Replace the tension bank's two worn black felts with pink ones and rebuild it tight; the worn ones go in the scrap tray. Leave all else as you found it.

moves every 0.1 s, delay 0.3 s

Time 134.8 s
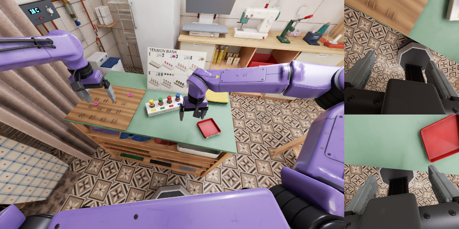C552 R524618330500600500600500510094e595539292 L420593336500600500599500510094e400520257 E495553

hold
E510497
E536491
E569484
E595477
E604475
E591478
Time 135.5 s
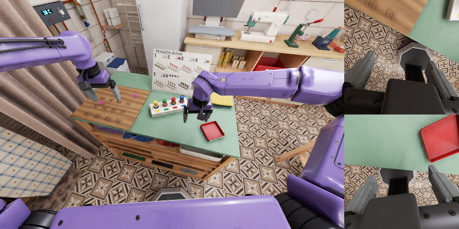C551 R532618327500600500600500502094e600539284 L429594342500600500600500502094e403521264 E499552

E561486
hold
hold
hold
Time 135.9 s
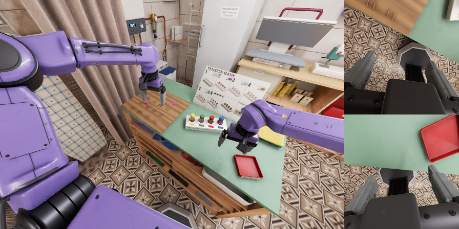C546 R570621305500600500592500462094e615542238 L482596360500600500593500462094e426523299 E523546

hold
hold
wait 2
R501500501501500500500
R503502506503501498500
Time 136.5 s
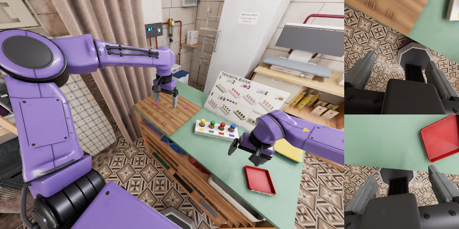C545 R575621300500600500590500456094e616542230 L491596360500600500590500456094e431523304 E527545

R507504513506503496500e496497504
R511507522510505494500e494494505
R515507531515506492500e491491507
R517507539520507491500e489489508
R519505546524506490500e486487509
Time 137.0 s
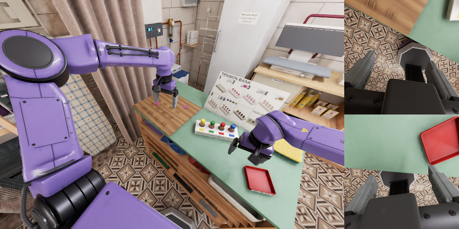C545 R577622302502600504589500454094e616542231 L491596360500600500590500456094e431523304 E527545

R520503551528505491500e484485510
R518499555530503493500e481484511
R514495556532500495500e479482511
R507492554531496499500e476481511
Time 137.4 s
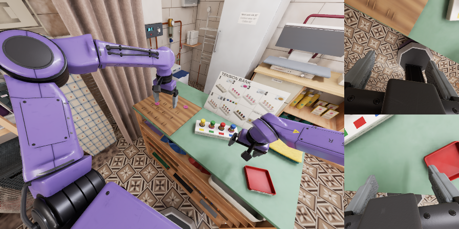C545 R582624314513596524585502448094e612539233 L491596360500600500590500456094e431523304 E527545

R500490547529492502500e474480510
R493490538524488506500e472479509
R488489527519484509500e472479507
R485490515511482511500e473480504
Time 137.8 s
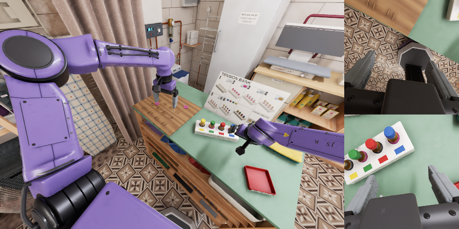C545 R586623332517583553585515450094e606534237 L491596360500600500590500456094e431523304 E527545

R485494500503481513500e475481501
R489500485494482512500e476482499
R496506470486484510500e476483498
R505512456477487507500e476484497
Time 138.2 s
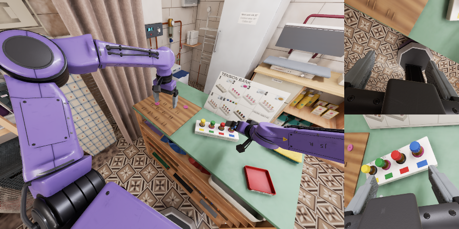C545 R583620340500571570590531469094e597528239 L491596360500600500590500456094e432523304 E527545

R516515445471492503500e476485497
R526514439467497499500e476486497
R535510436466501495500e477487498
R541505437467504492500e479489498
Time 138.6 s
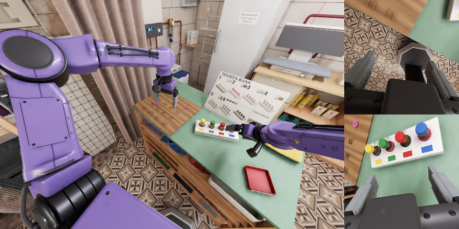C545 R581622332480579558590537480094e590522239 L491596360500600500590500456094e431523304 E527545

R543500440469506489500e481491498
R541496447473508488500e483493499
R537494455477508489500e486494499
R530493464482507490500e489496500
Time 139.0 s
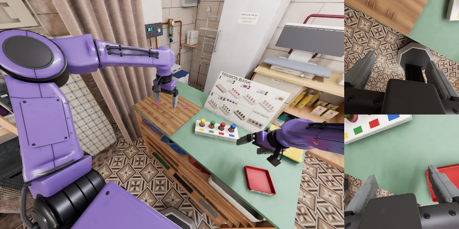C545 R590625315483594531592527470094e583518237 L491596360500600500590500456094e432523304 E527545

R522494475488505493500
R513496485493503495500
hold
hold
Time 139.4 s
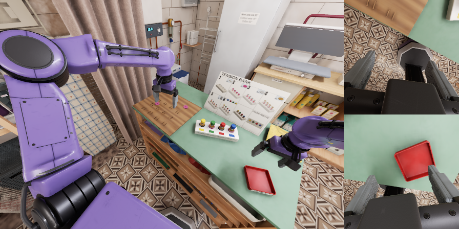C545 R602624300496600506591507458094e579516236 L491596360500600500590500456094e432523304 E527545

hold
hold
B500500499
B502500491
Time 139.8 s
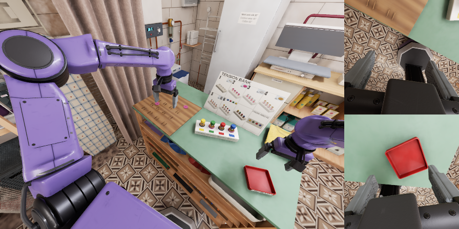C545 R605623296500600500590500456094e578515236 L491596360500600500590500456094e432523304 E527545

B506500478
R501500500 L502500500 B510500463
R503501500 B513499450
B515499439
L503500500 B517499432
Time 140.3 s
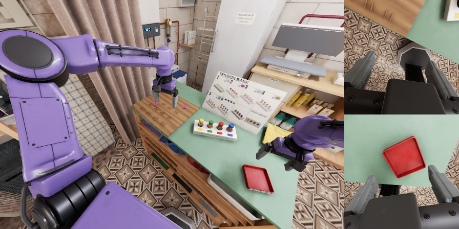C545 R605622296500600500590500456094e579515236 L491596361500600500590500456094e433523305 E527545

B518499428
B518499427
R500500499 B518499430
B517499435
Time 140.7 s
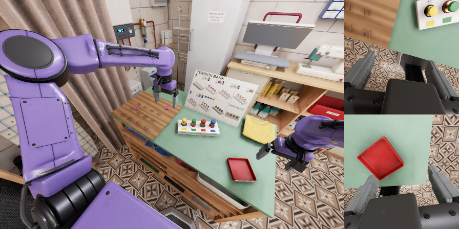C545 R605623296500600500590500456094e578515236 L491596360500600500590500456094e432523304 E527545

B514499443
B511499454
R499499499 B508499468
R498498500 B505500483
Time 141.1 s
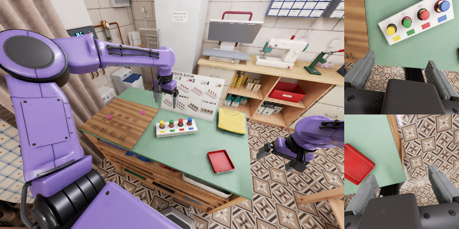C545 R605623295500600500590500456094e578515235 L492596360500600500590500456094e434523306 E527545

R497499502 L496499499
hold
hold
hold
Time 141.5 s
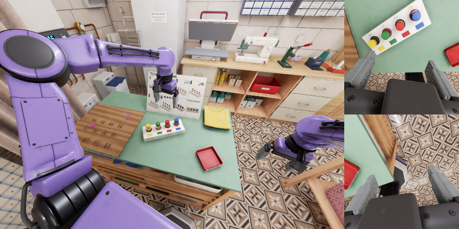C545 R605623296500600500590500456094e577515236 L491596360500600500590500456094e431523304 E527545

R501500499 L501500500
hold
hold
hold
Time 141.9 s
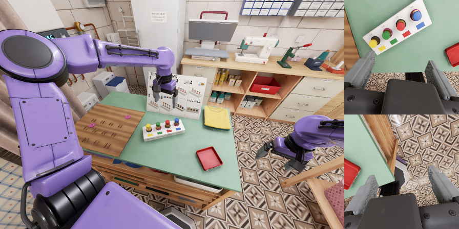C545 R605622296500600500590500456094e578515236 L491596360500600500590500456094e432523304 E527545

hold
hold
hold
L497502500500511500460
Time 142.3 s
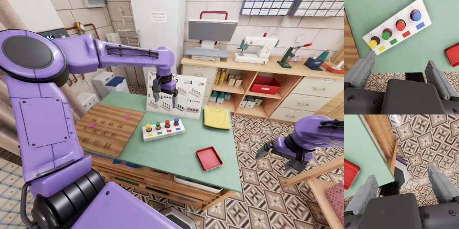C545 R605622296500600500590500456094e577515236 L491596360500600500590500456094e431523304 E527545

L492504499500523500460
L486508498500539500468
L481511498500551500500e469522509
L479512498500559500500e465527510
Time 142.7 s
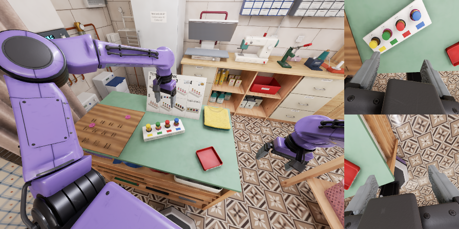C545 R605622296500600500590500456094e577515236 L491596360500600500589500454076e431524304 E527545

L478513498500563500500e465531510
L478512498500565500500e467531508
L477513498500565500500e469532506
L478513498500565500500e471532504
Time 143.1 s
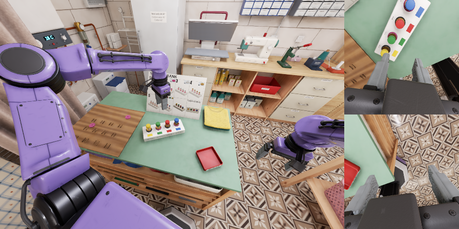C545 R605622296500600500590500456094e577515236 L486599360500600500557500418044e423529306 E527545

L478514498500565500500e473532503
L478514498500565500500e474531501
L479515498501565500500e476530500
L480516498501565500500e478530499
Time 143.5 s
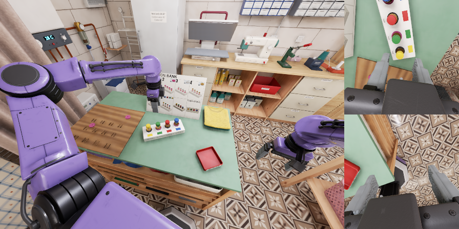C545 R605622296500600500590500456094e577515236 L479603359500600500490500401044e413539309 E527545

L480517498500565500500e480529498
L481518498500565501500
L481518498500565500500
L482518498500566500500
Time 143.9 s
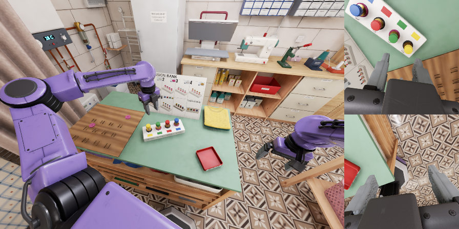C545 R605622296500600500590500456094e578515236 L472609358500600500422500438044e405549309 E527545

L483519498500566500500
L484520498500565500500
L485520498500564500500
L487518498500556500500
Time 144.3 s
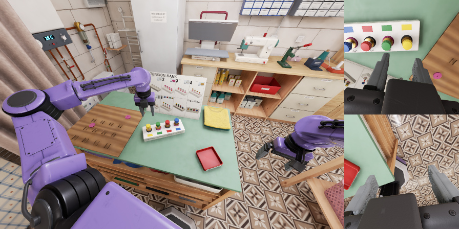C545 R605622296500600500590500456094e578515236 L466614358500600500400500504044e399557307 E527545

L490515499500546500500
L494510499500530500500
L497505499
hold
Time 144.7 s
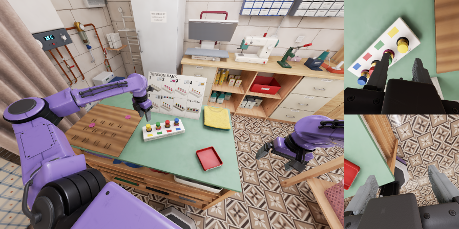C545 R605622296500600500590500456094e578515236 L461620357500600500424500565044e396563306 E527545

L500500500
hold
hold
L501509501500500500503
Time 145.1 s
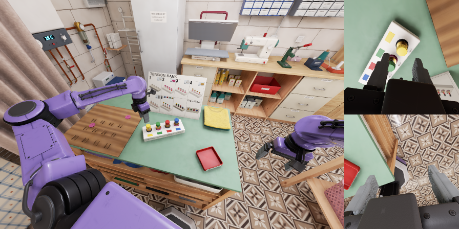C545 R605622296500600500590500456094e578515236 L460622357500600500438500579044e394565305 E527545

L502520503
L505537506500500500496
L506548508
L505546507e507509509
L503536504e504510506
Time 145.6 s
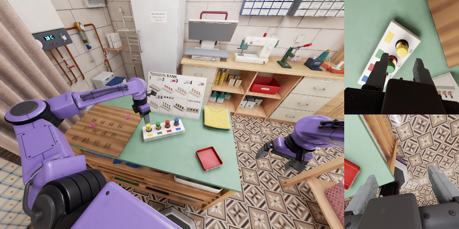C545 R605622296500600500590500456094e578515236 L460624357500600500438500579047e395565306 E527545

L501524501e502507503
L500514500
hold
L500503500
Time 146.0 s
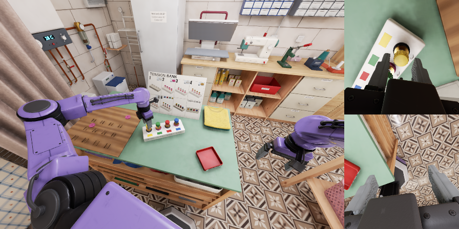C545 R605623296500600500590500456094e577515236 L462639359499600499438500579042e397567308 E527545

hold
hold
hold
hold
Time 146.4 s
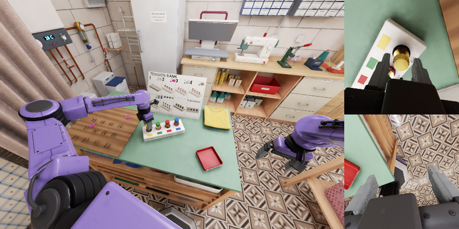C545 R605622296500600500590500456094e577515236 L462641360500600500438500579042e398567309 E527545

L500500500500500500460
L500500500500500500460
L500500500500500500464
hold
hold
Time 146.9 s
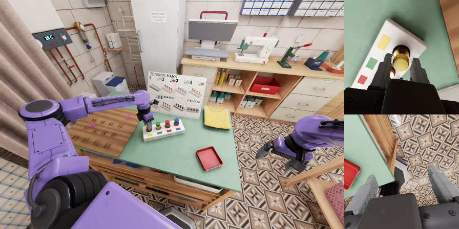C545 R605622296500600500590500456094e577515236 L462642360500600500438500579029e398568309 E527545

hold
L500500500501477500500
L500500500501453500500
L500500500501434500500
L500500500500427500500
L500500500500424500500
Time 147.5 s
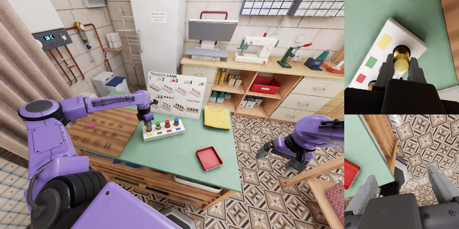C545 R605622296500600500590500456094e577515236 L462642360500600500430500572029e398567309 E527545

L500500500500424500500e502495501
L500500500500423500500
L500500500500423500500
L500500500500423500500e503493501
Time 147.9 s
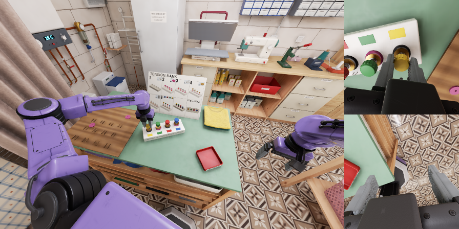C545 R605622296500600500590500456094e577515236 L462642360500600500401500512029e398566309 E527545

L500500500500423500500
L500500500500423500500e503494501
L500500500500423500500
L500500500500423500500
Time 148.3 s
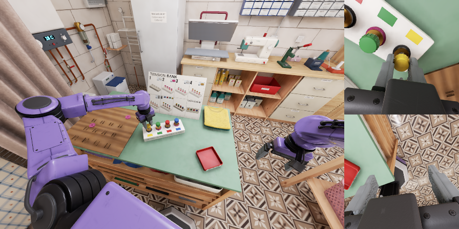C545 R605623296500600500590500456094e578515236 L462642360500600500431500427029e399564309 E527545

L500500500500423500500e504491501
L500500500500423500500
L500500500500423500500
L500500500500423500500e506488501
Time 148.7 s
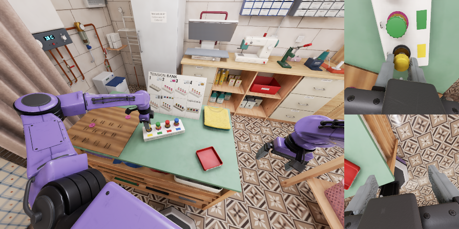C545 R605622296500600500590500456094e578515236 L462642360500600500508500400029e400561309 E527545

L500500500500422500500
L500500500500422500500e506487500
L500500500500423500500
L500500500500423500500e509483500
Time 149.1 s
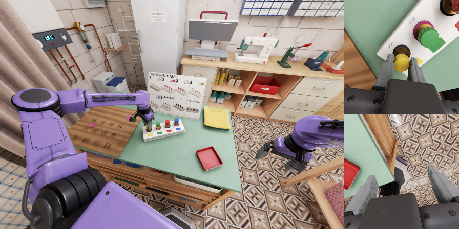C545 R605622296500600500590500456094e578515236 L462642360500600500579500439029e401558310 E527545

L500500500500423500500
L500501500500423500500e512480500
L500501500500423500500
L500501500500423500500e517477500
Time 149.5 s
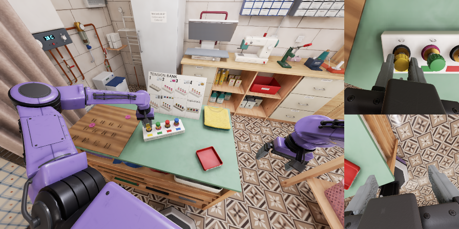C545 R605622296500600500590500456094e578515236 L462642360500600500600500508029e404553310 E527545

L500501500500426500500
L500501500500446500500e514483499
L500501500500469500500
hold
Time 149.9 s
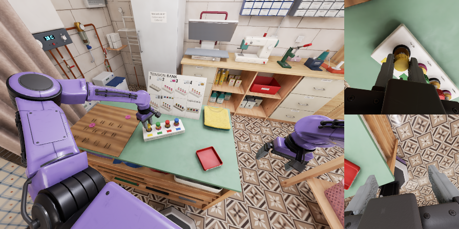C545 R605622296500600500590500456094e578515236 L462642360500600500561500580029e408546310 E527545

hold
hold
hold
L500501500500500500515
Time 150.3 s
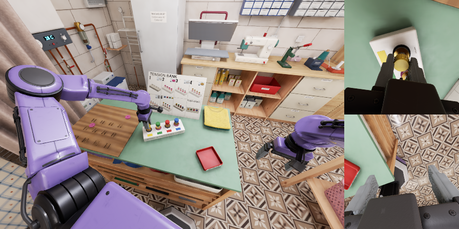C545 R605622296500600500590500456094e577515236 L462641360500600500518500598029e412541310 E527545

L500501500500500500510
hold
hold
L500499500500505500500
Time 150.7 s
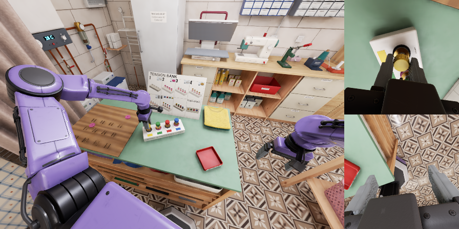C545 R605622296500600500590500456094e577515236 L462642360500600500517500599042e412541310 E527545

L500499500500524500500
L500500500500546500500e486516500
L500500500500563500500
L499500500500572500500e480526500
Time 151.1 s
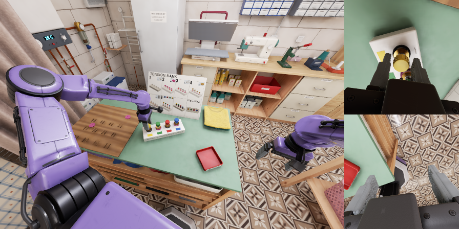C545 R605622296500600500590500456094e577515236 L462642359500600500519500598039e412541310 E527545

L500500500501575500500
L500500500500577500500e484524500
L500500500500577500500
L500500500500577500500
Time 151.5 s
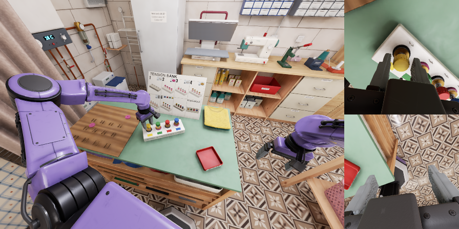C545 R605622296500600500590500456094e577515236 L462642359500600500568500573039e408547310 E527545

L500500500500577500500e490518499
L500500500500577500500
L500500500500577500500
L500500500500577500500e493514499
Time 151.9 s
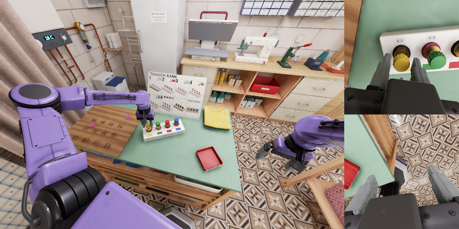C545 R605622296500600500590500456094e577515236 L462642359500600500600500499039e403554310 E527545

L500500500500577500500
L500500500500577500500
L500500500500577500500
L500499500500577500500e497511500
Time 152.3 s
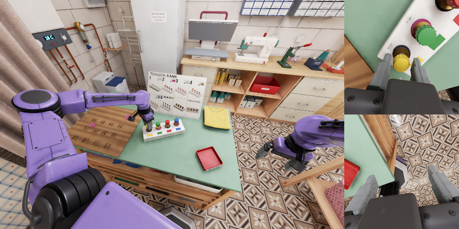C545 R605622296500600500590500456094e578515236 L462642359500600500558500418039e401558309 E527545

L500500500500577500500
L500500500500577500500
L500500500500577500500
L500500500500577500500
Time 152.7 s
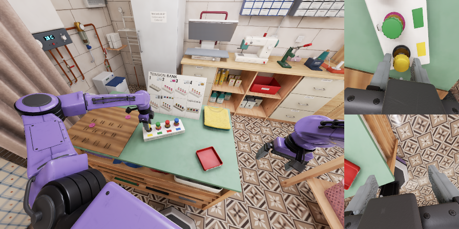C545 R605623296500600500590500456094e578515236 L462642359500600500478500402039e400562309 E527545

L500499500500577500500
L500500500500577500500
L500500500500577499500e497509499
L500500500500573499500
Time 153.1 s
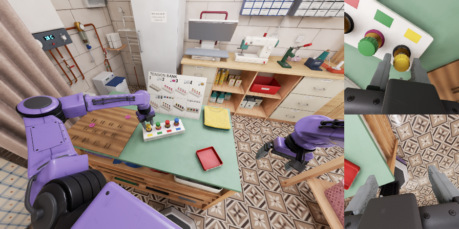C545 R605622296500600500590500456094e577515236 L462642360500600500413500451039e399564309 E527545

L499500500500553500500
L500500500500531500500
hold
L500500500500505500462
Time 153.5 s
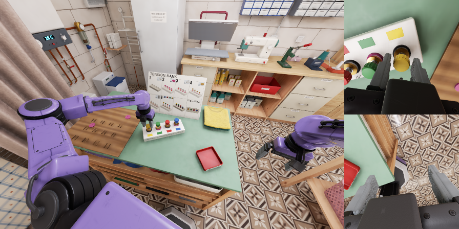C545 R605622296500600500590500456094e577515236 L462642360500600500405500530039e398566309 E527545

hold
hold
hold
L500500500500496500500
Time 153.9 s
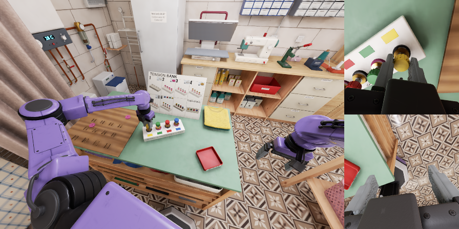C545 R605622296500600500590500456094e577515236 L462642360500600500412500547030e398567309 E527545

L500500500500476500500
L500500500500454500500
L500500500500436500500
L500500500500428500500e501495500
L500500500500425500500
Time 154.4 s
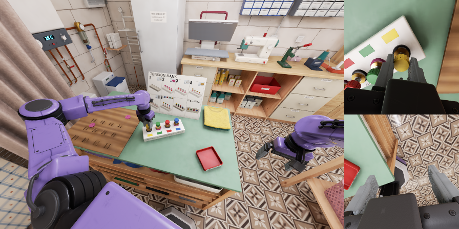C545 R605622296500600500590500456094e577515236 L462642360500600500411500545029e398567309 E527545

L500500500500424500500
L500500500500423500500e501495500
L500500500500423500500
L500500500500423500500
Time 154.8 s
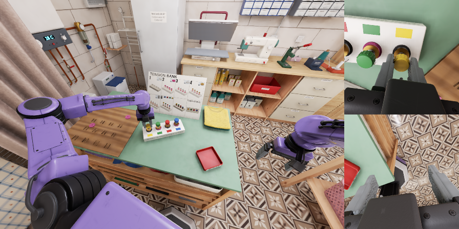C545 R605622296500600500590500456094e577515236 L462642360500600500404500471029e398565309 E527545

L500500500500423500500
L500500500500423500500e502494500
L500500500500423500500
L500500500500422500500
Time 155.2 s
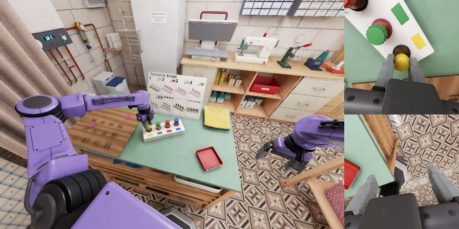C545 R605623296500600500590500456094e578515236 L462642360500600500457500410029e399563309 E527545

L500500500500422500500
L500500500500423500500e506488501
L500500500500423500500
L500500500500423500500e507487501
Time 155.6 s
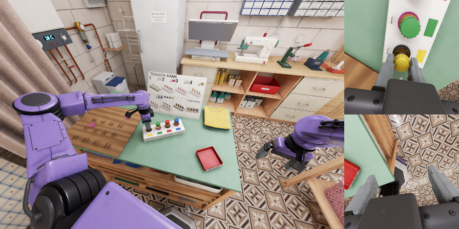C545 R605622296500600500590500456094e577515236 L462642360500600500539500408029e400560309 E527545

L500500500500423500500
L500500500500423500500e509484501
L500500500500423500500
L500500500500423500500e513480501
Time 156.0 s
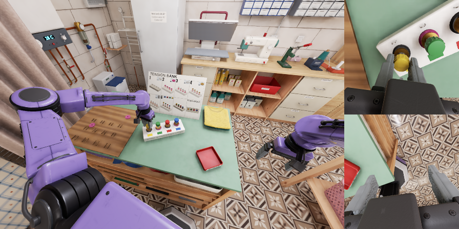C545 R605622296500600500590500456094e577515236 L462642359500600500594500467029e402556309 E527545

L500500500500423500500
L500500500500423500500e516477500
L500500500500426500500
L499500500500446500500
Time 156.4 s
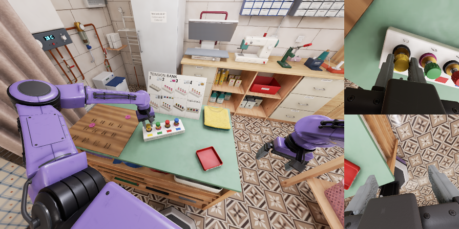C545 R605622296500600500590500456094e577515236 L462642359500600500588500548029e405550310 E527545

L499500500500468500500
hold
hold
hold
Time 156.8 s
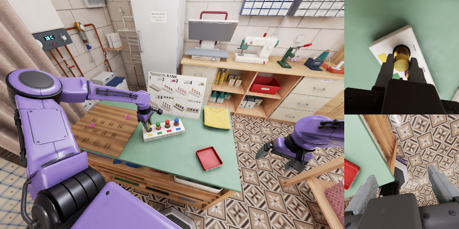C545 R605623296500600500590500456094e577515236 L462642360500600500529500596029e410543310 E527545

hold
L500500500500500500514
L500500500500500500509
hold
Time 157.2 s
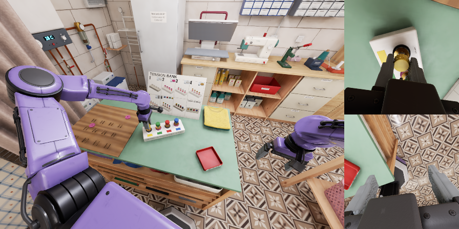C545 R605623296500600500590500456094e577515236 L462642359500600500517500599029e411542309 E527545

L500500500
L500500500500504500500e496505500
L500500500500524500500e491511500
L500500500500546500500
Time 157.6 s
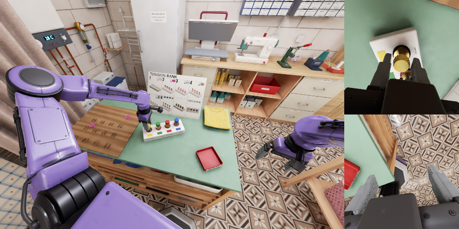C545 R605623296500600500590500456094e578515236 L462642359500600500517500599038e412542310 E527545

L500500500500564500500e483522500
L500500500500572500500
L500500500500575500500e483525500
L500500500500576500500
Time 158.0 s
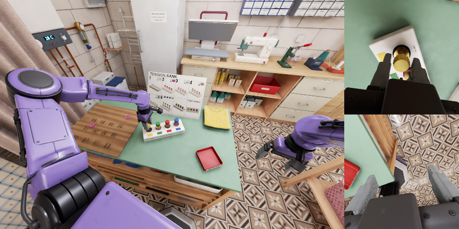C545 R605622296500600500590500456094e577515236 L462642359500600500536500593038e409544310 E527545

L500500500500577500500e487522500
L500500500500577500500
L499500500500577500500
L500500500500577500500e492516499
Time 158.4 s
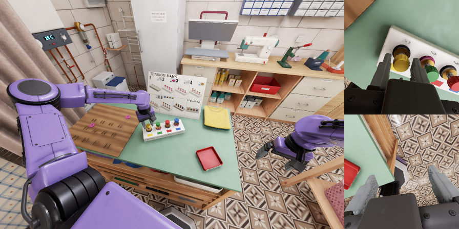C545 R605622296500600500590500456094e577515236 L462642359500600500587500549038e404551310 E527545

L500500500500577500500
L500500500500577500500
L500500500500577500500
L500500500500577500500e495511499
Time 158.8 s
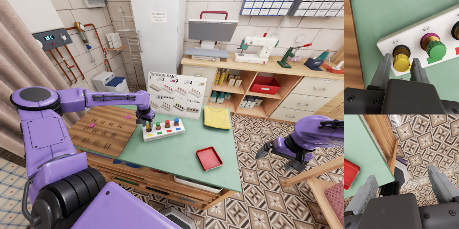C545 R605622296500600500590500456094e578515236 L462642359500600500595500468038e401557309 E527545

L500500500500577500500
L500500500500577500500
L500500500500577500500
L500500500500577500500e496510499
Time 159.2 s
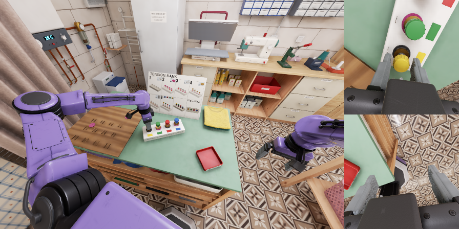C545 R605622296500600500590500456094e577515236 L462642359500600500530500405038e400560309 E527545

L500500500500577500500
L500500500500577500500
L500499500500577500500
L500499500500577499500
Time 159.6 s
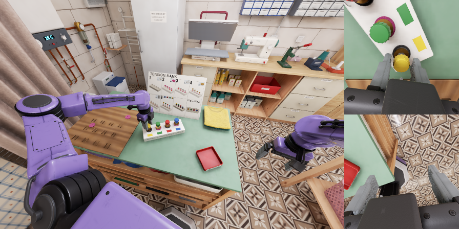C545 R605622296500600500590500456094e577515236 L462642359500600500449500414038e399563309 E527545

L500500500500577500500
L500500500500573500500
L500500500500554500500
hold
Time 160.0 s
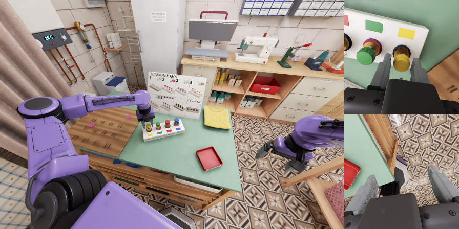C545 R605622296500600500590500456094e577515236 L462642359500600500402500480038e399565309 E527545

hold
L500500500500505499462
hold
L500500500500500500500
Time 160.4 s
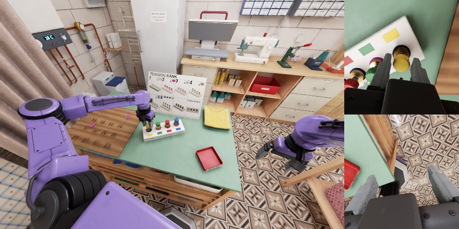C545 R605622296500600500590500456094e577515236 L462642360500600500410500543038e398566309 E527545

hold
L500500500500496500500
L500500500500477500500e498503499
L500500500500454500500
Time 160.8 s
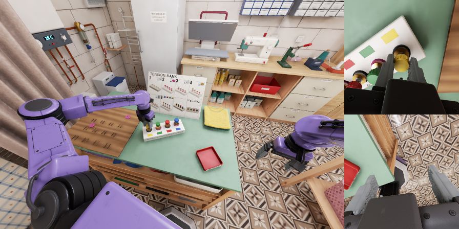C545 R605622296500600500590500456094e577515236 L462642360500600500412500547028e398566309 E527545

L500500500500436500500
L500500500500428500500
L500500500500425500500
L500500500500424500500
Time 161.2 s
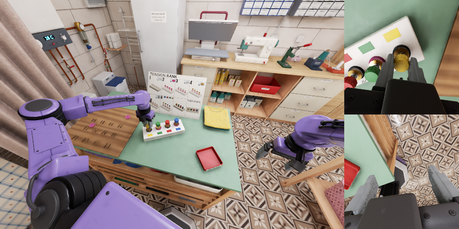C545 R605622296500600500590500456094e577515236 L462642360500600500407500536028e398567309 E527545

L500500500500423500500
L500500500500423500500e502493500
L500500500500423500500
L500500500500423500500e502494500
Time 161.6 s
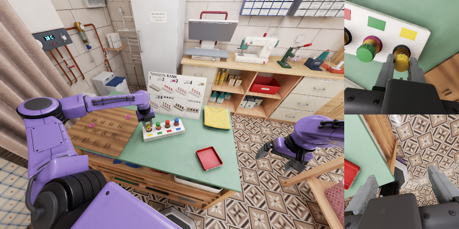C545 R605623296500600500590500456094e578515236 L462642360500600500408500461028e398565309 E527545

L500500500500423500500
L500500500500423500500e503493501
L500500500500423500500
L500500500500422500500
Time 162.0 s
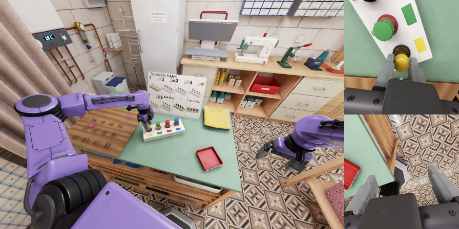C545 R605622296500600500590500456094e577515236 L462642360500600500477500403028e399562309 E527545

L500500500500422500500e505490501
L500500500500423500500
L500500500500423500500
L500500500500423500500e508485501
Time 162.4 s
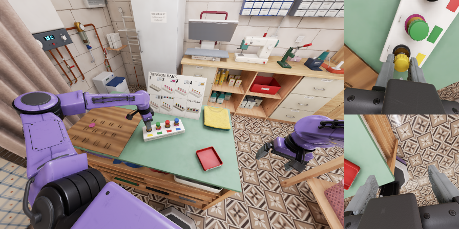C545 R605623296500600500590500456094e578515236 L462642360500600500557500418028e400560309 E527545

L500500500500423500500
L500500501500423500500e510483501
L500500500500423500500
L500500500500423500500e514479500
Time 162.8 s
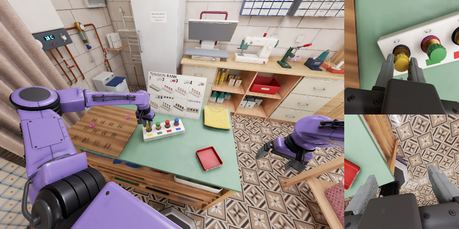C545 R605622296500600500590500456094e578515236 L462642359500600500599500487028e402555309 E527545

L500501500500423500500
L500501500500426500500e517478500
L499501500500446500500
L499501500500468500500
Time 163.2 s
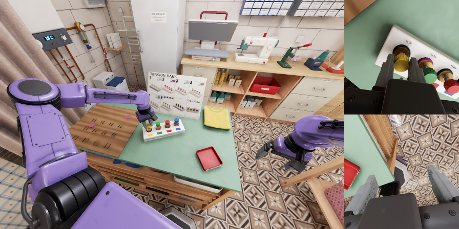C545 R605623296500600500590500456094e578515236 L462642360500600500582500557028e406549310 E527545

hold
hold
hold
hold
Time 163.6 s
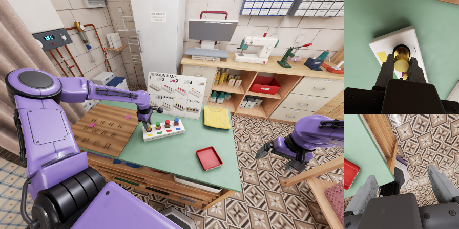C545 R605622296500600500590500456094e577515236 L462642360500600500521500598028e410543310 E527545

L499501500500501500514
L499501500500501500510
L500500500500505500500
L501499500500524500500
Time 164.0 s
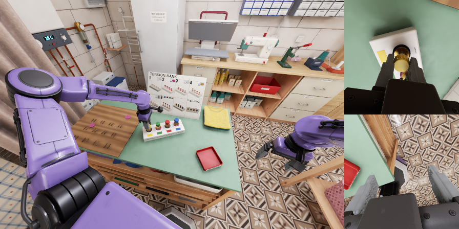C545 R605622296500600500590500456094e577515236 L462642360500600500516500599028e410543310 E527545

L501499500500546500500e488516501
L501500500500563500500
L500500500500572500500e483525500
L499500500500575500500
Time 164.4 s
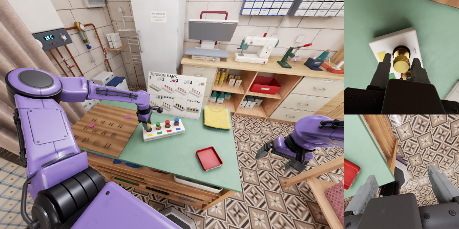C545 R605622296500600500590500456094e578515236 L462642359500600500523500597038e410543310 E527545

L499500500500576500500e486522499
L500500500500577500500
L500500500500577500500e490519500
L500500500500577500500
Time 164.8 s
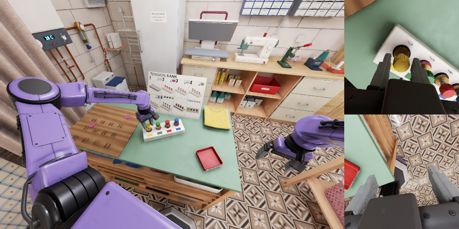C545 R605622296500600500590500456094e578515236 L462642359500600500582500558038e405550310 E527545

L500500500500577500500
L500500501500577500500e494515500
L500500500500577500500
L500500500500577500500
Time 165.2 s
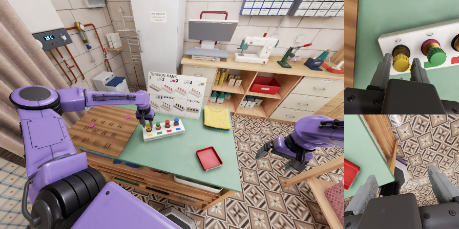C545 R605622296500600500590500456094e577515236 L462642359500600500599500488038e402556309 E527545

L500500500500577500500
L500499500500577500500
L500500500500577500500e496510499
L500500500500577500500
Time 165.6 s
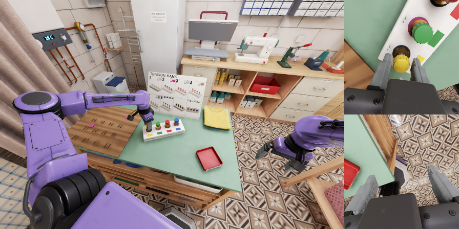C545 R605622296500600500590500456094e577515236 L462642359500600500549500413038e400560309 E527545

L499500500500577500500
L500500500500577500500
L500500500500577500500
L500500500500577500500
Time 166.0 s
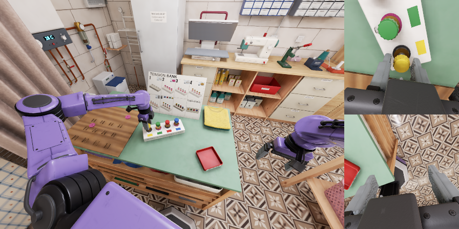C545 R605622296500600500590500456094e577515236 L462642360500600500468500405038e399563309 E527545

L500500500500577499500e497508499
L500499500500577499500
L500500499500573500500
L500500500500554500500
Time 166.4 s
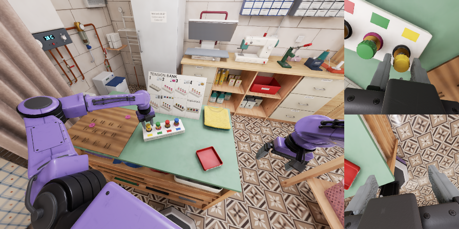C545 R605622296500600500590500456094e577515236 L462642360499600500408499460038e399565309 E527545

hold
hold
L500500500500504500462
hold
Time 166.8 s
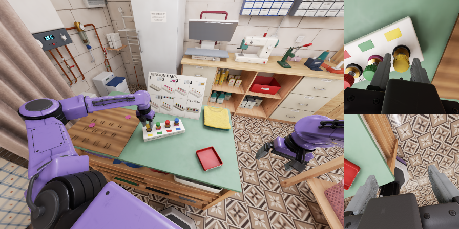C545 R605622296500600500590500456094e578515236 L462642359500600500405500530038e398567309 E527545

hold
hold
L500500500500496500500
L500500500500477500500
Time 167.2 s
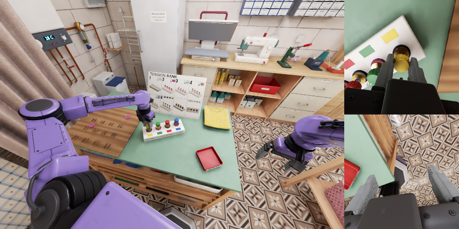C545 R605623296500600500590500456094e577515236 L462642360500600500412500547029e398567309 E527545

L500500500500455500500
L500500500501437500500e499499499
L500500499501428500500
L500500499501425500500
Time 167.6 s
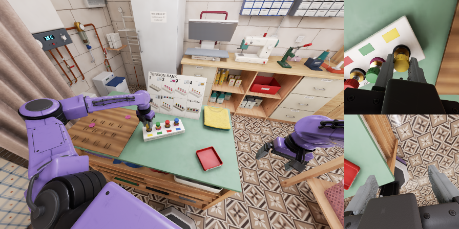C545 R605622296500600500590500456094e577515236 L462642360500600500407500536029e398567309 E527545

L500500499500423500500
L500500499500423500500
L500500500500423500500
L500500500500423500500e502493500
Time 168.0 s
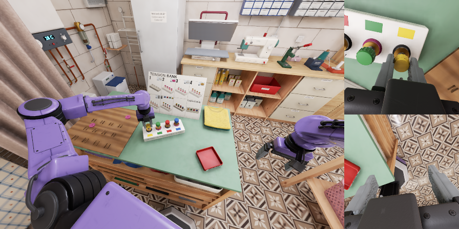C545 R605622296500600500590500456094e578515236 L462642360500600500404500471029e398566309 E527545

L500500500500423500500
L501500500500423500500e502493500
L501500500500423500500
L501500500500423500500e504491501
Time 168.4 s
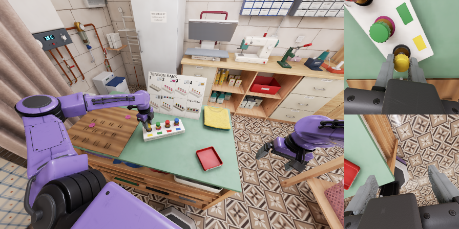C545 R605622296500600500590500456094e578515236 L462642360500600500467500406029e399563309 E527545

L500500500500423500500
L500500500500422500500e503491500
L500500500500422500500
L500500501500423500500
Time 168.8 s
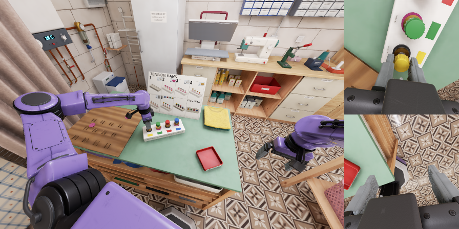C545 R605622296500600500590500456094e578515236 L462642360500600500538500408029e400560309 E527545

L500500501500423500500e507486501
L500500501500423500500
L500500501500423500500e509483500
L500500501500423500500
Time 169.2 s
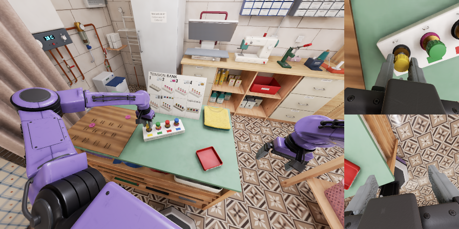C545 R605622296500600500590500456094e578515236 L462642359500600500597500477029e401557310 E527545

L500500501500423500500e513480500
L500500501500423500500
L499500501500426500500e515479500
L499500501500446500500
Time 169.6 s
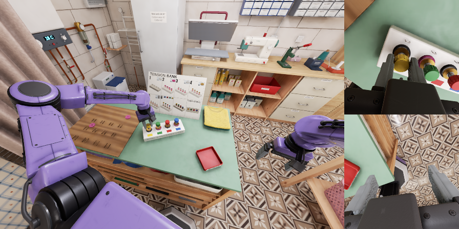C545 R605622296500600500590500456094e577515237 L462642360500600500582500557029e404551310 E527545

L499500500500468500500
hold
hold
hold
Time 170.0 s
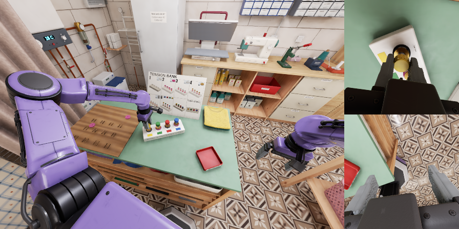C545 R605622296500600500590500456094e577515236 L462642360500600500529500596029e409545310 E527545

hold
L499501500500501500514
L499501500500501500509
hold
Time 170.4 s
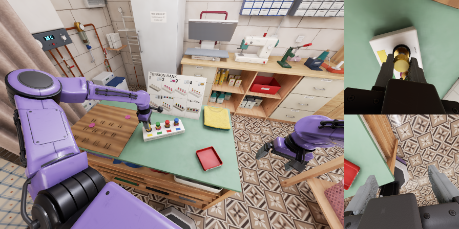C545 R605623296500600500590500456094e577515236 L462642359500600500516500599029e409544309 E527545

L500500500
L501499500500504500500
L501499500500523500500e495508501
L501500500500546500500e489516501
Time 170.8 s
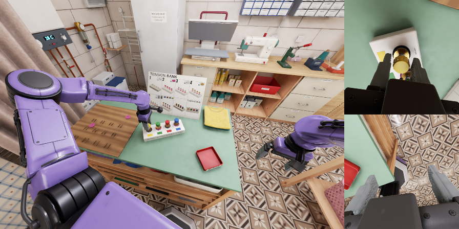C545 R605622296500600500590500456094e578515236 L462642359500600500517500599038e410544309 E527545

L500500500500564500500
L499500500500572500500e484524500
L499500500500575500500
L500500500500576500500e487523500
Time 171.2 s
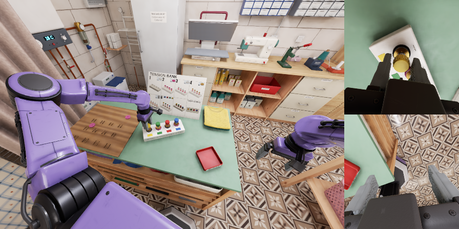C545 R605623296500600500590500456094e577515236 L462642360500600500544500590038e408546310 E527545

L500500500500577500500
L500500500500577500500
L500500500500577500500e492516499
L500500500500577500500
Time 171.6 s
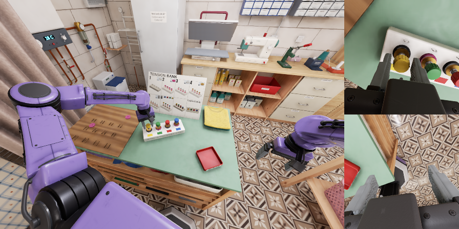C545 R605622296500600500590500456094e578515236 L462642359500600500592500540038e404553310 E527545

L500500500500577500500
L500500500500577500500
L500500500500577500500e495511499
L500500500500577500500
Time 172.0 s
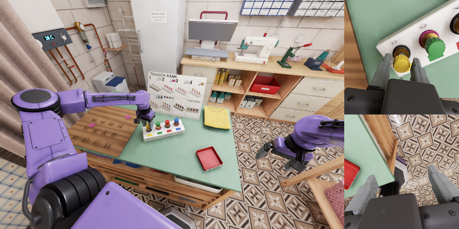C545 R605622296500600500590500456094e578515236 L462642360500600500586500449038e401558309 E527545

L500500500500577500500
L500500500500577500500
L500500500500577500500e496510499
L500500500500577500500
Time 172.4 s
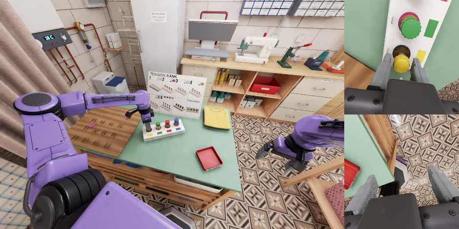C545 R605622296500600500590500456094e577515236 L462642360500600500520500402038e400561309 E527545

L500500500500577500500
L500499500500577500500
L500500500500577499500
L500499500500577499500
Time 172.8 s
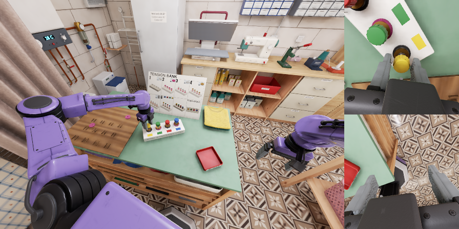C545 R605622296500600500590500456094e577515236 L462642360500600500440500420038e399564309 E527545

L500500499500577500500
L500500500500573500500
L500500500500554500500
L500500500
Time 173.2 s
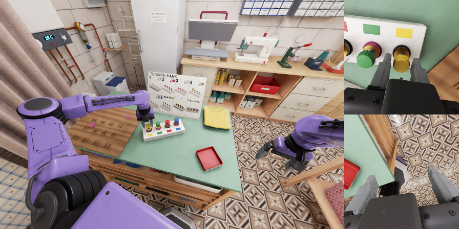C545 R605622296500600500590500456094e577515236 L462642360500600500400500491038e398565309 E527545

hold
L500500500500505500462
hold
hold
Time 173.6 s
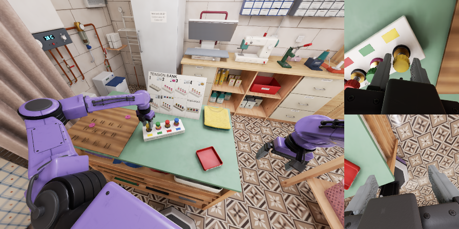C545 R605622296500600500590500456094e577515236 L462642360500600500411500545038e398566309 E527545

hold
L500500500500496500500e498504499
L500500500500476500500
L500500500500454500500
L500500500500436500500
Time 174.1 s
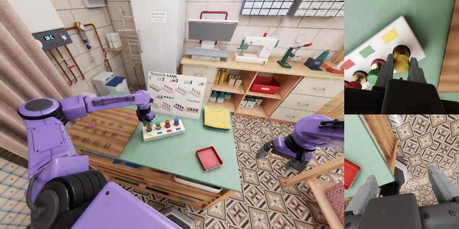C545 R605622296500600500590500456094e577515236 L462642360500600500412500547029e398566309 E527545

L500500500500428500500
L500500500500425500500
L500500500500424500500e501496500
L500500500500423500500
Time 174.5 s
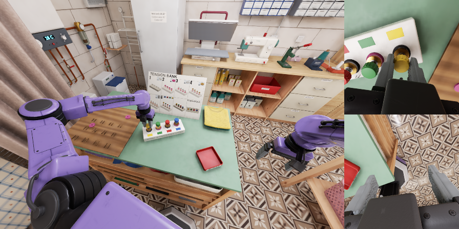C545 R605622296500600500590500456094e577515236 L462642360500600500401500511029e398566309 E527545

L500500500500423500500
L500500500500423500500
L500500500500423500500e503493501
L500500500500423500500
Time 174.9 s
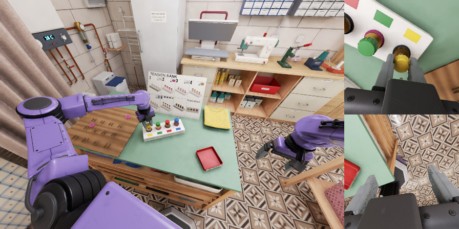C545 R605622296500600500590500456094e577515236 L462642360500600500418500443029e398565309 E527545

L500500500500422500500
L500500500500423500500e504491501
L500500500500423500500
L500500500500423500500e504491501
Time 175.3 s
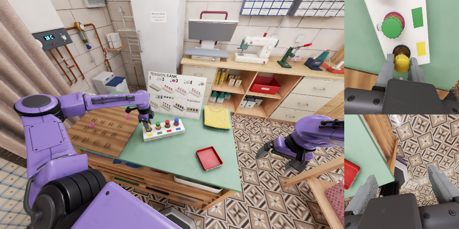C545 R605622296500600500590500456094e577515236 L462642360500600500498500400029e399562309 E527545

L500500500500423500500
L500500500500423500500e506489501
L500500500500423500500
L500500500500422500500e508485501
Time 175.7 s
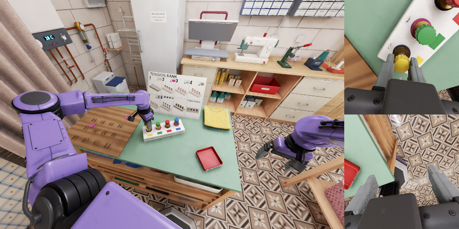C545 R605622296500600500590500456094e577515236 L462642360500600500573500431029e400559309 E527545

L500500500500422500500
L500500500500423500500e511482501
L500500500500423500500
L500501500500423500500e513480500
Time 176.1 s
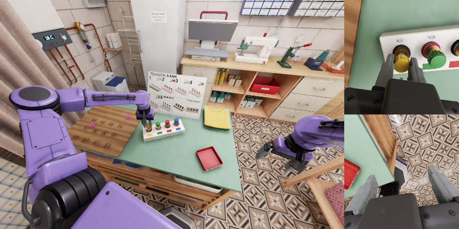C545 R605622296500600500590500456094e577515236 L462642359500600500600500508029e402555309 E527545

L500500500500427500500
L500498500500446500500
L500497500
L499496501500486500500
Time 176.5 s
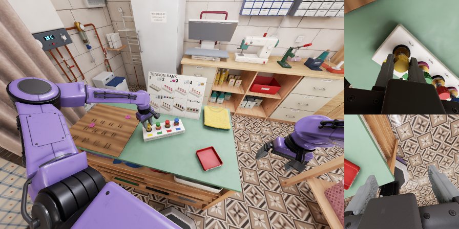C545 R605622296500600500590500456094e577515236 L462642360500600500569500573029e406549310 E527545

L500497500
hold
L500499500500500500500
L500500500
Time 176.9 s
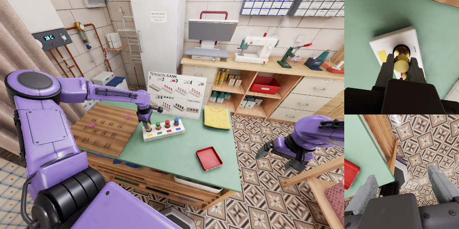C545 R605622296500600500590500456094e577515236 L462641359500600500518500598029e409544309 E527545

hold
L500499500
L500495500
L499490499500501500500e494500496
L492484495500505500500
L483481489500510500500
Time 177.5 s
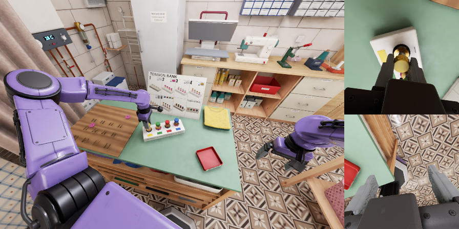C545 R605622296500600500590500456094e577515236 L462641360500600500517500599029e409544309 E527545

L469485479500515500500
L460495471499520500500e468496465
L459508468499521500500e495468468
L462519471499520501500e517454477
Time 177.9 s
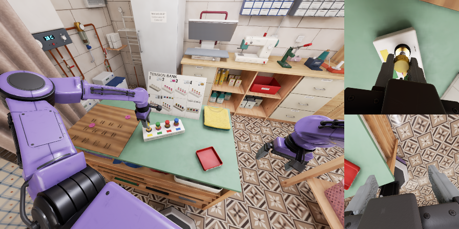C545 R605623296500600500590500456094e577515236 L460637358500600500521500598029e405544306 E527545

L466526476500518501500e526457488
L473539483500519501500e526476504
L480549488500520500500e520497517
L487552493500519500500e512512523
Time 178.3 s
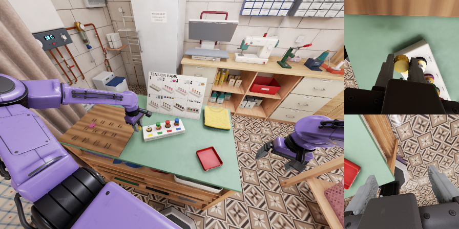C545 R605622296500600500590500456094e578515236 L450637351501600500539500592029e401538297 E527545

L493545496500516500500e505519522
L498531498501511500500
L500518499
L501509499
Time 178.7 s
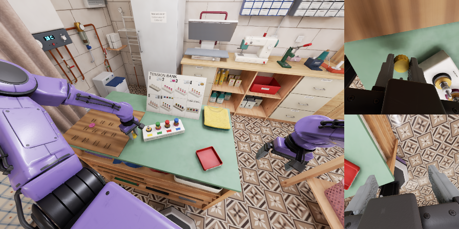C545 R605622296500600500590500456094e577515236 L441649345500600499557501582028e407534300 E527545

hold
hold
hold
L500500500500500500514
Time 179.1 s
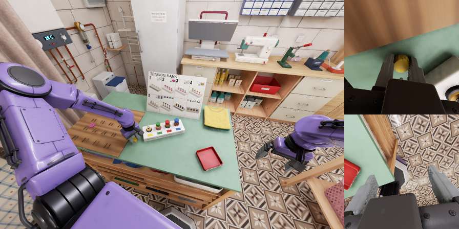C545 R605622296500600500590500456094e577515236 L440659344500600500567500574029e408538304 E527545

hold
hold
L500500500
hold
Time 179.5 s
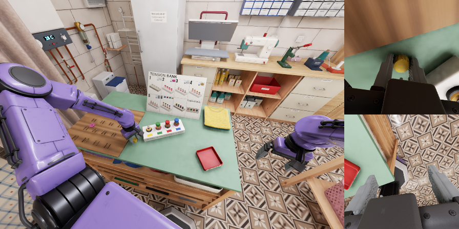C545 R605622296500600500590500456094e577515236 L441659344500600500567500574043e408538304 E527545

hold
L500490500
L500479500500501500494
L503461502500509500500
L508449506500518500500e503473477
L520446514500525500500e510476485
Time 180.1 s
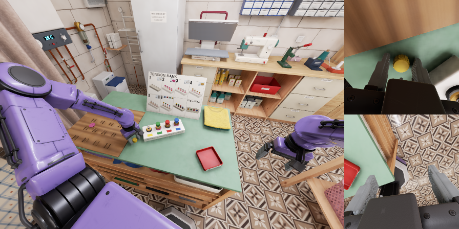C545 R605622296500600500590500456094e578515236 L440658344500600500567500574043e408538304 E527545

L533452522499529500500e514486498
L545466530499530500500e517500514
L550480534499529500500e520510525
L545491530499524500500
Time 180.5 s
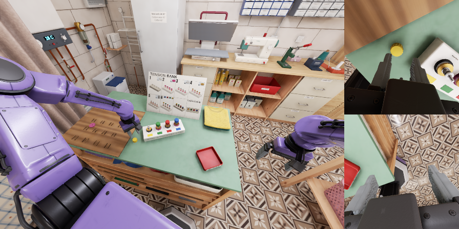C545 R605622296500600500590500456094e578515236 L443646346500600501577499564037e409531298 E527545

L535496523500518499500
L521498514500511499500
L511499507
hold
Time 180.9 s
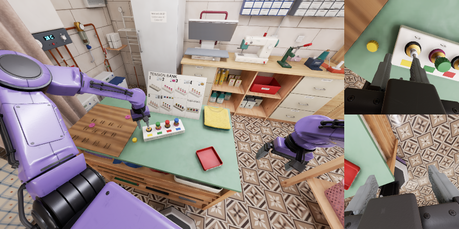C545 R605622296500600500590500456094e577515236 L458637357499600500594501534037e414531303 E527545

hold
hold
L500500500
L500502500
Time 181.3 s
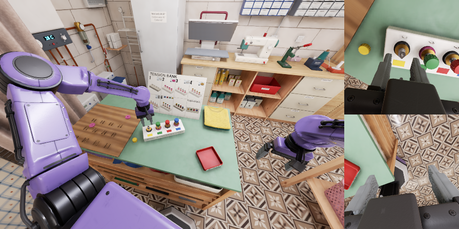C545 R605622296500600500590500456094e577515236 L462636359500600500596500528037e417533307 E527545

L500510500
L500521500
L500532500e506513514
L500537500e507516516
L500531500e505514513
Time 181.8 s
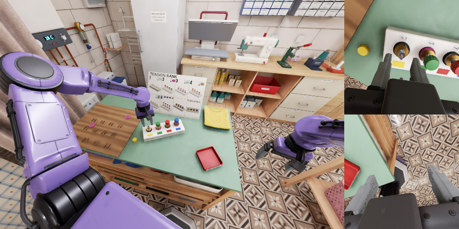C545 R605622296500600500590500456094e577515236 L462638360500600500596500528037e418534308 E527545

L500520500
L500510499
hold
hold
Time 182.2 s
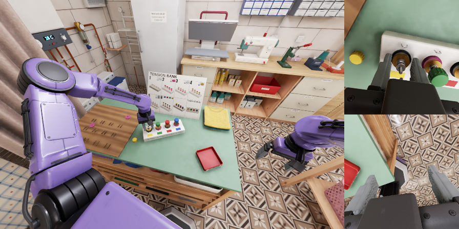C545 R605623296500600500590500456094e577515236 L462648359500600499596500528037e420538312 E527545

hold
L499501499500500500496
hold
L500501500500500500496
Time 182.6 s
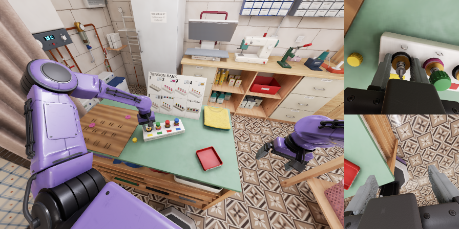C545 R605622296500600500590500456094e578515236 L462650360500600500596500528036e420539313 E527545

hold
L500502500500500500496
hold
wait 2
L500498500
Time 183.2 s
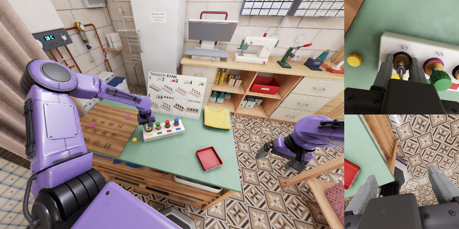C545 R605622296500600500590500456094e578515237 L462650360500600500596500528032e420539313 E527545

L500494500
L500486500
L500478499
L500472499
L500471498e492490488
L502474495
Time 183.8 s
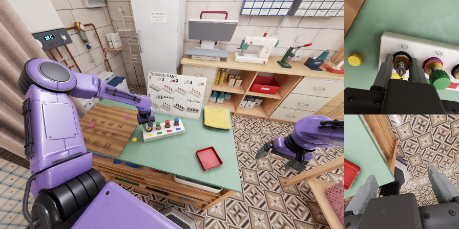C545 R605623296500600500590500456094e578515236 L462648359500600500596500528032e420538312 E527545

L504480488
L508488477
L511493466
L514497457
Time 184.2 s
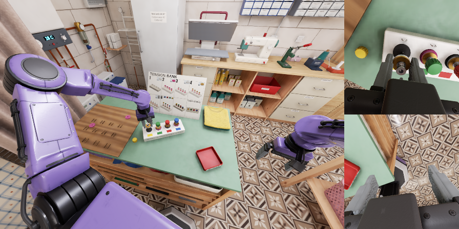C545 R605622296500600500590500456094e577515236 L462640359500600501596500528032e418534308 E527545

L515499453e503484486
L514500456e504486487
L512501462e504489490
L509504471
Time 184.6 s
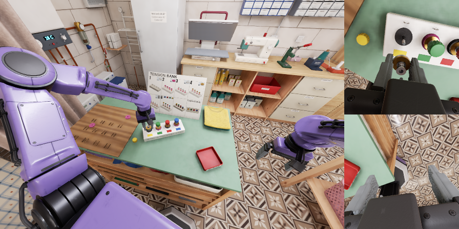C545 R605622296500600500590500456094e578515236 L465637350500600501596500528032e418530304 E527545

L507508478
L504513486
L502517493
L501520497
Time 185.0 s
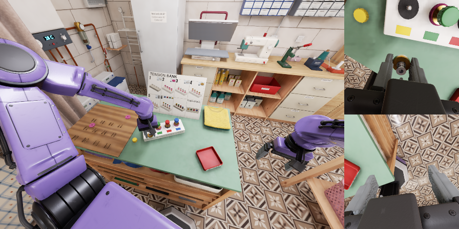C545 R605622296500600500590500456094e577515236 L469637339500600501596500528032e420525301 E527545

L500521499
L500521499e508509513
L500521499
L500521500
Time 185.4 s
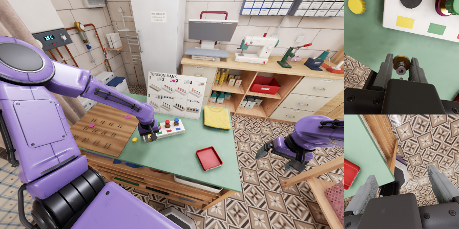C545 R605622296500600500590500456094e577515236 L470641335500600500596500528032e423526302 E527545

L500521500
L500522500
L500522500
L500521500
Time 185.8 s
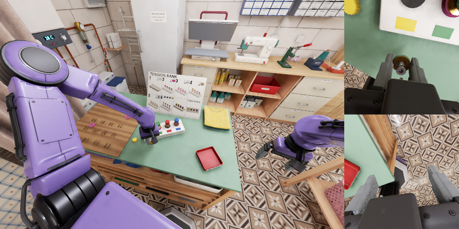C545 R605622296500600500590500456094e577515236 L470648334500600500596500528032e425528307 E527545

L500519500e509511512
L500515500
L500511500
hold
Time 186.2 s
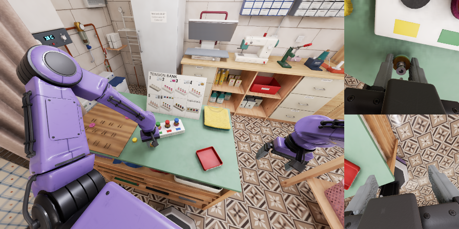C545 R605622296500600500590500456094e577515236 L470656334500600500596500528032e430531311 E527545

hold
hold
hold
L500500499500500500514
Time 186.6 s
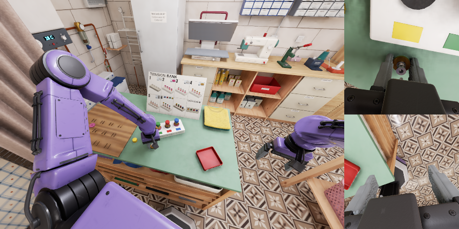C545 R605623296500600500590500456094e578515236 L470660334500600500596500528032e431534313 E527545

L500500499500500500513
hold
L500501500
hold
hold
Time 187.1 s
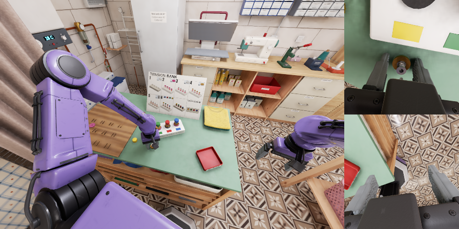C545 R605623296500600500590500456094e577515236 L470660334500600500596500528045e431533313 E527545

L500486500
L500470501500500500505
L499453505e472482474
L496445511500500500497e467483470
L491448524e468491476
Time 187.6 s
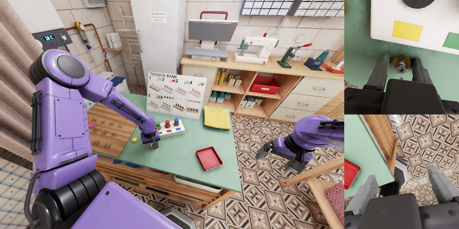C545 R605623296500600500590500456094e577515236 L470659334500600500596500528045e431533313 E527545

L487457538e473500485
L483471551e481510499
L481484557e489516509
L483493551e495517512
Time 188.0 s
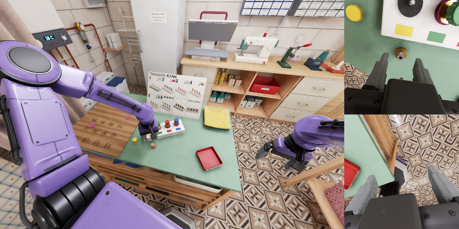C545 R605622296500600500590500456094e578515237 L469642339500600501596499528047e422528305 E527545

L487498539
L492499523
hold
L498499504
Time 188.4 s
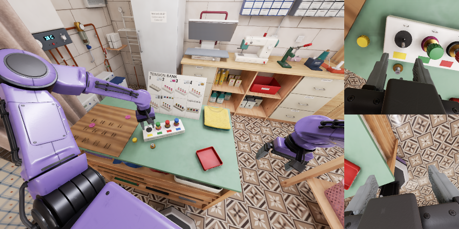C545 R605622296500600500590500456094e578515236 L463637355500600500596500528047e417531305 E527545

hold
hold
L500512501
L500524500
L500536500
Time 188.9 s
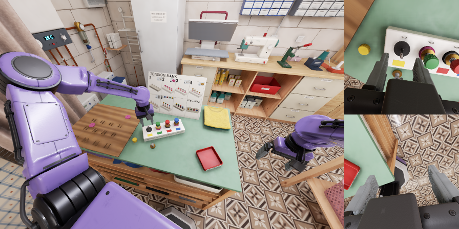C545 R605622296500600500590500456094e577515236 L462636359500600500596500528047e417533307 E527545

L500539500e508517517
L500532500
L500521500
hold
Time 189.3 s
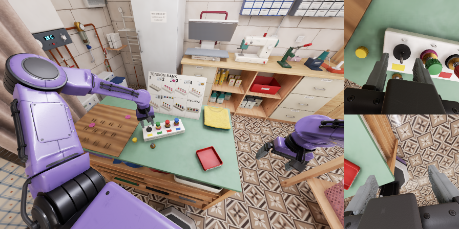C545 R605622296500600500590500456094e577515236 L462642360500600500596500528047e419535309 E527545

hold
hold
L500501500
hold
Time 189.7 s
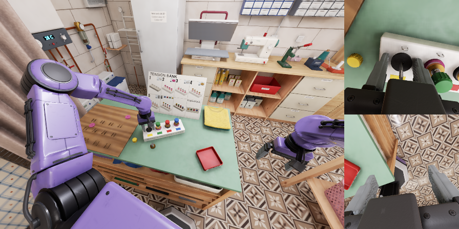C545 R605622296500600500590500456094e577515236 L462650359500600500596500528047e420539313 E527545

hold
L500500500500500500496
hold
L500501500500500500496
hold
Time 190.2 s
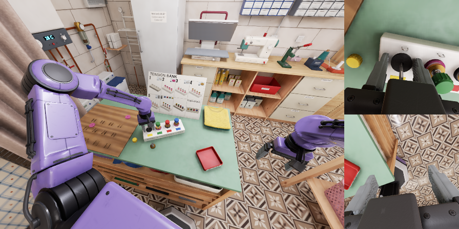C545 R605622296500600500590500456094e577515236 L462651360500600500596500528047e420539313 E527545

L500500500500500500496
hold
L500500500500500500496
hold
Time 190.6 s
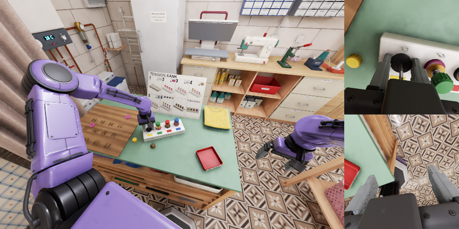C545 R605622296500600500590500456094e577515236 L462651360500600500596500528039e420539313 E527545

hold
L500492500
L500482500
L500468500
L502460499e491484484
L509460495e496483485
L519467489e503484489
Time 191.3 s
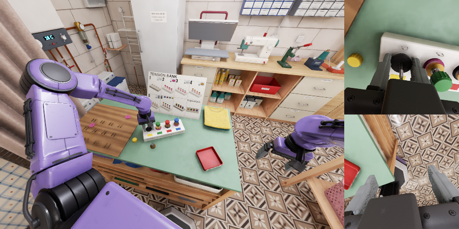C545 R605622296500600500590500456094e577515236 L462649360500600500596500528038e420538312 E527545

L536479480e516484495
L549489473e529484500
L558496468e538485503
L563499465e543486503
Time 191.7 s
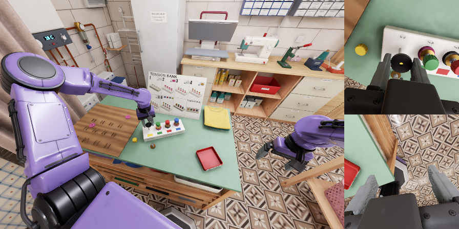C545 R605622296500600500590500456094e578515236 L464637359500600501596500528038e419533308 E527545

L564500463e546488503
L565500463e548490502
L565500462e549492500
L565500463e550495499
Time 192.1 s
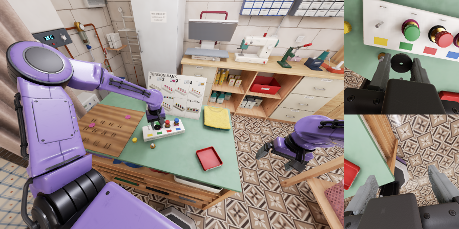C545 R605622296500600500590500456094e577515236 L480634350499600500596500528038e429528308 E527545

L566500463e551497497
L566500463e552500495
L566501463e552502493
L566501463e552504491
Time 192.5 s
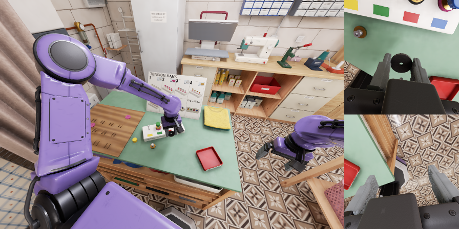C545 R605622296500600500590500456094e577515236 L501634339499600500596501528038e445525308 E527545

L566500463e551506489
L566500463e550509487
L565500464e549511486
L563500465e547513485
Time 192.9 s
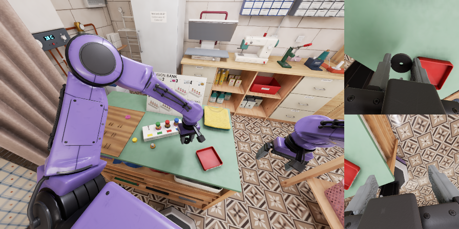C545 R605622296500600500590500456094e577515236 L521634327499600500596501528038e461525306 E527545

L553500470500499499500e539512486
L541500477e529511489
L525500486
hold
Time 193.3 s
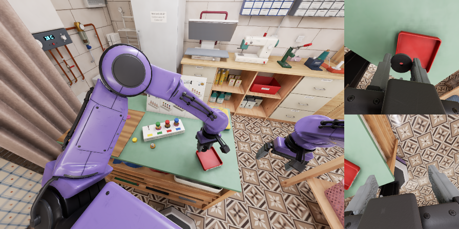C545 R605622296500600500590500456094e577515236 L539634318499600500596501528038e477528302 E527545

hold
hold
hold
hold
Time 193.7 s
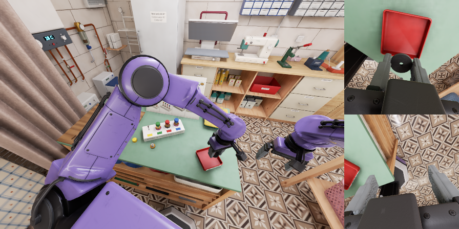C545 R605622296500600500590500456094e577515236 L552635310500600500596500529038e485531299 E527545

L499503501500510500500
L496507502500521500500
L493514503500537500500
L491519504500549500500e490518525
L490522505500557500500e488523528
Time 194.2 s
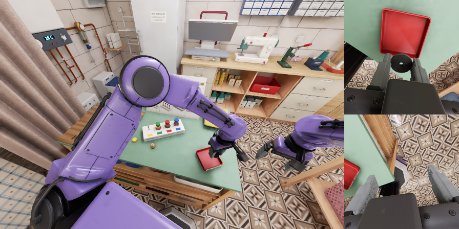C545 R605622296500600500590500456094e577515236 L553635310500600500596500528038e485531299 E527545

L490523505500560500500e487526529
L490523505500561500500e487528528
L490524505500561500500e487529526
L490524505500562500500e487529524
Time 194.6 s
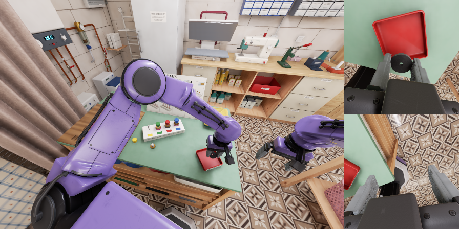C545 R605622296500600500590500456094e577515236 L550640311500600500598500481038e482536306 E527545

L490525505500559500500e488530522
L493528504500543500500e494527516
L495532502501525500500e501524510
L498527501
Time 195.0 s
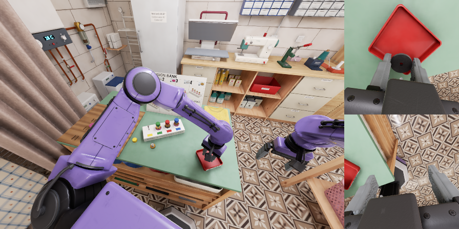C545 R605622296500600500590500456094e577515236 L547647313500600500565500424038e478544314 E527545

L499518499
L500509500
L500504500
hold
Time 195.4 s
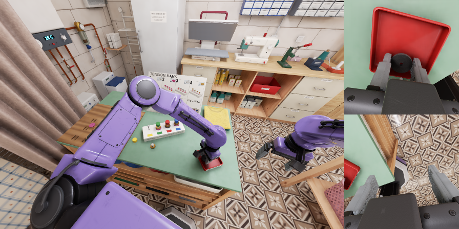C545 R605622296500600500590500456094e578515236 L545656314500600500533500406038e477553318 E527545

hold
hold
L500500500499500500514
L500500500499500500508
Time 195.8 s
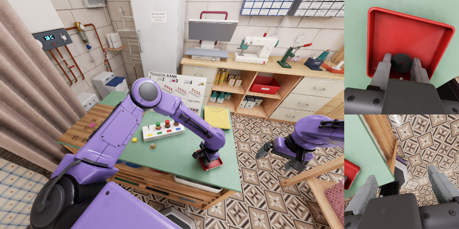C545 R605622296500600500590500456094e577515236 L545659314500600501532501405038e478554319 E527545

hold
hold
hold
hold
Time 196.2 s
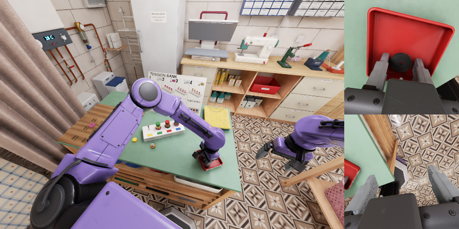C545 R605622296500600500590500456094e577515236 L545659314500600500532500405046e478554319 E527545

L500486500
L499471500500499500504
L495453502501495500500
L489443506500489500500e475465495
L476444514500485500500e463465497
L462452523500482500500e452469499
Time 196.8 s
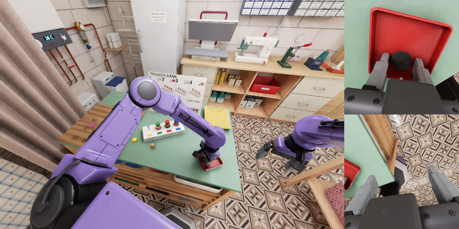C545 R605622296500600500590500456094e577515236 L545657314500600500532500405046e477552319 E527545

L449468531500481500500e446477501
L441482536500481501500e443485502
L437492538499481501500
L436497539499481501500
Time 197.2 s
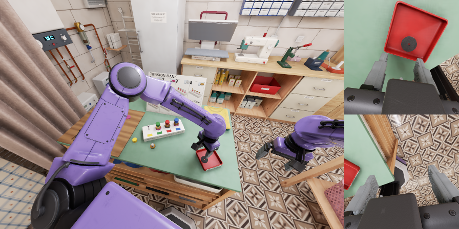C545 R605623296500600500590500456094e577515237 L539639318501600500545500411050e466541318 E527545

L436499539499481500500e444499499
L435500539500481500500e445502497
L435501539500481501500e446504495
L434501540500481501500e450507493
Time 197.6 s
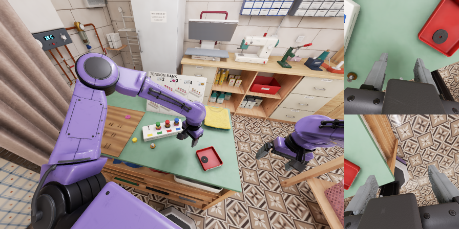C545 R605622296500600500590500456094e578515236 L521634329500600500562500422050e449537318 E527545

L434501539500480501500e452508491
L435501540500480501500e454510489
L435501540500481501500e457512489
L434501540500481501500
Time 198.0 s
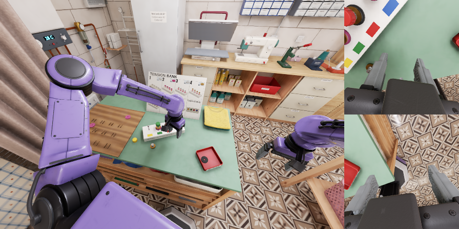C545 R605622296500600500590500456094e578515236 L503634340501600500575500434050e431538316 E527545

L434501540500481501500
L434501540500481501500e468514489
L434501540500481501500e472515490
L434501540500481501500e476515492
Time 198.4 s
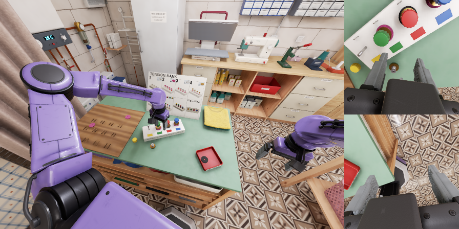C545 R605622296500600500590500456094e578515236 L480634354501600500588500453050e417541313 E527545

L434501540500480501500e481514494
L434501540500480501500e485514496
L434501540500480501500
L434501540500481501500
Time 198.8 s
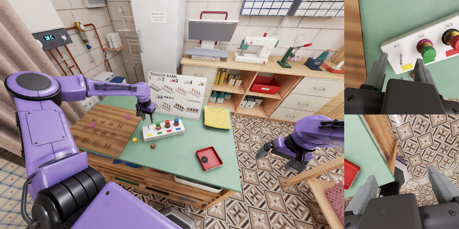C545 R605622296500600500590500456094e578515236 L460634366501600500596499472050e408546309 E527545

L434502540501481501500
L435505539501481501500e503515509
L441518536501481501500
L450531530500481501500
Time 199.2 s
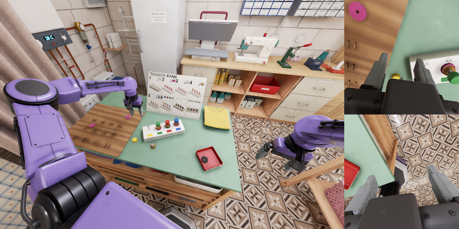C545 R605623296500600500590500456094e578515236 L440634379501600499600499493050e404550309 E527545

L465538521500484501500
L480535513501488501500
L491524506
hold
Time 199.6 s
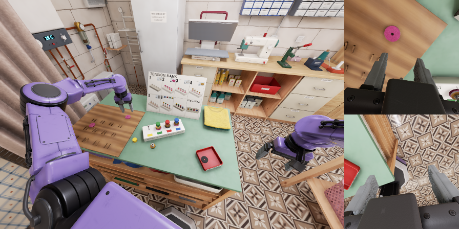C545 R605622296500600500590500456094e578515236 L423637389501600500599500511050e406555313 E527545

hold
L499502500
hold
hold
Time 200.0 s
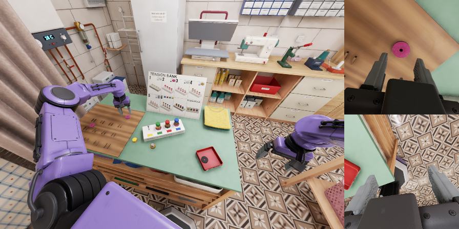C545 R605622296500600500590500456094e577515236 L416647393500600500597500524050e409559316 E527545

hold
hold
L500504500500500500496
L499509501
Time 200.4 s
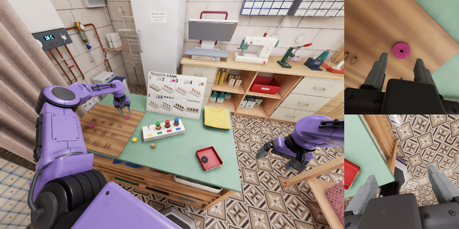C545 R605622296500600500590500456094e577515236 L416648393500600500597500524050e409560316 E527545

L499518503
L498524504
L498523503
L499517502
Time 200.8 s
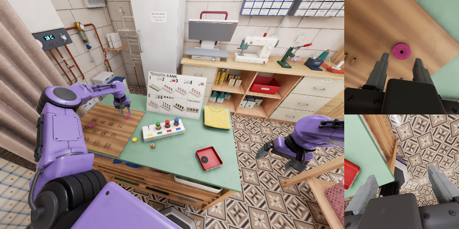C545 R605622296500600500590500456094e577515236 L416649393500600500597500524046e409560316 E527545

L500511501
L500508500
hold
hold
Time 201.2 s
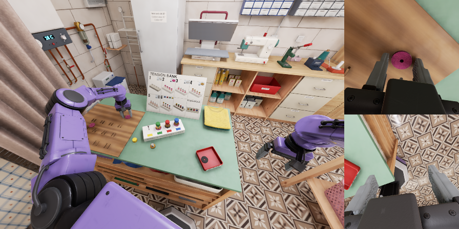C545 R605622296500600500590500456094e577515236 L415655394500600500597500524046e412564318 E527545

hold
hold
hold
L500500500500500500496
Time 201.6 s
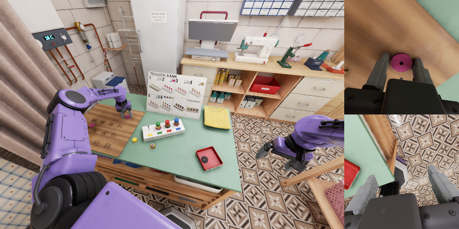C545 R605622296500600500590500456094e577515236 L415657394500600500597500524046e412565319 E527545

hold
L500500500500500500496
hold
L500499500500500500496
hold
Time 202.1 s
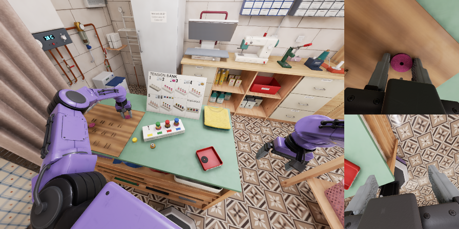C545 R605622296500600500590500456094e577515236 L415658394500600500597500524038e412565319 E527545

hold
hold
L501500500500500500496
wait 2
L500495499
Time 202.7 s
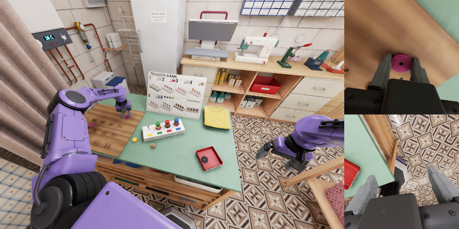C545 R605622296500600500590500456094e577515236 L416657394500600500597500524037e412565319 E527545

L500488499
L501470498e490487492
L504454496500499500500
L514444489
L526444480
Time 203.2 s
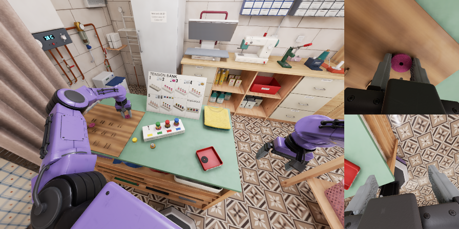C545 R605622296500600500590500456094e577515236 L416656394500600500597500524037e412564319 E527545

L539457469499499500500e484470477
L550471461499499500500e487474479
L556485456e492477483
L559493454499499500500e498478487
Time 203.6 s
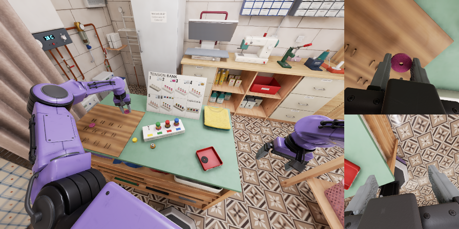C545 R605622296500600500590500456094e578515236 L421640391500600501597500525037e407556314 E527545

L560498453e504479491
L561500453499499500500e509479495
L559500454e513479497
L555501456499499499500e516480500
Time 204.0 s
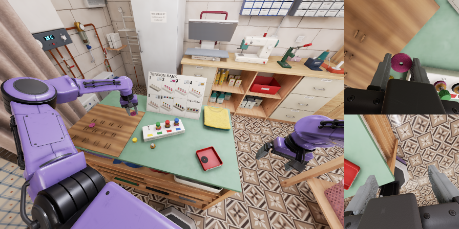C545 R605622296500600500590500456094e578515236 L435634380500600501597500526037e404548308 E527545

L543504465e515486502
L530508475e512492503
L517508486e508497503
L508505493500499500500e504500502
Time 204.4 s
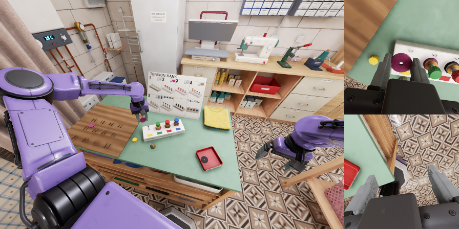C545 R605622296500600500590500456094e577515236 L454634366499600501596500527037e408542307 E527545

Le501500501
hold
L501500499500500500500
hold
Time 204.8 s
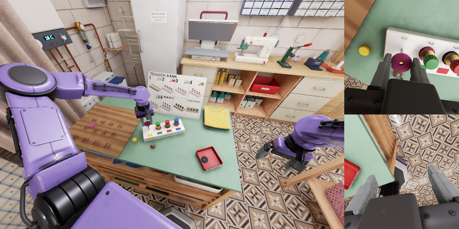C545 R605622296500600500590500456094e577515236 L462636360500600500596500527037e411539307 E527545

L500501500
L500506501
L500511501
L500514501
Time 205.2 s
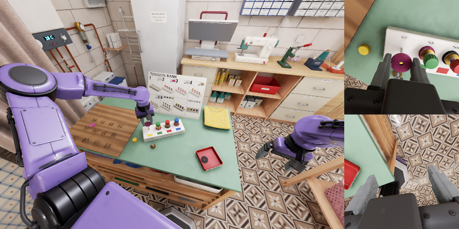C545 R605622296500600500590500456094e577515236 L462636359500600500596500528037e411540308 E527545

L500513501
L500509500
hold
hold
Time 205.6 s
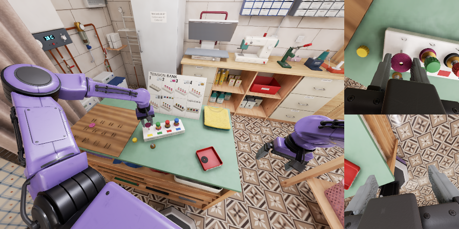C545 R605623296500600500590500456094e578515236 L462639360500600500596500528037e411540309 E527545

hold
hold
L500508500
L500516500
L500523500
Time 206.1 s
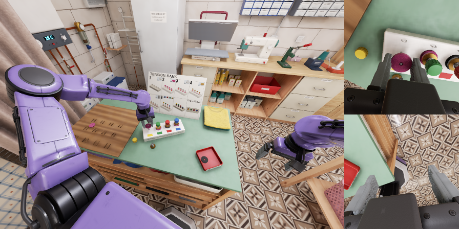C545 R605622296500600500590500456094e578515236 L462641360500600500596500528037e412541309 E527545

L500526500e505512510
L500522500
L500515500
hold
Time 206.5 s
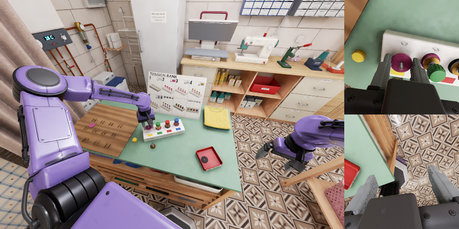C545 R605622296500600500590500456094e578515236 L462646360500600500596500528037e413542311 E527545

hold
hold
hold
L500500500500500500514
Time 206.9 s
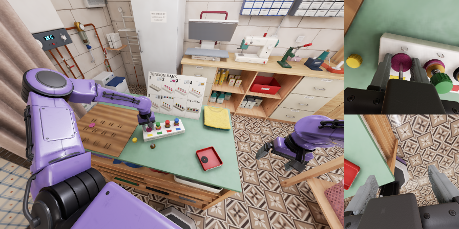C545 R605622296500600500590500456094e578515236 L462651360500600500596500528037e414545313 E527545

L500500500500500500509
hold
hold
hold
hold
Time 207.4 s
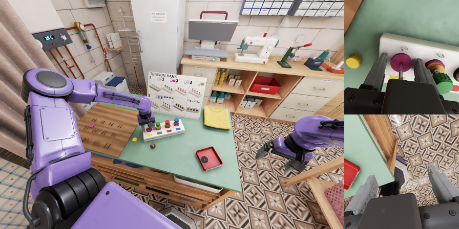C545 R605622296500600500590500456094e577515236 L462651360500600500596500528051e414545313 E527545

L500493500
L500485500
L500471499
L501462497500500500503e491486486
L504461488e490484483
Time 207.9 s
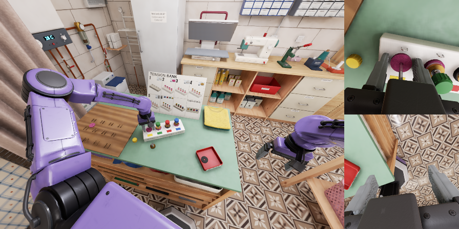C545 R605622296500600500590500456094e577515236 L462651360500600500596500528046e414545313 E527545

L508467476500500500495e491483482
L513481458e494482482
L518495444e498482484
L519516441e506488494
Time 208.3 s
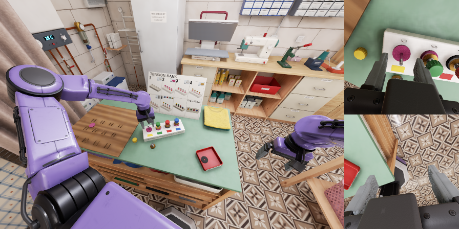C545 R605623296500600500590500456094e578515236 L462642359500600501596500527049e412541309 E527545

L517533446e514496506
L512541461499500500500e517503514
L507539477e516508517
L504527489
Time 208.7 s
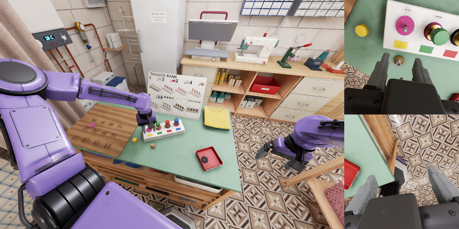C545 R605623296500600500590500456094e578515236 L466637347500600501596500528044e411535304 E527545

hold
hold
L500501499
hold
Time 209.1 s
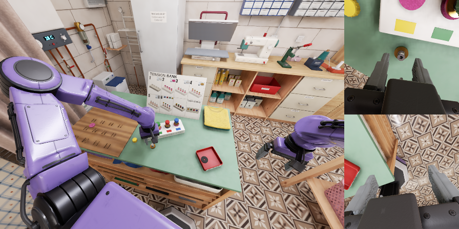C545 R605623296500600500590500456094e577515236 L470649335499600500596500528044e416536308 E527545

hold
hold
hold
L500506500500500500493
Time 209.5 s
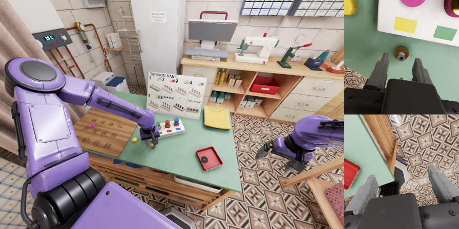C545 R605623296500600500590500456094e577515236 L471651334500600500596500527044e416537309 E527545

L500514501
L499522501
L500526501e509512513
L500522500
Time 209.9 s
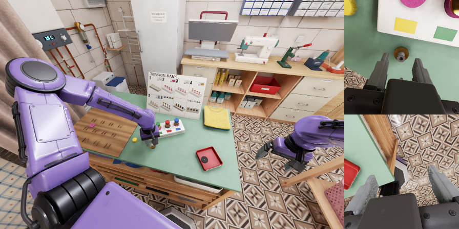C545 R605623296500600500590500456094e578515236 L470651334500600500596500527037e416537309 E527545

L500515500
hold
hold
hold
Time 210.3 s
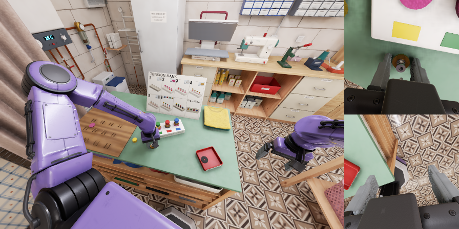C545 R605623296500600500590500456094e577515236 L470658335500600500596500527037e419540313 E527545

hold
L500500500500500500496
hold
L500500500500500500496
hold
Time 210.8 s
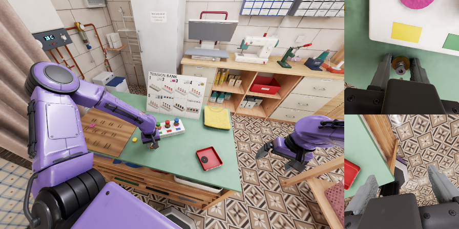C545 R605622296500600500590500456094e577515236 L470660335500600500596500527037e420541314 E527545

L500500500500500500496
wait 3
L500494500
L500488500
L500478499
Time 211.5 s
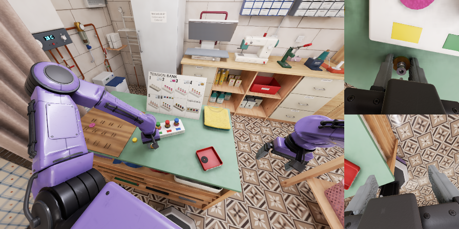C545 R605622296500600500590500456094e577515236 L470660335500600500596500527032e420541314 E527545

L500470499e487487484
L500464499e485486481
L500462500e484486480
L500461500e486487480
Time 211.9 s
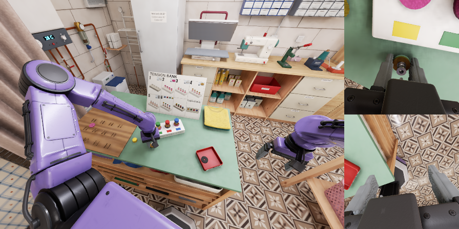C545 R605622296500600500590500456094e577515236 L470656335500600500596500527032e419539312 E527545

L499463503e487488481
L496470510e489494487
L493479521e492500494
L489488534e494507502
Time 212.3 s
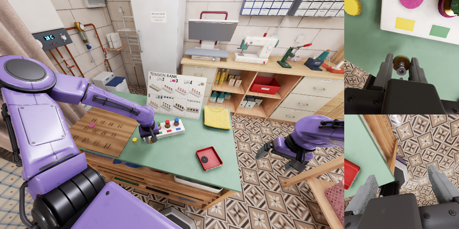C545 R605622296500600500590500456094e578515236 L470644335500600501596500527032e414535306 E527545

L485495545e497512508
L483498551e499514511
L483500550e501515512
L486500541
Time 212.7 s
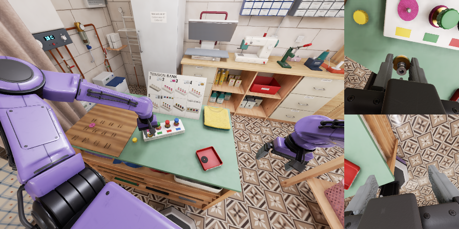C545 R605622296500600500590500456094e577515236 L468637342500600500596500527032e411534303 E527545

L490500530
L494499518
hold
hold
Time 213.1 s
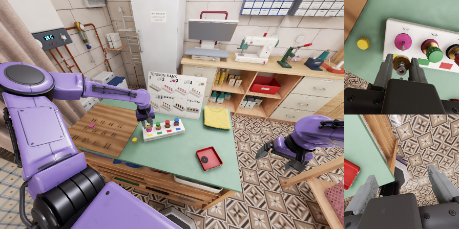C545 R605622296500600500590500456094e578515236 L463637356500600500596500527032e411538306 E527545

hold
hold
L500504500
L500508500
L500512501
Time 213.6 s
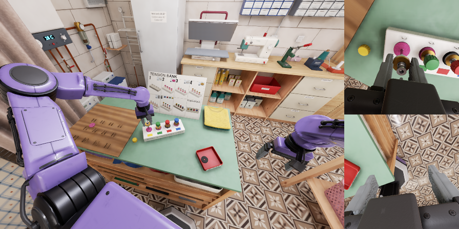C545 R605622296500600500590500456094e577515236 L462637360500600500596500527032e411539308 E527545

L500512501
L500509500
hold
hold
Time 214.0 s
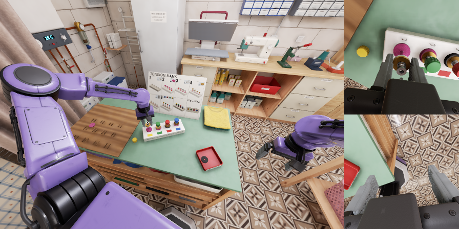C545 R605622296500600500590500456094e577515236 L462639360500600500596500528032e412540308 E527545

hold
L500500500
hold
hold
L500501500
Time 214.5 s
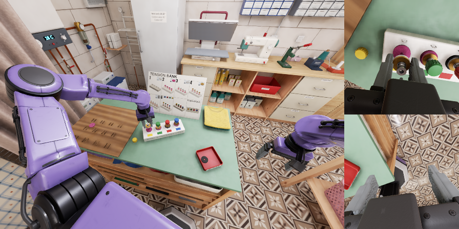C545 R605622296500600500590500456094e577515236 L462641360500600500596500527032e412541309 E527545

L500502500
L500503500
L500503500
hold
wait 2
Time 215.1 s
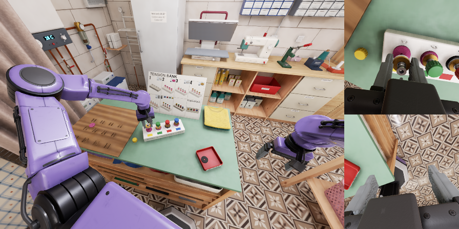C545 R605622296500600500590500456094e577515236 L462642360500600500596500528032e412541310 E527545

hold
L500501500
L500504500
L500513500e501507505
L500521500e503510508
L500521500e503510508
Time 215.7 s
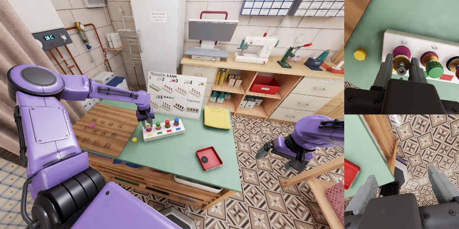C545 R605622296500600500590500456094e577515236 L462642360500600500596500527032e412541310 E527545

L500515500
L500508500
hold
hold
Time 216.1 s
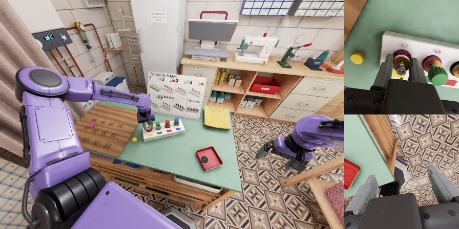C545 R605622296500600500590500456094e577515236 L462647360500600500596500527032e413544312 E527545

hold
L500500499500500500514
L500500499500500500513
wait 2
L500500500
hold
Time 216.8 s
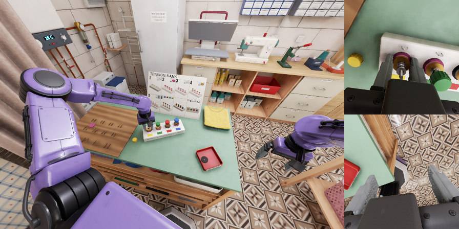C545 R605622296500600500590500456094e577515236 L462649360500600500596500527032e414544312 E527545

hold
hold
L500494500
L500487500
L500474500
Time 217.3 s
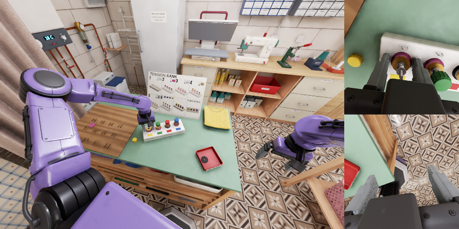C545 R605622296500600500590500456094e577515236 L462650360500600500596500527045e414544313 E527545

L499465499500499500503e491488487
L494464495500495500500
L486469489500489500494
L473480481500484500500
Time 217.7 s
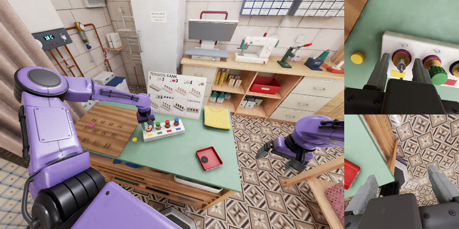C545 R605622296500600500590500456094e577515236 L462645360500600500596500528045e413543311 E527545

L463491473499480500500e472490467
L457505468499477500500e479486467
L456518467499475500500e499475474
L462531472499475501500e519471489
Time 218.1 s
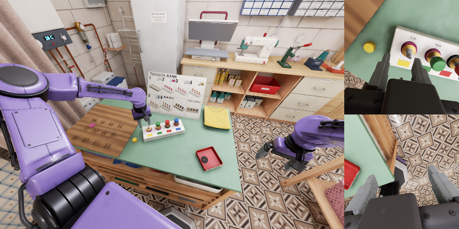C545 R605623296500600500590500456094e577515236 L458636357500600501593500536042e408538305 E527545

L470540479499476501500e531477505
L481539487500480501500e528489515
L490531494500485500500e520498516
L495519498e511502511
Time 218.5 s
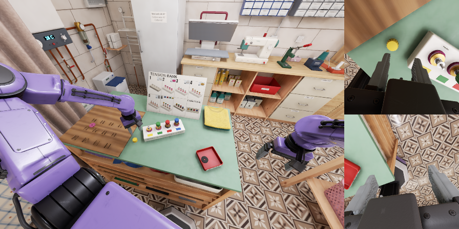C545 R605622296500600500590500456094e578515236 L446640348501600500581499558042e405532296 E527545

L497510499e506502506
Le502501502
hold
hold
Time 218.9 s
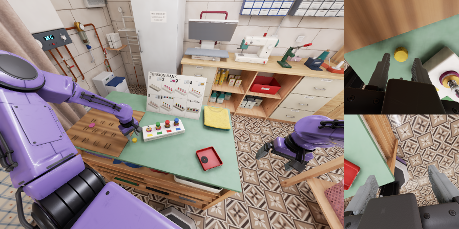C545 R605623296500600500590500456094e577515236 L440651344500600500569500572042e412530300 E527545

hold
L501505500500500500496
L501510500
L501517500
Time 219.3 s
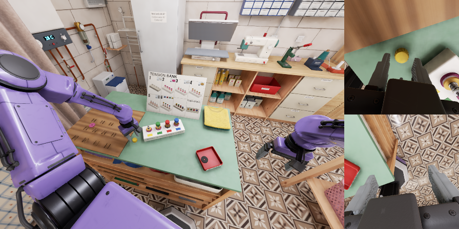C545 R605622296500600500590500456094e577515236 L440652344500600500568500573042e413530301 E527545

L500520500e504511513
L500518500e503510511
L500513500e502507508
Le501504504
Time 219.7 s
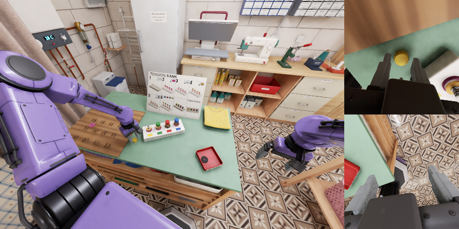C545 R605622296500600500590500456094e577515236 L441655344500600500568500573038e414531303 E527545

hold
hold
hold
L500500500500500500462
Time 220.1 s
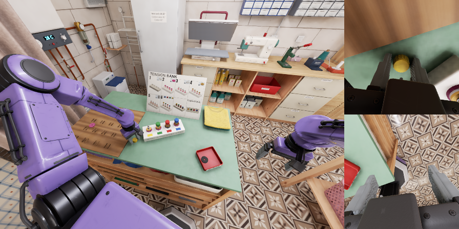C545 R605622296500600500590500456094e578515236 L441659344500600500568500573038e415534306 E527545

hold
hold
hold
hold
hold
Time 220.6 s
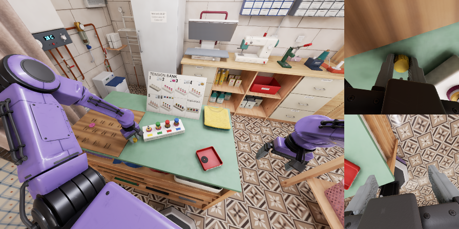C545 R605622296500600500590500456094e577515236 L440659344500600500568500573029e415534306 E527545

L500494500
L500485500500498500500
L502468501500491500500e498481482
L506452504500483500500e502473474
L517444511500477501500e510472477
L529446520500473501500
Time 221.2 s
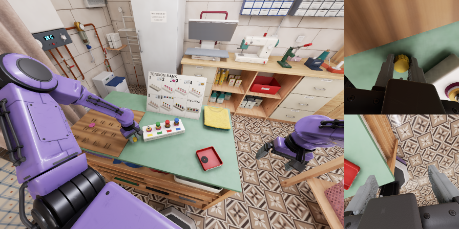C545 R605622296500600500590500456094e578515236 L440657344500600500568500574029e414533305 E527545

L543459529500471500500
L551474535499471500500
L549488532500476499500
L540495526500482499500e531505519
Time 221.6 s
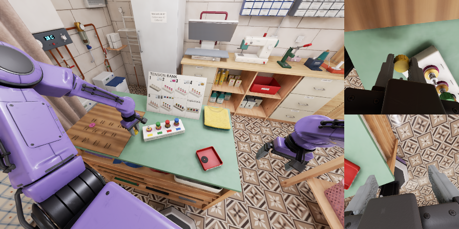C545 R605622296500600500590500456094e578515237 L446640349499600501548500588029e417525299 E527545

L525499515500489499500
L513499508
hold
L501500501
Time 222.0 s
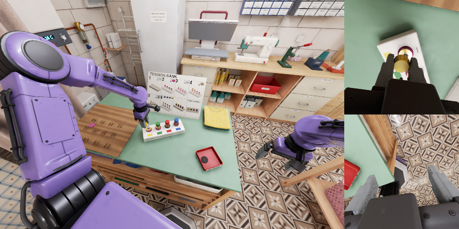C545 R605622296500600500590500456094e577515236 L459636357499600500525501597029e430523303 E527545

hold
hold
L500505500
L499510500
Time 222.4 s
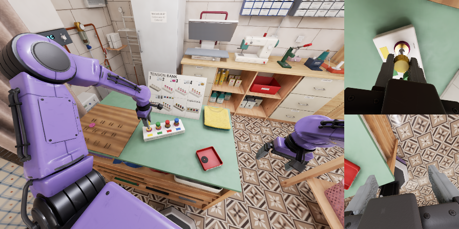C545 R605622296500600500590500456094e578515236 L462636359500600500521500598029e432524305 E527545

L499513500
L500513500
L500513500
L500511500501500500500
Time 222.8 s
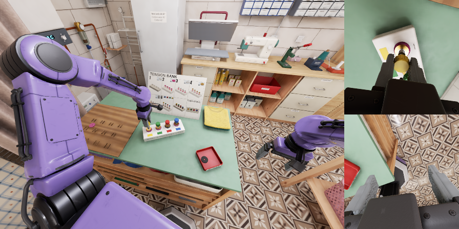C545 R605622296500600500590500456094e577515236 L462638360500600500521500598029e432525306 E527545

hold
hold
hold
hold
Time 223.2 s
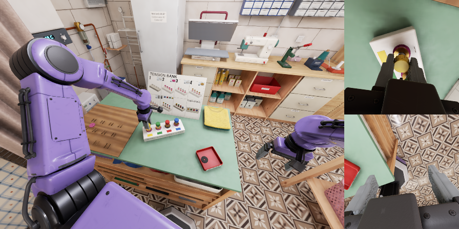C545 R605622296500600500590500456094e577515236 L462641359500600500521500598029e433527308 E527545

L500502500500523500500
L500502500500547500500e475512503
L500502500500566500500
L500502500500573500500e462523504
L500502500500576500500
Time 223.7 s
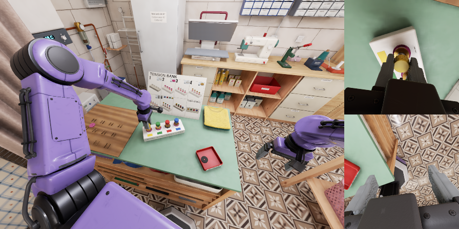C545 R605622296500600500590500456094e577515236 L462642360500600500525500597029e433527308 E527545

L500502500500577500500e463528504
L500502500500578500500
L500502500500578500500e468530503
L500502500500578500500
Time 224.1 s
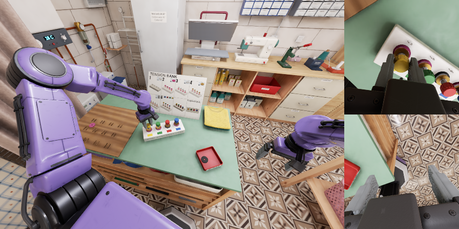C545 R605622296500600500590500456094e578515236 L462641360500600500577500564029e422532309 E527545

L500502500500577500500e474530501
L500502500500577500500
L500502500500578500500
L500502500500578500500e483527501
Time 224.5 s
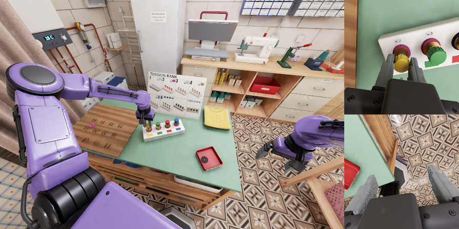C545 R605622296500600500590500456094e578515236 L462642360500600500597500475029e412541310 E527545

L500502500500578500500
L500502500500578500500
L500502500500578500500e490520500
L500502500500578500500
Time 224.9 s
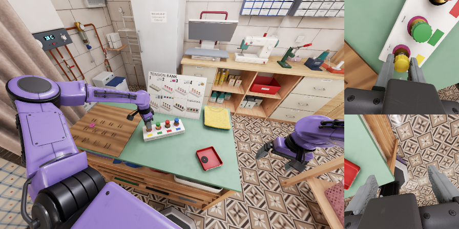C545 R605622296500600500590500456094e578515236 L462642360500600500546500411029e406549310 E527545

L500502500500578500500
L500502500500577500500e493516500
L500502500500577500500
L500502500500578500500
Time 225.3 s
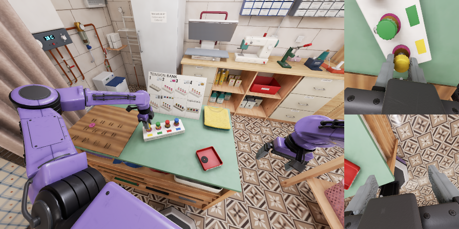C545 R605622296500600500590500456094e578515236 L462642360500600500465500406029e402555310 E527545

L500502500500578500500
L500502500500578500500
L500502500500578500500e495513499
L500502500500578500500
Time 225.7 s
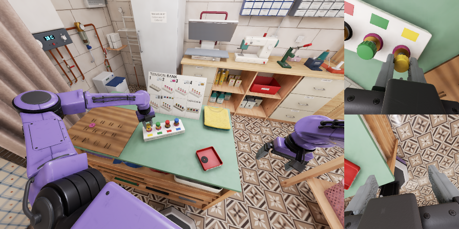C545 R605622296500600500590500456094e578515236 L462642360500600500407500463029e400560310 E527545

L500502500500574500500
L500502500500555500500
hold
hold
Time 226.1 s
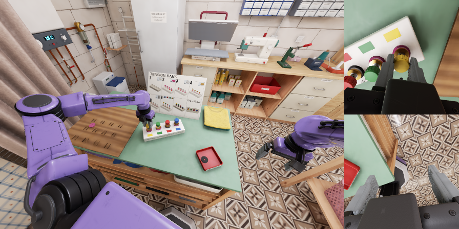C545 R605623296500600500590500456094e578515236 L462642360500600500406500535029e399563309 E527545

hold
hold
hold
L500502500500500500514
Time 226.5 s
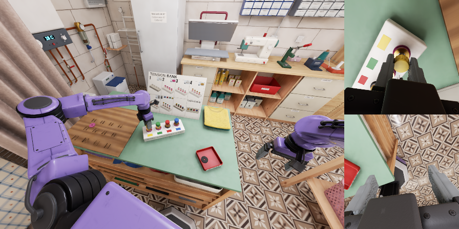C545 R605622296500600500590500456094e578515236 L462642360500600500440500580029e399564309 E527545

L500502500500500500510
L500501500
hold
L500499500500497500500
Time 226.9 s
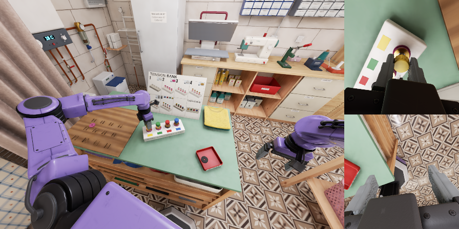C545 R605622296500600500590500456094e578515236 L462642360500600500441500581040e399564309 E527545

L500499500500477500500
L500500500500455500500
L500500500500436500500
L500500500500428500500e502494500
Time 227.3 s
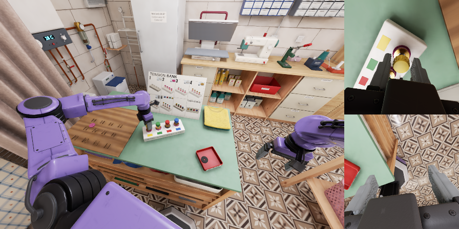C545 R605622296500600500590500456094e577515236 L462642359500600500441500581039e399564309 E527545

L500500500500425500500
L500500500500424500500
L500500500500423500500
L500499500500423500500e505489501
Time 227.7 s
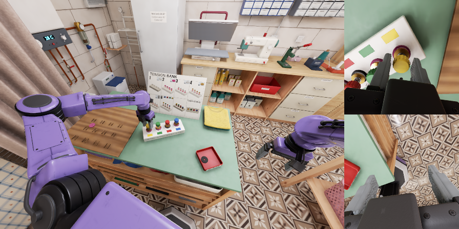C545 R605622296500600500590500456094e577515236 L462642360500600500407500536039e399562309 E527545

L500499500500423501500
L500500499500423501500e505489501
L500500499500423500500
L500500499500423500500
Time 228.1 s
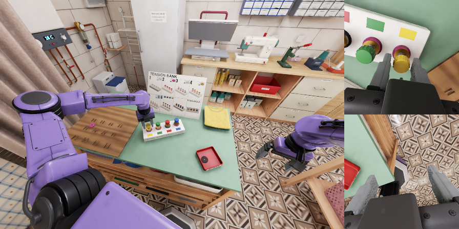C545 R605622296500600500590500456094e577515236 L462642360500600500411500455039e400559309 E527545

L500500500500423500500
L500499500500423500500e511482501
L500500500500422500500
L500500500500422500500
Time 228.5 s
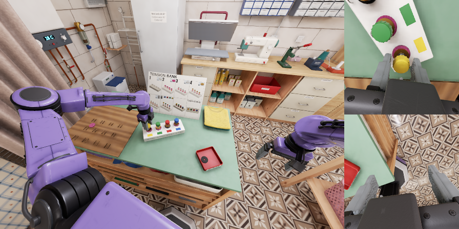C545 R605623296500600500590500456094e577515236 L462642359500600500473500404039e402555309 E527545

L500500500500423500500e517477500
L499499500500423500500
L500499500500423500500e520476499
L499499500500423500500
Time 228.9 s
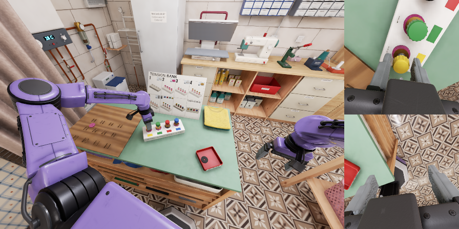C545 R605623296500600500590500456094e577515236 L462642359500600500545500411039e406549310 E527545

L500499500500423500500e526475499
L500500500500423500500
L500499501500423500500e531475498
L500499501500423500500
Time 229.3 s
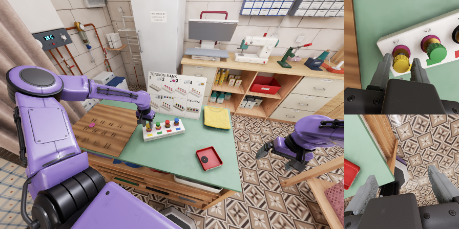C545 R605622296500600500590500456094e577515236 L462642359500600500599500484039e413541310 E527545

L499499501500423500500e535478497
L499500500500427500500
L500500500501446500500
hold
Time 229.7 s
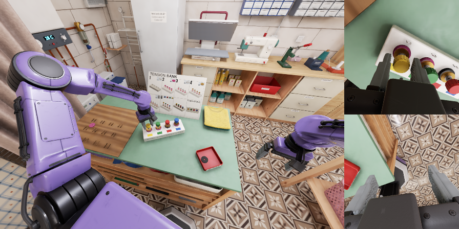C545 R605622296500600500590500456094e577515236 L462642359500600500578500563039e422533309 E527545

hold
L499500500500496500462
hold
hold
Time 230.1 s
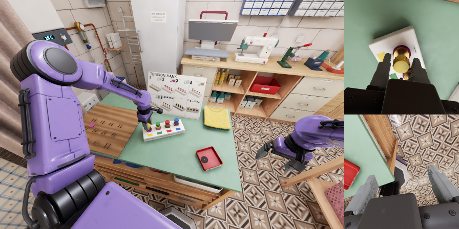C545 R605622296500600500590500456094e577515236 L462642359500600500524500597039e432527308 E527545

hold
L500500500500504500500
L500500500500523500500e484507502
L500500500500546500500
L500500500500564500500
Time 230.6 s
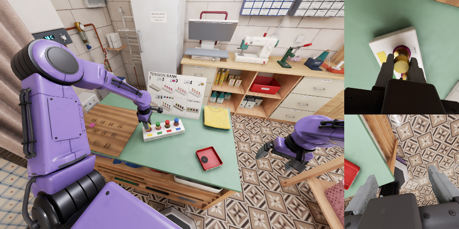C545 R605622296500600500590500456094e577515236 L462642360500600500521500598029e433527308 E527545

L500500500500572500500e463523503
L500500500499575500500
L500500500499576500500e464528503
L500500500499577500500
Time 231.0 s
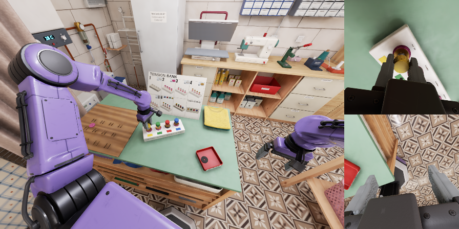C545 R605623296500600500590500456094e578515236 L462642359500600500555500583029e427530309 E527545

L500500500500577500500e470529502
L500500500500577500500
L500500500500577500500e476528500
L500500500500577500500
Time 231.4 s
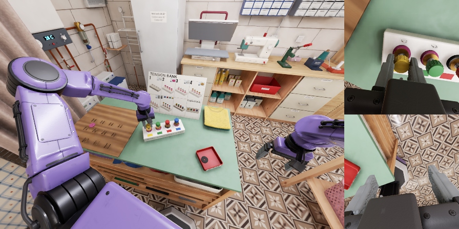C545 R605622296500600500590500456094e578515236 L462642359500600500599500516029e416538309 E527545

L500499500500577500500e482526500
L500499500500577500500
L500499500500577500500
L500499500500577500500e489520500
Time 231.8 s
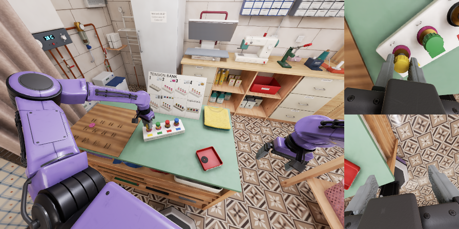C545 R605622296500600500590500456094e578515236 L462642359500600500584500446029e408546310 E527545

L500499500500577500500
L500499500500576500500
L500499500500577500500
L500499500500577500500e493515499
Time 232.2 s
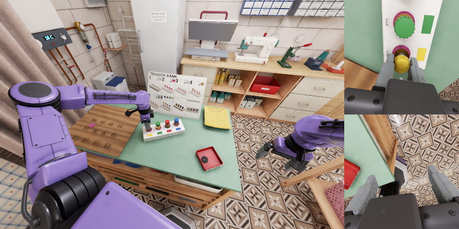C545 R605622296500600500590500456094e578515236 L462642359500600500505500400029e404553310 E527545

L500499500500577500500
L500499500500577500500
L500499500500577500500
L500499500500577500500
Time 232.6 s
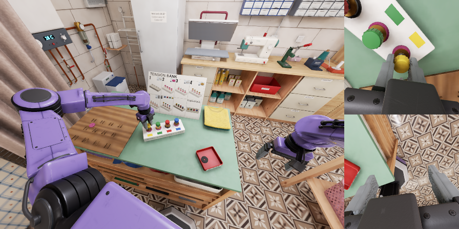C545 R605622296500600500590500456094e577515236 L462642359500600500429500429029e401558309 E527545

L500499500500577500500
L500499500500577500500
L500499500500573500500e497510500
L500499500500554500500
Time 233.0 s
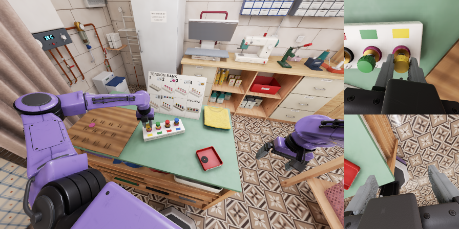C545 R605622296500600500590500456094e577515236 L462642359500600500400500505029e400561309 E527545

hold
L500499500500514500500
hold
hold
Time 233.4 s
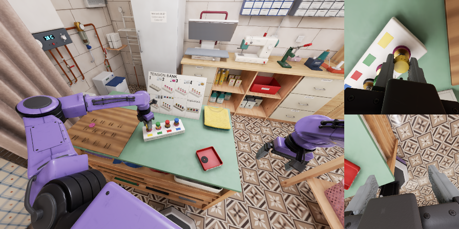C545 R605622296500600500590500456094e578515236 L462642359500600500432500573029e399564309 E527545

hold
hold
L500499500500500500514
L500499500500500500510
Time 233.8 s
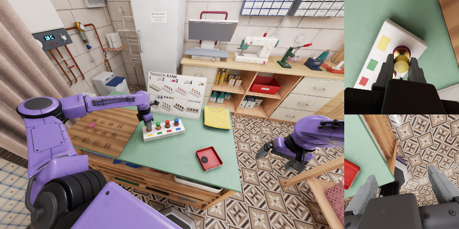C545 R605623296500600500590500456094e577515236 L462643359500600500441500581029e398565309 E527545

hold
hold
L500500500500496500500
L500500500500476500500
L500500500500454500500
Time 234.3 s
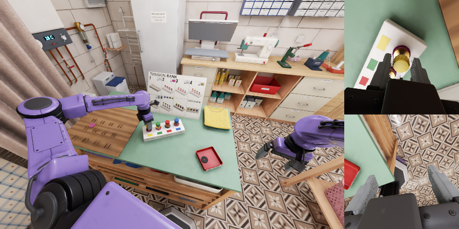C545 R605623296500600500590500456094e578515236 L462642360500600500442500581039e399565309 E527545

L500500500500436500500
L500500499500428500500
L500499499500425500500e502494500
L500499499500424500500
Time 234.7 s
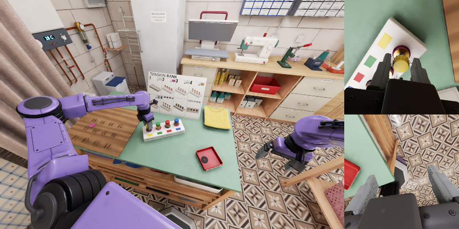C545 R605623296500600500590500456094e578515236 L462642360500600500427500568039e399564309 E527545

L500500500500423500500
L500500500500423500500
L500500500500423500500
L500499500500423500500e506488501
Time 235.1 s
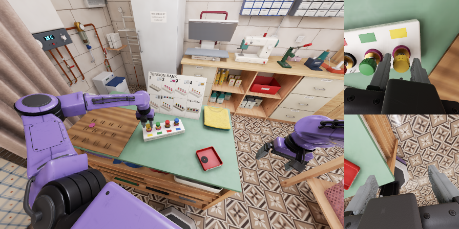C545 R605622296500600500590500456094e577515236 L462642359500600500400500496039e399562309 E527545

L500500500500423500500
L500500500500423500500
L500500500500423500500e509484501
L500499500500423500500
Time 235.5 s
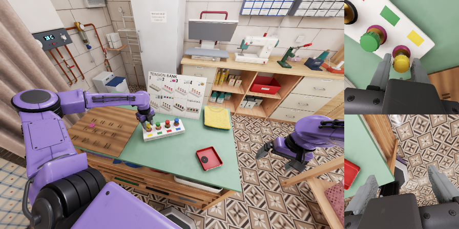C545 R605622296500600500590500456094e577515236 L462642360500600500436501423039e401558309 E527545

L500500500499423500500e511482501
L500499500500423500500
L500499500500423500500e515478500
L500499500500423500500
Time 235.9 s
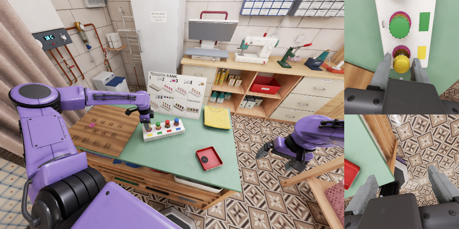C545 R605622296500600500590500456094e577515236 L462642360500600501515501401039e404553310 E527545

L499500500500423500500e519476499
L499500500500423500500
L500500500500423500500e525474499
L500499500500423500500
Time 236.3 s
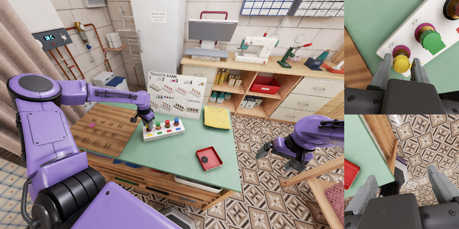C545 R605622296500600500590500456094e577515236 L462642359500600500583500445039e408546310 E527545

L500499500500423500500e530475498
L499499500500426500500
L500499500500446500500
L500499500500469500500
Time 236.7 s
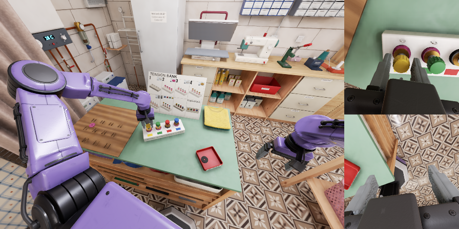C545 R605622296500600500590500456094e577515236 L462642359500600500597500525039e416538310 E527545

hold
L499500500500496500462
hold
hold
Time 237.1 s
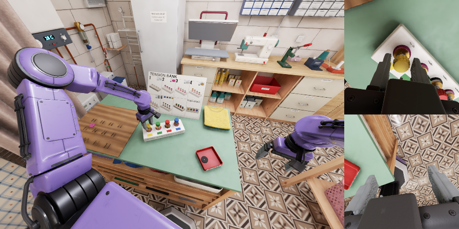C545 R605622296500600500590500456094e577515236 L462642359500600500562500579039e424531309 E527545

hold
L500500500500504500500
L500501500500523500500e486508501
L500501500500546500500
L500501500500564500500e469522502
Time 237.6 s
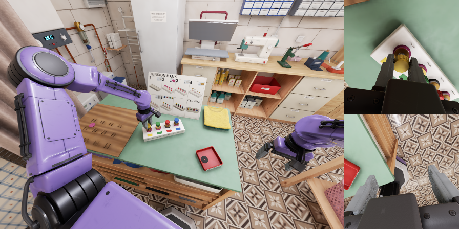C545 R605622296500600500590500456094e577515236 L462642359500600500559500581029e425531309 E527545

L500501500500572500500
L500500500500576500500e469528502
L500500500500577500500
L500500500500577500500e473529501
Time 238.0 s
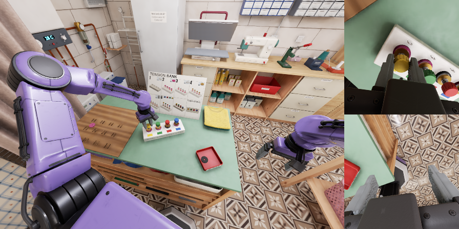C545 R605622296500600500590500456094e577515236 L462642359500600500579500562029e420534309 E527545

L500500500500577500500
L500500500500577500500e479528500
L500500500500577500500
L500500500499577500500
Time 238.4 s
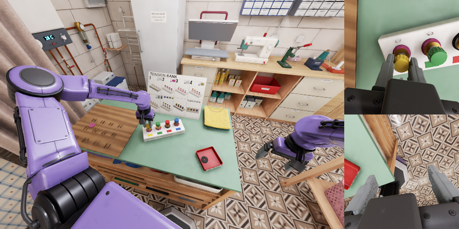C545 R605622296500600500590500456094e578515236 L462642359500600500599500485029e411543310 E527545

L500500500499577500500e487522500
L500500500499577500500
L500500500499577500500
L500500500499577500500
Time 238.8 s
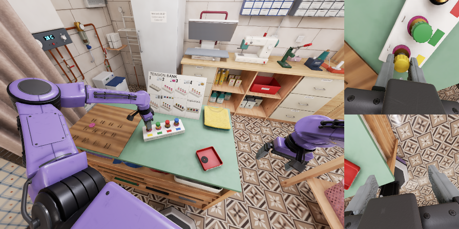C545 R605622296500600500590500456094e578515236 L462642359500600500555501417029e405550310 E527545

L500500500499577500500e492516499
L500500500499577500500
L500500500499577500500
L500500500500577500500
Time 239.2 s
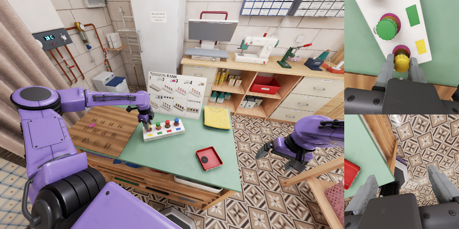C545 R605622296500600500590500456094e578515236 L462642360500600501475500403029e402556310 E527545

L500500500500577500500
L500500500500578500500
L500500500500578500500e496511499
L500500500500577500500
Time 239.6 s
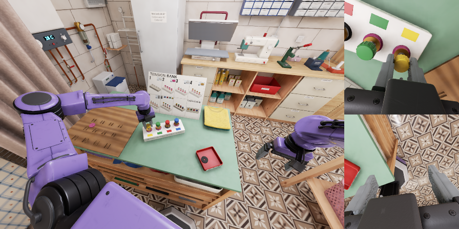C545 R605623296500600500590500456094e578515236 L462642360500600500407500463029e400561309 E527545

L500500500500573500500
L500500500500554500500
hold
hold
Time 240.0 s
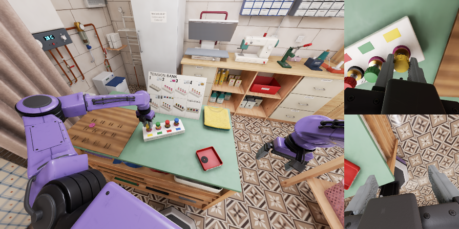C545 R605622296500600500590500456094e577515236 L462642360500600500407500536029e399563309 E527545

hold
hold
hold
L500500500500500500515
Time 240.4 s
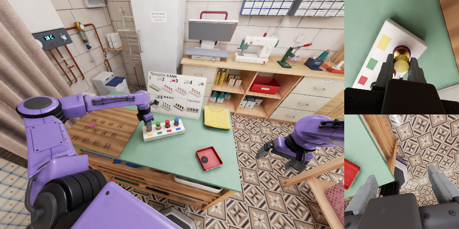C545 R605622296500600500590500456094e577515236 L462642360500600500440500580029e399564309 E527545

L500500500500500500510
hold
hold
L500500500500497500500
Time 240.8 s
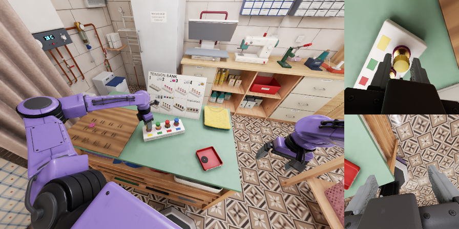C545 R605622296500600500590500456094e577515236 L462642360500600500441500581044e399564309 E527545

L500499500500477500500
L500499500500454500500
L500500500500436500500
L500500499500428500500e501495500
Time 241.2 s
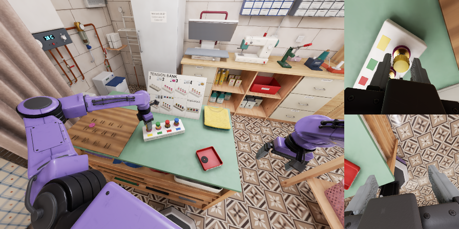C545 R605622296500600500590500456094e577515236 L462642360500600500441500580039e399564309 E527545

L500500499500425500500
L500500499500424500500
L500500500500423500500
L500500500500423500500e505489501
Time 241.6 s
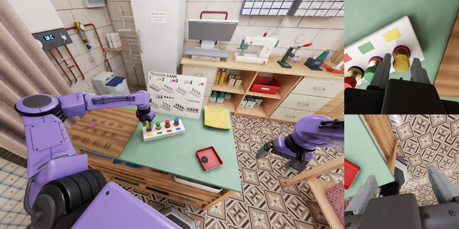C545 R605622296500600500590500456094e577515236 L462642360500600500403500526039e399563309 E527545

L500499500500423500500
L500499500500423500500e506488501
L500500500500423500500
L500500500500423500500e507487501
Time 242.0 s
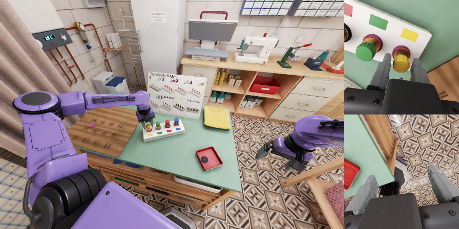C545 R605623296500600500590500456094e578515236 L462642359500600500416500446039e400560309 E527545

L500500500500423500500
L500500500499423500500e509484501
L500499500499423500500
L500499500500423500500e513480501
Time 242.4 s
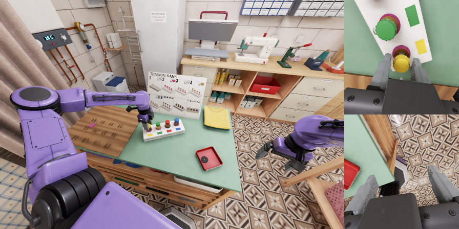C545 R605622296500600500590500456094e578515236 L462642360500600500484501401039e402556309 E527545

L500500500500423500500
L500500500500423500500e516478500
L499500500500423500500
L500499500500423500500e521475499
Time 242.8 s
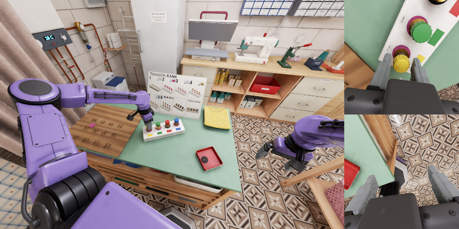C545 R605622296500600500590500456094e578515236 L462642360500600500562500422039e405550310 E527545

L500499500500423500500
L500499500500423500500e526475499
L499499500500423500500
L499499500500427500500e529477498
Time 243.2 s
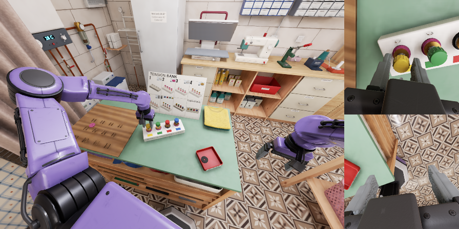C545 R605622296500600500590500456094e577515236 L462642359500600500599500484039e411543310 E527545

L499499500500446500500
hold
L500500500
L500500500500495500462
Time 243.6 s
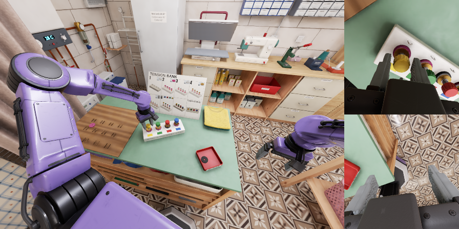C545 R605622296500600500590500456094e577515236 L462642359500600500579500562039e420534309 E527545

hold
L500500500
hold
L500500500500504500500
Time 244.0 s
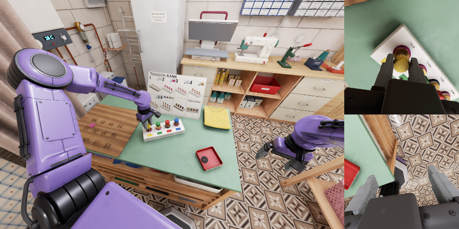C545 R605622296500600500590500456094e578515236 L462642359500600500559500581029e423532309 E527545

L500500500500524500500
L500500500500546500500e478516502
L500500500500564500500
L500500500500572500500e469527502
L500500500500575500500
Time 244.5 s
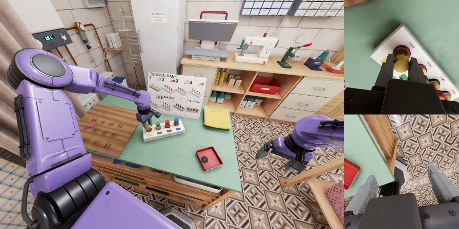C545 R605622296500600500590500456094e577515236 L462642360500600500560500580029e423532309 E527545

L500500500500576500500e473529501
L500500500500577500500
L500500500500577500500e478528501
L500500500500577500500
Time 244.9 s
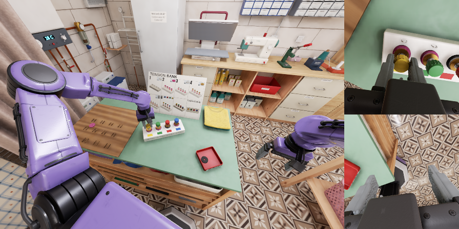C545 R605622296500600500590500456094e578515236 L462642359500600500599500516029e414540309 E527545

L500500500500577500500
L500500500500577500500e486524500
L500500500500577500500
L500500500500577500500
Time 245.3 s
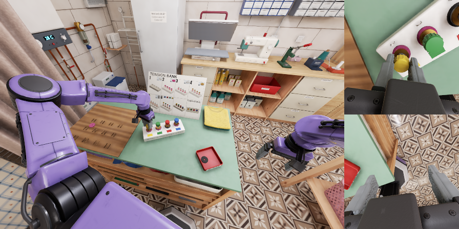C545 R605622296500600500590500456094e578515236 L462642359500600500584500446029e407548310 E527545

L500500500500577500500
L500500500500577500500e492516499
L500500500500577500500
L500500500500577500500
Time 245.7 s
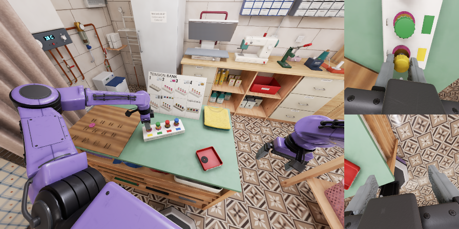C545 R605622296500600500590500456094e578515236 L462642359500600500506500400029e403555310 E527545

L500500500500577500500
L500500500500577500500
L500500500500577500500e497510500
L500500500500577500500
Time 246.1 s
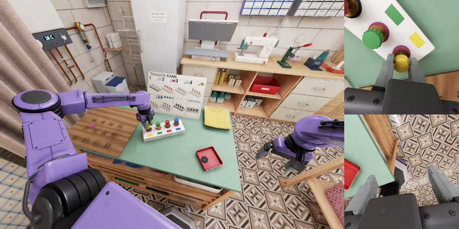C545 R605622296500600500590500456094e578515236 L462642359500600500430500429029e401559309 E527545

L500500500500577500500
L500500500500577500500
L500499500500573500500e498509500
L500499500500554500500
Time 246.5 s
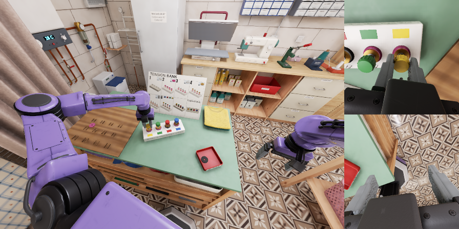C545 R605622296500600500590500456094e578515236 L462642359500600500400500505029e399562309 E527545

hold
L500499500500514500500
hold
hold
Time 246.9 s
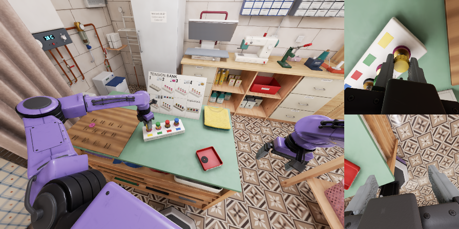C545 R605622296500600500590500456094e578515236 L462642359500600500432500573029e399564309 E527545

hold
hold
hold
hold
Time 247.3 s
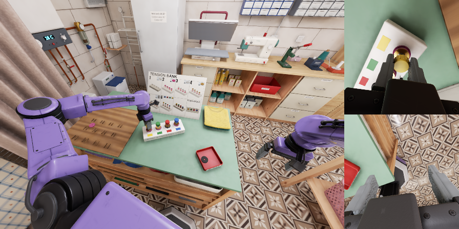C545 R605622296500600500590500456094e577515236 L462642359500600500441500581029e398565309 E527545

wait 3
L500498500500500500514
L500498500500500500509
hold
hold
L500500500500488500500
L500500500500467500500
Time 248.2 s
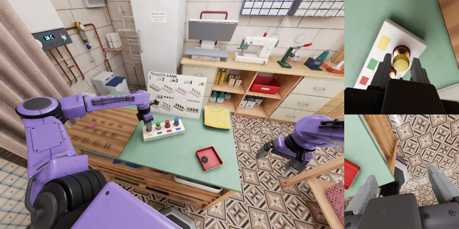C545 R605622296500600500590500456094e577515236 L462642360500600500441500581038e398565309 E527545

L501500500500447500500
L500500500500435500500
L500500499500430500500e503493501
L500500499500428500500
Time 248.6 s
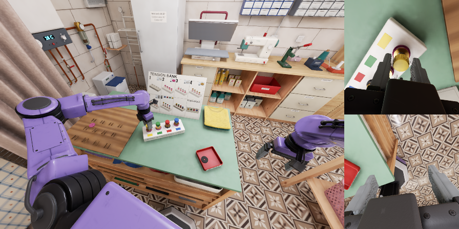C545 R605622296500600500590500456094e577515236 L462642360500600500433500574038e398564309 E527545

L500500500500427500500e503494501
L500500500500427500500
L500500500500427500500
L500500500500427500500e504491501
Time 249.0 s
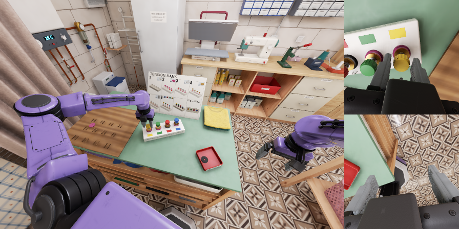C545 R605622296500600500590500456094e577515236 L462642360500600500401500511038e399562309 E527545

L500500500500428500500
L500500500499427500500
L500499500499427500500
L500499500500427500500e507487501
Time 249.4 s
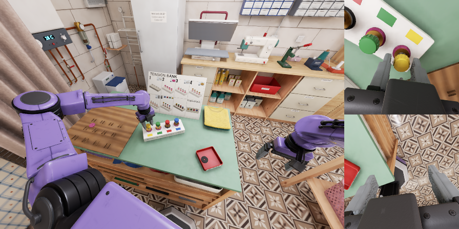C545 R605622296500600500590500456094e577515236 L462642360500600500429500429038e400560309 E527545

L500499500500427500500
L500500500500427500500
L500500499500427500500e510482500
L500500500500427500500
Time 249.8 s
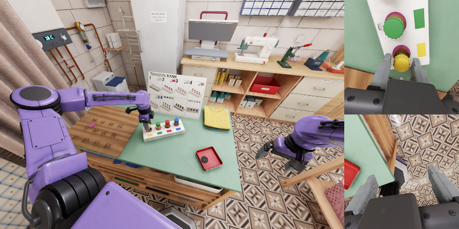C545 R605623296500600500590500456094e577515236 L462642360500600500501500400038e402555310 E527545

L500500500500428500500e514480500
L500499500500428500500
L499499500500427500500e518477500
L499499500500427500500
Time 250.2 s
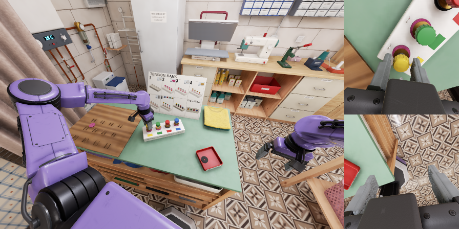C545 R605622296500600500590500456094e578515236 L462642359500600500572500430038e405550310 E527545

L500500500500427500500e522476499
L500500500500427500500
L500500500500427500500e527476498
L500499500500427500500
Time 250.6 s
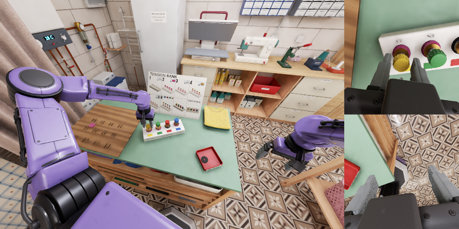C545 R605622296500600500590500456094e577515236 L462642360500600500600500502038e411543310 E527545

L500499500500439500500
L500499500500461500500
hold
L499500500500493500500
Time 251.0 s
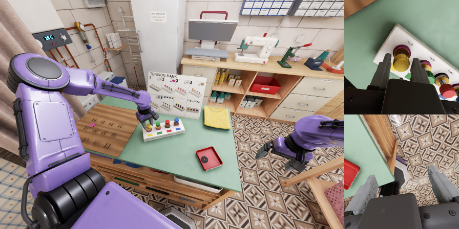C545 R605622296500600500590500456094e577515236 L462642359500600500575500566038e419535309 E527545

L499500500500498500462
hold
hold
hold
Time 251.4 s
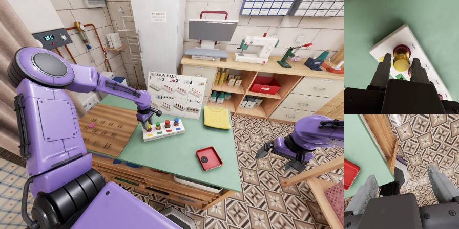C545 R605622296500600500590500456094e577515236 L462642359500600500549500587038e424531309 E527545

L500500500500512500500e491506501
L500500500500535500500
L500500500500556500500e472520502
L500500500500569500500
L500500500500574500500e468528502
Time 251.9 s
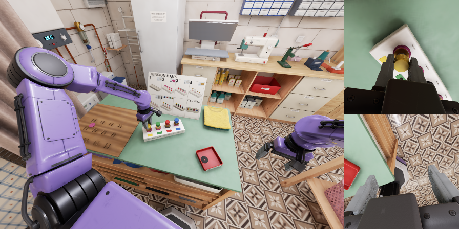C545 R605622296500600500590500456094e577515236 L462642359500600500550500586029e424532309 E527545

L500500500500576500500
L500500500500576500500
L500500500500577500500e477528501
L500500500500577500500
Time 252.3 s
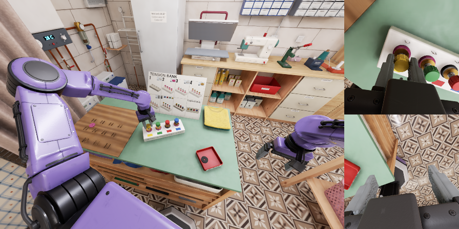C545 R605622296500600500590500456094e578515236 L462642359500600500593500537029e415538309 E527545

L500500500499577500500e481527500
L500500500499577500500
L500500500500577500500
L500500500500577500500e488520499
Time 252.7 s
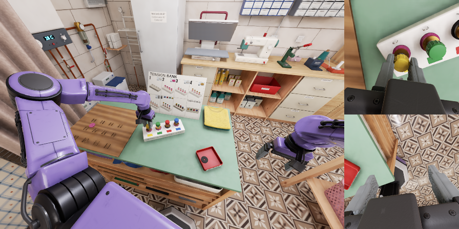C545 R605622296500600500590500456094e577515236 L462642359500600500594501466029e408546310 E527545

L500500500500577500500
L500499500500577500500
L500499500499577500500e492516499
L500499500499577500500
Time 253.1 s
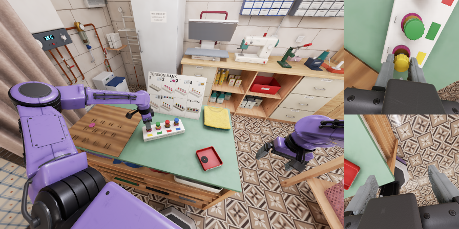C545 R605622296500600500590500456094e577515236 L462642360500600500528500404029e403553310 E527545

L500499500499577500500
L500499500500577500500
L500499500500577500500
L500499500500565500500
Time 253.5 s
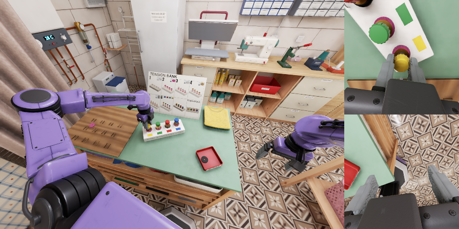C545 R605622296500600500590500456094e577515236 L462642359500600500456500410029e401558309 E527545

L500499500500542500500
L500499500500521500500
hold
hold
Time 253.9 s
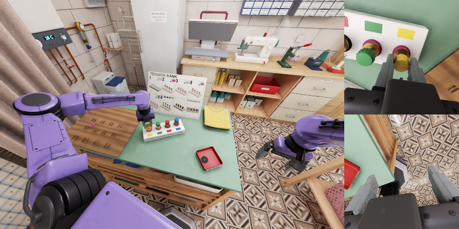C545 R605622296500600500590500456094e577515236 L462642359500600500402500480029e399561309 E527545

hold
hold
L500499500500511500500
L500499500500522500500
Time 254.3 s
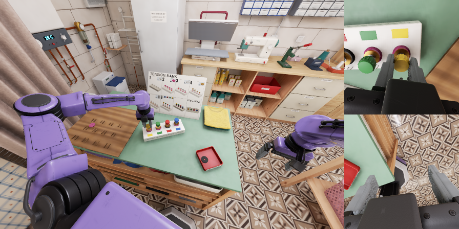C545 R605622296500600500590500456094e577515236 L462642359500600500400500498028e399562309 E527545

L500499500500530500500e498507500
L500499500500534500500
L500499500500535500500
L500499500500536500500
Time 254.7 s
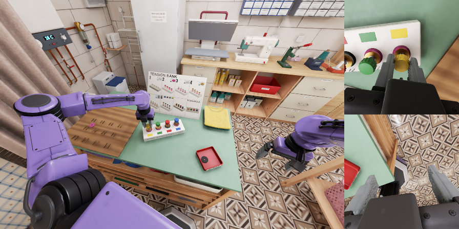C545 R605622296500600500590500456094e577515236 L462642359500600500400500507028e399562309 E527545

L500499500500536500500
L500499500500536500500
L500499500500536500500
L500499500500534500500
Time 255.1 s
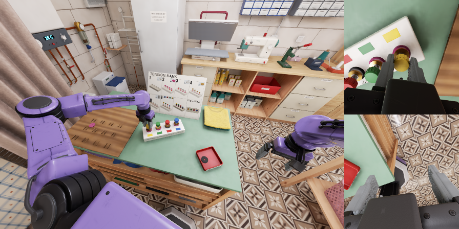C545 R605622296500600500590500456094e577515236 L462642359500600500407500538028e399564309 E527545

L500499500500526500500
hold
hold
hold
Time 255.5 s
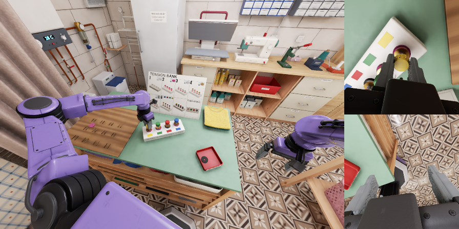C545 R605622296500600500590500456094e577515236 L462642359500600500428500569028e399565309 E527545

hold
hold
L500499500500502500515
L500499500500502500514
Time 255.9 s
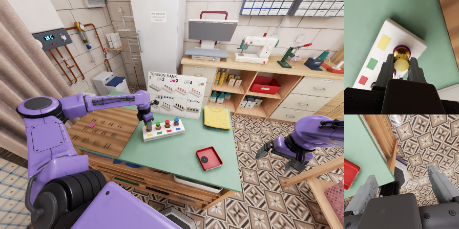C545 R605622296500600500590500456094e577515236 L462642360500600500440500580028e399565309 E527545

L500500499500501500500
hold
hold
hold
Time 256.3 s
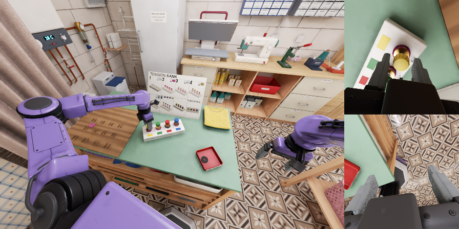C545 R605622296500600500590500456094e577515236 L462642360500600500441500581042e399565309 E527545

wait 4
L500500500
hold
hold
L500493500
L501486500
L509479502500499500500
L520478505500497500500
L536483510500496500500
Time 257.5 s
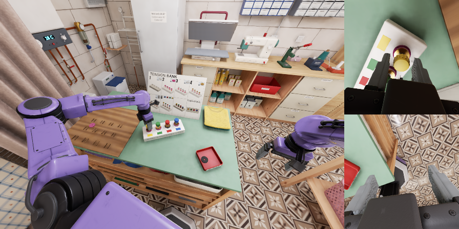C545 R605622296500600500590500456094e577515236 L462642359500600500441500581042e399565309 E527545

L551491514500494500500e544480527
L561497516500494500500e555484531
L564500517500494500500
L556501514500495500500
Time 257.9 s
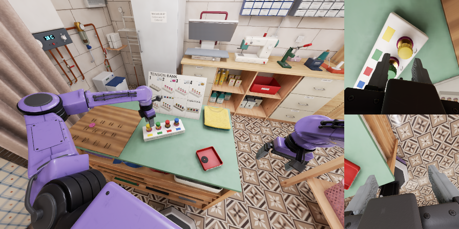C545 R605622296500600500590500456094e578515236 L465636361500600500440500580042e402561311 E527545

L543500510501496499500
L526500506
L513500503
hold
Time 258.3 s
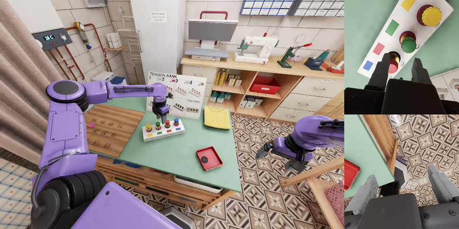C545 R605622296500600500590500456094e577515236 L485635366499600499434500576042e419556320 E527545

hold
hold
hold
L500504499
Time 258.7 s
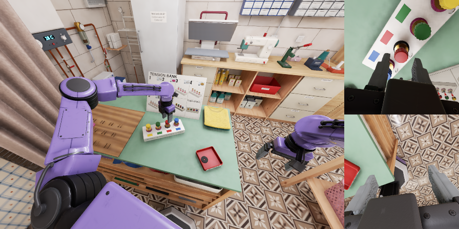C545 R605622296500600500590500456094e577515236 L492635368500600500433500574042e425555323 E527545

L500509499
L500515499
L500518500
L500516500
L500512500
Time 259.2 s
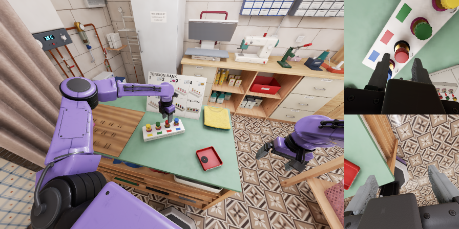C545 R605622296500600500590500456094e577515236 L492636368500600500433500574042e425556323 E527545

hold
hold
L500501500
hold
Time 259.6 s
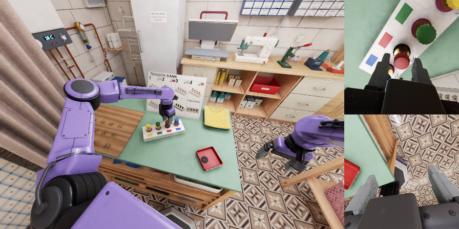C545 R605622296500600500590500456094e577515236 L492641368500600500433500574042e426557323 E527545

hold
L500500500500500500460
L500500500500500500460
L500500500500500500471
hold
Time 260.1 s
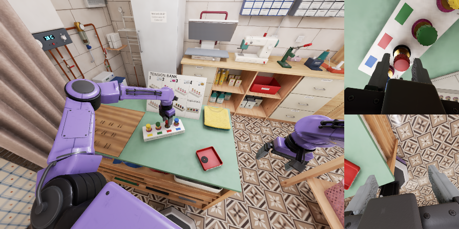C545 R605622296500600500590500456094e577515236 L492642368500600500433500574042e426558324 E527545

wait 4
L500500500500477500500
L500500500500453500500
L500500500500434500500e508486498
L500500499500426500500
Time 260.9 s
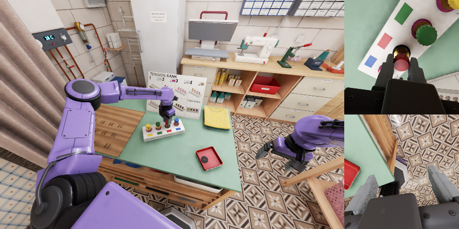C545 R605622296500600500590500456094e577515236 L492642368500600500433500574029e426558324 E527545

L500500499500424500500
L500500499500423500500e512483497
L501500499500423500500
L501500499500423500500
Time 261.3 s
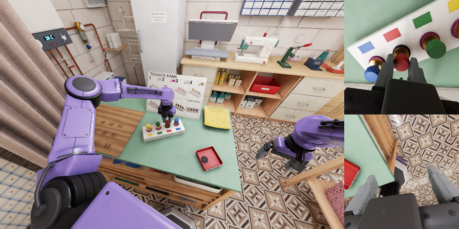C545 R605622296500600500590500456094e577515236 L492642368500600501403500525029e428554323 E527545

L501500499500423500500
L501500499500423500500
L501500500500423500500e520481494
L501500500500423500500
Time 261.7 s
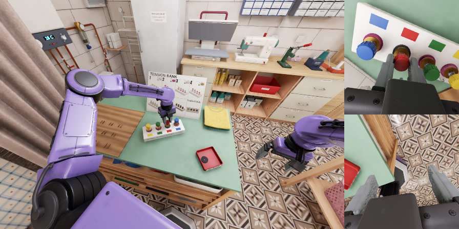C545 R605622296500600500590500456094e578515236 L492642368500600500416500445029e433548322 E527545

L501500500500423500500
L501500500500423500500
L501500500500423500500
L501500500500423500500e528484490
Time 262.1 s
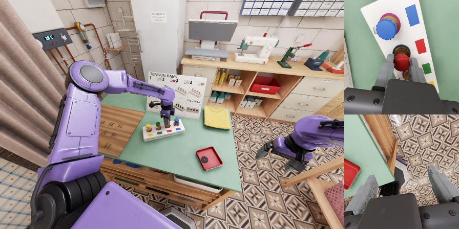C545 R605622296500600500590500456094e578515236 L492642368500600500484500401029e439542320 E527545

L501500500500423500500
L500500500500423500500
L500500500500423500500
L500500500500423500500
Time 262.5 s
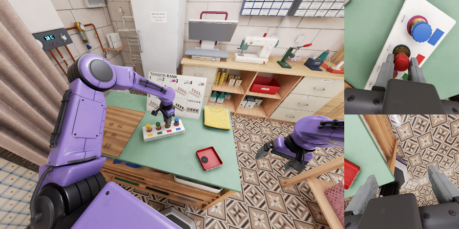C545 R605623296500600500590500456094e578515236 L492642368500600500555500416029e448536317 E527545

L500500500500423500500e530494488
L500500500500423500500
L500500500500423500500
L500500500500423501500
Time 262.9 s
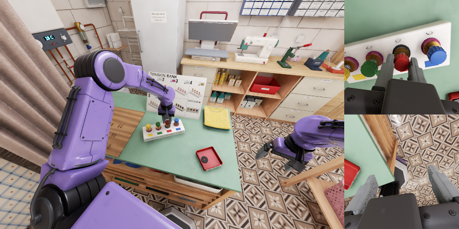C545 R605623296500600500590500456094e577515236 L492642368500600500600500495029e458532314 E527545

L500500500500423501500
L500500500500427501500
L500500500500447501500
L500500500500469501500
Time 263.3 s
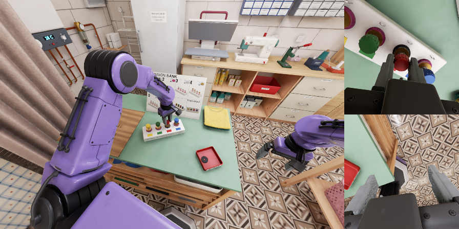C545 R605622296500600500590500456094e577515236 L492641368501600500570500571029e467531310 E527545

hold
hold
hold
hold
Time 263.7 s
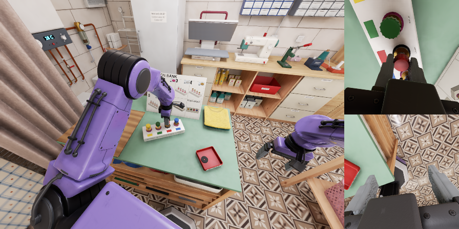C545 R605622296500600500590500456094e577515236 L492641368500600500514500599029e474531307 E527545

L500500500500500500514
L500500500500500500509
hold
hold
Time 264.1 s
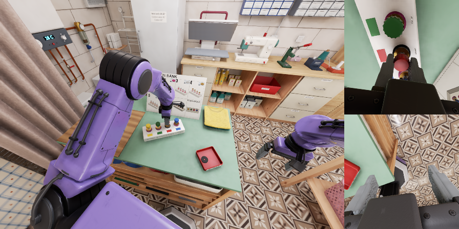C545 R605622296500600500590500456094e577515236 L492641368500600500510500600029e475531307 E527545

L500500500500504500500
L500500500500523500500e489499506
L500500500500546500500
L500500500500564500500
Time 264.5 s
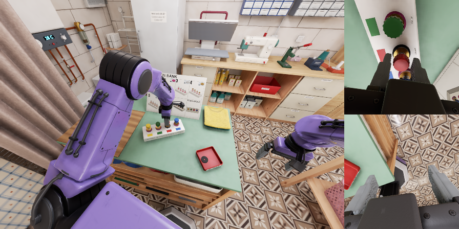C545 R605622296500600500590500456094e577515236 L492641368500600500509500600038e475531307 E527545

L500500500500572500500
L500500500500575500500
L500500500500576500500
L500499500500577500500e467505513
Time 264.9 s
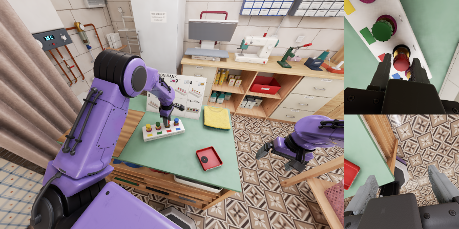C545 R605622296500600500590500456094e577515236 L492642368500600500546500589038e470531309 E527545

L500500500500577500500
L499500500500577500500
L500500500500577500500
L500500500500577500500
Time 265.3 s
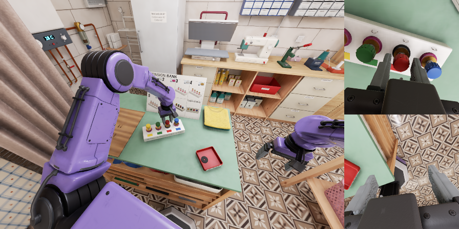C545 R605623296500600500590500456094e577515236 L492642368500600500596500527038e461532312 E527545

L500500500500577500500e469515511
L500500501500576500500
L500499501500576500500
L500499501500576500500
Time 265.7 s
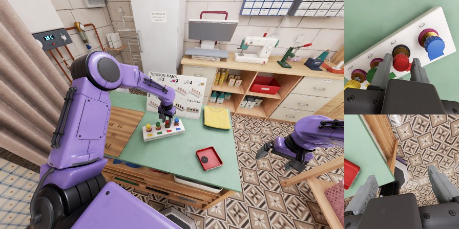C545 R605622296500600500590500456094e578515236 L492642368500600500584500446038e452534316 E527545

L500500500500577500500e473520509
L500500500500577500500
L500500500500577499500
L499500500500576499500
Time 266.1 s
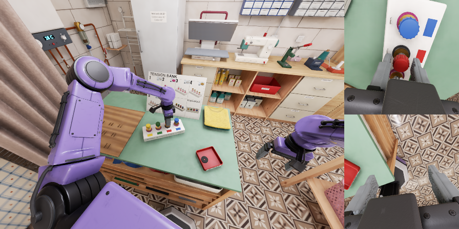C545 R605622296500600500590500456094e577515236 L492642368500600500527500404038e443539319 E527545

L500500500500576499500
L500500500500577500500e482521505
L500500500501577500500
L500500500501577500500
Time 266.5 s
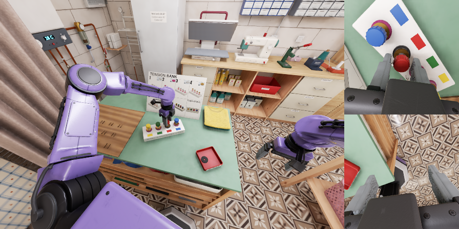C545 R605622296500600500590500456094e577515236 L492642368500600500446500416038e435546322 E527545

L500500500500573500500
L499500500500553500500
L500499500500531500500
L500499500
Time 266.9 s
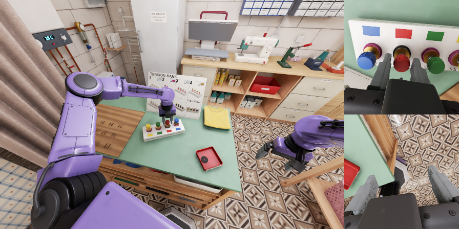C545 R605623296500600500590500456094e577515236 L492642368500600500401500484038e430552323 E527545

L500499500500505500462
L500500500
hold
hold
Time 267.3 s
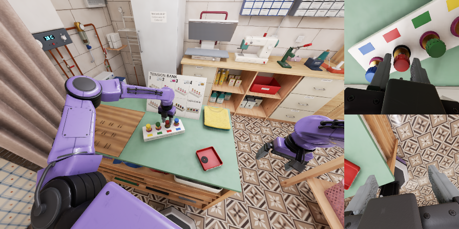C545 R605623296500600500590500456094e578515236 L492642368500600500408500539038e428555323 E527545

L500500500500496500500
L500500500500476499500e501499500
L500500500500454499500
L500500500500436500500
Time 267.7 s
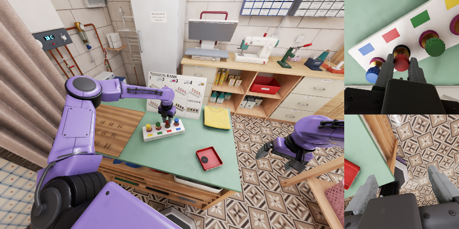C545 R605623296500600500590500456094e578515236 L492642368500600500409499540029e428555323 E527545

L500500500500428500500
L500500500500425500500e513482496
L500500500500424500500
L500501500500423500500
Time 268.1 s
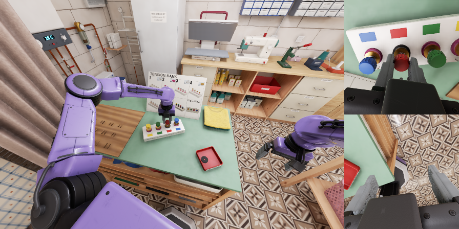C545 R605622296500600500590500456094e578515236 L492642368500600500400500494029e430553323 E527545

L500501500500423500500e518480494
L500501500500423500500
L500501500500423500500
L500501500500423500500e523481492
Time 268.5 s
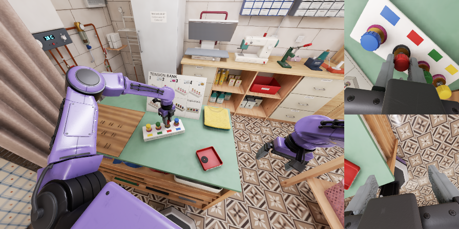C545 R605622296500600500590500456094e577515236 L492642368500600500429500430029e434547322 E527545

L500501500500423500500
L500501500500423501500
L500501500500423501500e529484490
L500501500500423501500
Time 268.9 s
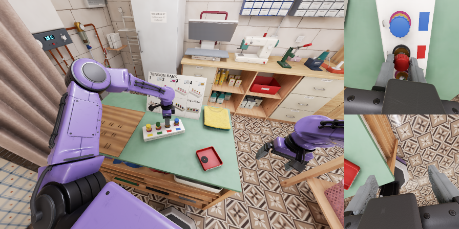C545 R605622296500600500590500456094e578515236 L492642368500600500505500400029e441541320 E527545

L500501500500423501500
L500501500500423501500
L500501500500423501500e531491489
L500501500500423500500
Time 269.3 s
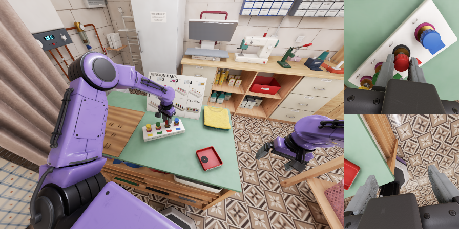C545 R605622296500600500590500456094e577515236 L492642368500600500584500445029e449535317 E527545

L500501500500423501500
L500501500500423501500
L500501500500423501500
L500501500500423501500
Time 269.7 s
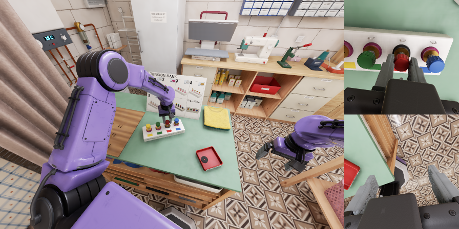C545 R605622296500600500590500456094e577515236 L492642368500600500599500516029e459532313 E527545

L500501500500427501500
L500501500500446501500
hold
hold
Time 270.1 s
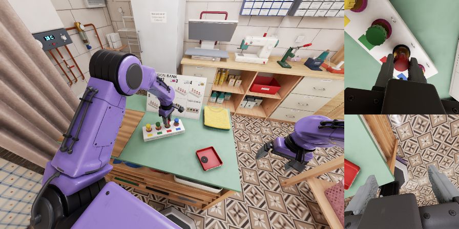C545 R605623296500600500590500456094e577515236 L492642368501600500554500584029e469531309 E527545

hold
hold
hold
L500501500500500500515
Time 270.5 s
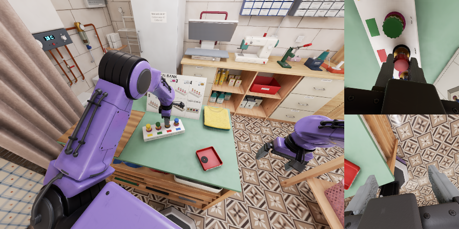C545 R605623296500600500590500456094e577515236 L492642368500600500510500599028e474531307 E527545

L500501500500500500510
hold
hold
L500500500500504500500
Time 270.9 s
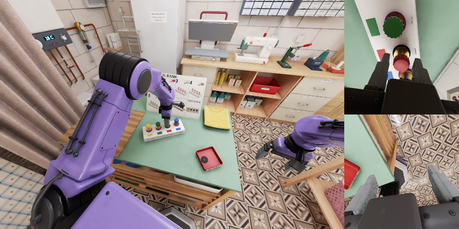C545 R605623296500600500590500456094e577515236 L492642368500600500510500600043e475531307 E527545

L500500500500523500500
L500500500500546500500
L500500500500564500500e473499511
L500500500500572500500
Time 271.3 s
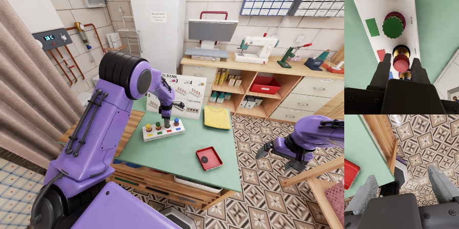C545 R605623296500600500590500456094e577515236 L492642368500600500510500599038e475531307 E527545

L500499500500575500500
L500499500500576500500
L500499500500577500500
L500500500500577500500
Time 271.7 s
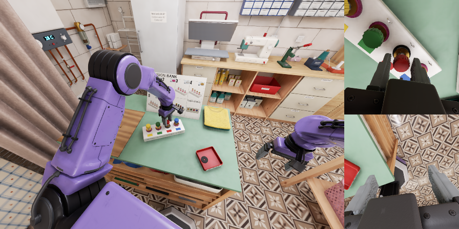C545 R605623296500600500590500456094e577515236 L492642368500600500563500578038e468531310 E527545

L500500500500577500500e467510513
L500500500500577500500
L500500500500576500500
L500500500500576500500
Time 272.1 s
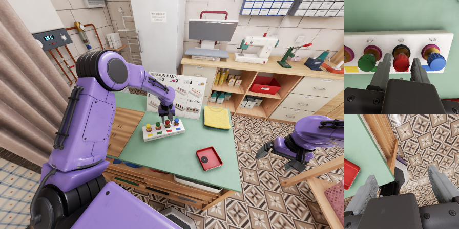C545 R605622296500600500590500456094e577515236 L492642368500600500600500496038e458532313 E527545

L500500500500576500500
L500499501500577500500e470519511
L500500501500577500500
L500500501500577500500
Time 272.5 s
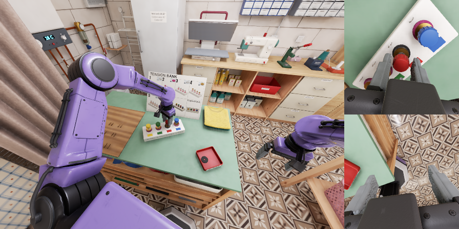C545 R605622296500600500590500456094e578515236 L492642368500600500564500423038e449536317 E527545

L500500500500577500500
L500499500500577500500
L500500500500576500500e479521506
L500500500500576499500
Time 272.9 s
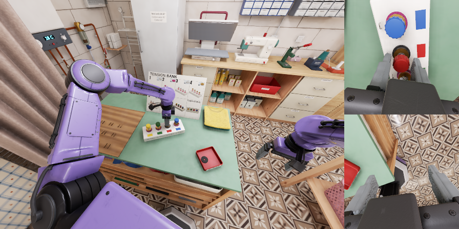C545 R605622296500600500590500456094e578515236 L492642368500600500495500400038e440542320 E527545

L500500500500576499500
L500500500500577500500
L500500500500577500500e487520504
L500500500500573500500
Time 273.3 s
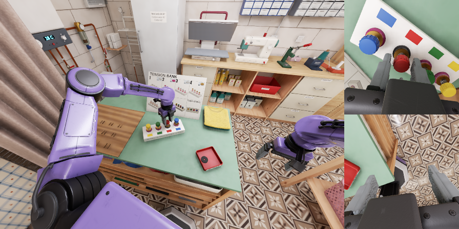C545 R605622296500600500590500456094e577515236 L492642368500600500417500445038e433548322 E527545

L500500500500554500500
hold
hold
L499500500500504500462
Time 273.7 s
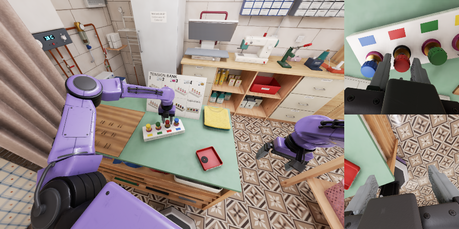C545 R605622296500600500590500456094e577515236 L492642368500600500403500523038e429554323 E527545

hold
hold
hold
L500500500500496499500
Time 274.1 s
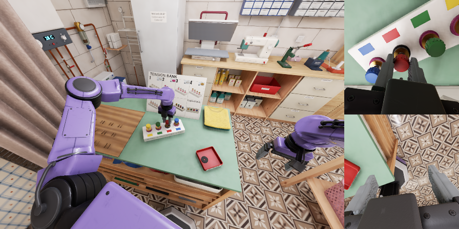C545 R605622296500600500590500456094e578515236 L492642368500600500408500540029e428556323 E527545

L500500500500477500500
L500500500500455500500
L500500500500437500500e508486497
L500500500500428500500
L500500500501424500500
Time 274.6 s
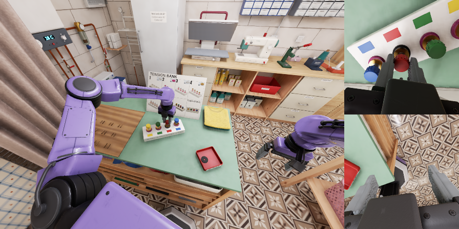C545 R605622296500600500590500456094e577515236 L492642368500600500406500534029e428555323 E527545

L500500500501423500500e513482496
L500500500501423500500
L500500500500423500500
L500500500500423500500
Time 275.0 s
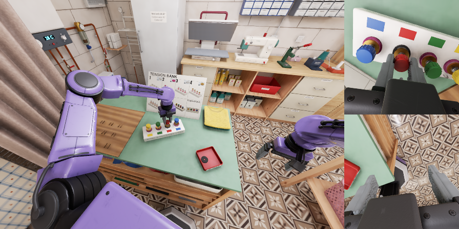C545 R605622296500600500590500456094e578515236 L492642368500600500411500454029e432550323 E527545

L500500500500423500500
L500500500500423500500e523480492
L500500500500423500500
L500500500500423501500
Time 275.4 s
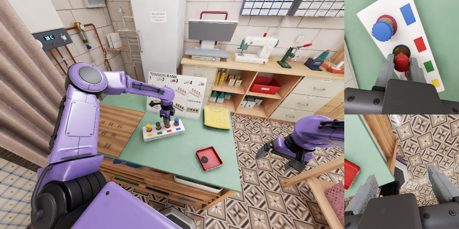C545 R605622296500600500590500456094e578515236 L492642368500600500474500403029e437544321 E527545

L500500500500423501500e529484490
L500500500500423501500
L500500500500423501500
L500500500500423501500
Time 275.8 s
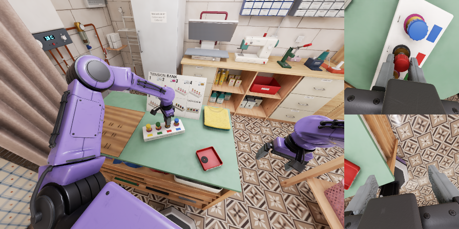C545 R605623296500600500590500456094e578515236 L492642368500600500555500416029e445538318 E527545

L500500500500423501500
L500500500500423501500e531493488
L500500500500423501500
L500500500500423501500
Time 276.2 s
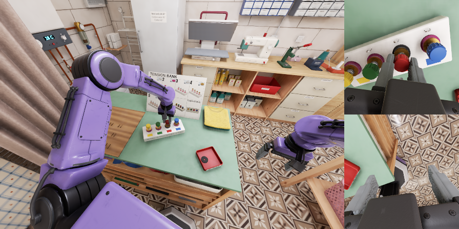C545 R605622296500600500590500456094e577515236 L492642368500600500597500474029e454533315 E527545

L500500500500423501500
L500500500500423501500
L500500500500427501500
L500500500500447501500
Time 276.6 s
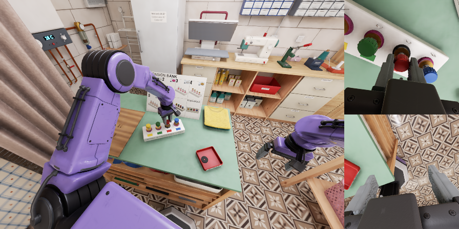C545 R605622296500600500590500456094e577515236 L492641368501600500577500563029e464531311 E527545

hold
L500500500500487500500
hold
hold
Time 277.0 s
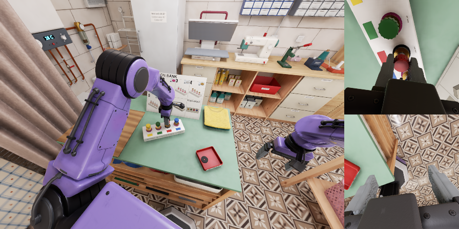C545 R605622296500600500590500456094e577515236 L492641368500600500521500598028e473531307 E527545

hold
L500500500500500500514
L500500500500500500510
hold
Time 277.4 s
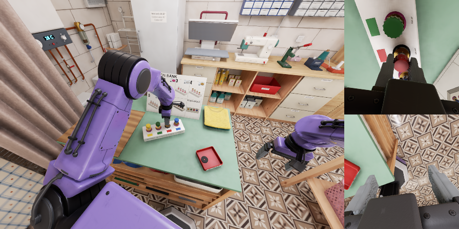C545 R605622296500600500590500456094e577515236 L492641368500600500510500600028e474531307 E527545

hold
L500500500500504500500
L500500500500523500500
L500500500500546500500e480498509
L500500500500564500500
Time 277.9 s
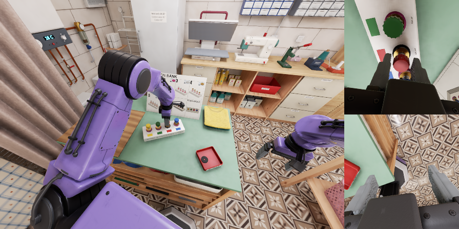C545 R605622296500600500590500456094e577515236 L492641368500600500510500600038e474531307 E527545

L500500500500572500500
L500500500500575500500
L500500500500576500500
L500499500500577500500
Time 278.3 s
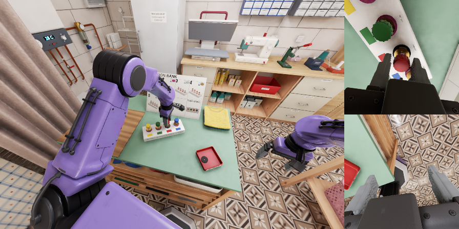C545 R605622296500600500590500456094e577515236 L492642368500600500546500589038e470531309 E527545

L500500500500577500500e467508513
L500500500500577500500
L500500500500577500500
L500500500500577500500
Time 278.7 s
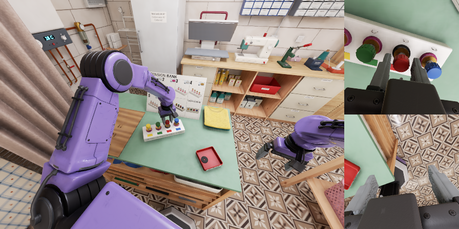C545 R605623296500600500590500456094e577515236 L492642368500600500596500527038e461532313 E527545

L500500500500577500500
L500499500500576500500e469517511
L500499501500576500500
L500500501500576500500
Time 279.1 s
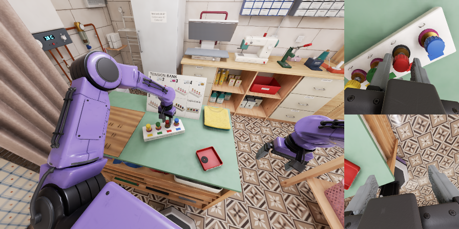C545 R605622296500600500590500456094e578515236 L492642368500600500584500446038e451535316 E527545

L500500501500577500500
L500500500500577500500
L500499500500577500500e477522507
L500500500500577500500
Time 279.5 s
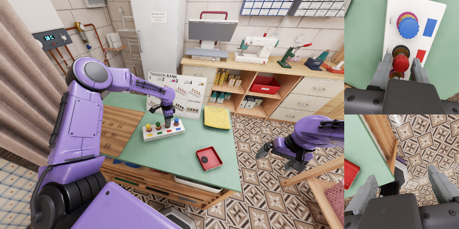C545 R605623296500600500590500456094e578515236 L492642368500600500517500401038e441540320 E527545

L500500500500577500500
L499500500500576499500
L500500500500576499500
L500500500500577500500e485520503
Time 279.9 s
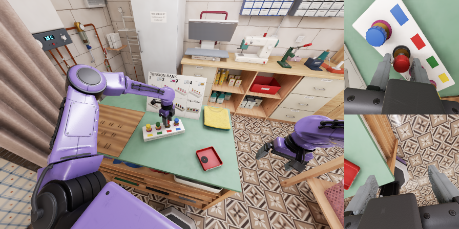C545 R605623296500600500590500456094e577515236 L492642368500600500446500416038e434547322 E527545

L500500500500573500500
L499500500500554500500
hold
hold
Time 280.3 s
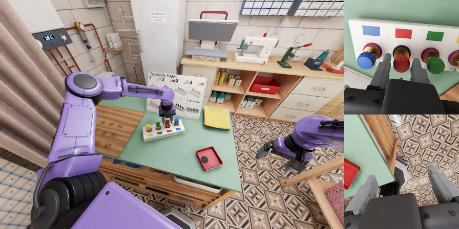C545 R605622296500600500590500456094e578515236 L492642368500600500400500494038e430552323 E527545

L500500500500504500462
hold
hold
hold
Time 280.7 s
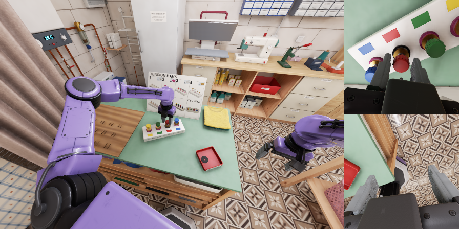C545 R605622296500600500590500456094e577515236 L492642368500600500408500538038e428556323 E527545

L500500500500496500500
L501500500500477500500
L501500500500455500500
L500500500500437500500e509486498
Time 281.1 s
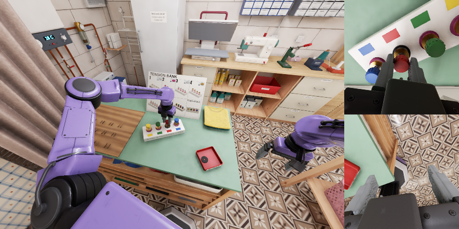C545 R605622296500600500590500456094e577515236 L492642368500600500408500540029e428556324 E527545

L500500500500428500500
L500500500500425500500
L500500500500423500500e514481496
L500500500500423500500
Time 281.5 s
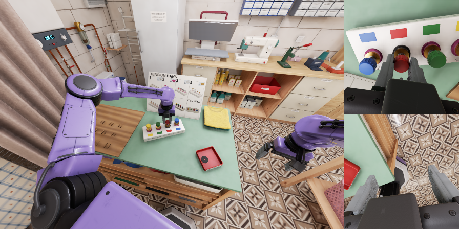C545 R605622296500600500590500456094e578515236 L492642368500600500400500504029e430553323 E527545

L500500500500423500500
L500500500500423500500e520481494
L500500500500423500500
L500500500500423500500
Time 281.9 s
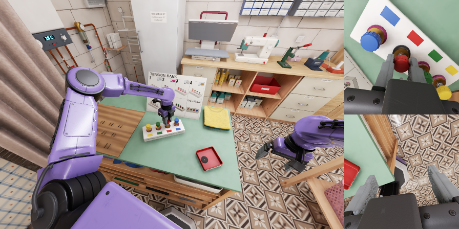C545 R605623296500600500590500456094e578515236 L492642368500600500437500422029e434548322 E527545

L500500500500423500500e525482492
L500500500500423501500
L500500500500423501500
L500500500500423500500
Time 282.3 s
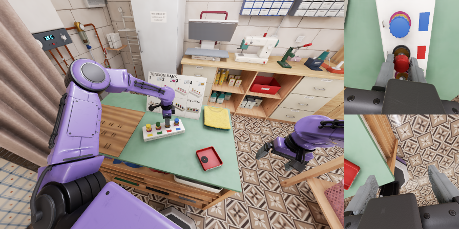C545 R605622296500600500590500456094e578515236 L492642368500600500505500400029e440541320 E527545

L500500500500423500500e529487490
L500500500500423500500
L500500500500423500500
L500500500500423500500
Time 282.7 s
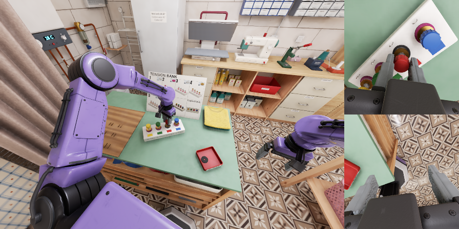C545 R605622296500600500590500456094e578515236 L492642368500600500584500445029e449535317 E527545

L500500500500423500500
L500500500500423500500
L500500500500423500500e529498489
L500500500500423500500
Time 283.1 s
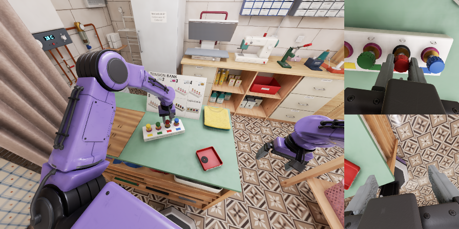C545 R605622296500600500590500456094e578515236 L492642368500600500597500526029e459532313 E527545

L500500500500427500500
L500500500500446500500
hold
hold
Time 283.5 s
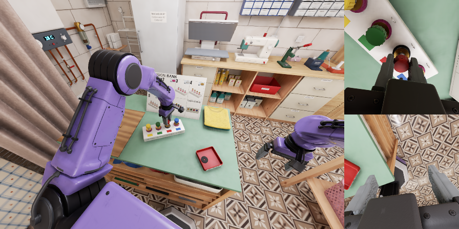C545 R605623296500600500590500456094e577515236 L492642368500600500545500589029e468531310 E527545

hold
hold
hold
L500500500500500500515
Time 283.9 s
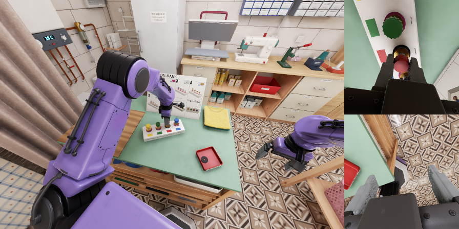C545 R605623296500600500590500456094e577515236 L492642368500600500511500599029e473531308 E527545

L500500500500500500509
hold
hold
L500500500500504500500
L500500500500523500500
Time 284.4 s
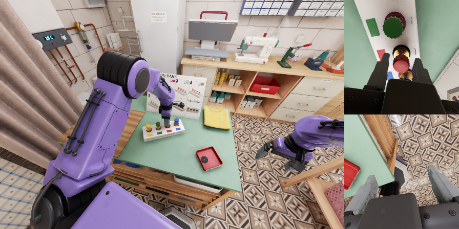C545 R605623296500600500590500456094e577515236 L492642368500600500510500600038e473531307 E527545

L500500500500545500500
L500500500500563500500
L500500500500572500500
L500500500500576500500e468502513
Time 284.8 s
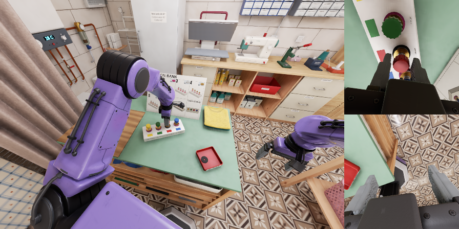C545 R605623296500600500590500456094e577515236 L492642368500600500516500599038e473531308 E527545

L500500500500577500500
L500500500500577500500
L500500500500577500500
L500500500500576500500
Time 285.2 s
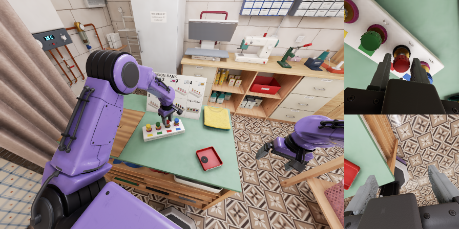C545 R605623296500600500590500456094e578515236 L492642368500600500577500564038e465531311 E527545

L500499500500576500500e468512512
L500500500500576500500
L500500500500577500500
L500500500500577500500
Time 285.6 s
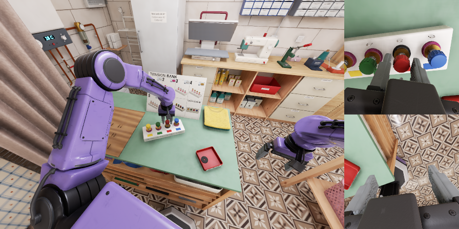C545 R605623296500600500590500456094e578515236 L492642368500600500600500495038e455533315 E527545

L500499501500577500500e471519510
L500500500500577500500
L500499501500577500500
L500500500500577500500
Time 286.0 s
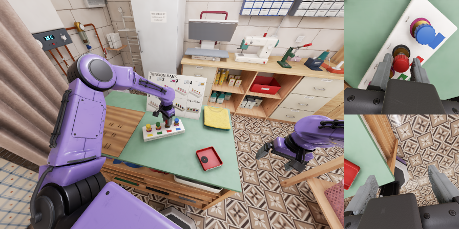C545 R605623296500600500590500456094e578515236 L492642368500600500555500417038e446537318 E527545

L500499500500576500500e478522507
L500500500500576500500
L500500500500576500500
L500500501500577499500
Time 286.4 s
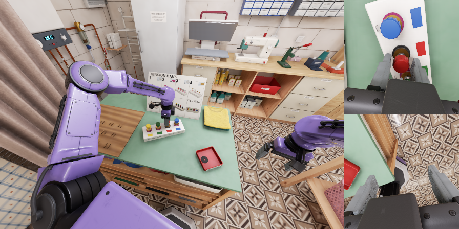C545 R605622296500600500590500456094e578515236 L492642368500600500475500403038e438544321 E527545

L499500500500577499500
L499500500500577500500e485520503
L500500500500573500500
L500500500500554500500
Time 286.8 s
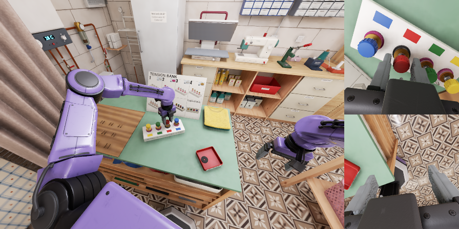C545 R605622296500600500590500456094e578515236 L492642368500600500411500454038e432550323 E527545

hold
hold
L500499500500504500462
hold
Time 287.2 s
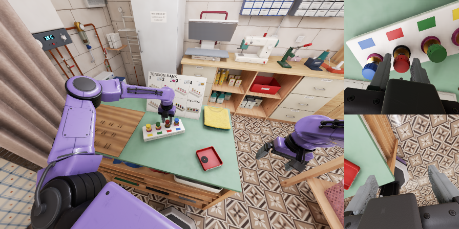C545 R605622296500600500590500456094e578515236 L492642368500600500404500529038e428555323 E527545

hold
hold
L500500500500496500500
L500500500500477500500
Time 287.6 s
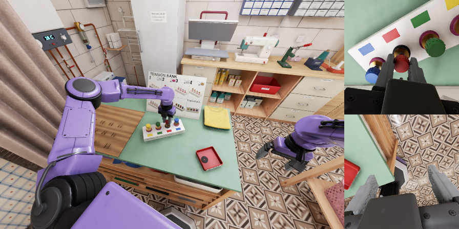C545 R605622296500600500590500456094e577515236 L492642368500600500408500540028e427556324 E527545

L500500500500455500500
L500500500501437500500e508486498
L500500500501428500500
L500500500500425500500
L500500500500423500500
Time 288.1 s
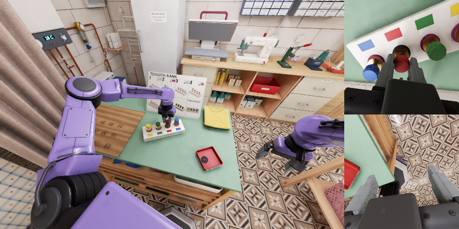C545 R605622296500600500590500456094e578515236 L492642368500600500402500522028e429555323 E527545

L500500500500423500500e516480495
L500500500500423500500
L500500500500423500500
L500500500500423500500e521481493
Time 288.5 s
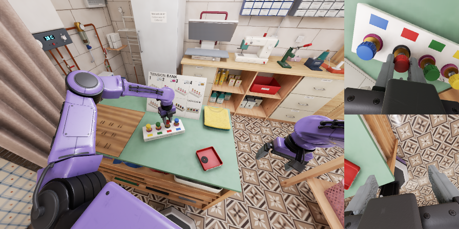C545 R605623296500600500590500456094e578515236 L492642368500600500416500446028e432549322 E527545

L500500500500423501500
L500500500500423501500
L500500500500423500500e526482491
L500500500500423501500
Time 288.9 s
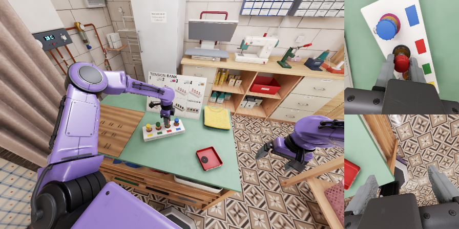C545 R605623296500600500590500456094e578515236 L492642368500600500484500401028e438543321 E527545

L500500500500423501500
L500500500500423500500e530487490
L500500500500423500500
L500500500500423500500
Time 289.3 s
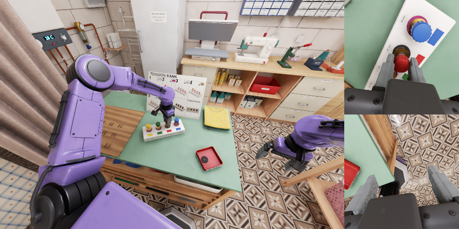C545 R605622296500600500590500456094e577515236 L492642368500600500563500422028e446537318 E527545

L500500500500423500500
L500500500500423500500e530494489
L500500500500423500500
L500500500500423500500
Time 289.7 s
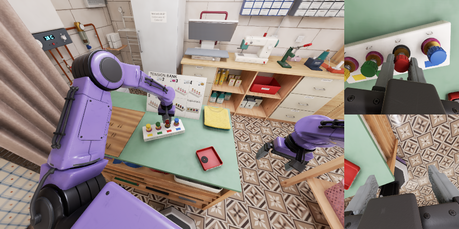C545 R605622296500600500590500456094e577515236 L492642368500600500599500484028e456533314 E527545

L500500500500423500500
L500500500500427500500
L500498500500446500500
L500496500
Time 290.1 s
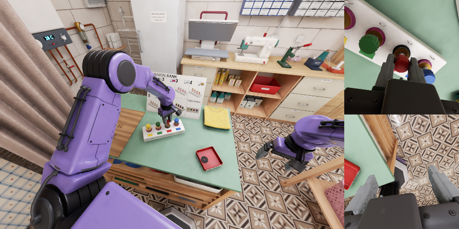C545 R605622296500600500590500456094e577515236 L492642368500600500570500571028e465531311 E527545

L500496500500487500500
hold
hold
hold
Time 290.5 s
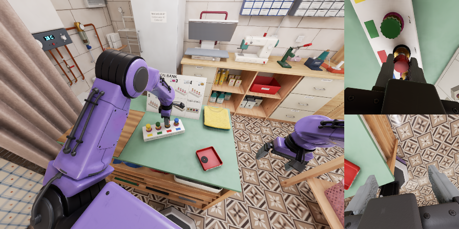C545 R605622296500600500590500456094e577515236 L492641368500600500516500599028e473531307 E527545

hold
L500495500
L499490499500501500500
L496484489500505500500
L492481477500511500500
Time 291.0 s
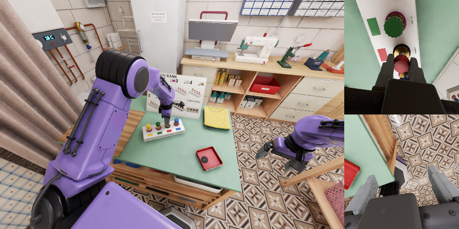C545 R605622296500600500590500456094e577515236 L492641368500600500510500600028e473530307 E527545

L486484458500517500500
L481492443500521500500e479467471
L479506434499524500500e478472474
L478520433499525501500e481481482
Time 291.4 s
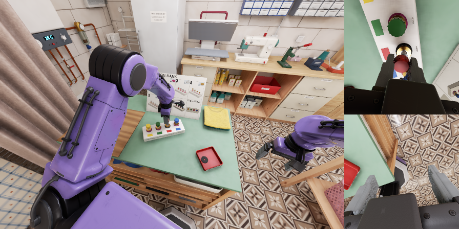C545 R605622296500600500590500456094e577515236 L491638366500600500512500599028e472527304 E527545

L482539445499526501500e490498501
L487554460499525500500
L493558476499523500500
L497553488500519500500
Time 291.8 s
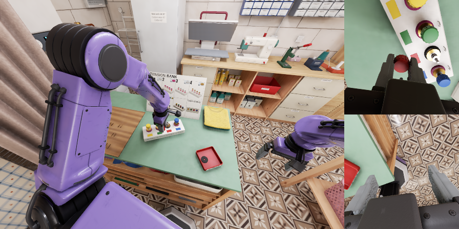C545 R605622296500600500590500456094e578515237 L485637347500600501537499593028e466518296 E527545

L498538495500512500500
L499523498
L500511499
hold
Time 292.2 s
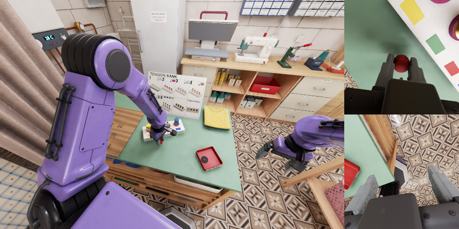C545 R605622296500600500590500456094e577515236 L482653337500600500560501580028e466523303 E527545

hold
hold
L500500500500500500514
hold
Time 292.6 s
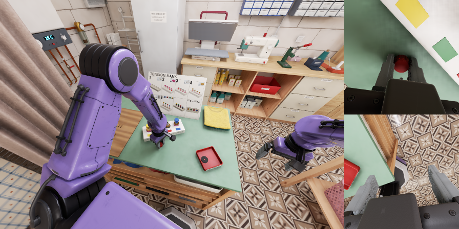C545 R605622296500600500590500456094e577515236 L482659336500600500564500577028e467527306 E527545

hold
hold
hold
hold
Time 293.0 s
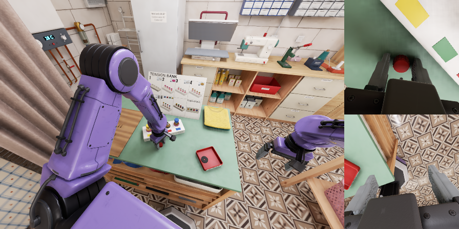C545 R605622296500600500590500456094e577515236 L482659336500600500564500577042e467527306 E527545

L500490500
L500479501500502500494
L501463503500508500500
L502452507500515500500
L506449519500521500500
L510453532500524500500
L515465545500525500500
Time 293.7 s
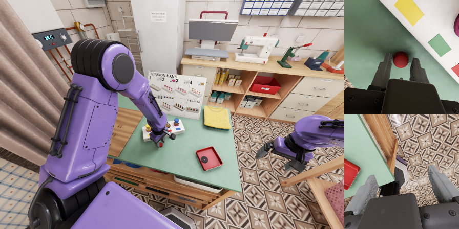C545 R605622296500600500590500456094e577515236 L482654337500600500566500575036e466524303 E527545

L518478554500525500500
L519489558500525500500
L518495558500524500500e495529533
L515498548500520500500
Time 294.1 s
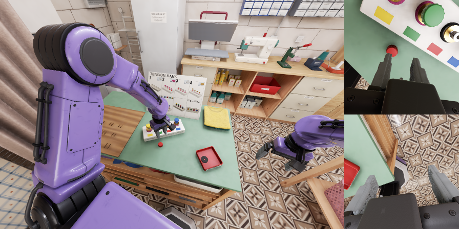C545 R605622296500600500590500456094e578515237 L485639345500600500582500558036e459518300 E527545

L511499536500515500500
L506500521
hold
hold
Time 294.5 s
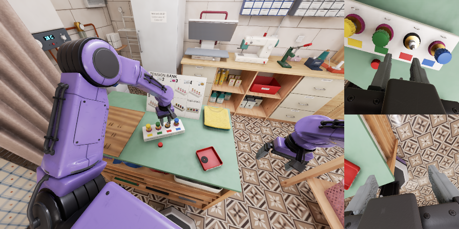C545 R605622296500600500590500456094e577515236 L490636362500600500594500535036e457526308 E527545

L501500501
hold
hold
L500510500
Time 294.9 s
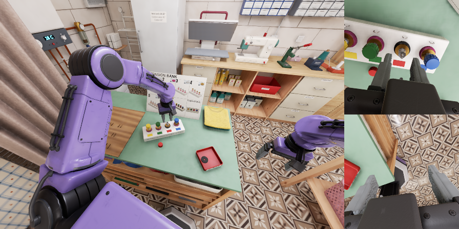C545 R605622296500600500590500456094e577515236 L492636368500600500596500528036e457529311 E527545

L500521500
L500533500
L500537500
L500531500
L500521500
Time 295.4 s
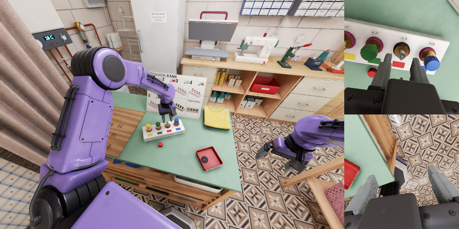C545 R605622296500600500590500456094e577515236 L492638368500600500596500528036e458531312 E527545

hold
hold
hold
hold
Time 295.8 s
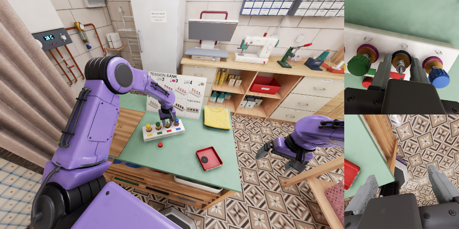C545 R605622296500600500590500456094e577515236 L492649368500600499596500528036e460536316 E527545

hold
L500501500500500500496
hold
L500501500500500500496
hold
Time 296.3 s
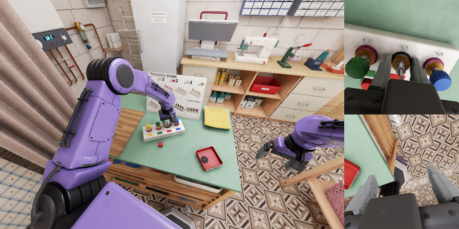C545 R605622296500600500590500456094e577515236 L492650368500600500596500528036e461536316 E527545

L500501500500500500496
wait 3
L500498500
L500494500
L500486500
L500478499
L500472499
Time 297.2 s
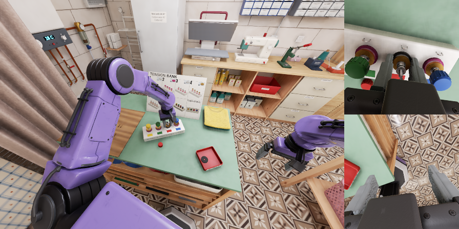C545 R605622296500600500590500456094e577515236 L492650368500600500596500528032e461536316 E527545

L500471498
L501474494
L502480488
L505487476
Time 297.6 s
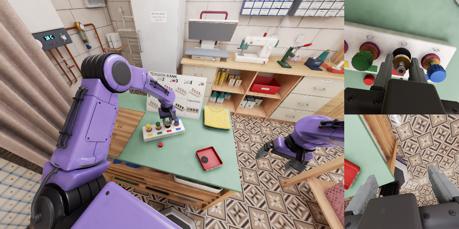C545 R605622296500600500590500456094e577515236 L492645368500600500596500528032e460533314 E527545

L507493466e499482483
L508497456
L508499451
L507500454
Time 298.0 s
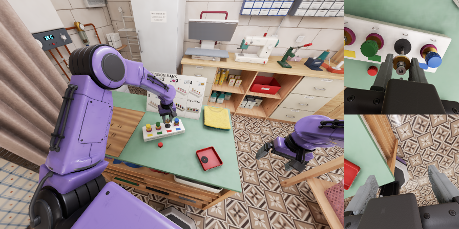C545 R605622296500600500590500456094e578515236 L493637365500600500596500528032e459528310 E527545

L506501461
L505504471
L504508479
L502514487
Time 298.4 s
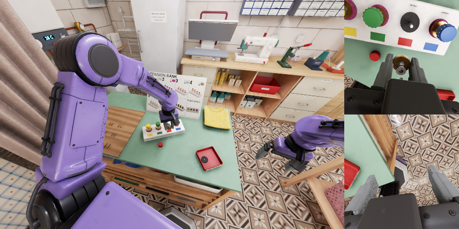C545 R605622296500600500590500456094e577515236 L495636353500600500596500528032e460522303 E527545

L501517493
L501520497
L500521498
L500521500
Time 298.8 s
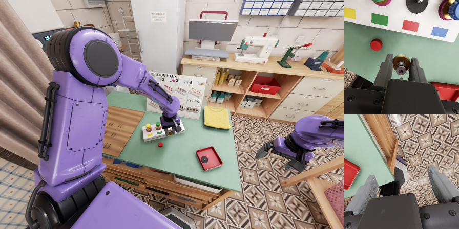C545 R605622296500600500590500456094e577515236 L497639343500600500596500528032e462520301 E527545

L500522499
L500521500
L500521500
L500521500
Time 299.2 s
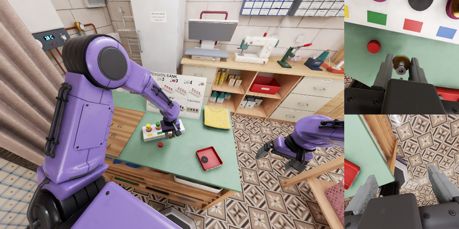C545 R605622296500600500590500456094e577515236 L497645342500600500596500528032e465523303 E527545

L500521500
L500521500
L500520500
L500516500
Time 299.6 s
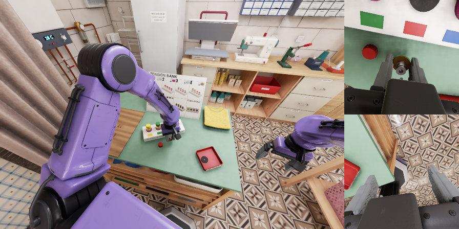C545 R605622296500600500590500456094e577515236 L497652342500600500596500528032e467527306 E527545

L500511500
hold
hold
hold
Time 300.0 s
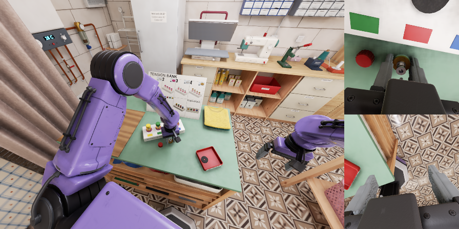C545 R605622296500600500590500456094e577515236 L497658342500600500596500528032e470531309 E527545

hold
L500500499500500500514
L500500499500500500513
hold
hold
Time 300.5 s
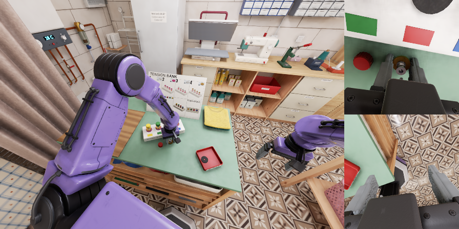C545 R605622296500600500590500456094e577515236 L497660342500600500596500528032e470532310 E527545

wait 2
L500486500
L500470501500500500505e486481489
L499453505
L497445511500500500497
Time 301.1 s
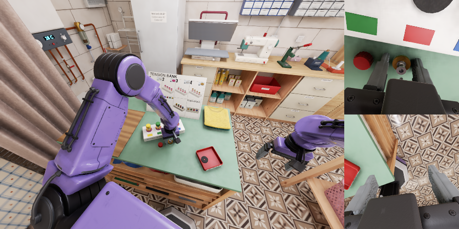C545 R605622296500600500590500456094e577515236 L497660342500600500596500528045e470532310 E527545

L495448525
L492456540
L490471553
L489484558
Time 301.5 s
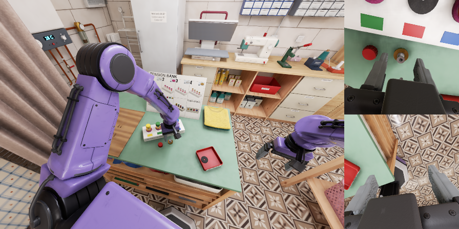C545 R605622296500600500590500456094e577515236 L497648343500600500596500528046e465525305 E527545

L490494552
L492498540
L495499524
hold
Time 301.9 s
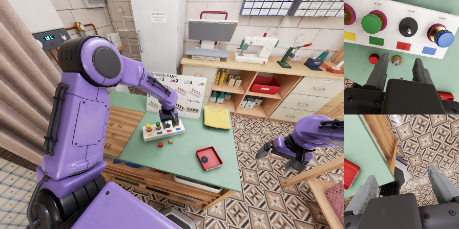C545 R605622296500600500590500456094e577515236 L494637357500600500596500528046e459525307 E527545

hold
hold
hold
L500512500
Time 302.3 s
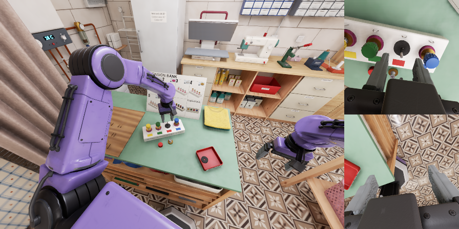C545 R605622296500600500590500456094e577515236 L492636367500600500596500528046e458529311 E527545

L500523500
L500536500
L500540501e505522515
L500533500
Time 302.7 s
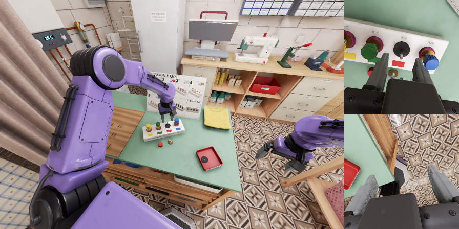C545 R605622296500600500590500456094e577515236 L492638368500600500596500528046e458530311 E527545

L500521500
L499510500
hold
hold
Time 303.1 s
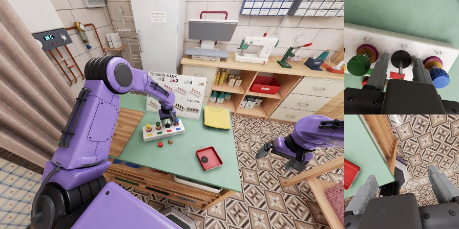C545 R605622296500600500590500456094e577515236 L492649368500600500596500528046e460536315 E527545

hold
L500500500
hold
L500500500500501500496
hold
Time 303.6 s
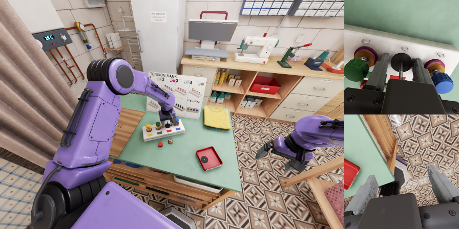C545 R605622296500600500590500456094e577515236 L492651368500600500596500528046e460537317 E527545

L500500500500500500496
L500500500500500500500
L500500500500500500496
hold
hold
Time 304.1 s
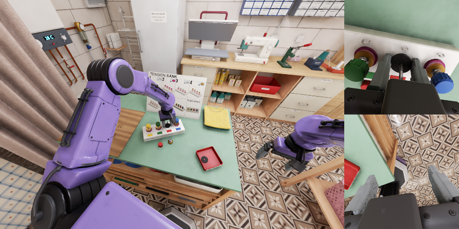C545 R605622296500600500590500456094e577515236 L492651368500600500596500527039e460537317 E527545

hold
L500491500
L500481500
L500468500
L501461498500501500500
L508461493500508500500
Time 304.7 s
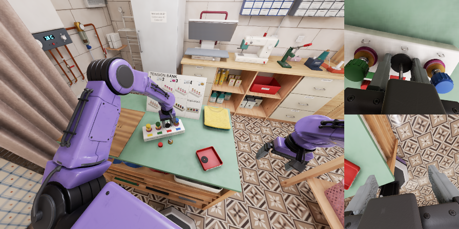C545 R605622296500600500590500456094e577515236 L492650368500600500596500527038e460537316 E527545

L518467485500516500500
L534478474500526500500
L546488464500533501500
L554495457500537500500
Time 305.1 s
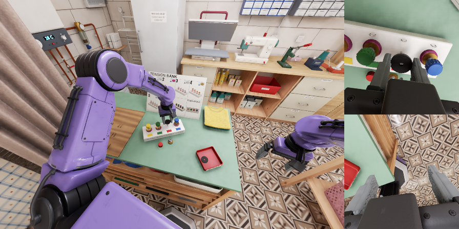C545 R605622296500600500590500456094e577515236 L492641368500600500596500527038e458531312 E527545

L558499454500539500500e519498493
L559500453499539500500e520501495
L560501452499539500500e523504496
L560500452499540500500e525506495
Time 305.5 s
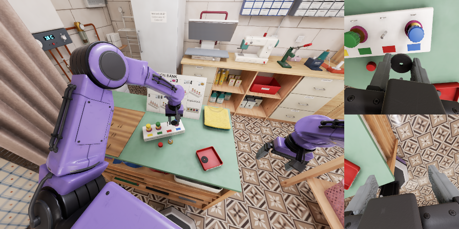C545 R605622296500600500590500456094e578515236 L502634360500600501600500499038e462527308 E527545

L560500452500540500500e527507495
L560500451500540499500
L560500452500539499500
L560500452499539499500
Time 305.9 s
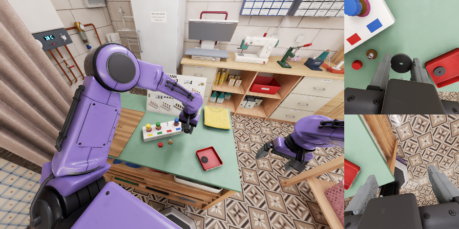C545 R605622296500600500590500456094e578515236 L524634344499600500588501453038e469528307 E527545

L557500454499538500500
L548500461500532500500
L536500471500524500500
L522500482500514499500
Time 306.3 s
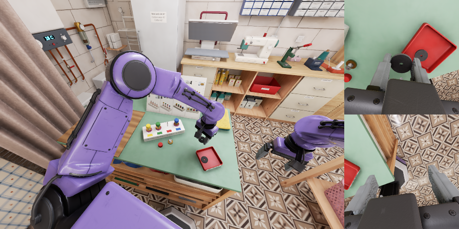C545 R605623296500600500590500456094e577515236 L540635331500600500564501423038e478531305 E527545

hold
L504500497500503499500
hold
L500500500
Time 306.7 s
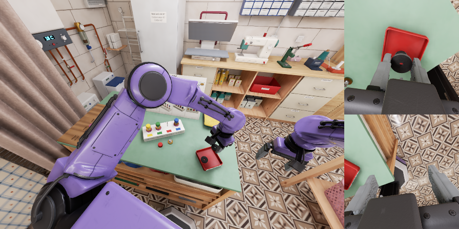C545 R605623296500600500590500456094e577515236 L555635319499600500535501406038e486535303 E527545

hold
L500501500
L499509500
L499521500500501500500
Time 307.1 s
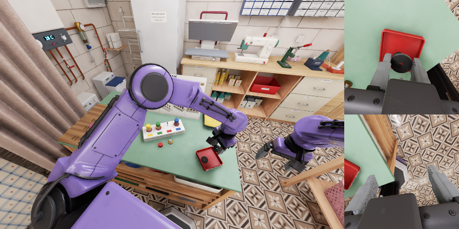C545 R605623296500600500590500456094e578515236 L557635317500600500531500405038e487536302 E527545

L499539499500502500500e510521508
L499553499500503500500
L499557499500503500500
L499552500
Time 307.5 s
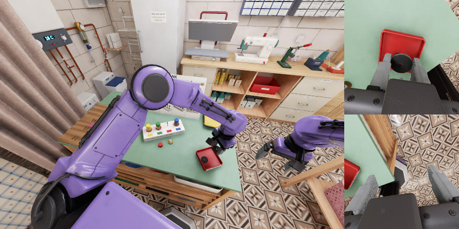C545 R605623296500600500590500456094e578515236 L557637318500600500531500405038e487537303 E527545

L500537500
L500522499
L500510499
hold
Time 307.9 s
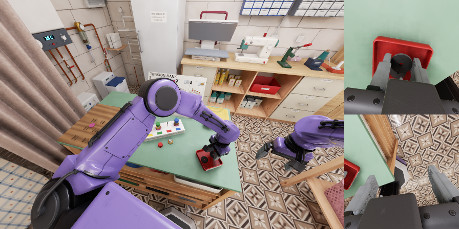C545 R605623296500600500590500456094e577515236 L556653317500600500528500404038e492546305 E527545

hold
hold
hold
L500500500500500500514
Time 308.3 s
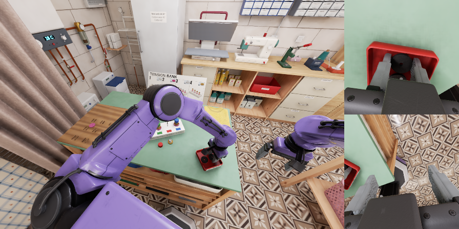C545 R605623296500600500590500456094e577515236 L556659317500600500528500404038e494549306 E527545

L500500500500500500508
hold
hold
hold
hold
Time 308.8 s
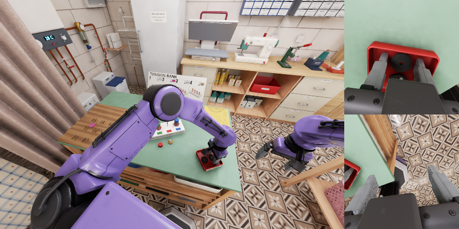C545 R605623296500600500590500456094e577515236 L556659317500600500528500404046e494549306 E527545

L500487500
L499472501500499500504
L494453502500496500500
L487442503500493500500
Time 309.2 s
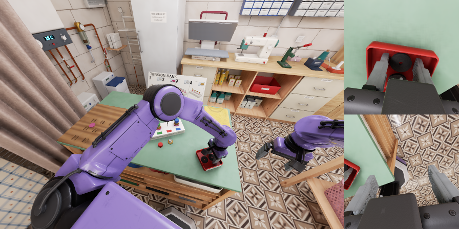C545 R605623296500600500590500456094e577515236 L556659317500600500528500404046e494549306 E527545

L471443507500491500500e463458498
L455452512500489500500
L441468516499488500500
L432482519499488500500
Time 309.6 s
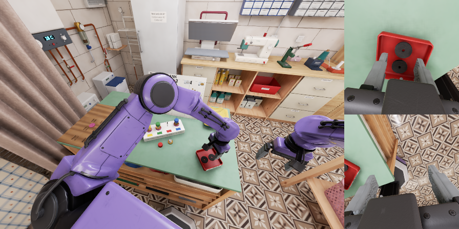C545 R605623296500600500590500456094e577515236 L554645318500600500532500405050e489541304 E527545

L428492520499488501500
L426497520500488501500
L426499520500488501500e448484502
L425500520500488501500
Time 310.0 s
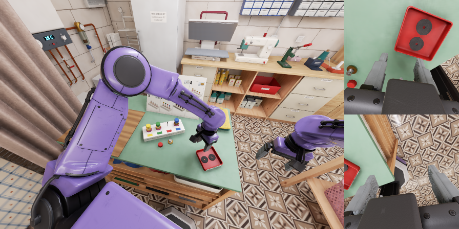C545 R605622296500600500590500456094e578515236 L537635323501600500544500410050e475529305 E527545

L424501520499488501500
L424501520499488501500
L424501520499488501500
L425500520500488501500e447497492
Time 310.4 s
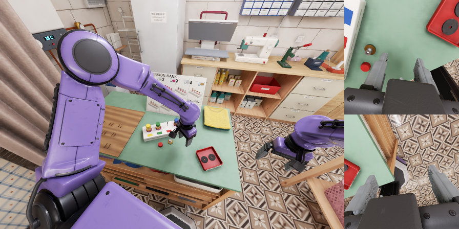C545 R605622296500600500590500456094e577515236 L516634329501600501554500416050e458523305 E527545

L425500520500488501500e448499490
L425501520500488500500
L425501520500488500500
L425501520500488501500
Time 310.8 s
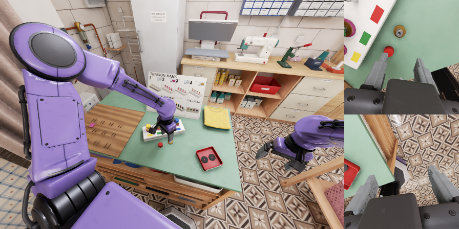C545 R605623296500600500590500456094e578515236 L490634336500600500565500424050e442520303 E527545

L425501520500488501500e457506484
L425501520500488501500e459508484
L425501520500489501500e464509484
L424501520500488501500e478504486
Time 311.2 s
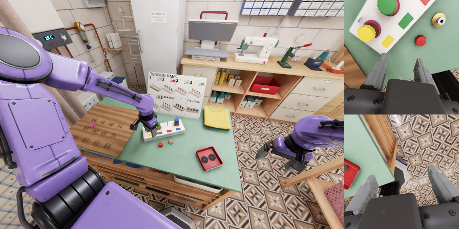C545 R605622296500600500590500456094e578515236 L467634342501600500574499433050e426521299 E527545

L424501520499488501500e491498490
L424500520500488501500e501495495
L424500521500488501500e506496501
L424500521500488501500e508499506
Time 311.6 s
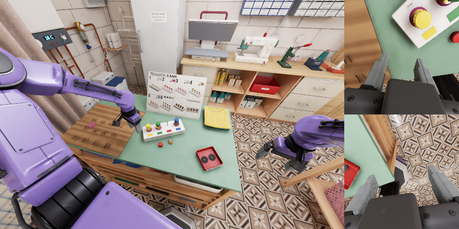C545 R605622296500600500590500456094e578515236 L447634348501600500581499442050e414523294 E527545

L424500521500488501500e507503511
L424499521500488501500e506507515
L424499522501488501500e505511518
L425499521501488501500e502516521
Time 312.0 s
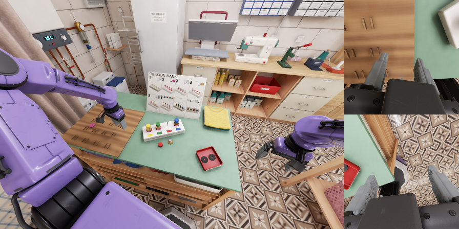C545 R605623296500600500590500456094e577515236 L420635355501600499589499454050e414523293 E527545

L426499521501489501500e493522520
L426499521501489501500
L426501521500489501500
L426505520500488501500
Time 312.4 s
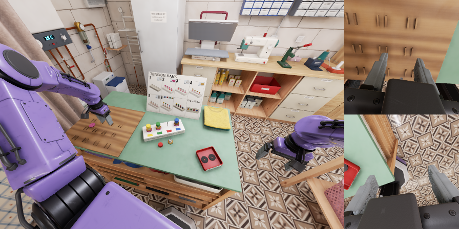C545 R605623296500600500590500456094e578515236 L397634361501600500594499466050e415526298 E527545

L433518519500488501500
L443531516501488501500
L460538510501490501500
L476536505501492501500
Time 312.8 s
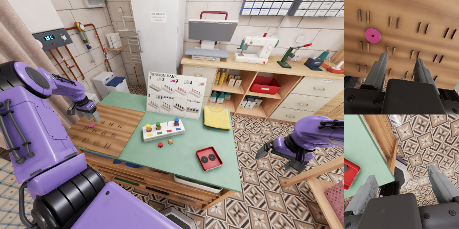C545 R605623296500600500590500456094e578515236 L374635368501600500598499478050e409536304 E527545

L489525501
hold
hold
hold
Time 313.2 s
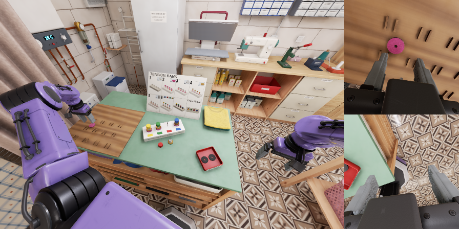C545 R605622296500600500590500456094e578515236 L361646371500600500599500488050e403552308 E527545

hold
hold
L499505502500500500496
L497510504
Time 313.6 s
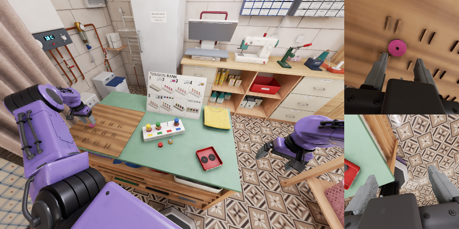C545 R605623296500600500590500456094e577515236 L361648371500600500599500489050e402554309 E527545

L494518506
L492524508
L493523507
L495518504
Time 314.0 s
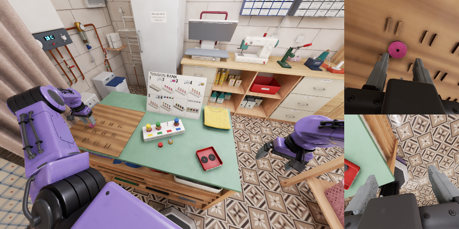C545 R605623296500600500590500456094e578515236 L360649372500600500599500489046e402556309 E527545

L498511501
L499507500
L500504500
hold
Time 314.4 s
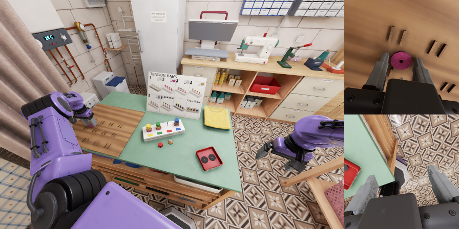C545 R605623296500600500590500456094e578515236 L358656374500600500599500489046e401564311 E527545

hold
hold
hold
L500500500500500500496
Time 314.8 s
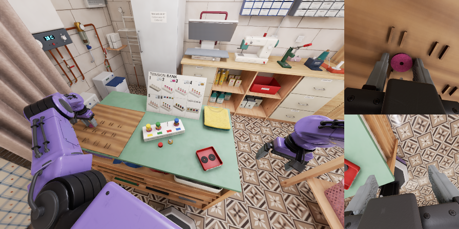C545 R605623296500600500590500456094e578515236 L358658374500600500599500489046e401566312 E527545

hold
L500500500500500500496
L500500500500500500496
L500500500500500500496
L500500500500500500496
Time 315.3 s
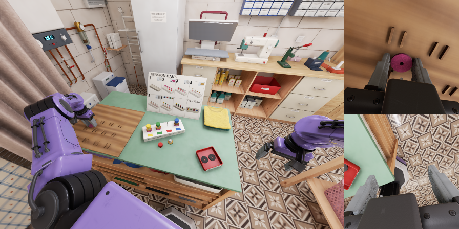C545 R605623296500600500590500456094e578515236 L358658374500600500599500489042e401566312 E527545

hold
L500500500500500500496
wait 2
L500495500
L500488500
L502471500500499500500
L506455499500497500500
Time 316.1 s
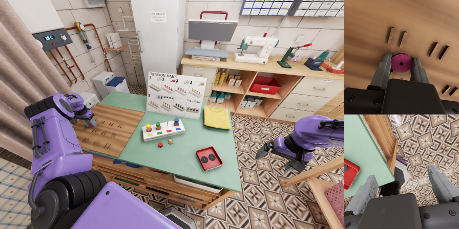C545 R605623296500600500590500456094e578515236 L358658374500600500599500489038e401566312 E527545

L517445499500496500500
L529444497499495500500
L545455496499494500500
L557469495499494500500
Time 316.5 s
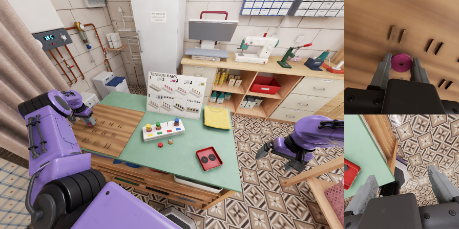C545 R605623296500600500590500456094e578515236 L359651374500600501600500490038e402561310 E527545

L565483495499494500500
L570492495499495499500
L572497495500495499500
L573500494500495499500
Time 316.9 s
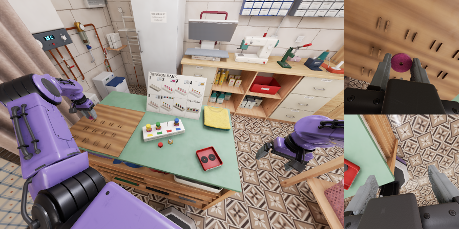C545 R605623296500600500590500456094e578515236 L368637374500600501600500495038e408544308 E527545

L573500495500495500500
L574500495499495500500
L573500495499494500500
L573501495499494499500
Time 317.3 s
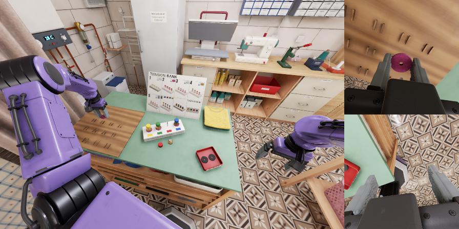C545 R605623296500600500590500456094e578515236 L389634373500600500600500501038e419533307 E527545

L573501495500495499500
L573500496500495499500
L573500495500495499500
L573500495500495500500
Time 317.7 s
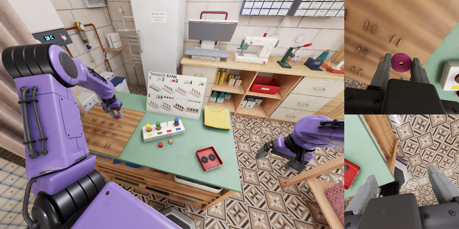C545 R605623296500600500590500456094e577515236 L412634372499600500600501507038e432527308 E527545

L573500495500495500500
L572500496500495500500
L572500496500495499500
L572500496500495499500
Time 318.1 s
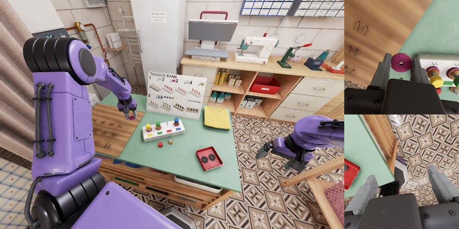C545 R605623296500600500590500456094e577515236 L435635371500600500599500513038e445524307 E527545

L573500496500495499500
L573500496500495499500
L570500495500495499500
L564501496500495500500
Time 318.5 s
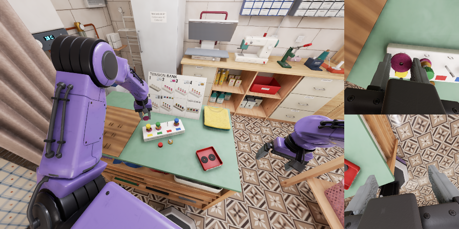C545 R605623296500600500590500456094e577515236 L461634369499600500598501519038e458524306 E527545

L550504496
L534508497500497500500
L519507499
L509505500500499499500
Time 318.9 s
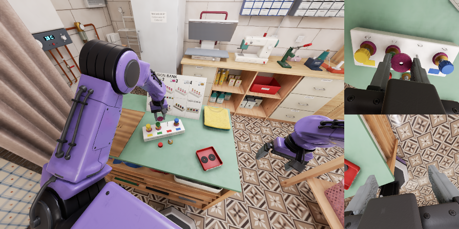C545 R605623296500600500590500456094e577515236 L483634369500600500597500525038e470526304 E527545

hold
hold
hold
L500505500
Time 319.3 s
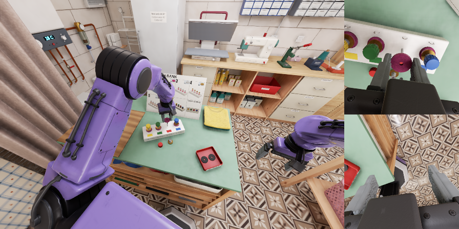C545 R605623296500600500590500456094e577515236 L492637368499600500596500527038e475529304 E527545

L500510500
L499514500
L499514500
hold
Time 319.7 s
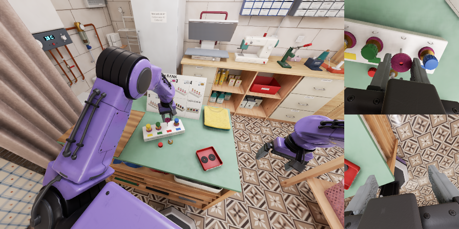C545 R605623296500600500590500456094e577515236 L492637368500600500596500527038e475529305 E527545

L500505499
hold
hold
L500500500
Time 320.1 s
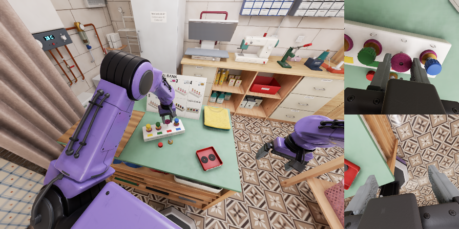C545 R605623296500600500590500456094e577515236 L492641368500600500596500527038e476531306 E527545

hold
L500501500
L500507500
L500515500
L500523500
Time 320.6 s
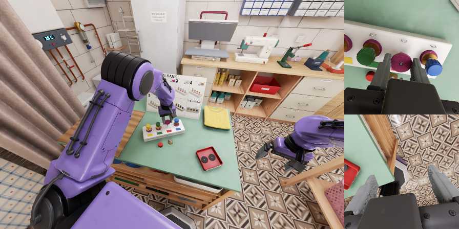C545 R605623296500600500590500456094e577515236 L492641368500600500596500527038e476531306 E527545

L500526500
L500522500
L500515500
hold
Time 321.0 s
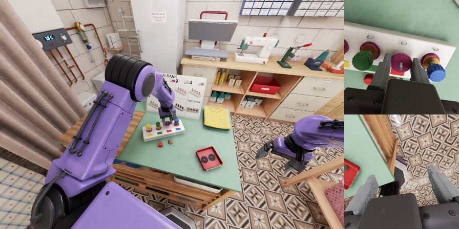C545 R605623296500600500590500456094e577515236 L492645368500600500596500527038e476533308 E527545

hold
hold
hold
L500500500500500500514
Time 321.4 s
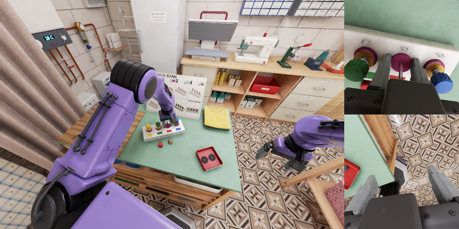C545 R605623296500600500590500456094e577515236 L492651368500600500596500527038e477537310 E527545

L500500500500500500508
hold
hold
hold
hold
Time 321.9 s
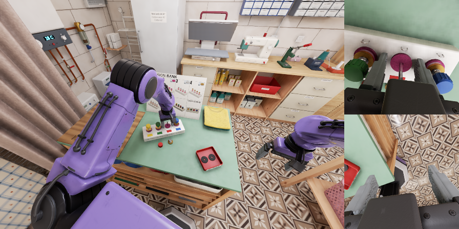C545 R605623296500600500590500456094e577515236 L492651368500600500596500527052e477537310 E527545

L500493500
L500485500
L500471500
L500462498500500500503
L502461488
L504467475499500500497
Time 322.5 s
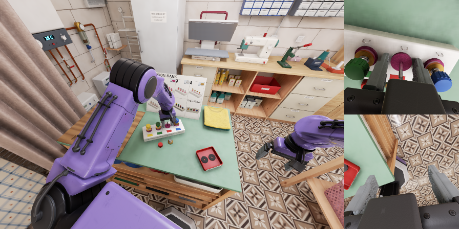C545 R605623296500600500590500456094e577515236 L492650368500600500596500527046e477536309 E527545

L508480457
L511495443
L511516439
L510534444
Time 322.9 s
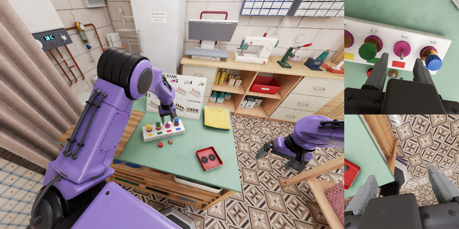C545 R605623296500600500590500456094e578515236 L492638365500600501596500527044e476528303 E527545

L506541461
L503539478
L501527490500500500500
hold
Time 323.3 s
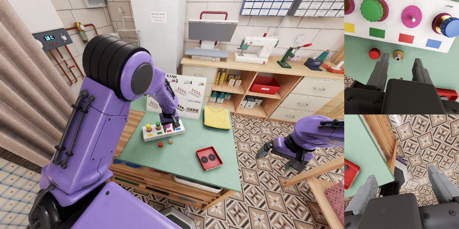C545 R605623296500600500590500456094e577515237 L496639350500600500596500527044e479523295 E527545

hold
hold
hold
hold
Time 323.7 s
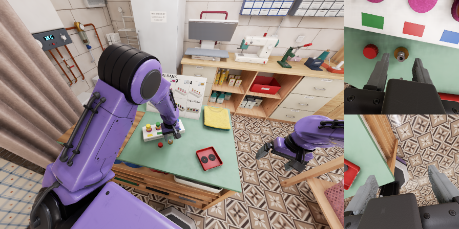C545 R605623296500600500590500456094e577515236 L497650342500600500596500527044e481526297 E527545

hold
hold
L500506501500500500493
L500514501
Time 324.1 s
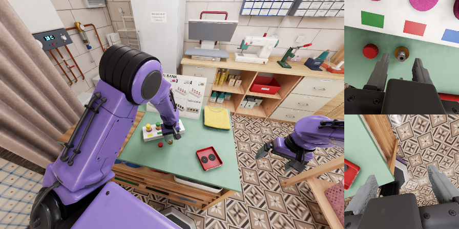C545 R605623296500600500590500456094e577515236 L497651342500600500596500527044e482526297 E527545

L500522501
L500526500
L500522500
L500515500
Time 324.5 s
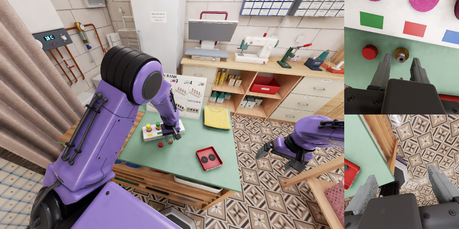C545 R605623296500600500590500456094e578515237 L497652342500600500596500527037e482527298 E527545

L500508500
hold
hold
hold
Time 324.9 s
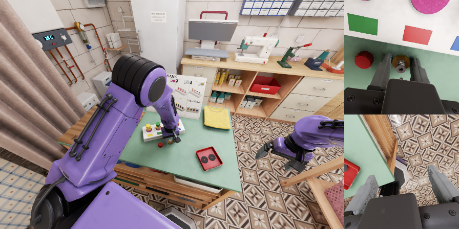C545 R605623296500600500590500456094e577515236 L497659342500600500596500527037e483532302 E527545

hold
L500500500500500500496
hold
L500500500500500500496
hold
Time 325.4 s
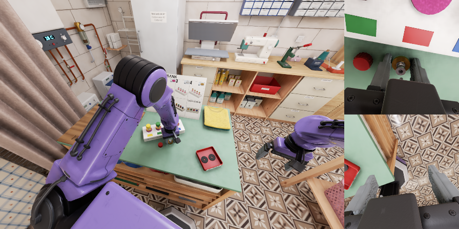C545 R605623296500600500590500456094e577515236 L497660342500600500596500527037e483532302 E527545

L500500500500500500496
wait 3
L500494500
L500488500
L500478500
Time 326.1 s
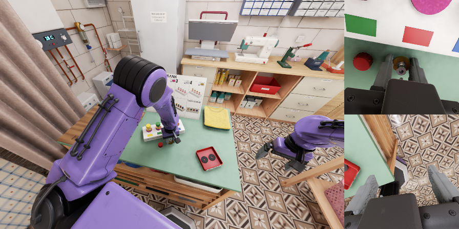C545 R605623296500600500590500456094e577515236 L497660342500600500596500527032e483532302 E527545

L500470499
L500464499
L500461499
L500461500
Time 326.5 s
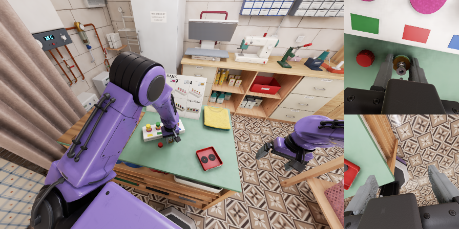C545 R605623296500600500590500456094e577515236 L497656342500600500596500527032e483530301 E527545

L499463502
L497470511
L495479521
L493488535
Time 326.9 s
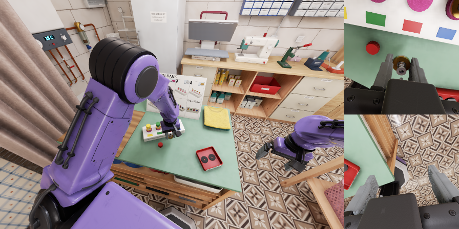C545 R605623296500600500590500456094e577515236 L497644342500600500596500527032e480523294 E527545

L491495546
L490498552
L489499552
L491499543
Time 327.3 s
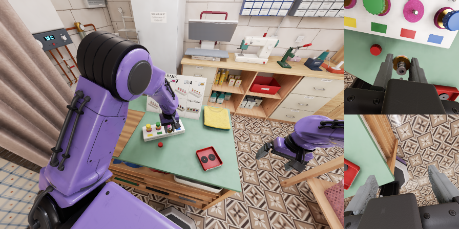C545 R605623296500600500590500456094e577515237 L496637349500600500596500527032e478521294 E527545

L493500531
L496500518
hold
hold
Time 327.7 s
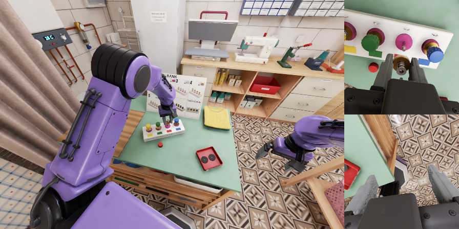C545 R605623296500600500590500456094e578515236 L492637364500600499596500527032e475527302 E527545

hold
hold
L500504500
L500508501
L500512500
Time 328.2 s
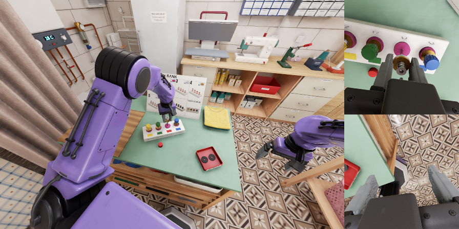C545 R605623296500600500590500456094e577515236 L492637368500600500596500527032e475529305 E527545

L500512500
L500509500
L500505500
hold
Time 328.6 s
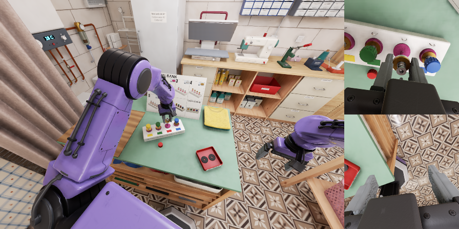C545 R605623296500600500590500456094e578515236 L492639368500600500596500527032e475530306 E527545

hold
hold
L500503500
L500508500
L500517500
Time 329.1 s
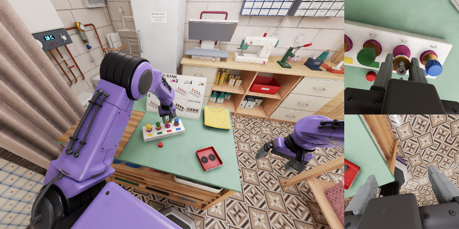C545 R605623296500600500590500456094e577515236 L492641368500600500596500527032e475531307 E527545

L500524500
L500522500
L500516500
hold
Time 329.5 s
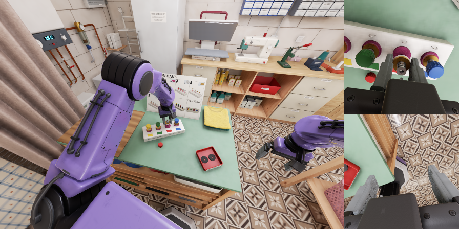C545 R605623296500600500590500456094e577515236 L492644368500600500596500527032e476533308 E527545

hold
hold
hold
L500500500500500500515
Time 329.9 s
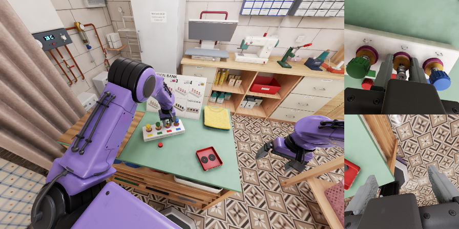C545 R605623296500600500590500456094e577515236 L492650368500600500596500527032e476536310 E527545

L500500500500500500513
hold
hold
hold
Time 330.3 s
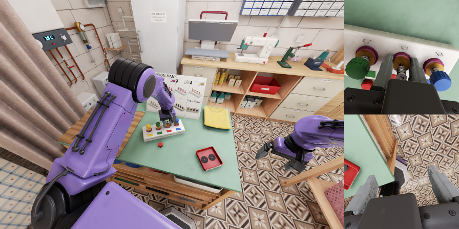C545 R605623296500600500590500456094e577515236 L492650368500600500596500527032e476536310 E527545

hold
L500494500
L500487500
L500474500
L499465497500499500503
L497464490500492500500
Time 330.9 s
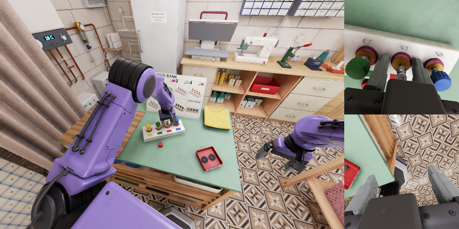C545 R605623296500600500590500456094e577515236 L492650368500600500596500527045e476536310 E527545

L493469478500483500495
L488479462500474500500
L483489448500467500500
L480501439499463500500e510476459
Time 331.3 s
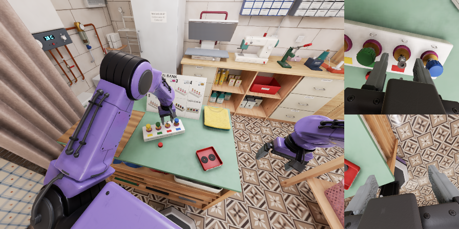C545 R605623296500600500590500456094e577515236 L492640367500600500596500529048e475530306 E527545

L479511436499460500500e511483464
L481528444499460500500
L484541455499461500500
L489543471499468501500
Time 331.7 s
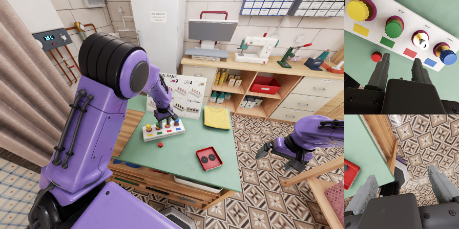C545 R605623296500600500590500456094e577515236 L488636354500600501582499557043e476521295 E527545

L493537484500476501500
L497523493500486501500
L499512497500493500500
hold
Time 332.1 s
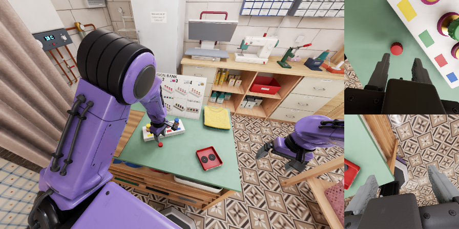C545 R605622296500600500590500456094e577515237 L483646338500600500551500586043e480521291 E527545

hold
hold
hold
L500505500500500500496
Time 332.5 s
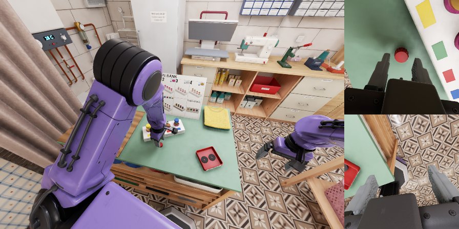C545 R605622296500600500590500456094e577515236 L482651336500600500541500591043e482524294 E527545

L500510500
L500517500
L500520500
L500518500
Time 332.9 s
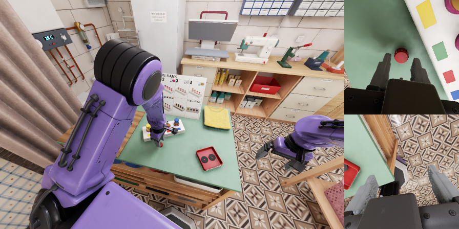C545 R605622296500600500590500456094e577515236 L482652336500600500540500591039e482524294 E527545

L500513500
hold
hold
hold
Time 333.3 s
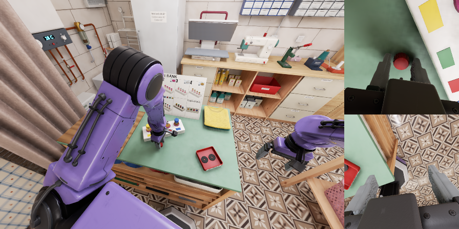C545 R605622296500600500590500456094e577515236 L482658336500600500540500591039e482528298 E527545

hold
L500500500500500500462
hold
hold
hold
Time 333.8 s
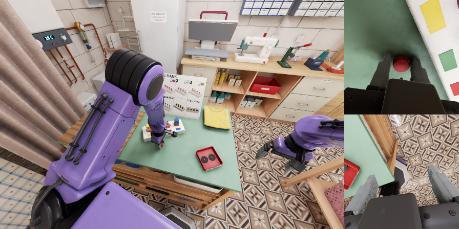C545 R605622296500600500590500456094e577515236 L482659336500600500540500591039e482529300 E527545

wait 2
L500494500
L500486500500498500500
L500470501500489500500
L502456505500479500500e499477469
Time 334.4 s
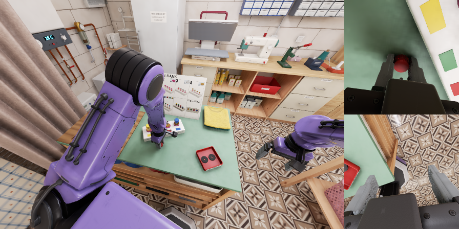C545 R605622296500600500590500456094e577515236 L482659336500600500540500591029e482529299 E527545

L505447515500470500500e495476471
L509447527500466500500e491482481
L513458542500463500500e492494499
L517472554500462500500e499508513
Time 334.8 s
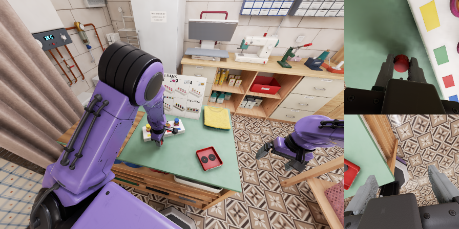C545 R605622296500600500590500456094e577515236 L482654337500600500535500594029e482524294 E527545

L519485561500462500500e506521524
L519493562500464500500e506526531
L517497551500470500500e504525528
L512499538501477500500e502520522
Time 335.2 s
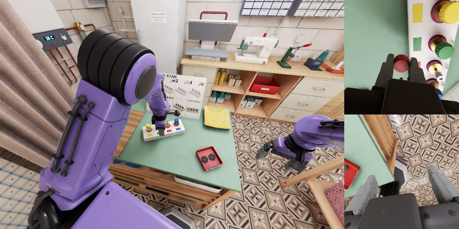C545 R605622296500600500590500456094e577515237 L485639346500600500499500600029e480521291 E527545

L507500523501486500500
hold
hold
hold
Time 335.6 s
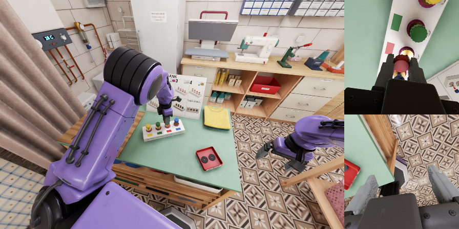C545 R605622296500600500590500456094e577515236 L490636363500600499463501593029e482529299 E527545

hold
hold
L500505500
L500510500
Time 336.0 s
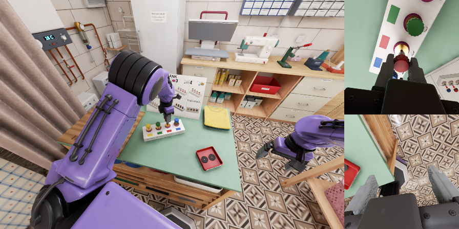C545 R605622296500600500590500456094e577515236 L492636368500600500455500589029e482530301 E527545

L500513500
L500513500
L500512500
L500511500
L500507500
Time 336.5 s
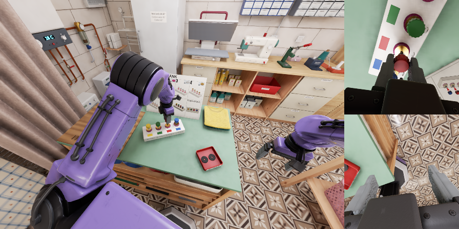C545 R605622296500600500590500456094e577515236 L492638368500600500455500589029e482531302 E527545

hold
hold
hold
L500502500500523500500
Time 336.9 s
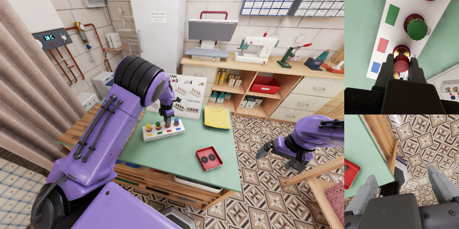C545 R605622296500600500590500456094e577515236 L492641368500600500455500589029e483533304 E527545

L500502500500546500500
L500502500500565500500
L500502500500573500500
L500502500500577500500
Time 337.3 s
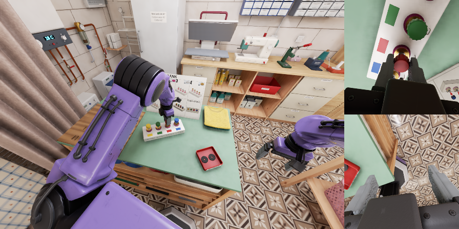C545 R605622296500600500590500456094e577515236 L492641368500600500459500591029e482533304 E527545

L500502500500578500500
L500502500500578500500
L500502500500578500500
L500502500500578500500
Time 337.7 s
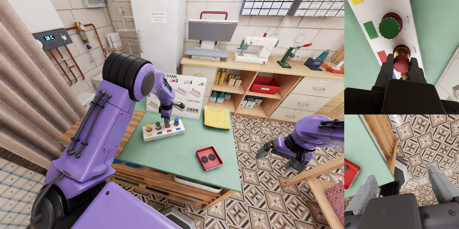C545 R605622296500600500590500456094e577515236 L492641368500600500530500595029e476531307 E527545

L500502500500578500500
L500502500499578500500
L500502500499578500500
L500502500499578500500
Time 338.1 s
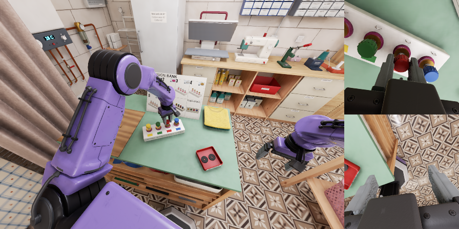C545 R605622296500600500590500456094e577515236 L492641368500600500591500541029e467531310 E527545

L500502500500578500500e466511514
L500502500500577500500
L500502500500577500500
L500502500500578500500
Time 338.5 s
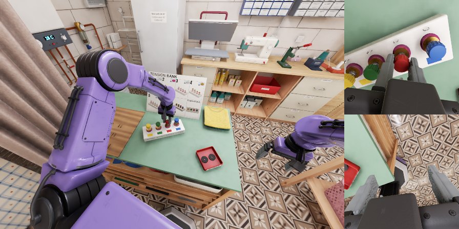C545 R605622296500600500590500456094e578515236 L492641368500600500592500460029e458532314 E527545

L500502500500578500500
L500502500500578500500e471521511
L500502500500578500500
L500502500500578500500
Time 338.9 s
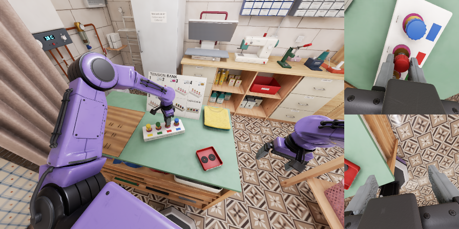C545 R605622296500600500590500456094e578515236 L492642368500600500532500405029e447536317 E527545

L500502500500578500500
L500502500500578500500e478523507
L500502500500578500500
L500502500500577500500
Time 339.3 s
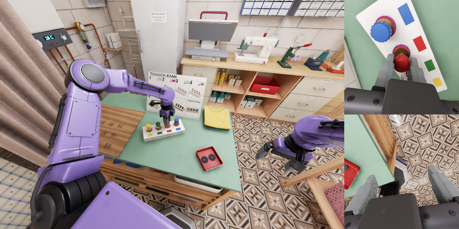C545 R605622296500600500590500456094e578515236 L492642368500600500450500413029e439542320 E527545

L500502500500574500500
L500502500500554500500
L500501500500532500500
hold
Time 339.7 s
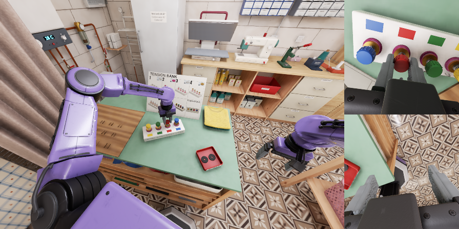C545 R605622296500600500590500456094e578515236 L492642368500600500402500479029e433548322 E527545

hold
hold
hold
L500501500500501500514
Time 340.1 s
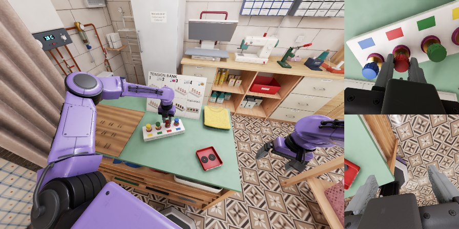C545 R605622296500600500590500456094e577515236 L492642368500600500403500523029e430552323 E527545

L500501500500500500509
hold
hold
L500500499500496500500
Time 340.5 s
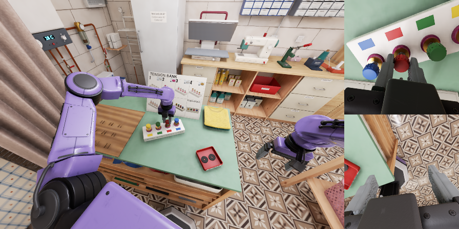C545 R605622296500600500590500456094e577515236 L492642368500600500403500526034e430552323 E527545

L500500499500477500500e502497500
L500500499500455500500
L500500500500437500500
L500500500500428500500
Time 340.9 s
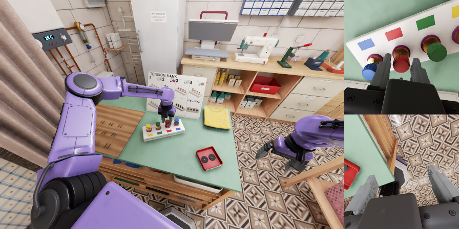C545 R605622296500600500590500456094e577515236 L492642368500600500403500525038e430552323 E527545

L500499500500424500500e517481495
L500499500500423500500
L500499500500423500500
L500500500500423500500
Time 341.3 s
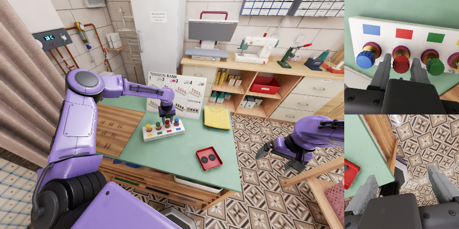C545 R605623296500600500590500456094e578515236 L492643368500600500405500470038e433548322 E527545

L500499501500423501500e525481492
L500500501500423501500
L500499501500423500500
L500500500500423500500
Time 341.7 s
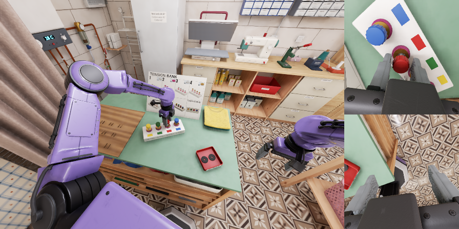C545 R605622296500600500590500456094e578515236 L492642368500600500459500409038e439542320 E527545

L500499500500423500500
L500499500500423500500
L500499501500423500500
L500499501500423500500e529492489
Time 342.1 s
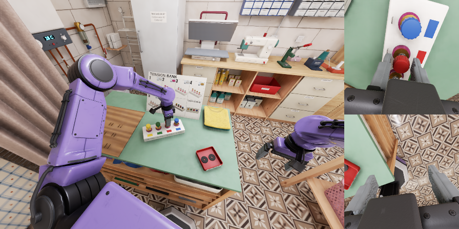C545 R605623296500600500590500456094e577515236 L492642368500600500540500408038e448536317 E527545

L499500500500424500500
L499500500500424500500
L499500500500423500500
L500499500500423500500
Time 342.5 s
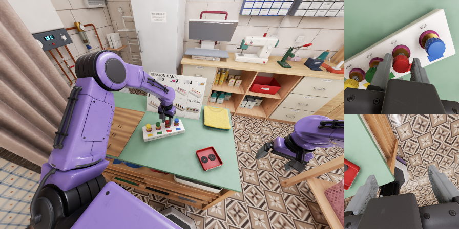C545 R605623296500600500590500456094e577515236 L492642368500600500595500469038e458532314 E527545

L501499500500423500500
L501500500500423500500
L500500501500423500500
L500500501500424500500
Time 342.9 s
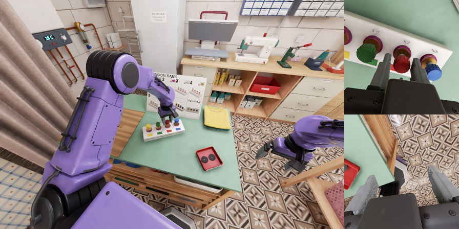C545 R605623296500600500590500456094e577515236 L492642368500600500587500550038e468531310 E527545

L500500500500424500500
L500500500500427500500
L500499500500446501500
hold
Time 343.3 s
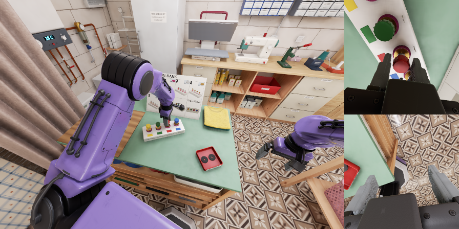C545 R605623296500600500590500456094e577515236 L492642368500600500521500598038e477532306 E527545

hold
L500500500500496500462
hold
hold
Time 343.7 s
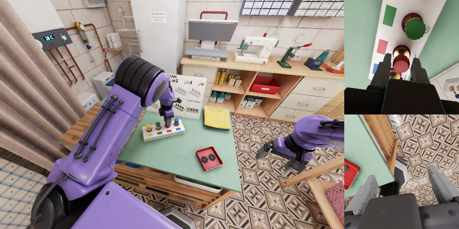C545 R605623296500600500590500456094e577515236 L492642368500600500458500591038e483534304 E527545

hold
L500500500501504500500
L500501500501523500500
L499501500500546500500
L499501500500563500500
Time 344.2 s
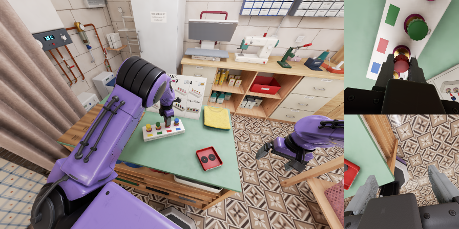C545 R605623296500600500590500456094e577515236 L492642368500600500455500589028e483534304 E527545

L499501500500572500500
L499501500500575500500e470494512
L500501500500577499500
L500500500500577499500
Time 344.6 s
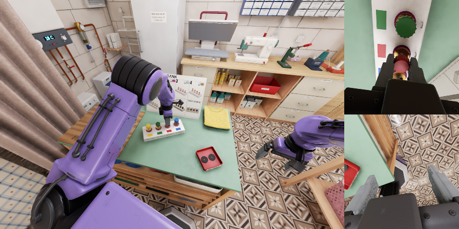C545 R605623296500600500590500456094e577515236 L492642368500600500491500600028e480533305 E527545

L500500500500577500500
L500500500500577500500
L500500500499577500500
L500500500499577500500
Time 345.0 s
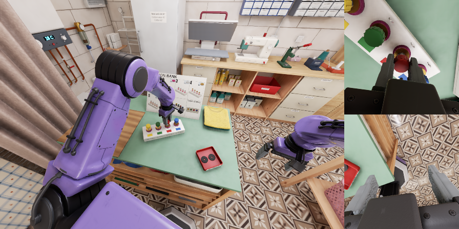C545 R605623296500600500590500456094e577515236 L492642368500600500559500581028e471531309 E527545

L500500500499577500500
L500500500499577500500
L500500500499577500500
L500500500500577500500e467513513
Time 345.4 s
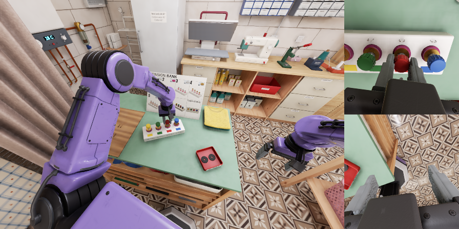C545 R605622296500600500590500456094e578515236 L492642368500600500600500500028e462531312 E527545

L500500500500577500500
L500500500500576500500
L500500500500576500500
L500500500500577500500
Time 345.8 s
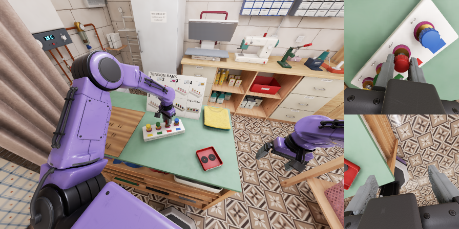C545 R605622296500600500590500456094e578515236 L492642368500600500567500425028e452534316 E527545

L500500500499577500500e473521509
L500500500499577500500
L500500500499577500500
L500500499499577500500
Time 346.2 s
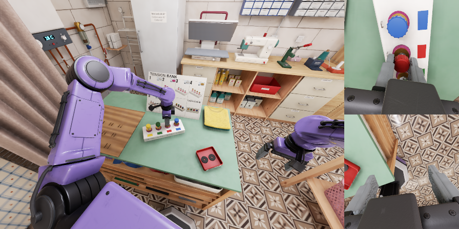C545 R605623296500600500590500456094e578515236 L492642368500600501500501400028e443539319 E527545

L500500499500577500500e480522506
L500500499500576500500
L500500499500573500500
L500500499500553500500
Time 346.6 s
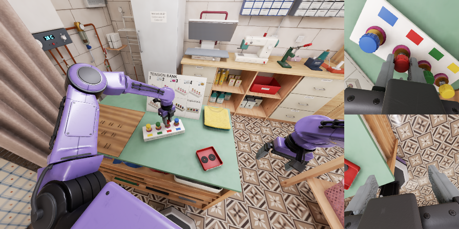C545 R605622296500600500590500456094e578515236 L492642368500600500425500433028e435545321 E527545

L500500499500531500500
hold
hold
hold
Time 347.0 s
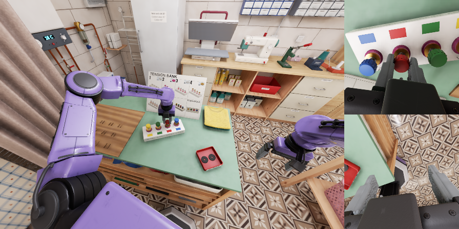C545 R605622296500600500590500456094e577515236 L492642368500600500401500515028e430551322 E527545

hold
L500500499500500500515
L500500499500500500510
hold
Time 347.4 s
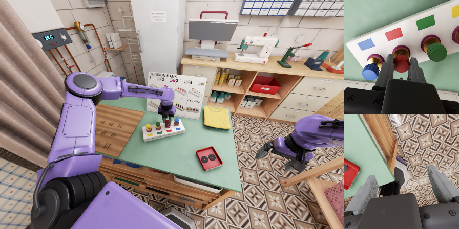C545 R605622296500600500590500456094e577515236 L492642368500600500404500526028e430552323 E527545

hold
L500500501500496500500
L500500501500477500500e503497500
L500500500500454500500
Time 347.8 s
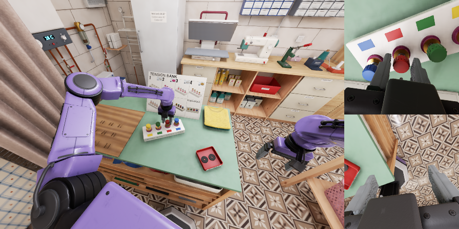C545 R605622296500600500590500456094e577515236 L492642368500600500404500526038e430552323 E527545

L500499500500437500500
L500499500500428500500
L500499500500425500500e517481495
L500499500500423500500
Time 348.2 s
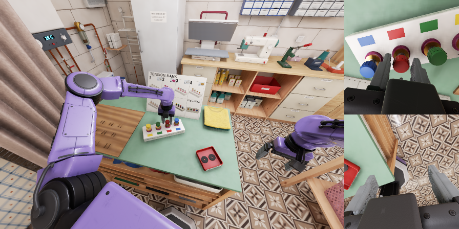C545 R605622296500600500590500456094e578515236 L492642368500600500400500507038e431551323 E527545

L500500500500423500500
L500499500500423500500
L500499500500423500500e524481492
L500499500500423500500
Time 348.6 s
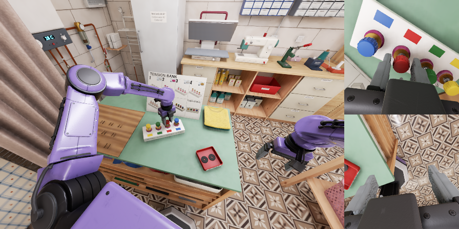C545 R605622296500600500590500456094e577515236 L492642368500600500418500442038e436545321 E527545

L500500500500423500500
L499500501500423500500
L500499501500423500500
L500499501500423500500e529488489
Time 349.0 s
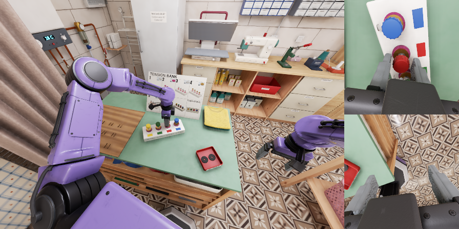C545 R605622296500600500590500456094e577515236 L492642368500600500489500401038e443539319 E527545

L500499500500423500500
L500500500500423500500
L500500500500423500500
L500499500500423500500
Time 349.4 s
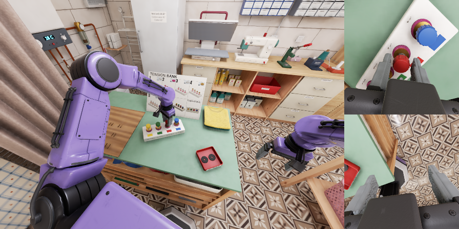C545 R605622296500600500590500456094e577515236 L492642368500600500566500425038e453534315 E527545

L500499500500423500500
L500499500500424500500
L500500501500424500500
L500500501500423500500e526502490
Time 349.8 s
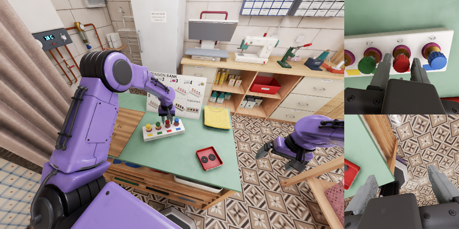C545 R605622296500600500590500456094e577515236 L492642368500600500600500500038e463531312 E527545

L500500501500423500500
L500500500500427500500
L499500500500447500500
L500500500500469500500
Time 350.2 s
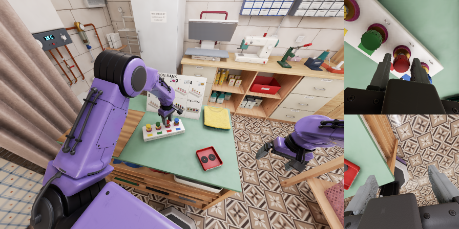C545 R605622296500600500590500456094e577515236 L492642368500600500567500574038e472531308 E527545

hold
L500500500500496500462
hold
hold
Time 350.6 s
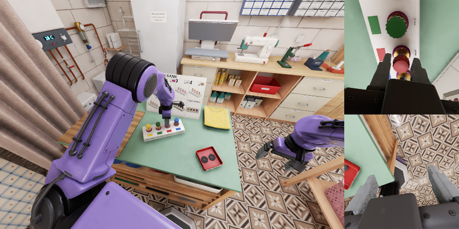C545 R605622296500600500590500456094e577515236 L492642368500600500499500600038e478532306 E527545

hold
L500499500501504500500
L500499500501523500500
L500499500501546500500
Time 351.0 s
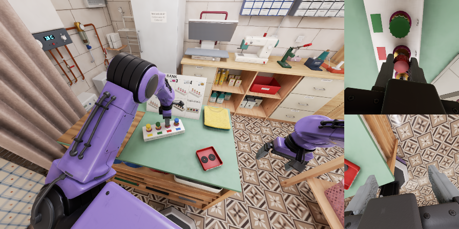C545 R605622296500600500590500456094e577515236 L492642368500600500495500600029e479532306 E527545

L500499500501563500500
L500499500500572500500
L500499500500575500500
L500499500500576500500
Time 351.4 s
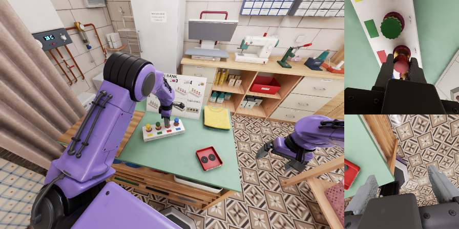C545 R605622296500600500590500456094e577515236 L492642368500600500514500599029e477532306 E527545

L500499500500577500500
L500499500500577499500
L500499500500577500500e465505514
L500499500499577500500
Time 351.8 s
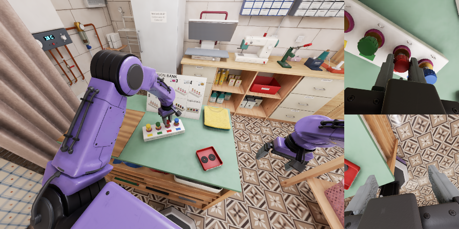C545 R605622296500600500590500456094e577515236 L492642368499600500586500550029e469531309 E527545

L500499500499577500500
L500499500499577500500
L500499500499577500500
L500499500500577500500
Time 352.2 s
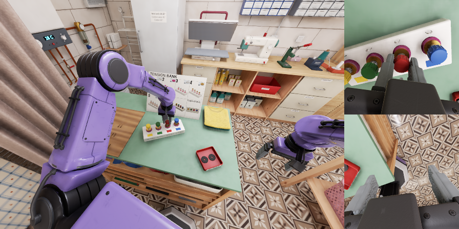C545 R605622296500600500590500456094e578515236 L492642368500600500595500469029e459532313 E527545

L500499500500577500500
L500499500499576500500
L500499500499576500500
L500499500499577500500e471521509
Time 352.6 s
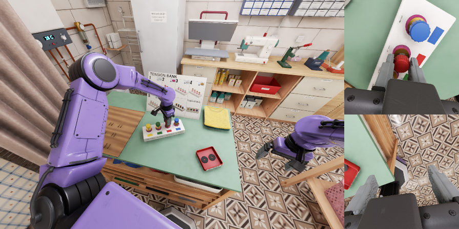C545 R605622296500600500590500456094e577515236 L492642368499600500550501413029e449536317 E527545

L500499500499577500500
L500499500499577500500
L500499500499577500500
L500499500499577500500
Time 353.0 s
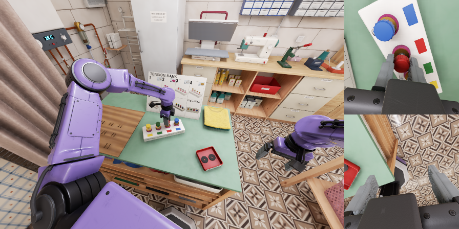C545 R605622296500600500590500456094e577515236 L492642368499600501469500405029e441541320 E527545

L500499499499577500500e481522505
L500499500499573500500
L500499500500553500500
L500499500500531500500
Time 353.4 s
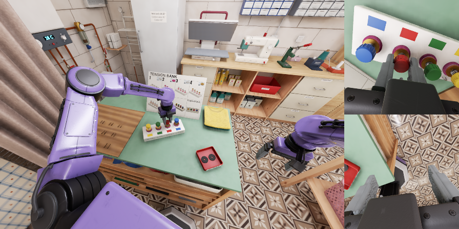C545 R605622296500600500590500456094e578515236 L492642368500600500408500460029e434547322 E527545

hold
hold
hold
hold
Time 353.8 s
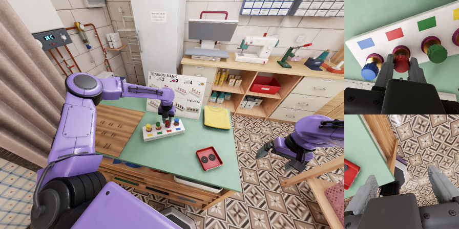C545 R605622296500600500590500456094e577515236 L492642368500600500403500524029e430552323 E527545

L500499500500500500514
L500499500500500500509
hold
L500500499
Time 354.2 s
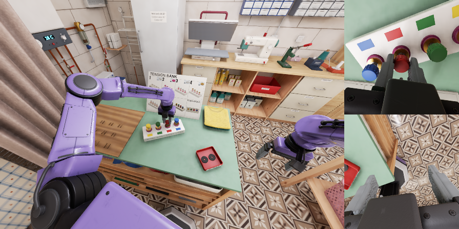C545 R605622296500600500590500456094e577515236 L492642368500600500404500526029e430553323 E527545

L500500499500496500500
L500500499500477500500
L500500500500454500500
L500500500500436500500e511485497
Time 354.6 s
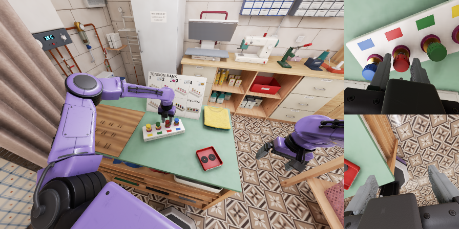C545 R605622296500600500590500456094e577515236 L492642368500600500404500526038e430553323 E527545

L500500500500428500500
L500499500500425500500
L500499500500424500500
L500499500500423500500
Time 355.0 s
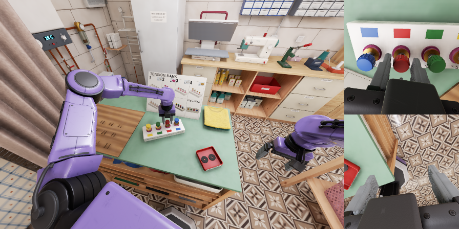C545 R605622296500600500590500456094e577515236 L492642368500600500402500479038e432550322 E527545

L500499500500423500500e522481493
L500500500500423500500
L499500500500423500500
L499500500500423500500
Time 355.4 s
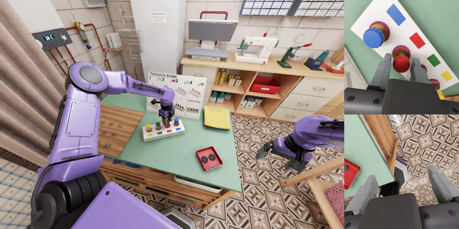C545 R605623296500600500590500456094e578515236 L492642368500600500449500414038e438544321 E527545

L499499500500423500500
L500499500500423500500e529486490
L500499500500423500500
L500499501500423500500
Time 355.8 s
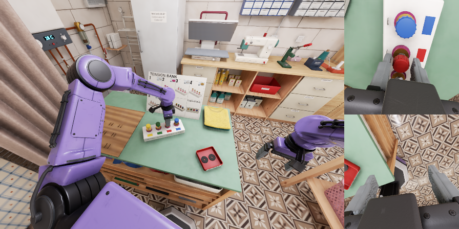C545 R605622296500600500590500456094e577515236 L492642368500600500530500405038e445538318 E527545

L500500501500423500500
L500500501500423500500
L500499500500423500500
L500499500500423500500
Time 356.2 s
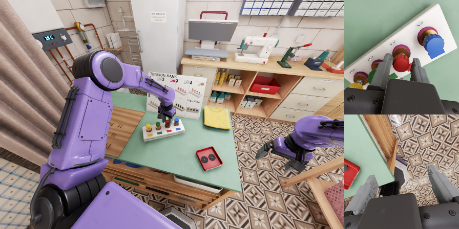C545 R605622296500600500590500456094e577515236 L492642368500600500591500459038e455533315 E527545

L500499500500423500500e528498489
L500500500500423500500
L500500501500424500500
L500500500500424500500
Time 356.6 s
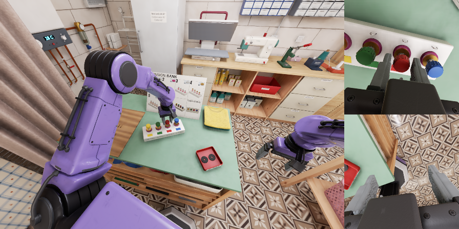C545 R605623296500600500590500456094e577515236 L492642368500600500591500540038e465531311 E527545

L500500500500427500500
L500500500500446500500
hold
hold
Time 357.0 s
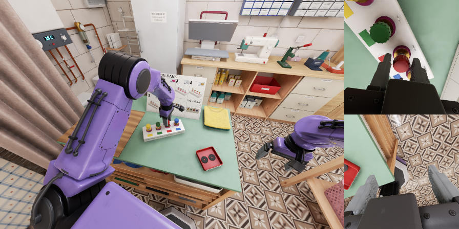C545 R605623296500600500590500456094e578515236 L492642368500600500541500591038e474532308 E527545

L500499500500496500462
hold
L500499500
hold
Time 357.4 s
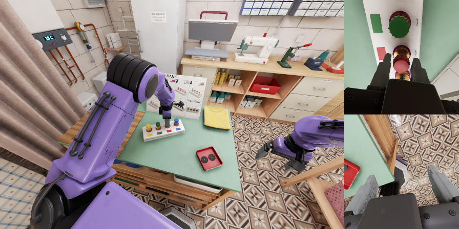C545 R605623296500600500590500456094e577515236 L492642368500600500495500600038e479532306 E527545

L500499500500504500500
L500499500500523500500
L500499500500546500500
L500499500500564500500
L500499500500572500500
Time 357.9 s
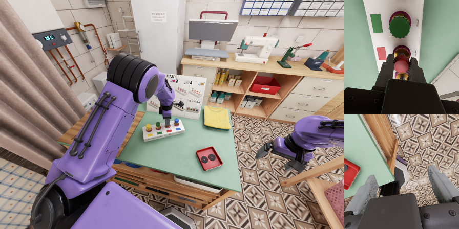C545 R605623296500600500590500456094e577515236 L492642368500600500496500600028e479532306 E527545

L500499500500575500500
L500499500500576500500
L500499500500577500500e466501513
L500499500499577500500
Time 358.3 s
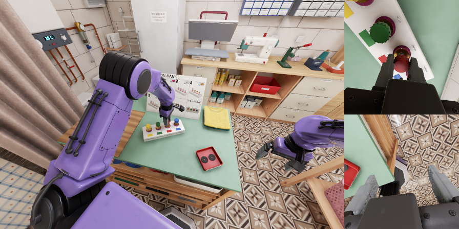C545 R605623296500600500590500456094e577515236 L492642368500600500542500591028e473531308 E527545

L500499500499577500500
L500499500499577500500
L500499500499577500500
L500499500500577500500
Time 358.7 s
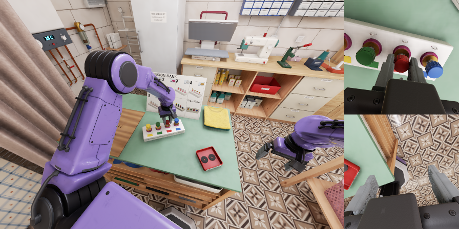C545 R605623296500600500590500456094e577515236 L492642368499600501598500521028e464531311 E527545

L500499500500577500500
L500499500500577499500
L500499500500576500500e468517511
L500499500500576500500
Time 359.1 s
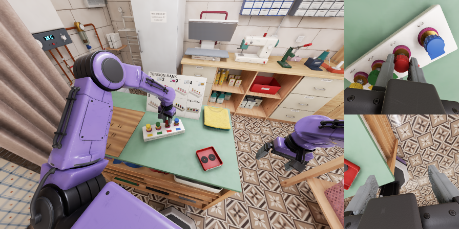C545 R605622296500600500590500456094e577515236 L492642368499600500581500441028e454534315 E527545

L500499500499576500500
L500499500499577500500
L500499500499577500500
L500499500499577499500
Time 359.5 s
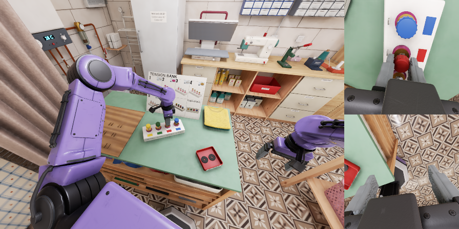C545 R605622296500600500590500456094e577515236 L492642368499600500510501401028e444538318 E527545

L500499500499577499500
L500499500499577500500e479522506
L500499500500577500500
L500499500500573500500
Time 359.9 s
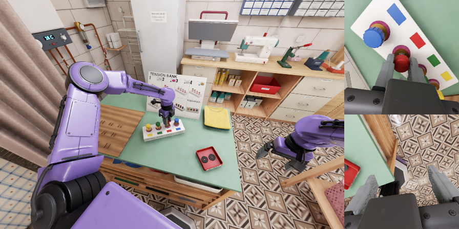C545 R605622296500600500590500456094e577515236 L492642368499600500433500426028e437544321 E527545

L500499500500554500500
hold
hold
hold
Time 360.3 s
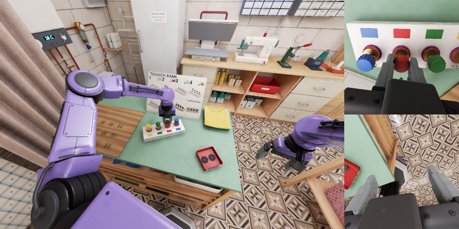C545 R605622296500600500590500456094e578515236 L492642368500600500400500500028e431551323 E527545

hold
hold
L500499500500500500514
L500499500500500500510
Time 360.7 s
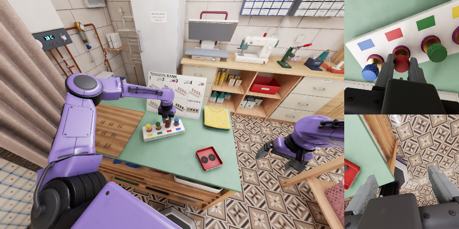C545 R605623296500600500590500456094e578515236 L492642368500600500403500526028e430553323 E527545

hold
hold
L500500499500497500500
L500500499500478500500
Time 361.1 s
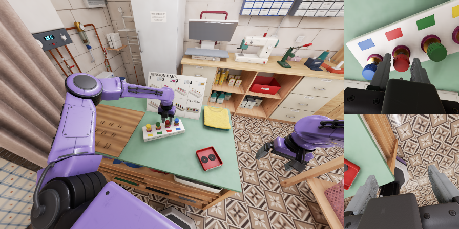C545 R605623296500600500590500456094e578515236 L492642368500600500403500526038e430553323 E527545

L500500499500457500500e507491498
L500500500500440500500
L500500500500432500500
L500499500500429500500
L500499500500428500500e517481495
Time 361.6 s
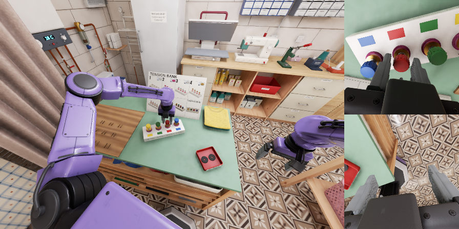C545 R605622296500600500590500456094e578515236 L492642368500600500400500508038e430551323 E527545

L500500500500427500500
L499500500500427500500
L499500500500427500500
L500499500500427500500e523483493
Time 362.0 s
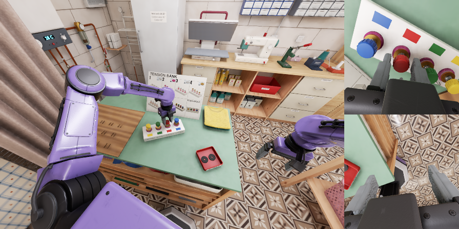C545 R605622296500600500590500456094e577515236 L492642368500600500416500446038e435545321 E527545

L500499501500427500500
L500499500500427500500
L499499501500427500500
L500499500500428500500
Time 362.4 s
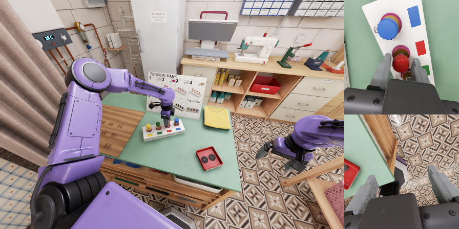C545 R605622296500600500590500456094e577515236 L492642368500600500479500402038e442540319 E527545

L500500500500428500500
L500499500500428500500
L500500501500427500500e527493490
L500500501500427500500
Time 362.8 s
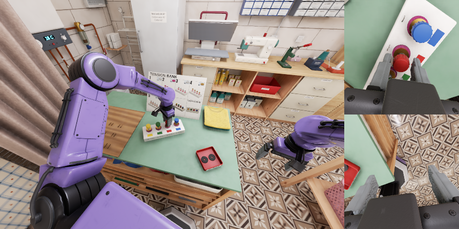C545 R605623296500600500590500456094e577515236 L492642368500600500563500423038e451535316 E527545

L500500500500427500500
L500499500500428500500
L500499500500428500500
L500499500500428500500
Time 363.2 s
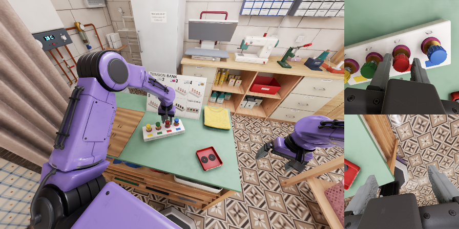C545 R605623296500600500590500456094e577515236 L492642368500600500600500491038e460532313 E527545

L500500500500427500500
L500500500501427500500
L500500500501427500500
L500500500501431500500
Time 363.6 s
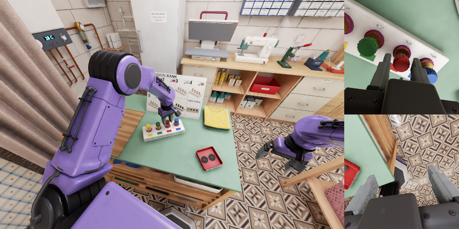C545 R605622296500600500590500456094e577515236 L492642368500600500577500564038e469531310 E527545

L500500500500450500500
L500500500500471500500
hold
L500500500500496500462
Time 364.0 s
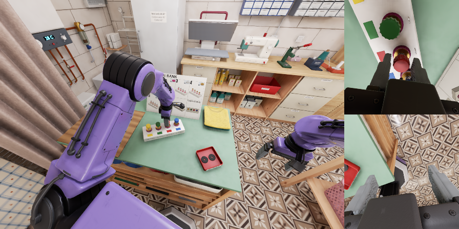C545 R605622296500600500590500456094e577515236 L492642368500600500508500600038e478532306 E527545

hold
L500499500
hold
L500499500500504500500
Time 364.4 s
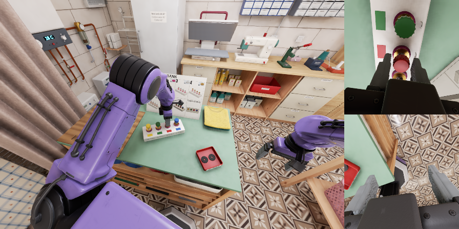C545 R605622296500600500590500456094e577515236 L492642368500600500483500599038e480533305 E527545

L500499500500523500500
L500499500500546500500
L500499500500564500500
L500499500500572500500
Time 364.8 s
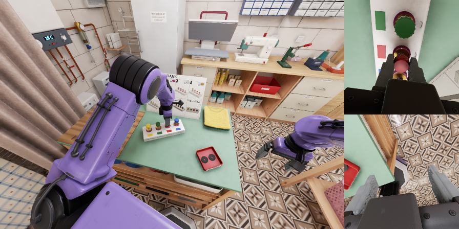C545 R605622296500600500590500456094e577515236 L492642368500600500485500599028e480533305 E527545

L500499500500575500500
L500499500499576500500e467499513
L500499500499577500500
L500499500499577500500
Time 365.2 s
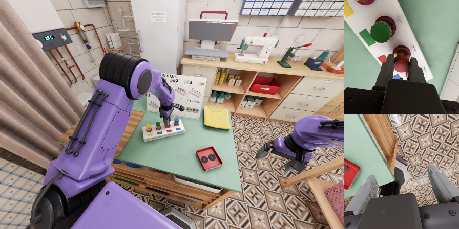C545 R605622296500600500590500456094e577515236 L492642368500600500549500587028e475531307 E527545

L500499500499577500500
L500499500499577500500
L500499500499577500500
L500499500499577500500
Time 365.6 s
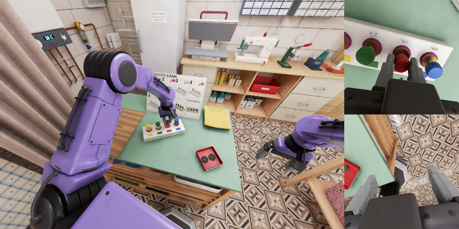C545 R605622296500600500590500456094e577515236 L492642368500600501597500522028e465531311 E527545

L500499500500577500500
L500499500500577500500e467513512
L500499500500577500500
L500499500500577500500
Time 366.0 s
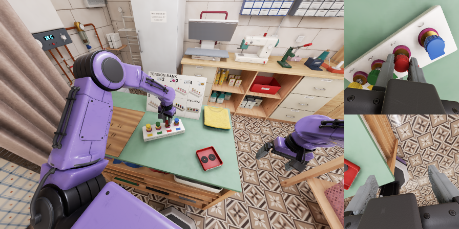C545 R605622296500600500590500456094e577515236 L492642368500600500587500451028e455533315 E527545

L500499500499576500500
L500499500499576500500
L500499500499576500500e473522509
L500499500499573500500
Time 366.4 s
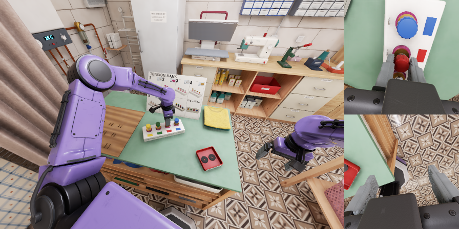C545 R605622296500600500590500456094e578515236 L492642368500600500522501402028e446538318 E527545

L500499500499554500500
hold
hold
L500499500500505500500
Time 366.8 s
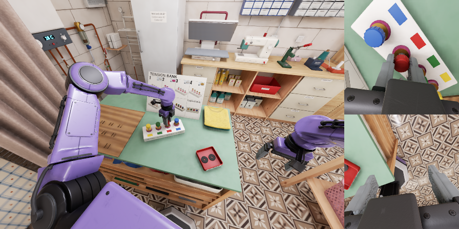C545 R605622296500600500590500456094e578515236 L492642368500600500436500423028e438544321 E527545

hold
hold
hold
L500499500500510500500
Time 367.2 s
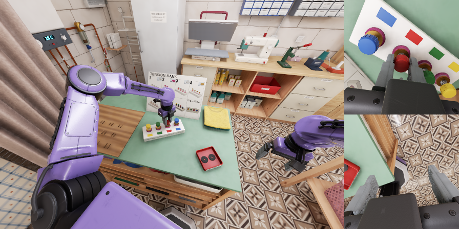C545 R605622296500600500590500456094e577515236 L492642368500600500423500436028e435546322 E527545

L500499500500521500500
L500499500500530500500
L500499500500534500500
L500499500500535500500
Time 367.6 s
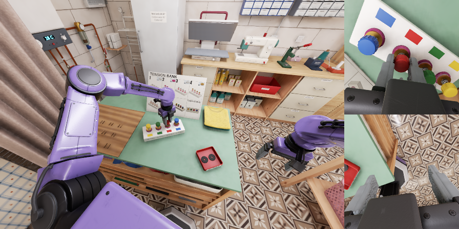C545 R605622296500600500590500456094e577515236 L492642368500600500422500438028e435546322 E527545

L500499500500535500500
L500499500500536500500
L500499500500536500500e491511502
L500499500500536500500
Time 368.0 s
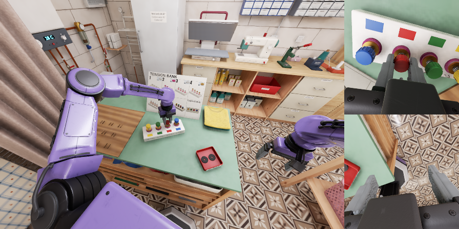C545 R605622296500600500590500456094e577515236 L492642368500600500404500471028e433548322 E527545

L500499500500534500500
L500499500500526500500
hold
hold
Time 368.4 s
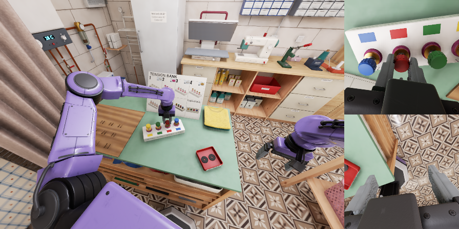C545 R605622296500600500590500456094e577515236 L492642368500600500400500508028e431551323 E527545

hold
hold
hold
hold
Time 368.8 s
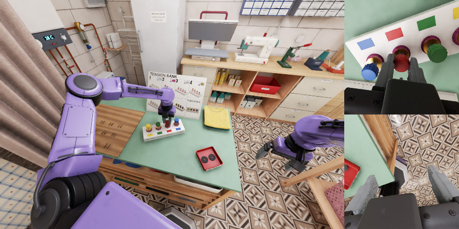C545 R605622296500600500590500456094e577515236 L492642368500600500403500524028e430553323 E527545

hold
hold
L500498499
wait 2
L500498499500502500515
L500498499500502500514
hold
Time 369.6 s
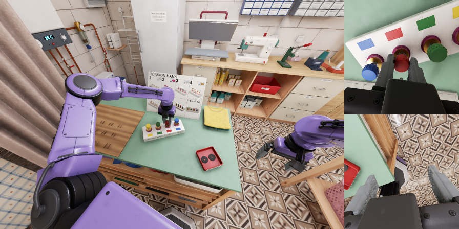C545 R605622296500600500590500456094e577515236 L492642368500600500403500525028e430553323 E527545

hold
hold
hold
hold
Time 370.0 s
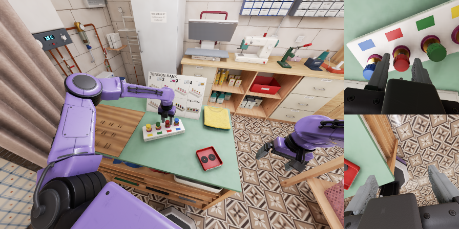C545 R605622296500600500590500456094e577515236 L492642368500600500404500527042e429553323 E527545

L500491500
L500480500500500500540
L500462499500500500540
L499447496500500500531
L496438491e485477485
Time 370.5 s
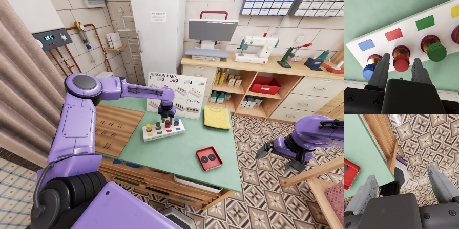C545 R605622296500600500590500456094e577515236 L492641368500600500404500527042e429552323 E527545

L494437485e481478483
L492448482
L493462483
L495478488
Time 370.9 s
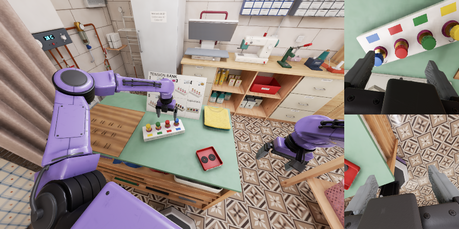C545 R605622296500600500590500456094e577515236 L491627367500600501404500527094e427547320 E527545

L497489493
hold
hold
hold
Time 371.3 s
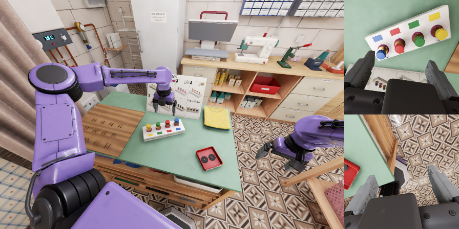C545 R605622296500600500590500456094e578515236 L489614362500600501404500527094e421542315 E527545

hold
hold
hold
hold
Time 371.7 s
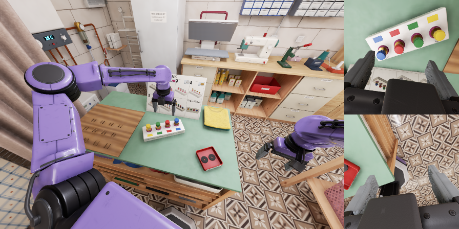C545 R605623296500600500590500456094e577515236 L489613361500600501404500527094e421541315 E527545

hold
hold
hold
hold
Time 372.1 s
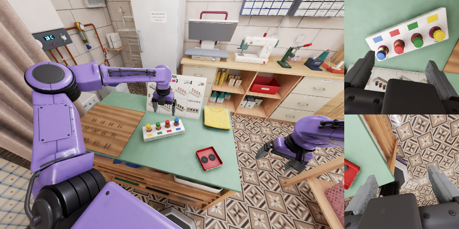C545 R605623296500600500590500456094e577515236 L489613361500600500404500527094e421541315 E527545

hold
hold
hold
hold
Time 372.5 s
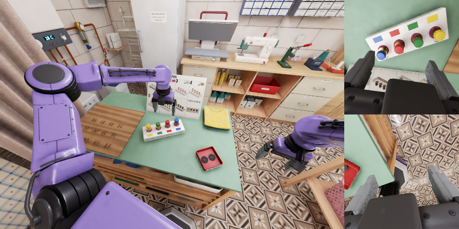C545 R605623296500600500590500456094e577515236 L489613361500600500404500527094e421541315 E527545

done
